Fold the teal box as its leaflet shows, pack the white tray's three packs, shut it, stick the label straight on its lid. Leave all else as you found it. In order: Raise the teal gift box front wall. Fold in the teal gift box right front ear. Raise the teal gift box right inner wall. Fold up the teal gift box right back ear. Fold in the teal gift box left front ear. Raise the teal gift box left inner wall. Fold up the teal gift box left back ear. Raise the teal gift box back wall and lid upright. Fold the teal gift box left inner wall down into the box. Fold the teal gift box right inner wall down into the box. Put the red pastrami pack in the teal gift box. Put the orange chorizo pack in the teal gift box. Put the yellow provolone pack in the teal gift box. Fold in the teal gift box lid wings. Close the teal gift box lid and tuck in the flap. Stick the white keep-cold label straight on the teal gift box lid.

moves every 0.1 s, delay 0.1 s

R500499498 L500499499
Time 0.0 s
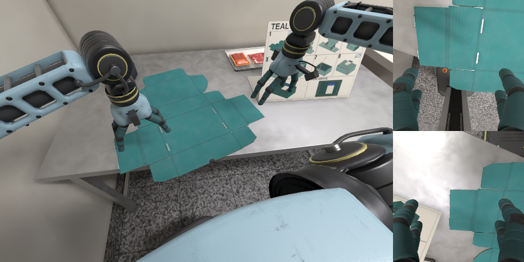C555 R564589354500600500412500453112t519434631i519566631m481566631r481434631e608530291 L461591312500600500588500547112t519566631i519434631m481434631r481566631e404545262 E472554

R500497498 L500498499
R500492499e500494501 L500493498e501493500
R500484499e500486501 L499485498e500485500
R500476499e500478501 L499476498e500477500
R499469498e500474501 L499469498e501472500
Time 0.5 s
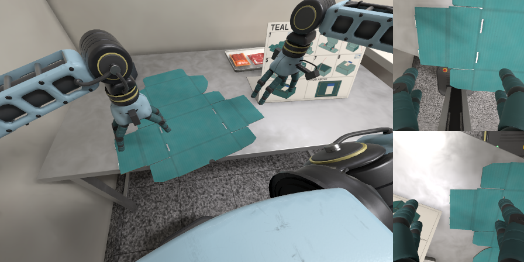C555 R564589354500600500412500453112t519434631i519566631m481566631r481434631e608528291 L461590312500600500588500547112t519566631i519434631m481434631r481566631e404544262 E472554

R499466498e500473501 L500466499e501470501
R500467498e500473501 L500467499e501470501
R500469499e500473501 L500470499e501471501
R500471499e500473501 L500471499e501472500
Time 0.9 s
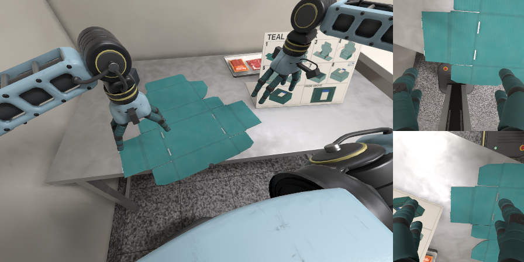C555 R564588354500600500412500453112t519434631i519566631m481566631r481434631e608528291 L461589312500600500588500547112t519566631i519434631m481434631r481566631e404544262 E472554

R499472499e500474501 L499472499e500473500
R499472498e500474501 L499472498e500473500
R500472498e500474501 L499472498e500473500
R500472498e500474501 L500472498e501473501
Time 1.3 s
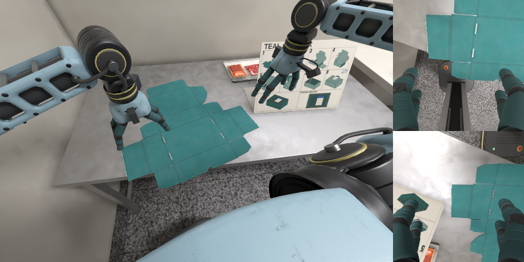C555 R564588354500600500412500453112t519434631i519566631m481566631r481434631e608528291 L461589312500600500588500547112t519566631i519434631m481434631r481566631e404544262 E472554

R500472498e500474501 L500473499e501473501
R500472499e500474501 L500473499e501473501
R500475499e500474502 L500476499e500474500
R499481499e500478502 L500482498e500479500
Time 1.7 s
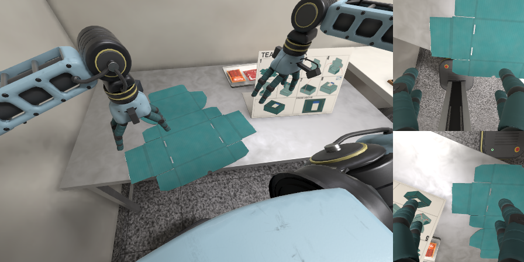C555 R564588354500600500412500453112t519434631i519566631m481566631r481434631e608528291 L461589312500600500588500547112t519566631i519434631m481434631r481566631e404544262 E472554

L499490498
hold
R500498498
R500499498
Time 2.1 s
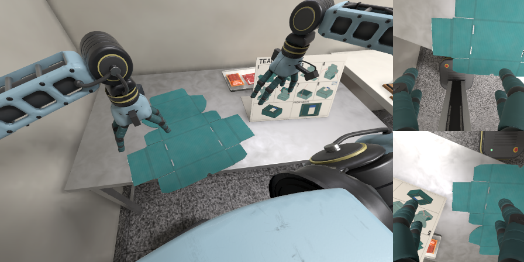C555 R564589354500600500412500453112t519434631i519566631m481566631r481434631e608530291 L461591312500600500588500547112t519566631i519434631m481434631r481566631e404546262 E472554

hold
hold
B501499498
B503497488
B506492472
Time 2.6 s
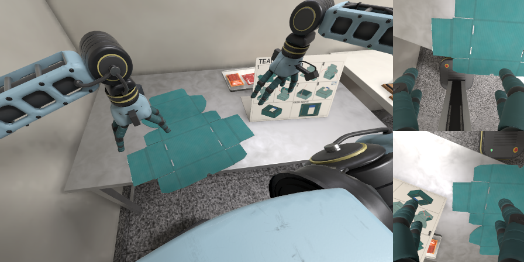C554 R564589354500600500412500453112t519434631i519566631m481566631r481434631e608530291 L461591312500600500588500547112t519566631i519434631m481434631r481566631e404546263 E472554

B510487455
B514483443
B515482436
B515481434
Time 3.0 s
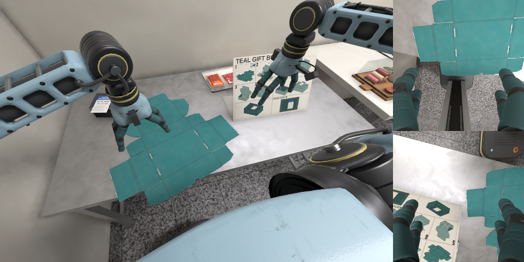C555 R564589354500600500412500453112t519434631i519566631m481566631r481434631e606530293 L461591312500600500588500547112t519566631i519434631m481434631r481566631e403546259 E472554

B514482438
B512485448
B509489462
B505494479
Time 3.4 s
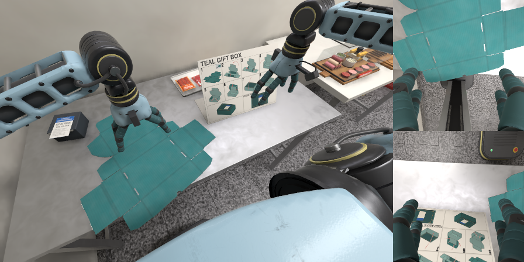C555 R564590353500600500412499453112t519434631i519566631m481566631r481434631e607529290 L461591312500600500588500547112t519566631i519434631m481434631r481566631e403545261 E472554

hold
hold
hold
hold
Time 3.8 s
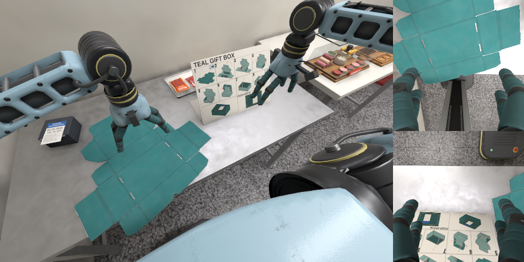C555 R564589353500600500412500453112t519434631i519566631m481566631r481434631e608529291 L461591312500600500588500547112t519566631i519434631m481434631r481566631e404546262 E472554

hold
E502500
E519499
E548497
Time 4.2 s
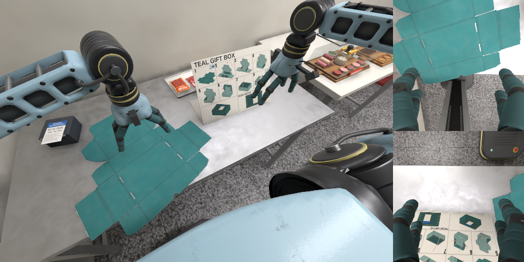C555 R566589352500600500411500455112t519434631i519566631m481566631r481434631e608530289 L463591313500600500589500545112t519566631i519434631m481434631r481566631e404546263 E473554

E579495
E595494
E589494
E563496
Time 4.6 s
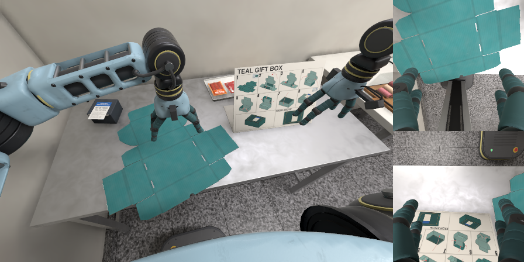C553 R599590327500600500401500484112t519434631i519566631m481566631r481434631e621530253 L489591319500600500599500516112t519566631i519434631m481434631r481566631e419546290 E491553

hold
hold
hold
hold
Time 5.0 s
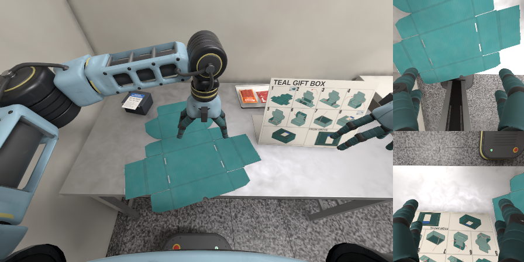C553 R614590308500600500400500500112t519434631i519566631m481566631r481434631e623530232 L504591320500600500600500500112t519566631i519434631m481434631r481566631e430546303 E500553

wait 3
R499500500501500500500
R498504505503500499500
R498510513507501498500
R496517523512501497500e504514505
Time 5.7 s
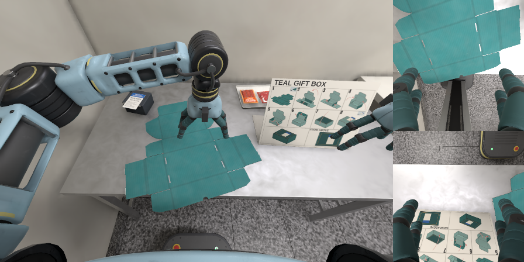C553 R614591310501600503400501500112t519434631i519566631m481566631r481434631e623531233 L504591320500600500600500500112t519566631i519434631m481434631r481566631e430546303 E500553

R493523534518500496500e505520507
R487526545525499497500e506527507
R478527556531496498500e506532510
R464523565537492500500e505536514
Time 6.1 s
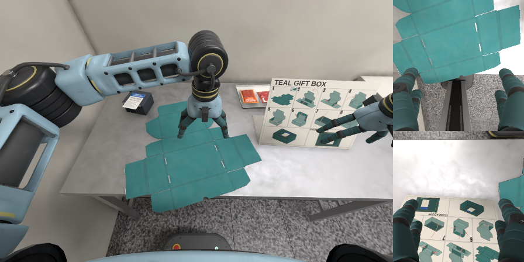C553 R611599324504597525400504501112t519434631i519566631m481566631r481434631e625539235 L504591320500600500600500500112t519566631i519434631m481434631r481566631e430546303 E500553

R447516571542486502500e503538517
R428505573547480505500
R412492569550473506500
R405478560552469506500e495540525
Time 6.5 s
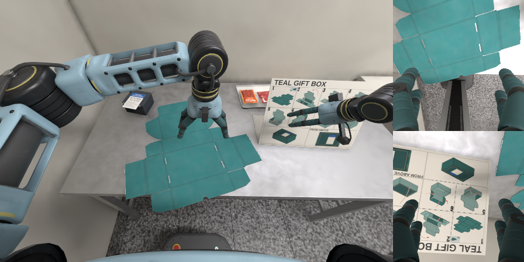C553 R592603348493575566401504484112t519434631i519566631m481566631r481434631e626552242 L504591320500600500600500500112t519566631i519434631m481434631r481566631e429546302 E500553

R410467549551468506500e492536526
R419462538548469505500e491529526
R427464526542468505500e490524527
R430473514535465503500e489520529
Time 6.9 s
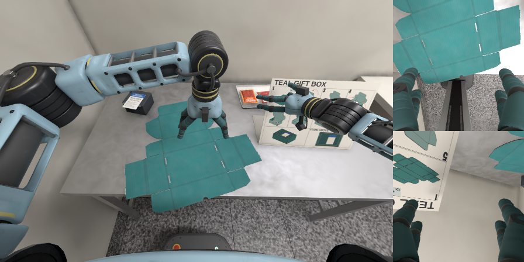C553 R566592364463532588411515457112t519434631i519566631m481566631r481434631e623562250 L504591320500600500600500500112t519566631i519434631m481434631r481566631e430546302 E500553

R427486499526460500500e487516531
R423501484517455494500e486513532
R420516467509449488500e484511534
R424533454502447479500e482508536
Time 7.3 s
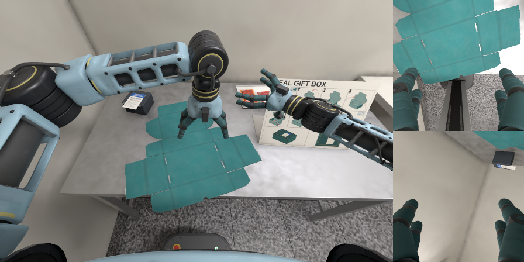C553 R545588363432513572433529431112t519434631i519566631m481566631r481434631e620566256 L504591320500600500600500500112t519566631i519434631m481434631r481566631e430546302 E500553

R438549447495448470500e481504536
R460562448490453461500e479500537
R485569455486461454500e478497537
R510569466485470448500e479494534
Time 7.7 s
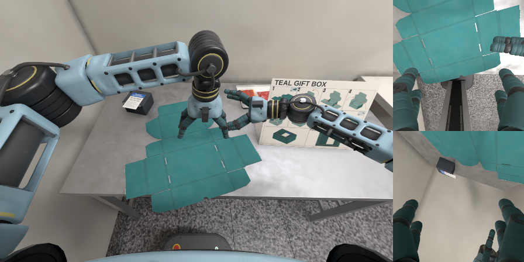C553 R525603346412540526490537408112t519434631i519566631m481566631r481434631e615568267 L504591320500600500600500500112t519566631i519434631m481434631r481566631e430546302 E500553

R530562480487480445500e479492532
R545551492490488445500e480490529
R553538502493495447500e481490525
R555524508497500451500e483489522
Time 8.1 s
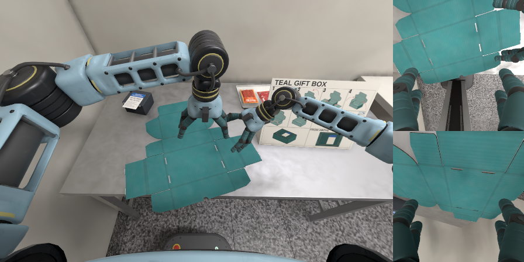C553 R534624339445583499528518406112t519434631i519566631m481566631r481434631e609566277 L504591319500600500600500500112t519566631i519434631m481434631r481566631e430546302 E500553

R551512512499503457500e484490519
R544504513501504464500e486492516
R535499511502504472500
R524497508502504481500
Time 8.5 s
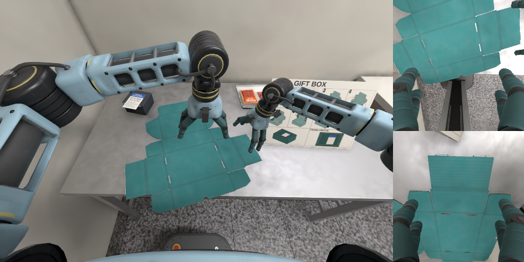C553 R552629343490599498530501405112t519434631i519566631m481566631r481434631e604563283 L504591319500600500600500500112t519566631i519434631m481434631r481566631e430546302 E500553

R514497505502502488500
hold
hold
hold
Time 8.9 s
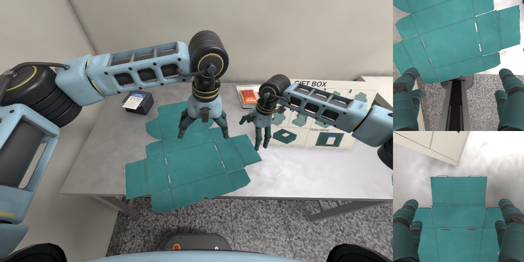C553 R556629344500600500529500404112t519434631i519566631m481566631r481434631e603562284 L504591319500600500600500500112t519566631i519434631m481434631r481566631e430546302 E500553

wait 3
R498498498
R498498497
hold
hold
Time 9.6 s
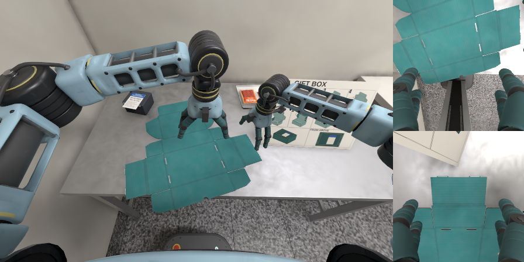C553 R556628344500600500529500404112t519434631i519566631m481566631r481434631e603561284 L504591319500600500600500500112t519566631i519434631m481434631r481566631e430546302 E500553

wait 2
Rt500497499i500503499m500503499r500497499
Rt500489495i500511495m500511495r500489495
Rt500479488i500521488m500521488r500479488
Rt500477484i500524484m500524484r500476484
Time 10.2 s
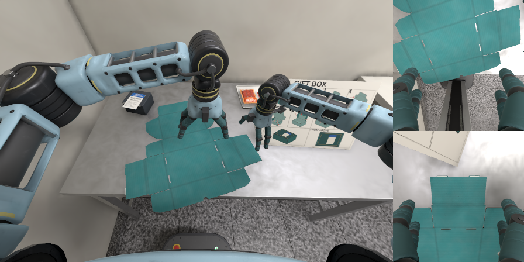C553 R556628344500600500529500404112t519423626i519575627m481575627r481425627e603561284 L504591319500600500600500500112t519566631i519434631m481434631r481566631e430546302 E500553

Rt500483487i500519486m500519486r500481486
Rt500491492
hold
hold
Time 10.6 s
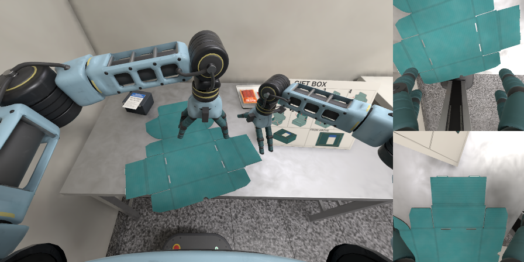C553 R556628344500600500529500404112t519407614i519593614m481593614r481407614e603561284 L504591319500600500600500500112t519566631i519434631m481434631r481566631e430546302 E500553

R499517499 L494512504500489500500t500498500i500502500m500502500r500497500
R499536499500501500500 L489525510500478500500t500495500i500505500m500505500r500495500
R499551499 L485535514500470500500t500495500i500505500m500505500r500495500
R499556499 L483538516500466500500t500497501i500505502m500505502r500495502
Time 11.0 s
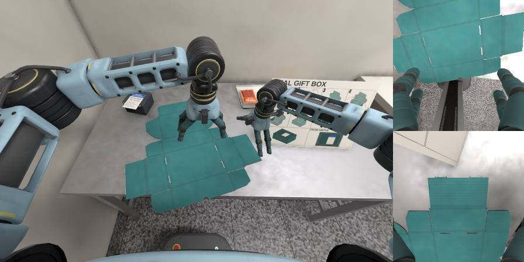C553 R556637344500600500528500404112t519408614i519594613m481594613r481406613e602565285 L502597322500600499598500518108t519562631i519438631m481438631r481562631e428549302 E500553

R499557499 L483539516500465500500t500489502i500517503m500517503r500482503
R499555498 L483540516501465500500t500496501i500506501m500506501r500494501
R500547498 L483540516501465500500t500491502i500513502m500513502r500487502
R500536498t500506504i500494504m500494504r500506504 L483540516501465500500t500505498i500492497m500492497r500509497
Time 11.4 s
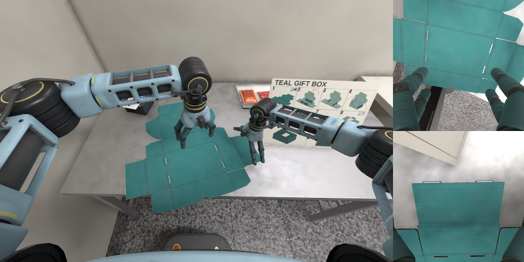C553 R556655344500600499528499404112t519408614i519594613m481594613r481406613e597572286 L496610328500600499584500554090t519554633i519448634m481448634r481551634e425555301 E500553

R500521499t500513508i500487508m500487508r500513508 L484540516501465500500t500506498
R500510499t500513508 L484540516501466500500
Rt500508505i500487508m500488508r500513508 L483539516500466500500i500495499m500495499r500505499
Ri500495503m500501500r500505503 L484539516500465500500
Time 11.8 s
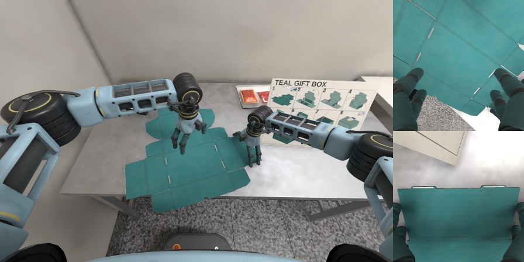C553 R556660344500600500528500404112t519417621i519584620m481584620r481416620e596574286 L492623333500600500558500582103t519560631i519441631m481441631r481560631e423561300 E500553

Rt500501500i500495504m500501500r500499500 L484540517500465500500
R500503497500501500500t500500499m500501499r500499499 L484540517501465500500
R501503487500504500500t500505503i500492505m500493505r500508505 L484540517501465500500
R503503476500508500500 L485538515501467500500
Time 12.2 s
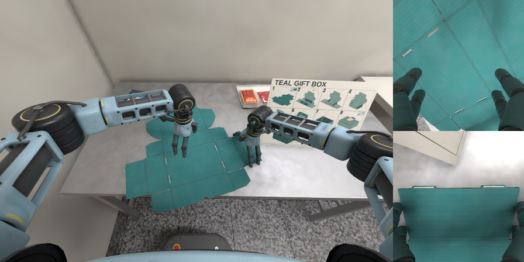C553 R556660344500600501527500404112t519418621i519583621m481585620r481416620e597574286 L487636339500600499522501598105t519560631i519439631m481439631r481561631e423567299 E500553

R504503466500511501500i500492504m500493504 L489527510501476500500
R506504462500513501500t500505503
R506504461500514501500
R506504461500514501500
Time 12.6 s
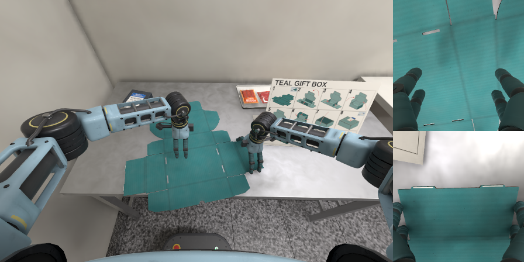C553 R558660334500600500515500401112t518418621i519582621m481583620r481417621e604573280 L484643342500600500501500600105t519560631i519439631m481439631r481561631e423570298 E500553

R506504461500514500500
R505504462500513500500t500504502i500495503m500497502r500505503
R504503472500510500500t500501501i500498501m500499501r500502501
Rt500499499i500501499m500501499r500499499
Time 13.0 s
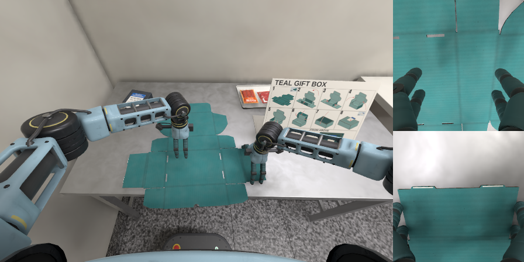C553 R559660324500600501503501400112t518418621i519582621m481584620r481417621e608573275 L484643342500600500501500600105t519560631i519439631m481439631r481561631e423570298 E500553

R501503491t500496498i500504498m500503498r500496498
Rt500495497i500506496m500506496r500494497
Rt500488491i500514490m500511492r500489492
Rt500488491i500513490m500511492r500490492
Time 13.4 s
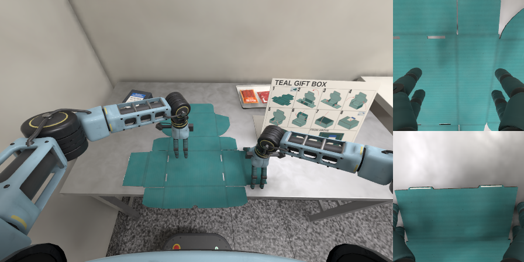C553 R559660321500600500499500400112t518412617i519588618m481590616r481410616e610573273 L484643342500600500501500600105t519560631i519439631m481439631r481561631e423570298 E500553

Rt500489491i500512490m500506495r500494495
Rt500496497i500503497m500501499r500499499
Rt500502502i500498502m500499501
hold
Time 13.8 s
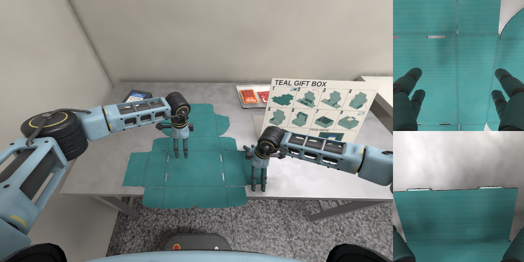C553 R559660321500600500499500400112t518403611i519596611m481595612r481405612e610573273 L484643342500600500501500600105t519560631i519439631m481439631r481561631e423570298 E500553

L499500499
R500494499t500501501
R500475499
R500457499
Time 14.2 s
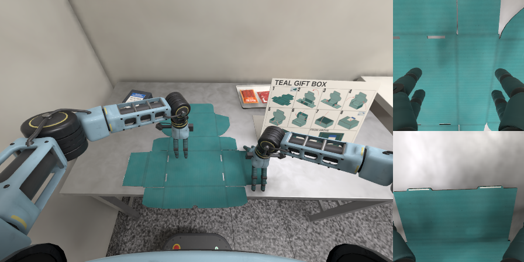C553 R560660321500600500499500400112t518405613i519595612m481595612r481405613e610573273 L484643342500600500501500600105t519560631i519439631m481439631r481561631e423570298 E500553

R499460499
R499475499
R499490499499500500500
hold
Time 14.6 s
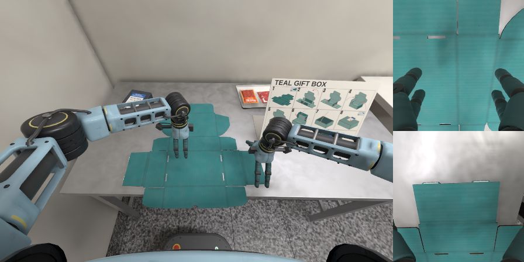C553 R560649321500600501499501400112t518406613i519595612m481595612r481405613e613568271 L484643342500600500501500600105t519560631i519439631m481439631r481561631e423570298 E500553

hold
hold
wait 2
L498499498
hold
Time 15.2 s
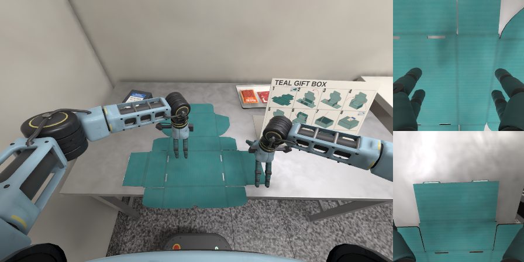C553 R560648321500600500499500400112t518406613i519595612m481595612r481405613e613568271 L484643342500600500501500600105t519560631i519439631m481439631r481561631e423570298 E500553

hold
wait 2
Rt500501501i500498501m500498501r500502501
Rt500508507i500492507m500492507r500508507
Rt500518513i500482513m500482513r500518513
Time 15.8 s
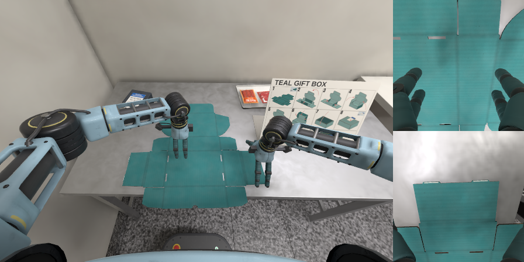C553 R559649321500600500499500400112t518406614i519593614m481593614r481407614e613568271 L483643341500600500501500600105t519560631i519439631m481439631r481561631e423570298 E500553

Rt500524515i500476515m500476515r500524515
Rt500520511i500478512m500478512r500521512
Ri500486507m500486507
hold
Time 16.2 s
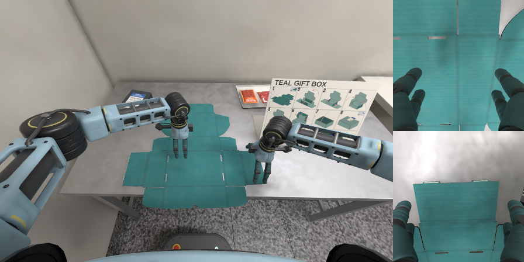C553 R560649321500600500499500400112t518429629i519573628m481573628r481427628e613568271 L483643341500600500501500600105t519560631i519439631m481439631r481561631e423570298 E500553

hold
Ri500499501m500499501
hold
Lt500502500i500499500m500499500r500501500
Lt500504500i500497500m500497500r500503500
Lt500505500i500495500m500495500r500505500
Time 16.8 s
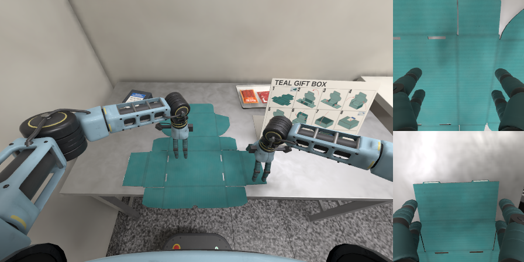C553 R560649321500600500499500400112t518433631i519566631m481566631r481433631e613568271 L483643341500600500501500600106t519561631i519439631m481439631r481561631e423570298 E500553

hold
hold
hold
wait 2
R490498487503492505500t500513500i500488500m500488500r500513500 L499520498500499500500t500495500i500505500m500505500r500495500
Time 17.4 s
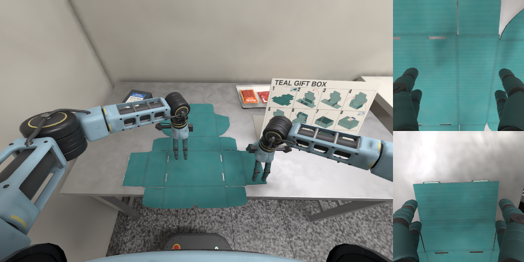C553 R560649321500600500499500400112t518433631i519566631m481566631r481433631e613568271 L483643341500600500501500600112t519566631i519434631m481434631r481566631e423570298 E500553

R481497475506484509500e511494485 L498539497500498500500
R474497465509477513500t500512500i500489500m500489500r500512500 L498542496t500496500i500505500m500505500r500495500
R471497460509475515500t500511500i500490499m500490499r500512500 L498531497t500494502i500510503m500510503r500490503
R469497459509474516500t500512495i500489499m500489499r500512497 L499520498t500499500i500501500m500501500r500499500
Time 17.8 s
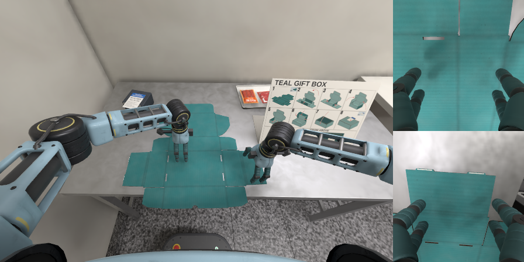C553 R554648314490599506515507401090t518447631i519554631m481554632r481446631e617567265 L483654341500600500499500600105t519561631i519440631m481440631r481561631e425575297 E500553

R469497459509473516500t500512491i500489495m500489495r500512492 L499515499
R469497460509473516500t500517483i500488488m500488488r500515486 Lt500502499
R469498461509473516500t500514486i500483483m500483483r500516484 Li500497499m500497499r500503499
R469498462509474516500t499505494i500487486m500487486r500505493 Li500497499m500497499r500503499
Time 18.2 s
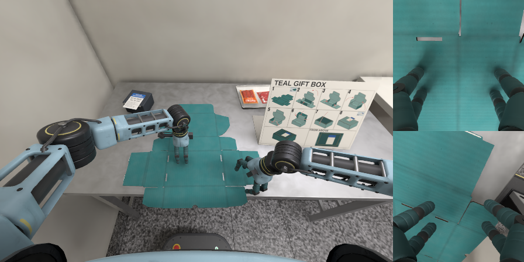C553 R544648302471595510541522411056t519467619i519539624m481539624r481463622e620566259 L483656342500600500499500600101t519559631i519442632m481442632r481558632e426576298 E500553

R469498462509474516500t499503497i500495494m500495494r500505494 Lt500502500i500496499m500496499r500504499
R469498462510474516500t500500499i500501500m500501500r500499500
R470498462510474516500t500504497i500498500m500498500r500505498 L499508498i500496499m500497499r500504499
R469497462509473516500t500499500i500499499m500499499r500501499 Lt500501499i500496499r500505499
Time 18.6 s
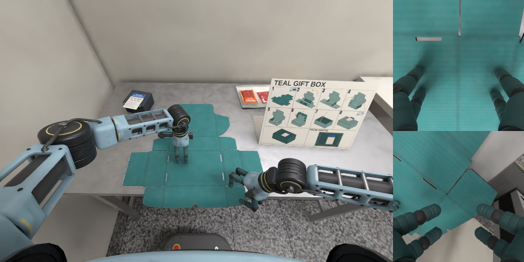C553 R533647290452587509559539430044t519471613i519531616m481531616r481469615e622566254 L483657342500600500500500600103t519561631i519441631m481440631r481559631e426576298 E500553

R469498463509474515500t500503499i500494497m500494497r500506498 L499508498500499500500i500495499
R465503466509478512500t500499500i500498497m500498497r500501498 Lr500504499
R462509472510483507500t500503498i500498499m500498499r500503499e489522514
R460519480510492499500t500499500i500501499m500501499r500499499
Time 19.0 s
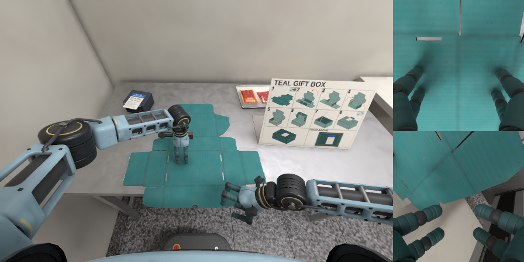C553 R523647278438578502568555452038t519473613i519527613m481527613r481473613e620570255 L483657342500600500499500600105t519561631i519440631m481439631r481561631e426576298 E500553

R461527490511500493500
R471534499509505493500 Lt500499500m500500501
R483535505507506495500 Lm500501500
R493527510 Lt500499501r500502500
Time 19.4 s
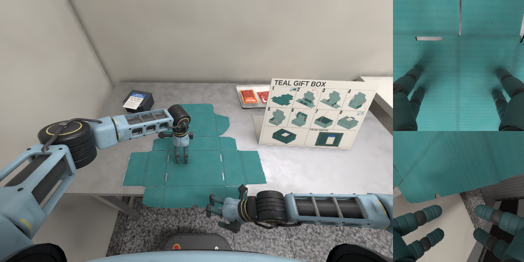C553 R512656275442581509572556460040t519472612i519528613m481528613r481472613e613583260 L483656342500600500499500600106t519561630i519439631m481438631r481561631e427576298 E500553

R498515515 Lm500501500
R499506518 Lr500501500
R500499520 Lm500501501
R500488517e500491511 Li500498500
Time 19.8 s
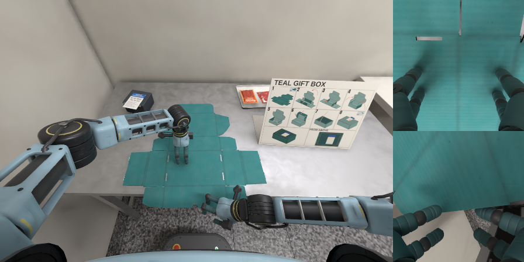C553 R511661279443581512572556459040t519472613i519528613m481528613r481472613e611585262 L483656342500600500499500600106t519561631i519439631m481439630r481561631e426576298 E500553

R500475514 Lm500502501
R499467514
R499464517
R498466523 Lm500502501r500500499
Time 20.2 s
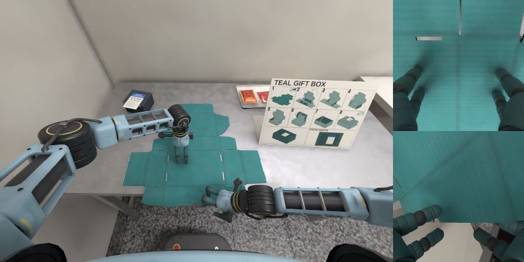C553 R511655284443582513572556459041t519472613i519529613m481528613r481472613e612582264 L483656342500600500499500600106t519561631i519439631m481439631r481561631e426576298 E500553

R498469529i500499499 Lt499498501i500499500r500499500
R498475534 Lm500502501
R498481537
R498488540i500498498e493489519 Lm500502501r500499501
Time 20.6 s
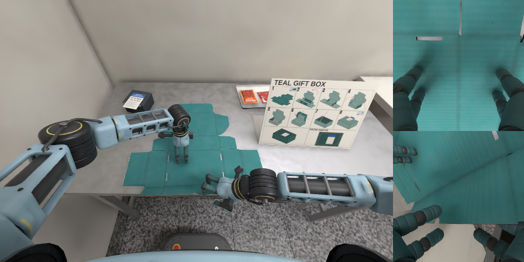C553 R511646291443582512572556459041t519472613i519529613m481528613r481472613e612577267 L483656342500600500498500600106t519561631i519439631m481439631r481561630e427576298 E500553

R499496542500499500500 Lm500503501
R499505541 Lt500497500r500498501
R499513539i500499499 Li500499500
R499520535i500499499 Lt500496501
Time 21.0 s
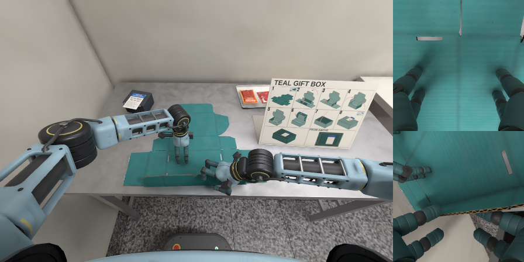C553 R511644305443582512572556459040t519472613i519528612m481528613r481472613e609575274 L483657342500600500498500600106t519561631i519439631m481439631r481561631e427576298 E500553

R499522529
R499513516
R499502505i500502502 Lt499497501r500497501
R499493496i500504505 Lm500501500
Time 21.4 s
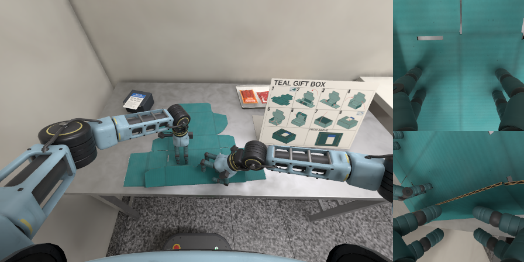C553 R511649312444582512572556458035t519472613i519524608m481528613r481472613e606576276 L483656343500600500498500600105t519561631i519439631m481441631r481562631e427576298 E500553

R499489491i500505506 Li500499500
R499488486i500505505 Li500500499m500500501
R499489482i500505504 Li500501500m500500501r500497501
R499490480 Lr500497501
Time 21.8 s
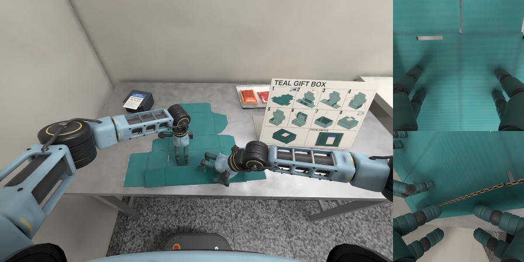C553 R511646310444582512572556459039t519472613i519527612m481528613r481472613e608575275 L483656342500600500498500600105t519560631i519439631m481441631r481561631e426576298 E500553

R500492479
R500494479
R500497478 Lr500497501
R499499478i500501500 Li500502501m500499500
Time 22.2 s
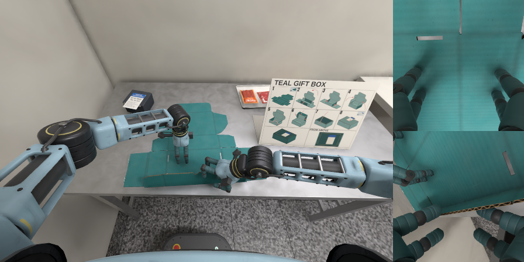C553 R511643303444582512572556459042t519472613i519530614m481528613r481472613e610575272 L483656342500600500498500600105t519560631i519439631m481441631r481561631e426576298 E500553

R499502477i500500499e504500494
R500504476
R500506477i500498498
R499505482
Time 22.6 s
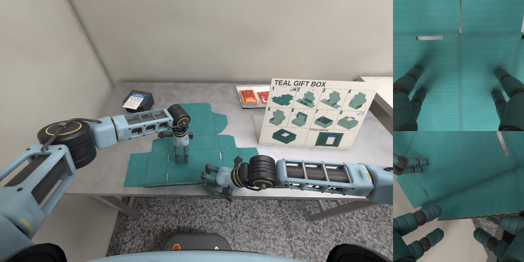C553 R511643295443582512572556459041t519472613i519530614m481528613r481472613e612575268 L483656342500600500498500600105t519560631i519439631m481440631r481560631e426576297 E500553

Li500503501
Lr500497500
Lt499499500m500499499
hold
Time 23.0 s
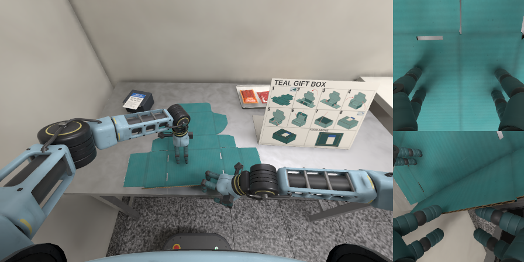C553 R511644292443582512572556459040t519472613i519528613m481528613r481472613e612576268 L483656342500600500498500600105t519560631i519439631m481441631r481560631e426576298 E500553

R500500500 Lr500497501
Lt500499501m500498500
Li500503500
R500501501
hold
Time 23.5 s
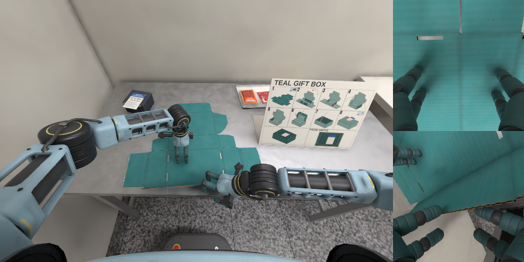C553 R511644292443582512572556459040t519472613i519528613m481528613r481472613e612576268 L483656342500600500498500600105t519560631i519440631m481441631r481560631e426576298 E500553

R500501501 Li500503501m500497500
hold
R500500500
R500500500
hold
R512501500500499500500
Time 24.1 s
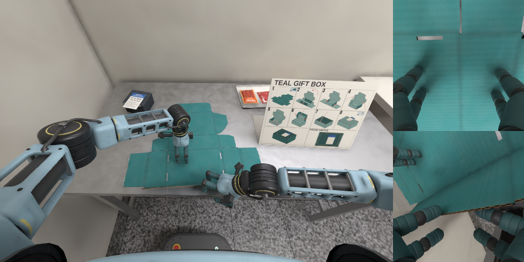C553 R511645292443582512572556459040t519472613i519528613m481528613r481472613e613576267 L483656342500600500498500600104t519560631i519440631m481441631r481560631e426576298 E500553

R534502501500498499500 Lm500496499
R554503502500497499500
R567503502499497498500
R559500509499497499500 Lr500498501
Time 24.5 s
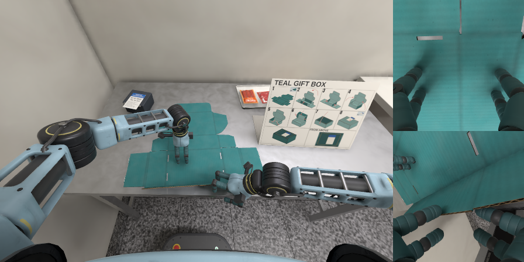C553 R522645292444582511573555461040t519472613i519528613m481528613r481472613e617571262 L483656342500600500498500600104t519560631i519440631m481440631r481560631e426576298 E500553

R537494523 Lt499499500
R515489535
R499488542
R490488544501498499500 Li500503502
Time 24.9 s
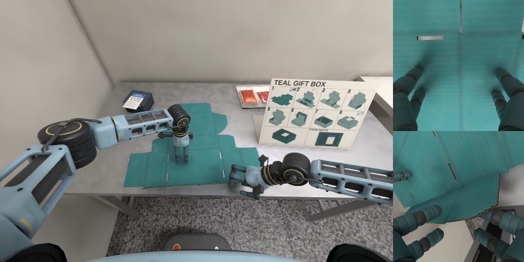C553 R534644299444582509575555462040t519472613i519528613m481528613r481472613e622564256 L483656342500600500498500600105t518560631i519440631m481439631r481560631e426576298 E500553

R483491543502494499500e484505535
R478495541504489498500 Lm500498500
R472500537505486498500i500499499
R467506529506484498500
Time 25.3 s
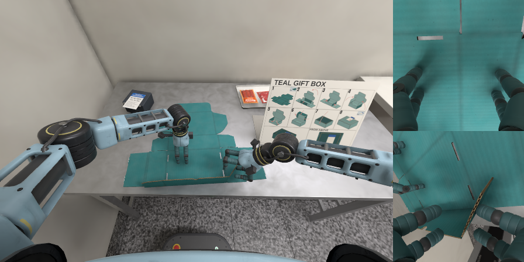C553 R528641314445583506579555471040t519472613i519529613m481528613r481472613e615566269 L483656342500600500498500600104t518560631i519440632m481437631r481560631e426576298 E500553

R461509517507482498500 Lt500499501m500501500
R459512503507481498500
R459515491507482499500 Li500503501
R464516482505486500500 Lm500501500
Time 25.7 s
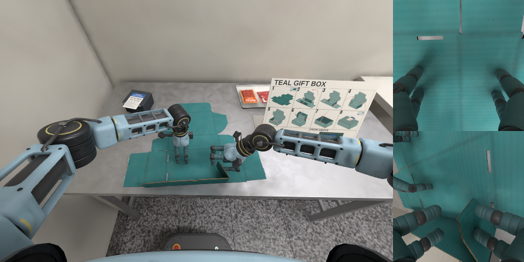C553 R518644318445584501583554489039t519472613i519528612m481528613r481472613e608570277 L483656342500600500498500600104t518560631i519440632m481438631r481560631e426576298 E500553

R472515479504490500500 Lt501499500i500502500m500502500
R483510484503493500500 Lm500502501
R494503496502495500500 Lm500502501
R504498506501496500500 Lt500498500
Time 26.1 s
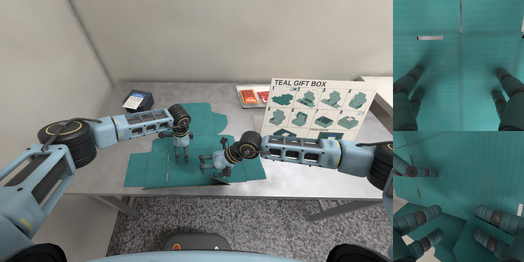C553 R509648312446584498584554501039t519472613i519528612m481528612r481472613e603574281 L483656342500600500498500600105t519561631i519440631m481438631r481561631e426576298 E500553

R511495512501497500500 Lm500503501
R515495512
R517495511 Lr500497501
R519495508 Li500502501m500504501
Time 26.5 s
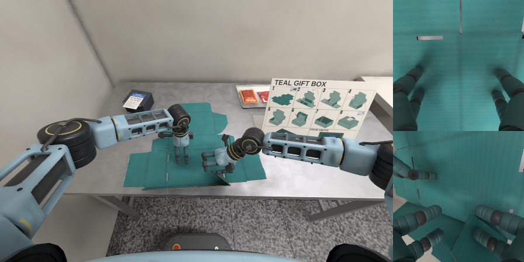C553 R513647316446584497584554505039t519472613i519528612m481528612r481472613e604572281 L483656342500600500498500600104t519560631i519440631m481438631r481561631e426576297 E500553

R521496505
R520496499
R519497493 Lt500499501m500504501
R518496488 Lr500496501
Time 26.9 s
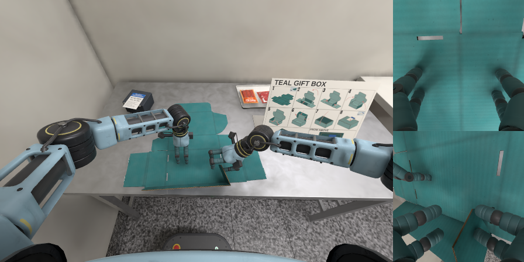C553 R520645316446584497584554505039t519472613i519528612m481528612r481472613e608571277 L483656342500600500498500600104t519560631i519440631m481439631r481561631e426576297 E500553

R518493484
R519490480 Lt500498501m500504501
R521485476 Li500501501m500505501
R519485478
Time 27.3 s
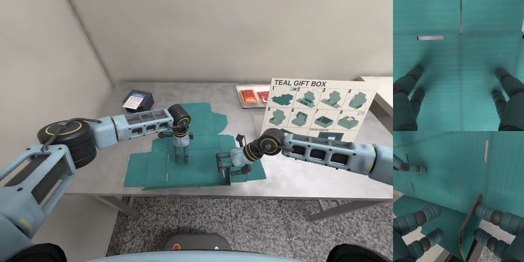C553 R526643311446584498584554505039t519472613i519528612m481528612r481472613e612569273 L483656342500600500498500600104t519561631i519440631m481439631r481561631e426576298 E500553

R512489485
Li500501501
hold
hold
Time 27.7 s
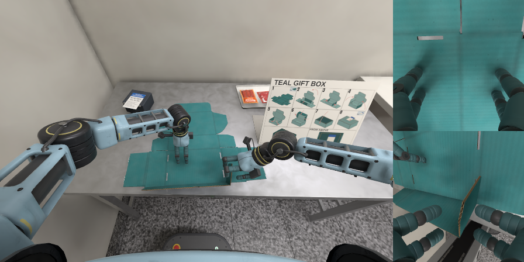C553 R530640307446584497584554505039t519472613i519528612m481528612r481472613e617566266 L483656342500600500498500600104t519560631i519440631m481440631r481560631e426576298 E500553

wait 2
R502493500
R507486501
R524485508
R542491516
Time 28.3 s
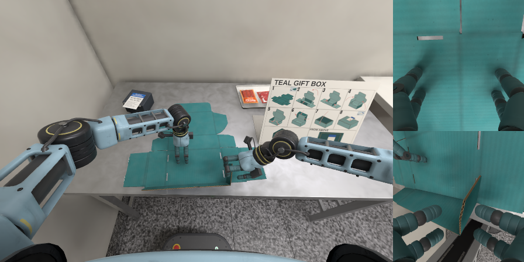C553 R530638307446584497584554505039t519472613i519528612m481528612r481472613e617565266 L483656342500600500498500600104t519560631i519440631m481440631r481560631e426576298 E500553

R553502524 Lt499498500i500500501
R555511529e504494493
R551522534
R547531537 Lm500503501
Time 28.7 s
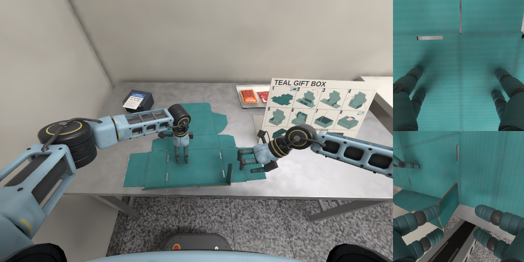C553 R547638314445584497584555505039t519472613i519528612m481528612r481472613e620562261 L483656342500600500498500600104t518560631i519440632m481441631r481560631e426576298 E500553

R544536535 Li500501500
R541538530 Lm500502502
R534536519
R524533510 Li500501500m500502501
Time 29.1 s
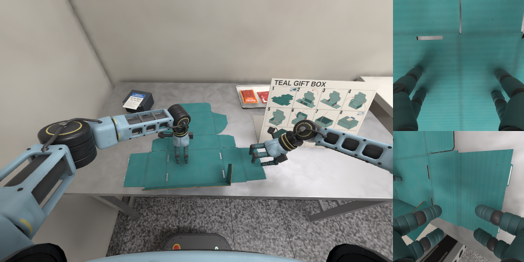C553 R560648324445583496583555504039t519472613i519528612m481528612r481472613e618566265 L483656342500600500498500600104t518560631i519439631m481441631r481560631e426576297 E500553

R511524503 Lt500499501
R499515500
R492507500 Lm500501501
R489504500 Lt501499500
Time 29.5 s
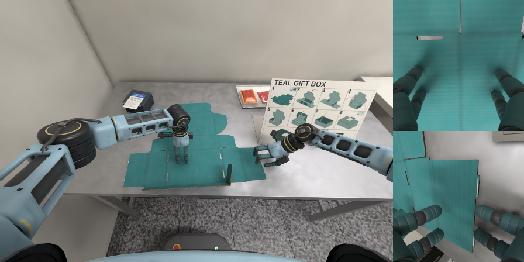C553 R566656327445584497583555505039t519472613i519528612m481528612r481472613e615569267 L483656342500600500498500600104t518560631i519440631m481441632r481560631e426576297 E500553

R491501500
R494500499500500500500
R494496499i500501501 Lm500501500r500498501
R494491499 Lm500501500
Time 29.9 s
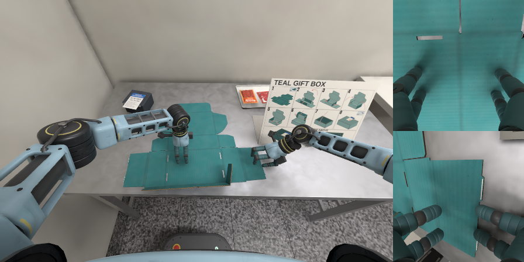C553 R564657327446584497584554505039t519472613i519528612m481528612r481472613e615570267 L483656342500600500499500600104t519560631i519440631m481441632r481560631e426576297 E500553

R493486499 Lm500501500
R492481499 Li500501500m500500501
R489477499i500499499 Lm500500501
R485475499 Lt500500501m500499500r500498501
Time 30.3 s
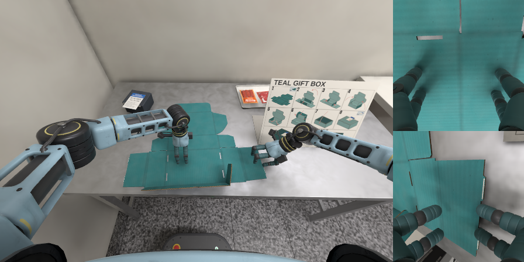C553 R563653327446584497584554505041t519472613i519530614m481530614r481472613e616567266 L483656342501600500499500600104t519560631i519440631m481440631r481560631e425576297 E500553

R481474499i500498499
R477475499i500498498m500498498
R474477499m500498498 Lt499499500r500498501
R471480499 Lt499499500
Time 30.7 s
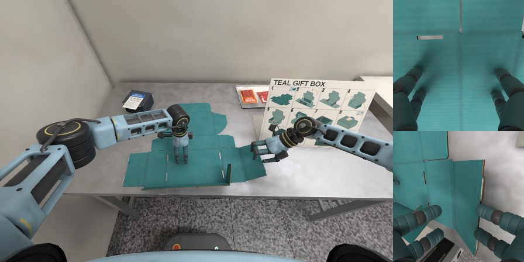C553 R560645327447584497584554505040t519472613i519528613m481529613r481472613e617565266 L482656342500600500499500600105t519561632i519440631m481440631r481560631e425576298 E500553

R469484499
R469487499i500501501
R474491498m500501502
R487492499i500501501m500501501 Lr500498500
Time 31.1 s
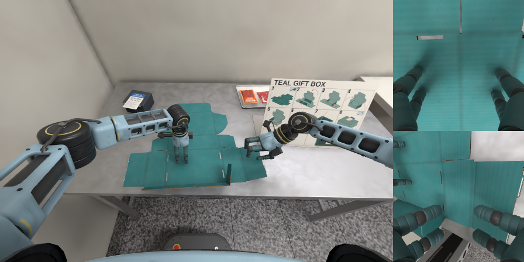C553 R551640326446584497584554505039t519472613i519527611m481527611r481472613e617564267 L483656342501600500499500600105t518560631i519440631m481440631r481560632e426576298 E500553

R513498500i500501501m500501501
R539506502 Lm500499500
R552519503 Lr500499500
R550530502e502504495 Li500501501
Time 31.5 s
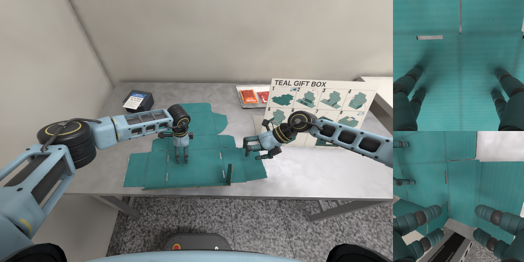C553 R553638326446584497584554505040t519472613i519528612m481528612r481472613e618564266 L483656342501600500498500600105t518560631i519440631m481440631r481560631e426576297 E500553

R532537502
R512538501
R491534499
R475527498
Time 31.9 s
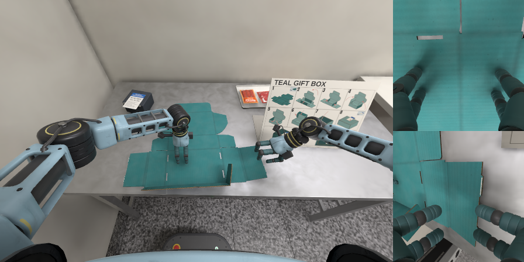C553 R565650327445583497583555505040t519472613i519528612m481528612r481472613e616567266 L483656342500600500498500600105t518560631i519439631m481440631r481560631e426576298 E500553

R463519497
R453511497 Lt500499500i500502501
R450506498 Li500503501m500501500
R455501498 Lr500498501
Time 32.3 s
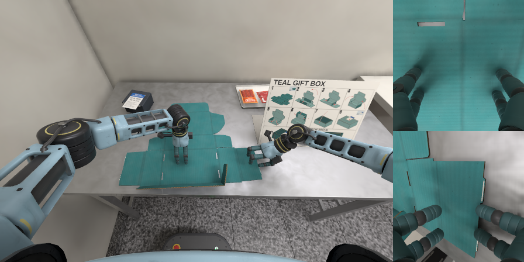C553 R555656326446584497584554504041t519472613i519529613m481529613r481472613e612570270 L482656342499600500499500600108t519561631i519438631m481437631r481561630e425576298 E500553

R467493498 Lm500503501
R477486499 Lt500497501i500505501m500503501r500497502
R484480500i500498498 Lr500496502
R486478500i500497498 Li500506501m500504501
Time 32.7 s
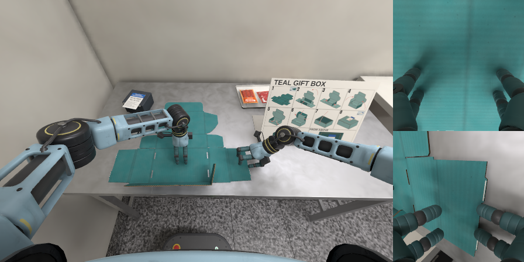C553 R547655326446584497584554504042t519472613i519530614m481529613r481472613e612570271 L482656342499600500499500600108t519562630i519438631m481438630r481563630e425576298 E500553

R485478500 Lt499496501r500494502
R483478500i500497497m500499499 Li500506502m500504501
R480477500500499500500i500497497m500499499 Lm500505501r500493502
R476476499500499498500i500497498 Lm500505502
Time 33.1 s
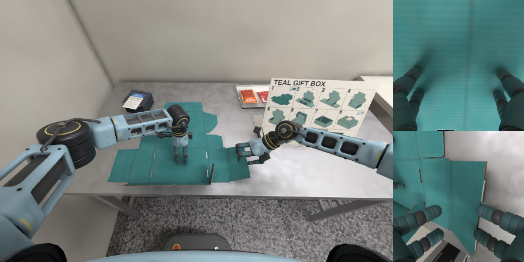C553 R544647326447585497584553504040t519472613i519528612m481527611r481472613e613567272 L482656342500600500499500600107t519561630i519438630m481438630r481563631e425576298 E500553

R471474499500499495500e495488512 Lt499496502m500505502r500492502
R466473498501499493500m500502503 Li500507502m500505502
R462474498501500491500m500503503 Lt499495502m500506502r500492502
R459477497501500489500i500499500 Lr500492502
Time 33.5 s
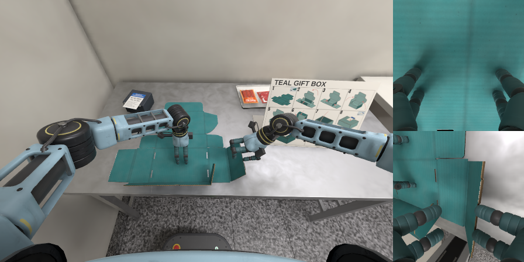C553 R538640325451587497587549504039t519472613i519527612m481526610r481472613e612564274 L483656342500600500499500600107t518561631i519438631m481438630r481562631e426576298 E500553

R456483497501500489500m500504503
R454489497501500490500m500503502 Lm500507502
R455495497501500493500m500501500 Li500508502
R461499497500500495500m500499499 Li500508503
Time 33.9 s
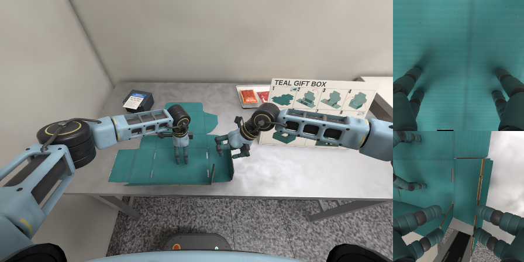C553 R523634325463593498593538505039t519472613i519528612m481529614r481472613e603562285 L483656342500600500498500600106t518561631i519438631m481438630r481561631e426576298 E500553

R481499498500500499500i500499500m500499499 Lm500508503
R502498500500500503500i500501500 Lt500495501i500509503r500492502
R518497501500500505500
R526497501500500506500i500501501 Lm500508502
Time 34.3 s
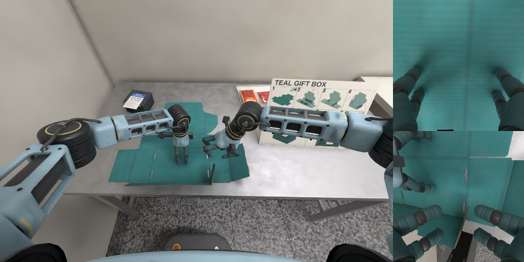C553 R518633324464593498593536505039t519472613i519527612m481528613r481472613e602562286 L483656342500600500499500600106t518561631i519439631m481438631r481560631e427576297 E500553

R528499502500500506500 Lt500495501
R528502502500500506500 Li500509502m500509502
R527504502500500506500
R527506502499500506500 Li500510502
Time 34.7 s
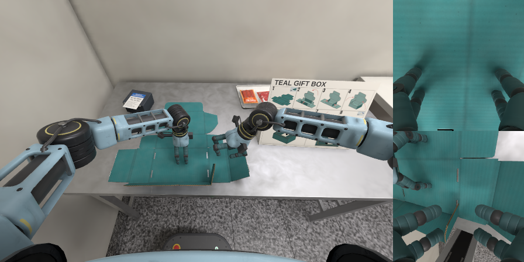C553 R526633325457590498590543505040t519472613i519528613m481528613r481472613e608562280 L483656342500600500499500600105t519560631i519439631m481439631r481561631e426576298 E500553

R527508501499500506500e513500484
R526509502499500506500 Lm500509502
R525511501
R524512501500500503500
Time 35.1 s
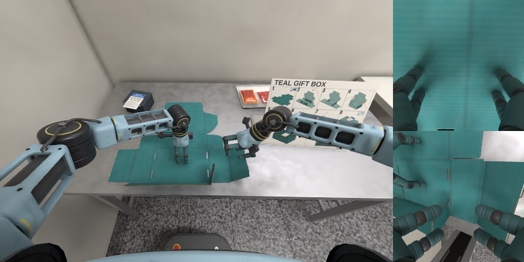C553 R535636325451587497587549505040t519472613i519528613m481528613r481472613e612563275 L483656342500600500499500600105t519560631i519440631m481439631r481561631e426576298 E500553

R517509501
Lm500509502
hold
R501501500 Lt499495502
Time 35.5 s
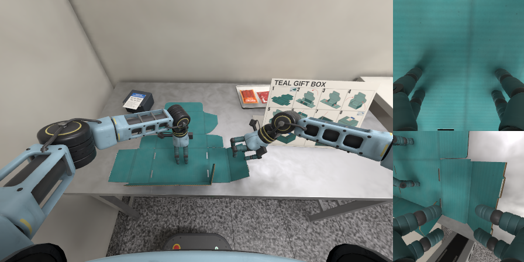C553 R540638325450586497586550505040t519472613i519528613m481528613r481472613e614563273 L483656342500600500499500600104t519560631i519440631m481439631r481561631e426576298 E500553

Lr500492502
hold
R508500499 L504508498
R521499498500501501500 L512507497
R534498497500502502500 L521507495
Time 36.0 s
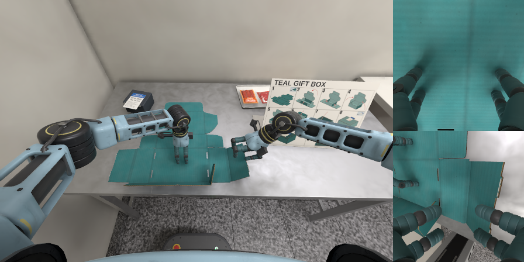C553 R541638325450586497586550505040t519472613i519528613m481528613r481472613e615563271 L483656342500600500499500600104t519560631i519440631m481440631r481560631e427576298 E500553

R543497496500503503500 L527506494r500493502
R545499496500503503500 L530506493i500507502
R543502496499503503500 L530506494t500497501i500505502r500495502
R536507497 L524505494t500498500m500504501
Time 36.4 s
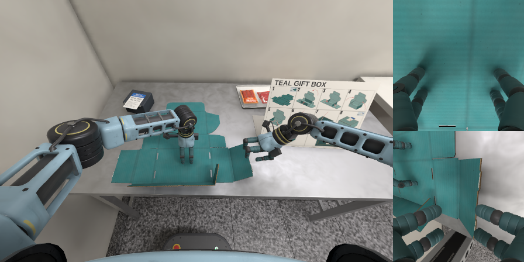C553 R554638324447585499585553502040t519472613i519528613m481528613r481472613e620561263 L491656341500600500499500600098t518558632i519444632m481444632r481558632e433577298 E500553

R528514498 L515502496i500502501m500502501r500496501
R519516499 L507496497t500502500i500499501m500498501r500499501
R511512499 L503489498t500504500i500497501m500496501r500500501
L492487500t500502500i500499500m500498500r500499501
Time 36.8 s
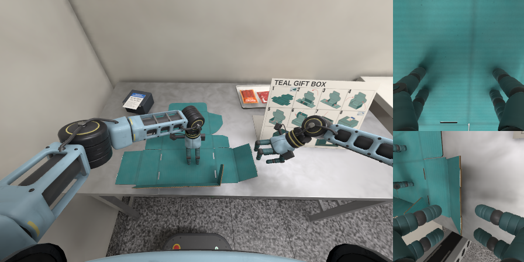C553 R562641323446584499584554501040t519472613i519528613m481528613r481472613e620562260 L495656339500600500499500600097t518558632i519444633m481445633r481557632e436577298 E500553

L476489503t500500499i500498499m500498499r500501499
L461495506t500500499i500498498m500498498r500502498
L452500509500501500500r500503498
L458505509i500498499
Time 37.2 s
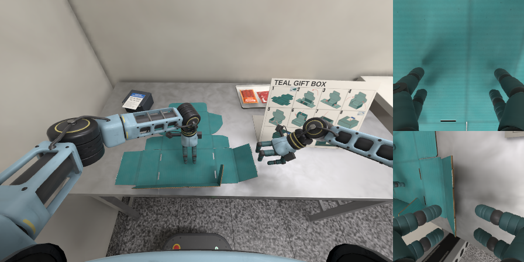C553 R563642323446584499584554501040t519472613i519528613m481528613r481472613e620562260 L488653340500600500499500600103t518560631i519441632m481441632r481558632e427575298 E500553

L472510505
L487514502
L495517500
L499515499
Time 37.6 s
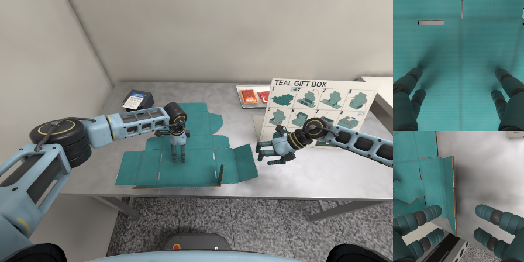C553 R564642323446584499584554501040t519472613i519528613m481528613r481472613e620562260 L480656342500600500500500600104t518560631i519440631m481440631r481560631e424576296 E500553

L499511498
hold
hold
hold
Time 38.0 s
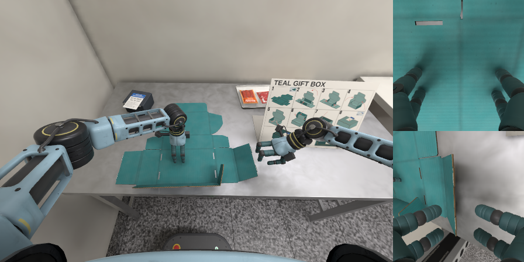C553 R564643323446584499584554501040t519472613i519528613m481528613r481472613e620562261 L480657344500600500500500600105t519561631i519440631m481440631r481560631e425576298 E500553

Lr500500501
R499500501 Lm500500501
R498499501
hold
Li500501500
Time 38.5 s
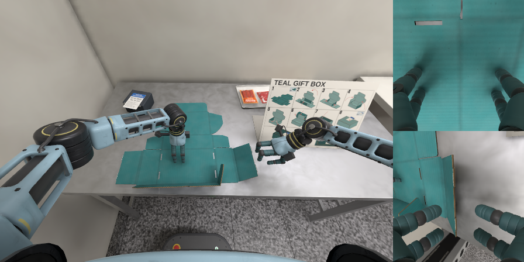C553 R563643324446584499584554501040t519472613i519528613m481528613r481472613e620562262 L480656344500600500500500600105t519560631i519439631m481439631r481560631e424576298 E500553

R499500501
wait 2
R489510504 Lt500500501
R480520507500499501500 Li500501501m500501500
R476529507
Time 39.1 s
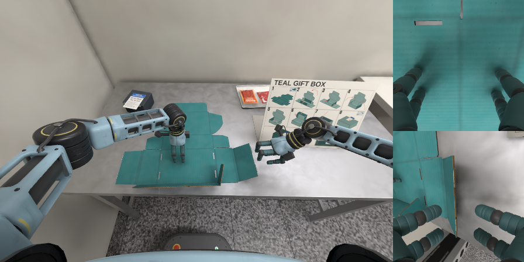C553 R562644324446584499584554501040t519472613i519528613m481528613r481472613e619564264 L480656344501600500500500600105t519561631i519439631m481440631r481560631e424576298 E500553

R478532505 L499512499500500501500t500499500
R476529502e488512516
R471523500
R463516500 Li500502501m500501501
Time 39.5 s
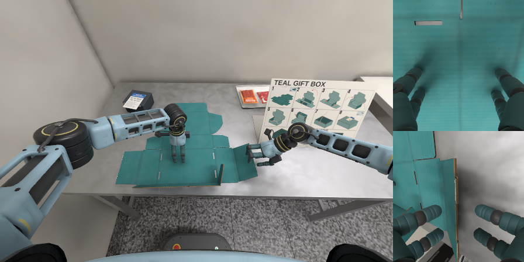C553 R554653326445584498584555501040t519472613i519528613m481528613r481472613e614569270 L480656344500600500500500600105t519560631i519439631m481439631r481560631e424576298 E500553

R459510500 Lr500501500
R460505500
R465501500
R475493500 Lm500502501r500501499
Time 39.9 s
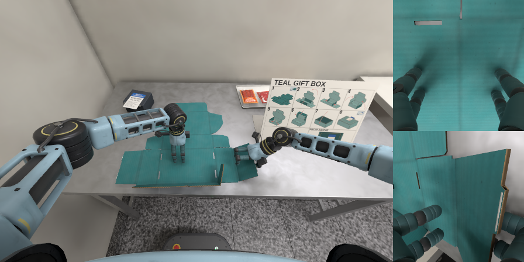C553 R544656326445584498584555501040t519472613i519528613m481528613r481472613e611570274 L480656344500600500500500600105t519560631i519439631m481439631r481560631e424576298 E500553

R482488499 Li500503501
R488482500 L499511498
R492479500
R491478500
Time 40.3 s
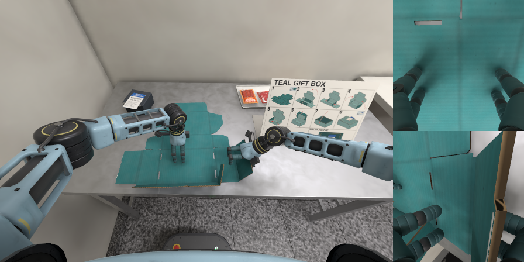C553 R538653325445584499584555501040t519472613i519529613m481528613r481472613e610570275 L480656344500600500500500600105t519560631i519439631m481439631r481560631e424576298 E500553

R490478500i500499499 Lr500501500
R486477500500500498500 Li500503501m500503501
R482475500500500496500
R476473500500500494500 Li500504501
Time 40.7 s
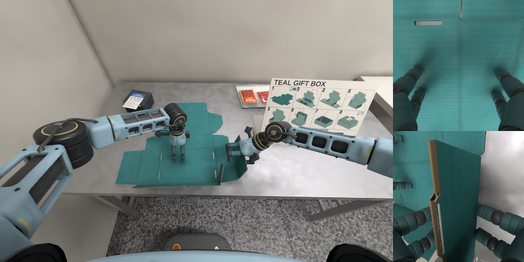C553 R535646325446584499584554502040t519472613i519528613m481529613r481472613e611567275 L480656344500600500500500600105t519560631i519439631m481439631r481560631e424576298 E500553

R470471500500500492500m500499499
R464473500500500490500e481483526
R460476500501500488500e475484530
R456483500501500488500 Lr500501501
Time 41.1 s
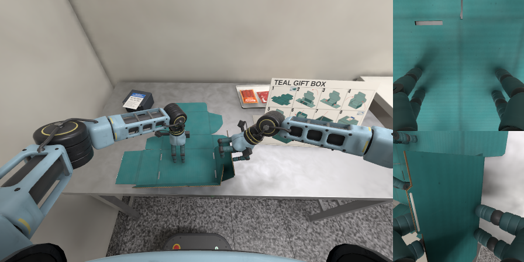C553 R525637325454589499589546502040t519472613i519528612m481528612r481472613e606562283 L480656344500600500500500600105t519561631i519440631m481440631r481561631e424576298 E500553

R454490499500500490500
R456497499500500492500
R462500499
R481500500500500499500
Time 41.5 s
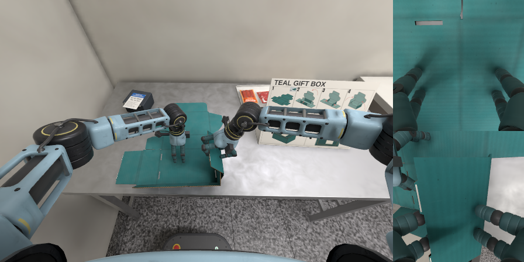C553 R512634325464593499593536502040t519472613i519528612m481528612r481472613e595560292 L480656344500600500500500600105t519561631i519440631m481440631r481561631e425576298 E500553

R501499500500500503500
R517498501500500505500i500501501 Lr500501500
R525498501500500506500 Lr500500499
R527499501500500506500 Lr500500499
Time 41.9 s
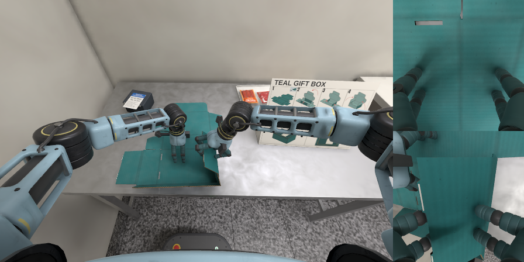C553 R511633325463593499593537502040t519472613i519528612m481528612r481472613e596561292 L480656343500600500500500600105t519561631i519440631m481440631r481561631e425576298 E500553

R527502502500500506500m500501501 Lr500499500
R527504501500500506500 Li500504502r500500501
R527506501500500506500
R526508501500500506500
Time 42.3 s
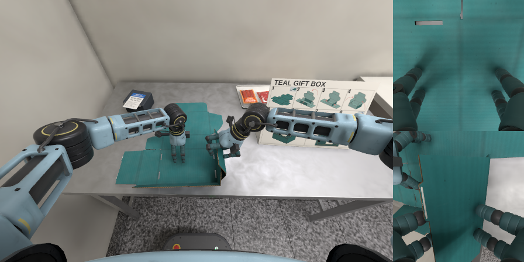C553 R519633325457590499590543502040t519472613i519529613m481528612r481472613e604561285 L480656344500600500500500600105t519561631i519440631m481440631r481561631e425576298 E500553

R526510502500500506500
R525512502
R523512501499500503500
R516509500 Lt500499501
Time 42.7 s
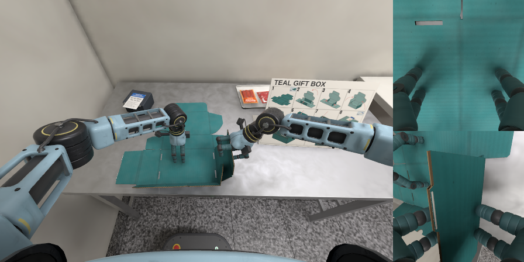C553 R527636325451587499587549502041t519472613i519529613m481529613r481472613e609563279 L480656344500600500500500600105t519560631i519440631m481440631r481561631e424576298 E500553

Li500504501r500499500
hold
hold
hold
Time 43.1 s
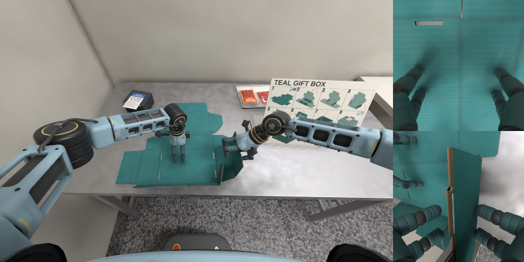C553 R532638325450586499586550502041t519472613i519529613m481529613r481472613e611564277 L480656344500600500500500600105t519560631i519440631m481440631r481560631e425576298 E500553

R499500521e490500512
R498500541e481502521 Lt500499500
R497500557e471503530
R498501562e467506530 Lt500498500
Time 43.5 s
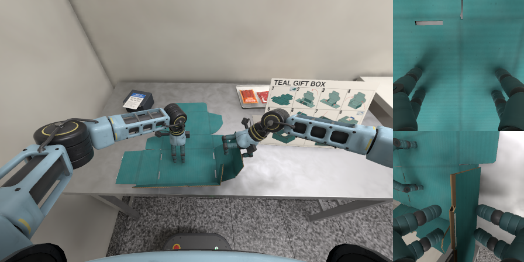C553 R532638332450586498586550502041t519472613i519529613m481529613r481472613e606564282 L480656344500600500500500600105t519561631i519440631m481440631r481561631e425576298 E500553

R503503561503502500500
R510507558505503501500
R521514552509505503500
R527521546511506504500
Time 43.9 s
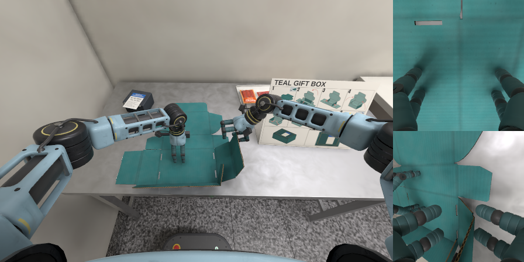C553 R533639351449586501586551502041t519472613i519529613m481529613r481472613e597567289 L480656343500600500500500600105t519560631i519439631m481439631r481560631e425576297 E500553

R516529534510506503500
R500535522507504502500
R488536512 Lm500503502
R484534506 Li500505502
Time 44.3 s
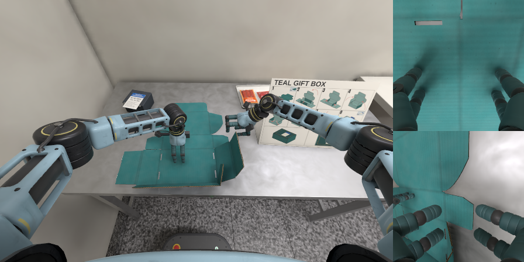C553 R537648362446583511584554502041t519472613i519529613m481529613r481472613e591574290 L480656343500600500500500600105t519560631i519439631m481439631r481560631e424576297 E500553

R485525503 Lm500504502
R488516501
R489508500 Li500505501
R490504500 Lm500504501
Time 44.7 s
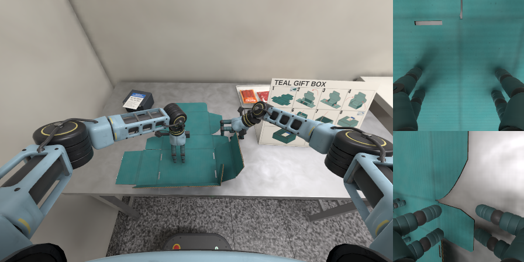C553 R533656363446583512584554502041t519472613i519529613m481529613r481472613e586578291 L480656343500600500500500600105t519560631i519439631m481439632r481560631e425576297 E500553

R492502500 Lt500499501
R494500500 Li500505501
R495496500
R494491500
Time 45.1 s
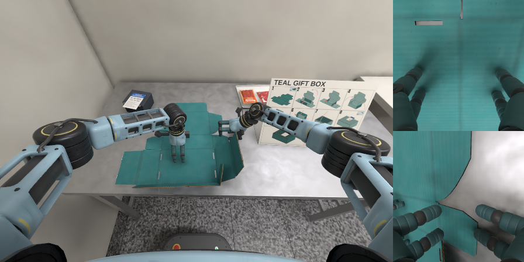C553 R532656363446583513584554503041t519472613i519529613m481529613r481472613e585578292 L479656343500600500500500600105t519561631i519440631m481440631r481561631e424576298 E500553

R493486500m500499499
R492481500m500498498
R488477500m500497498
R484475500m500496497
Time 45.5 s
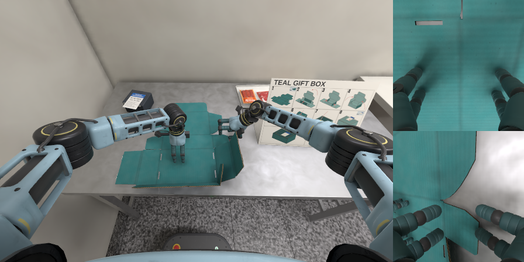C553 R531652363447584513584554503041t519472613i519529613m481530614r481472613e588575292 L479656343500600500500500600104t519561631i519440631m481440631r481561631e424576298 E500553

R479476500 Lt500498500
R474478500500501501500m500496497
R469484499 Li500504501
R466490499
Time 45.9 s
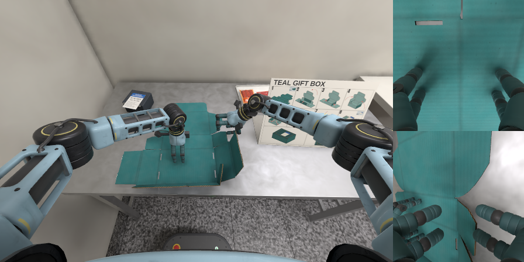C553 R526643363447584513585553503041t519472613i519529613m481525609r481472613e588571293 L479656344500600500500500600104t519561631i519440631m481440631r481561631e424576298 E500553

R465497499m500503503
R465502499m500505506 Lr500498501
R466507501500500499500m500509508
R467512503500500496500m500513511 Lt500498501
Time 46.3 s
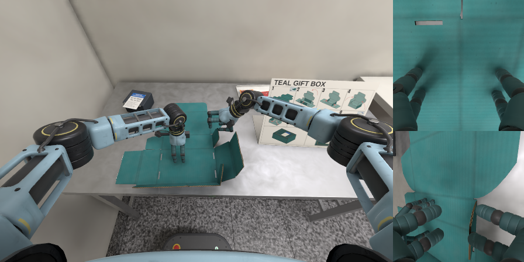C553 R516640363447584513585553502041t519472613i519529613m481518604r481472613e583570296 L480656344500600500500500600104t519561631i519440631m481440631r481561631e425576298 E500553

R470517506500500490500m500517512 Li500503502
R473520509501501486500m500520512
R474518508501501486500m500512505 Lt499497501
R476518506502501489500m500507502 Lm500504501
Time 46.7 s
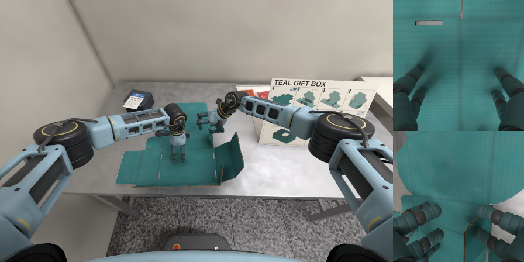C553 R507645365456589512590544502041t519472613i519529613m481533616r481472613e571570300 L480656343500600500500500600104t519560631i519440631m481439631r481560631e425576297 E500553

R477521504501500493500m500503500
R481521502m500501498 Lt500498501i500504501
R490511503m500500497
R500499503m500499497
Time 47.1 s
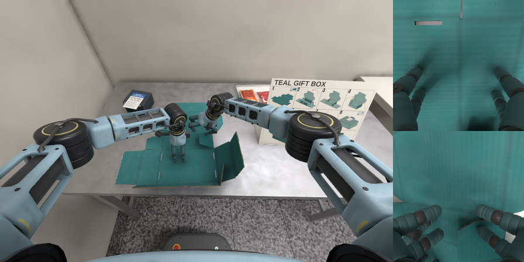C553 R501651366463592513593537502041t519472613i519529613m481534617r481472613e562572300 L480656343500600500500500600104t518560631i519440631m481440631r481560631e425576297 E500553

R509490504501500499500m500499497 Lt500498501m500504501
R514486503501500498500m500500497
R517487502500500495500m500500498
R518489501500500493500m500501498
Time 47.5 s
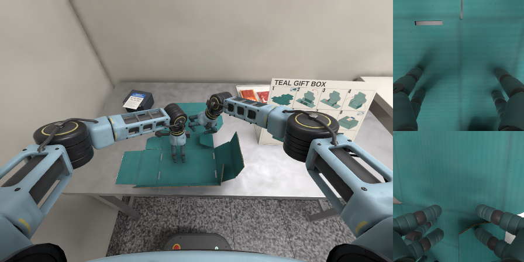C553 R503650367464592513593536502041t519472613i519529613m481529613r481472613e562571300 L480656343500600500500500600104t518560631i519440631m481440631r481560631e425576297 E500553

R519492501500500490500
R520495501500500489500
R521498501500500489500m500501500 Lt500498500
R521502501500500489500e499490502
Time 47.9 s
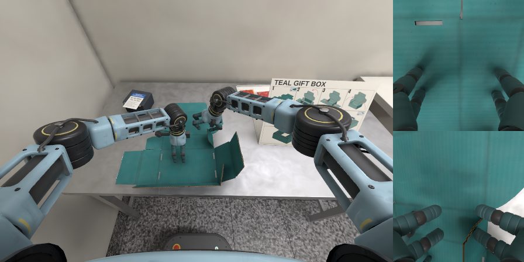C553 R510646367474596514597526503041t519472613i519529613m481527612r481472613e566567301 L480656343500600500500500600104t518560631i519440631m481440631r481560631e425576297 E500553

R521504501500500490500m500501501
R520506501500500491500
R514505501
R508503500
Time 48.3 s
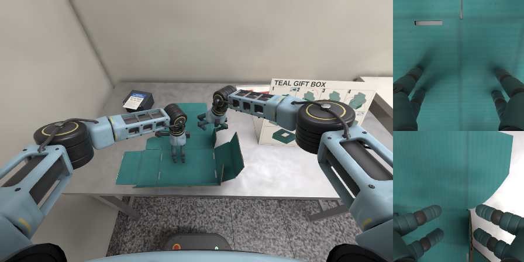C553 R516648367483598514599517503041t519472613i519529613m481528612r481472613e566565302 L480657343500600500500500600104t518560631i519440631m481440631r481560631e425576297 E500553

hold
R501501500500500499500 Lt500499501
hold
hold
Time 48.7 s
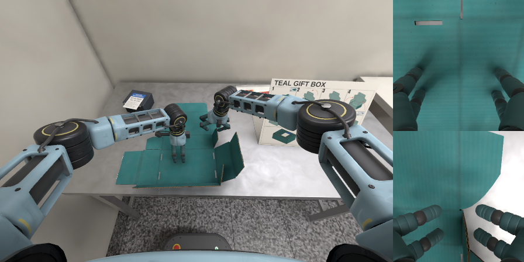C553 R518648367486598514599514503041t519472613i519529613m481528613r481472613e566565302 L480657343500600500500500600104t518560631i519440631m481440631r481560631e425576297 E500553

R499479500t500488512i500513515m500514515r500486515 L498495498t500488500i500513500m500513500r500488500
R499458500500501500500t500476518i500527518m500527518r500473518 L499479498i500512500
R498444498499503500500t500472515i500529515m500529515r500470515 L499462499t500488500i500512500m500512500r500488500
R497444494499508500500t500481507i500520506r500480506 L499451496501502500500t500490495i500511494m500512493r500489496
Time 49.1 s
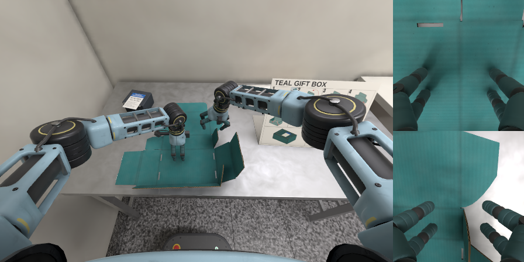C553 R518641366486598514599513502075t519454628i519546628m481546628r481454628e568562301 L480654342500600500500500600085t518550631i519449631m481450631r481551631e424575296 E500553

R494459488497518500500t500490502 L490456482504509499500t500488489i500512489m500513488r500488490
R490477484496527500500 L480468468507518498500t500483483i500517483m500518483r500485485
R488492481495534500500t500499500 L472478458509525497500t500487491i500513494m500512495r500486493
R485498480495537500500 L468483453510529496500t500490497i500518495m500516495r500481494
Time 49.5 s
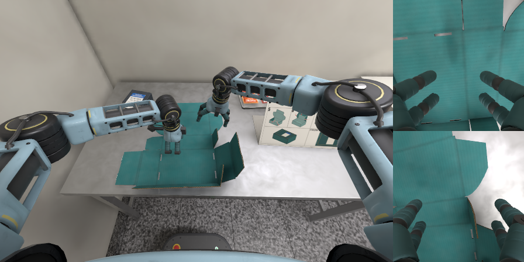C553 R516629364489598514597513482104t519440631i519560631m481560631r481440631e571553301 L476641337501600505511495599051t519533618i519466619m481467619r481536621e414569295 E500553

R485499479494539500500 L468484451510530496500t500497496i500504494m500503495r500495494
R486499479494539500500 L468484450510531496500i500500494r500500494
R487499479494539500500 L468484449510531497500t500501496i500497495r500503495
R487500480495539500500 L469486449510531496500t500497498i500505497m500505497r500495497
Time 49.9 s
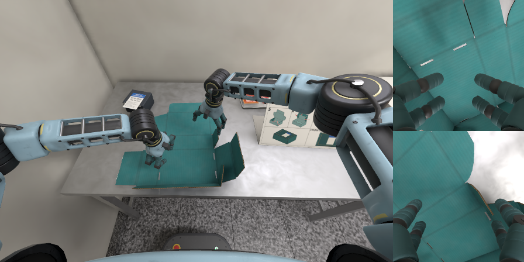C553 R512629357494599511581511442104t519440631i519560631m481560631r481440631e570551302 L466635322509598516542482589039t519528613i519473614m481473614r481528615e396565285 E500553

R487500480495539500500 L474492448508530490500t500501500i500499500m500499500r500501500
R487500480495539500500 L480500447504529483500t500501500i500498500m500499500r500501499
R487500480494539500500 L484505446501529477500i500497500m500497500
R487500479494539500500 L487506447499529473500
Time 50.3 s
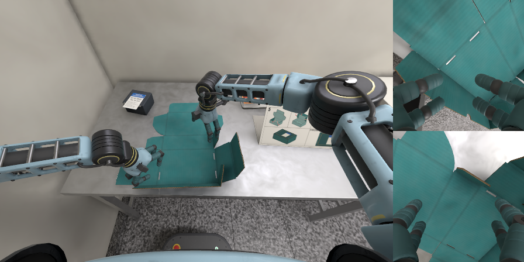C553 R507629350499600506544506410104t519440631i519560631m481560631r481440631e566550303 L458633304530594517567467567040t519528613i519472613m481473613r481528613e377560260 E500553

R487502480494538500500e487498502 L488507448500528473500
R489508482495534500500 L489508452503524475500
R493526487497524500500 L492516467506515484500
R497544493498514500500 L496526484507506494500
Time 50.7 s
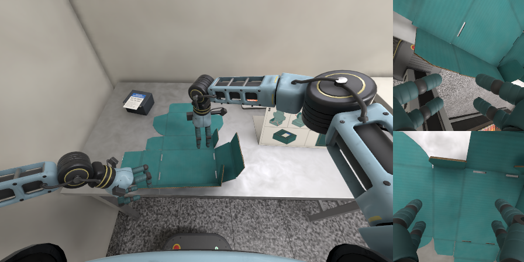C553 R503632345500600501507501400104t519440631i519560631m481560631r481440631e562551303 L455636289557582506571447546040t519528613i519472613m481472613r481528613e372555242 E500553

R500552497 L499534497506499502500
R501550499 L500535502505497505500
R501545499 L501526502504497504500
R501541498 L501513503
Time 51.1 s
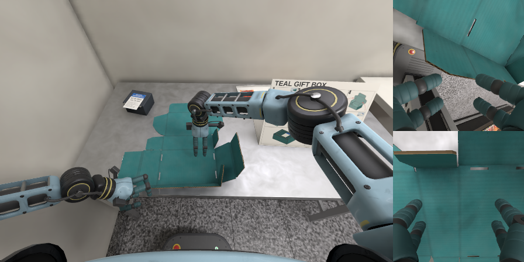C553 R503648344500600499502499400104t519440631i519560631m481560631r481440631e558560302 L454647288555583512572446544040t519528613i519472613m481472613r481528613e373558244 E500553

R501533498 L500499512
R501525498 L500489526
R501519499 L502485537
R501515500 L505484542
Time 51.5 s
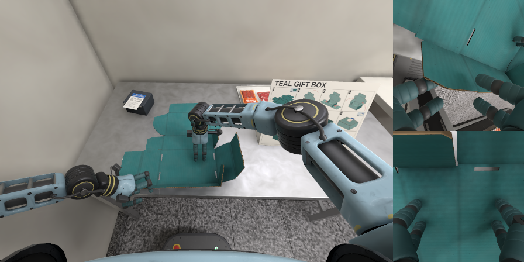C553 R503657345500600500502500400104t519440631i519560631m481560631r481440631e555566301 L454646295554583513572446544040t519528613i519472613m481472613r481528613e374559248 E500553

R501512499 L511486543502504501500
L516490544503508501500e513506539
L522496542504513502500e516508543
L527502538505515502500
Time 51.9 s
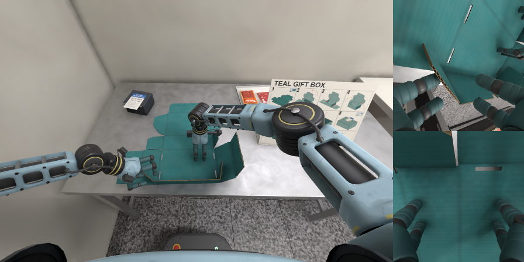C553 R503657346500600500502500400105t519440631i519561631m481561631r481440631e554567302 L458642308555583511574446539041t519528613i519471613m481472613r481528613e376561257 E500553

R502512499 L534507527506518503500i500501499
Ri500499501m500499501r500499501 L539511515507519502500
L542514502506518502500
L541516492506516501500
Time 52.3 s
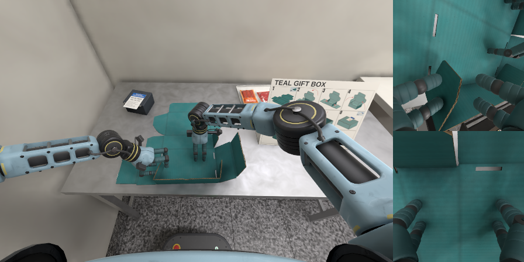C553 R503656346500600500502500400105t519440631i519561631m481561631r481440631e555566302 L468644316554584506582446520040t519528613i519472612m481471613r481528613e382564270 E500553

Ri500498501 L534517485504512501500
Rt500499500 L525515484503509500500
L511508493502506500500
Rm500498501 L500500503502505500500
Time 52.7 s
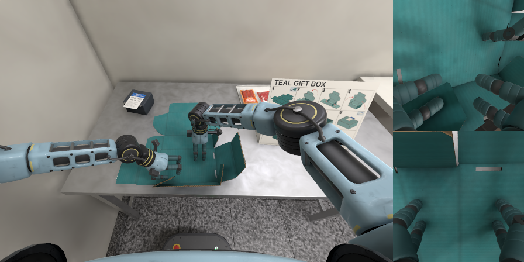C553 R502656346500600500502500400105t519440631i519561631m481561631r481440632e555566302 L478649311554584502584446506040t519528613i519472612m481472613r481528613e389569278 E500553

L491495510
Rt499499500i500497501 L486493512501502500500
Rr500498500 L483494511
L481495508
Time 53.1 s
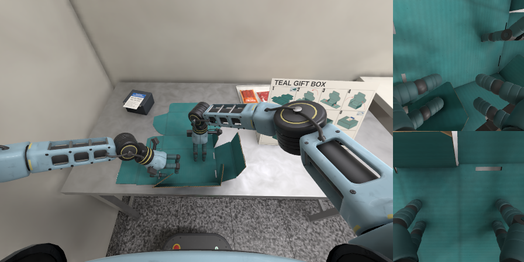C553 R502656346500600500502500400105t518440631i519561631m481561631r481440632e555566302 L474647314554584502584446502040t519528613i519472612m481472613r481528613e387568276 E500553

L480495505
Rm500498501r500498499 L479496502
L481496496
L483497490
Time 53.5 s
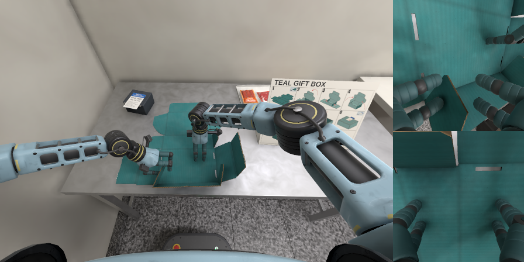C553 R502656346500600500502500400105t518439631i519561631m481561631r481440631e555566302 L468646315554584502584446502040t519528613i519472612m481472613r481528613e384566272 E500553

L484495485
L483493481
Rt501500500 L481488476
Ri500497501 L481486474
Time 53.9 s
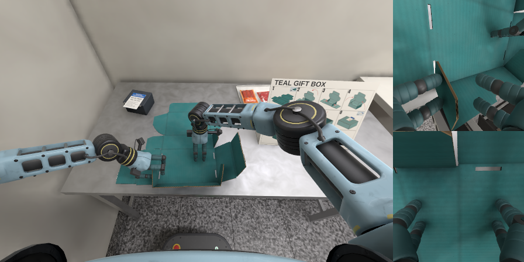C553 R502656346500600500502500400105t518439631i519561631m481561631r481440631e555566302 L462643309554584502584446502040t519528613i519472612m481472613r481528613e379563265 E500553

Rr500499500 L486488480
hold
hold
Rm500498501
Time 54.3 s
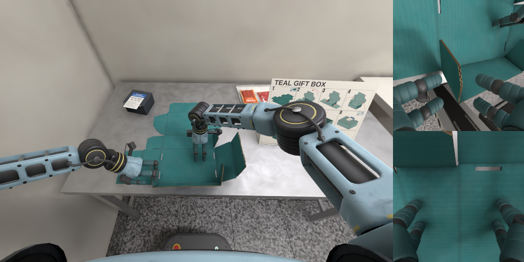C553 R503656346500600500502500400105t519439631i519561631m481560631r481439631e555567302 L459640304554584502584446502040t519528613i519472612m481472613r481528613e376561259 E500553

hold
Rt500501500
hold
Ri500496501
Ri500496502 L502501503
Rt500501501m500497501
L502501503
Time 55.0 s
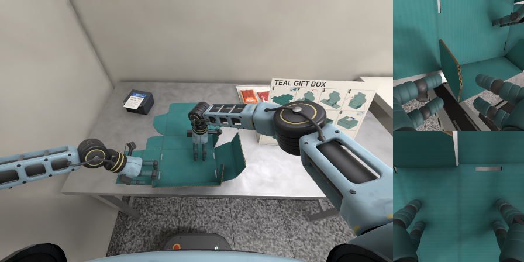C553 R502656346500600500502500400105t518439631i519561631m481560631r481439631e555566302 L459640304554584502584446502040t519528613i519472612m481472613r481528613e376561259 E500553

Rr500500501 L501501502
hold
hold
L499493501
Rr500501500 L494486502
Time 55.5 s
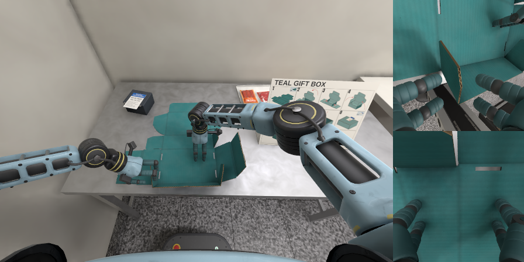C553 R502656346500600500502500400105t518439631i519561631m481560631r481439631e555566302 L458640304554584502584446502040t519528613i519472612m481472613r481528613e376561259 E500553

L476486507
Ri500495501 L457492514
Rt501502500 L445502522
L443511528
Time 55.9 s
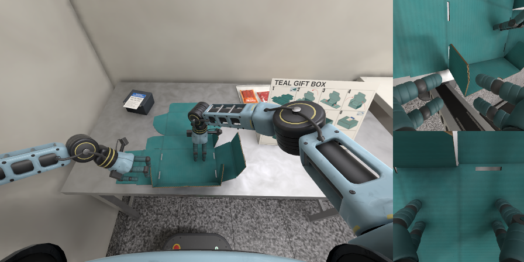C553 R503656346500600500502500400105t519439631i519561631m481560631r481439631e554566302 L448637307554584502584446502040t519528613i519472612m481472613r481528613e374558254 E500553

L447521534e503502509
Rt500502501 L451530538
L454535537
L456537531500500501500
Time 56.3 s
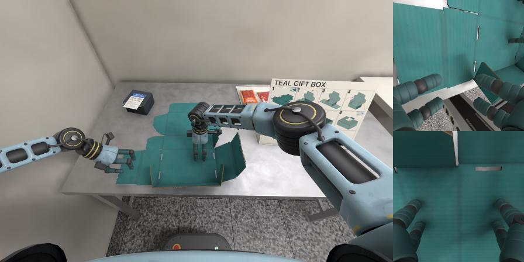C553 R503657346500600500502500400105t519439631i519561631m481560631r481439631e555567302 L433644317555584501584445502040t519528613i519472612m481472613r481528613e375559255 E500553

L464535521
L475532511500500501500
Rr500502501 L489525504
L501517501
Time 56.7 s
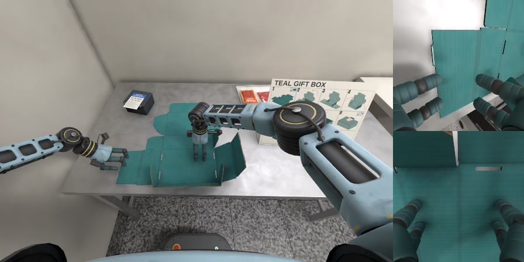C553 R503657346500600500502500400105t519439631i519561631m481561631r481439631e555567302 L421655323555584501584445502040t519528613i519472612m481472613r481528613e379565262 E500553

L509509501
Ri500494502m500496501 L511504501
L509501501
hold
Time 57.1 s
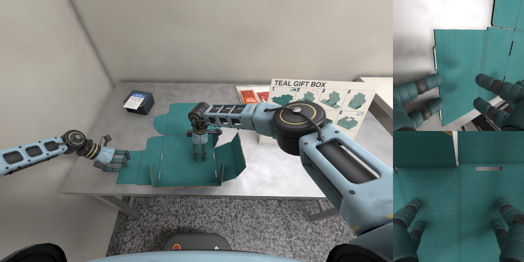C553 R503657346500600500502500400105t519439631i519561631m481561631r481439631e555567302 L423657323554584501584446502040t519528613i519472612m481472612r481528613e379566263 E500553

L506497501i500499501
Rm500496502 L506492501
Rt500503501 L507486501
L508482501i500501499
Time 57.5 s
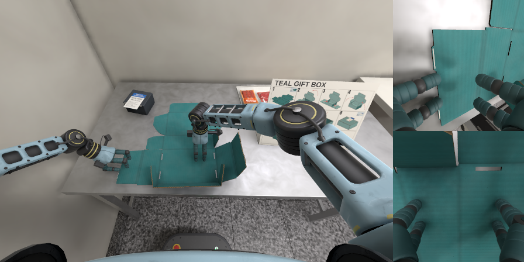C553 R503657346500600500502500400105t519440631i519561631m481561631r481439631e555567302 L424656323554584501584446502042t519528613i519471613m481471613r481528613e379565263 E500553

L512478501
Rt499502501i500493502r500502501 L515476502
L520475502i500502498m500502498
L523475502
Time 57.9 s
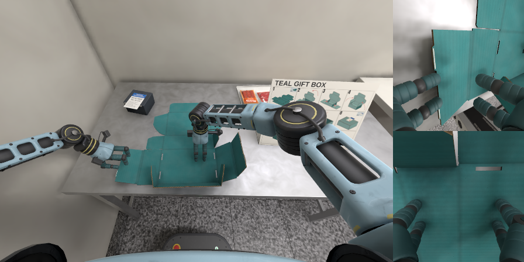C553 R503657346500600500502500400105t519440631i519561631m481561631r481439631e556567302 L426648323553585501585447502041t519528613i519471613m481471613r481528613e378562261 E500553

L527478502i500502498m500502498
Rr500503501 L530481502
Rm500496501 L531485502
Rt500503501 L531488502i500499501m500499501
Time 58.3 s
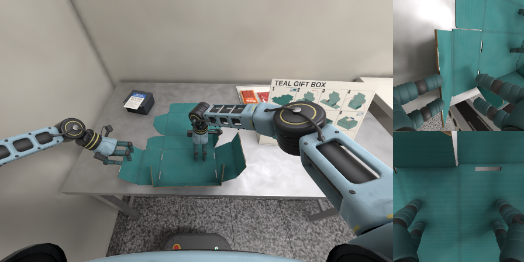C553 R503657346500600500502500400105t518439631i519560631m481560631r481439631e555567303 L433640324553585501585447502038t519528613i519474610m481474610r481528613e377560261 E500553

L526492502i500498502m500498502e503497509
L516495502i500497503m500497503
L489501501
Rt500504501 L463508500i500497503m500497503
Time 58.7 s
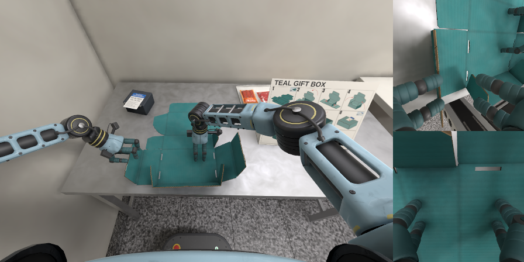C553 R503656346500600500502500400105t519439631i519560631m481560631r481439631e555566302 L438638324554584501584446502039t519528613i519473611m481473611r481528613e377559262 E500553

L449520500
L450530499i500499500m500499500
Rr500503501 L466536500i500501499m500501499
Rm500495502 L483536500
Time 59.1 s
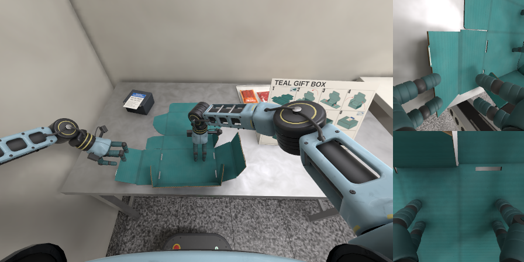C553 R503656346500600500502500400105t519440631i519561631m481561631r481440631e555566302 L424644323555584501584445502041t519528613i519471613m481471613r481528613e377559259 E500553

Ri500492502 L495527500
hold
hold
L501502501
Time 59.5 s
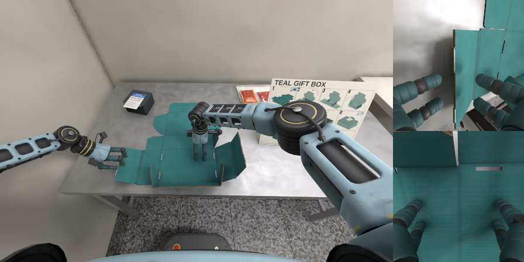C553 R503656346500600500502500400105t519440631i519561631m481561631r481440631e555566302 L421652323554584501584446502040t519528613i519472612m481472612r481528613e378563261 E500553

Rm500494502
hold
L507504501
L519511502
L533515502
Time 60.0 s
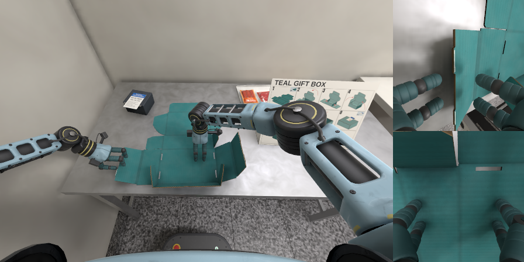C553 R503656346500600500502500400105t519440631i519561631m481561631r481440631e555566302 L423653323554584501584446502040t519528613i519472612m481472612r481528613e378563262 E500553

Ri500491502 L544513502
L546508502
L542504501
Rm500493502 L532498501
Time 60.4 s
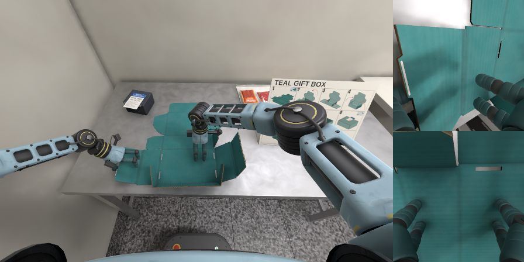C553 R503656346500600500502500400105t519440631i519561631m481561631r481440631e555566302 L435657323554584501584446502040t519528613i519472612m481472612r481528613e380566266 E500553

L523491500500500499500e502495506
L521487501
R500512499500500500500r500504501 L514483502
L509479501
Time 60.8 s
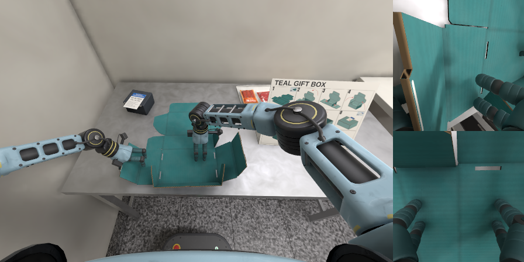C553 R503656346500600500502500400104t519440631i519560631m481560631r481439631e554566302 L441653323554584501584446502041t519528613i519472613m481472613r481528613e381564268 E500553

L508478501
L511478501500500500500
Ri500493502r500504501 L515476501500500502500
L521474501500500505500
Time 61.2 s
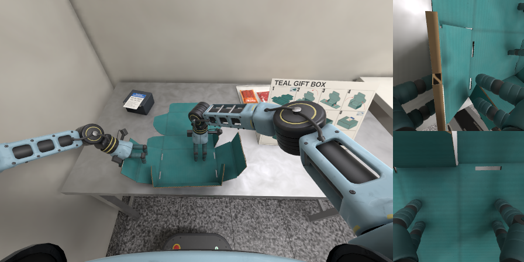C553 R503657346500600500502500400104t519440631i519560631m481561631r481439631e555566302 L445646324554584502584446502041t519528613i519472613m481472613r481528613e380561267 E500553

L527472502499500507500
Rr500504501 L533473502499500509500
Rt499503501 L538475502499500511500
L542481502500500512500
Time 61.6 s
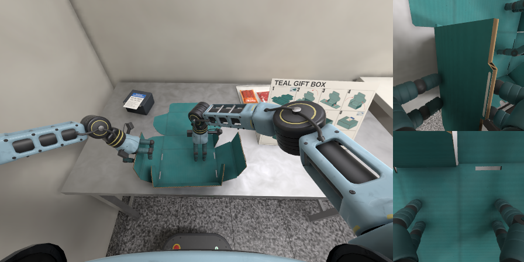C553 R503657346500600500502500400104t519440631i519560631m481561631r481440631e554567302 L454637324546589501589454502041t519528613i519472613m481472613r481528613e382558271 E500553

L544487502500500511500i500501499
Ri500493503m500492502 L544494502500500509500e527495535
L543499502500500506500e528496533
L530501502e520499522
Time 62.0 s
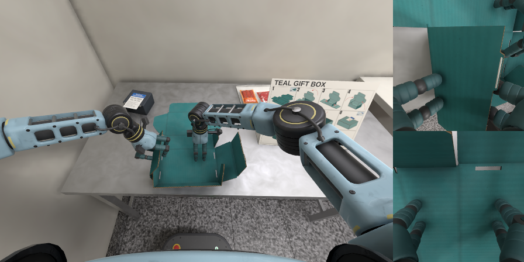C553 R503656346501600500502500400104t519440631i519560631m481560631r481440631e554566302 L467634324536593501593464502040t519528613i519472612m481472612r481528613e389556282 E500553

Ri500493502r500504502 L509500501500500499500e504501504
L490498500500500496500e490501489
L478497500500500494500e482500480
L473498500500500494500i500499501
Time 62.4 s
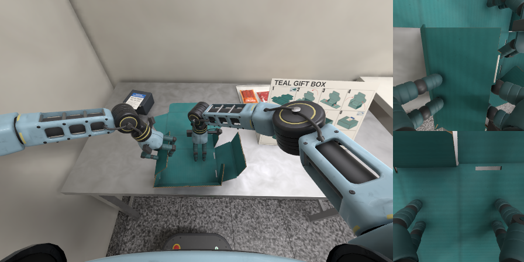C553 R502656346501600500502500400104t518440631i519560631m481560631r481440631e554566302 L468633324537593501593463502040t519528613i519473612m481472612r481528613e390556283 E500553

L472501500500500494500
L473504500500500494500
Rt500503501 L473506500500500494500
L473507501500500495500
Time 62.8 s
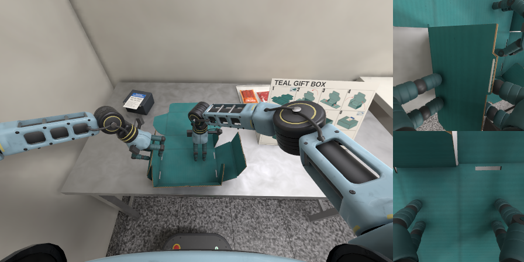C553 R503656346500600500502500400104t518440631i519560631m481560631r481440631e554566302 L459634324544590501590456502041t519528613i519472613m481472612r481528613e383557274 E500553

L474509500500500494500
L475511501500500495500
L475512500
L480511501500500498500
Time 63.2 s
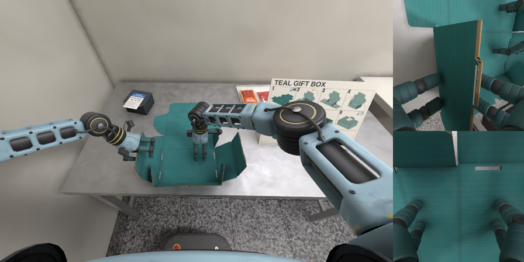C553 R503656346500600500502500400104t518440631i519560631m481560631r481440631e554566302 L450637324549587501587451502041t519528613i519472613m481472612r481528613e380558268 E500553

Ri500494501r500504501
Rt500502501m500493502 L494504501
hold
hold
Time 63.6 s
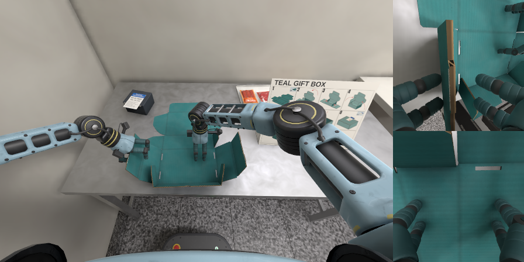C553 R503656346500600500502500400104t518440631i519560631m481560631r481440631e554566302 L447638324550586502586450502041t519528613i519472613m481472612r481528613e379559267 E500553

Rm500494502
L501501504
L501501521
L500501541
Ri500495502 L499501556
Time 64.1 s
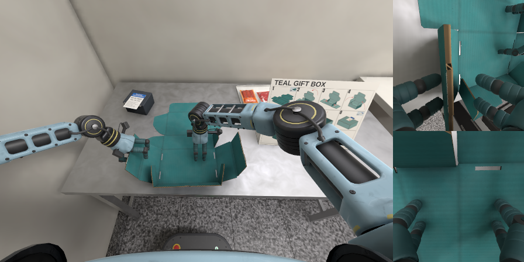C553 R503656346500600500502500400104t518440631i519560631m481560631r481440631e554566302 L447638325550587501586450502041t519528613i519471613m481472612r481528613e380559268 E500553

Rt500503500 L499501562e529507539
L494504561502499500500e529508535
L488508558505497499500e526510528
L478515552508495497500
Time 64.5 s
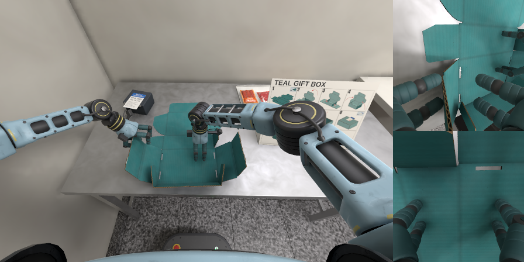C553 R503656346500600500502500400104t518440631i519560631m481561631r481440631e554566302 L446639343550586501586450502041t519528613i519471613m481472612r481528613e388562279 E500553

Rt500501501 L472521545511493496500
L483529533510494497500
L499535522
L512536513
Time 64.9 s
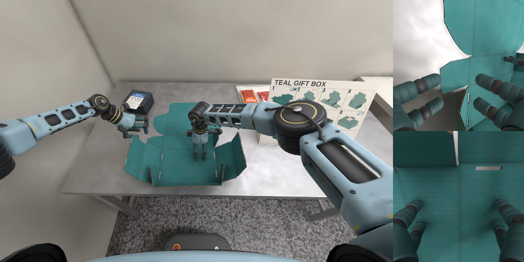C553 R503656346500600500502500400104t518440631i519560631m481560631r481440631e555566302 L439645359554583512584446502041t519528613i519471613m481472612r481528613e396569285 E500553

Rr500503502 L516534507
L514525504
Rt501501500 L512516502
Rr500503501 L511509501
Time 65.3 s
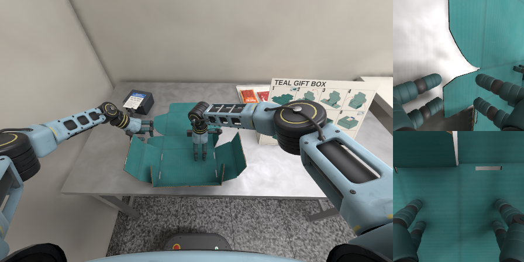C553 R502656346500600500502500400104t518440631i519560631m481560631r481440631e554566302 L443655361554583514584446502041t519528613i519471613m481472612r481528613e401573287 E500553

Ri500495501 L510504501
hold
Rt500501501 L507501501
L507497501
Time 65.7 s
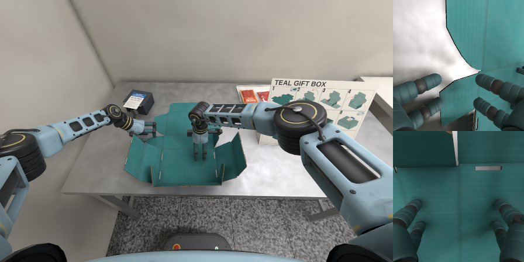C553 R503656346500600500502500400104t519440631i519560631m481560631r481440631e555566302 L445656361553584515584446502041t519528613i519471613m481472612r481528613e402574288 E500553

L507492501
Rr500503501 L508486501
Rt499501501 L509481501
Rt499501500 L513478501
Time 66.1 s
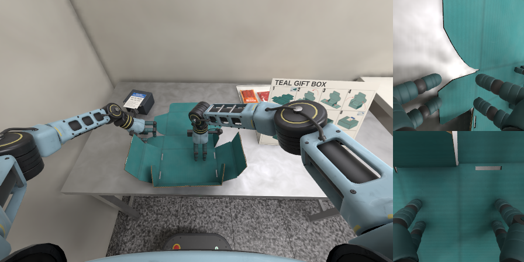C553 R503656346500600500502500400104t519440631i519560631m481560631r481440631e555566302 L446654361553584515585447502041t519528613i519471613m481469614r481528613e401572288 E500553

L517476501m500503498
L522476502m500504497
Rt499501500 L527478502
L532484502500499498500m500504497
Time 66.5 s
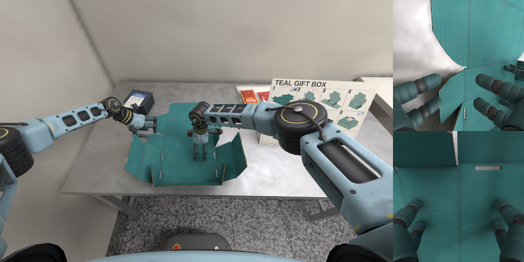C553 R503656346500600500502500400104t519440631i519560631m481560631r481440631e556566303 L449645362552584514585447502041t519528613i519471613m481472612r481528613e399567288 E500553

Rr500503501 L535491501
Ri500496502 L536498501m500498503
Rm500495501 L535504502m500494506
L534508503500500501500m500490509e518499512
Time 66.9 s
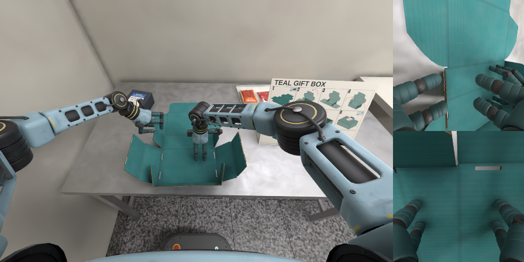C553 R503656346500600500502500400104t518440631i519560631m481560631r481439631e555567302 L458641362553584515584446502041t519528613i519471613m481482604r481528613e401566291 E500553

L532512505500500505500m500486511
Rt500501501i500497501 L530517508500500510500m500481513
L527520511500500513500m500481511
L525518510501500513500m500489505
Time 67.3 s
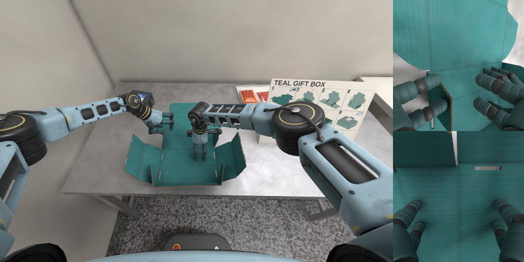C553 R503656346500600500502500400104t518440631i519560631m481560631r481440631e554566302 L468645363547587514588452502041t519528613i519471613m481471614r481528613e410566296 E500553

L523519508501500511500m500494502
L522521505m500497500
L519521503m500499498
Ri500497501m500495502 L510512503m500500497
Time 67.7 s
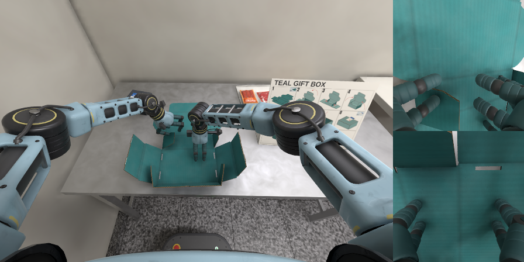C553 R503657346501600500502500400104t518440631i519560631m481560631r481440631e554566302 L475651366537592514592462502041t519528613i519471613m481466617r481528613e420568299 E500553

L500500504500500501500m500501497
L491490503500500502500m500500497
L486486503500500503500m500500498
L483487502500500505500m500499498
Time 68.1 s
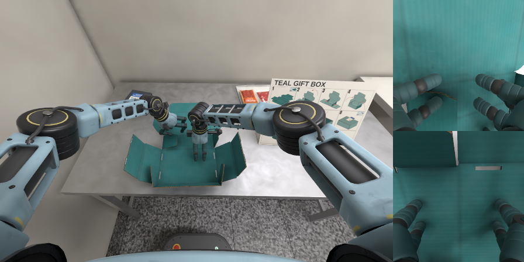C553 R502657346500600500502500400104t518440631i519560631m481560631r481440631e554566302 L475651366536592514593463502041t519528613i519471613m481471613r481528613e420567299 E500553

L481489501500500507500
Rm500496502 L481492500500500509500m500498499
L480495500499500511500
L479499501499499512500m500498500
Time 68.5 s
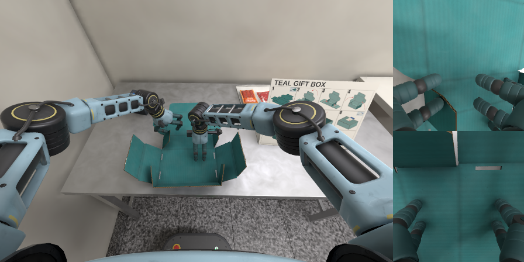C553 R503657346500600500502500400104t518440631i519560631m481560631r481440631e554566302 L470648366530594514595469502041t519528613i519471613m481472612r481528613e418563299 E500553

Ri500497501 L479502500499500511500m500499501
L479505500500500510500
Rt501500500 L480506500500500509500
L485505500
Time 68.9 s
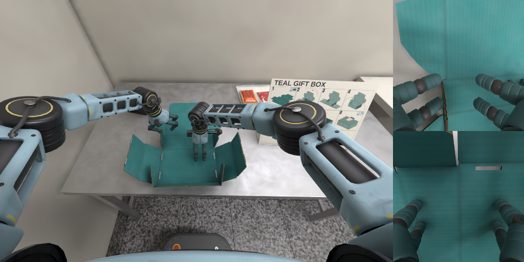C553 R502656346500600500502500400104t518440631i519560631m481560631r481440631e554566302 L463647366519597514598481502041t519528613i519471613m481472613r481528613e417561300 E500553

hold
Ri500497501 L497502501
Rm500495501
Rr500502501
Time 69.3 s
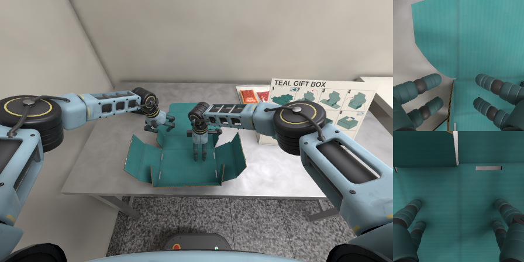C553 R502657346500600500502500400104t519440631i519560631m481560631r481440631e554566302 L459649366513598514599486502041t519528613i519471613m481471613r481528613e417560300 E500553

hold
hold
Ri500498501m500496501
L500501500
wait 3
R500500498t500505500i500494500m500493500r500505500 L498505491498500504500
R500490494i500495500m500494500 L496510482497500508500
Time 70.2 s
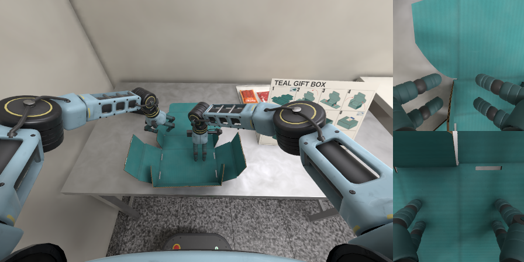C553 R502657346500600500502500400104t519440631i519560631m481560631r481440631e554566302 L459649366513598514599486502041t519528613i519471613m481471613r481528613e417560300 E500553

R497488477i500495500 L494513475496500511500
R493490456i500498500m500499500r500503500e516480504 L495513472496500512500t500497497i500503497m500503497r500497497
R491495439t500505501i500493501m500492501r500507501 L497508476497500509500
R491500435t500502500i500498500m500498500r500503500 L500504485
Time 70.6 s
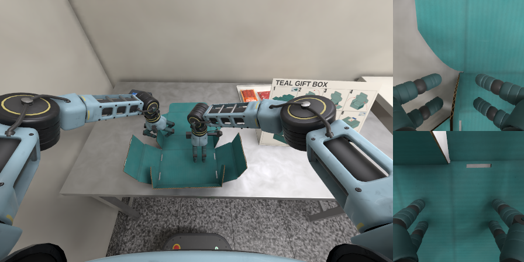C553 R501654336500600500502500400095t519445631i519555631m481555631r481444631e559560301 L457653357502599510600497503038t519527611i519473611m481473612r481527611e417558298 E500553

R493506451t500504500i500494501m500493501r500506501 L501502494t500497498i500503498m500503498r500497498
R496512472t500500499i500501500m500502500r500499500 Lt500496499i500504499m500504499r500496499
R499516489t500499500 L502502500t500495499i500504499m500504499r500496499
R500516496 Lt500495500i500505500m500505500r500495500
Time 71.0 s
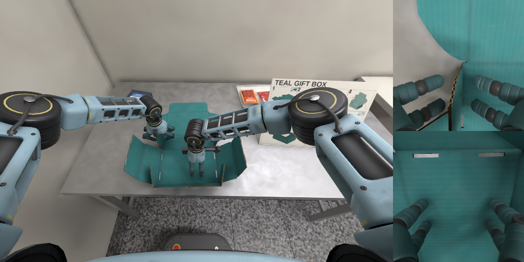C553 R499655323500600501502501400087t519448631i519551632m481550632r481449632e560559302 L457654356499600509600500503032t519523609i519476609m481476609r481524609e418558299 E500553

R501515496 L502501499t500495500i500505500m500505500r500495500
Rm500503500 Lt500495500i500505500m500505500r500495500
R501515497i500503500m500504500r500499500 L501501500t500495500i500505500m500505500r500495500
Rm500505500 L502501501t500495500i500505500m500505500r500495500
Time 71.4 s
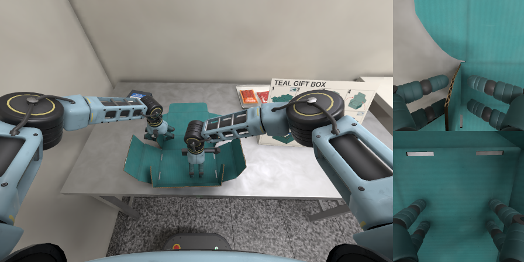C553 R498656323500600500502500400089t519446631i519551631m481550631r481447631e560561303 L457654356499600509600500503020t519517609i519481609m481481609r481518609e418559300 E500553

Rt499501500i500504499m500506499 Lt500495500i500505500m500505500r500495500
Rt499502500i500505499m500507499 L502501500t500495500i500505500m500505500r500495500
Lt500495500i500505500m500505500r500495500
Ri500505500m500507500 L501501500t500495500i500505500m500505500r500495500
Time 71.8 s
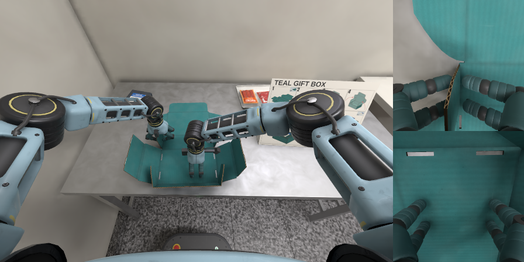C553 R498656324500600500502500400089t519446631i519551631m481551631r481447631e560560303 L458654356499600509600500503008t519511609i519487609m481487609r481513609e418559300 E500553

Ri500505500m500507500 L501501500t500495500i500505500m500505500r500495500
Rm500508500r500498500 L502500500i500505500m500505500r500495500
Ri500505500 L502494495t500500499i500501500m500501500r500499500
Ri500505500 L501487489t500498498i500503497m500503497r500498498
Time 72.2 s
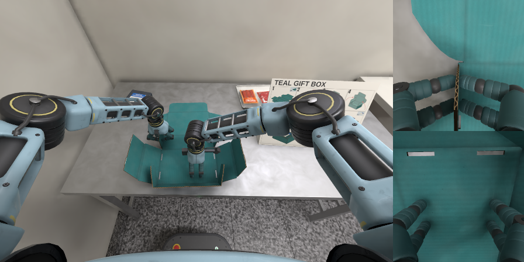C553 R498656324499600500502500400090t518447631i519553631m481551631r481448631e560560303 L458654356499600509600500503000t519507610i519491610m481491610r481507609e418559300 E500553

Rm500509500 L500483483t500496496i500506494m500506494r500496495e486482497
Rt500501501m500509499r500497500 L500481479501500500500t500495496i500507493m500508493r500494494e485477496
Ri500501500m500509499 L500483476504500500500i500507495e482477494
Rm500509499 L500484474507500500500t500496497m500506495r500495496e478483492
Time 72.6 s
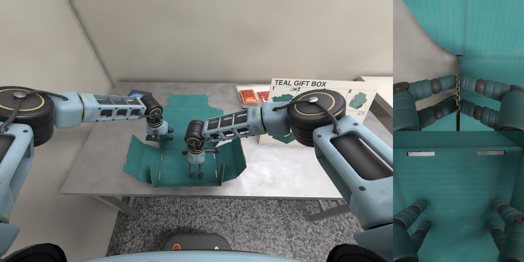C553 R498656323499600500503500400093t518447631i519557631m481553631r481448631e560560303 L459650351499600510600501503000t519506608i519492609m481492609r481507608e414553298 E500553

Ri500499500r500496500 L501488472511500500500e473490488
L502491472513500500500e473496487
Ri500497501m500503500 L503494478511500500500e480499490
Rm500502500 Le489501494
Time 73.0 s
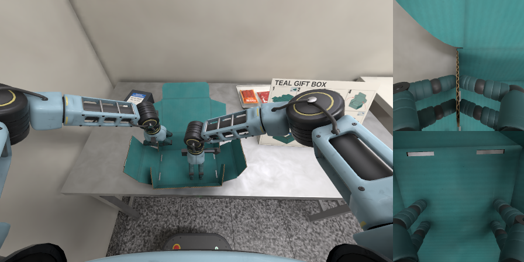C553 R498656323500600501503501400094t518447631i519557630m481557631r481447631e560560303 L459646343499598522600500503000t519506608i519492609m481492609r481507609e406550295 E500553

Ri500496501m500501500
Ri500495501
Rt500501501m500500501
Ri500494502m500499501
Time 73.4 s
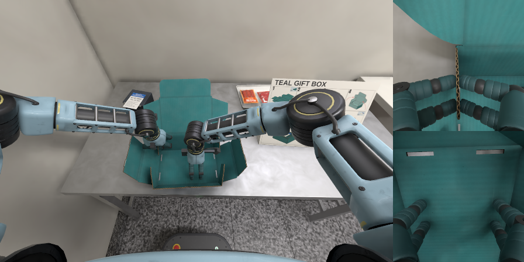C553 R498656323500600501503501400094t518446631i519556630m481557631r481447631e560560303 L459646341499597526600500503000t519506608i519492609m481492609r481507609e405550294 E500553

L501500495503500500500t500495496i500508493m500507494r500492493
Ri500493502m500498501 L500502489509500501500i500509493m500508494e489509492
L500504484515499501500e485513490
Ri500492501m500497501r500496500 L501506480518499501500t500495497e484516489
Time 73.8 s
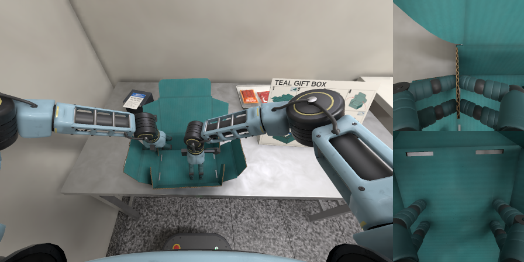C553 R498656323500600500503500400094t518446631i519556631m481557631r481447631e560560303 L459646340499595531600501503000t519506608i519492608m481493609r481507609e404551294 E500553

Rm500496501 L501508479518499500500
Ri500492501 L502510479518500500500
Rt500503500i500492501m500496501 L502512480517500500500
Ri500491501m500496501 L502514481517500500500e501518498
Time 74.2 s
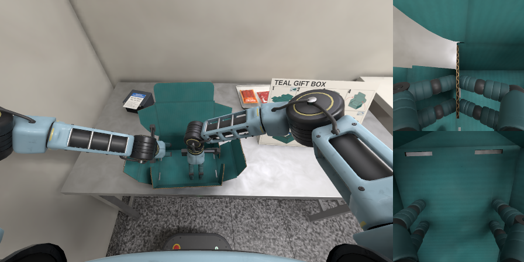C553 R498656323500600500503500400094t518445631i519555631m481555631r481446631e560560303 L459648335498587549600501504000t519506608i519492608m481492609r481507609e400556291 E500553

R502502500t500504501i500491502r500498501 L501513484514500500500e506512502
R502479500m500495502 L501510489t500496498i500507495m500509492e507505504
R503459500500498499500t500505501i500491502 L501506493504500500500e504504502
R503443498501494499500t500501500i500498501m500498501r500501500 Le502502501
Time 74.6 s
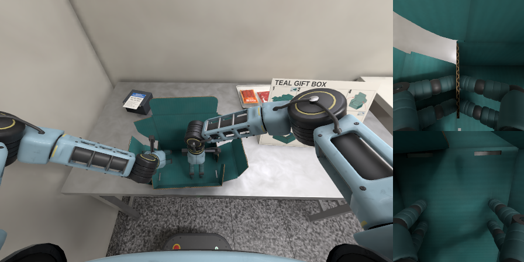C553 R499652322500600500503500400083t518449632i519548632m481552632r481444632e562557302 L459651330498578562600500504000t519506607i519492607m481493609r481507609e401560290 E500553

R506447494501486497500t500499499i500504499m500501499r500503499 L500503496
R509462492502476496500t500498499i500506499m500502499
R512476492502469494500 Li500507497r500492493
R514485492502464494500t500499500 L500503499
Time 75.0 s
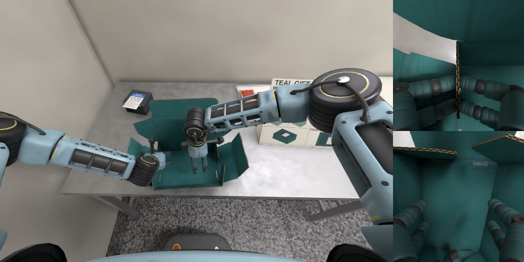C553 R501638321503600503524502403088t518447631i519552631m481553631r481447631e565548303 L459651330498578563600500504000t519506607i519492607m481493609r481507608e401561290 E500553

R515488491502462493500
R516489490502462493500
R516490492502462494500
R518493494502461495500
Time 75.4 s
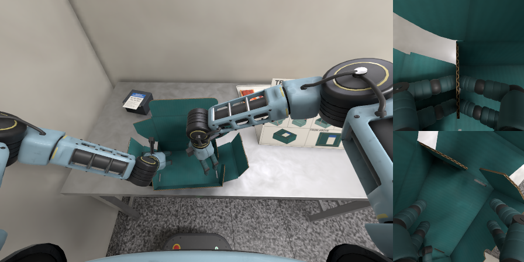C553 R505635318508599507558501418089t518447631i519553631m481553631r481447631e567545302 L459651329498578563600500504000t519506607i519492607m481493609r481507608e401561290 E500553

R520496499502461497500e514489496
R521498502501461498500
R522500505501461499500
R523501505500461499500 Li500506498m500509491r500492492
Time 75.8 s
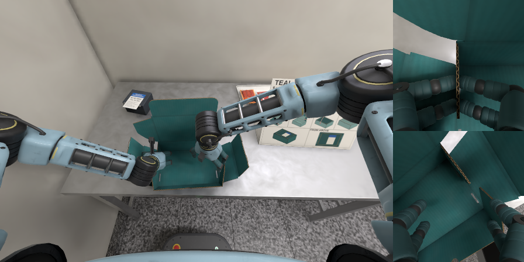C553 R512633319506599513589500455089t518447631i519553631m481553631r481447631e574540300 L459651330498578563600500504000t519506607i519492607m481493609r481507608e401561290 E500553

R523501506501461500500
R523501506501461500500
R519501505501468500500
R513500503500479499500
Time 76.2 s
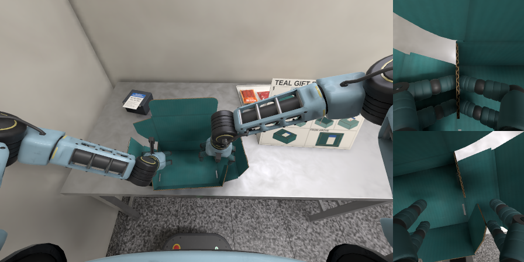C553 R519633321501599515600500496089t518447631i519553631m481553631r481447631e582539298 L459651330498578563600500504000t519506607i519492607m481493609r481507608e400561290 E500553

hold
R502500500
hold
hold
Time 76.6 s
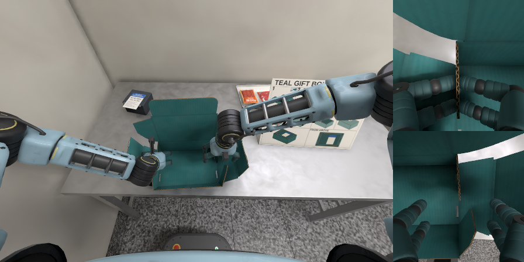C553 R521634321500599515600499505089t518447631i519553631m481553631r481447631e584539297 L459651330498578563600500504000t519506607i519492607m481493609r481507608e401561290 E500553

hold
hold
hold
hold
hold
hold
hold
hold
Lt500497500i500506499m500509491r500492492
hold
hold
hold
hold
hold
hold
hold
hold
hold
hold
hold
hold
hold
hold
hold
hold
hold
hold
Lt500496498m500509491
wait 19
R501501499t500510499i500491499m500491499r500510498
R503503499501500501500t500512494i500489495m500489495r500512494
R504504498t500512490i500489492m500489492r500513490
R505504498t500517483i500482483m500482483r500518483
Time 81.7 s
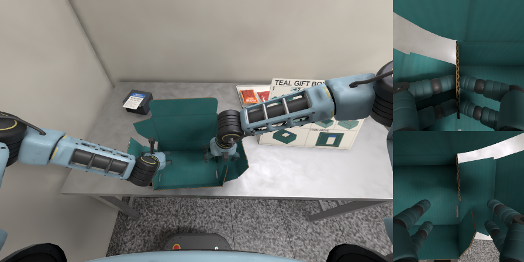C553 R521634321500599515600500505071t518457628i519544629m481544629r481456628e584539297 L459651330498578563600500504000t519506608i519492608m481493608r481507608e401561290 E500553

R505504498t500514486i500485484m500485484
R504504498t500501500i500497499m500497499r500503499
R504505498t500502497i500498496m500498496r500503496
R504505498t500502498i500498499m500498499r500503499
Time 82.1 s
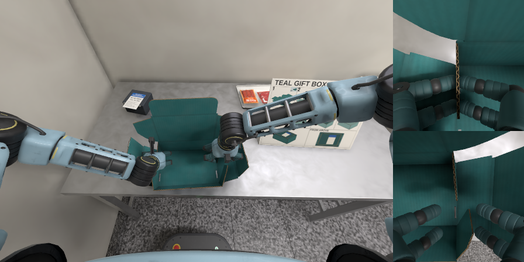C553 R523636321499599516600500505047t519469617i519532618m481532618r481469617e585540297 L459651330498578563600500504000t519506608i519492608m481493608r481507608e401561290 E500553

R503503499500499500500t500508494i500491495m500491495r500509495
Rt500500499i500501499m500500499r500500499
R501500499t500503498i500496497m500496497r500504497
Rt500498499i500501497m500501497r500498498
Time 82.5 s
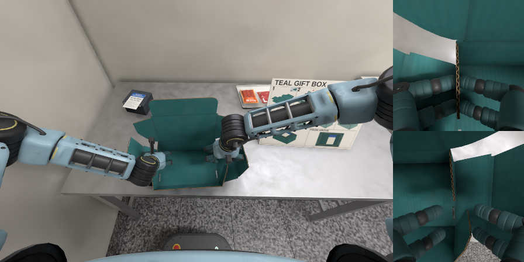C553 R523637321499599516600500505038t519473612i519528614m481527614r481474613e586540296 L459651330498578563600500504000t519506608i519492608m481493608r481507608e401561290 E500553

Rt500502499i500498499m500498499r500502499
Rt500498501i500501499m500501499r500498500
Rt500499501
Rr500498500
R501500498
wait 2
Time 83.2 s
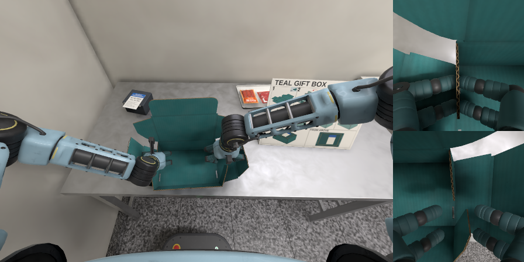C553 R524637320499599516600500505038t519473612i519527612m481527612r481473612e586540296 L459651330498578563600500504000t519506608i519492608m481493608r481507608e401561290 E500553

hold
R500513499t500499500i500501500m500501500e500514502
R500527500e497524504
R500538500e495530505
R500539499t500503497i500497497m500497497r500503497
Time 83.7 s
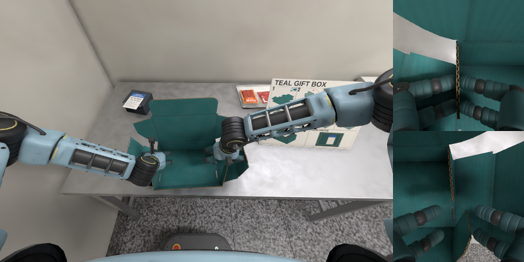C553 R524642321499599515600500505040t519472612i519528612m481528612r481472612e586546297 L459651330498578563600500504000t519506608i519492608m481493608r481507608e401561290 E500553

R498529499
R496517500t500503498
R494507500t500504499i500496499m500496499r500504499
R493503500t500505500i500495500m500496500r500505500
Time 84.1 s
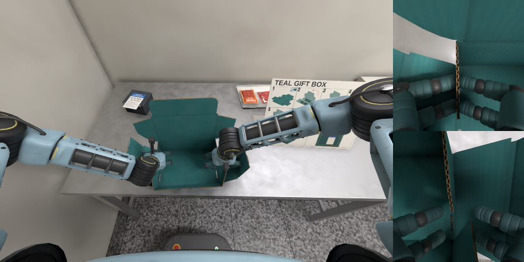C553 R523651321499599515600500505034t519475609i519525609m481525609r481475609e583551298 L459651330498578563600500504000t519506608i519492608m481493608r481507608e401561290 E500553

R493501500t500505500i500495500m500495500r500505500
R493501501t500505500i500495500m500495500r500505500
R495501502t500505500i500495500m500495500r500505500
R497500503t500505500i500495500m500495500r500505500
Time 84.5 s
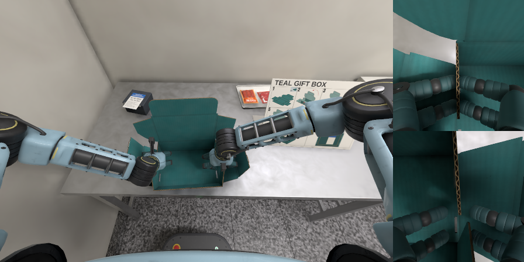C553 R521651321499599516600500505021t519482609i519519609m481520609r481481609e581552299 L459651330498578563600500504000t519506608i519492608m481493608r481507608e401561290 E500553

R499499503t500505500i500495500m500495500r500505500
R499499503t500505500i500495500m500495500r500505500
Rt500505500i500495500m500495500r500505500
Rt500505500i500495500m500495500r500505500
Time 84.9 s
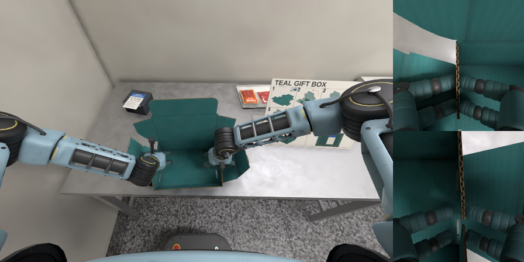C553 R520651322499599516600500506011t519487609i519514609m481515609r481486609e581552299 L459651330498578563600500504000t519506608i519492608m481493608r481507608e401561290 E500553

Rt500505500i500495500m500495500r500505500
Rt500505500i500495500m500495500r500505500
Rt500504500i500495500m500495500r500505500
R500500500501500500500t500501499i500499499m500499499r500502499
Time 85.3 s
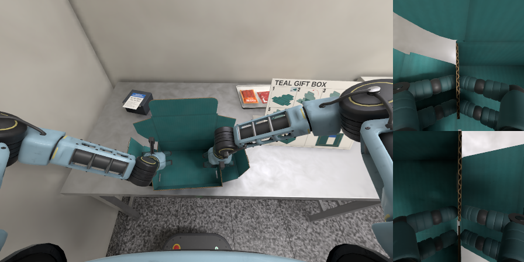C553 R520651322499599516600500505000t519493610i519509610m481510610r481492609e581552299 L459651330498578563600500504000t519506608i519492608m481493608r481507608e401561290 E500553

R500503502502500500500t500502498i500496497m500497497r500502498
R500507505504500500500t500504496i500494494m500494495r500505495
R500511506506500501500t500505496i500492494m500493494r500506495
R500513507507500501500e498512500
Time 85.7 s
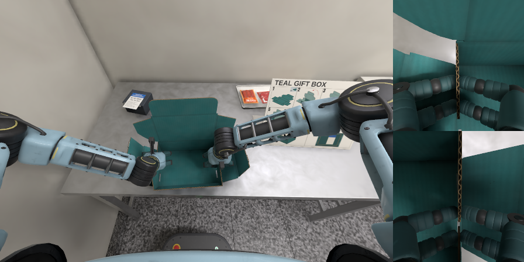C553 R520652323499598518600500505000t519494608i519508608m481508609r481493608e580553300 L459651330498578563600500504000t519506608i519492608m481493608r481507608e401561290 E500553

R500515507507500500500m500494496e499518499
R501518508507500500500t500503499i500494498e501520498
R501519507507500500500m500495497
R501518505506500501500
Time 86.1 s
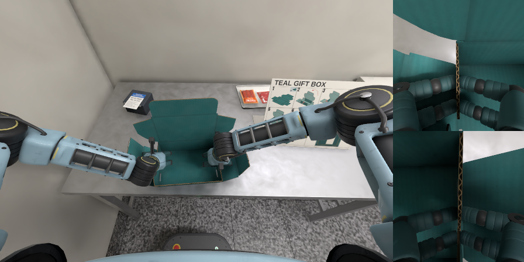C553 R520655326499597525600500506000t519494607i519508607m481508608r481494608e581556300 L459651330498578563600500504000t519506608i519492608m481493608r481507608e401561291 E500553

R501514503505500500500
hold
R501507500501500500500
hold
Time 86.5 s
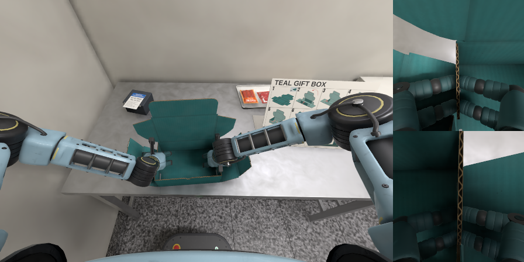C553 R520658327498595531600500506000t519494607i519508607m481508608r481493608e580559299 L459651330498578563600500504000t519506608i519492608m481493608r481507608e401561291 E500553

R501507500
hold
Rt500506496i500490494m500490493r500510493 Lt500498499i500503499m500505495r500496496
Rt500510492i500485488m500485487r500515487 Lt500500499i500501500m500500499r500500499
Ri500484487m500484486r500515486 Lt500502500i500498500m500498500r500502500
Rt500510493r500515486 Lt500504500i500496500m500496500r500504500
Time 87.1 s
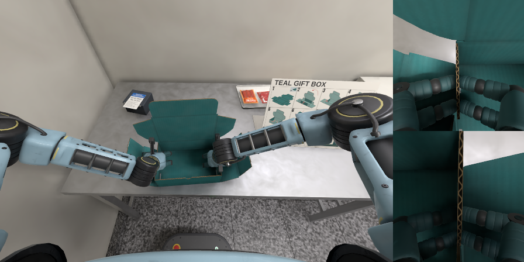C553 R520658327498595531600500506000t519495607i519507606m481507608r481494607e580559299 L459651330498578563600500504000t519506608i519492608m481492609r481507608e401561291 E500553

Lt500511501i500489500m500490500r500510500
L500500500t500514501i500487500m500488500r500512500
Lt500509501i500492500m500492500r500508501
Li500497500
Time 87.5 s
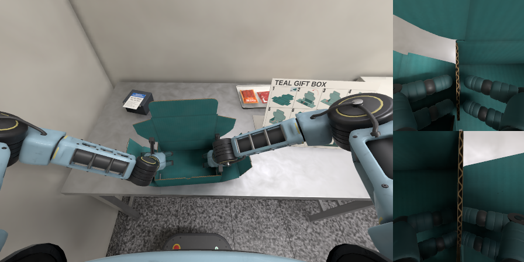C553 R520658327498595531600500506000t519495606i519507606m481507607r481494607e581559299 L459652330498578562600500504022t519519609i519481609m481482609r481517608e401561290 E500553

hold
Li500501500
hold
L501499500
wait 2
L500492500t500505501i500495501m500495501r500506501
L500479500
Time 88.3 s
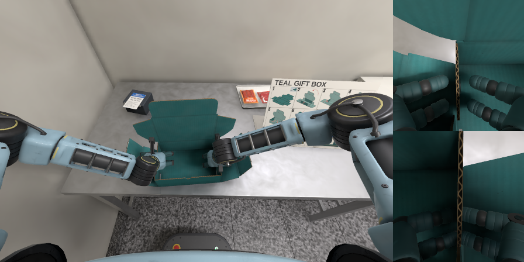C553 R520658327498595531600500506000t519495606i519507606m481507607r481494607e581559299 L459651330498578562600500504024t519520609i519480609m481480609r481519609e401561291 E500553

Ri500485489 L500467498497500500500t500508504i500492504m500492504r500508504
L500460495492499500500t500514512i500486512m500486512r500513512
Re498504500 L499458491486499500500t500512512i500488512e488464492
L498457487481499499500i500488510m500488510r500512510e488462490
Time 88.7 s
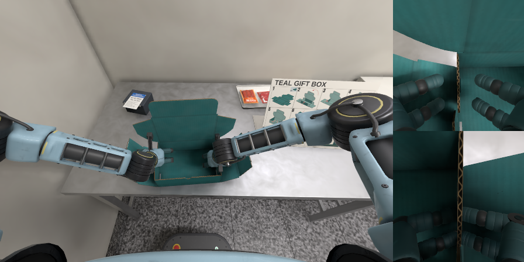C553 R520658327498595531600500506000t519495606i519507606m481507607r481494607e581559299 L459641329497581558600500504048t518533618i519469616m481469616r481531617e397553288 E500553

L498456484478499499500t500505504r500507505
L499456483476498499500
L494459483477498498500t500505507i500493508m500493508r500508508
L486465485480499497500t500503507m500494508
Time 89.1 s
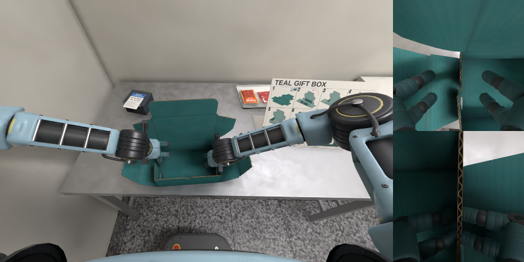C553 R520658327498595531600500506000t519495606i519507606m481507607r481494607e581559299 L458630324497591541600500506063t519540624i519460623m481460623r481539623e394544286 E500553

L470474487485500494500t500505506i500495506r500505506
L454485489490500492500
L441493490495500490500
L434498491497500490500
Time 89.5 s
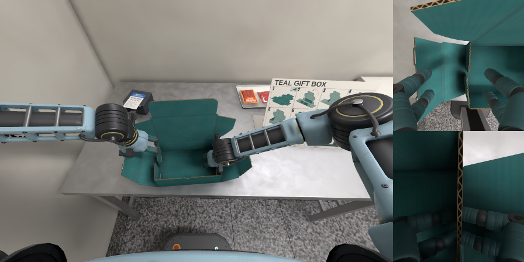C553 R520658327498595531600500506000t519495606i519507606m481507607r481494607e580559299 L448620319504597523600495506076t518546631i519454631m481454631r481546631e381542269 E500553

L431500491498500490500
L431500492499500490500
L443500493499500491500
L464500495
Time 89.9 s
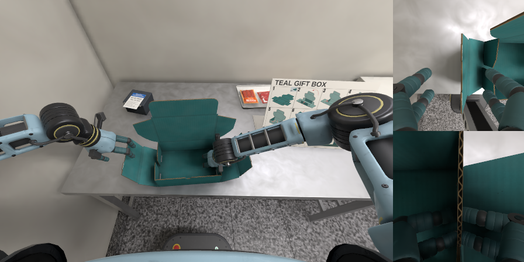C553 R520658327498595531600500506000t519495606i519507606m481507607r481494607e581559299 L426620317516596521598483506076t518546631i519454631m481454631r481546631e372551244 E500553

hold
hold
Rt500509494i500485490m500484485r500515485
hold
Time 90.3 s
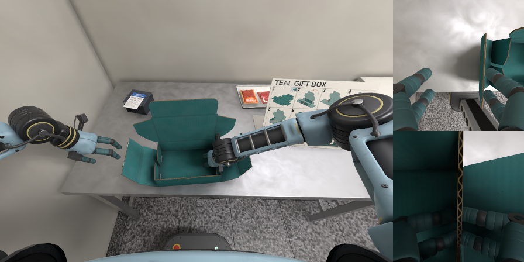C553 R520658327498595531600500506000t519495606i519507606m481507607r481494607e581559299 L420620316519596521598479506076t518546631i519454631m481454631r481546631e372553240 E500553

L500502500
L498515499501499500500
L497530499
L496542497501499501500
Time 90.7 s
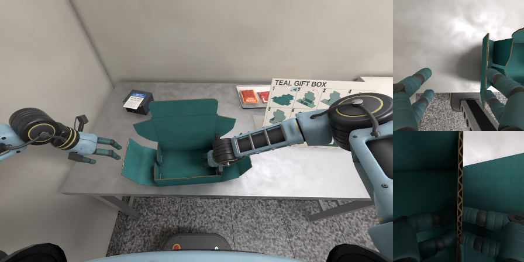C553 R520658327498595531600500506000t519495606i519507606m481507607r481494607e581559299 L419624316519596521598479507076t518546631i519454631m481454631r481546631e372553240 E500553

L498544497501499501500
L511529498501499498500
L526509501501500496500
L538492502501500496500
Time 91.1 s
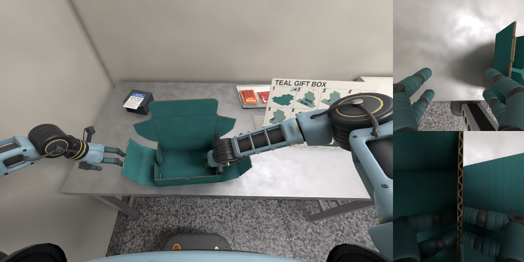C553 R520658327498595531600500506000t519495606i519507606m481507607r481494607e581559299 L420634315519596522597478508076t518546631i519454631m481454631r481546631e372553243 E500553

L544484503501500498500
L546482503e506496527
Re500505499 L547484503e508497532
Rt500510493i500484488m500485486r500515486 L549488503500500499500e510497536
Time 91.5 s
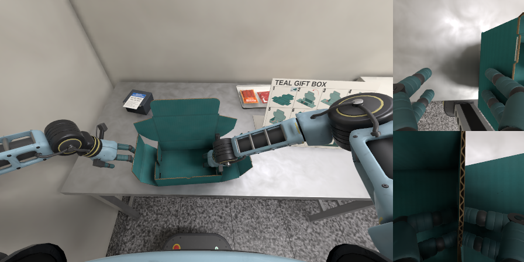C553 R520658328498595531600500506000t519495606i519507606m481507607r481494607e581559299 L435629317522595523597476508073t518543631i519454631m481454631r481540631e374551252 E500553

L552494503t500505500i500499501m500498500r500509500
L552502503500500498500t500511500r500515500
L543508503500500497500t500503499m500499500r500511499
L533513502501500495500
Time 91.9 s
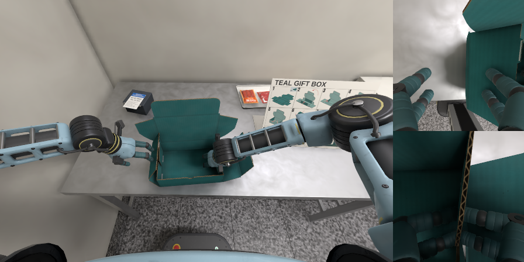C553 R520658327498595531600500506000t519495606i519507606m481507608r481495607e581560299 L448628317523595523596475508079t518548632i519453632m481453631r481546631e377551261 E500553

R500505499 L527516502501500494500t500496500i500503500m500504499r500499499
L525517502501500493500t500496499i500503499r500496499
L524517502501500492500t500495495i500503499m500505496r500495496
L521518502501500493500t500495493i500504495m500504493r500495493
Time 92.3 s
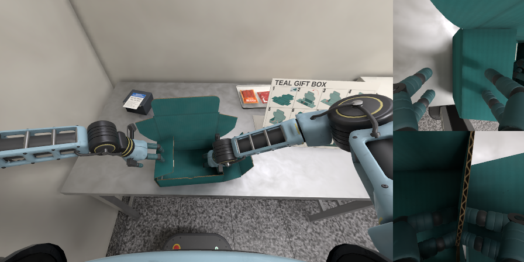C553 R520658327499595531600500505000t519495606i519507606m481507608r481495607e581560299 L457633318529593523595468507073t518544630i519455631m481456630r481543630e380552269 E500553

L518519502501500494500t500495491i500505492m500505491r500496491
L515520502t500495492i500505491m500505492r500497492
L512520502t500494493i500505492m500505493r500496493e510507514
L509519502500500502500t500495495i500505492m500505494r500496495
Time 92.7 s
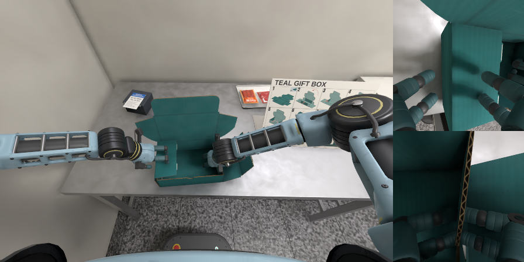C553 R520658327498595531600500506000t519495606i519507606m481507608r481495607e581560299 L463639319536590524592462507058t519536619i519462622m481463621r481537619e383556274 E500553

L506518501500500506500t500496496i500506493m500505495r500495496
L504515501499500511500t500498499i500503499m500502499r500496499
L501514501499500514500t500497500i500504501m500504501r500495500
L500513501499500515500m500503501
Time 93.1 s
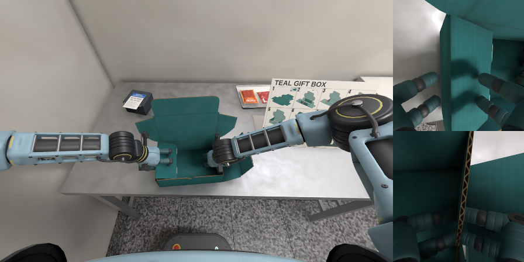C553 R520658327499595531600500505000t519495606i519507606m481507608r481495607e581560299 L465644320530593523594468507050t518532616i519466618m481467617r481532616e387557278 E500553

L499514500499500515500t500496498i500505498m500505498r500494498
L497514500499500514500
L497514500500500513500m500503498
L496513500500500512500t500498498i500502498m500502498r500497498
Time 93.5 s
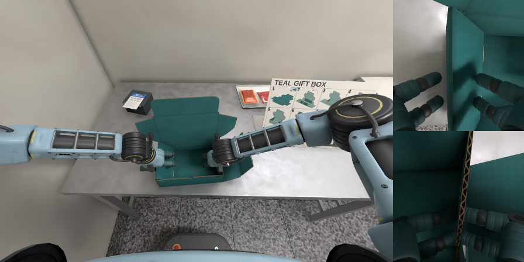C553 R520658327498595531600500505000t519495606i519507606m481507608r481495607e580560299 L464649320513597522599485507040t519528614i519471617m481472616r481527614e393559285 E500553

L496512500500500511500t500498498m500502498
L495511500500500511500i500502498m500502498r500497498
Ri500485489 L495510500499500510500t500498498m500502498r500497498
L495510500499500508500i500502498m500502498
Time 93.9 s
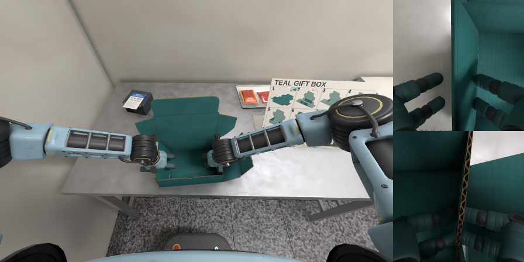C553 R520658327498595531600500505000t519495606i519507606m481507608r481495607e580560299 L462652320502598521600497508036t519525612i519473615m481474613r481526611e398560289 E500553

L495510501499500506500i500501499
L495510501499500504500
L494509501498500503500i500501500m500501500r500496500
Lt500499500m500502500r500495500
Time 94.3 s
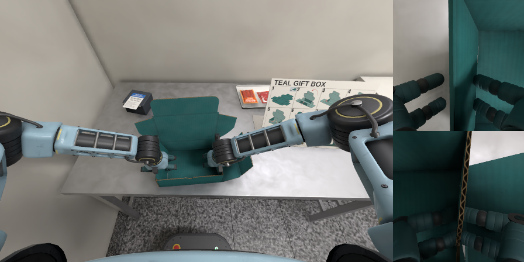C553 R519658328498595531600500505000t519495606i519507606m481507608r481495607e580560299 L461655320496598520600502508034t519525611i519475614m481476612r481526610e400561291 E500553

L494505500i500503499m500502499
L494503500500500501500t500498500m500503499r500494500
L494502500t500498499i500503499r500493499
L495501500t500495496i500507494m500506495r500491496
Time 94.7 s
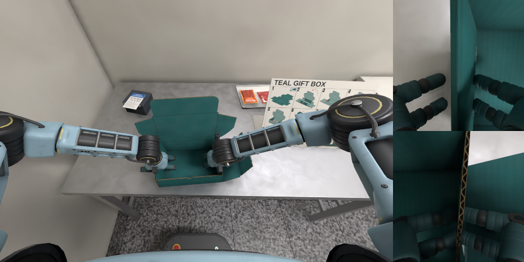C553 R519658327498595531600500505000t519495606i519507606m481507608r481495607e580560299 L460655320495598519600503508031t519524611i519477613m481478611r481525610e400561291 E500553

Li500507494r500491495
L496500500t500491495i500510491m500509493r500486493e500495501
Li500507494e500495501
Lt500493498i500505496m500506496r500488494
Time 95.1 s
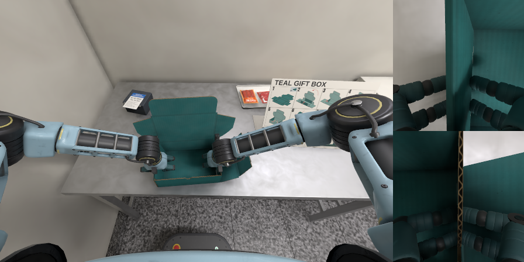C553 R519658327499595531600500505000t519495606i519507606m481507608r481495607e580560299 L460655320495598519600504508015t519517607i519486605m481486605r481518608e401560291 E500553

Lt500494499i500504498m500505498r500489494
Li500505498m500505498r500489494
Lt500495498m500506497
Li500506497r500489493
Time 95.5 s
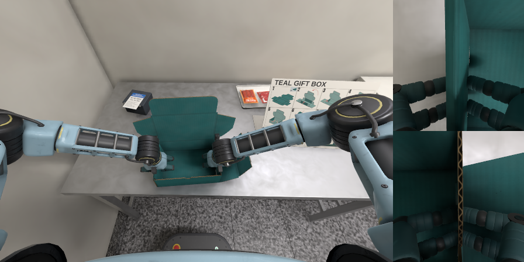C553 R519658327499595531600500505000t519495606i519507606m481507608r481495607e580560299 L460655320495598519600504508012t519515607i519487605m481487605r481516608e401560291 E500553

Li500506496m500507496
Lt500495497i500506496r500488492
Li500506496m500507495
Lt500494497i500507495m500507495r500487491
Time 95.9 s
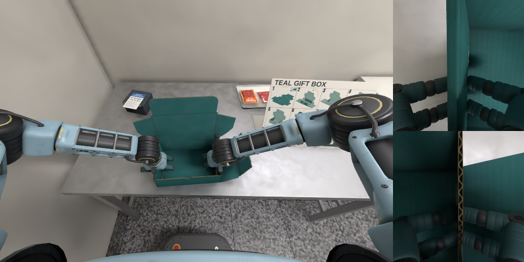C553 R519658327499595531600500505000t519495606i519507606m481507608r481495607e580560299 L460655320495598519600504508011t519515607i519488605m481488605r481516608e401560291 E500553

Lm500508494
Lr500487490
Lt500494497i500508495m500508494r500487490
Lt500494496i500508494m500509493
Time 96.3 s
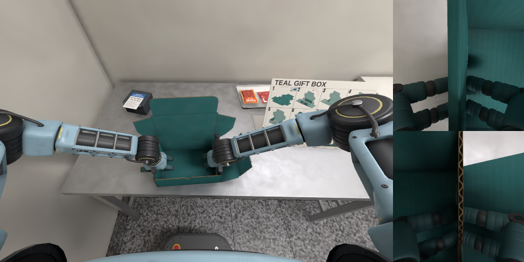C553 R519658327498595531600500505000t519495606i519507606m481507608r481495607e580560299 L459655320495598519600504508009t519514607i519489604m481489604r481515608e401560291 E500553

Lr500486489
Lt500494496i500508494m500509493
Ri500485490 Lm500509493r500486488
Lt500494496i500509494
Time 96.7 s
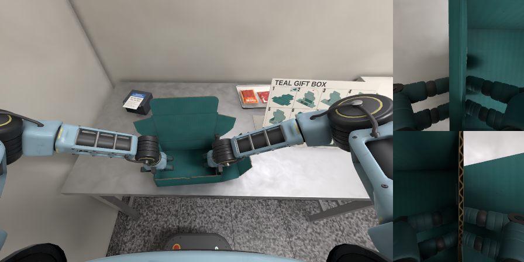C553 R520658327498595531600500505000t519495606i519507606m481507608r481495607e580560299 L459655320495598519600504508008t519513607i519489603m481490603r481514608e401560291 E500553

L500500499
L501502499m500509493
L501505499t500494497i500508494
L501507499500501500500
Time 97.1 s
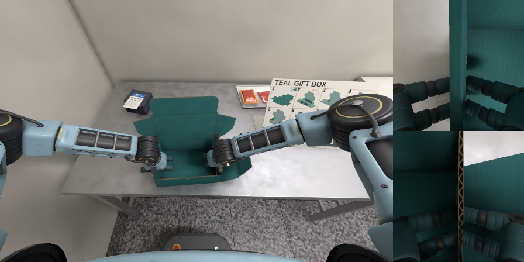C553 R520658327498595531600500505000t519495606i519507606m481507608r481495607e581560299 L459656320495598519600504508007t519513607i519490603m481490603r481514608e401560291 E500553

L502508499
L502508499
L503510499r500487489
L503512499t500496498r500488490
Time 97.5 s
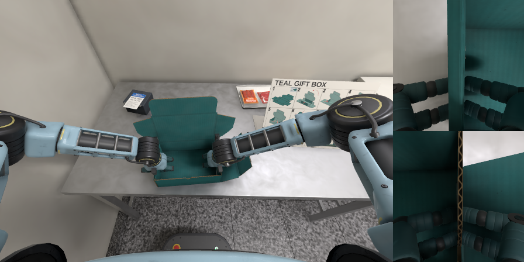C553 R520658328499595531600500505000t519495606i519507606m481507608r481495607e581560299 L460657320495598519600503507006t519512606i519490602m481490602r481512606e402561291 E500553

L503514499t500494495i500507497m500507497r500488490
L503514499501501500500t500495495
hold
L503513499
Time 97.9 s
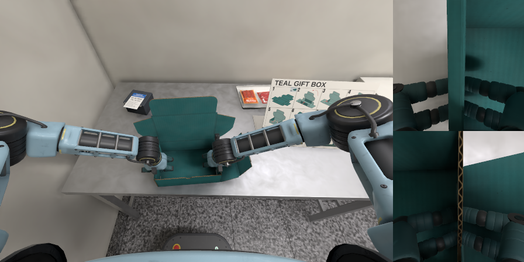C553 R520658328499595532600500505000t519495606i519507606m481507608r481495607e581560300 L460658321496598518600503507004t519510605i519490602m481491602r481510606e402562292 E500553

L503513499501501501500
hold
Li500507497
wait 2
L504514499t500497496i500506497r500491491
L504515499t500498498i500505499m500505499r500492493
L505516499i500504500r500493494
L505517499500501501500t500499498i500503500m500504500r500494494
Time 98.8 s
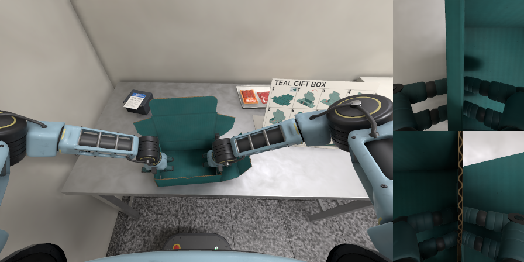C553 R520658328499595532600500505000t519495606i519507606m481507608r481495607e581560300 L460658321496598518600503507005t519510605i519489602m481490602r481510606e402562292 E500553

Lm500504500r500495495
L505516499501500501500m500504500
Lm500504499r500496496
R501501501500500500500 L501501501500500500500t500500499i500504499
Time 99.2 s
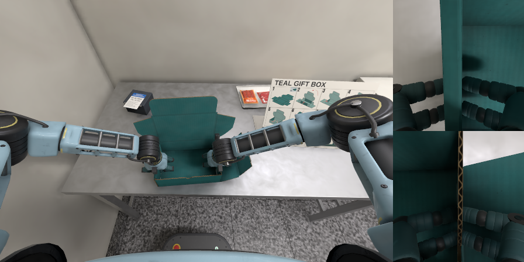C553 R520658328499595531600500505000t519495606i519507606m481507608r481495607e581560300 L460658321496599516600503507006t519510605i519488603m481489603r481509605e403562292 E500553

hold
L501501502
hold
R501502500
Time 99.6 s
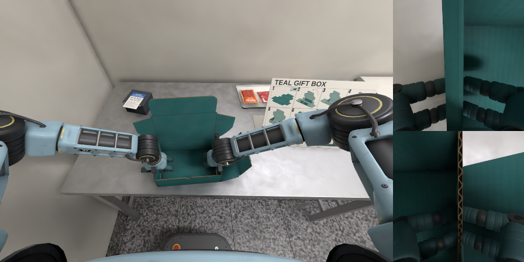C553 R519658328499595532600499505000t519495607i519507607m481507608r481495607e580560299 L460657320496599515600503507006t519511605i519489603m481489604r481510605e401561291 E500553

hold
L502500500t500496496i500508495m500508495r500491493
L502498500502500501500t500495496m500509494r500490492
L502495499503500501500
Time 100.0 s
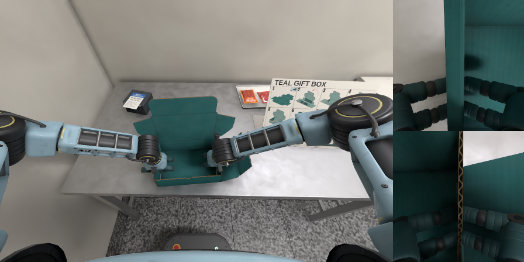C553 R520658327499595532600499505000t519495607i519507607m481507608r481495607e580560299 L460657320496599516600503507005t519510605i519489604m481490604r481510605e402561291 E500553

L502493499504500501500i500508494r500490491
Rt500510491m500484487r500515485 L502493499
L501495499503500500500
L501497499
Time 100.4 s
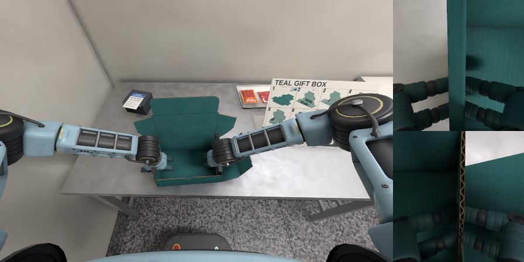C553 R520658327499595532600500505000t519495607i519507607m481507608r481495607e581560299 L460656319495598518600504507004t519510605i519490604m481490604r481510605e401560290 E500553

L501498499
L501498499
hold
Li500508493
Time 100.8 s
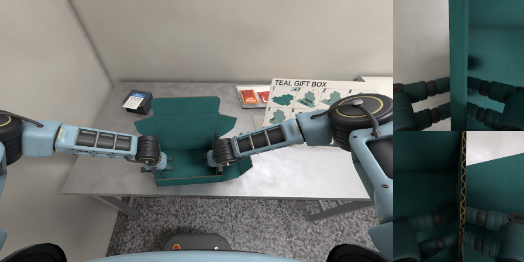C553 R520658327499595531600500505000t519495606i519507607m481507608r481495607e581560299 L460655319495598519600503508004t519510605i519490604m481490604r481510605e401560290 E500553

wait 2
L501501500t500498497i500507494m500507495r500492493
L501503501t500499499i500505496m500504497r500495495
L501504502502501500500t500500499i500503498m500503499r500496497
L501505502502502500500t500501500i500501498m500501499r500497497
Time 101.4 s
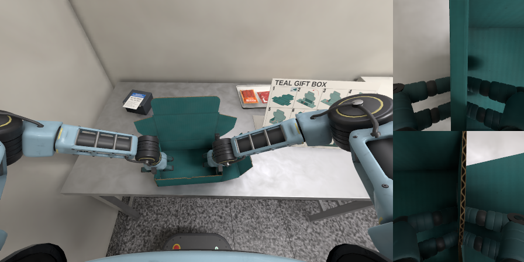C553 R520658327499595531600500505000t519495606i519507607m481507608r481495607e581560299 L460656320495598519600503507005t519511605i519489604m481490604r481510606e401561290 E500553

L501506501i500501499m500501500r500498498
L501507501t500501500i500501498m500500499r500499498
L501507500i500500499m500500501
L501508500t500501500i500499500r500499499
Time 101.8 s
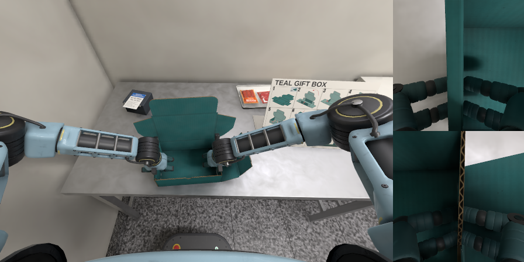C553 R520658328499595532600499505000t519495607i519507607m481507608r481495607e580560299 L460657320496598520600503506008t519512606i519488605m481489605r481511605e401561290 E500553

L501510500t500497500i500503500m500503500r500496499
L500512500
L500513500
R500500500500500500500 L500500500500500500500t500499500
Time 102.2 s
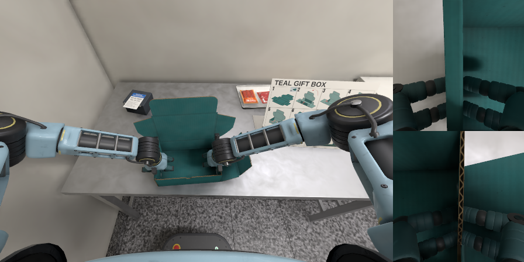C553 R520658328499595532600499505000t519495607i519507607m481507608r481495607e580560300 L460658321497598519600502506006t519510606i519488605m481489605r481510606e401562291 E500553

Lr500497499
hold
hold
hold
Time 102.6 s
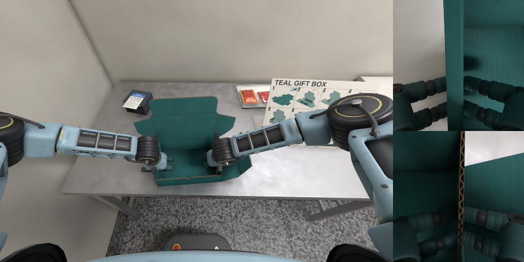C553 R520658328500595531600499505000t519495607i519507607m481507608r481495607e580560299 L460657320497598519600502506006t519510606i519488606m481489606r481510606e401561290 E500553

L500504500501500501500
Ri500484487m500485487 L500507499502500502500
L500510499
L500512499
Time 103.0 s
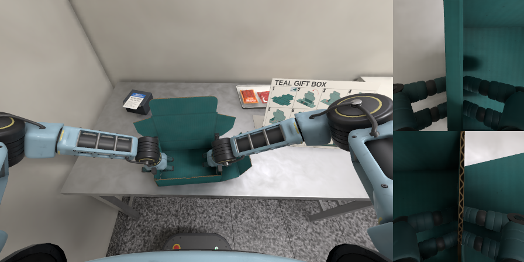C553 R520658328500595532600499505000t519495607i519507607m481507608r481495607e580560299 L460657320496598520600503506006t519510606i519488606m481489606r481510606e401562290 E500553

L500514499
L500515499
R500501500 L499515499
hold
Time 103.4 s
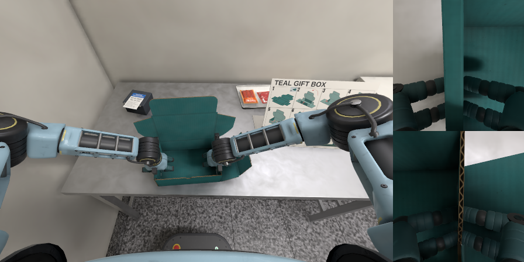C553 R520658328500595532600499505000t519495607i519507607m481507608r481495607e580560300 L460658321496598519600503506006t519510606i519488605m481489605r481510606e401562291 E500553

hold
hold
hold
hold
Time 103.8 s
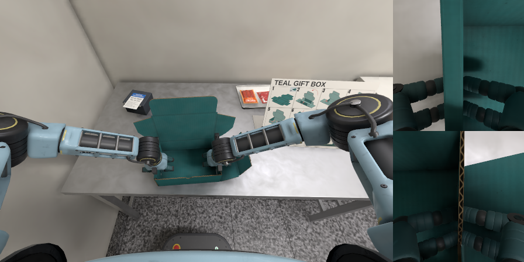C553 R520658328500595531600499505000t519495607i519507607m481507608r481495607e580560300 L460658321496598519600503506006t519510606i519488605m481489605r481510606e401562291 E500553

hold
hold
hold
L499511499502499501500i500501500m500502500r500499500
L499509499501499501500i500501500m500501500r500499500
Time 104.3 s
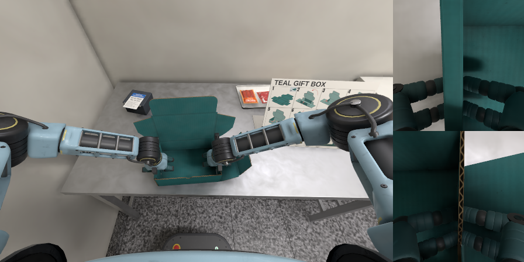C553 R520658328500595532600499505000t519495607i519507607m481507608r481495607e580560300 L460658321496598519600503506006t519510606i519488606m481489605r481510606e402562291 E500553

Rt500511491m500485488r500515486 L499506499t500502500i500498500m500498500r500502500
L499504499501500501500t500504500i500496500m500496500r500504500
L499502499501500501500t500510501i500491501m500491501r500510501
L499496500t500504501i500497501m500497501r500504501
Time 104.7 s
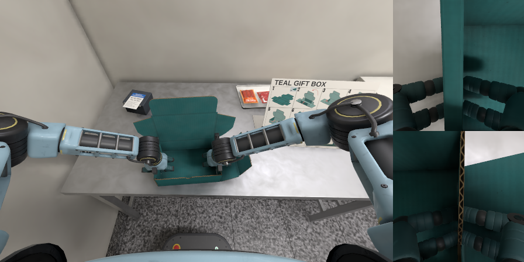C553 R520658328500595531600499505000t519495607i519507607m481507608r481495607e580560299 L460658320496598517600503506012t519513606i519485606m481486606r481513606e401562291 E500553

L499477500t500511503i500490504m500490504r500511503
L499456500t500510505i500491505m500490505r500511505
L500438500500500500500i500492505m500491505r500510505e487468494
L504436499t500505503i500495503e489467495
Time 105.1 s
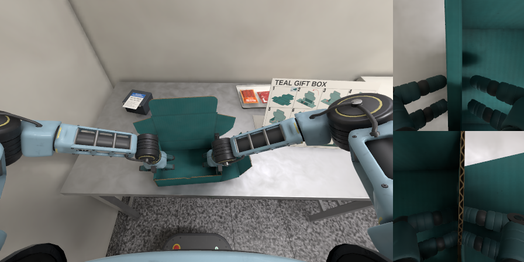C553 R520658327500595531600499505000t519495607i519507607m481507608r481495607e580559299 L460650320495598518600503506034t519525611i519475610m481476610r481524610e398557289 E500553

L522458496500499499500e508480507
L542488493
L550516493500499498500
L546535494m500499500
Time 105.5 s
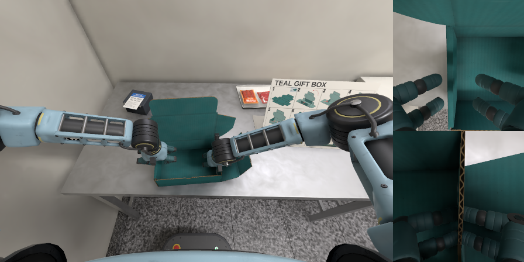C553 R520658328500595532600499505000t519495607i519507607m481507608r481495607e580560299 L467639319496598518600503507040t519528613i519472612m481473612r481527612e404554293 E500553

L532551495
Rt500508493i500487490m500488491r500511490 L519560496
Rt500503498i500495497m500496497r500504497 L508555497
R500500500t500499500i500501500m500501500r500499500 L502544497
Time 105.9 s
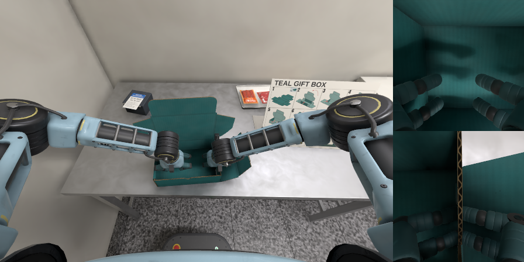C553 R519658327499595532600499505000t519495607i519507607m481507608r481495607e580560299 L477651318497598518600502508040t519528613i519472612m481472612r481528612e412562297 E500553

Rt500497500i500503500m500503500r500497500 L499526499
Rt500495500i500505500m500505500r500495500
R500500500t500487501i500512501m500512500r500487500 Lr500502502
R500497500t500492501i500508501m500507500r500492500 Lm500498502r500503503
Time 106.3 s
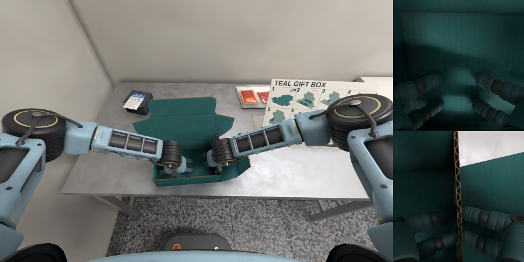C553 R520658328499595532600499505005t519490607i519511607m481512609r481490608e580560299 L478660319498598518600501508040t519528613i519472612m481474610r481526610e415567297 E500553

R500485500t500487502i500512502m500512501r500487501 Lm500497503r500504504
R500471500t500494501i500505501m500507501r500494501
R502455498499500500500t500487507i500513507m500514507r500486507 Lm500496504r500505505
R504444496497499500500t500485513i500515513m500515513r500485513
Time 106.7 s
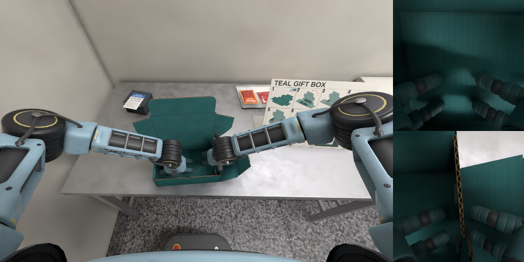C553 R520653328499595532600499505029t519477609i519522609m481523609r481478609e582556299 L478660319498599517600501507040t519528613i519472612m481474610r481526610e415567297 E500553

R506436494495499500500 Lm500495504r500506505
R509432494494498501500t500493504i500509505m500508505r500491505 Lm500495505r500506506
R516437494494498502500t500491510i500512512m500511512r500487512e530464481 Lm500494505r500507506
R525447496495499503500t500491510
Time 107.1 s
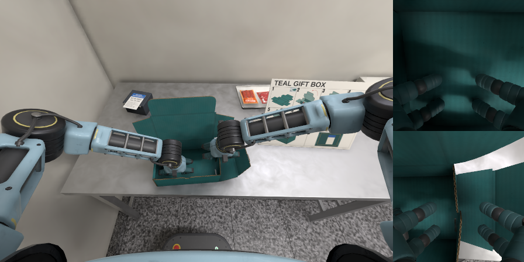C553 R521635326498596528600500506057t519463621i519536621m481536621r481465621e588547297 L478660319498599517600501507040t519528613i519472612m481474610r481526610e415567297 E500553

R541466498495499505500i500507508m500507508r500493508 Lm500493506r500508507
R556482500496500508500r500498503
R567494501496500510500 Lr500509507
R572499502497500511500 Lm500492506r500510507
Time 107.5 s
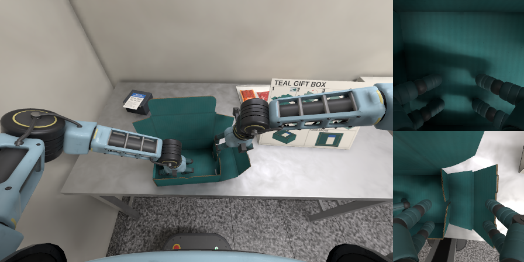C553 R535622325491597523599507507076t519454631i519546631m481546631r481454631e608541282 L478660319498599517600500507040t519528613i519472612m481474611r481526611e415567297 E500553

R573500502497500510500 Lm500492506
R569501502498500510500 Lm500492507r500511508
R549500502 Lm500491507r500512508
R527501501 Lr500513508
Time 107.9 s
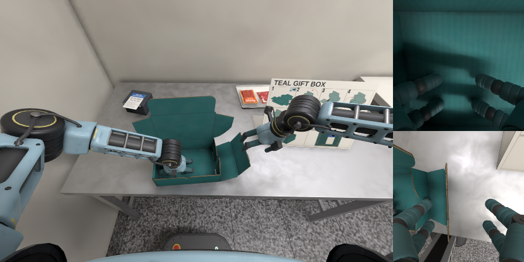C553 R555622326481596520598518507076t519454631i519546631m481546631r481454631e619545266 L478660319498599517600501507040t519528613i519472612m481473611r481525611e414567297 E500553

R509500501 L497512499
Lm500490506r500514507
Lr500515507
Lr500516507
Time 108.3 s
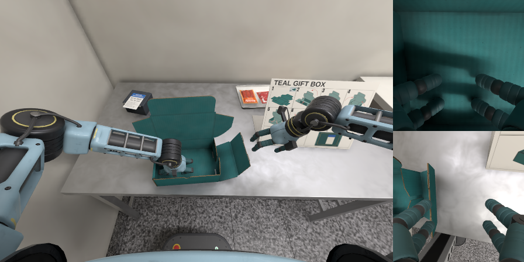C553 R562622326478595520597521507076t519454631i519546631m481546631r481454631e622547260 L478660319498599517600501507040t519528613i519472612m481473612r481525612e414567297 E500553

Lm500489506
Lr500517507
R498500501 Lr500518507
Lm500488506
R498500501 Lr500519506
Lm500487506r500520506
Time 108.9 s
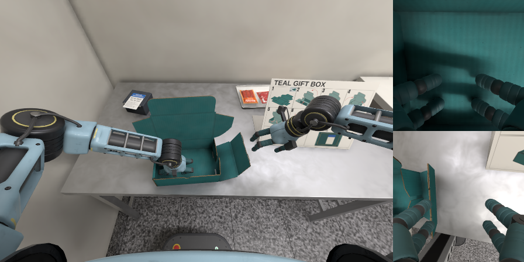C553 R562622327478596520598521507076t519454631i519546631m481546631r481454631e621547260 L478660319498599517600501507040t519528613i519472612m481474612r481525612e414567297 E500553

hold
Lr500521506
Lm500486506
R500508500499500500500 Lr500521506
R500523500 Lm500485506r500521506
R501537500 Lr500521506
R501546500 Lm500484506r500521506
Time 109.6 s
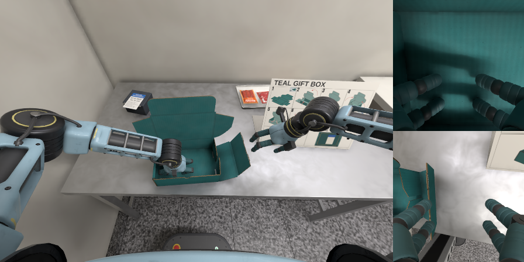C553 R562624327478596519597521507076t519454631i519546631m481546631r481454631e621547261 L478660319498599517600501507040t519528613i519472612m481474612r481527612e414567297 E500553

R493539499500500501500 Lr500521506
R479521498500500504500
R465502497500500505500 Lm500483506
R457489496 Lr500522507
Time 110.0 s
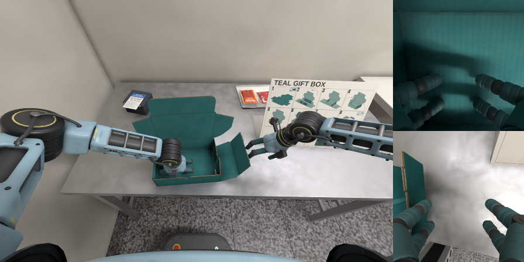C553 R560636326477595519597522507076t519454631i519546631m481546631r481454631e619550266 L478660319498599517600501507040t519528613i519472612m481473612r481528612e414567297 E500553

R454484496500500503500
R453484497500500503500 Lm500483506
R453486497500500503500 Lm500482506
R452490496499500503500e480496527
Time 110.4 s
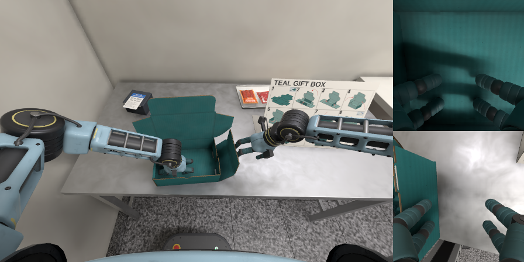C553 R545632325473594519596527507076t519454631i519546631m481546631r481454631e615550274 L478660319498599517600500507040t519528613i519472612m481473612r481528612e414567297 E500553

R453496496500500503500r500499500e479497528 Le504504501
R455502497500500504500
R460508497500500505500t500501500i500499500m500499500r500500499 Lm500483505r500521506
R466511498499499505500
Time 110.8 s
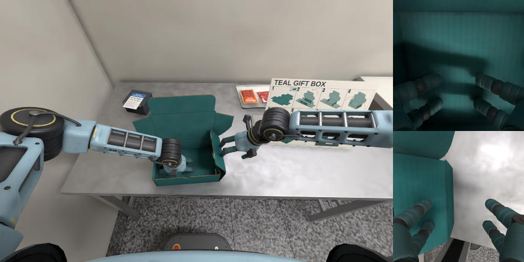C553 R530630324469593518595530506076t519454631i519546631m481546631r481455631e608549282 L478659319499599517600500507040t519528613i519472612m481471613r481529613e414566298 E500553

R471513498499499505500t500502500i500496500m500496500r500503500
R474512498500500506500t500509500i500486500m500486500r500512500
R477514499500500505500t500516499i500475498m500475498r500523498 Lm500484505
R481515500500500504500t500524496i500464492m500464492r500534492
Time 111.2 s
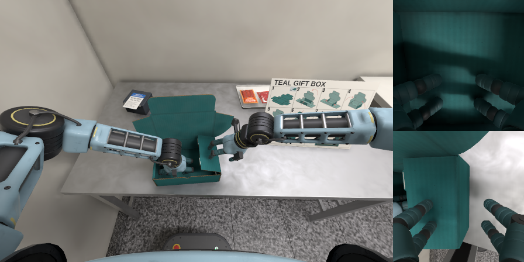C553 R521634324464592518593536507062t519460631i519538631m481538631r481463631e603552286 L478659319499599517600500507040t519528613i519472612m481471613r481529613e415566298 E500553

R485518500500500503500t500517496i500474492m500474492r500526492
R488519501t500514495i500480491m500479491r500522490 Lr500520505
R487520500500500500500t500501499i500496498m500491497r500506497
R485522500500500496500t500493502i500505503m500501502r500496502 Lm500485504r500519505
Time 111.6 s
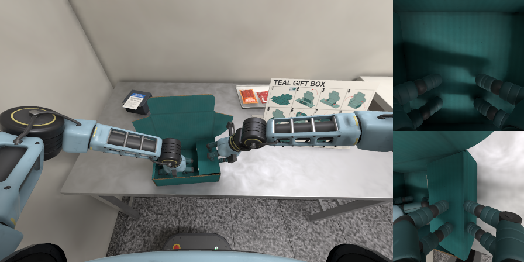C553 R517638324461591518592538506014t519482626i519512624m481517625r481486625e600555289 L477659319498599517600501507040t519528613i519472612m481470614r481529613e413566298 E500553

R484523500500500492500t500487503i500514505m500509504r500488504 Lm500486503
R485525500500500488500t500485503i500520508m500514504r500482505 Lm500487503
R490523501501499486500t500488501i500515504m500511502r500485503 Lm500488503
R496519501502499486500m500504501r500492502e475501515 Lm500488503r500518504
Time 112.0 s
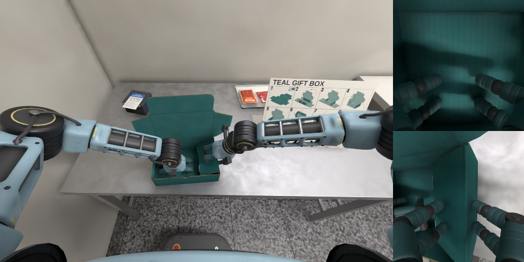C553 R514643324470594518595530506047t519467630i519530629m481533629r481471628e594557293 L478659319499599517600500507040t519528613i519472612m481470614r481530614e414566298 E500553

R501518501502500486500t500497500i500502500 Lm500488503r500517504
R502515501501500487500t500500499i500500499m500498499r500500499
R503514501501500488500r500501499 Lr500516504
R503512501501500489500 Lm500489503
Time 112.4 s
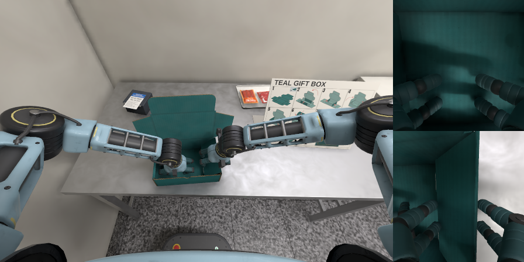C553 R515649324483597519599515507054t519463629i519534629m481534630r481465629e587557297 L479659319499599517600500507040t519528613i519472612m481470614r481530614e415566298 E500553

R504511501501500489500 Lm500489502r500515503
R505510501501500489500i500499499m500500499r500501499
R504510501501500491500 Lm500490502
R503509502500500493500t500500499 Lr500514503
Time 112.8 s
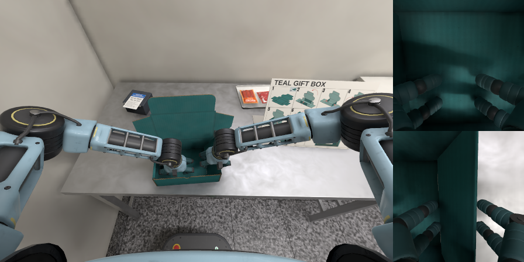C553 R517652324494598520600505507054t519464629i519534629m481533629r481465628e583558299 L479659319499599517600500507040t519528613i519472612m481470613r481530614e415566298 E500553

R502508502499500495500
R502508502499500496500t500501499i500499499m500499499r500503499 Lr500513503
R502506501t500502499i500498499m500497499r500505499 Lm500491502
R502503501t500503499i500497499m500496499r500506499 Lm500491501
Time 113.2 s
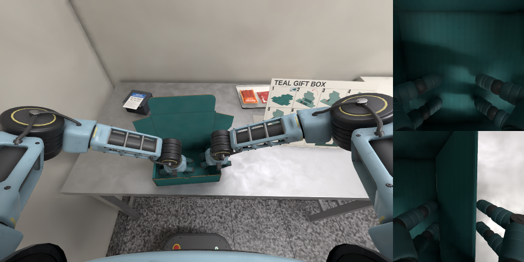C553 R518655325500598519600499507053t519464628i519533628m481533628r481465627e580559300 L479659319499599517600500507040t519528613i519472612m481470613r481530614e415566298 E500553

R502501501t500504499i500496499m500496499r500507499 Lr500512502
R503500501t500504499i500495498m500495498r500508498 Lm500492501
Rt500505499i500495498m500495498r500508498
R503499501t500505498i500495498m500495498r500509497 Lr500511502
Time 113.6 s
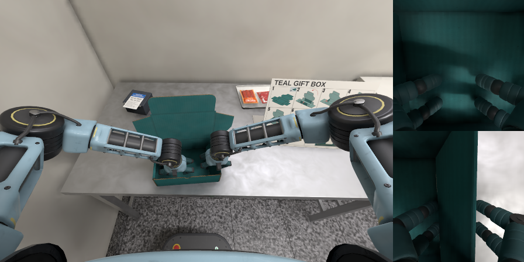C553 R518655325501598519600497507047t519465627i519529627m481529627r481467627e580560300 L479659319499599517600499507040t519528613i519472612m481471613r481530614e415566298 E500553

Rt500506498i500495498m500496498r500510496
Ri500496498m500496498r500512496 Lm500493501r500510502
Rt500506498i500496498m500496498r500513495 Lr500510501
Rt500506498i500496498m500496498r500514495 Lm500493500
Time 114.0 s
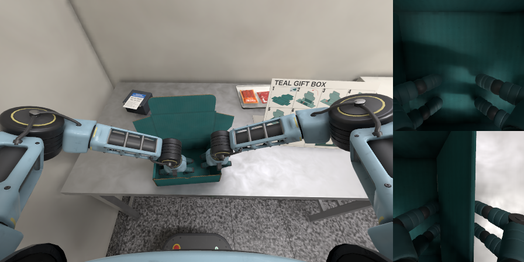C553 R519656325501598519600497507039t519468625i519523624m481523624r481468626e580560299 L479659318500599517600499507040t519528613i519472612m481471613r481530614e415566298 E500553

Rt500506498i500496498m500496498r500515495 Lr500509501
R503498500t500506498i500496498m500496498r500516494
Rt500507497i500496498m500496498r500516493 Lm500493500r500509501
Rt500507497i500496498m500496498r500517492 Lr500508501
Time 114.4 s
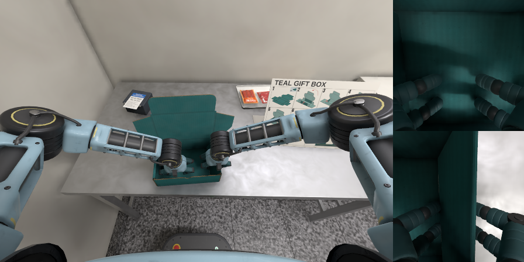C553 R519656324502598519600497507032t519470624i519518622m481519622r481470625e580560299 L479659318500599517600499507040t519528613i519472612m481471613r481530613e415566297 E500553

Ri500497497m500496497r500518491
Rt500506497i500496496m500496496r500519490
R501497501i500494496m500495497
R500497501499500500500t500508491i500488483m500489483r500521479 Lm500490504r500512504
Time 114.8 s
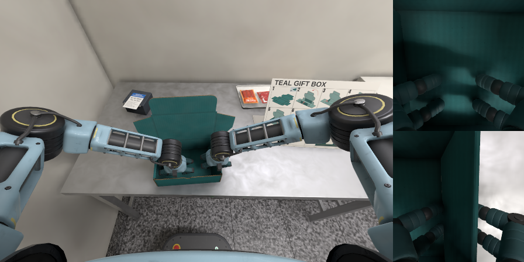C553 R519656324502598519600497507026t519475622i519517620m481517620r481474623e580559299 L479660318499599517600500508040t519528613i519472612m481474610r481526611e415566297 E500553

Rt500512480i500488478m500488478r500520475 Lm500489504
Rt500510483i500489480r500517478
Rt500505491i500491487m500491487r500512486 Lm500488504r500513505
R497495499t500501499i500493492m500493492 Lm500488505r500514506
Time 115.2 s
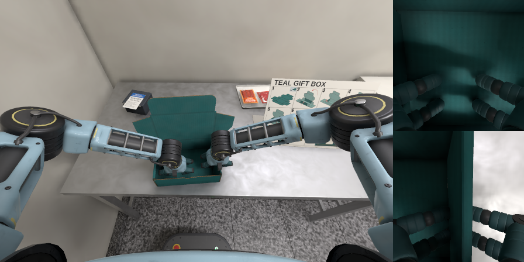C553 R519656325502598519600497507012t519485606i519513607m481513607r481484608e580560299 L478660318499599517600500508040t519528613i519472612m481473611r481526610e414566297 E500553

Rt500502498r500510492 Lr500515506
Ri500492492m500492492
Lm500487505r500516506
Lr500516507
Lr500517507
R497497499501500499500 Lm500486506r500518508
R497500499i500491491
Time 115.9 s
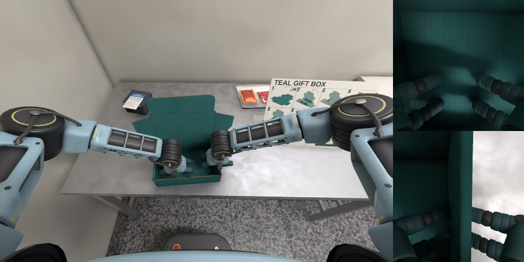C553 R519656325502598519600497507012t519485606i519513607m481513607r481485608e580559299 L478660318499599517600500508040t519528613i519472612m481473611r481526610e414566297 E500553

R497502499m500491491 Lr500519508
R498504499500499500500 Lm500485506
R497505499 Lr500520508
R497506499r500509493 Lm500484506
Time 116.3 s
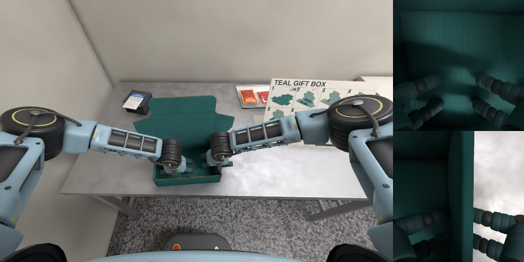C553 R519657325502598519600497506012t519485606i519513606m481513606r481485607e579560299 L478660318498599517600500508040t519528613i519472612m481473611r481527611e414566297 E500553

R497509499501499499500m500492493 Lm500484507r500520508
R498511499i500492493r500508494
R498513500r500507495 Lm500484507
Rt500503497i500493495m500493495r500508494 Lm500484506
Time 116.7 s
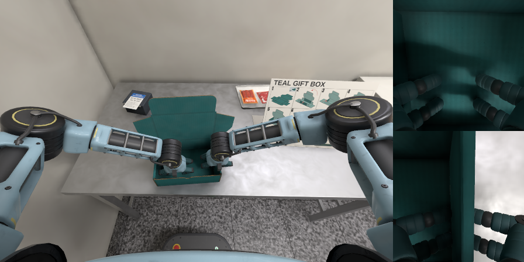C553 R519658326502598519600496506011t519486606i519513605m481513605r481486606e579561300 L478660319499599517600500507040t519528613i519472612m481472612r481528612e414566298 E500553

Rr500508494
R498512500501498501500t500502497
hold
hold
hold
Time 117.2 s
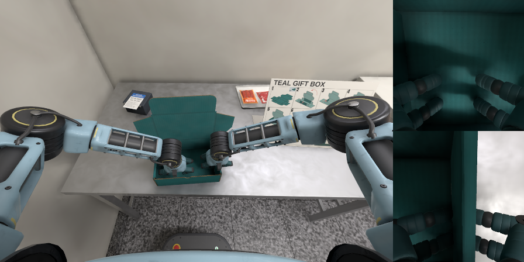C553 R520658326503598519600496507010t519486606i519513604m481513604r481488605e579561300 L478660319499599517600500507040t519528613i519472612m481472613r481528612e415566298 E500553

hold
R498508500
R499503499
R499499499500499501500
R499495499
R499495499
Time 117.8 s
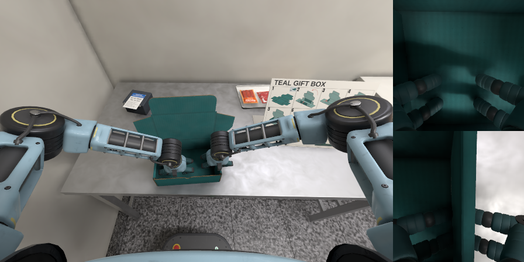C553 R520657325503598518600496507010t519486606i519513605m481513605r481487605e579561300 L478659319499599517600500507040t519528613i519472612m481472613r481528612e415566298 E500553

R498495499
R498495499
Ri500493494
Lm500485505
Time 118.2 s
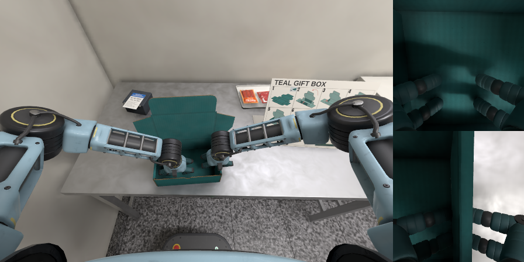C553 R520657325502598519600496507010t519486606i519512605m481512605r481487606e580560299 L478659318499599516600500507040t519528613i519472612m481472613r481528612e414566297 E500553

R498496499
hold
Rr500508493
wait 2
R499496500500499500500
R500495500
hold
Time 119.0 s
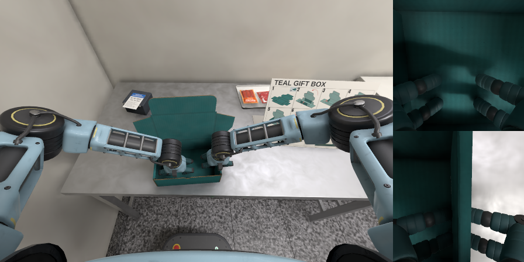C553 R520657325502598519600497507010t519486606i519512605m481512605r481487606e580560299 L478659318499599517600500507040t519528613i519472612m481472613r481528612e414566297 E500553

R501494499
hold
R502495500r500508492
Ri500495495m500495495
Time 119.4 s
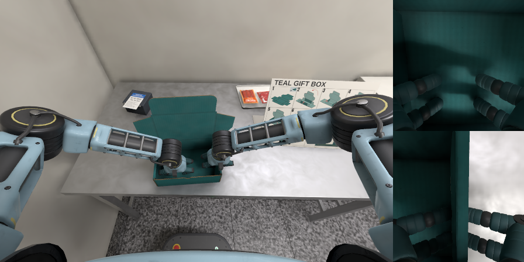C553 R520656325502598519600497507009t519486606i519511605m481511605r481486606e581560299 L478659318499599517600500507040t519528613i519472612m481472613r481528612e415566297 E500553

hold
Rt500504496i500493495m500494495r500512490
Rt500511494i500488492m500489493r500517487 Lm500486505
hold
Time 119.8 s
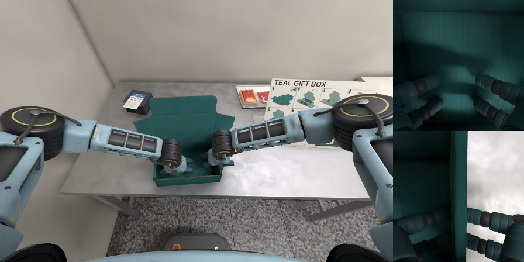C553 R521656325502598519600497507006t519487606i519510604m481509604r481487606e581559299 L479659318499599517600500507040t519528613i519472612m481472613r481528612e415566297 E500553

Rt500509495i500489493
Rt500507495
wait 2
R499499500t500506496i500492494m500492495r500513488
R499500500t500504497i500494496m500495497r500511490
R499502500t500503498i500496498m500497499r500509492
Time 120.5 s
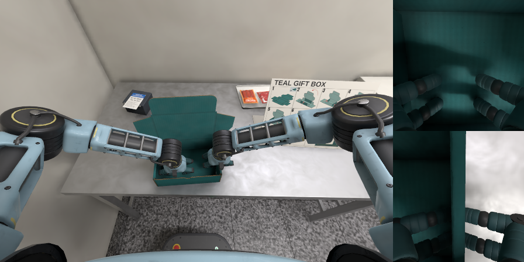C553 R521656325502598519600497507003t519489606i519509604m481508604r481489607e581559299 L478659318499599517600500507040t519528613i519472612m481472613r481528612e415566297 E500553

R499504500t500502499i500497499m500498500r500508493
R499506500t500501499i500498499m500499500r500507494
R499508500r500506494
R499510500i500498500
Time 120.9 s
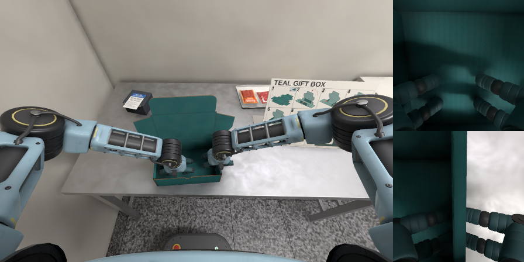C553 R520656326502598519600497507005t519489606i519510604m481510605r481489606e581560300 L478660319499599517600500507040t519528613i519472612m481472613r481528613e415566298 E500553

R500511500t500500501i500498500m500499500r500505495
R500512500r500504497
R500512500i500498500r500503500
R500513499r500502501
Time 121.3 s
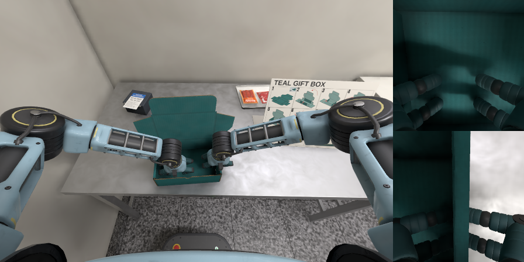C553 R520658326502598519600497507006t519489607i519511605m481511605r481490603e580561300 L478660319499599517600500507040t519528613i519472612m481472613r481528613e415566298 E500553

R500514500t500500499r500501502
R500514500
hold
hold
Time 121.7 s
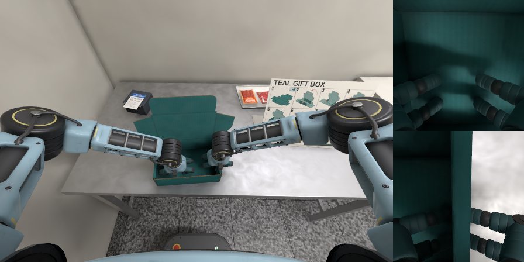C553 R520658326502598518600497507006t519488606i519511605m481511605r481489605e580562300 L478660319499599517600500507040t519528613i519472612m481472613r481528613e415566298 E500553

hold
hold
R500510500t500499500i500499500m500499500r500501500 Lr500518506
R501508500t500495502i500504502m500504502r500496503
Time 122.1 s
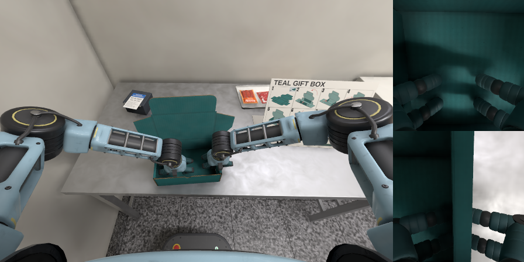C553 R520658326502598518600497507007t519488606i519511606m481511605r481489605e580562300 L478660319499599517600500507040t519528613i519472612m481472613r481528613e415566298 E500553

R501506500500500500500t500491503i500509503m500509503r500490504
R501504500t500491502i500510503m500511503r500489503
R501502500t500494501i500508502r500491502
R501497500t500495500i500506501m500506501r500493501
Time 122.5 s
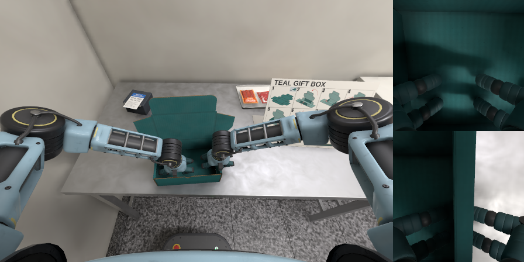C553 R520658325502599517600497508025t519479609i519520609m481521608r481480609e580561299 L479659319499599517600500507040t519528613i519472612m481472613r481528612e415566298 E500553

R501478501500500500500t500493504i500508504m500507504r500492504e506484500
R501456501m500506504e511472499 L496509500
R500439501e514462498 L496489500
R500435499500502500500t500495504i500506505m500507505r500494505e515463496 L497465500501500501500e496494499
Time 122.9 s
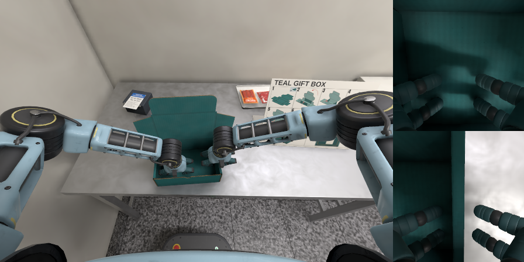C553 R521647325501599517600497507039t519472612i519528612m481527612r481472612e583554299 L478659318498599516600500507040t519528613i519472612m481469614r481531614e414565297 E500553

R503449496499510500500t500486514i500517518m500518518r500483518 L498443500m500489503e485470499
R506466492498520501500t500472518i500527518m500527518r500473518 L499430499500499500500t500508506i500489509m500489505r500510504e485461499
R509481489498527502500t500469513i500530513m500530513r500470513 L499435497499494499500t500516516i500479519m500485513r500513512
R511489490498531503500t500479505m500520505 L499447497498487499500t500531517i500468517m500475512r500523511
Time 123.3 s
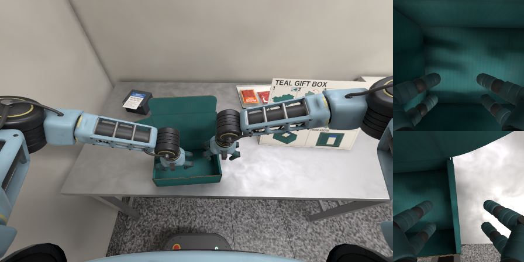C553 R522634323503599516600498495081t519451629i519548629m481548629r481452629e587547296 L478643318498599517600500508050t519533617i519467617m481460621r481542621e411558296 E500553

R512492491497532503500i500514501m500514501r500486501 L498464496497479498500t500529511i500474511m500481509r500518508
R512492491497533503500t500496500 L497478496497472498500m500487503r500513502
R511492490497533502500 L497487495497467498500t500508500i500491500m500493500r500507500
R512492490497533502500 L497491494497465498500
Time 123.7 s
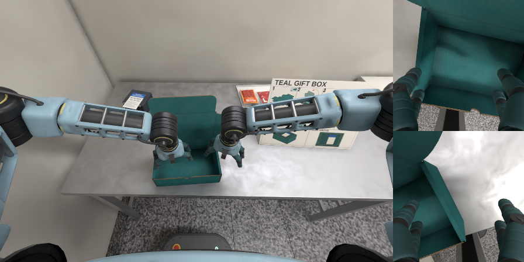C553 R526631320504599511590501456112t519434631i519566631m481566631r481434631e592547294 L477630317497599513593498536112t519565631i519437632m481436631r481564631e408552295 E500553

R512492490497533502500 L497492494497465497500
R512492491498533503500 L497493494497465497500
R511492491498533503500 L497493494497465497500m500499500
R511492491498532503500 L497492494497465497500e496498498
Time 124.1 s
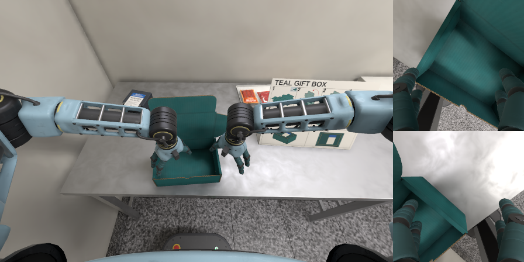C553 R530628317505600507568502426112t519434631i519566631m481567631r481434631e596547291 L476628315496600508573497569112t519566631i519434631m481435631r481566631e407553295 E500553

R511492490497532503500 L496492494497464497500
R512492490497532503500 L496492495497464497500
R512492490497533503500e512498490 L496492495497464497500
R512492491497533502500e512497490 L497493494497465497500
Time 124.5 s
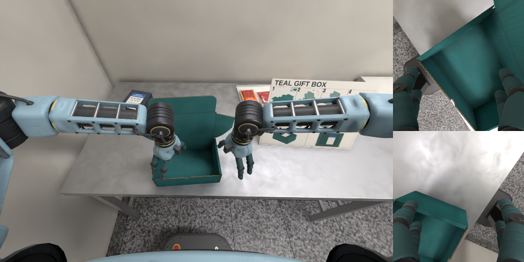C553 R533626315503600503542502409112t519434631i519566631m481567631r481434631e599547289 L475626314497600504544498590112t519566631i519434631m481434631r481566631e405553294 E500553

R512492491497533502500e513498489 L496493494497465497500
R511492491498531502500e513497489 L497493495497467498500
R508494493498522502500e509498492 L497495496498476498500
R504497495499512501500e504501496
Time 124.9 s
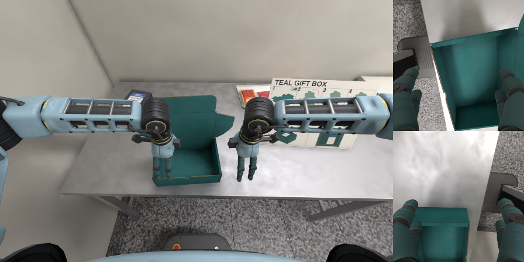C553 R537623312501600500504500400112t519434631i519566631m481567631r481434631e605546284 L474624312499600500505500600112t519566631i519434631m481434631r481566631e403553292 E500553

Re501501499 L499499498
hold
hold
hold
hold
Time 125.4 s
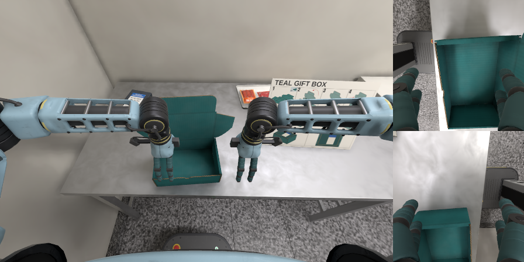C553 R537623311500600499500499400112t519434631i519566631m481567631r481434631e605546284 L474623312500600499500501600112t519566631i519434631m481434631r481566631e402553292 E500553

hold
R501500498 L500499498
hold
L500499498
L500499498
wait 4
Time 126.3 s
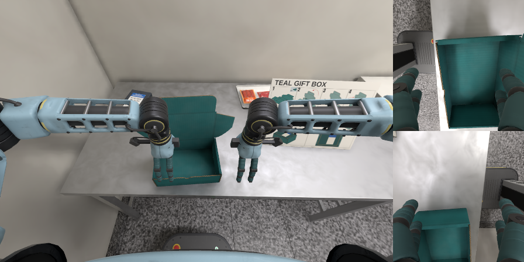C553 R538623311500600499500499400112t519434631i519566631m481567631r481434631e605546284 L474623311500600499500501600112t519566631i519434631m481434631r481566631e402553292 E500553

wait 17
B499497504
B498493512
B496487520
B494482528
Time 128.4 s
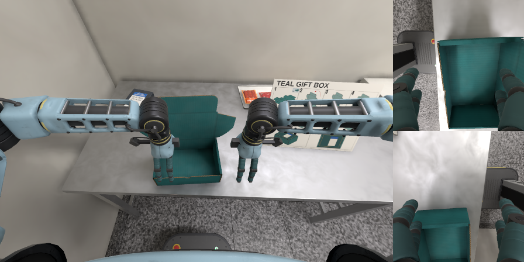C553 R538623311500600499500499400112t519434631i519566631m481567631r481434631e606546283 L474623311500600499500501600112t519566631i519434631m481434631r481566631e403553291 E500553

B493476536
B492471544
B491467551
B490463557
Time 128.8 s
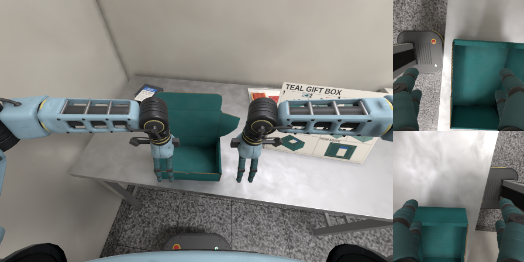C553 R538623311500600499500499400112t519434631i519566631m481567631r481434631e605546282 L474623311500600499500501600112t519566631i519434631m481434631r481566631e402553294 E500553

B489459563
B488455568
B488453573
B488450577
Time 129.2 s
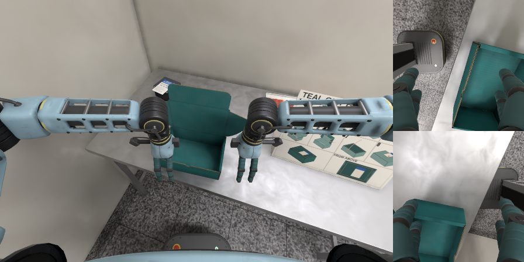C553 R538623311500600499500499400112t519434631i519566631m481567631r481434631e606546284 L474623311500600499500501600112t519566631i519434631m481434631r481566631e402553292 E500553

B487448580
B486446582
B486446583
B487445583
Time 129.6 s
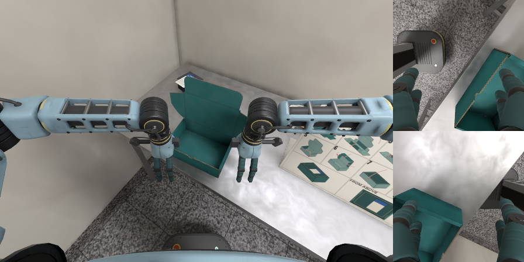C553 R538623311500600499500499400112t519434631i519566631m481567631r481434631e605546282 L474623311500600499500501600112t519566631i519434631m481434631r481566631e402553296 E500553

B487445583
B487446582
B487448580
B487450577
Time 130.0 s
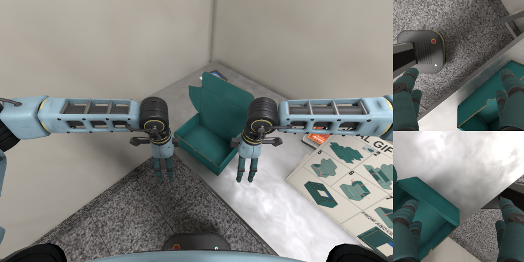C553 R538623311500600499500499400112t519434631i519566631m481567631r481434631e605546284 L474623312500600499500501600112t519566631i519434631m481434631r481566631e402553292 E500553

B488452573
B489455569
B489458564
B490462558
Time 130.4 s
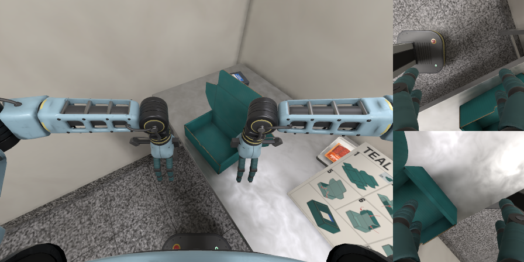C553 R538623311500600499500499400112t519434631i519566631m481567631r481434631e605546284 L474623312500600499500501600112t519566631i519434631m481434631r481566631e402553292 E500553

B491467551
B492472544
B493476537
B494481530
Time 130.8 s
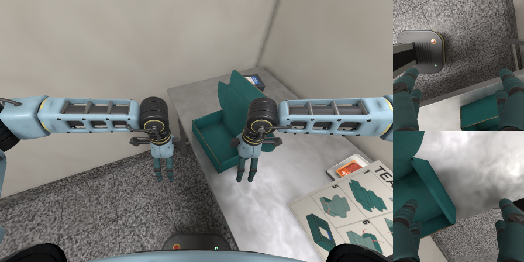C553 R537623311500600499500499400112t519434631i519566631m481567631r481434631e604546283 L474623312500600499500501600112t519566631i519434631m481434631r481566631e401553294 E500553

B496486522
B497492513
hold
hold
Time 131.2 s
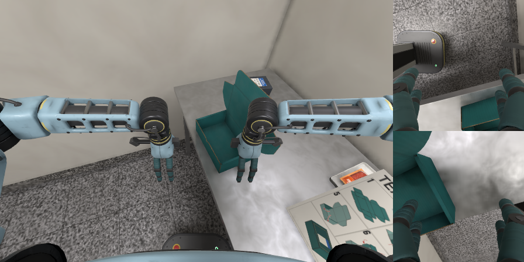C553 R537623311500600499500499400112t519434631i519566631m481567631r481434631e605546284 L474623311500600499500501600112t519566631i519434631m481434631r481566631e401553292 E500553

R499496498t500501500i500498500m500498500r500502500
R504479493500499500500t500503501i500495501m500495501r500505501
R511459488500497500500t500510503i500485504m500485504r500515504
R519444485500496500500t500503501i500496501m500496501r500504501
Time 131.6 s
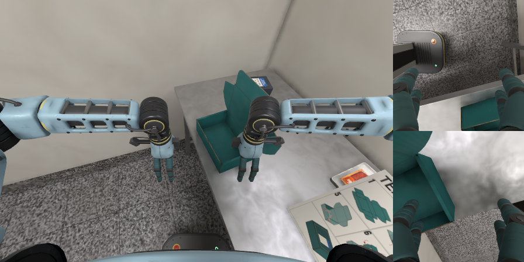C553 R539620310500600499501499400111t519436632i519563632m481563632r481437632e606546283 L474623311500600499500501600112t519566631i519434631m481434631r481566631e402553292 E500553

R526439486500496500500t500509502i500487503m500487503r500513503
R535442490500495500500t500499499i500501499m500501499r500499499
R544448495500495500500t500505501i500492501m500492501r500509501
R554458501500495499500t500494498i500509497m500509497r500491497
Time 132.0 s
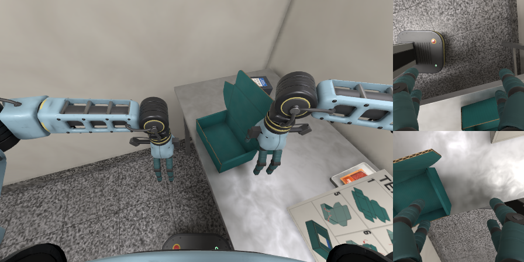C553 R549600307500600500506500400095t519442633i519554634m481554634r481446634e616540270 L474623311500600499500501600112t519566631i519434631m481434631r481566631e402553292 E500553

R561468505499495499500i500509497m500509497r500491497
R565478509499496499500t500494498
R567486512499496499500
R569494514500496499500
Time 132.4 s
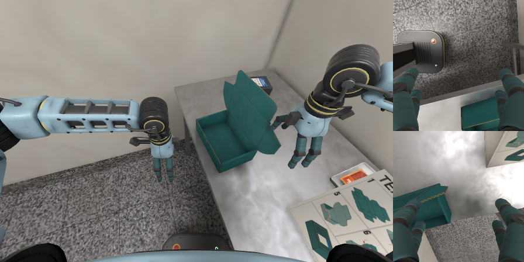C553 R568591310499600500511500401109t519437631i519562632m481562632r481438631e623543256 L474623312500600499500501600112t519566631i519434631m481434631r481566631e402553292 E500553

R569500515500495499500
R569506515500495499500
R569510514500495499500
R569514513500496499500
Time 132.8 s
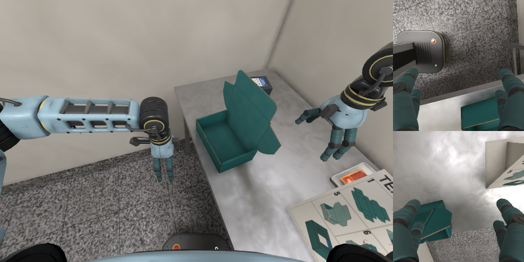C553 R590592315499600499516499401109t519437631i519563631m481563631r481437631e625547247 L474623312500600499500501600112t519566631i519434631m481434631r481566631e402553292 E500553

R569517511501496499500
R569520508501496499500
R568522506501495498500
R567525502501495498500
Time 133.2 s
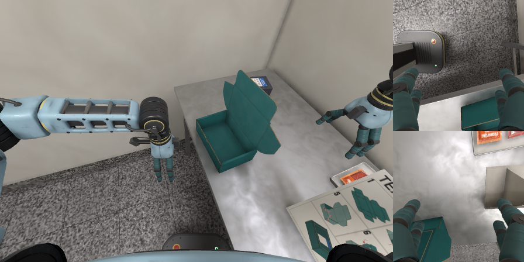C553 R612598318499600500521500402110t519437631i519563631m481563631r481437631e626549243 L474623311500600499500501600112t519566631i519434631m481434631r481566631e402553292 E500553

R566527498500495498500
R565529494500496499500
R564531490501496499500
R562533485501496499500
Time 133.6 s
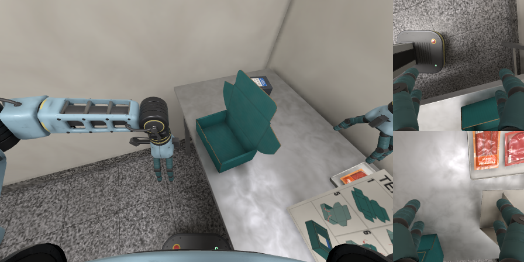C553 R630606318499600499525499403110t519437631i519563631m481563631r481437631e626550242 L474623311500600499500501600112t519566631i519434631m481434631r481566631e402553292 E500553

R560534481501495498500
R558535477501495498500
R557536474501495498500
R555537470501496499500
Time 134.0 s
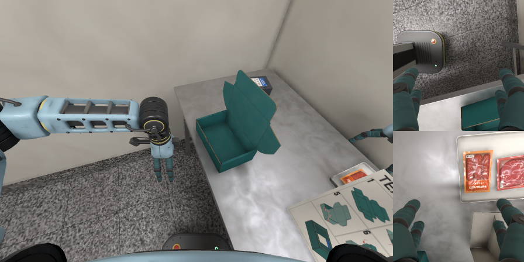C553 R649617313499600500530500405110t519437631i519563631m481563631r481437631e626551240 L474623312500600499500501600112t519566631i519434631m481434631r481566631e401553292 E500553

R551535469500496498500
R536525476
R520514485
hold
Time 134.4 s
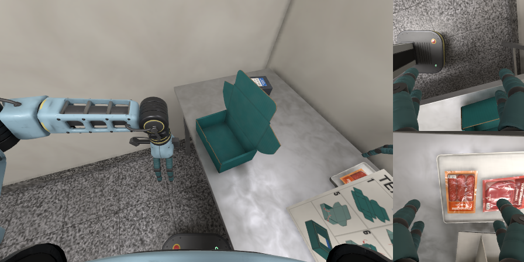C553 R664628304500600500534500406110t519437631i519563631m481563631r481437631e626552241 L474623312500600499500501600112t519566631i519434631m481434631r481566631e401553292 E500553

hold
R500499498
hold
R501499494500506500500
R503499485500517500500
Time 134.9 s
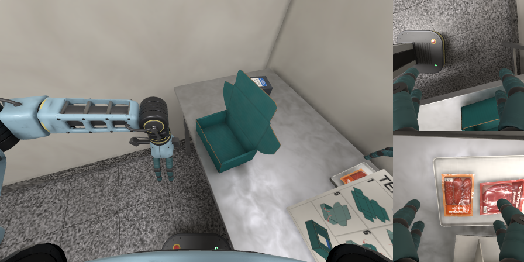C553 R665628304501600500534500406110t519437631i519563631m481563631r481437631e626552241 L474623312500600499500501600112t519566631i519434631m481434631r481566631e401553292 E500553

R504499477500528500500
R506499471501534500500
R506499469501537500500
R507499469500538500500
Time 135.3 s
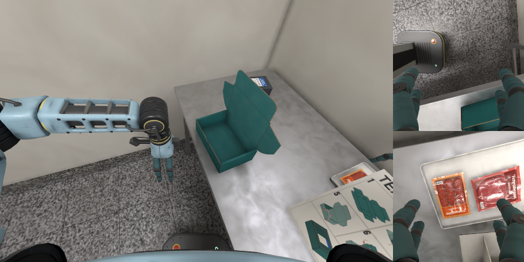C553 R667628297501600500506500400110t519437631i519563631m481563631r481437631e626552234 L474623312500600499500501600112t519566631i519434631m481434631r481566631e401553292 E500553

R507500469500538501500
R507500470500538501500
R507499469500538500500
R507499469500538500500e496501480
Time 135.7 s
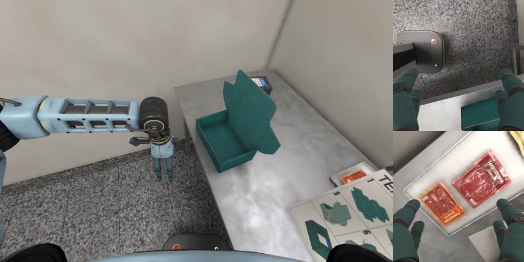C553 R670629287500600500464500407110t519437631i519563631m481563631r481437631e626551227 L474623312500600499500501600112t519566631i519434631m481434631r481566631e401553292 E500553

R506499468500537500500
R506499469500537500500
R506499469500538500500
R507500469500538501500
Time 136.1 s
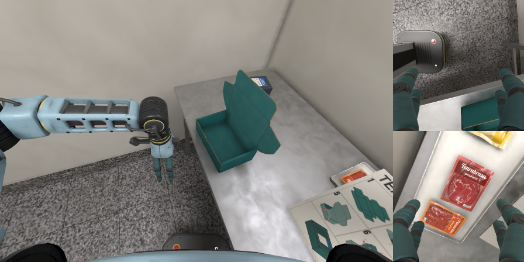C553 R672628278500600500429501430110t519437631i519563631m481563631r481437631e625551220 L474623312500600499500501600112t519566631i519434631m481434631r481566631e401553292 E500553

R506500474500532501500
R503499483
R501499492
hold
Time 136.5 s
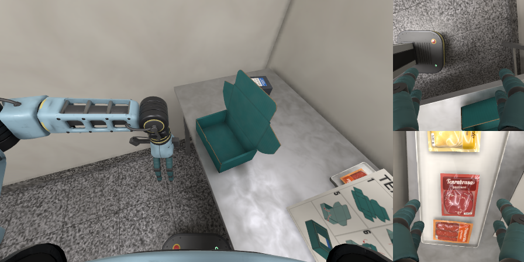C553 R674629270500600501410500456110t519437631i519563631m481563631r481437631e624550217 L474623312500600499500501600112t519566631i519434631m481434631r481566631e401553292 E500553

R499499498
hold
R498502500t500501500i500499500m500499500r500501500
R495521505500501499500i500500499r500500499
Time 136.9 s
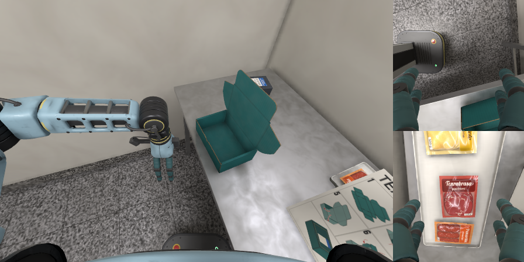C553 R674629270500600500410500457110t519437631i519563631m481563631r481437631e624550216 L474623312500600499500501600112t519566631i519434631m481434631r481566631e401553292 E500553

R492543510i500500499r500499500e504508521
R492558510499501499500i500501500r500499500e505511530
R495559507t500499500m500501500
R498546502
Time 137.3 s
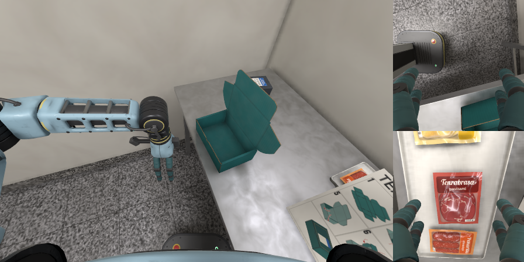C553 R672645273500600500409500458109t519438631i519563631m481562631r481437631e625553224 L474623312500600499500501600112t519566631i519434631m481434631r481566631e401553292 E500553

R499531499
R499520498i500499500
R499515498
R499510499
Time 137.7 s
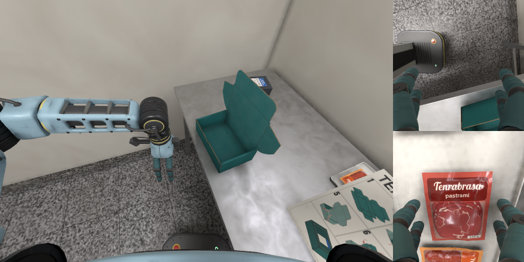C553 R672653273500600499409500458110t519437631i519563631m481563631r481437631e626554230 L474623312500600499500501600112t519566631i519434631m481434631r481566631e401553292 E500553

hold
hold
Rt500505500i500494500m500495500r500506500
Rt500511500i500488500m500488500r500512500
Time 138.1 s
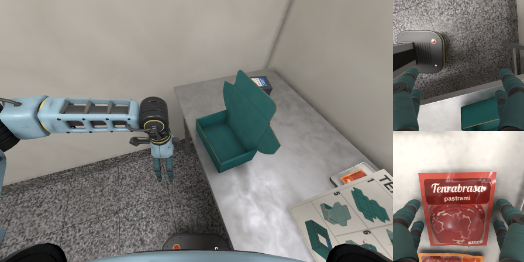C553 R672656273500600499409500458107t519438631i519561631m481562631r481438631e626554232 L474623312500600499500501600112t519566631i519434631m481434631r481566631e401553292 E500553

Rt500511500i500488500r500512500
Rt500511500i500489500m500489500r500511500
Rt500501500i500497500m500498500r500503500
Rt500504500i500492501m500493501r500508501
Rt500504500i500492501m500493501r500508501
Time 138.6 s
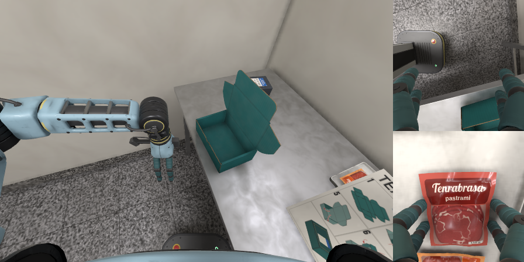C553 R672655273501600499409500458088t519448631i519552631m481553631r481447631e626554232 L474623312500600499500501600112t519566631i519434631m481434631r481566631e401553292 E500553

hold
R499498499t500504501i500492501m500493501
R499491499t500504501r500508501
R499482499
R498466499t500504500m500493500
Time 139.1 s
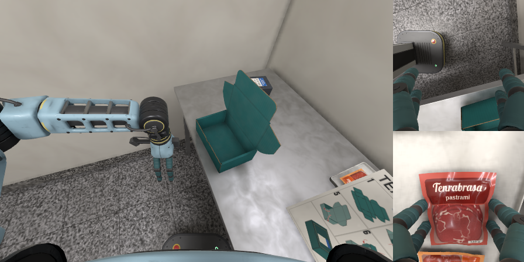C553 R672653273501600499409500458083t519450632i519550631m481551632r481450631e626554230 L474623312500600499500501600112t519566631i519434631m481434631r481566631e401553292 E500553

R499454499
R499460499t500503500i500494500
R500474498t500503500i500494500m500495500r500506500
R499488499t500504500i500494500m500495500
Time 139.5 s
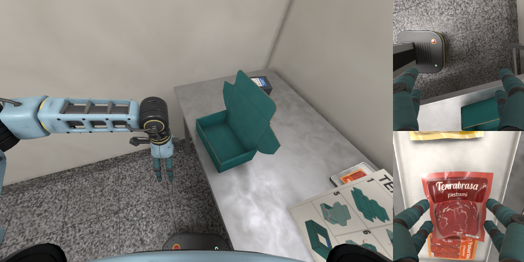C553 R672642273501600500409501458078t519452631i519546632m481548631r481452632e625552224 L474623312500600499500501600112t519566631i519434631m481434631r481566631e401553292 E500553

Rm500495500r500506500
Rt500504500i500494500m500494500r500506500
Rt500504500m500494500r500506500
Ri500494500r500506500
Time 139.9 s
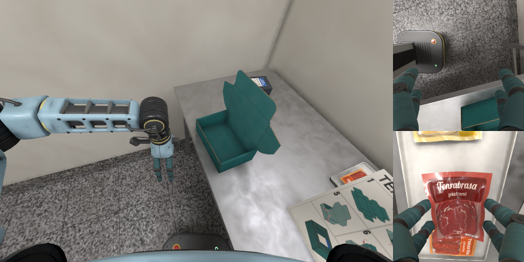C553 R672641273501600499409500458073t519455631i519544632m481545631r481455632e625552222 L474623312500600499500501600112t519566631i519434631m481434631r481566631e401553292 E500553

Ri500496500r500505500
Rm500497500r500504500
Ri500498500r500503500
Rt500501500m500498500r500502500
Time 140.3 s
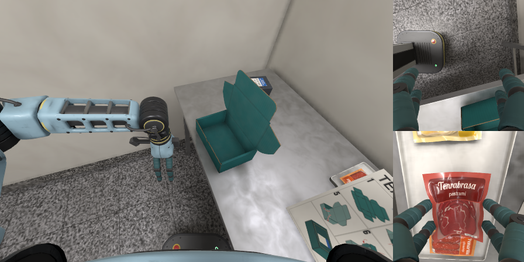C553 R672641273501600499409500458070t519456631i519543632m481544631r481456631e625552222 L474623312500600499500501600112t519566631i519434631m481434631r481566631e401553292 E500553

Ri500499500m500499500
Rr500501500
hold
hold
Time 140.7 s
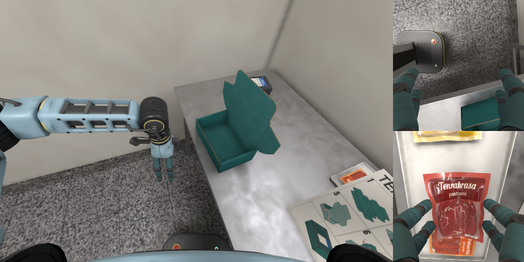C553 R672641273500600499409500458072t519456631i519544631m481545631r481455631e625552222 L474623312500600499500501600112t519566631i519434631m481434631r481566631e401553292 E500553

hold
Rt500501500m500499500
R499500499t500498500i500503500m500502500r500498500
hold
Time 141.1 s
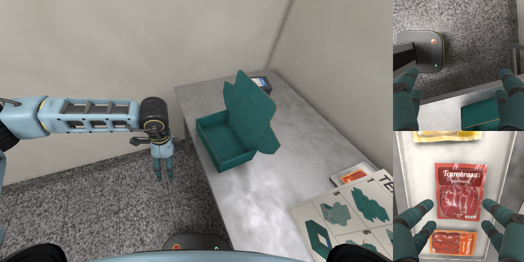C553 R672641273501600499409500458070t519456631i519543632m481544631r481457631e625552222 L474623312500600499500501600112t519566631i519434631m481434631r481566631e401553292 E500553

hold
hold
hold
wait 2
R491484514t500504500i500496500m500496500r500504500
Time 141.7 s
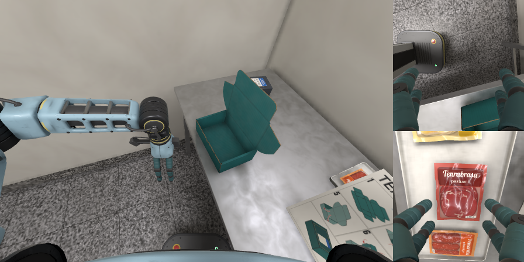C553 R672641273501600499409500458075t519455631i519546632m481546631r481455631e625552223 L474623312500600499500501600112t519566631i519434631m481434631r481566631e401553292 E500553

R482468528501501500500
R474457540t500501500i500499500m500499500r500501500
R470453544t500502500i500497500m500496500r500503500
R467453545500500499500t500501500i500501500m500499500r500500499
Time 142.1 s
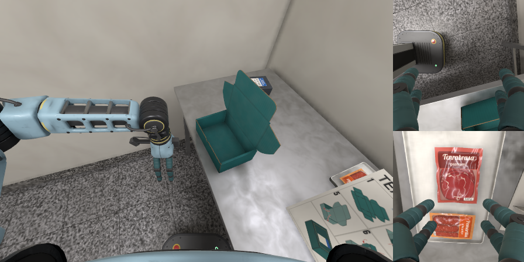C553 R667632282501600500409501459069t519457631i519543632m481543631r481457631e625551222 L474623312500600499500501600112t519566631i519434631m481434631r481566631e401553292 E500553

R465454545t500503500i500497500m500497500r500503500
R463455545500501499500t500500499i500499500m500501500r500500499
R460457545t500499500m500501500r500499500
R457459543t500499500m500501500r500499500
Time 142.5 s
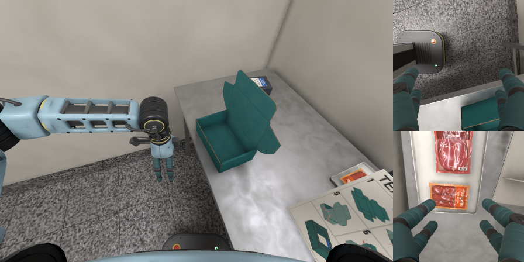C553 R654616298502600500409502459066t519459631i519541632m481542631r481459631e626550227 L474623312500600499500501600112t519566631i519434631m481434631r481566631e401553292 E500553

R453461541501500500500
R449463539501500500500
R446466535
R442469530
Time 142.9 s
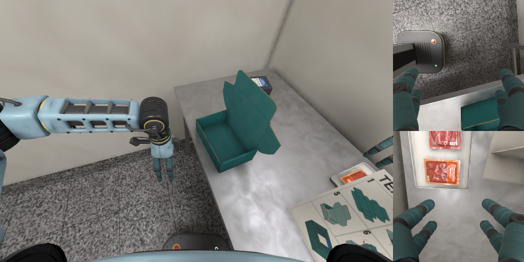C553 R639604311502600501409502459067t519458631i519541632m481542631r481458631e626550235 L474623312500600499500501600112t519566631i519434631m481434631r481566631e401553292 E500553

R438472525500501500500
R434475518
R432478511501501500500
R430481504
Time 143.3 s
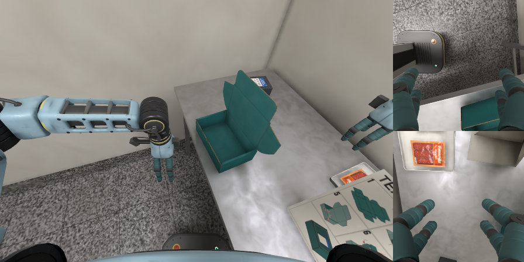C553 R619596319503600501408503460067t519458631i519541632m481542631r481458631e626549242 L474623311500600499500501600112t519566631i519434631m481434631r481566631e402553292 E500553

R429484497501500500500
R428486491500500500500
R428489487500500500500
R428492483e496495520 Le500500501
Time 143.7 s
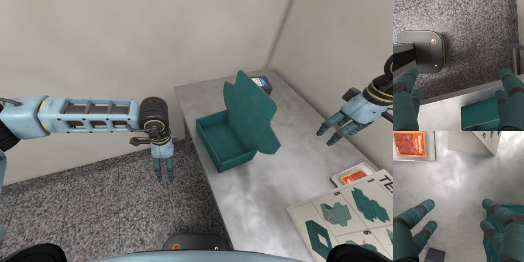C553 R599592318504600502408504461067t519458631i519541632m481542631r481458631e625549246 L474623311500600499500501600112t519566631i519434631m481434631r481566631e402553292 E500553

R429495481
R429498480
R429501481500501500500
R428506485e485497541
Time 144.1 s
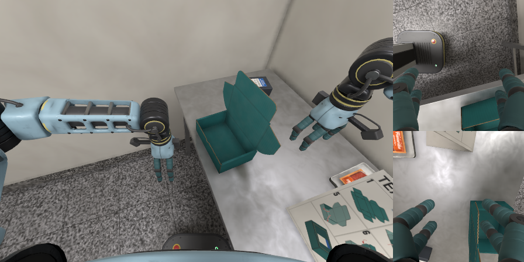C553 R577591313505600502408505461067t519458631i519541632m481542631r481458631e624549253 L474623312500600499500501600112t519566631i519434631m481434631r481566631e402553292 E500553

R429512490e479498548
R432520499e473500552
R436527509
R443534519
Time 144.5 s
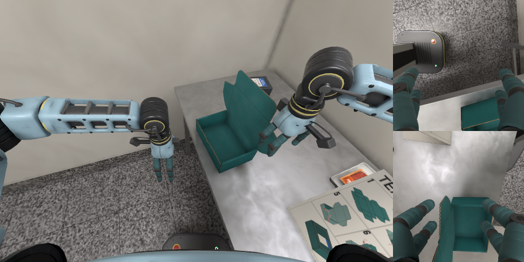C553 R553596311506600502408506462067t519458631i519541632m481542631r481458631e615548272 L474623312500600499500501600112t519566631i519434631m481434631r481566631e402553292 E500553

R450540528500500500500
R458544536
R465547542501501500500
R472548546
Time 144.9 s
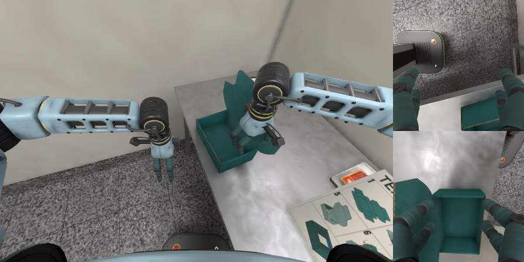C553 R540607320506600501408506462067t519458631i519541632m481542631r481458631e606551283 L474623311500600499500501600112t519566631i519434631m481434631r481566631e402553292 E500553

R477549548
R482549550
R485546549502500500500
R491534536
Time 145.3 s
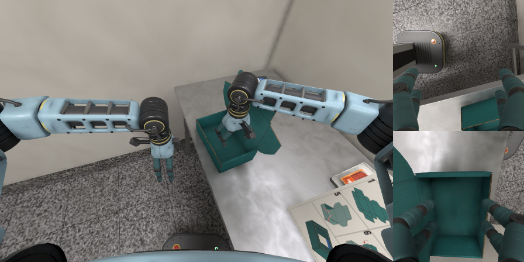C553 R531624337506600501407506463067t519458631i519541632m481542631r481458631e591559294 L474623311500600499500501600112t519566631i519434631m481434631r481566631e402553292 E500553

R496520520
hold
hold
hold
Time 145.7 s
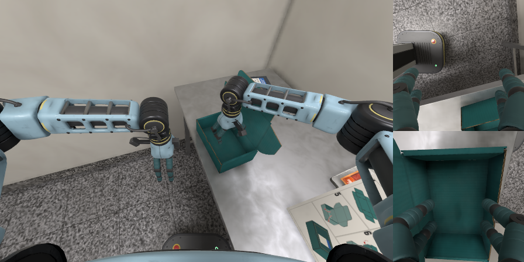C553 R530629342506600502408507463067t519458631i519541632m481542631r481458631e587561295 L474623311500600499500501600112t519566631i519434631m481434631r481566631e402553292 E500553

hold
hold
hold
R500499500
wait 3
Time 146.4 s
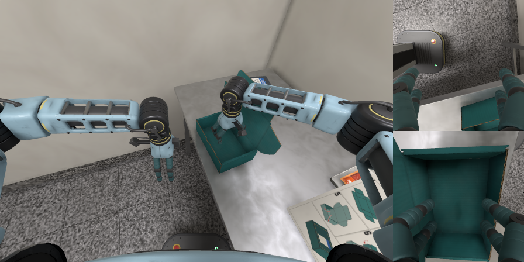C553 R530629343506600503407507463067t519458631i519541632m481542631r481458631e587561295 L474623311500600499500501600112t519566631i519434631m481434631r481566631e402553292 E500553

R500483483t500494500i500506500m500506500r500494500
R500465467t500482500i500518500m500518500r500482500e518484493
R502451454t500482500i500521499m500520500r500480500e527478488
R506446448499499501500t500486500i500516499e529477485
R514446449m500508499e532476481
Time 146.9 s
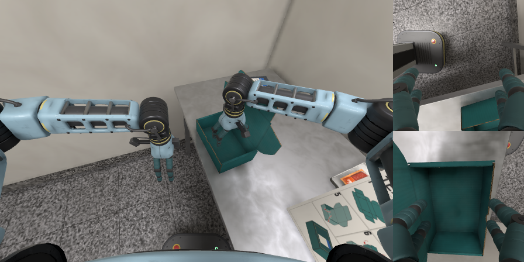C553 R530618333506600504407507463100t519441631i519558632m481558632r481442631e594555292 L474623311500600499500501600112t519566631i519434631m481434631r481566631e402553291 E500553

R523447451t500497500e534479477
R535451457e538482469
R546455463e540485462
R557463473498499500500e541488455
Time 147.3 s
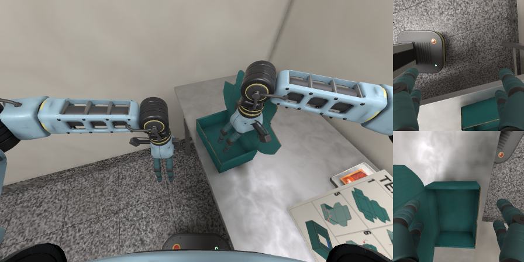C553 R538602319505600504408506462110t519437631i519563631m481563631r481437631e606549283 L474623311500600499500501600112t519566631i519434631m481434631r481566631e402553292 E500553

R565471481
R570480490
R574488497499500500500
R575495502499500500500
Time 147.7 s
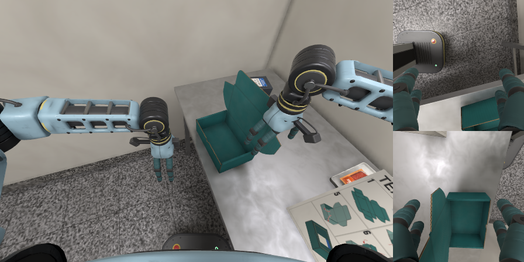C553 R555594314504600503408505461110t519437631i519563631m481563631r481437631e616547270 L474623311500600499500501600112t519566631i519434631m481434631r481566631e402553292 E500553

R576500506
R576504507499499500500
R576507508
R576510507
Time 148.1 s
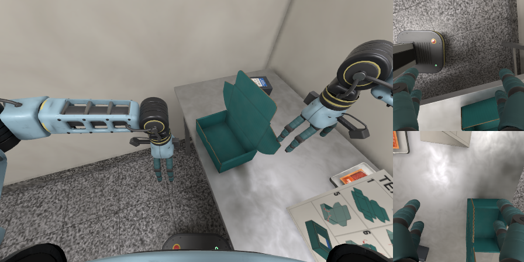C553 R582593316503600502408503460110t519437631i519563631m481563631r481437631e624549252 L474623311500600499500501600112t519566631i519434631m481434631r481566631e402553292 E500553

R576512506
R575514503
R575515500500499500500
R574518496
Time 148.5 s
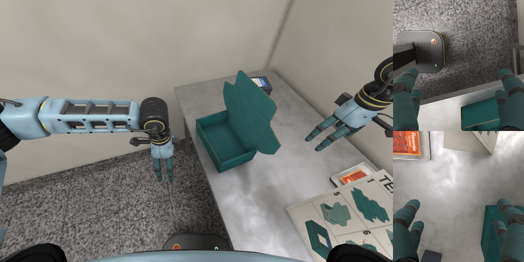C553 R603597318502600501408502460110t519437631i519563631m481563631r481437631e625549245 L474623311500600499500501600112t519566631i519434631m481434631r481566631e402553292 E500553

R574519491
R572522485
R570523479
R567524471500500499500
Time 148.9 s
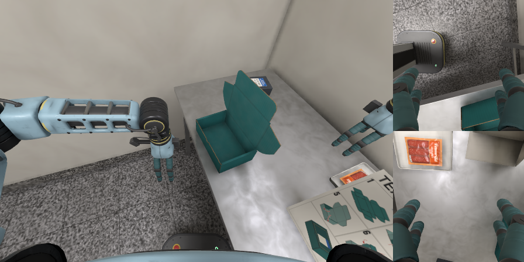C553 R626603317501600501409501459110t519437631i519563631m481563631r481437631e626550239 L474623311500600499500501600112t519566631i519434631m481434631r481566631e402553292 E500553

R563525464e501502478
R559526458500499500500e500503476
R555526453e499503475 Le500503499
R550526448e498501474 Le500498500
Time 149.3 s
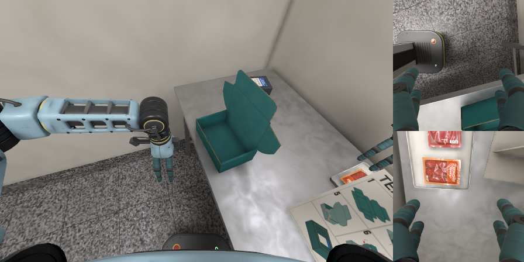C553 R649611305500600501409501459110t519437631i519563631m481563631r481437631e626549230 L474622312500600499500501600112t519566631i519434631m481434631r481566631e401553292 E500553

R545526445
R541527442
R538527440499499500500
R535526438
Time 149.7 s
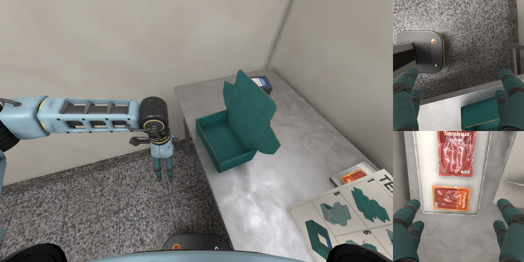C553 R662620291500600501409501458110t519437631i519563631m481563631r481437631e625550224 L474623312500600499500501600112t519566631i519434631m481434631r481566631e401553292 E500553

R531525439e496501479
R522517455
R511509474
hold
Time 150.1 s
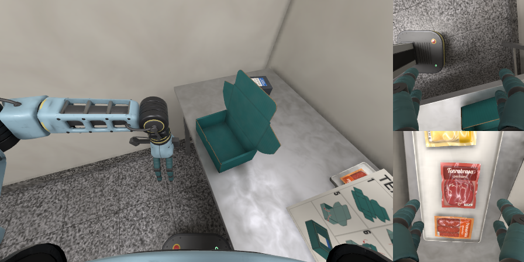C553 R673628272500600500409500457110t519437631i519563631m481563631r481437631e624549217 L474623312500600499500501600112t519566631i519434631m481434631r481566631e401553292 E500553

hold
hold
hold
hold
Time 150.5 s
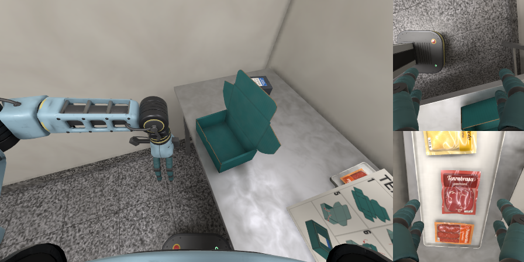C553 R674629270500600500410500457110t519437631i519563631m481563631r481437631e624549217 L474622312500600499500501600112t519566631i519434631m481434631r481566631e401553292 E500553

hold
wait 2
R496521500500503500500t500501500i500499500m500499500
R494543501500505500500
R494559500500505500500
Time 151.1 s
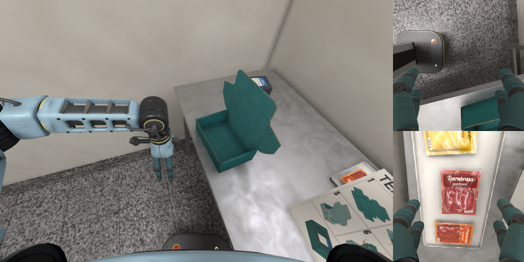C553 R673632270500600500409500459109t519437631i519563631m481562631r481437631e624550219 L474622312500600499500501600112t519566631i519434631m481434631r481566631e401553292 E500553

R496559500
R498547499m500501500
R499532498
R499521499
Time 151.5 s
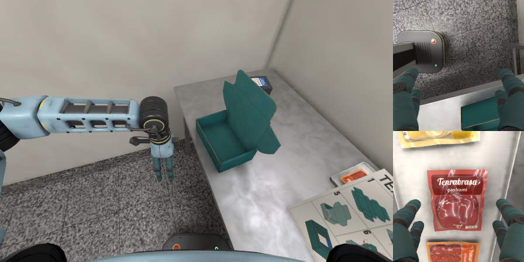C553 R672648270499600500408499462108t519438631i519562631m481562631r481437631e625552225 L474622312500600499500501600112t519566631i519434631m481434631r481566631e401553292 E500553

R499516499
R500510499
hold
hold
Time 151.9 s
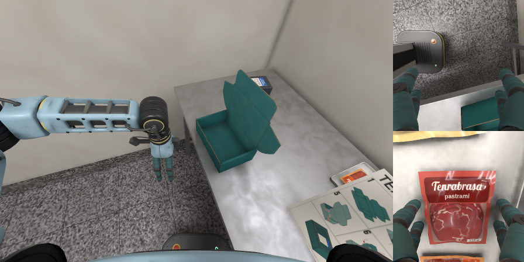C553 R672655270500600500408500462108t519438631i519562631m481563631r481437631e626554231 L474622312500600499500501600112t519566631i519434631m481434631r481566631e401553292 E500553

Rt500506500i500494500m500494500r500506500
Rt500512500i500488500m500488500r500512500
Rt500511500i500488500m500488500r500512500
Rt500510500i500490500m500489500r500511500
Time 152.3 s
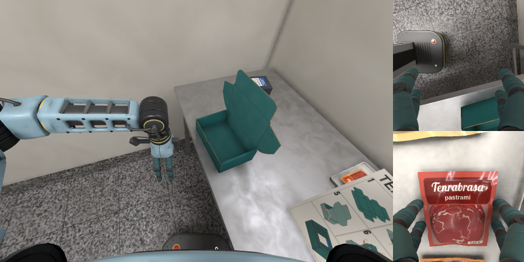C553 R673655270500600500408500462097t519444631i519557631m481558631r481442631e626554231 L474622312500600499500501600112t519566631i519434631m481434631r481566631e401553292 E500553

Rt500503501i500495501m500496501r500505501
Rt500507500i500490501m500490501r500510501
Ri500489501
hold
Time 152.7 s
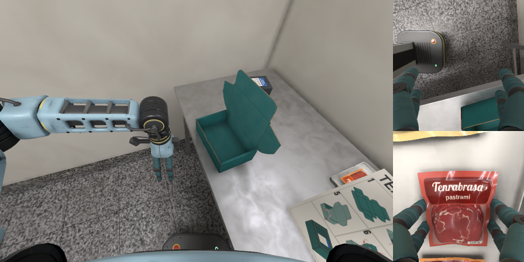C553 R673655270500600500408500462082t519451631i519550631m481550632r481451632e626554231 L474622312500600499500501600112t519566631i519434631m481434631r481566631e401553292 E500553

R499499499t500506500i500491500m500491500r500509500
R499492499t500506500i500491500m500491500r500509500
R498483499t500506500i500490500m500491500r500509500
R498468499t500506500m500491500r500509500
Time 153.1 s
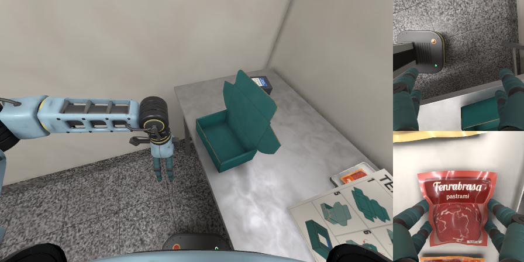C553 R673653270500600500407500462074t519455631i519545631m481546631r481455631e626553229 L474623312500600499500501600112t519566631i519434631m481434631r481566631e401553292 E500553

R499458499i500493500m500493500r500506500
R500463498t500504500
R500476498
R499489499i500498500m500497500r500502500
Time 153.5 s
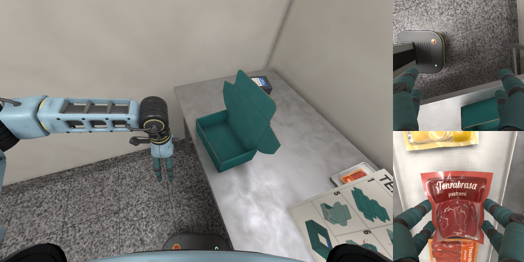C553 R672643270500600500408500462067t519458631i519541631m481542631r481458631e625550222 L474622312500600499500501600112t519566631i519434631m481434631r481566631e401553292 E500553

Rt500502500m500498500
hold
Ri500499500m500499500r500501500
hold
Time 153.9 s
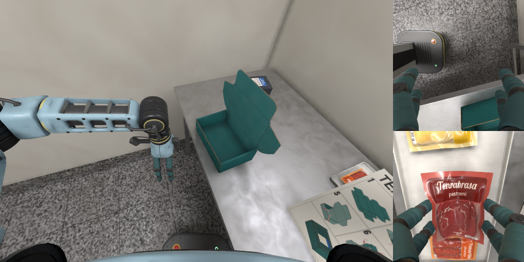C553 R672642270500600500408500462068t519458631i519542631m481543631r481458631e625550222 L474622312500600499500501600112t519566631i519434631m481434631r481566631e401553292 E500553

Rt500501500
R498499500r500501500
hold
hold
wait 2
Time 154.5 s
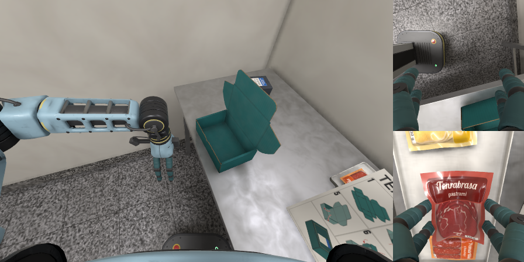C553 R672642270500600500408500462069t519457631i519542631m481544631r481457631e625550222 L474622312500600499500501600112t519566631i519434631m481434631r481566631e401553292 E500553

hold
hold
Ri500499500
hold
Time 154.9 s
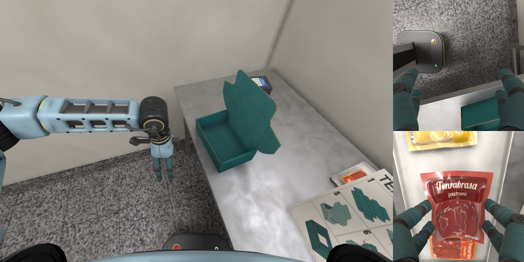C553 R672642270500600500408500462069t519457631i519543631m481544631r481457631e625550222 L474622312500600499500501600112t519566631i519434631m481434631r481566631e401553292 E500553

hold
hold
hold
Rm500498500
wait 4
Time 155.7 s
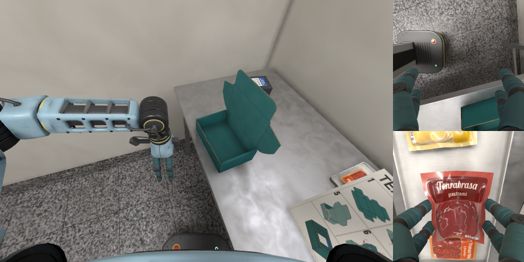C553 R672642270500600500408500462069t519457631i519543631m481544631r481457631e625550222 L474622312500600499500501600112t519566631i519434631m481434631r481566631e401553292 E500553

hold
hold
hold
hold
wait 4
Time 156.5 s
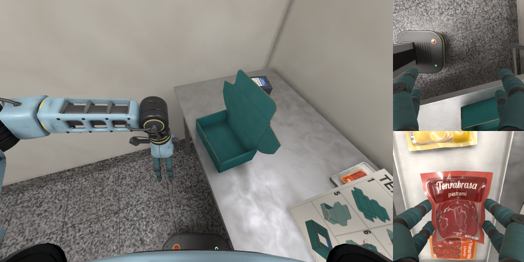C553 R672642270500600500408500462070t519457631i519543631m481544631r481457631e625550222 L474622312500600499500501600112t519566631i519434631m481434631r481566631e401553292 E500553

hold
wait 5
R491483514t500505500i500493500m500492500r500506500
R483468529t500507500i500489500m500489500r500510500e501498498
R476456541501501499500e500499500
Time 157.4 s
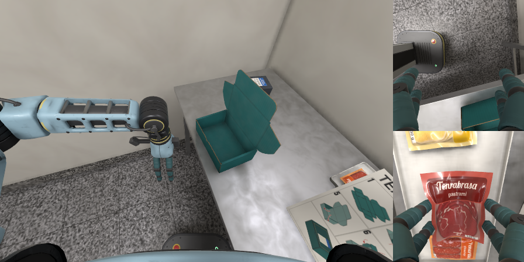C553 R672641271500600500408500462069t519458631i519543631m481544631r481457631e625550222 L474622312500600499500501600112t519566631i519434631m481434631r481566631e401553292 E500553

R472452545t500506500i500491499m500491499r500508499
R469452546i500494499m500494499
R467453546r500504500
R465454546i500497500m500497500
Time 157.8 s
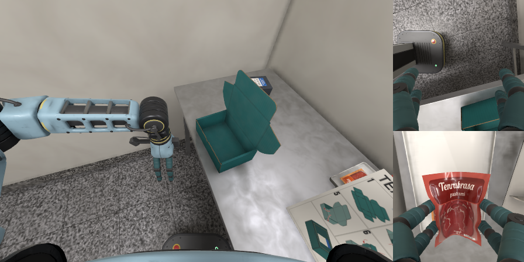C553 R664627285501600501407501463057t519462631i519536631m481537631r481464631e625550222 L474623312500600499500501600112t519566631i519434631m481434631r481566631e401553292 E500553

R462456546500499499500i500498500r500502500
R458458544m500498500r500502500
R455460543i500499500m500498500r500501500
R451462540t500502500m500499500
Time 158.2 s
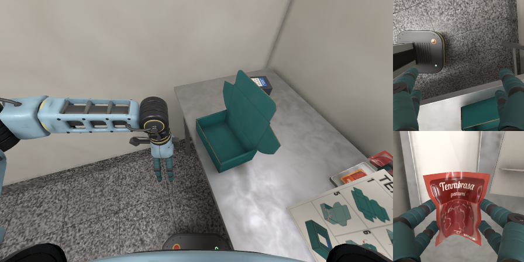C553 R651612302502600500407502462057t519463631i519536631m481537631r481463631e626549230 L474623312500600499500501600112t519566631i519434631m481434631r481566631e401553292 E500553

R447465537501500500500
R442468532
R438471527
R434475521
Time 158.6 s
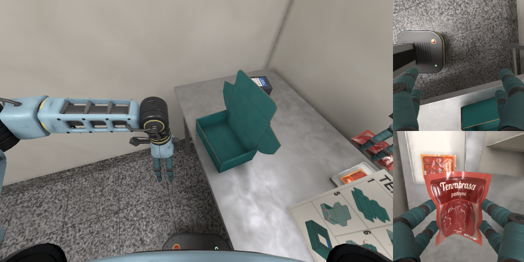C553 R636602313502600501407503462059t519463631i519537631m481539631r481462631e626549236 L474623312500600499500501600112t519566631i519434631m481434631r481566631e401553292 E500553

R431478516500500500500i500498500
R429481509r500501500
R428484502501500499500
R427487494
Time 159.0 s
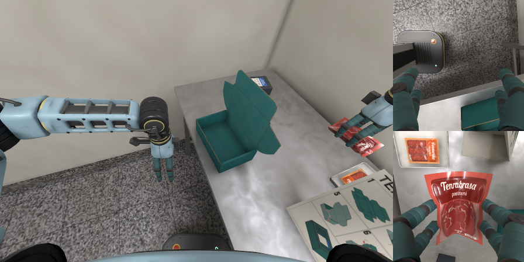C553 R612594319503600501407504462059t519463631i519538631m481539631r481462631e625549245 L474623311500600499500501600112t519566631i519434631m481434631r481566631e402553292 E500553

R427490489e496496518 Le500500501
R427492484
R428495482
R428498480
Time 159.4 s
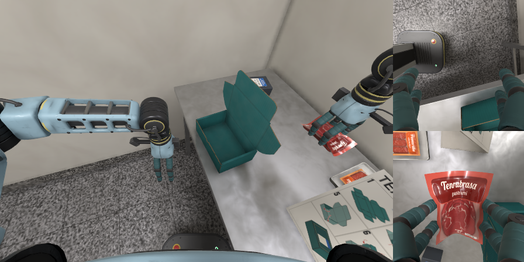C553 R589591317505600502407505463059t519463631i519538631m481539631r481462631e624549251 L474623311500600499500501600112t519566631i519434631m481434631r481566631e402553292 E500553

R427501480
R427505483500500500500e484497540
R428511487
R431518496
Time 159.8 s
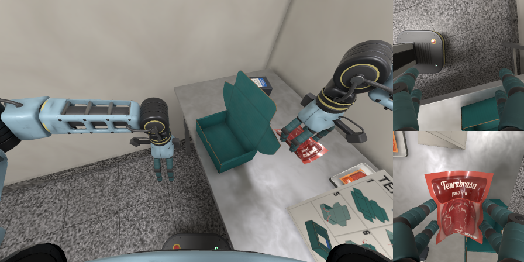C553 R566592311505600503407506463059t519463631i519538631m481539631r481462631e620548263 L474623312500600499500501600112t519566631i519434631m481434631r481566631e402553292 E500553

R434526506
R441533517
R448539527500500500500
R457544535
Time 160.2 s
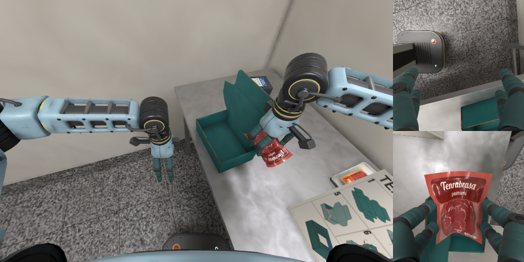C553 R547600314506600502407506463059t519463631i519538631m481539631r481462631e610550280 L474623311500600499500501600112t519566631i519434631m481434631r481566631e402553292 E500553

R464547542
R471549546
R476549549
R480549551502499500500
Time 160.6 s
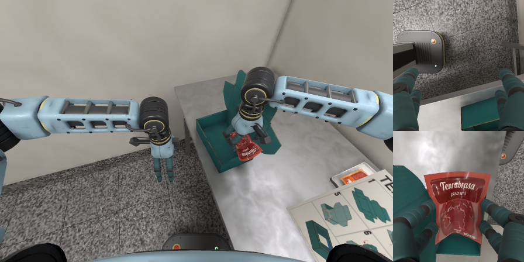C553 R535614327506600501407506463059t519463631i519538631m481539631r481462631e597556290 L474623311500600499500501600112t519566631i519434631m481434631r481566631e402553292 E500553

R484547549
R490535535
R496520520
hold
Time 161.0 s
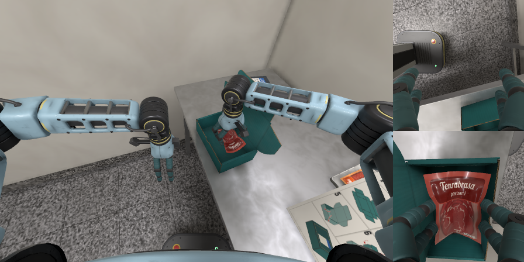C553 R530627340507600502408507462059t519463631i519538631m481539631r481462631e588561295 L474623311500600499500501600112t519566631i519434631m481434631r481566631e402553291 E500553

hold
hold
R500500499
hold
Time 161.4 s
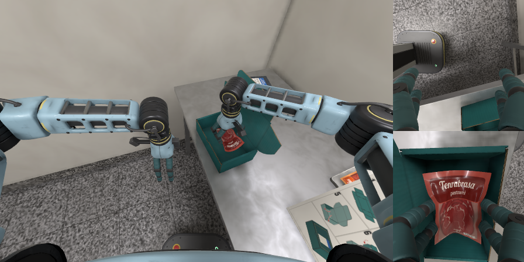C553 R530629343506600503408507462059t519463631i519538631m481539631r481462631e587562295 L474623311500600499500501600112t519566631i519434631m481434631r481566631e402553292 E500553

hold
hold
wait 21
R501501500
R502511509
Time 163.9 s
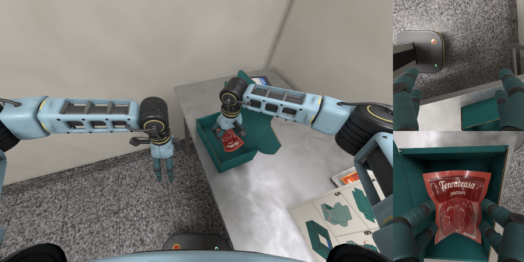C553 R530629343506600503408507462059t519463631i519538631m481539631r481462631e587562295 L474623311500600499500501600112t519566631i519434631m481434631r481566631e402553292 E500553

R503524517
R503536516e484512504
R502543510
R501547503
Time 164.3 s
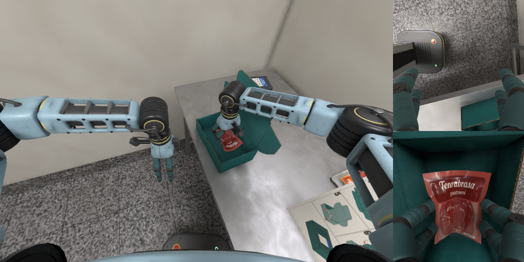C553 R531637347506600502408507462059t519463631i519538631m481539631r481462631e584564296 L474623311500600499500501600112t519566631i519434631m481434631r481566631e402553291 E500553

R501548500
R501542499
R500532499t500501500i500498500m500498500
R500519499t500496501i500504501m500504501r500496501
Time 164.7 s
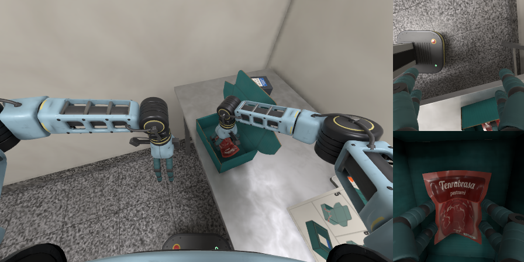C553 R531653348507600503408507462061t519461631i519539631m481540631r481460631e579572296 L474623311500600499500501600112t519566631i519434631m481434631r481566631e402553292 E500553

Rt500486501i500514501m500513501r500487501
Rt500481500i500519500m500517500r500481500
Rt500483499i500518499m500516499r500484499
R500503499i500517498m500510499r500488498
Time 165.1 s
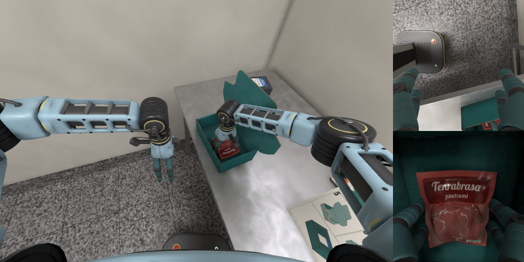C553 R531655348506600503408506462094t519442632i519552633m481557632r481443632e578573296 L474623311500600499500501600112t519566631i519434631m481434631r481566631e402553292 E500553

Rt500497499i500516497r500495499
Ri500512497m500501500r500499500
Rt500501500i500508497r500501500
hold
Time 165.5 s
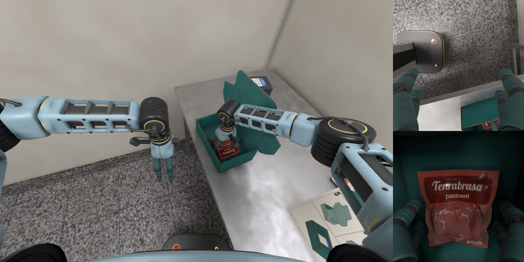C553 R531655348506600503408506462111t519439631i519566630m481561631r481438631e579573296 L474623311500600499500501600112t519566631i519434631m481434631r481566631e402553292 E500553

Ri500502499
Ri500496501
Ri500494502
Ri500494502
Ri500495501
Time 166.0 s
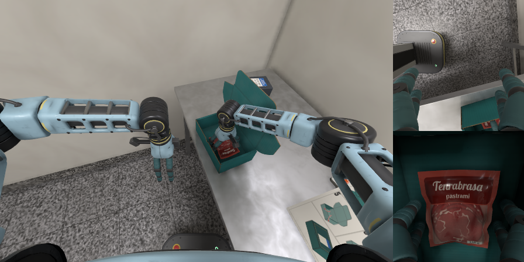C553 R531655348506600503408506462109t519439631i519565630m481562631r481439631e579573296 L474623311500600499500501600112t519566631i519434631m481434631r481566631e402553292 E500553

Ri500495501m500499500
hold
Ri500496501
R500499498t500497500i500500501m500502500r500497500
R501489498m500503500
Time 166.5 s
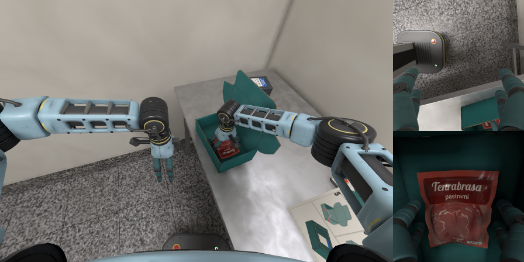C553 R531655348506600503408506462106t519439631i519562630m481561631r481439631e579573296 L474623311500600499500501600112t519566631i519434631m481434631r481566631e402553292 E500553

R500476497499500499500i500501501m500504500
R500457494i500501501m500502500
R499442490i500502500
R498435483500497500500
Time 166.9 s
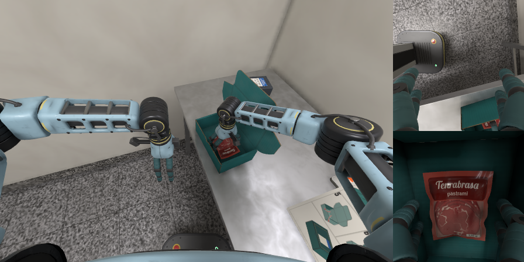C553 R531649347506600502408507462110t519436631i519563631m481565631r481436631e581570296 L474623311500600499500501600112t519566631i519434631m481434631r481566631e402553291 E500553

R496434475500495500500
R496438463499490500500
R496443453499487500500t500501500i500499500m500498500r500501500
R500446447498484500500m500499500
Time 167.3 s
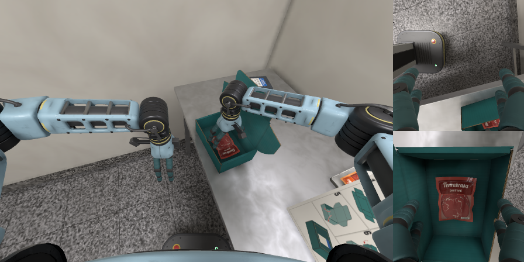C553 R529627339506600503410507456112t519436631i519564631m481564631r481436631e590560294 L474623311500600499500501600112t519566631i519434631m481434631r481566631e402553292 E500553

R506447445498483500500m500499500
R516447447498482500500e531475481
R525448451498482500500
R537451457498482500500
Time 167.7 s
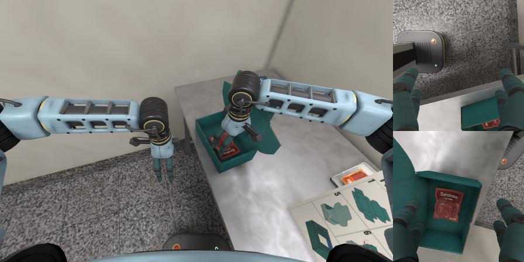C553 R532610322505600504420506440109t519437631i519563632m481563631r481437631e601552288 L474623311500600499500501600112t519566631i519434631m481434631r481566631e402553292 E500553

R547455463498482499500
R557462471498482499500
R564468480498482499500
R570476489498482500500
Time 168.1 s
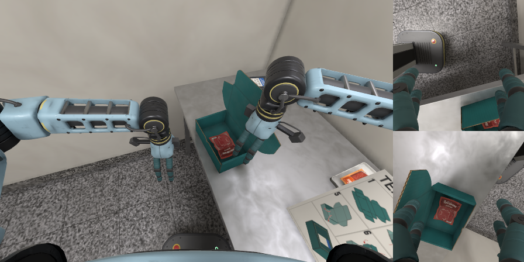C553 R547596312504600504433506426109t519437631i519563632m481563631r481437631e614548273 L474623311500600499500501600112t519566631i519434631m481434631r481566631e402553292 E500553

R573484496498482500500
R575492502498482500500
R575499506498482499500
R575505510499482499500
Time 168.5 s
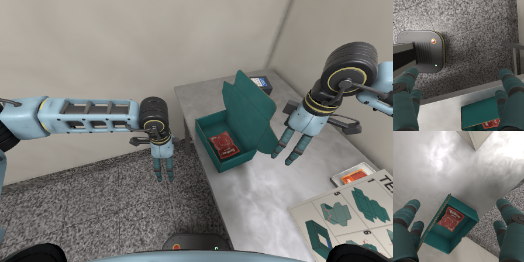C553 R569591311502600503449504414109t519437631i519563632m481563631r481437631e623548255 L474623312500600499500501600112t519566631i519434631m481434631r481566631e402553292 E500553

R575509512499482499500
R575514512500482499500
R574518512500482499500
R572523511500482499500
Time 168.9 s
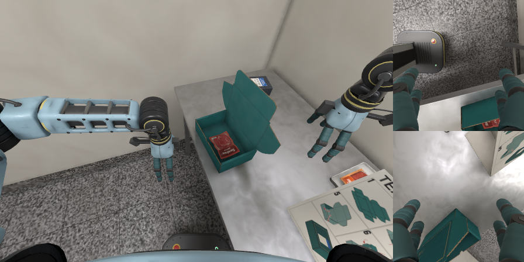C553 R590594315502600502465502406109t519437631i519563632m481563631r481437631e625549247 L474623312500600499500501600112t519566631i519434631m481434631r481566631e402553292 E500553

R571526509500482499500
R570529506500482499500
R570531503500483499500
R569534498500483499500
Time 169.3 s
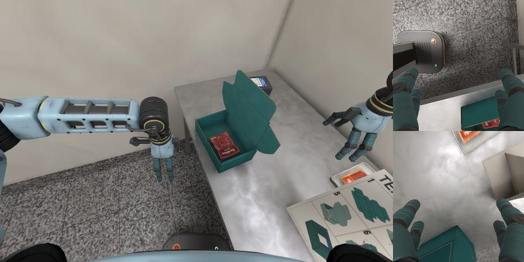C553 R615603318501600501487501401109t519437631i519563632m481563631r481437631e626550241 L474623312500600499500501600112t519566631i519434631m481434631r481566631e402553292 E500553

R568535494500482499500
R567535488500482499500
R567534483500482499500
R566533477500482499500
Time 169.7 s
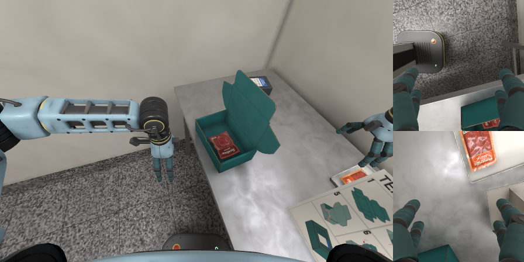C553 R637614317500600500506500400109t519437631i519563632m481563631r481437631e626551241 L474623312500600499500501600112t519566631i519434631m481434631r481566631e401553292 E500553

R565531473500482499500
R564530469500482499500
R560527468500483499500
R543518475500488499500
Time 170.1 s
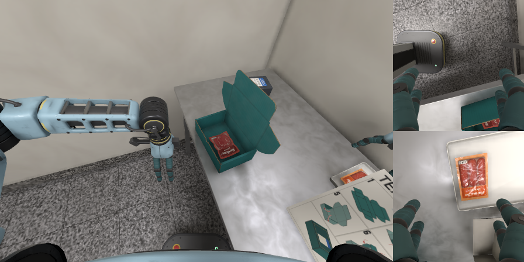C553 R657624309499600500526500403109t519437631i519563632m481563631r481437631e626552241 L474623312500600499500501600112t519566631i519434631m481434631r481566631e401553292 E500553

R525510484500493498500
hold
hold
R500499498
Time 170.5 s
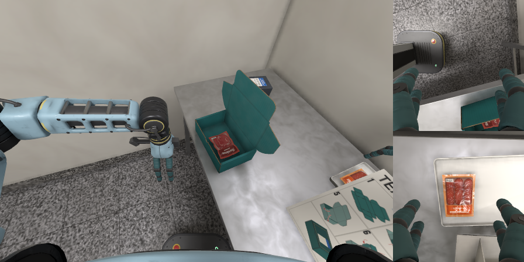C553 R666628304500600500534500406109t519437631i519563632m481563631r481437631e626553242 L474623312500600499500501600112t519566631i519434631m481434631r481566631e401553292 E500553

hold
R496511497500500500500t500512500i500489500m500488500r500512500
R491532493
R489551491t500510500i500490499m500489500r500511500
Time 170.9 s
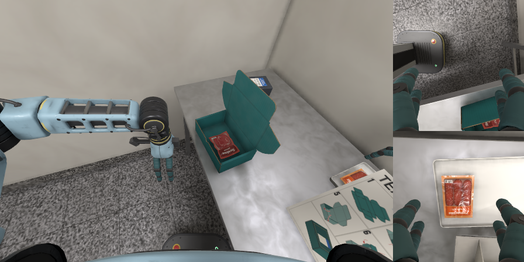C553 R666630304500600500534500406098t519444631i519558632m481557631r481443631e626553242 L474623312500600499500501600112t519566631i519434631m481434631r481566631e401553292 E500553

R490560492t500502500i500497500m500496500r500504500
R494554494t500506501i500492501m500491501r500509501
R497539497t500502500i500498500m500498500r500502500
R498525498t500505500i500493500m500493500r500507500
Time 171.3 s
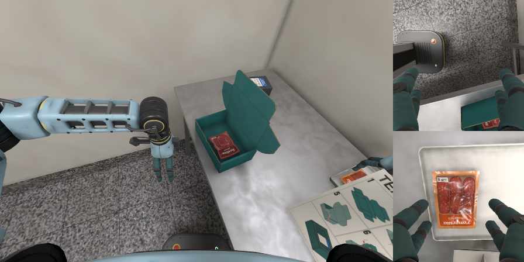C553 R663648302500600499534500406081t519451632i519549632m481548632r481452632e625557246 L474623312500600499500501600112t519566631i519434631m481434631r481566631e401553292 E500553

R499516498t500498499i500502499m500503499r500497499
R499511497
R500506495
R501503493m500502500r500497500
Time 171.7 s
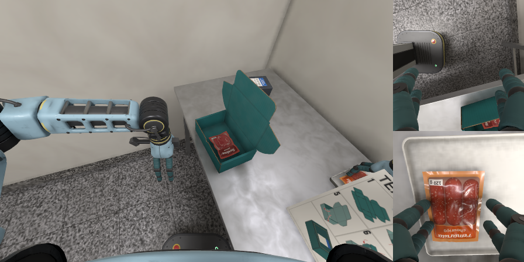C553 R663654301500600500534500406082t519451631i519549631m481549631r481452631e624559248 L474623312500600499500501600112t519566631i519434631m481434631r481566631e401553292 E500553

R502501492
R502501491r500498500
R502501491t500502501
R502501492t500497501i500505500m500505500r500495500
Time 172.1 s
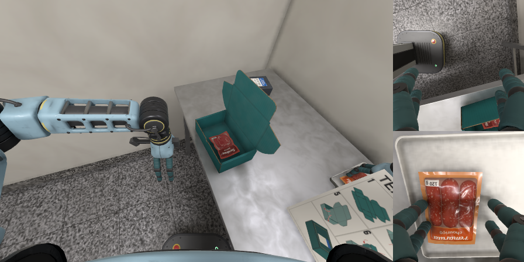C553 R664654299500600500534500406085t519448630i519550631m481550631r481448631e625559246 L474623312500600499500501600112t519566631i519434631m481434631r481566631e402553292 E500553

Rt500497501
Rt500497501m500504500
R500500497t500500501
R500496498t500491500i500509500m500509500r500491500
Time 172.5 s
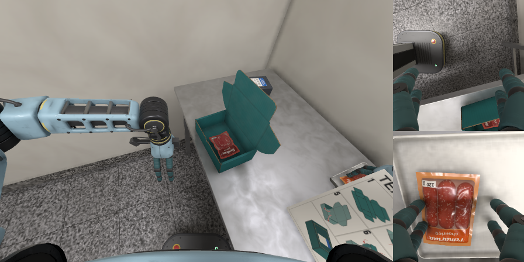C553 R665654298500600501534501406095t519443631i519554631m481554631r481443631e625559246 L474623312500600499500501600112t519566631i519434631m481434631r481566631e402553292 E500553

R499488498t500491500r500490500
R500477500t500492499r500491500
R502466502t500498500r500498500
R505458504t500502500r500503501
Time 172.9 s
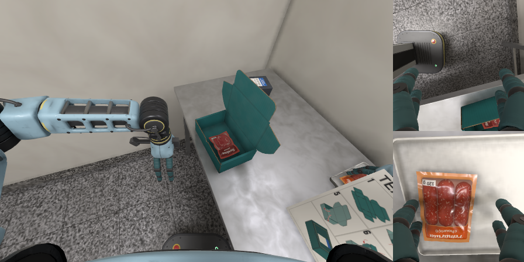C553 R664650298500600500534500406112t519434631i519563631m481563631r481433631e625556243 L474623312500600499500501600112t519566631i519434631m481434631r481566631e401553292 E500553

R507452507t500503500
R508458506r500503500
R505472504
hold
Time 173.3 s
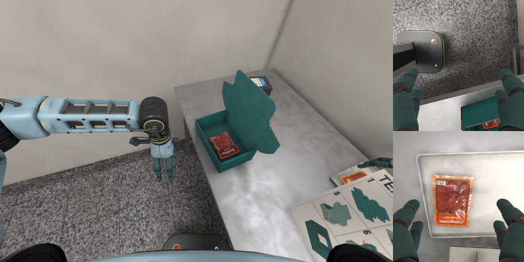C553 R667637300500600500534500406110t519437631i519563631m481563631r481437631e626553241 L474623312500600499500501600112t519566631i519434631m481434631r481566631e401553292 E500553

hold
hold
hold
R492516500500499500500t500504500i500496500m500496500r500504500
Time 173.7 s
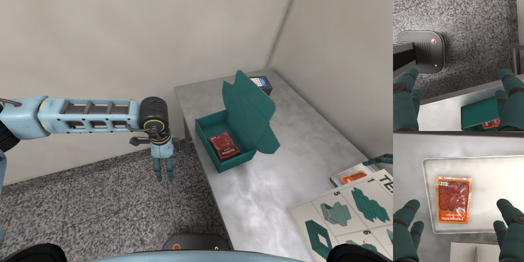C553 R667635300500600500534500406110t519437631i519563631m481563631r481437631e626553241 L474623312500600499500501600112t519566631i519434631m481434631r481566631e401553292 E500553

R486534500t500504502i500494502m500494502r500506502
R486545499t500503500i500497500m500497500r500503500
R491544499501499500500t500503501i500496501m500496501r500504501
R496534499t500501499i500500499m500500499r500500499
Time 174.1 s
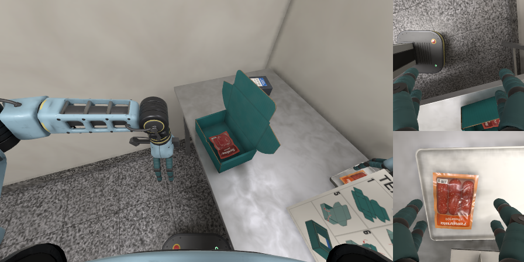C553 R664647301500600500535500406101t519441632i519558632m481558632r481442632e625556244 L474623312500600499500501600112t519566631i519434631m481434631r481566631e401553292 E500553

R498525499t500502501i500496501m500496501r500504501
R499518499t500498499i500502499m500502499r500499499
R499514498t500499499i500502499m500502499
R500509497t500499499m500502499
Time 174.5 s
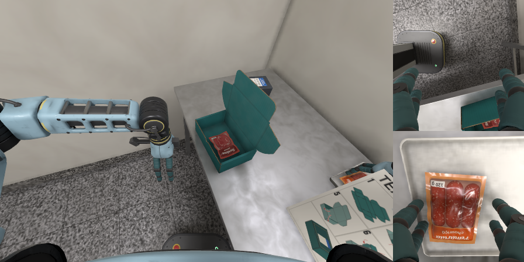C553 R664654301500600500535500406101t519441631i519558632m481558631r481443631e624560247 L474623312500600499500501600112t519566631i519434631m481434631r481566631e401553292 E500553

R501505494
R502501492r500499500
R502500492
R499499497
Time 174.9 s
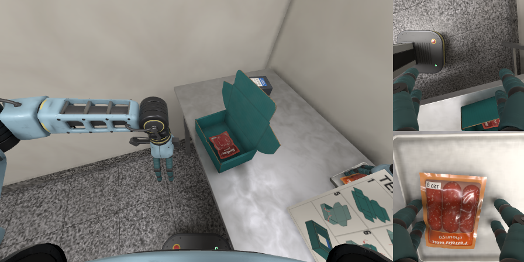C553 R665656299500600501535500406102t519441631i519559631m481559631r481439630e624560247 L474623312500600499500501600112t519566631i519434631m481434631r481566631e401553292 E500553

R497499504
R496499506r500502501
Rr500502501
hold
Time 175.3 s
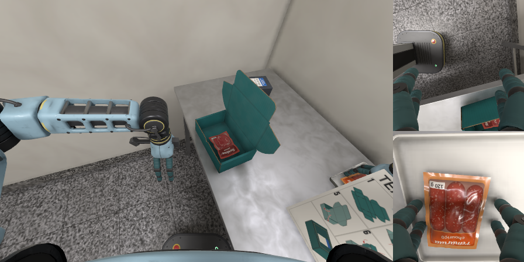C553 R664656300500600500535500406102t519441631i519560631m481559631r481441631e624560248 L474623312500600499500501600112t519566631i519434631m481434631r481566631e401553292 E500553

R499499500500500500500t500506500i500493500m500494500r500506500
R499499499t500512500i500487500m500488500r500511500
Rt500512500i500488500m500488500r500511500
Rt500512500i500488500m500488500r500511500
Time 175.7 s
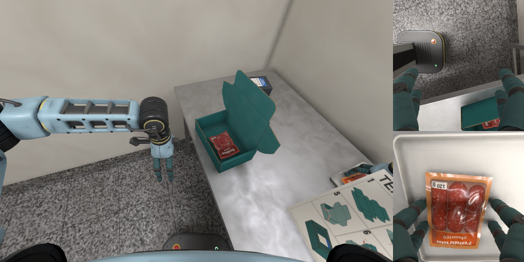C553 R664656300500600500535500406083t519451631i519550631m481550631r481449631e624560248 L474623312500600499500501600112t519566631i519434631m481434631r481566631e401553292 E500553

Rt500505500i500495500m500495500r500509500
Rt500505500i500494500m500495500r500504500
Ri500494500m500495500r500505500
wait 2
Rr500505500
Rr500504500
Rt500507500i500489500m500489500r500510500
hold
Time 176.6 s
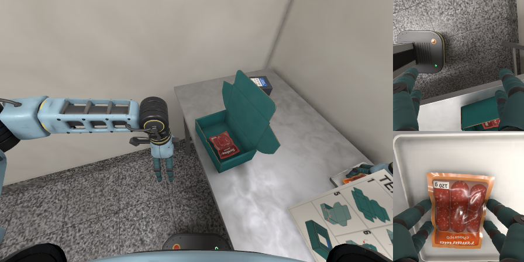C553 R664656300500600500535500406074t519455631i519546631m481546631r481454631e624560248 L474623312500600499500501600112t519566631i519434631m481434631r481566631e401553292 E500553

Rt500507500r500510500
R499498499t500507500i500489500m500489500r500510500
R499492499t500507500r500510500
R499482499t500507500
R499467499t500505500i500492500m500492500r500507500
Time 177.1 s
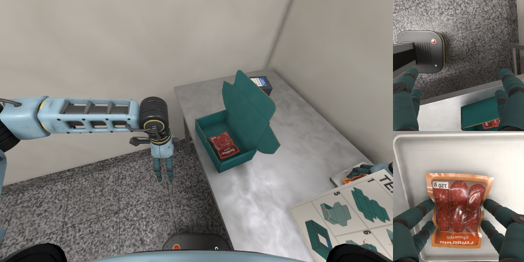C553 R664655300500600500535500406067t519459631i519542631m481542631r481457631e624560248 L474623312500600499500501600112t519566631i519434631m481434631r481566631e401553292 E500553

R499457499i500494500m500494500r500506500
R499463499t500503500i500496500m500495500r500504500
R499476499i500497500m500496500r500503500
Rt500502500m500497500
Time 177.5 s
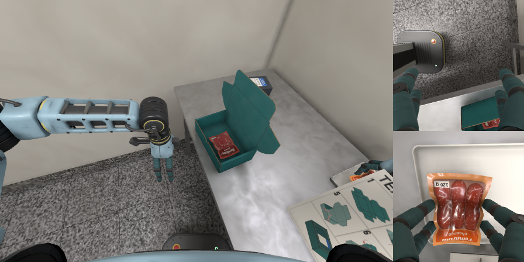C553 R664643300500600500535500406065t519460631i519541631m481541631r481458631e626555242 L474623312500600499500501600112t519566631i519434631m481434631r481566631e401553292 E500553

Ri500497500r500502500
Ri500497500m500497500
Rt500502500i500497500
Ri500497500
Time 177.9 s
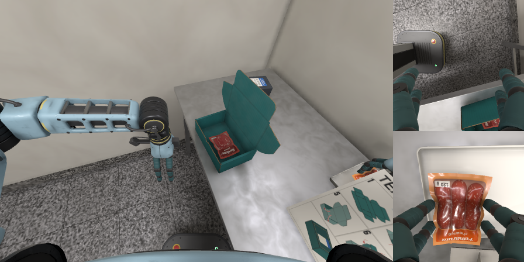C553 R664642300500600500535500406067t519459631i519543631m481543631r481456631e625554242 L474623312500600499500501600112t519566631i519434631m481434631r481566631e401553292 E500553

hold
Rr500503500
hold
hold
Ri500496500r500504500
Rt500503500
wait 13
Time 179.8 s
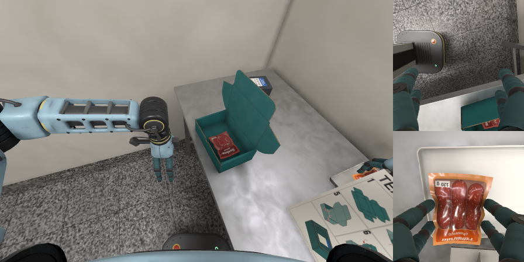C553 R664642300500600500535500406068t519459631i519543631m481543631r481456631e626554242 L474623312500600499500501600112t519566631i519434631m481434631r481566631e401553292 E500553

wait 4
R487480506500505500500
R475462514500511500500
R465448519501515499500
R460443521501517499500
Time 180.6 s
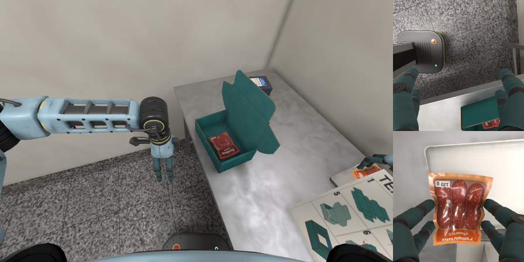C553 R658634304500600501527501404068t519459631i519543631m481543631r481456631e626552239 L474623312500600499500501600112t519566631i519434631m481434631r481566631e401553292 E500553

R457443520501517500500
R454443520501517500500
R451446518500517500500
R448448516500517500500
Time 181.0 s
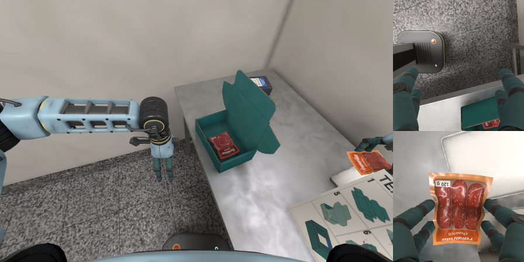C553 R644616311501600502508502400068t519459631i519543631m481543631r481456631e626549236 L474623312500600499500501600112t519566631i519434631m481434631r481566631e401553292 E500553

R443452513500517500500
R440456509501517500500
R436461505501517500500
R433466501501517501500
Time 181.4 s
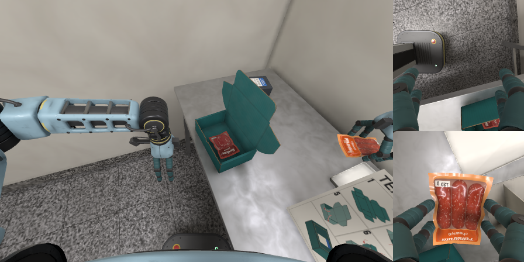C553 R626602315503600503489503401068t519459631i519543631m481543631r481456631e626548236 L474623312500600499500501600112t519566631i519434631m481434631r481566631e401553292 E500553

R431471497500518501500
R429476493500518501500
R427480491500517501500
R427484489500517501500
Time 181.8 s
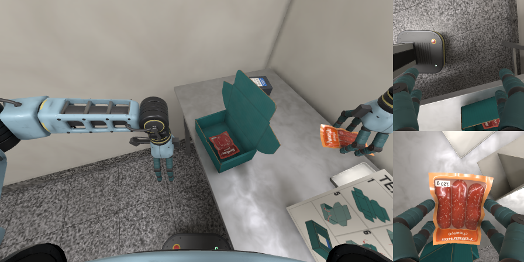C553 R607594314503600503473504404068t519459631i519543631m481543631r481456631e626548239 L474623312500600499500501600112t519566631i519434631m481434631r481566631e401553292 E500553

R426488488500517501500e497503527 Le500500501
R425491488500517501500e494503534 Le500500501
R425494489500517500500e492504541
R424498492500517500500e487504549 Le500500501
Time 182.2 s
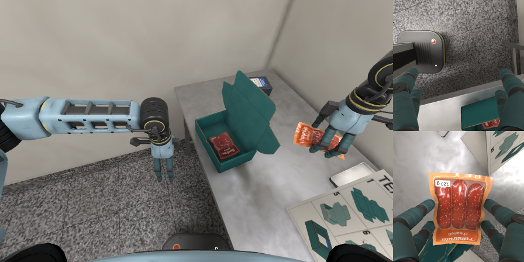C553 R584591311503600503455504411068t519459631i519543631m481543631r481456631e625550246 L474623312500600499500501600112t519566631i519434631m481434631r481566631e402554292 E500553

R425503496500517500500
R425507501501517500500
R428513508501517501500
R431520514501517501500
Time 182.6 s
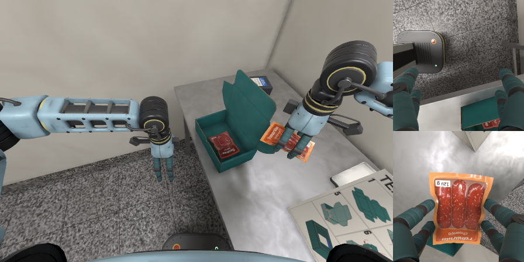C553 R558592311505600503437506422068t519459631i519543631m481543631r481456631e618551268 L474622311500600499500501600112t519566631i519434631m481434631r481566631e402552292 E500553

R438529522500517501500
R444536529500517501500
R453543535501517501500
R461548539502517500500
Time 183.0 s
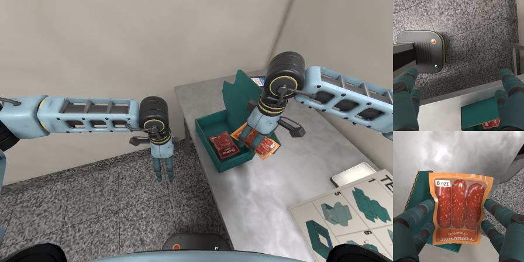C553 R540602320505600502424505436068t519459631i519543631m481543631r481456631e605556284 L474622311500600499500501600112t519566631i519434631m481434631r481566631e402552292 E500553

R470551542502517500500
R476553544502517500500
R482555545502517500500
R487553543502516500500
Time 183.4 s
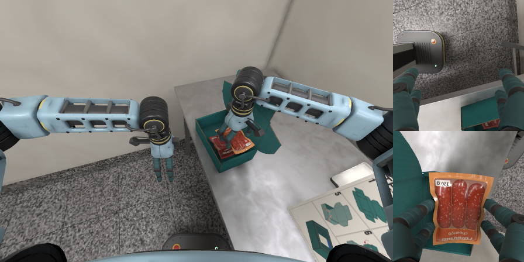C553 R532619334506600502413506451068t519459631i519543631m481543631r481456631e593563292 L474622311500600499500501600112t519566631i519434631m481434631r481566631e402552292 E500553

R492539531502512500500
hold
R498509505
hold
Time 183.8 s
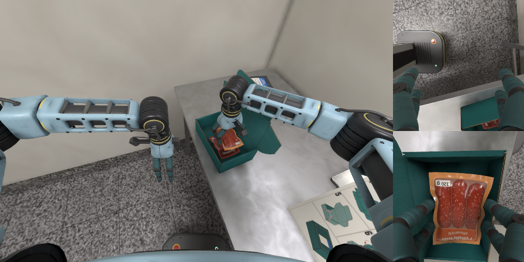C553 R530628342507600502408507461068t519459631i519543631m481543631r481456631e587567294 L474622311500600499500501600112t519566631i519434631m481434631r481566631e402552291 E500553

hold
hold
hold
hold
R501499499
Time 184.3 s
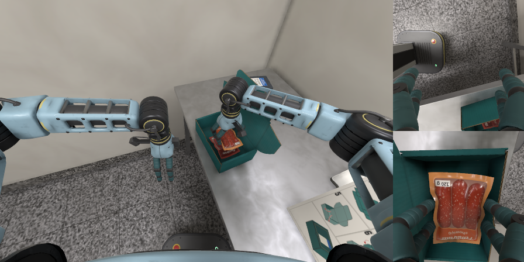C553 R530629342507600502408507461068t519459631i519543631m481543631r481456631e587567294 L474622311500600499500501600112t519566631i519434631m481434631r481566631e402552292 E500553

hold
hold
hold
hold
hold
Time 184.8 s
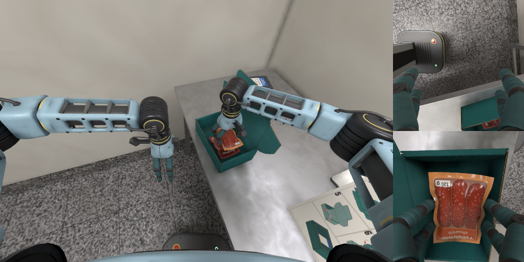C553 R530629342507600503408507461068t519459631i519543631m481543631r481456631e587567294 L474622311500600499500501600112t519566631i519434631m481434631r481566631e402552292 E500553

hold
R500501501
R501514510
R501529519
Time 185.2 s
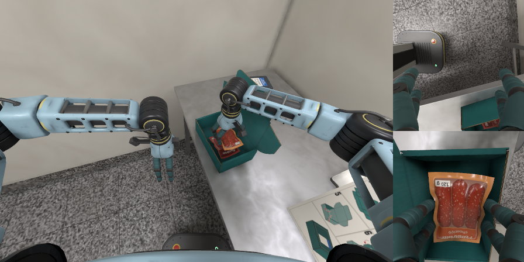C553 R530630343507600502408507461068t519459631i519543631m481543631r481456631e586568294 L474622311500600499500501600112t519566631i519434631m481434631r481566631e402552292 E500553

R501544518
R501552511
R501547503
R500536499
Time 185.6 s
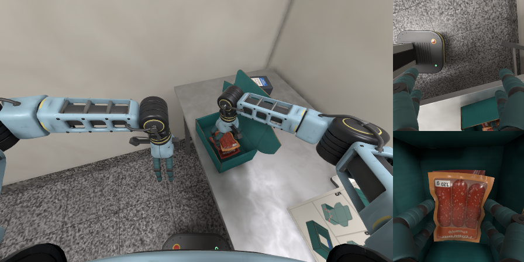C553 R530645347507600502408507461068t519459631i519543631m481543631r481456631e581573294 L474622311500600499500501600112t519566631i519434631m481434631r481566631e402552291 E500553

R500521499t500499500i500500501m500499500r500500501
Rt500492501i500506501m500506501r500494501
R500503499t500488500i500510500m500510500r500491500
Rt500489500i500509500m500510500r500492500
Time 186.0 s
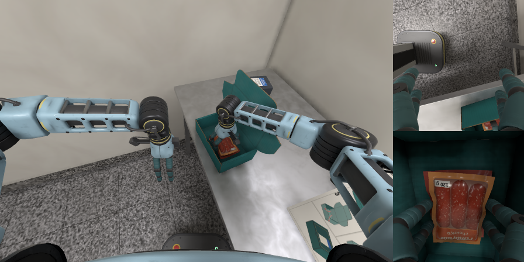C553 R530650348507600502408507461077t519453632i519547632m481547631r481452632e580575294 L474622311500600499500501600112t519566631i519434631m481434631r481566631e402552292 E500553

Rt500494499
Rm500503500
Ri500501500
hold
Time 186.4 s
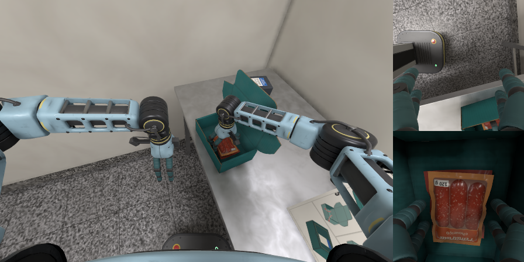C553 R530650348507600503408507461093t519446631i519554632m481554631r481446632e580576294 L474622311500600499500501600112t519566631i519434631m481434631r481566631e402552292 E500553

hold
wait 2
R501488499t500497501i500503500m500503500r500497500
R501475498
R500458494
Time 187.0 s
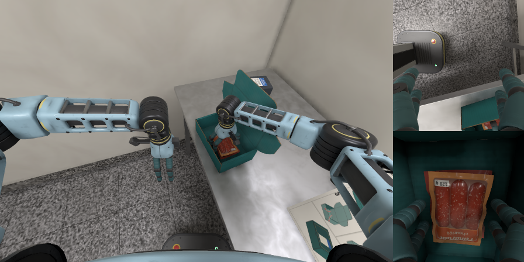C553 R530649348507600503408507461096t519444631i519556632m481556631r481444632e581574294 L474622311500600499500501600112t519566631i519434631m481434631r481566631e402552292 E500553

R499445488e516477501
R498441477500497500500e521476498
R498442465500494500500e524475496
R499446454499490500500
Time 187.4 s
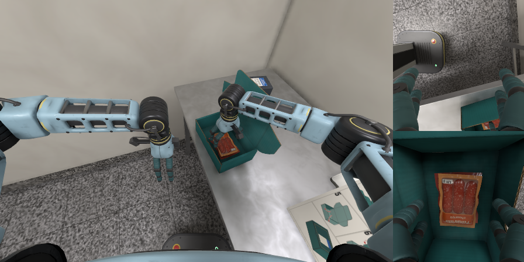C553 R530633343506600503409507460099t519442632i519557631m481557631r481443631e587568294 L474623311500600499500501600112t519566631i519434631m481434631r481566631e402553292 E500553

R501449448499488500500
R505451445498487500500
R511452445498487500500t500494500i500506500m500506500r500494500
R519452449498487500500
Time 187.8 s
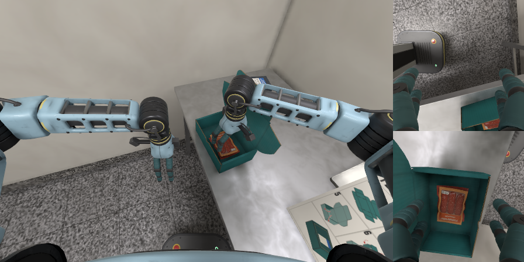C553 R530616328505600504415507448099t519442632i519558631m481558631r481442631e597561290 L474623311500600499500501600112t519566631i519434631m481434631r481566631e402553292 E500553

R528453453498487500500
R539455462498487500500
R549460470498486500500
R558467482498486499500
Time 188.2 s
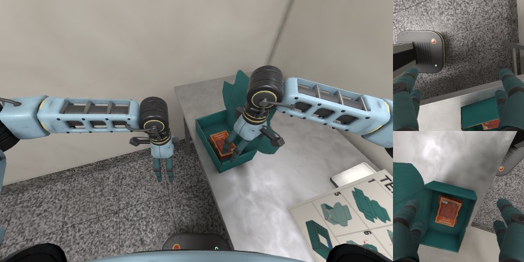C553 R538603315504600504422506438111t519436632i519563631m481563631r481437631e605557283 L474623311500600499500501600112t519566631i519434631m481434631r481566631e402553292 E500553

R564475492498486499500
R569482501498487499500
R571489508499487500500
R572495513499487500500
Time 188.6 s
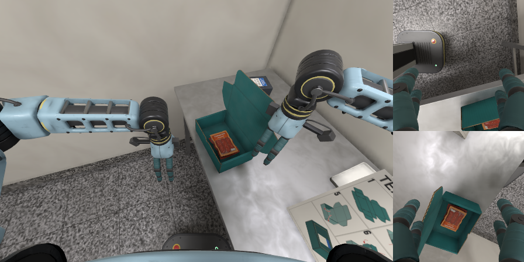C553 R560594312504600503433505426111t519436632i519564631m481563631r481436631e620552264 L474623311500600499500501600112t519566631i519434631m481434631r481566631e402553292 E500553

R572500515499487500500
R572504516499487499500
R571507516500486499500
R571510514500486499500
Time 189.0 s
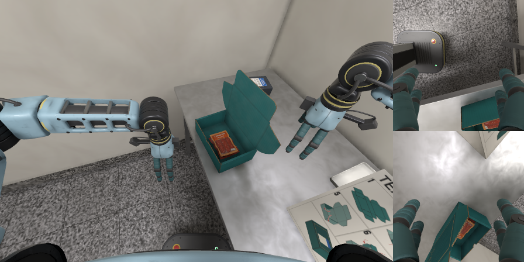C553 R579594316502600502443503418111t519436632i519563631m481563631r481436631e623551255 L474623312500600499500501600112t519566631i519434631m481434631r481566631e402553292 E500553

R572513512500487499500
R572515508500487499500
R572517502500487499500
R571518496501487499500
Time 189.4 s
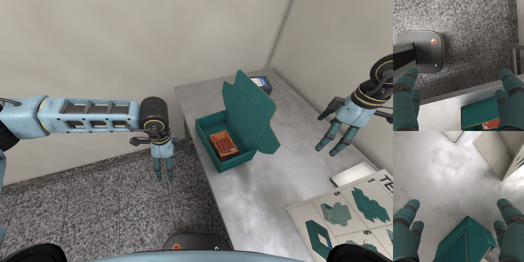C553 R605598321502600502458503409111t519436632i519563631m481563631r481436631e625551246 L474623311500600499500501600112t519566631i519434631m481434631r481566631e402553292 E500553

R570520489500487499500
R568520481500487499500
R566521473500486499500
R563520466500486499500
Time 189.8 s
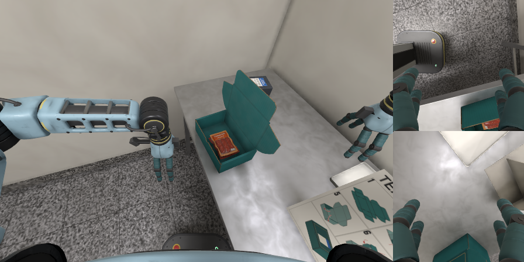C553 R627604318501600502471502404111t519436632i519563631m481563631r481436631e626549239 L474623311500600499500501600112t519566631i519434631m481434631r481566631e401553292 E500553

R559520460500487499500e501494471
R555519455500487499500e500496470
R551518451500487499500
R548517448500487499500
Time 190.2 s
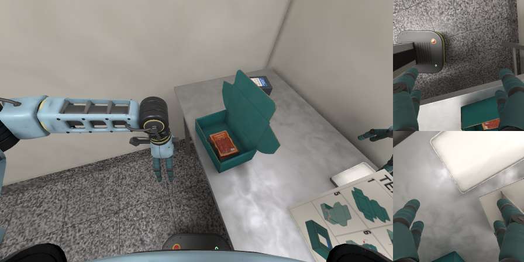C553 R646611306501600502486502401111t519436632i519563631m481563631r481436631e626547229 L474623312500600499500501600112t519566631i519434631m481434631r481566631e401553292 E500553

R545517445500487499500
R543516443499487500500
R542515441499487500500
R540515440499487500500
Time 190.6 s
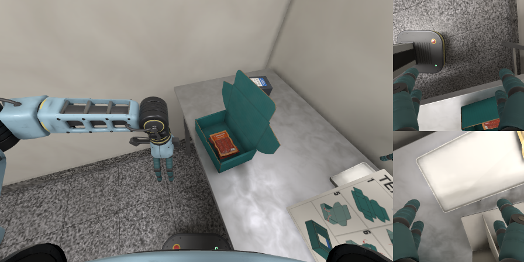C553 R661617289500600502501502400111t519436632i519563631m481563631r481436631e625545220 L474623312500600499500501600112t519566631i519434631m481434631r481566631e401553292 E500553

R539515440499487500500
R538514439500487499500e496501483
R538514439500487499500
R537514438499487499500
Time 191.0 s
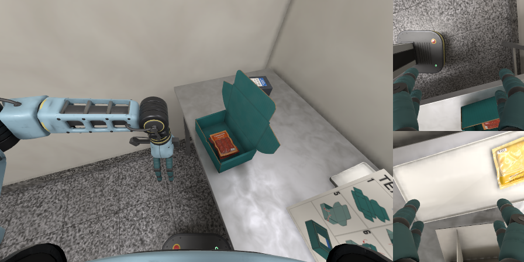C553 R674622269500600501515501401111t519436632i519563631m481563631r481436631e623545215 L474623312500600499500501600112t519566631i519434631m481434631r481566631e401553292 E500553

R537514438499486499500
R537513438499486500500
R534512441499487500500
R525508457499491499500
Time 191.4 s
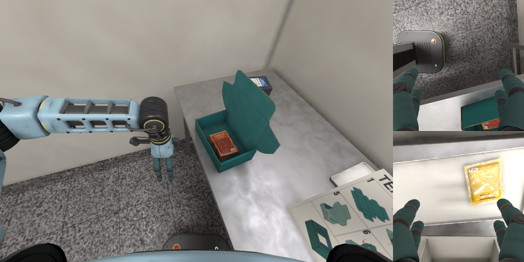C553 R684627252499600501528501404111t519436632i519563631m481563631r481437631e623546214 L474623312500600499500501600112t519566631i519434631m481434631r481566631e401553292 E500553

R513504475
hold
hold
hold
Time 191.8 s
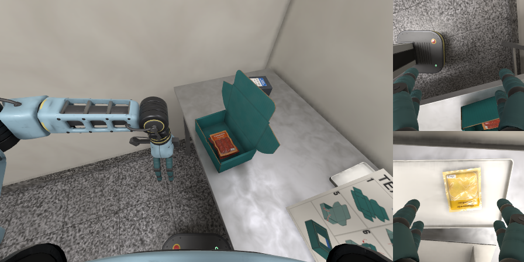C553 R691629242500600500536500407111t519436632i519563631m481563631r481437631e623548215 L474623312500600499500501600112t519566631i519434631m481434631r481566631e401553292 E500553

hold
R500523494500494500500t500501500i500498501m500498501r500502501
R501543490500490500500t500504501i500492502m500492502r500508502e504522517
R502546490500490500500t500501500i500499500m500498500r500501500e504524520
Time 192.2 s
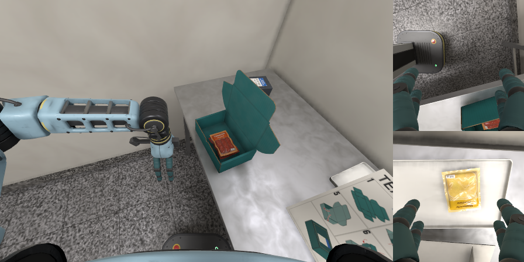C553 R691630241500600500537500407110t519437632i519563632m481563631r481437632e623549216 L474623312500600499500501600112t519566631i519434631m481434631r481566631e401553292 E500553

R502535494t500503501i500494501m500494501r500506501e503519518
R501523496t500499499i500502499m500502499r500498499e502515513
R500518497t500503501i500496501m500496501r500504501e500516509
R501515498500499499500t500499499i500502499m500501499r500498499e498524503
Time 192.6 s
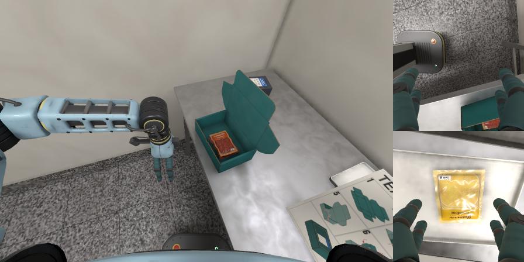C553 R691645239499600500545500411103t519439632i519559632m481559632r481441632e624557222 L474623312500600499500501600112t519566631i519434631m481434631r481566631e401553292 E500553

R501515499i500503499m500502499r500497499e493536497
R499518499t500500499i500500499m500500499r500500499e492541498
R497520500t500500499i500502499m500502499r500498499e492537503
R497520501t500502501i500497501m500497501r500503501e493530510
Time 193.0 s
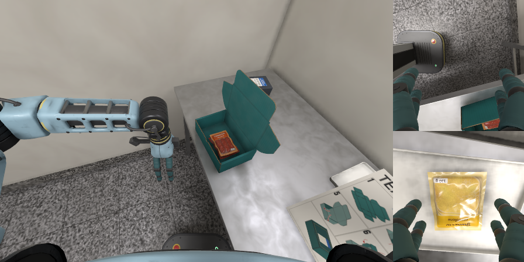C553 R692649238500600500546500411105t519439631i519560632m481559632r481440632e623565221 L474623312500600499500501600112t519566631i519434631m481434631r481566631e401553292 E500553

R497518501t500501500i500501500m500501500r500499500e495524514
R498513501e496517513
Ri500501499m500502499r500499499
R498503500
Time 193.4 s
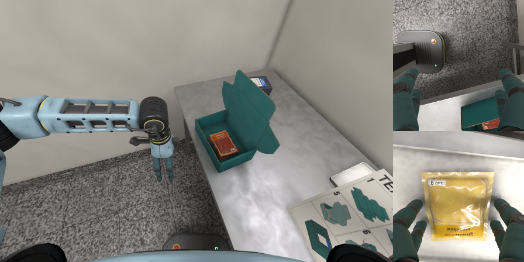C553 R692655239500600500545500411103t519441631i519560632m481559632r481440632e621574225 L474623312500600499500501600112t519566631i519434631m481434631r481566631e401553292 E500553

hold
Rt500499500
hold
Rt500508500i500492500m500492500r500508500
Rt500511500i500488500m500488500r500512500
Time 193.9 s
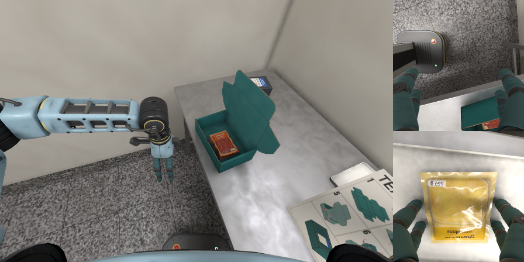C553 R692656239500600500545500411104t519440631i519560631m481560631r481440631e621574225 L474623312500600499500501600112t519566631i519434631m481434631r481566631e401553292 E500553

Rt500511500i500488500m500488500r500512500
Rt500501500i500497500m500497500r500503500
Rt500506501i500491501m500491501r500509501
Rt500507501i500489501m500489501r500511501
R499498499
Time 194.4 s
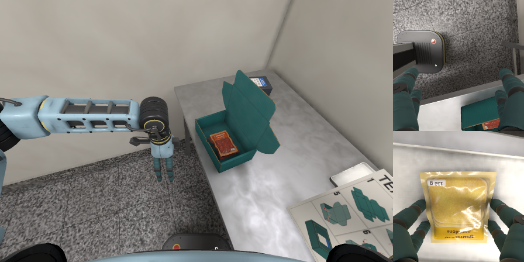C553 R692656239500600500545500411087t519448631i519552631m481551631r481449631e621574225 L474623312500600499500501600112t519566631i519434631m481434631r481566631e402553292 E500553

R498491499
R498481499500501500500t500506500i500491501m500491501r500509501e499495482
R498464499t500506500e499489474
R498456498i500491500m500491500r500509500
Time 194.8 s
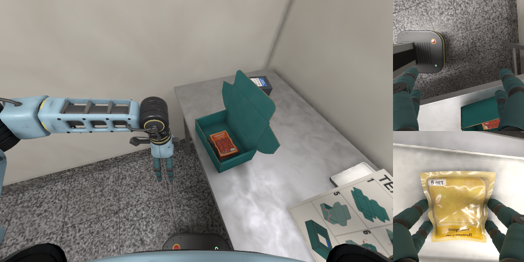C553 R691653239500600500545500411079t519453631i519548631m481547632r481452632e620573220 L474623312500600499500501600112t519566631i519434631m481434631r481566631e401553292 E500553

R499464498t500505500i500491500m500492500r500509500
R499478499t500505500i500491500m500492500r500509500
Rt500506500i500491500m500493500r500509500
Rt500504500i500494500m500495500r500507500
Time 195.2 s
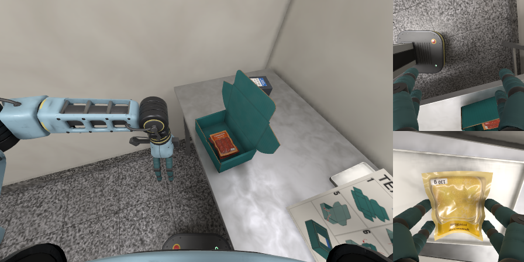C553 R692643239500600500545500410071t519456631i519544632m481542632r481456632e621569216 L474623312500600499500501600112t519566631i519434631m481434631r481566631e401553292 E500553

Rm500497500r500505500
Ri500496500
Rt500501500i500497500m500499500r500503500
Ri500498500r500502500e503490501
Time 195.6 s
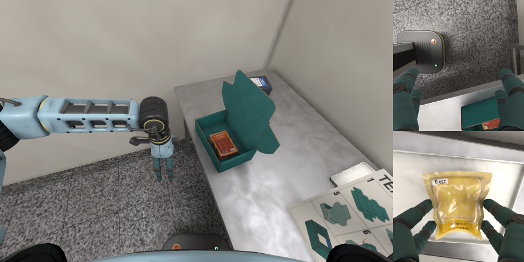C553 R692642239500600500545500410069t519457631i519543632m481541632r481457632e620569216 L474623312500600499500501600112t519566631i519434631m481434631r481566631e401553292 E500553

Re506482502
Rt500501500i500498500m500499500r500502500e508477504
Re508477506
Re506478507
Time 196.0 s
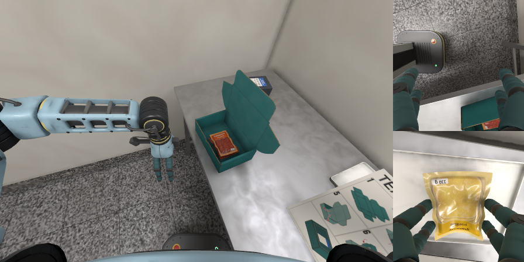C553 R692642239500600500545500411072t519457631i519545631m481543632r481455631e622565216 L474623312500600499500501600112t519566631i519434631m481434631r481566631e401553292 E500553

Rt500501500r500502500e505480508
Ri500497500
hold
Rm500498500
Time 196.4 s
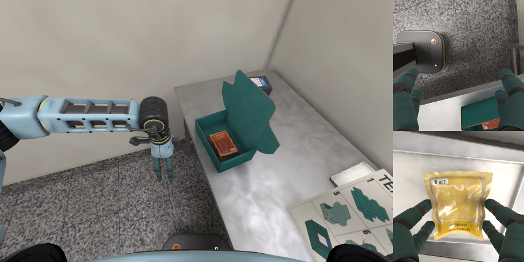C553 R692642239500600500545500411073t519456631i519545631m481544632r481455631e623558218 L474623312500600499500501600112t519566631i519434631m481434631r481566631e401553292 E500553

Ri500497500
hold
hold
R488485515500504500500
R479471532501509500500
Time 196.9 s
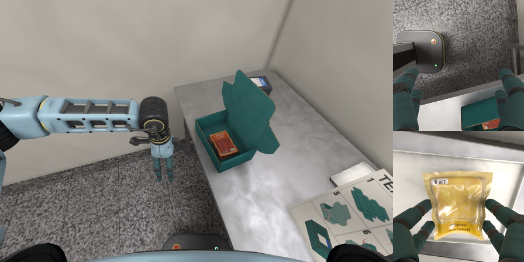C553 R691642240500600500544500410073t519456631i519546631m481544632r481455631e623558217 L474623312500600499500501600112t519566631i519434631m481434631r481566631e401553292 E500553

R471459545501512500500
R468455550501514499500
R467455552501514499500i500497500
R466457554501515500500e499488498
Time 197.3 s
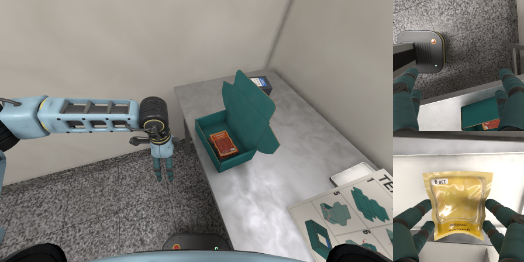C553 R683631253500600501533500405073t519456631i519546631m481544632r481455631e622552213 L474623312500600499500501600112t519566631i519434631m481434631r481566631e401553292 E500553

R465459555501515500500e501494503
R464461555501515501500
R463462555501515500500
R461464555501514500500
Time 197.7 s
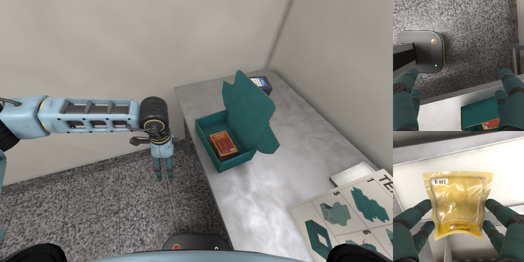C553 R671617273501600501514501401074t519456631i519546631m481544632r481455631e623548213 L474623312500600499500501600112t519566631i519434631m481434631r481566631e401553292 E500553

R460467555501514500500
R457469555501514501500
R455471554501515501500
R452473552501515500500
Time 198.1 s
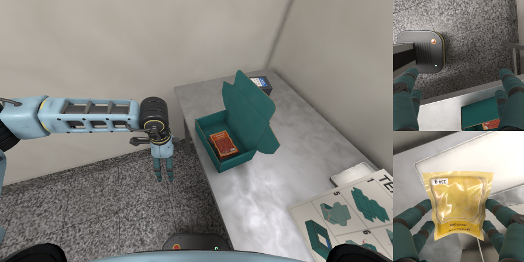C553 R658607291501600502499502400074t519456631i519546631m481544632r481455631e625547220 L474623312500600499500501600112t519566631i519434631m481434631r481566631e401553292 E500553

R448476549501515500500
R444478546501515500500
R439481540501515500500
R435482534501514500500
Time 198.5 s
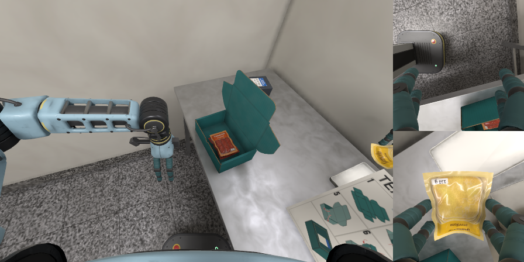C553 R641600306502600502482502402074t519456631i519546631m481544632r481455631e626548230 L474623312500600499500501600112t519566631i519434631m481434631r481566631e401553292 E500553

R431484526501514500500
R428485518501514500500
R426487510501515501500
R424488503501515501500
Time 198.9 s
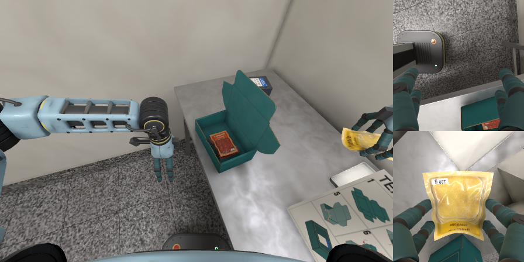C553 R619595314503600503467504406074t519456631i519546631m481544632r481455631e626549237 L474623311500600499500501600112t519566631i519434631m481434631r481566631e401553292 E500553

R424489497501515501500
R424489492501515501500
R425490489501514501500
R425491488500514501500
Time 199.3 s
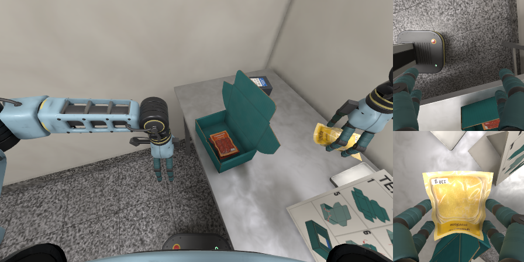C553 R595592313504600504452505413074t519456631i519546631m481544632r481455631e626549243 L474623311500600499500501600112t519566631i519434631m481434631r481566631e402553292 E500553

R424493488500514501500e492500538 Le500500501
R424496489500515501500e488500545
R424500492500515500500e483499551
R424505496500515500500e477501559
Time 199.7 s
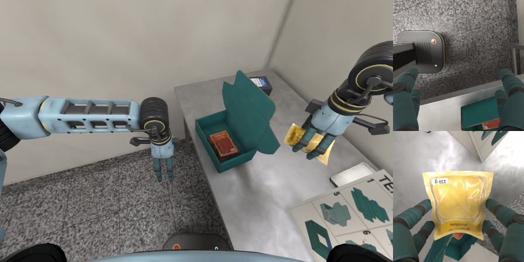C553 R571591310505600503438505422074t519456631i519546631m481544632r481455631e623550256 L474623312500600499500501600112t519566631i519434631m481434631r481566631e402553292 E500553

R426512503500515501500e471503563
R428520511501514501500e465506561
R435529520501514501500e460511557
R442536528501515501500e458513551
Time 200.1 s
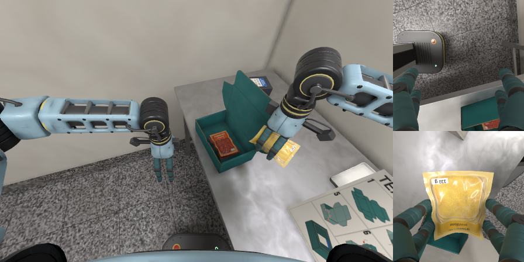C553 R551595312505600503428506431074t519456631i519546631m481544632r481454631e616550271 L474623311500600499500501600112t519566631i519434631m481434631r481566631e402553292 E500553

R452543535501515501500
R461548541501515500500
R470551545501515500500
R476553547502514500500
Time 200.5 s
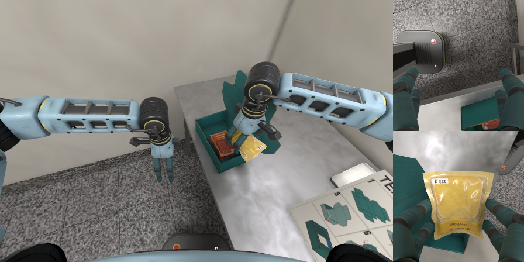C553 R535610325506600502416506446074t519456631i519546631m481544632r481454631e599557289 L474623311500600499500501600112t519566631i519434631m481434631r481566631e402553292 E500553

R483555548502514500500
R488553547502514500500
R493539534502510500500
R497522519
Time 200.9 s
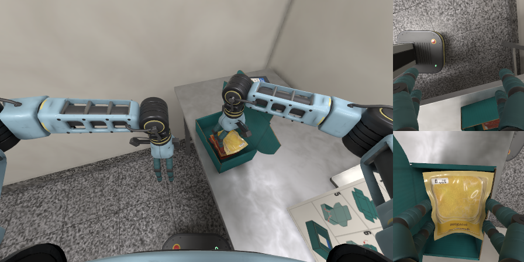C553 R530627339507600501409506459074t519456631i519546631m481544632r481454631e588563294 L474623311500600499500501600112t519566631i519434631m481434631r481566631e402553291 E500553

R500509507
hold
hold
hold
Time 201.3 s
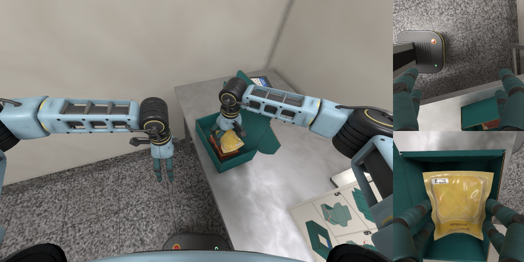C553 R529629342507600502408507460074t519456631i519546631m481544632r481454631e587564295 L474623311500600499500501600112t519566631i519434631m481434631r481566631e402553292 E500553

hold
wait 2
R502510510501500500500
R503521520501501501500
R503534520
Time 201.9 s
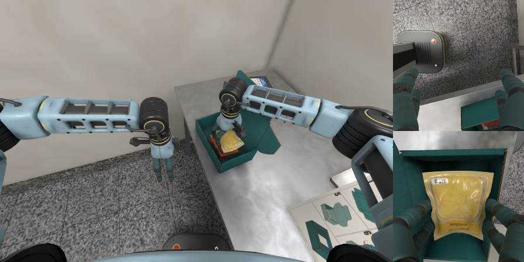C553 R530631343506600503408507461074t519456631i519546631m481544632r481454631e585565295 L474623311500600499500501600112t519566631i519434631m481434631r481566631e402553292 E500553

R502540514
R501538506501500500500
R501531501m500498500
R501519499t500498500i500501500m500502500r500499500
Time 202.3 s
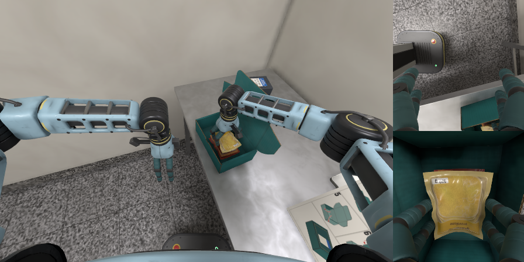C553 R530641348506600503408506461074t519456631i519546631m481544632r481454631e582569295 L474623311500600499500501600112t519566631i519434631m481434631r481566631e402553291 E500553

Rt500491500i500507500m500509500r500492500
Rt500487500i500511500m500512500r500489500
R500501499t500489500i500509500m500511500r500490500
Ri500507500
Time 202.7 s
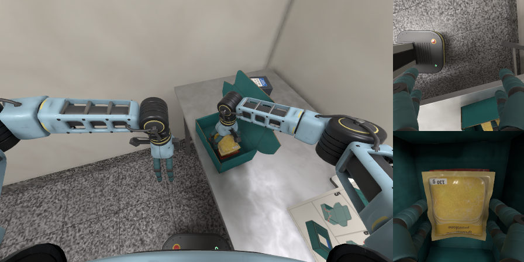C553 R530646348506600503408507461093t519445631i519554631m481554632r481446631e581572295 L474623311500600499500501600112t519566631i519434631m481434631r481566631e402553292 E500553

Rt500498500i500503500m500503500r500497500
hold
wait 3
R500488498t500498500i500503500m500503500r500498500 Lt500492500i500507500m500507500r500492500
R500476497499499499500 Lt500488500i500512500m500512500r500487500
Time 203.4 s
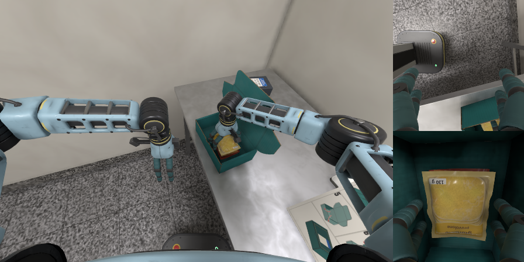C553 R530646348506600503408507461102t519441631i519559631m481559632r481441631e581571295 L474623311500600499500501600112t519566631i519435631m481434631r481566631e402553292 E500553

R498460492499498499500t500498500i500502500r500498500 Lt500488500i500511500m500512500r500488500
R496451486499495500500t500506500i500493500m500495500r500506500 Lt500489500i500511500m500511500r500489500
R492453481499485500500t500512500i500488500m500489500r500512500 Lt500488500i500511500m500511500r500489500
R487461478498474501500t500511500i500488500m500489500 Lt500488500i500511500m500511500r500488500
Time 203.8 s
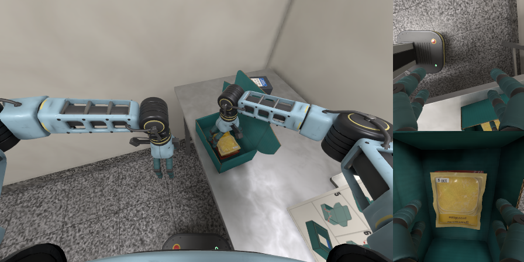C553 R530634346506600503409507458099t519443631i519558631m481559632r481442631e585566295 L474623311500600499500501600086t519550631i519448632m481448631r481551631e402553292 E500553

R485469475497465501500t500511500i500489500m500490500r500511500 Lt500489500i500510500m500511500r500489500
R486475473497461501500t500511500i500488500m500490500r500511500 Lt500488500i500510500m500511500r500489500
R488475471497459501500t500511500i500488500m500490500r500511500e508486499 Lt500488500i500511500m500511500r500488500
R491475470497459501500t500511500i500489500m500490500r500511500 Lt500488500i500511500m500511500r500488500
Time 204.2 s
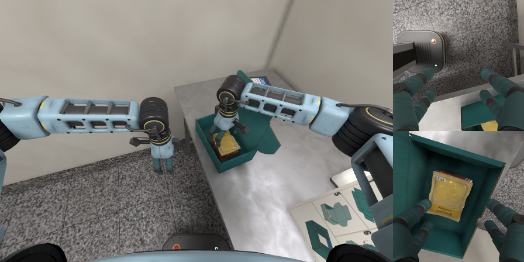C553 R525624338504600503431505428070t519457631i519544631m481546632r481456631e588562295 L474623311500600499500501600059t519535631i519460632m481461631r481538631e402553292 E500553

R495473471497459501500t500511500i500488500m500490500r500511500 Lt500495500i500511500m500512500r500489500
R499472471497459502500t500512500i500488500m500489500r500512500 Lt500496500i500505500m500505500r500495500
R502472472497459502500t500505500i500490500m500489500r500511500 Li500506500m500506500r500496500
R505474473498461502500t500505500i500495500m500490500r500505500 Lt500496499i500505499m500504499r500495499
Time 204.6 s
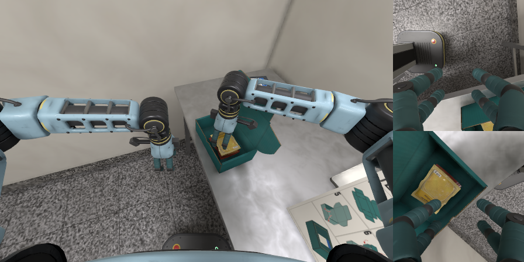C553 R523617330502600502464502407046t519469632i519532631m481536632r481467631e590558294 L474623311500600499500501600041t519527631i519470632m481471632r481528631e402553292 E500553

R504481480498471501500i500496500r500504500 Lt500493498i500511497m500511497r500489497
Rt500503499i500497499m500497499r500504499 Lt500501500i500502500m500501500r500499500
R501496495i500499500m500498500r500502500 Lt500502500i500499500
Rm500499500 Lt500503501
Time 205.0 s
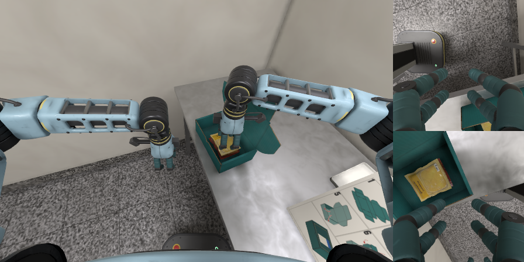C553 R524610323500600500500500400035t519475631i519526631m481527631r481474631e594556292 L474623311500600499500501600030t519523630i519477631m481477630r481522630e402553292 E500553

Rm500499500
hold
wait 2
R500499498
hold
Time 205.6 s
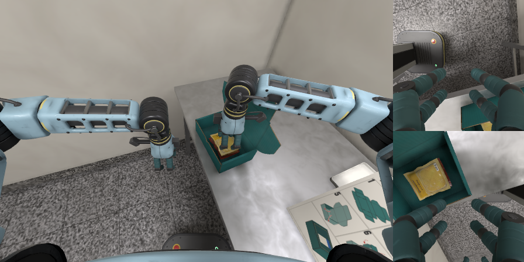C553 R524610323500600500500500400035t519475631i519526631m481526631r481474631e594556292 L474623311500600499500501600035t519525631i519475631m481475631r481525631e402553292 E500553

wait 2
B500501499
B501504493
B503510484
B505517475
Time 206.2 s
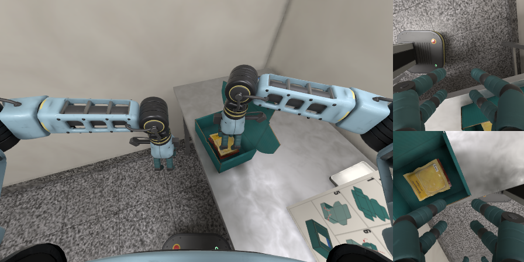C553 R524610323500600500500500400035t519475631i519526631m481526631r481474631e594556293 L474623311500600499500501600035t519525631i519474631m481475631r481525631e401553291 E500553

B507522468
B508527460
R499500499 B510532452
B511536445
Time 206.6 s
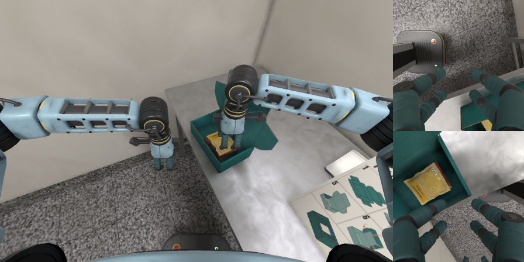C553 R524610323500600500500500400035t519475631i519526631m481526631r481474631e594556292 L474623311500600499500501600035t519525631i519474631m481475631r481525631e402553292 E500553

B513540439
B514543434
B516547429
B517549425
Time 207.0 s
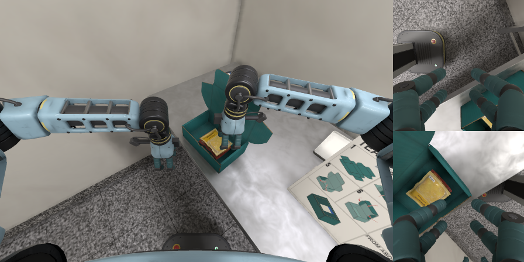C553 R524610323500600500500500400035t519475631i519526631m481526631r481474631e594556292 L474623312500600499500501600035t519525631i519474631m481475631r481525631e402553292 E500553

B518552421
B518553419
B519554418
B519554417
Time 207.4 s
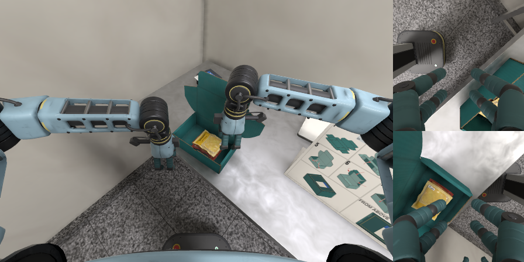C553 R525610323500600500500500400035t519475631i519526631m481526631r481474631e595556292 L474623312500600499500501600035t519525631i519474631m481475631r481525631e402553292 E500553

B519554417
B519554418
B518553420
B517551422
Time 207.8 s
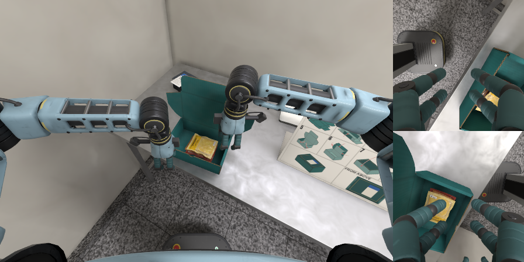C553 R525610323500600500500500400035t519475631i519526631m481526631r481474631e595556294 L474623312500600499500501600035t519525631i519474631m481475631r481525631e403553288 E500553

B516548426
B516545430
B514542436
B513539442
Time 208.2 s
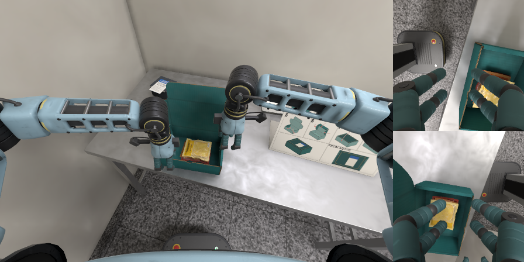C553 R525610323500600500500500400035t519475631i519526631m481526631r481474631e595556292 L474623311500600499500501600035t519525631i519474631m481475631r481525631e402553292 E500553

B511534448
B509530455
B507525462
B506520470
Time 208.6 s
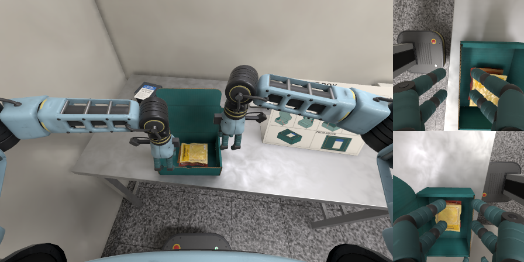C553 R525610323500600500500500400035t519475631i519526631m481526631r481474631e595556293 L474623311500600499500501600035t519525631i519474631m481475631r481525631e403553290 E500553

B504514479
B502508487
hold
hold
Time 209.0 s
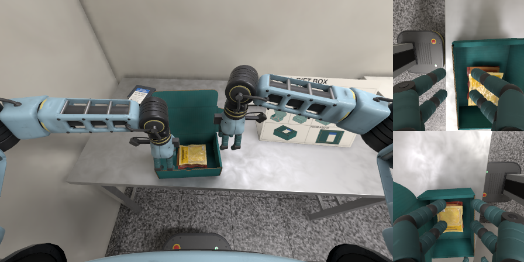C553 R525610323500600500500500400035t519475631i519526631m481526631r481474631e595556292 L474623311500600499500501600035t519525631i519474631m481475631r481525631e403553291 E500553

hold
hold
hold
R501498501 L497498501
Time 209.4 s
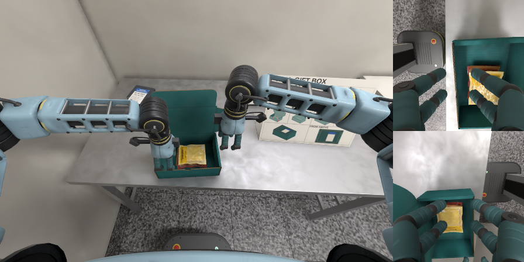C553 R525610323500600500500500400035t519475631i519526631m481526631r481474631e594556292 L474623311500600499500501600035t519525631i519474631m481475631r481525631e402553292 E500553

R510487512500499503500 L486487509500499498500
R520475524500498506500 L473475518500499497500
R528466533499497509500 L462466525500498495500
R530463538499497509500 L456462528500498495500
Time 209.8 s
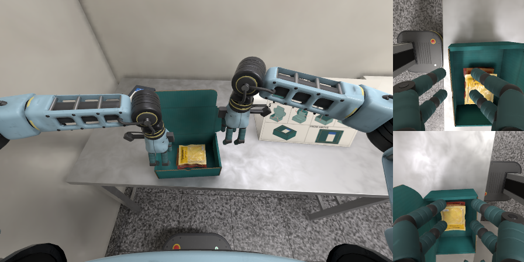C553 R529604329495600499502499400035t519475631i519526631m481526631r481474631e597554290 L468617316503600499499501600035t519525631i519474631m481475631r481525631e396550287 E500553

R522467542500497508500 L454461529500498494500
R510474546500498507500 L454460530500497494500
R495484550 L455461530500497495500
R485492551 L456462531500498495500
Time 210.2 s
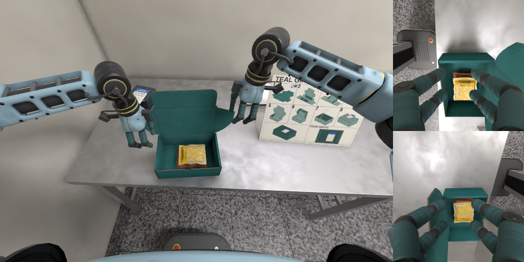C553 R534595344486599497505498400035t519475631i519526631m481526631r481474631e595551292 L453604326510600499496501600035t519525631i519474631m481475631r481525631e388547279 E500553

R484497538 L465467535501498496500
L477473540501499497500
L495483548501499498500
L509491551e532495533
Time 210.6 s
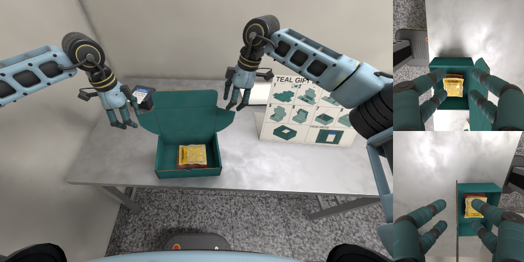C553 R531594353486599497505498400035t519475631i519526631m481526631r481474631e588550296 L445596336514599499495501600035t519525631i519474631m481475631r481525631e387546277 E500553

L513496539e528495527
L510499523
hold
hold
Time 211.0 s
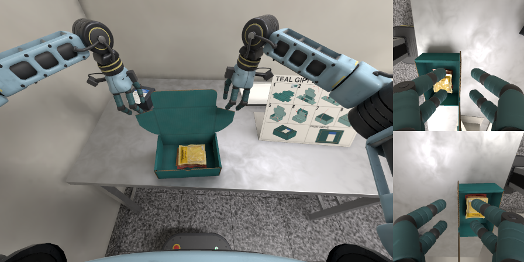C553 R530594353486599498505499400035t519475631i519526631m481526631r481474631e587550296 L447594349514599499495501600035t519525631i519474631m481475631r481525631e395544286 E500553

hold
hold
R500511499 L503512499
R499523498t500505501i500493500m500493500r500507500 L505523499t500494500i500505500m500507500r500494500
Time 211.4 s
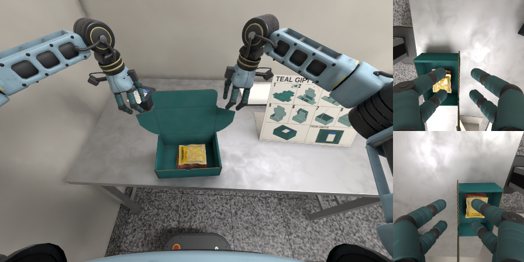C553 R530594353486599498505499400035t519475631i519526631m481526631r481474631e587550296 L447594349514599500495501600035t519525631i519474631m481475631r481525631e395544286 E500553

R497531497t500511501i500487500m500487500r500513500 L506531498t500488500i500512500m500513500r500488500
R497533497501500500500t500511501i500487500m500487500r500513500 L506532498500501501500t500488500m500513500r500488500
R497532497t500503499i500495499m500494499r500506499 L505532498t500495500i500510500m500506500r500494500
R497529497501502500500t500512495i500482493m500482493r500518493 L505529498500498500500t500496500i500505500m500505500r500495500
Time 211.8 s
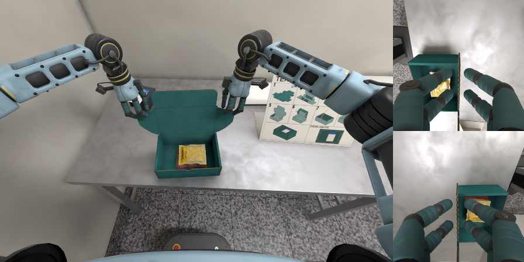C553 R529603353486599498505499400013t519485632i519515631m481515632r481485632e587554296 L449603349514599500495501600014t519514631i519484631m481486632r481515631e396547287 E500553

R497520493500512500500t500506498i500493497m500493497r500507497 L504520494500487500500t500498499i500502499m500504498r500496498
R497510489500524500500t500512496i500483493m500484493r500516493 L504511490500475500500t500492497i500509496m500512495r500489495
R498505486500533500500t500512495i500483491m500481490r500519490 L504504486500466500500t500497499i500504499m500505498r500495498
R497503484500538500500 L505500485500462500500t500494498i500510497m500509497r500491497
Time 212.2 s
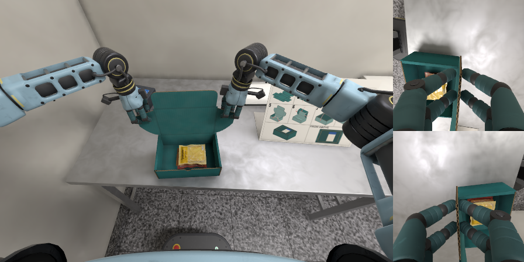C553 R528609351486599502485499401000t519491629i519505628m481507629r481493628e589557295 L450610347513599502475501597002t519510630i519492629m481492630r481508629e395550286 E500553

R496502484500540500500t500510495i500487493m500483491r500516492 L506500485500461500500t500491496i500513494m500515493r500488494
R494502485500541500500t500509496i500489495m500485493r500514494 L507500486500460500500t500491496i500510495m500514493r500489495
R492502486500541500500i500490495m500486493r500512494 L509500487500460500500t500493497i500505497m500511495r500493497
R491502486499541500500t500508496m500487493e499498501 L510499487500460500500t500495498i500503499m500509496r500495498e501495502
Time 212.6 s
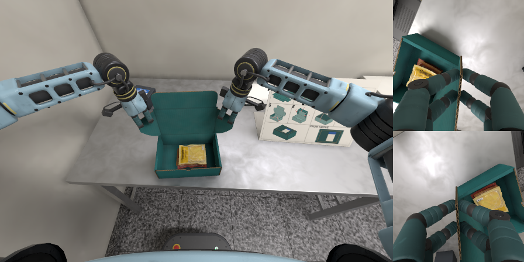C553 R527609346488599508444500417000t519491629i519505628m481507629r481493629e592557294 L452610343511599508436501577000t519510630i519495628m481492630r481507629e392549284 E500553

R490502487499541500500i500491495m500488494r500511494 L512499488500460501500i500502499m500508497
R489502487499540500500t500508497i500491496r500511495 L513499489500460501500t500496498m500507497r500495498
R488502488500540500500m500487494 L514499490500459500500r500496498
R487501489500541500500t500509496i500490495r500512494 L515499492500459500500i500502499m500506497
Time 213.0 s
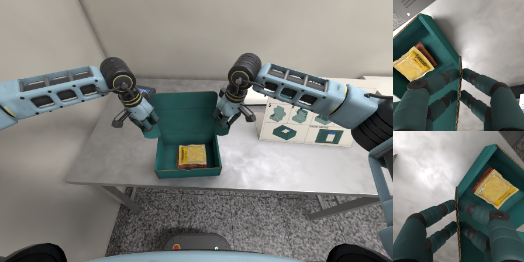C553 R524610343493599512414500449000t519491629i519506628m481507629r481493629e591557294 L456610339505599512409500542000t519510630i519494629m481492630r481507629e393548285 E500553

R485501491499541499500 L516499493500459500500
R484501493499541500500t500508497i500491496m500488495r500511495 L516499495500460500500t500495498i500503499m500507497r500495498
R483501495499541500500t500507497i500492496m500489495 L517499497500460500500t500494498i500504498m500508497r500493498
R483501496500539500500r500510495 L517499499500461500500i500505498m500509497r500492497
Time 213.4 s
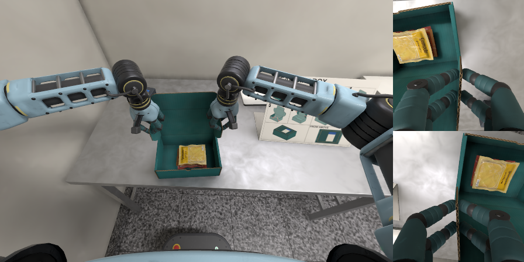C553 R519610341499599514400500491000t519491629i519506628m481507628r481493629e587558296 L461610338499599513400500499000t519510630i519494629m481493629r481508629e397548288 E500553

R486501498500532500500t500506497i500493496m500491496r500510496e484503506 L515499500500468500500m500508497e516514512
R489501498500523500500i500493497r500509496e483507506 L516498500500479500500t500496498i500504498m500506497r500493497e517543509
R491501499499517500500m500492497e484521502 L512498501500485500500t500497499i500503499m500504498r500495498e521580502
R491500499500513500500r500510496e480540499 L506500501500486500500t500498499i500502499m500501499r500495498e525588495
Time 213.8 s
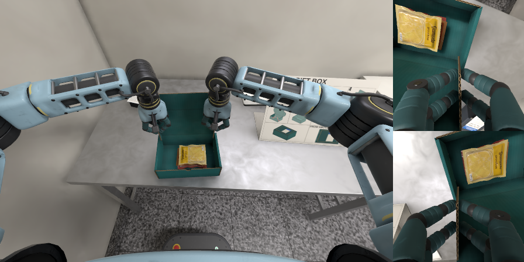C553 R515610341503599514402500522000t519492629i519506629m481506628r481491629e582560298 L466610338495599513404499471000t519509630i519493629m481495628r481512631e403558292 E500553

R493501499499513500500i500492496m500493497e475554494 L501501500500485499500t500499500m500498501e527577492
R495501499500513500500e471555491 L500501500500485500500t500500501i500502499m500499501e529560491
R500502498499504500500e480543490 L498501498500496500500i500501499r500492497
R506501496499489500500t500505498i500493497m500495498r500512495e496525491 L493502496499511500500r500494498
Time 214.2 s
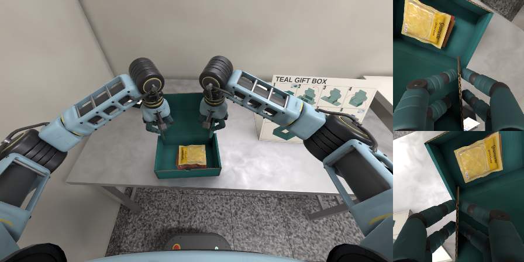C553 R513610341505599513406500533000t518492629i519506629m481505628r481491629e576572297 L466610338494599512409500458001t519510631i519493629m481494629r481511631e409577290 E500553

R511501496499475500500t500503499i500497499m500497499r500506498 L488501495500525500500r500498499
R514501497499467500500t500499500i500501500m500499500r500499500 L485501496500533500500i500501500r500501500
R516501499500464500500t500498500i500502500m500502500r500497500 L484501498500537500500t500502499i500498500m500499499r500503500
R516501501500463500500t500496500i500504500m500504500r500495500 L484500500500537500500t500504499i500496500m500497499r500505500
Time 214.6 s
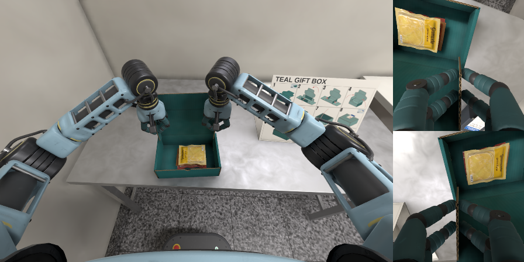C553 R517610340501599513400500509001t518490630i519507629m481507629r481490629e577578294 L463610338498599513402500481001t519510631i519493629m481494630r481511631e407580287 E500553

R516500503500464500500t500490501i500511501m500512501r500488501 L485500501500536500500t500509499i500490501m500489500r500510500e480486493
R514499504500466500500t500487501i500512502m500515501r500490501 L487499502500533500500t500512500i500488501m500485501r500510500e482486494
R512496503500470500500t500488501i500510502m500511501r500492501 L488497502500530500500t500511501i500489502m500488502e486487496
R511493503500473500500t500495500i500507501m500506501 L489493502500527500500t500505501i500493501e490490497
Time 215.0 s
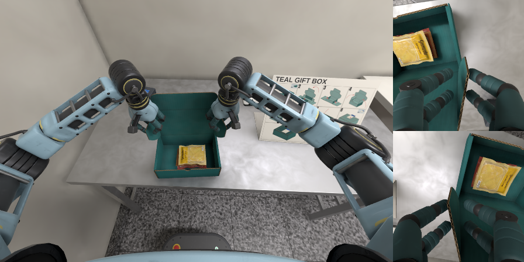C553 R522610341495599513406500466025t518477631i519518630m481520630r481480630e585576292 L458610338503599513403500525025t519523631i519482630m481481630r481521631e400576284 E500553

R510484502500478500500t500500501 L490484501500522500500t500500501m500497501e492489499
R509474500500482500500 L492474500500518500500t500498500
R508466499500485500500t500502500e508476505 L493466498500515500500e495481504
R508462498500487500500e508470506 L494462497500513500500m500499500e494476504
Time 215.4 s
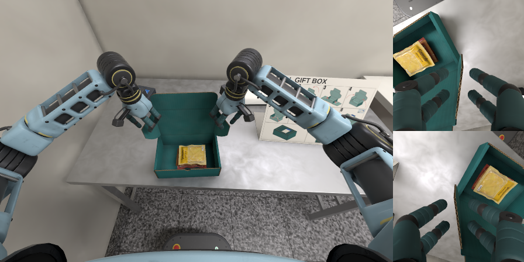C553 R524603342493599511416500446029t518477631i519522631m481522631r481478631e587572292 L455604339506599512411500546029t519523631i519478631m481478631r481523631e397572283 E500553

R506468498500490500500e507473505 L495468497500510500500e495479503
Re504483503 L496479498
R502491498
hold
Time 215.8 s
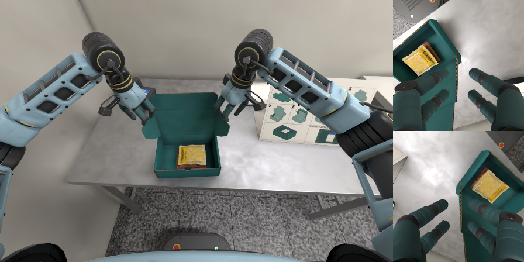C553 R526596342492599511421500439028t518478631i519522631m481522631r481478631e590565294 L454595338507599511415500553028t519522631i519478631m481478631r481523631e396566284 E500553

hold
hold
R507494502501488497500 L494495501501512503500t500507500i500492500m500493500r500507500e498490501
R513489505502476494500e504482501 L487490504501524506500t500515500i500485500m500485500r500514500e496483501
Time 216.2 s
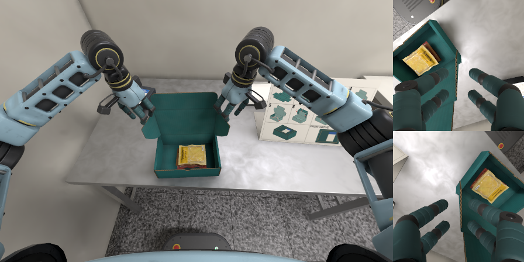C553 R526595342492599510423501437028t518478631i519522631m481522631r481478631e590564293 L453595338507599511417500555031t519524631i519477631m481476631r481524631e395566284 E500553

R518485508502466492500e505477501 L481485506502533508500t500513500e494480500
R520484509502463491500 L479484507502536509500m500491500
R521483509503462490500 L479483507502538509500e495482499
R519482508503462491500 L478484506502538509500t500499500i500501500m500501500r500499500e494479498
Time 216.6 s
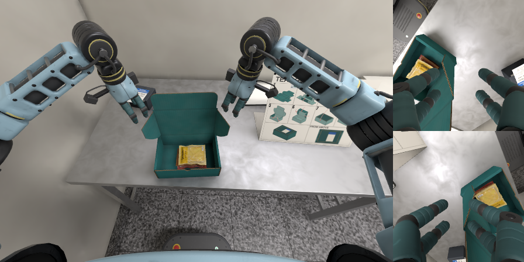C553 R532590345497599511453508412028t518478631i519522631m481522631r481478631e592558294 L447591341502599511444492582057t519536631i519464631m481464631r481536631e393560284 E500553

R509479507502464492500e498479503 L479488506503538507500t500496500i500507500m500507500r500493500
R495476507500469494500e490472508 L481493505505537503500i500504500m500504500r500496500
R475470506497475496500e474463513 L485504505507535495500t500496500i500505500m500505500r500495500
R457466505494480498500e460461516 L487514504509534488500t500499500i500501500m500501500r500500501
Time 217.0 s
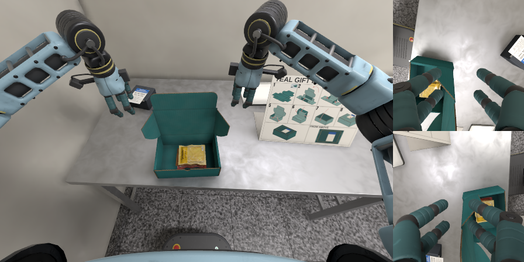C553 R532583348500599511488511401028t518478631i519522631m481522631r481478631e589550295 L440588343503599515482486597048t519533631i519468631m481468631r481532631e389556281 E500553

R445466503493485499500e447460517 L489522503510533483500i500499500r500501500
R439469502494488500500e440465515 L490524503510532480500i500499500m500499500r500501500
R436481500496492500500 L491525503510532479500
R436492498t500504500i500496500m500496500r500504500 L492525504510532479500
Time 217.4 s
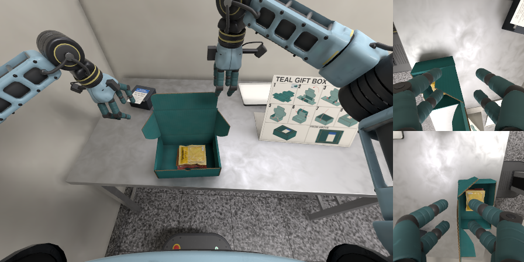C553 R514574349500600503503503400028t518478631i519522631m481522631r481478631e572538300 L438596345529594518514477596048t519532631i519468631m481468631r481532631e383560271 E500553

R448507497 L492526505510532479500
R463518498t500504500i500496500m500496500 L493524505510530480500
R478526499t500501500i500500501m500499500r500500501 L495517503508522485500
R488529499t500503499i500495499m500495499r500505499 L498509501
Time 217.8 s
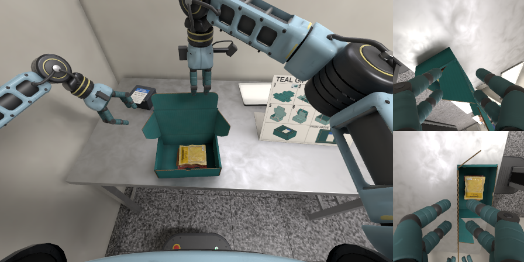C553 R501576349501600502505502400020t518482631i519519631m481518631r481482631e561538302 L437602346552584514536464586048t519532631i519468631m481468631r481532631e382563267 E500553

R495523498t500504500i500496500m500496500r500504500
Ri500495500m500496500r500504500
R500505497t500503501i500496501m500497501r500503501
R500502497t500504500i500496500m500496500r500504500 L501499499
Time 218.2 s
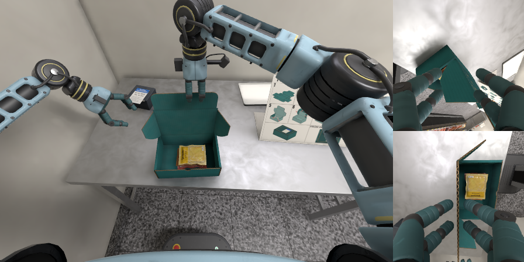C553 R498583348500600503505503400012t518486631i519514631m481514631r481486631e559541302 L436604346557581512540459582048t519532631i519468631m481468631r481532631e381564266 E500553

R501501497t500505500i500495500m500496500r500504500
R502501496501500501500t500505500i500495500m500495500r500505500
R502502488506500501500t500505500i500495500m500496500r500504500
R502504478513500501500t500505500i500495500m500496500r500505500
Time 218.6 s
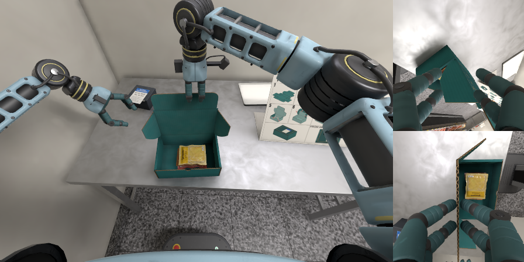C553 R498584347500600505505505400001t518491631i519509631m481509631r481491631e561542302 L436604347557581512540459582048t519532631i519468631m481468631r481532631e382564266 E500553

R503507470522500501500t501500500i500498500m500495500r500505500
R503510467528500501500t500502499i500497499m500498499r500502499
R503516468532500501500t500506497i500491496m500493497r500507497
R503520471533500502500t500510496i500487494m500488494r500512494
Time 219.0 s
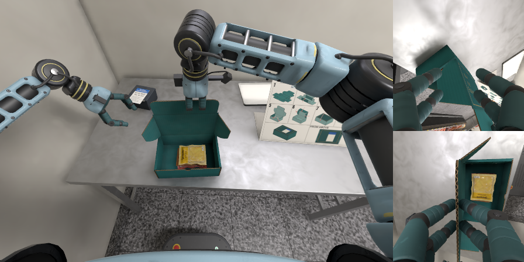C553 R498586339499595532504532405000t519492631i519507631m481507631r481492631e572542301 L436604347557581513540459582048t519532631i519468631m481468631r481532631e381565267 E500553

R502525475530500502500t500510496i500486493m500487494r500514493
R502530479525500502500t500508497i500490496m500491496r500511495
R501533483516499501500t500503499i500498499m500498499r500504499
R501534487t500499500i500503501m500503501r500499501
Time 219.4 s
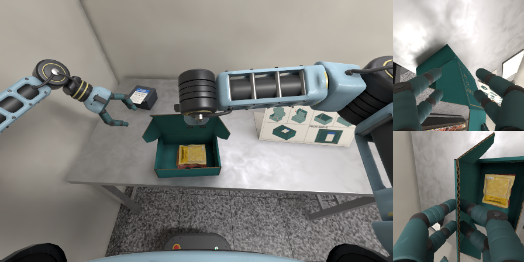C553 R498593333498580560503560420000t519492631i519507631m481507631r481492631e576544302 L436604347557581513540459582048t519532631i519468631m481468631r481532631e381565269 E500553

R501531490t500496500i500504500m500504500r500496500
R501528490t500494500i500504499m500504499r500494500
R501528492t500486500i500512499m500512499r500486500
R501529494t500487499i500512498m500512498r500488499
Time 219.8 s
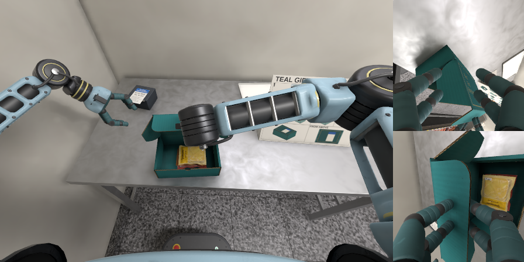C553 R499601329497578562504563422019t519482631i519517632m481517632r481482632e575547301 L436604347557581513540459582048t519532631i519468631m481468631r481532631e381565267 E500553

R501529500496500500500t500490499i500511498m500511498r500490499
R501525503495500500500i500503499m500503500
R501513501493500500500t500498500i500499500m500499500
R501498498491500500500t500506499i500491499m500492499r500509499
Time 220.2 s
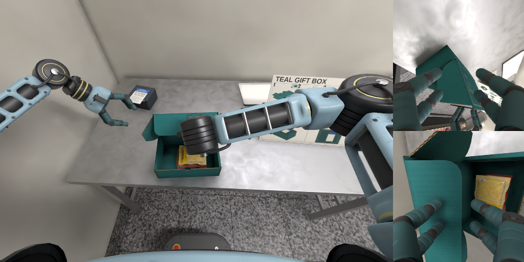C553 R498608329497580560504560420038t519471631i519525630m481525630r481471631e575550301 L436604347557581513540459582048t519532631i519468631m481468631r481532631e381565267 E500553

R502486496490500499500t500511498i500486497m500487497r500516497
R502480496489501499500t500512498i500485496m500486496r500517496
R502478498489500499500t500509499m500489497r500513497
R501477500489500499500t500506499i500495498r500509498
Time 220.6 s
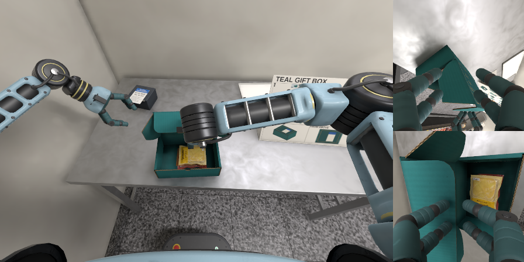C553 R499604327498586552504552414014t519481629i519512628m481513628r481485628e576549301 L436604347557581513540459582048t519532631i519468631m481468631r481532631e381565267 E500553

R501477503489500500500t500502500i500502501m500501501r500501500
R501476505489500500500t500499501i500505502m500504502r500498502
R501472508490500500500t500496502i500507503m500507503r500494503
R501468510491500499500t500493502i500511503m500511503r500490503
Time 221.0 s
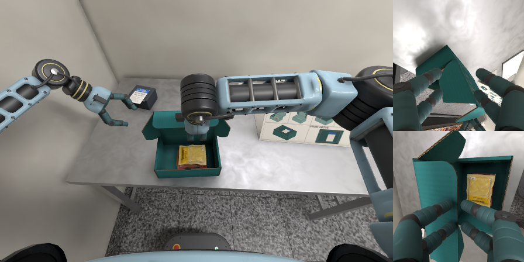C553 R499596328498592539504540408014t519483630i519513629m481513629r481487629e576546300 L436604347557581513540459582048t519532631i519468631m481468631r481532631e381565267 E500553

R504466511491500499500t500483502i500520503m500521503r500480503
R510467514492499499500t500485501i500518502r500482502
R527476519493496500500m500513500
R545486524494493500500
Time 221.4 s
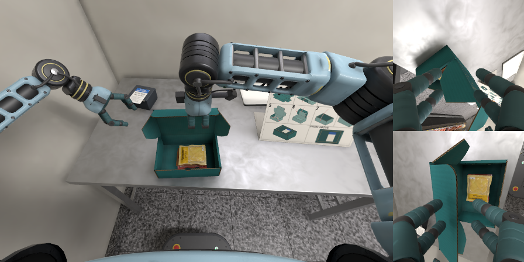C553 R500587332499595531505531405046t519468631i519530631m481530632r481470632e576543300 L436604347557581513540459582048t519532631i519468631m481468631r481532631e382564267 E500553

R559494528494491500500
R565498529494491499500t500501500i500498500m500498500r500502500
R566500529494490499500t500505499i500492498m500492499r500508498
R564502528495489501500t500501500i500499500m500499500r500501500e535504481
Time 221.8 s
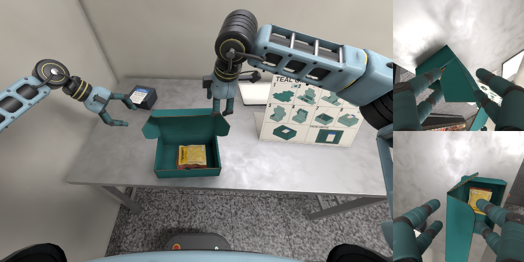C553 R520585342496597523515524404047t519468631i519531631m481531631r481469631e590544295 L436604347557581513540459582048t519532631i519468631m481468631r481532631e381564267 E500553

R553512522497485509500r500499500
R541524516500480517500t500499500
R532534511501475524500i500502500
R528538509502473528500
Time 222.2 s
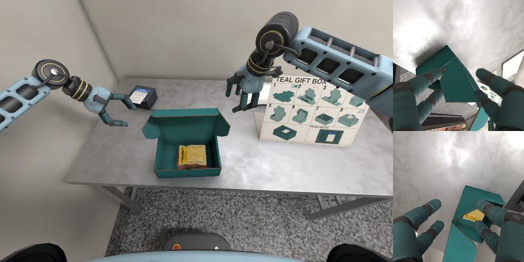C553 R534591348477596518531524408047t519468631i519531631m481532631r481469631e602550287 L436604347557581513540459582048t519532631i519468631m481468631r481532631e381565267 E500553

R526540508503473529500
R524538508503475528500
R518528506503482521500
hold
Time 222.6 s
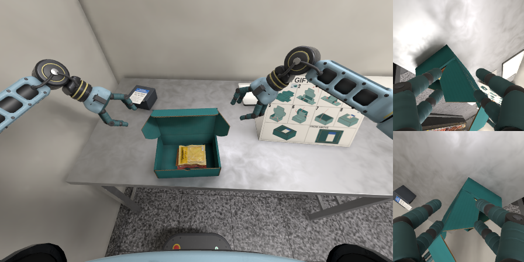C553 R541603351446584508546538420048t519468631i519532631m481532631r481469631e609560280 L436604347557581513540459582048t519532631i519468631m481468631r481532631e381565267 E500553

hold
hold
hold
hold
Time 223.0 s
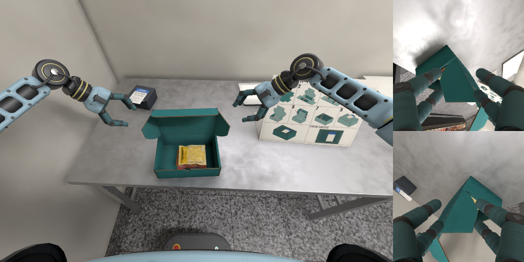C553 R542604352442581508547541422048t519468631i519532631m481532631r481469631e609561279 L436604347557581513540459582048t519532631i519468631m481468631r481532631e381565267 E500553

R486510501 L514510504
R472519502 L528519508500501501500
R462520500 L537519507
R460513498 L539513502
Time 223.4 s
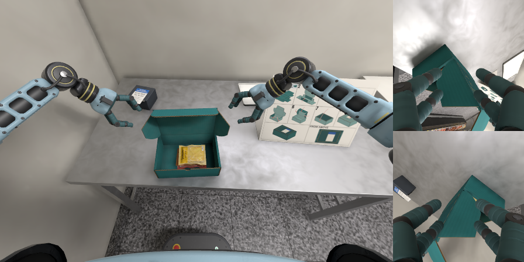C553 R535608352442581507547540422048t519468631i519532631m481532631r481468631e606563282 L442608349557582512541460582048t519532631i519468631m481468631r481532631e384567270 E500553

R461506493 L539505497
R464503488 L538503491
R469504481 L534504484
R475507475 L528508477
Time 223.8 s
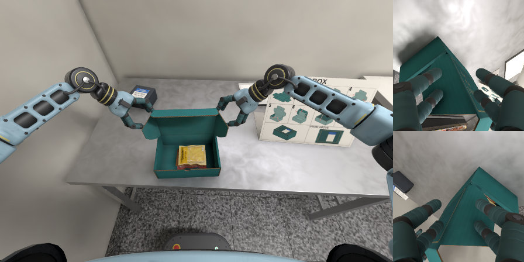C553 R524610349443582508547541422048t519468631i519532631m481532631r481468631e603564284 L454610347556582512541460582048t519532631i519468631m481468631r481532631e386569273 E500553

R484513471 L519513472
R492519469 L511519470
R497523469 L507523469500500499500
R499526470m500499501 L504526470
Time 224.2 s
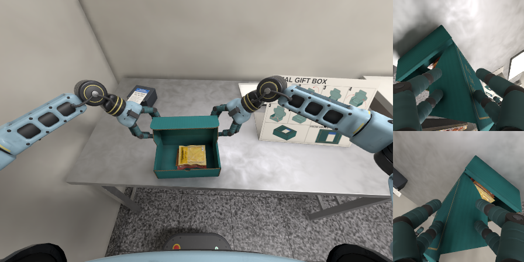C553 R520616341443581508547541422048t519468631i519532631m481532631r481467631e605566281 L459616338556582512541459582048t519532631i519468631m481468631r481532631e384570269 E500553

R500529473 L503528473
R500532476 L502531476
R501534480 L501534480
R503532484t500494500i500506500m500506500r500496500e503506494 L500534484
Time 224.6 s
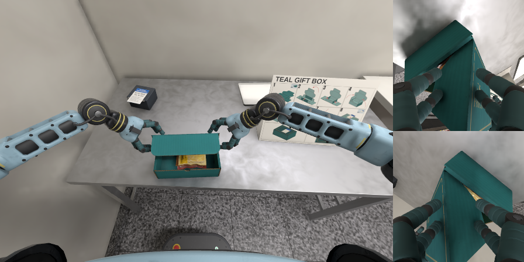C553 R520625333442581508547541422048t519468631i519532631m481533632r481466631e608569278 L460625331557581512541459582048t519532631i519468631m481467631r481534631e382572264 E500553

R511515491t500492500i500508500m500509499r500493499e505500494 L499524489
R520491498m500509499r500493499 Lm500502499r500497500
R528468498m500507499r500496500 L500504497r500496500
R530455493499500499500t500495500i500506500m500506500r500495500 L500500499t500496500i500504500m500505500r500495500
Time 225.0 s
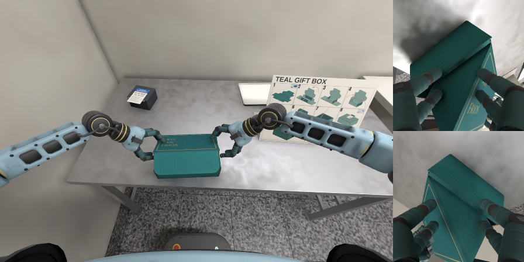C553 R525626331442581508547541422062t519461631i519539631m481541631r481459631e611568275 L460631329557581513541459581050t518534631i519468631m481467631r481534631e381573262 E500553

R520461488495506492500t500483500i500517500m500515500r500485500 Lt500493499i500509499m500509499r500491499
R506471485491512485500t500476501i500526500m500523500r500475500 L500498499
R493483484487518479500r500479500 Lt500493499i500507499m500508499r500491499
R487488484486521477500t500489499 Lt500494500i500505499m500507499r500492499
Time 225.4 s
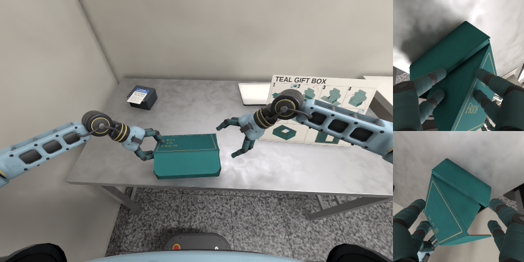C553 R529616327453588506543529414107t519438632i519562632m481562631r481438632e612562274 L459631329557581512541459581038t518530630i519476630m481472631r481530631e381573263 E500553

R485490484486523475500 Lt500496500i500502500r500493499
R486491484486523475500 Lt500499500i500499500m500503499r500496499
R486492484486523474500 L500499499t500501500i500497501m500501500r500498500
R484492485486522475500 Li500496501m500499500r500499500
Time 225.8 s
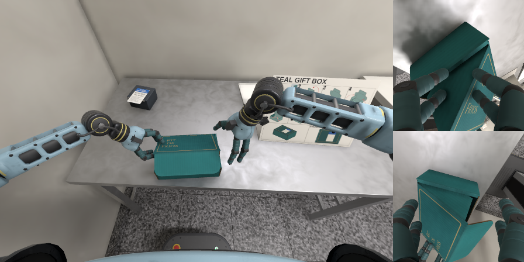C553 R525613322480598500524505403112t519434631i519566631m481566631r481434631e603559285 L459630328557581512541459582034t519528630i519477630m481473630r481530631e381572262 E500553

R476495487488519479500 Lt500502500r500499500
R465497490491514484500 Li500497500m500499500
R452501493494509490500 Li500497500m500499500r500499500
R442505496t500506500i500494500m500494500r500506500 L501500499r500501500
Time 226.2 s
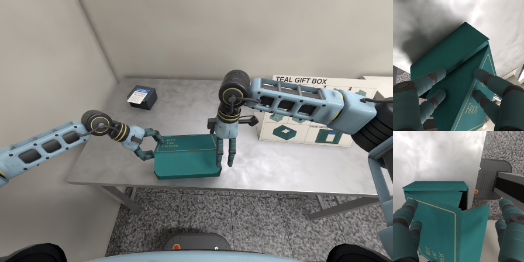C553 R517612319498600491507491401112t519434631i519566631m481566631r481434631e592557294 L459630328557581512541459582039t518529630i519474631m481472630r481530631e381572262 E500553

R439508497i500490500r500510500 Lt500503501i500494501m500495501r500503501
R442511498t500505500i500495500m500495500r500505500 Lm500495501
R453516498t500505500i500496500m500495500r500504500 Li500496500m500495501r500502500
R466519498500500501500t500502501m500497501 Lm500496501
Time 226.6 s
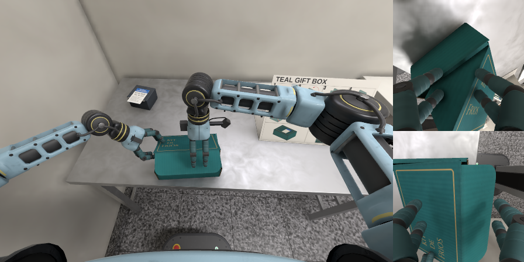C553 R499615318501599488504488401102t519440631i519559631m481560631r481441631e573559301 L459630328557581512541459582047t518532631i519469631m481468631r481533632e382572262 E500553

R481516499t500506501i500492502m500491502r500509502
Rt500502500i500498500m500497500r500502500 Lm500498500
Rt500505500i500493501m500492501r500507501 Lm500500499r500499500
R500501499t500504501i500494501m500493501r500506501
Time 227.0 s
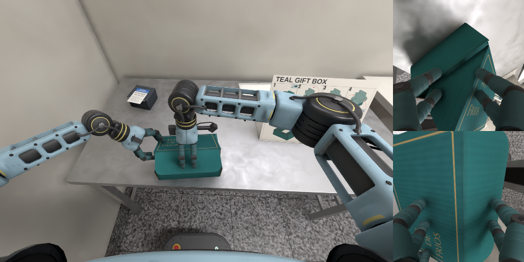C553 R492620318501599488504488401093t519445632i519555632m481554632r481446632e565561302 L460630328557581512541459582048t518532631i519468631m481466632r481534631e382572262 E500553

Rt500498499i500502499m500502499r500498499 Lr500498500
Rt500497499 Lm500501500
Ri500505498m500506498 Lm500502500
Ri500502499m500502499 Lr500498500
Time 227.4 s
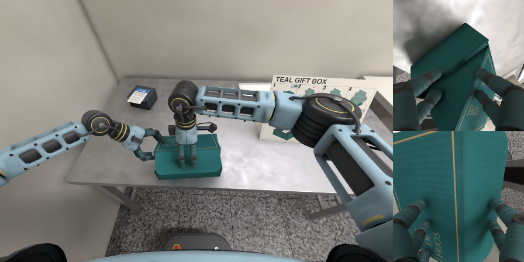C553 R492620318501599488504488401094t519445631i519555631m481555631r481445631e565561302 L460630329557581512541459582048t518532631i519468631m481466631r481533631e382572262 E500553

R502499499 L502499499r500497500
Rr500499500 Lm500502500
R502499500
hold
Lm500503500r500497500
R501500499 L502500499
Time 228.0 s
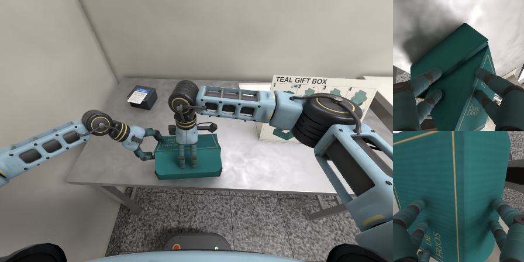C553 R492620318501599488504488401095t519444631i519556631m481556631r481444631e565561302 L460630329557581512541459582048t518532631i519468631m481467631r481533631e382572263 E500553

hold
R502501498501499500500t500501500i500499500m500499500r500501500 Lm500503500
R503503496503499500500
R503505495505499500500t500503501i500496501m500495501r500503501 L495495502t500508500i500492500m500494500r500506500
R504507493506499501500t500506501i500491502m500490502r500508502 L483485506500499500500m500493500r500507500
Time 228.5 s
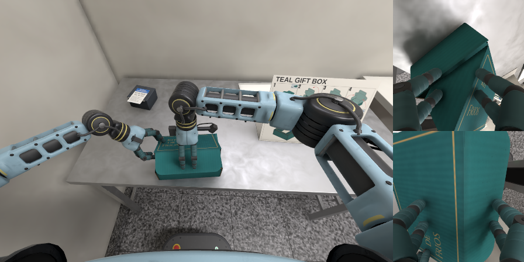C553 R492621318501599490505490401094t519445631i519556631m481556631r481445631e565561302 L460630329557581512541459582049t518532631i519468631m481467631r481533631e382573263 E500553

R504506494506499501500t500506501i500490502m500490502r500509502e506497500 L479481514501503504500t500503500i500496500m500496500r500504500
R503505496506499501500t500506501i500492501m500492501r500508501 L484484522503511509500
R502503498505500500500t500505500i500494500m500493500r500507500 L495493528504520515500
R501502500505500500500i500495500r500507500 L505499532505527518500
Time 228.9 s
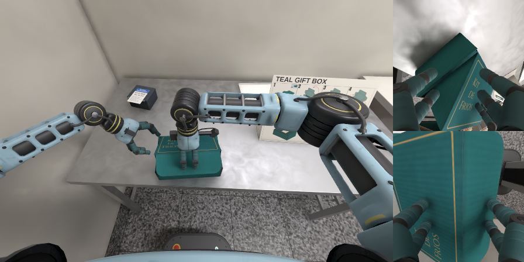C553 R493622317500600497506497400080t519451632i519547632m481547632r481450632e568560302 L454626335552585509551461576059t518537631i519462631m481462631r481537631e383571267 E500553

R501502500505500500500t500504500i500495500m500495500r500507500 L510503533505530521500
R501502500506500501500t500505500i500494500m500494500r500507500 L512504533506532522500
R501503499507500501500t500502500i500498500m500497500r500503500 L513504533506532523500
R501503500508500501500t500498500i500501500m500501500r500498500 L513504533506533523500
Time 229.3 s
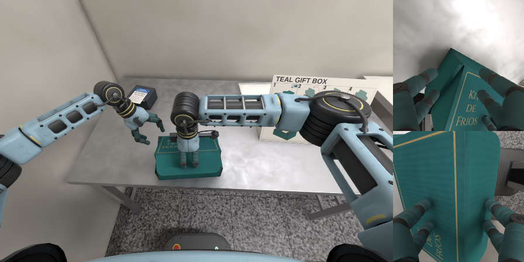C553 R493623317500600504506504400074t519454632i519545632m481544632r481454632e568560301 L456627345533594499581472552059t518537631i519462631m481462631r481537631e396573282 E500553

R501503500508500500500t500499500i500500501m500499500r500499500 L513504533506533523500
R501503501508500500500i500499500m500499500 L513505532507533523500
R501504501508500501500i500500499r500500499 L518509528506529520500
R501504501509500501500t500504500i500494499m500493500r500506500 L527517521505522515500
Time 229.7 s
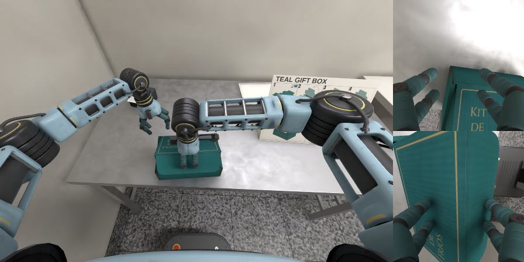C553 R493624318500599512506512401076t519453632i519545632m481545632r481453632e568559301 L460629356509600497598492518059t518537631i519462631m481462631r481537631e412570294 E500553

R501503501509500501500t500505500m500492500r500507500 L538526512504514510500
R500503501509500500500t500505500i500493500m500492500r500507500 L547535504
R500503502509500500500t500506499i500492499m500491499r500507499 L549535499
R500502503509500500500t500506499i500492499m500491499r500507499 L546530496501501501500
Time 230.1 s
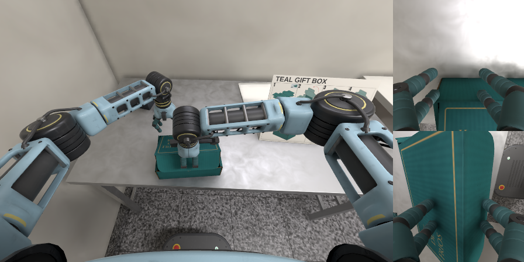C553 R493625318499598521505521402066t519458632i519541632m481540632r481459632e569559301 L470637359500600499600500506059t518537631i519462631m481462631r481537631e423571298 E500553

R500502504509500501500t500505499i500493499m500492499r500507499 L540520494
R500503503508500501500 L534513493
R500505501508500501500t500501500i500498500m500497500r500501500 L526507493
R500507499509500500500t500498500i500502500m500502500r500498500
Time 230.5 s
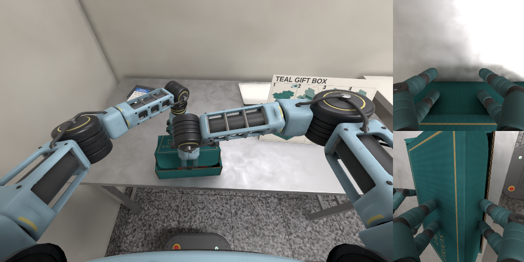C553 R492626320498595531505531405056t519463630i519536631m481536631r481464631e568559302 L484644357500600500600500506059t518537631i519462631m481462631r481537631e437574299 E500553

R500509497509500500500
R500510496508500500500t500499500 L503500498
R500510495 Lm500501500
R501509494501500500500 Lr500502500
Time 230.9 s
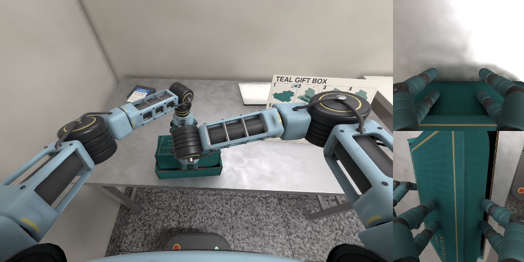C553 R493628319498592539505539408061t519461631i519539631m481539631r481461631e568560301 L486645357500600500600500506059t518537631i519462631m481462631r481536631e438574299 E500553

R501507495498500500500
R501506496496500500500i500498501m500498501
R501505496496500500500m500497501r500502501 Lr500503500
Rm500497500
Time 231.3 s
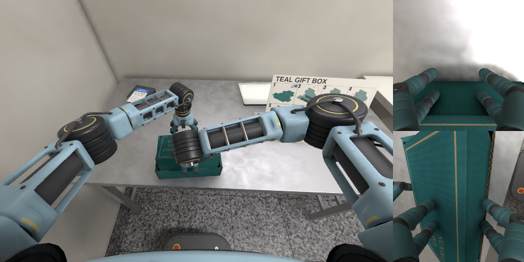C553 R493630318498593537505537407063t519460630i519540631m481540631r481460631e568561301 L486645357500600500600500506059t518537631i519462631m481463631r481536631e438575299 E500553

R500502498498500500500t500506501i500493500m500493500r500508500
Rt500507500i500492499m500492499r500510499 Lm500501500
R500501499
hold
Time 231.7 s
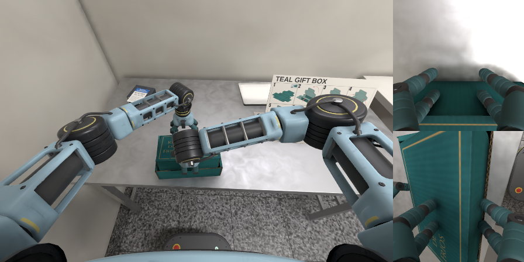C553 R493631318498593536505536407058t519462631i519537631m481537631r481462631e568562301 L486645357500600500600500506059t518537631i519462631m481463631r481537631e438575299 E500553

Rt500503500i500496500m500496500r500505500
Rm500497500
R500501498498500500500t500502500i500498500m500498500r500503500
R501501497493500499500t500501500i500499500m500499500r500501500
R501502496487500499500t500499500i500501500m500501500r500499500
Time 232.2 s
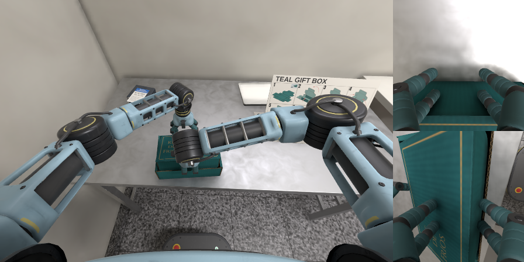C553 R493631317498594535505535406058t519462631i519537631m481537631r481462631e568562301 L486645357500600500600500506059t518537631i519462631m481463631r481538631e438575299 E500553

R500503494482500499500t500498500i500502500m500502500r500498500
R500504493481500499500t500499500i500501500r500499500
R500505493481500499500i500501500 Lr500500499
R501506492482499499500 L500498499
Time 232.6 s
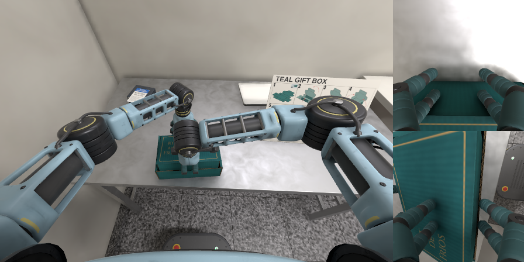C553 R493632316499598518505518402062t519459631i519538631m481538631r481459631e568563301 L486645357500600500600500506059t518537631i519462631m481463631r481538631e438575298 E500553

R501508493485499500500t500502500r500502500 L499488504r500499500
R501509493488500500500t500502500m500499500 L498476509
R500509494492500500500t500505500i500494499m500493499r500507500 L498457510
R500508495495500500500t500509500i500488499m500488499r500513500 L499445507
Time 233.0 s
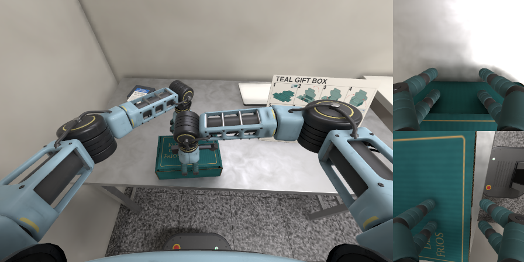C553 R493634314500600503506503400062t519459631i519538631m481538631r481459631e567566300 L485641358500600500600500506059t518537631i519462631m481463631r481538631e438572299 E500553

R500508497497500500500t500509500i500488499m500488499r500514499 L499454503
R500508498t500505500i500495500m500495500r500508500 L499472500
Rt499500500i500502500m500502500r500501500
R500502498t500494501i500511501m500511501r500490501
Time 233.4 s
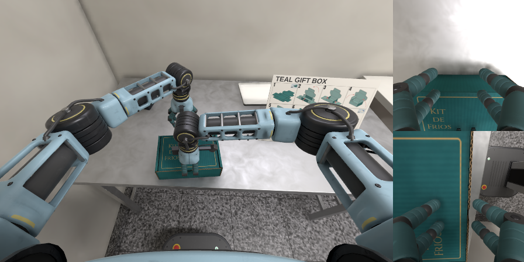C553 R493636313500600500506500400044t519467631i519528631m481528630r481471630e567567300 L485627360500600500600500506059t518537631i519462631m481463631r481537631e436567301 E500553

R500490499498500500500t500493501r500489501 L500499500
R500487500497500500500t500493500r500488500
R500488501t500496500r500493500
Rt500501500r500499500
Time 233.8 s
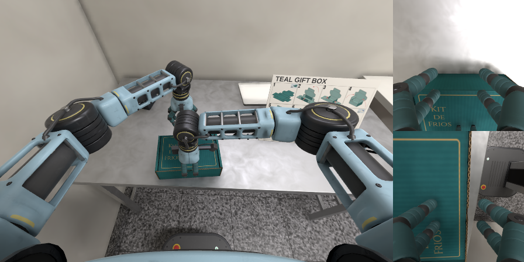C553 R493634313500600498506498400061t519460631i519537631m481538631r481460631e567565300 L485627360500600500600500506059t518537631i519462631m481463631r481537631e437567301 E500553

Rr500502500
hold
hold
R500491500
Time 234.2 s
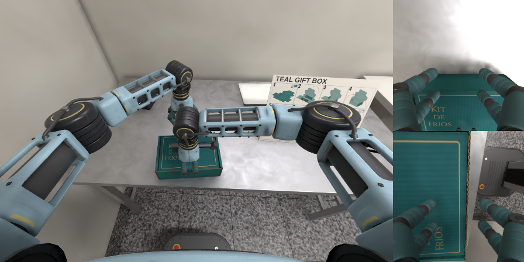C553 R493633313500600497506497400060t519461631i519538631m481538631r481461631e567565300 L485627360500600500600500506059t518537631i519462631m481463631r481537631e437567301 E500553

R500484500
R500484499
hold
hold
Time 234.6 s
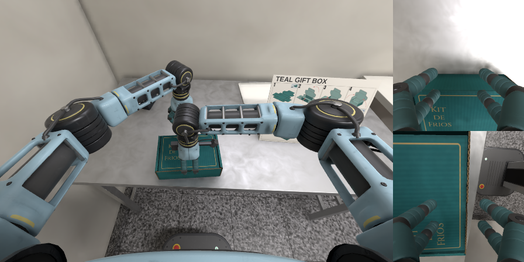C553 R493629313500600498506498400060t519461631i519538631m481538631r481461631e567564301 L485627360500600500600500506059t518537631i519462631m481463631r481537631e437567301 E500553

hold
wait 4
R499500499 L499499498
hold
hold
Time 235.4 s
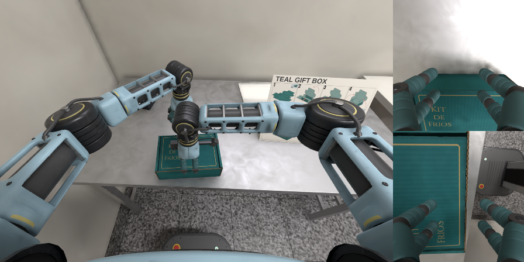C553 R493629313500600497506497400060t519461631i519538631m481538631r481461631e567563301 L485627360500600500600500506059t518537631i519462631m481463631r481537631e437567301 E500553

hold
hold
R509497505500490500500t500512500i500489500m500488500r500512500 L492497499501490497500t500489500i500512500m500511500r500488500
R519494511500479500500i500488500 L484495499502481495500t500496500i500506500m500506500r500494500
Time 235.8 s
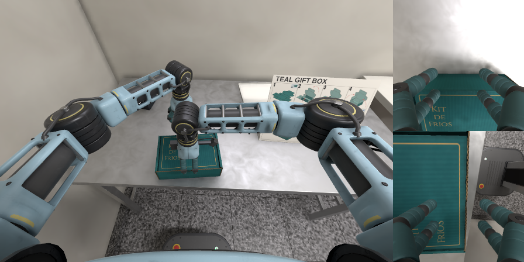C553 R493629313500600497506497400060t519462631i519538631m481538631r481461631e567563301 L485627360500600500600500506058t518537632i519463631m481464631r481537631e436567301 E500553

R526492516501470500500t500512500i500488500m500488500r500512500 L478493499503473492500t500487497i500520496m500520496r500480496
R528491518501466500500t500508500i500488500m500489500r500512500 L476493499504470492500t500495500i500505500m500505500r500495500
R529491518501465500500t500508498i500489497m500489497r500511498 L475493499503469491500t500497500i500504500m500504500r500496500
R530491518501464500500t500505500i500495500m500495500r500504500 L474493499503469491500t500489497i500515496m500515496r500485496
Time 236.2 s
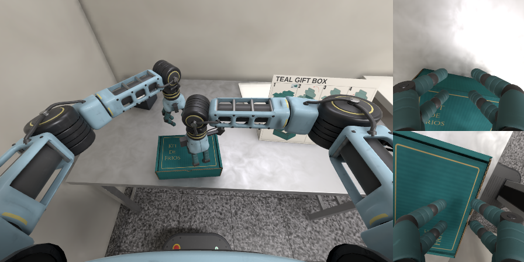C553 R500626318500600498537498407030t519476631i519523632m481523631r481476631e573561300 L478625360507600504594492534033t518525631i519476630m481477630r481523630e427568299 E500553

R530491518501464500500t500507498i500490497m500490497r500509497 L469495501504471491500t500499500i500499501m500498501r500501501
R530491519501465500500t500514495i500479492m500480492r500520492 L462498502505473492500t500502501r500504501
R530492519500465500500t500503499i500495499m500495499r500505499 L451501505507476493500m500491502
R529492519500465500500t500495502i500508503m500507503r500494503 L442505507509478493500
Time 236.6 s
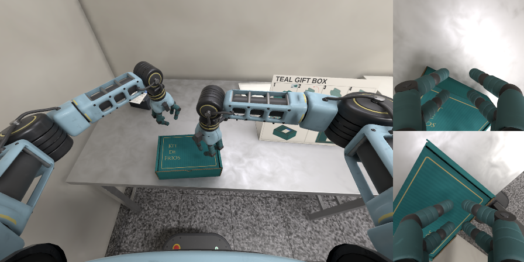C553 R510624325501600499570499429004t519488628i519508627m481509627r481490627e580558299 L468624361514598513577481561030t518524631i519478631m481477631r481522630e414570295 E500553

R529491519500464500500 L436506509510480493500
R529491518501464501500 L434508510510481493500
R530491518501465501500 L433508510510481494500
R529492517501467501500i500501500 L433508510510481494500
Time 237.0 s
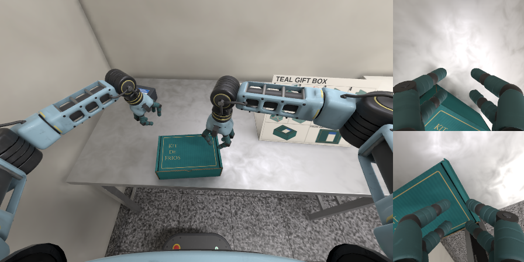C553 R521621332500600499594500465022t519481631i519519631m481519631r481481631e588556296 L446627366518594528557467575034t518525631i519475631m481475631r481525631e397571284 E500553

R521494513501476500500 L433507510511481494500
R512496507 L433508510511481494500
R505498502 L433508510511481494500
R502499500500498500500 L433508510511481494500
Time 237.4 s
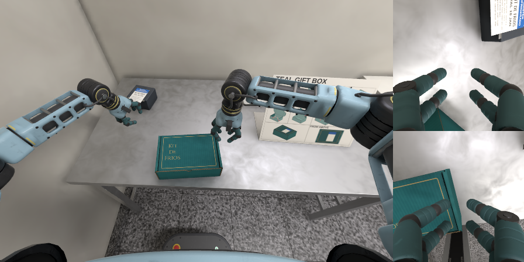C553 R526619335500600500599500485022t519481631i519519631m481519631r481481631e590555295 L424629370517589542538454581034t518525631i519475631m481475631r481525631e388572274 E500553

L433508510511481494500
L437507510510482495500
L454504507508486496500
hold
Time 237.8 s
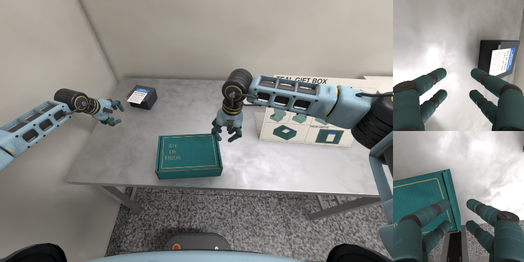C553 R526619335500600500599500486022t519481631i519519631m481519631r481481631e591555295 L404632373513583555519444581034t518525631i519475631m481475631r481525631e385572269 E500553

L491500500
hold
hold
L501499499
B504500497
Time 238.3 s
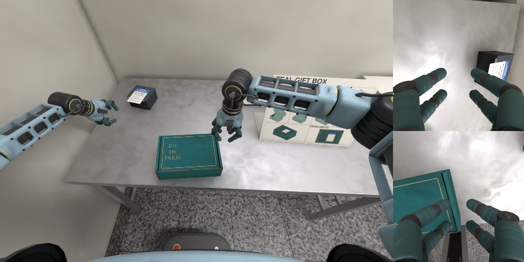C553 R526619335500600500599500486022t519481631i519519631m481519631r481481631e591555295 L401632374512582557516442580034t518525631i519475631m481475631r481525631e384572268 E500553

B513500488
B524499477
B528499473
R502502503 B523499478
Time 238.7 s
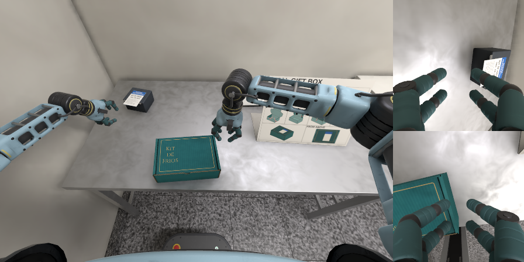C553 R526619336500600500599500486022t519481631i519519631m481519631r481481631e592555297 L402632375512581557516442580034t518525631i519475631m481475631r481525631e386572273 E500553

B512500489
hold
hold
hold
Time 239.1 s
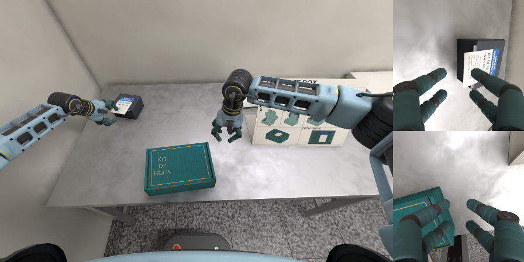C553 R526619334500600500599500486022t519481631i519519631m481519631r481481631e591555293 L401632373511582557516442580034t518525631i519475631m481475631r481525631e383571266 E500553

hold
hold
hold
hold
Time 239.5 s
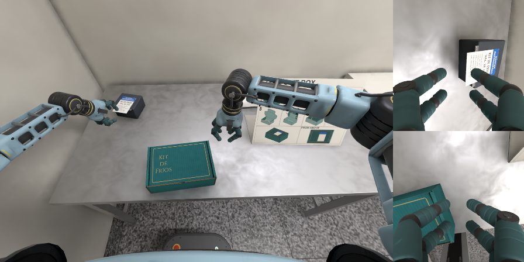C553 R526620335500600500599500486022t519481631i519519631m481519631r481481631e590555295 L401632374512582556516442580034t518525631i519475631m481475631r481525631e384572268 E500553

hold
hold
hold
hold
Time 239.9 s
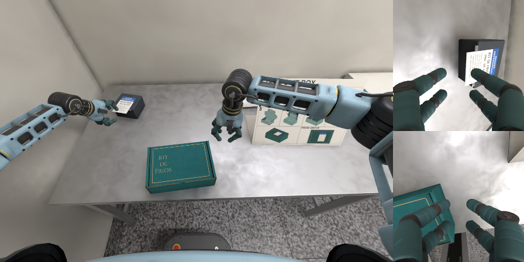C553 R526619335500600500599500486022t519481631i519519631m481519631r481481631e591555295 L402632374512582557516442580034t518525631i519475631m481475631r481525631e384572268 E500553

hold
hold
L503509507
L505519517
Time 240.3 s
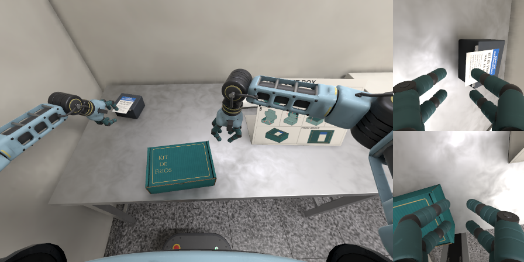C553 R526619335500600500599500486022t519481631i519519631m481519631r481481631e591555295 L402632374512582557516442580034t518525631i519475631m481475631r481525631e385572268 E500553

L507521524500501501500
L507516525
L506508524
L506503522500500500500
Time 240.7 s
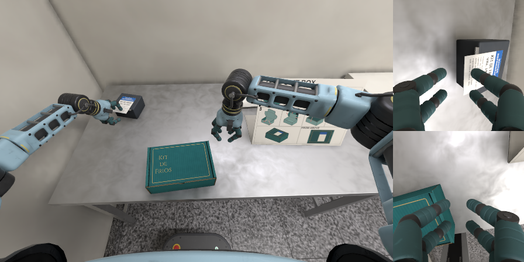C553 R526619335500600500599500486022t519481631i519519631m481519631r481481631e590555294 L403638381512582556517443580034t518525631i519475631m481475631r481525631e392576276 E500553

L505500515
hold
hold
Lt500494500i500505500m500505500r500496500
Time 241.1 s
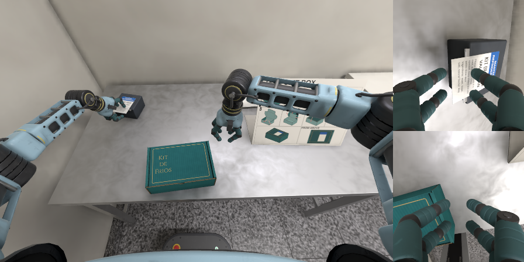C553 R526619335500600500599500486022t519481631i519519631m481519631r481481631e590555294 L404639386512582556517443580034t518525631i519475631m481475631r481525631e396576280 E500553

hold
Lt500494500i500505500m500505500r500496500
Lt500494500i500505500m500505500r500496500
Lt500494500i500505500m500505500r500496500
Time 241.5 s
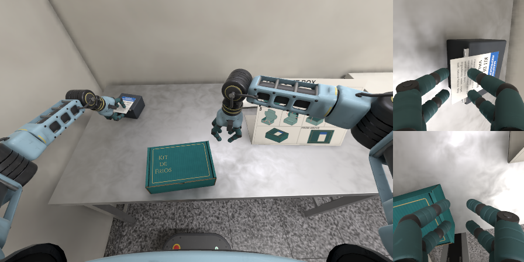C553 R526619335500600500599500486022t519481631i519519631m481519631r481481631e591555294 L404639386512582556517443580023t518519631i519480631m481479631r481521631e396576280 E500553

Lt500494500i500505500m500505500r500496500
Lt500494500i500505500m500505500r500496500
Lt500494500i500505500m500505500r500496500
Lt500494500i500505500m500505500r500496500
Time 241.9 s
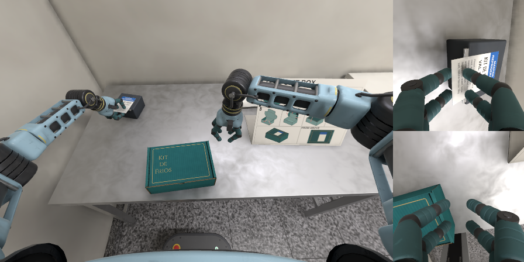C553 R526619335500600500599500486022t519481631i519519631m481519631r481481631e590555294 L404639386512582556517443580011t518512631i519485631m481484631r481517631e396576280 E500553

Lt500499500i500506500m500505500r500496500
Li500507499m500505500r500496500
Li500502499m500501500r500496500
Lt500496498i500505498m500503499r500498499
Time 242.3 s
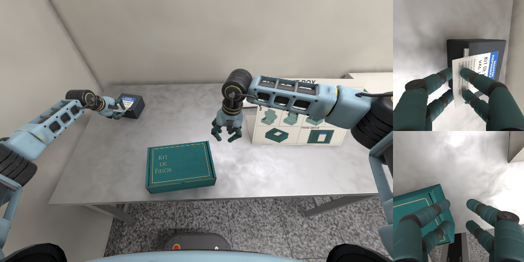C553 R526619335500600500599500486022t519481631i519519631m481519631r481481631e590555295 L404639386512582556517443580006t518510632i519488632m481489631r481513631e396576280 E500553

Lt500490496i500511495m500510495r500492496
Lt500486494i500519491m500518491r500486493
Lt500486493i500520490m500519490r500484492
Lt500486493i500516492m500515492r500487494
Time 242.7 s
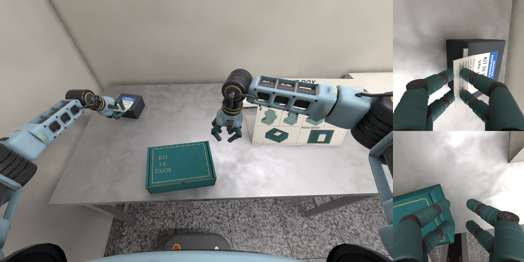C553 R526619335500600500599500486022t519481631i519519631m481519631r481481631e590555295 L404638387512582556517442580001t518509631i519492630m481493630r481509629e396576281 E500553

Li500514493m500514493
Lt500487494
hold
hold
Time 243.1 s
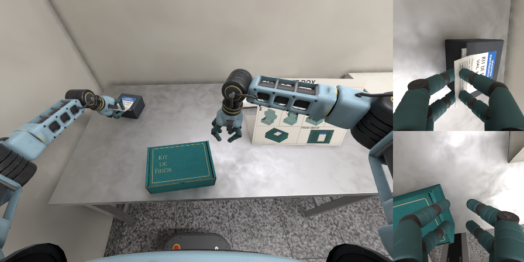C553 R526619335500600500599500486022t519481631i519519631m481519631r481481631e590555295 L404638387512581557517442580000t519508630i519494630m481494629r481508629e396576281 E500553

L500497499
L500491500
L501485502
L501481504
L502477504
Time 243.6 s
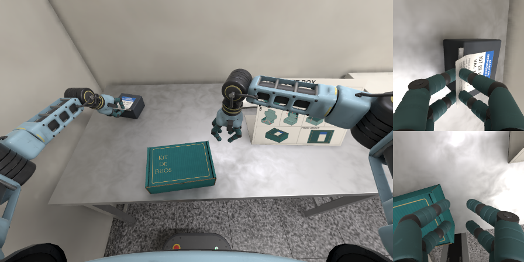C553 R526619335500600500599500486022t519481631i519519631m481519631r481481631e590555294 L404636387512582556517442580000t519507630i519494629m481495629r481507629e396575280 E500553

L502475505
L502473507
L503471509
L503466509
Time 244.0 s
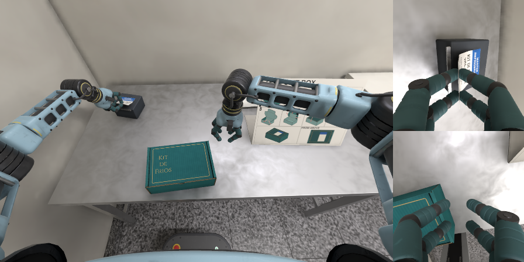C553 R526619335500600500599500486022t519481631i519519631m481519631r481481631e591555295 L405629389512582556517443580000t519506630i519495629m481496629r481508629e396573282 E500553

L503460507
L502452502t500488494i500512494m500511494
L500449497
L500461495
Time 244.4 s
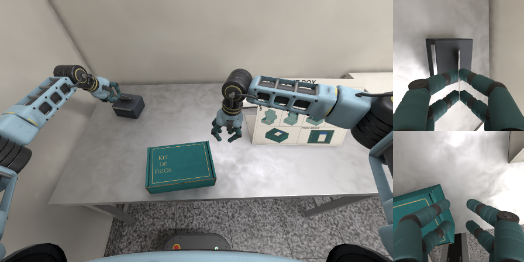C553 R526619335500600500599500486022t519481631i519519631m481519631r481481631e590555294 L405615392512582556517443580000t519506630i519495629m481496629r481508629e396567284 E500553

L500477496
hold
hold
hold
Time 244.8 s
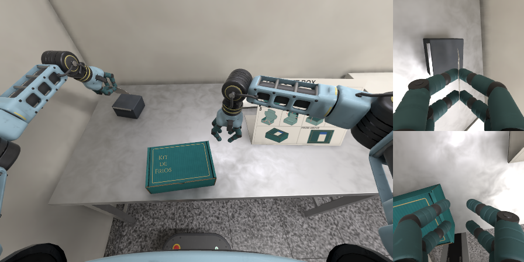C553 R526619335500600500599500486022t519481631i519519631m481519631r481481631e591555295 L405608391512582556517443580000t519506630i519494629m481496629r481508629e395565284 E500553

hold
hold
hold
hold
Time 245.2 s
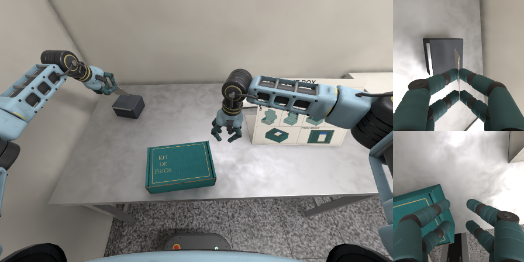C553 R526619335500600500599500486022t519481631i519519631m481519631r481481631e591555294 L405607391512582556517443580000t519506630i519494629m481496629r481508629e395565283 E500553

L502499499
hold
hold
L501499498
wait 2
L517499484501498501500
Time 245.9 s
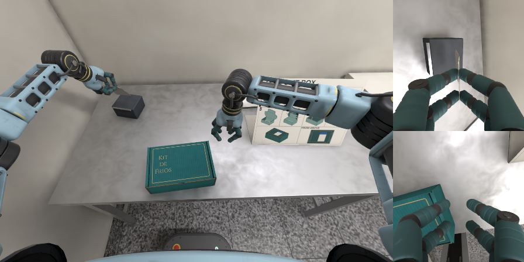C553 R526619335500600500599500486022t519481631i519519631m481519631r481481631e590555294 L405607391512582556517443580000t519506630i519494629m481496629r481508629e395565283 E500553

L535500468502496501500
L549500455503495501500i500511495m500510495r500487494
L554500449504495500500
L556501448504495499500
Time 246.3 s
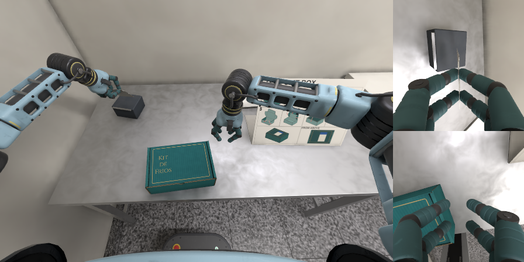C553 R526619335500600500599500486022t519481631i519519631m481519631r481481631e591555294 L415607382508581558514441579000t519506630i519494629m481496629r481507629e387566275 E500553

L556502448503495499500
L556502448503495500500
L556501449503495500500
L557501449503494500500
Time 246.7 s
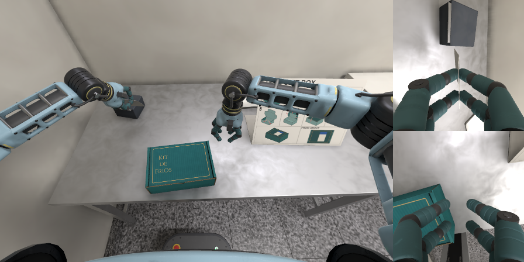C553 R526619335500600500599500486022t519481631i519519631m481519631r481481631e590555295 L433608366505578562509438578000t519506630i519494629m481496629r481507629e384567270 E500553

L556501449503494500500
L556500449503494500500
L556500449503495500500
L556500449503495500500e524518521
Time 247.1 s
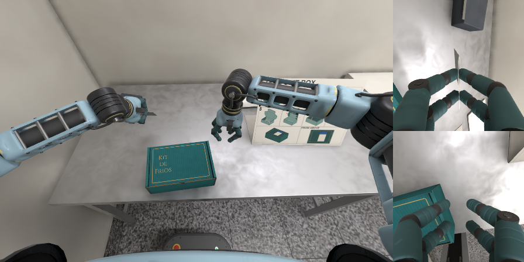C553 R526619335500600500599500486022t519481631i519519631m481519631r481481631e590555295 L448609353501576565505435576000t519506630i519494629m481496629r481507629e386571272 E500553

R500500499500499500500 L556501449503494500500e531520525
R495503498500495500500 L556501449503494500500e538521528
R490507496500490500500 L556501449503494500500e543515533
R485510495500487500500 L556501449503494500500e551504539
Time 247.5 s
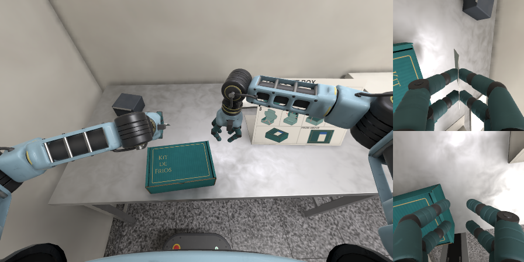C553 R525620335500600500599500489022t519481631i519519631m481519631r481481631e589555295 L467609335496573568500432574000t519506630i519494629m481496629r481507629e398578281 E500553

R483511495501485500500 L554502450503494500500e557495542
R482512494501484500500 L546507457503495500500e555489537
R484512494500485500500 L536514467e547488528
R488508495500489500500 L522522481501498501500e531488518
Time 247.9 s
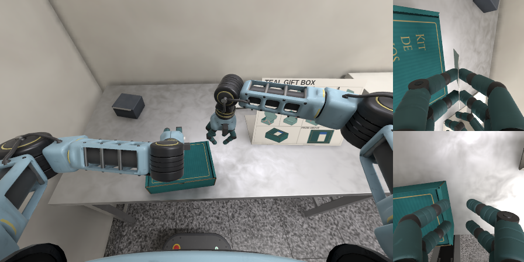C553 R519624334500600500600500505022t519481631i519519631m481519631r481481631e585557297 L484610320492571570495430571000t519506630i519494629m481496629r481507629e415576293 E500553

L511526491e517489511
L504526493e510490507
L502523489e508492506
L502521485e510492506
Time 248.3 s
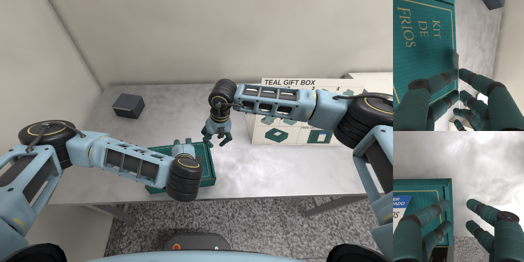C553 R517625333500600500599500513022t519481631i519519631m481519631r481481631e584558297 L488619316490570570495429570000t519506630i519494629m481496629r481507629e420573296 E500553

R497500498 L502521484e511493506
R480502495 L502522485e513493506
R461504490 L501523486e514493506
R445506487 L500524487e515492506
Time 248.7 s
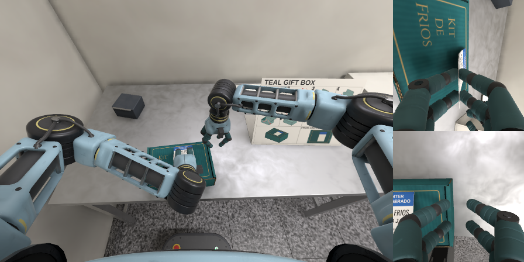C553 R516626333500600500599500513022t519481631i519519631m481519631r481481631e582558298 L488625312490570570495429570000t519506630i519494629m481496629r481507629e423572298 E500553

R438507485 L500523489e515494505
R436507484 L500516492e511495504
R439508484 L500509496
R456512487 Lt500488494i500511496r500487493
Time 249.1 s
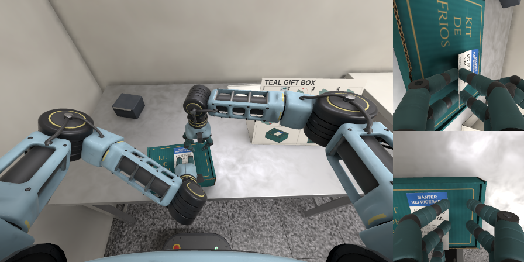C553 R495628328501600500599499513022t519481631i519519631m481519631r481481631e563561302 L489632309490570570495429570000t519506630i519494629m481496629r481507629e429569299 E500553

R476517492
R491521496
R499521498
R500516498
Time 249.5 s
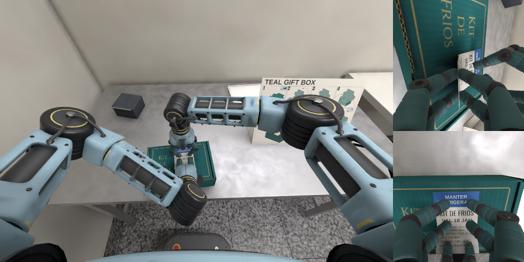C553 R487633326501600500599499513022t519481631i519519631m481519631r481481631e558563302 L489633309490571570495429571000t519505630i519494630m481495629r481507629e429569300 E500553

hold
Rr500499500 Li500512494
hold
hold
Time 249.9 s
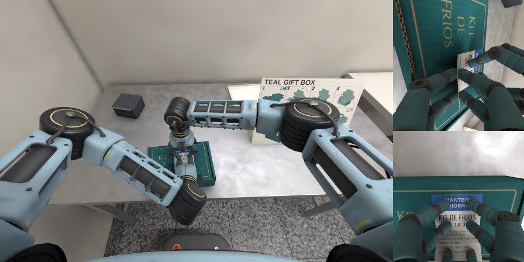C553 R486635326500600500599500513022t519481631i519520631m481520631r481481631e557564302 L489633309490571570495429571000t519505630i519493630m481495629r481507629e428569300 E500553

Lt500494497i500507497m500506497r500493497
Rt500499501r500498501 Lt500499500i500500501m500499500r500500501
Lt500502500i500498500m500498500r500502500
Lt500504500i500496500m500496500r500504500
Rt500498501r500497501 L500499499t500509500i500491499m500492500r500509500
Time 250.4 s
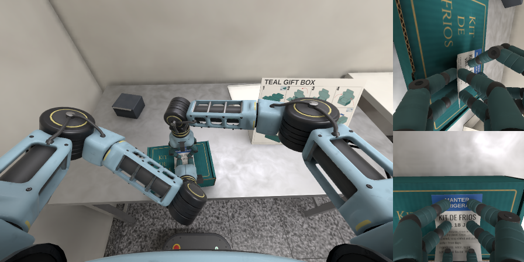C553 R486635327500600501599500513022t519481631i519520631m481520631r481481631e557564302 L489633309490571570495429571000t519506630i519492631m481493630r481509629e428569300 E500553

Lt500509501i500491500m500492501r500509501
Ri500500501 Li500492499r500504501
Lt500503501i500495500m500496501r500501501
Lr500500501
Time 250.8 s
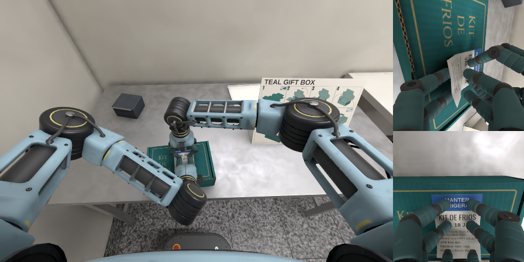C553 R486635326500600500599500513022t519481631i519520631m481520631r481481631e557564302 L489633309491571570495429570016t519515631i519483631m481486630r481516630e428569300 E500553

Rr500496501 Lt500501500
L500499495497500499500e500495501
Rm500501501 L501500488492500498500e500491502
Rt500498501 L502499482487500497500i500500499e499486503
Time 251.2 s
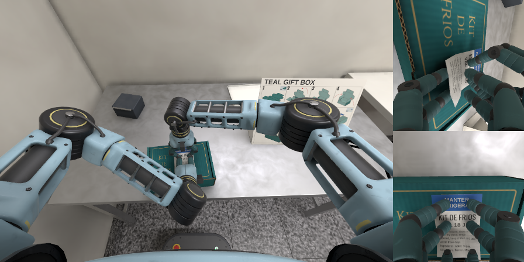C553 R486635326500600501599500513022t519481631i519519631m481519631r481481631e557564302 L489633309491571570495430571020t519516631i519481631m481484631r481516631e428569300 E500553

L502498476484500497500i500501499e500482504
Rt500497501r500498501 L503494474482500498500e498481504
L502492476481500498500i500502500
Ri500502501 L493487478479499499500t500513500i500489500m500487500r500513500
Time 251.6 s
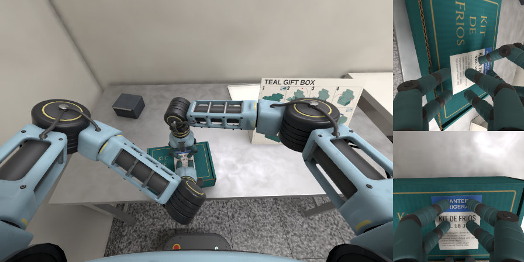C553 R486635327500600501599500513022t518481631i519519631m481519631r481480631e557564302 L490632302493582557493443582019t519516631i519481631m481484631r481516631e428563302 E500553

L476483481476499501500t500515500i500487500m500485500r500515500
Rr500499501 L457481484472498503500
L442480488466498506500i500494500
Ri500503501 L434480489463499504500
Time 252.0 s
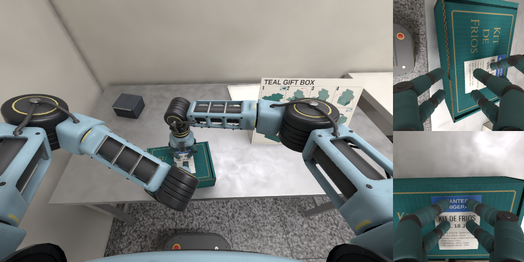C553 R486635327500600500599500513022t518480631i519518631m481519631r481479631e557564302 L482628295491594533493467594044t519531631i519470631m481470631r481530631e412558298 E500553

Rm500502500 L431480490462500500500
Ri500503501r500499501 L430479489466501494500
L429479489470502490500
Ri500503501r500499501 L429480488476502489500
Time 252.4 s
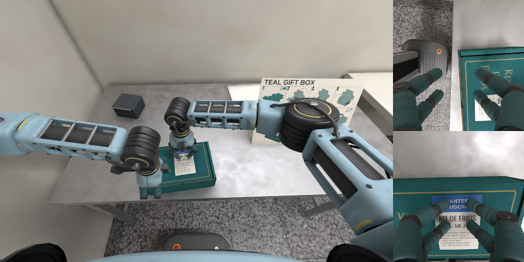C553 R486635326500600500599500513022t518481631i519519631m481520631r481480631e557564302 L463622292490600498493501600046t519531631i519469631m481469631r481531631e393554285 E500553

Ri500503501 L428480488482501489500
L440484489488501492500
Ri500503501 L462490492
L482495496497501498500
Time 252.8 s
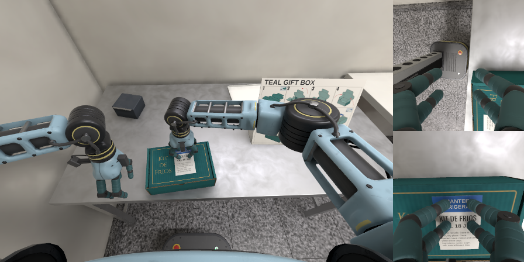C553 R487635327500600500599500513023t518481631i519520631m481521631r481481631e558564302 L439615287504597475496525597046t519531631i519469631m481469631r481531631e375552257 E500553

hold
hold
Rm500500501r500498500
R502505500t501494500i500505501m500502500r500496500
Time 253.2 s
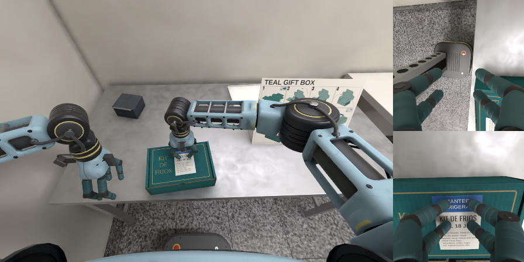C553 R486635327500600500599500513023t518481631i519520631m481520631r481481631e557564302 L436615287504596474497526596046t519531631i519469631m481469631r481531631e374552255 E500553

R502499500r500495500
R502492498t501494500i500506501
R503492491500499500500t500496501m500503501r500496501
R503494484500498500500t499500500i500502500m500501500r500499500
R503504483t499503500i500499500r500501500
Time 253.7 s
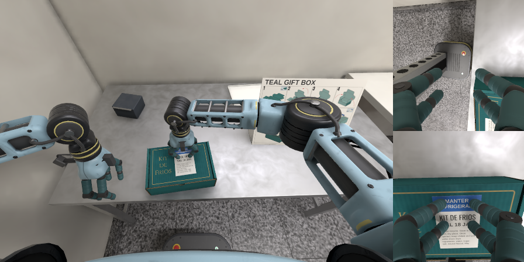C553 R487634325500600500599500513034t519474631i519525632m481523631r481476631e559563301 L436615286504596473497527596046t519531631i519469631m481469631r481531631e375552254 E500553

R503512489i500498500m500499500r500502500
R502513495
R501507498t500499500i500501500m500502500r500499500
R501500499t500498500i500501500
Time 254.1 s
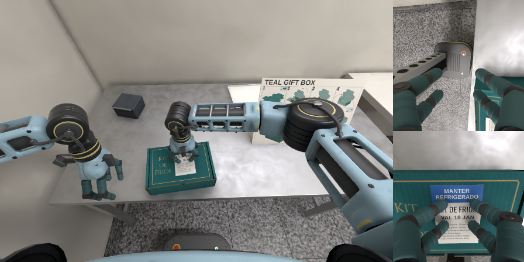C553 R487635322500600501599500514030t518477631i519524631m481522631r481478631e559564302 L436614286504596474497526596046t519531631i519469631m481469631r481531631e374552255 E500553

R502494497
R503492488i500501500
R504493480
R504503480
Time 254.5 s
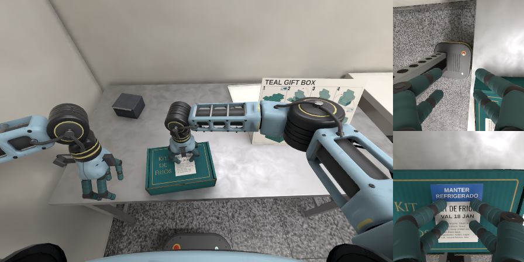C553 R488634320500600500599500515033t518476631i519524631m481524631r481476631e561563301 L436615286504596473497527596046t519531631i519469631m481469631r481531631e375552254 E500553

R503512487
R502513494
R501507498t500498500i500502500m500502500r500497500
R501499499
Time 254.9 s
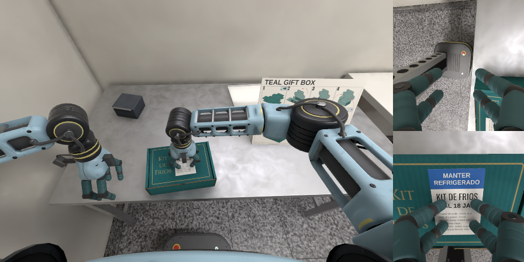C553 R488636317500600501599500514033t518476631i519525631m481524631r481476631e561564302 L436615286504596474497526596046t519531631i519469631m481469631r481531631e374552254 E500553

R502493497t500497501
R503491490t500496501i500502501r500497500
R504492483t500498500r500499500
R503499483
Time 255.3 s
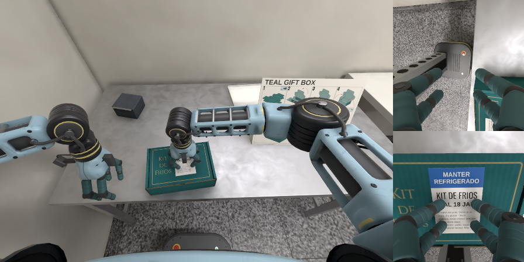C553 R488634315500600500599500514038t519473631i519526631m481526631r481473631e563563301 L436615286504596474497527596046t519531631i519469631m481469631r481531631e375552254 E500553

R502506488t500501500
R501511495
R501512498
hold
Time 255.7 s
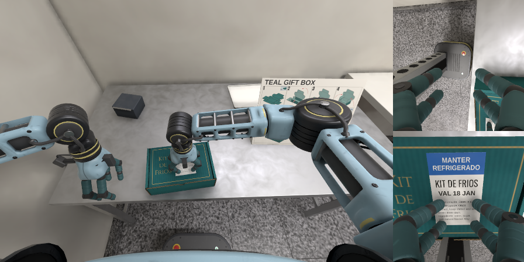C553 R489636312500600500599500514038t518473631i519527631m481526631r481473631e563565302 L436615286504596474497526596046t519531631i519469631m481469631r481531631e374552254 E500553

Ri500499500
hold
hold
R501496499t500497500i500501500m500503500r500498500
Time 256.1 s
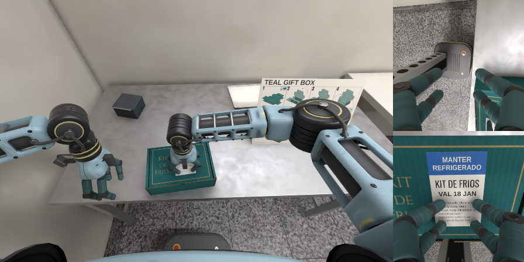C553 R489636312500600501599500515038t519474631i519528631m481526631r481473631e563565302 L436615287504596474497526596046t519531631i519469631m481469631r481531631e374552255 E500553

R502484499t500492500i500505500m500507500r500494500
R509471499498501500500t500478500i500520500m500518500r500482500
R519461499499503500500t500479500i500521500m500520500r500480500
R535465499499507500500t500487500i500516500
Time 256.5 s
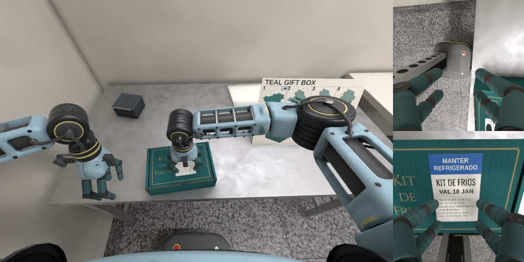C553 R491629311500600500599500513070t519455631i519542631m481540632r481460632e566561301 L436615286504596474497527596046t519531631i519469631m481469631r481531631e375552254 E500553

R549473500500510500500i500507500
R560480501500513499500
R564483502500514499500
R565484502499514499500
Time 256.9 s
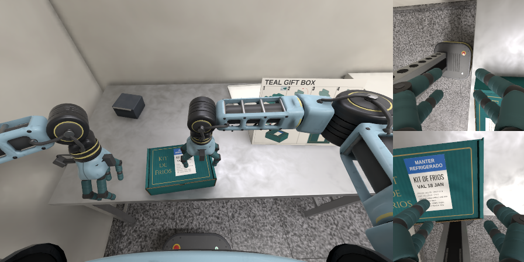C553 R507621312500600500600500501081t519451631i519548631m481548631r481452631e582557298 L436615286504596474497527596046t519531631i519469631m481469631r481531631e374552254 E500553

R565485502499514499500
R565485501499514499500
R562486501500514499500
R546489501500510500500
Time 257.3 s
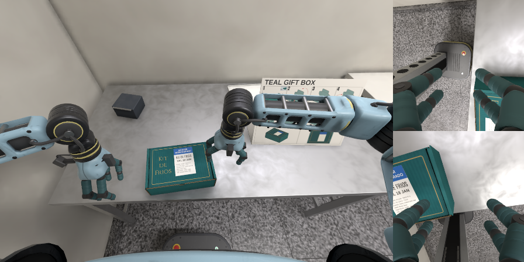C553 R527616313500600500599500486081t519451631i519549631m481548631r481452631e600554289 L436615286504596474497527596046t519531631i519469631m481469631r481531631e374552254 E500553

hold
hold
R503499500500501499500
hold
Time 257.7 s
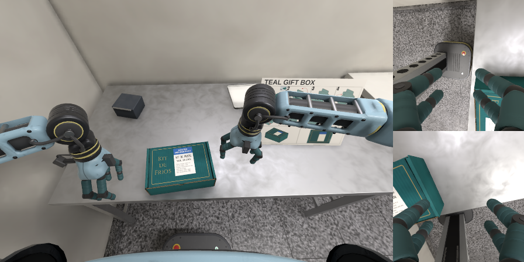C553 R534615313500600500598500481081t519451631i519549631m481548631r481452631e604554285 L436615286504596474497527596046t519531631i519469631m481469631r481531631e374552254 E500553

R501500499
hold
hold
hold
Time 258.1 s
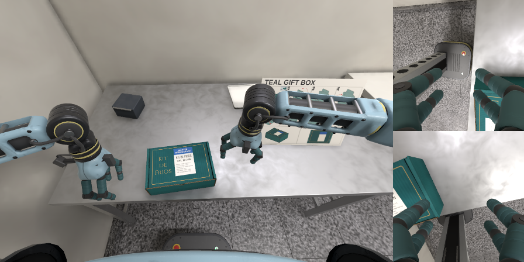C553 R534615313500600500598500481081t519451631i519549631m481548631r481452631e604554285 L436615286504596474497526596046t519531631i519469631m481469631r481531631e374552254 E500553

hold
L500500499
hold
hold
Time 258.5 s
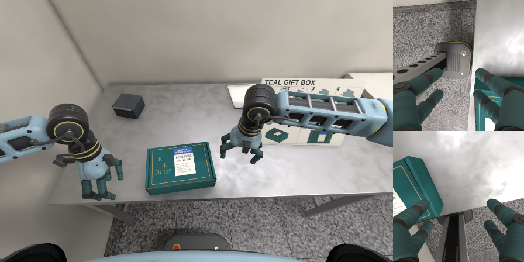C553 R534615313500600500598500481081t519451631i519549631m481548631r481452631e605554285 L436615286504596474497526596046t519531631i519469631m481469631r481531631e374552254 E500553

done
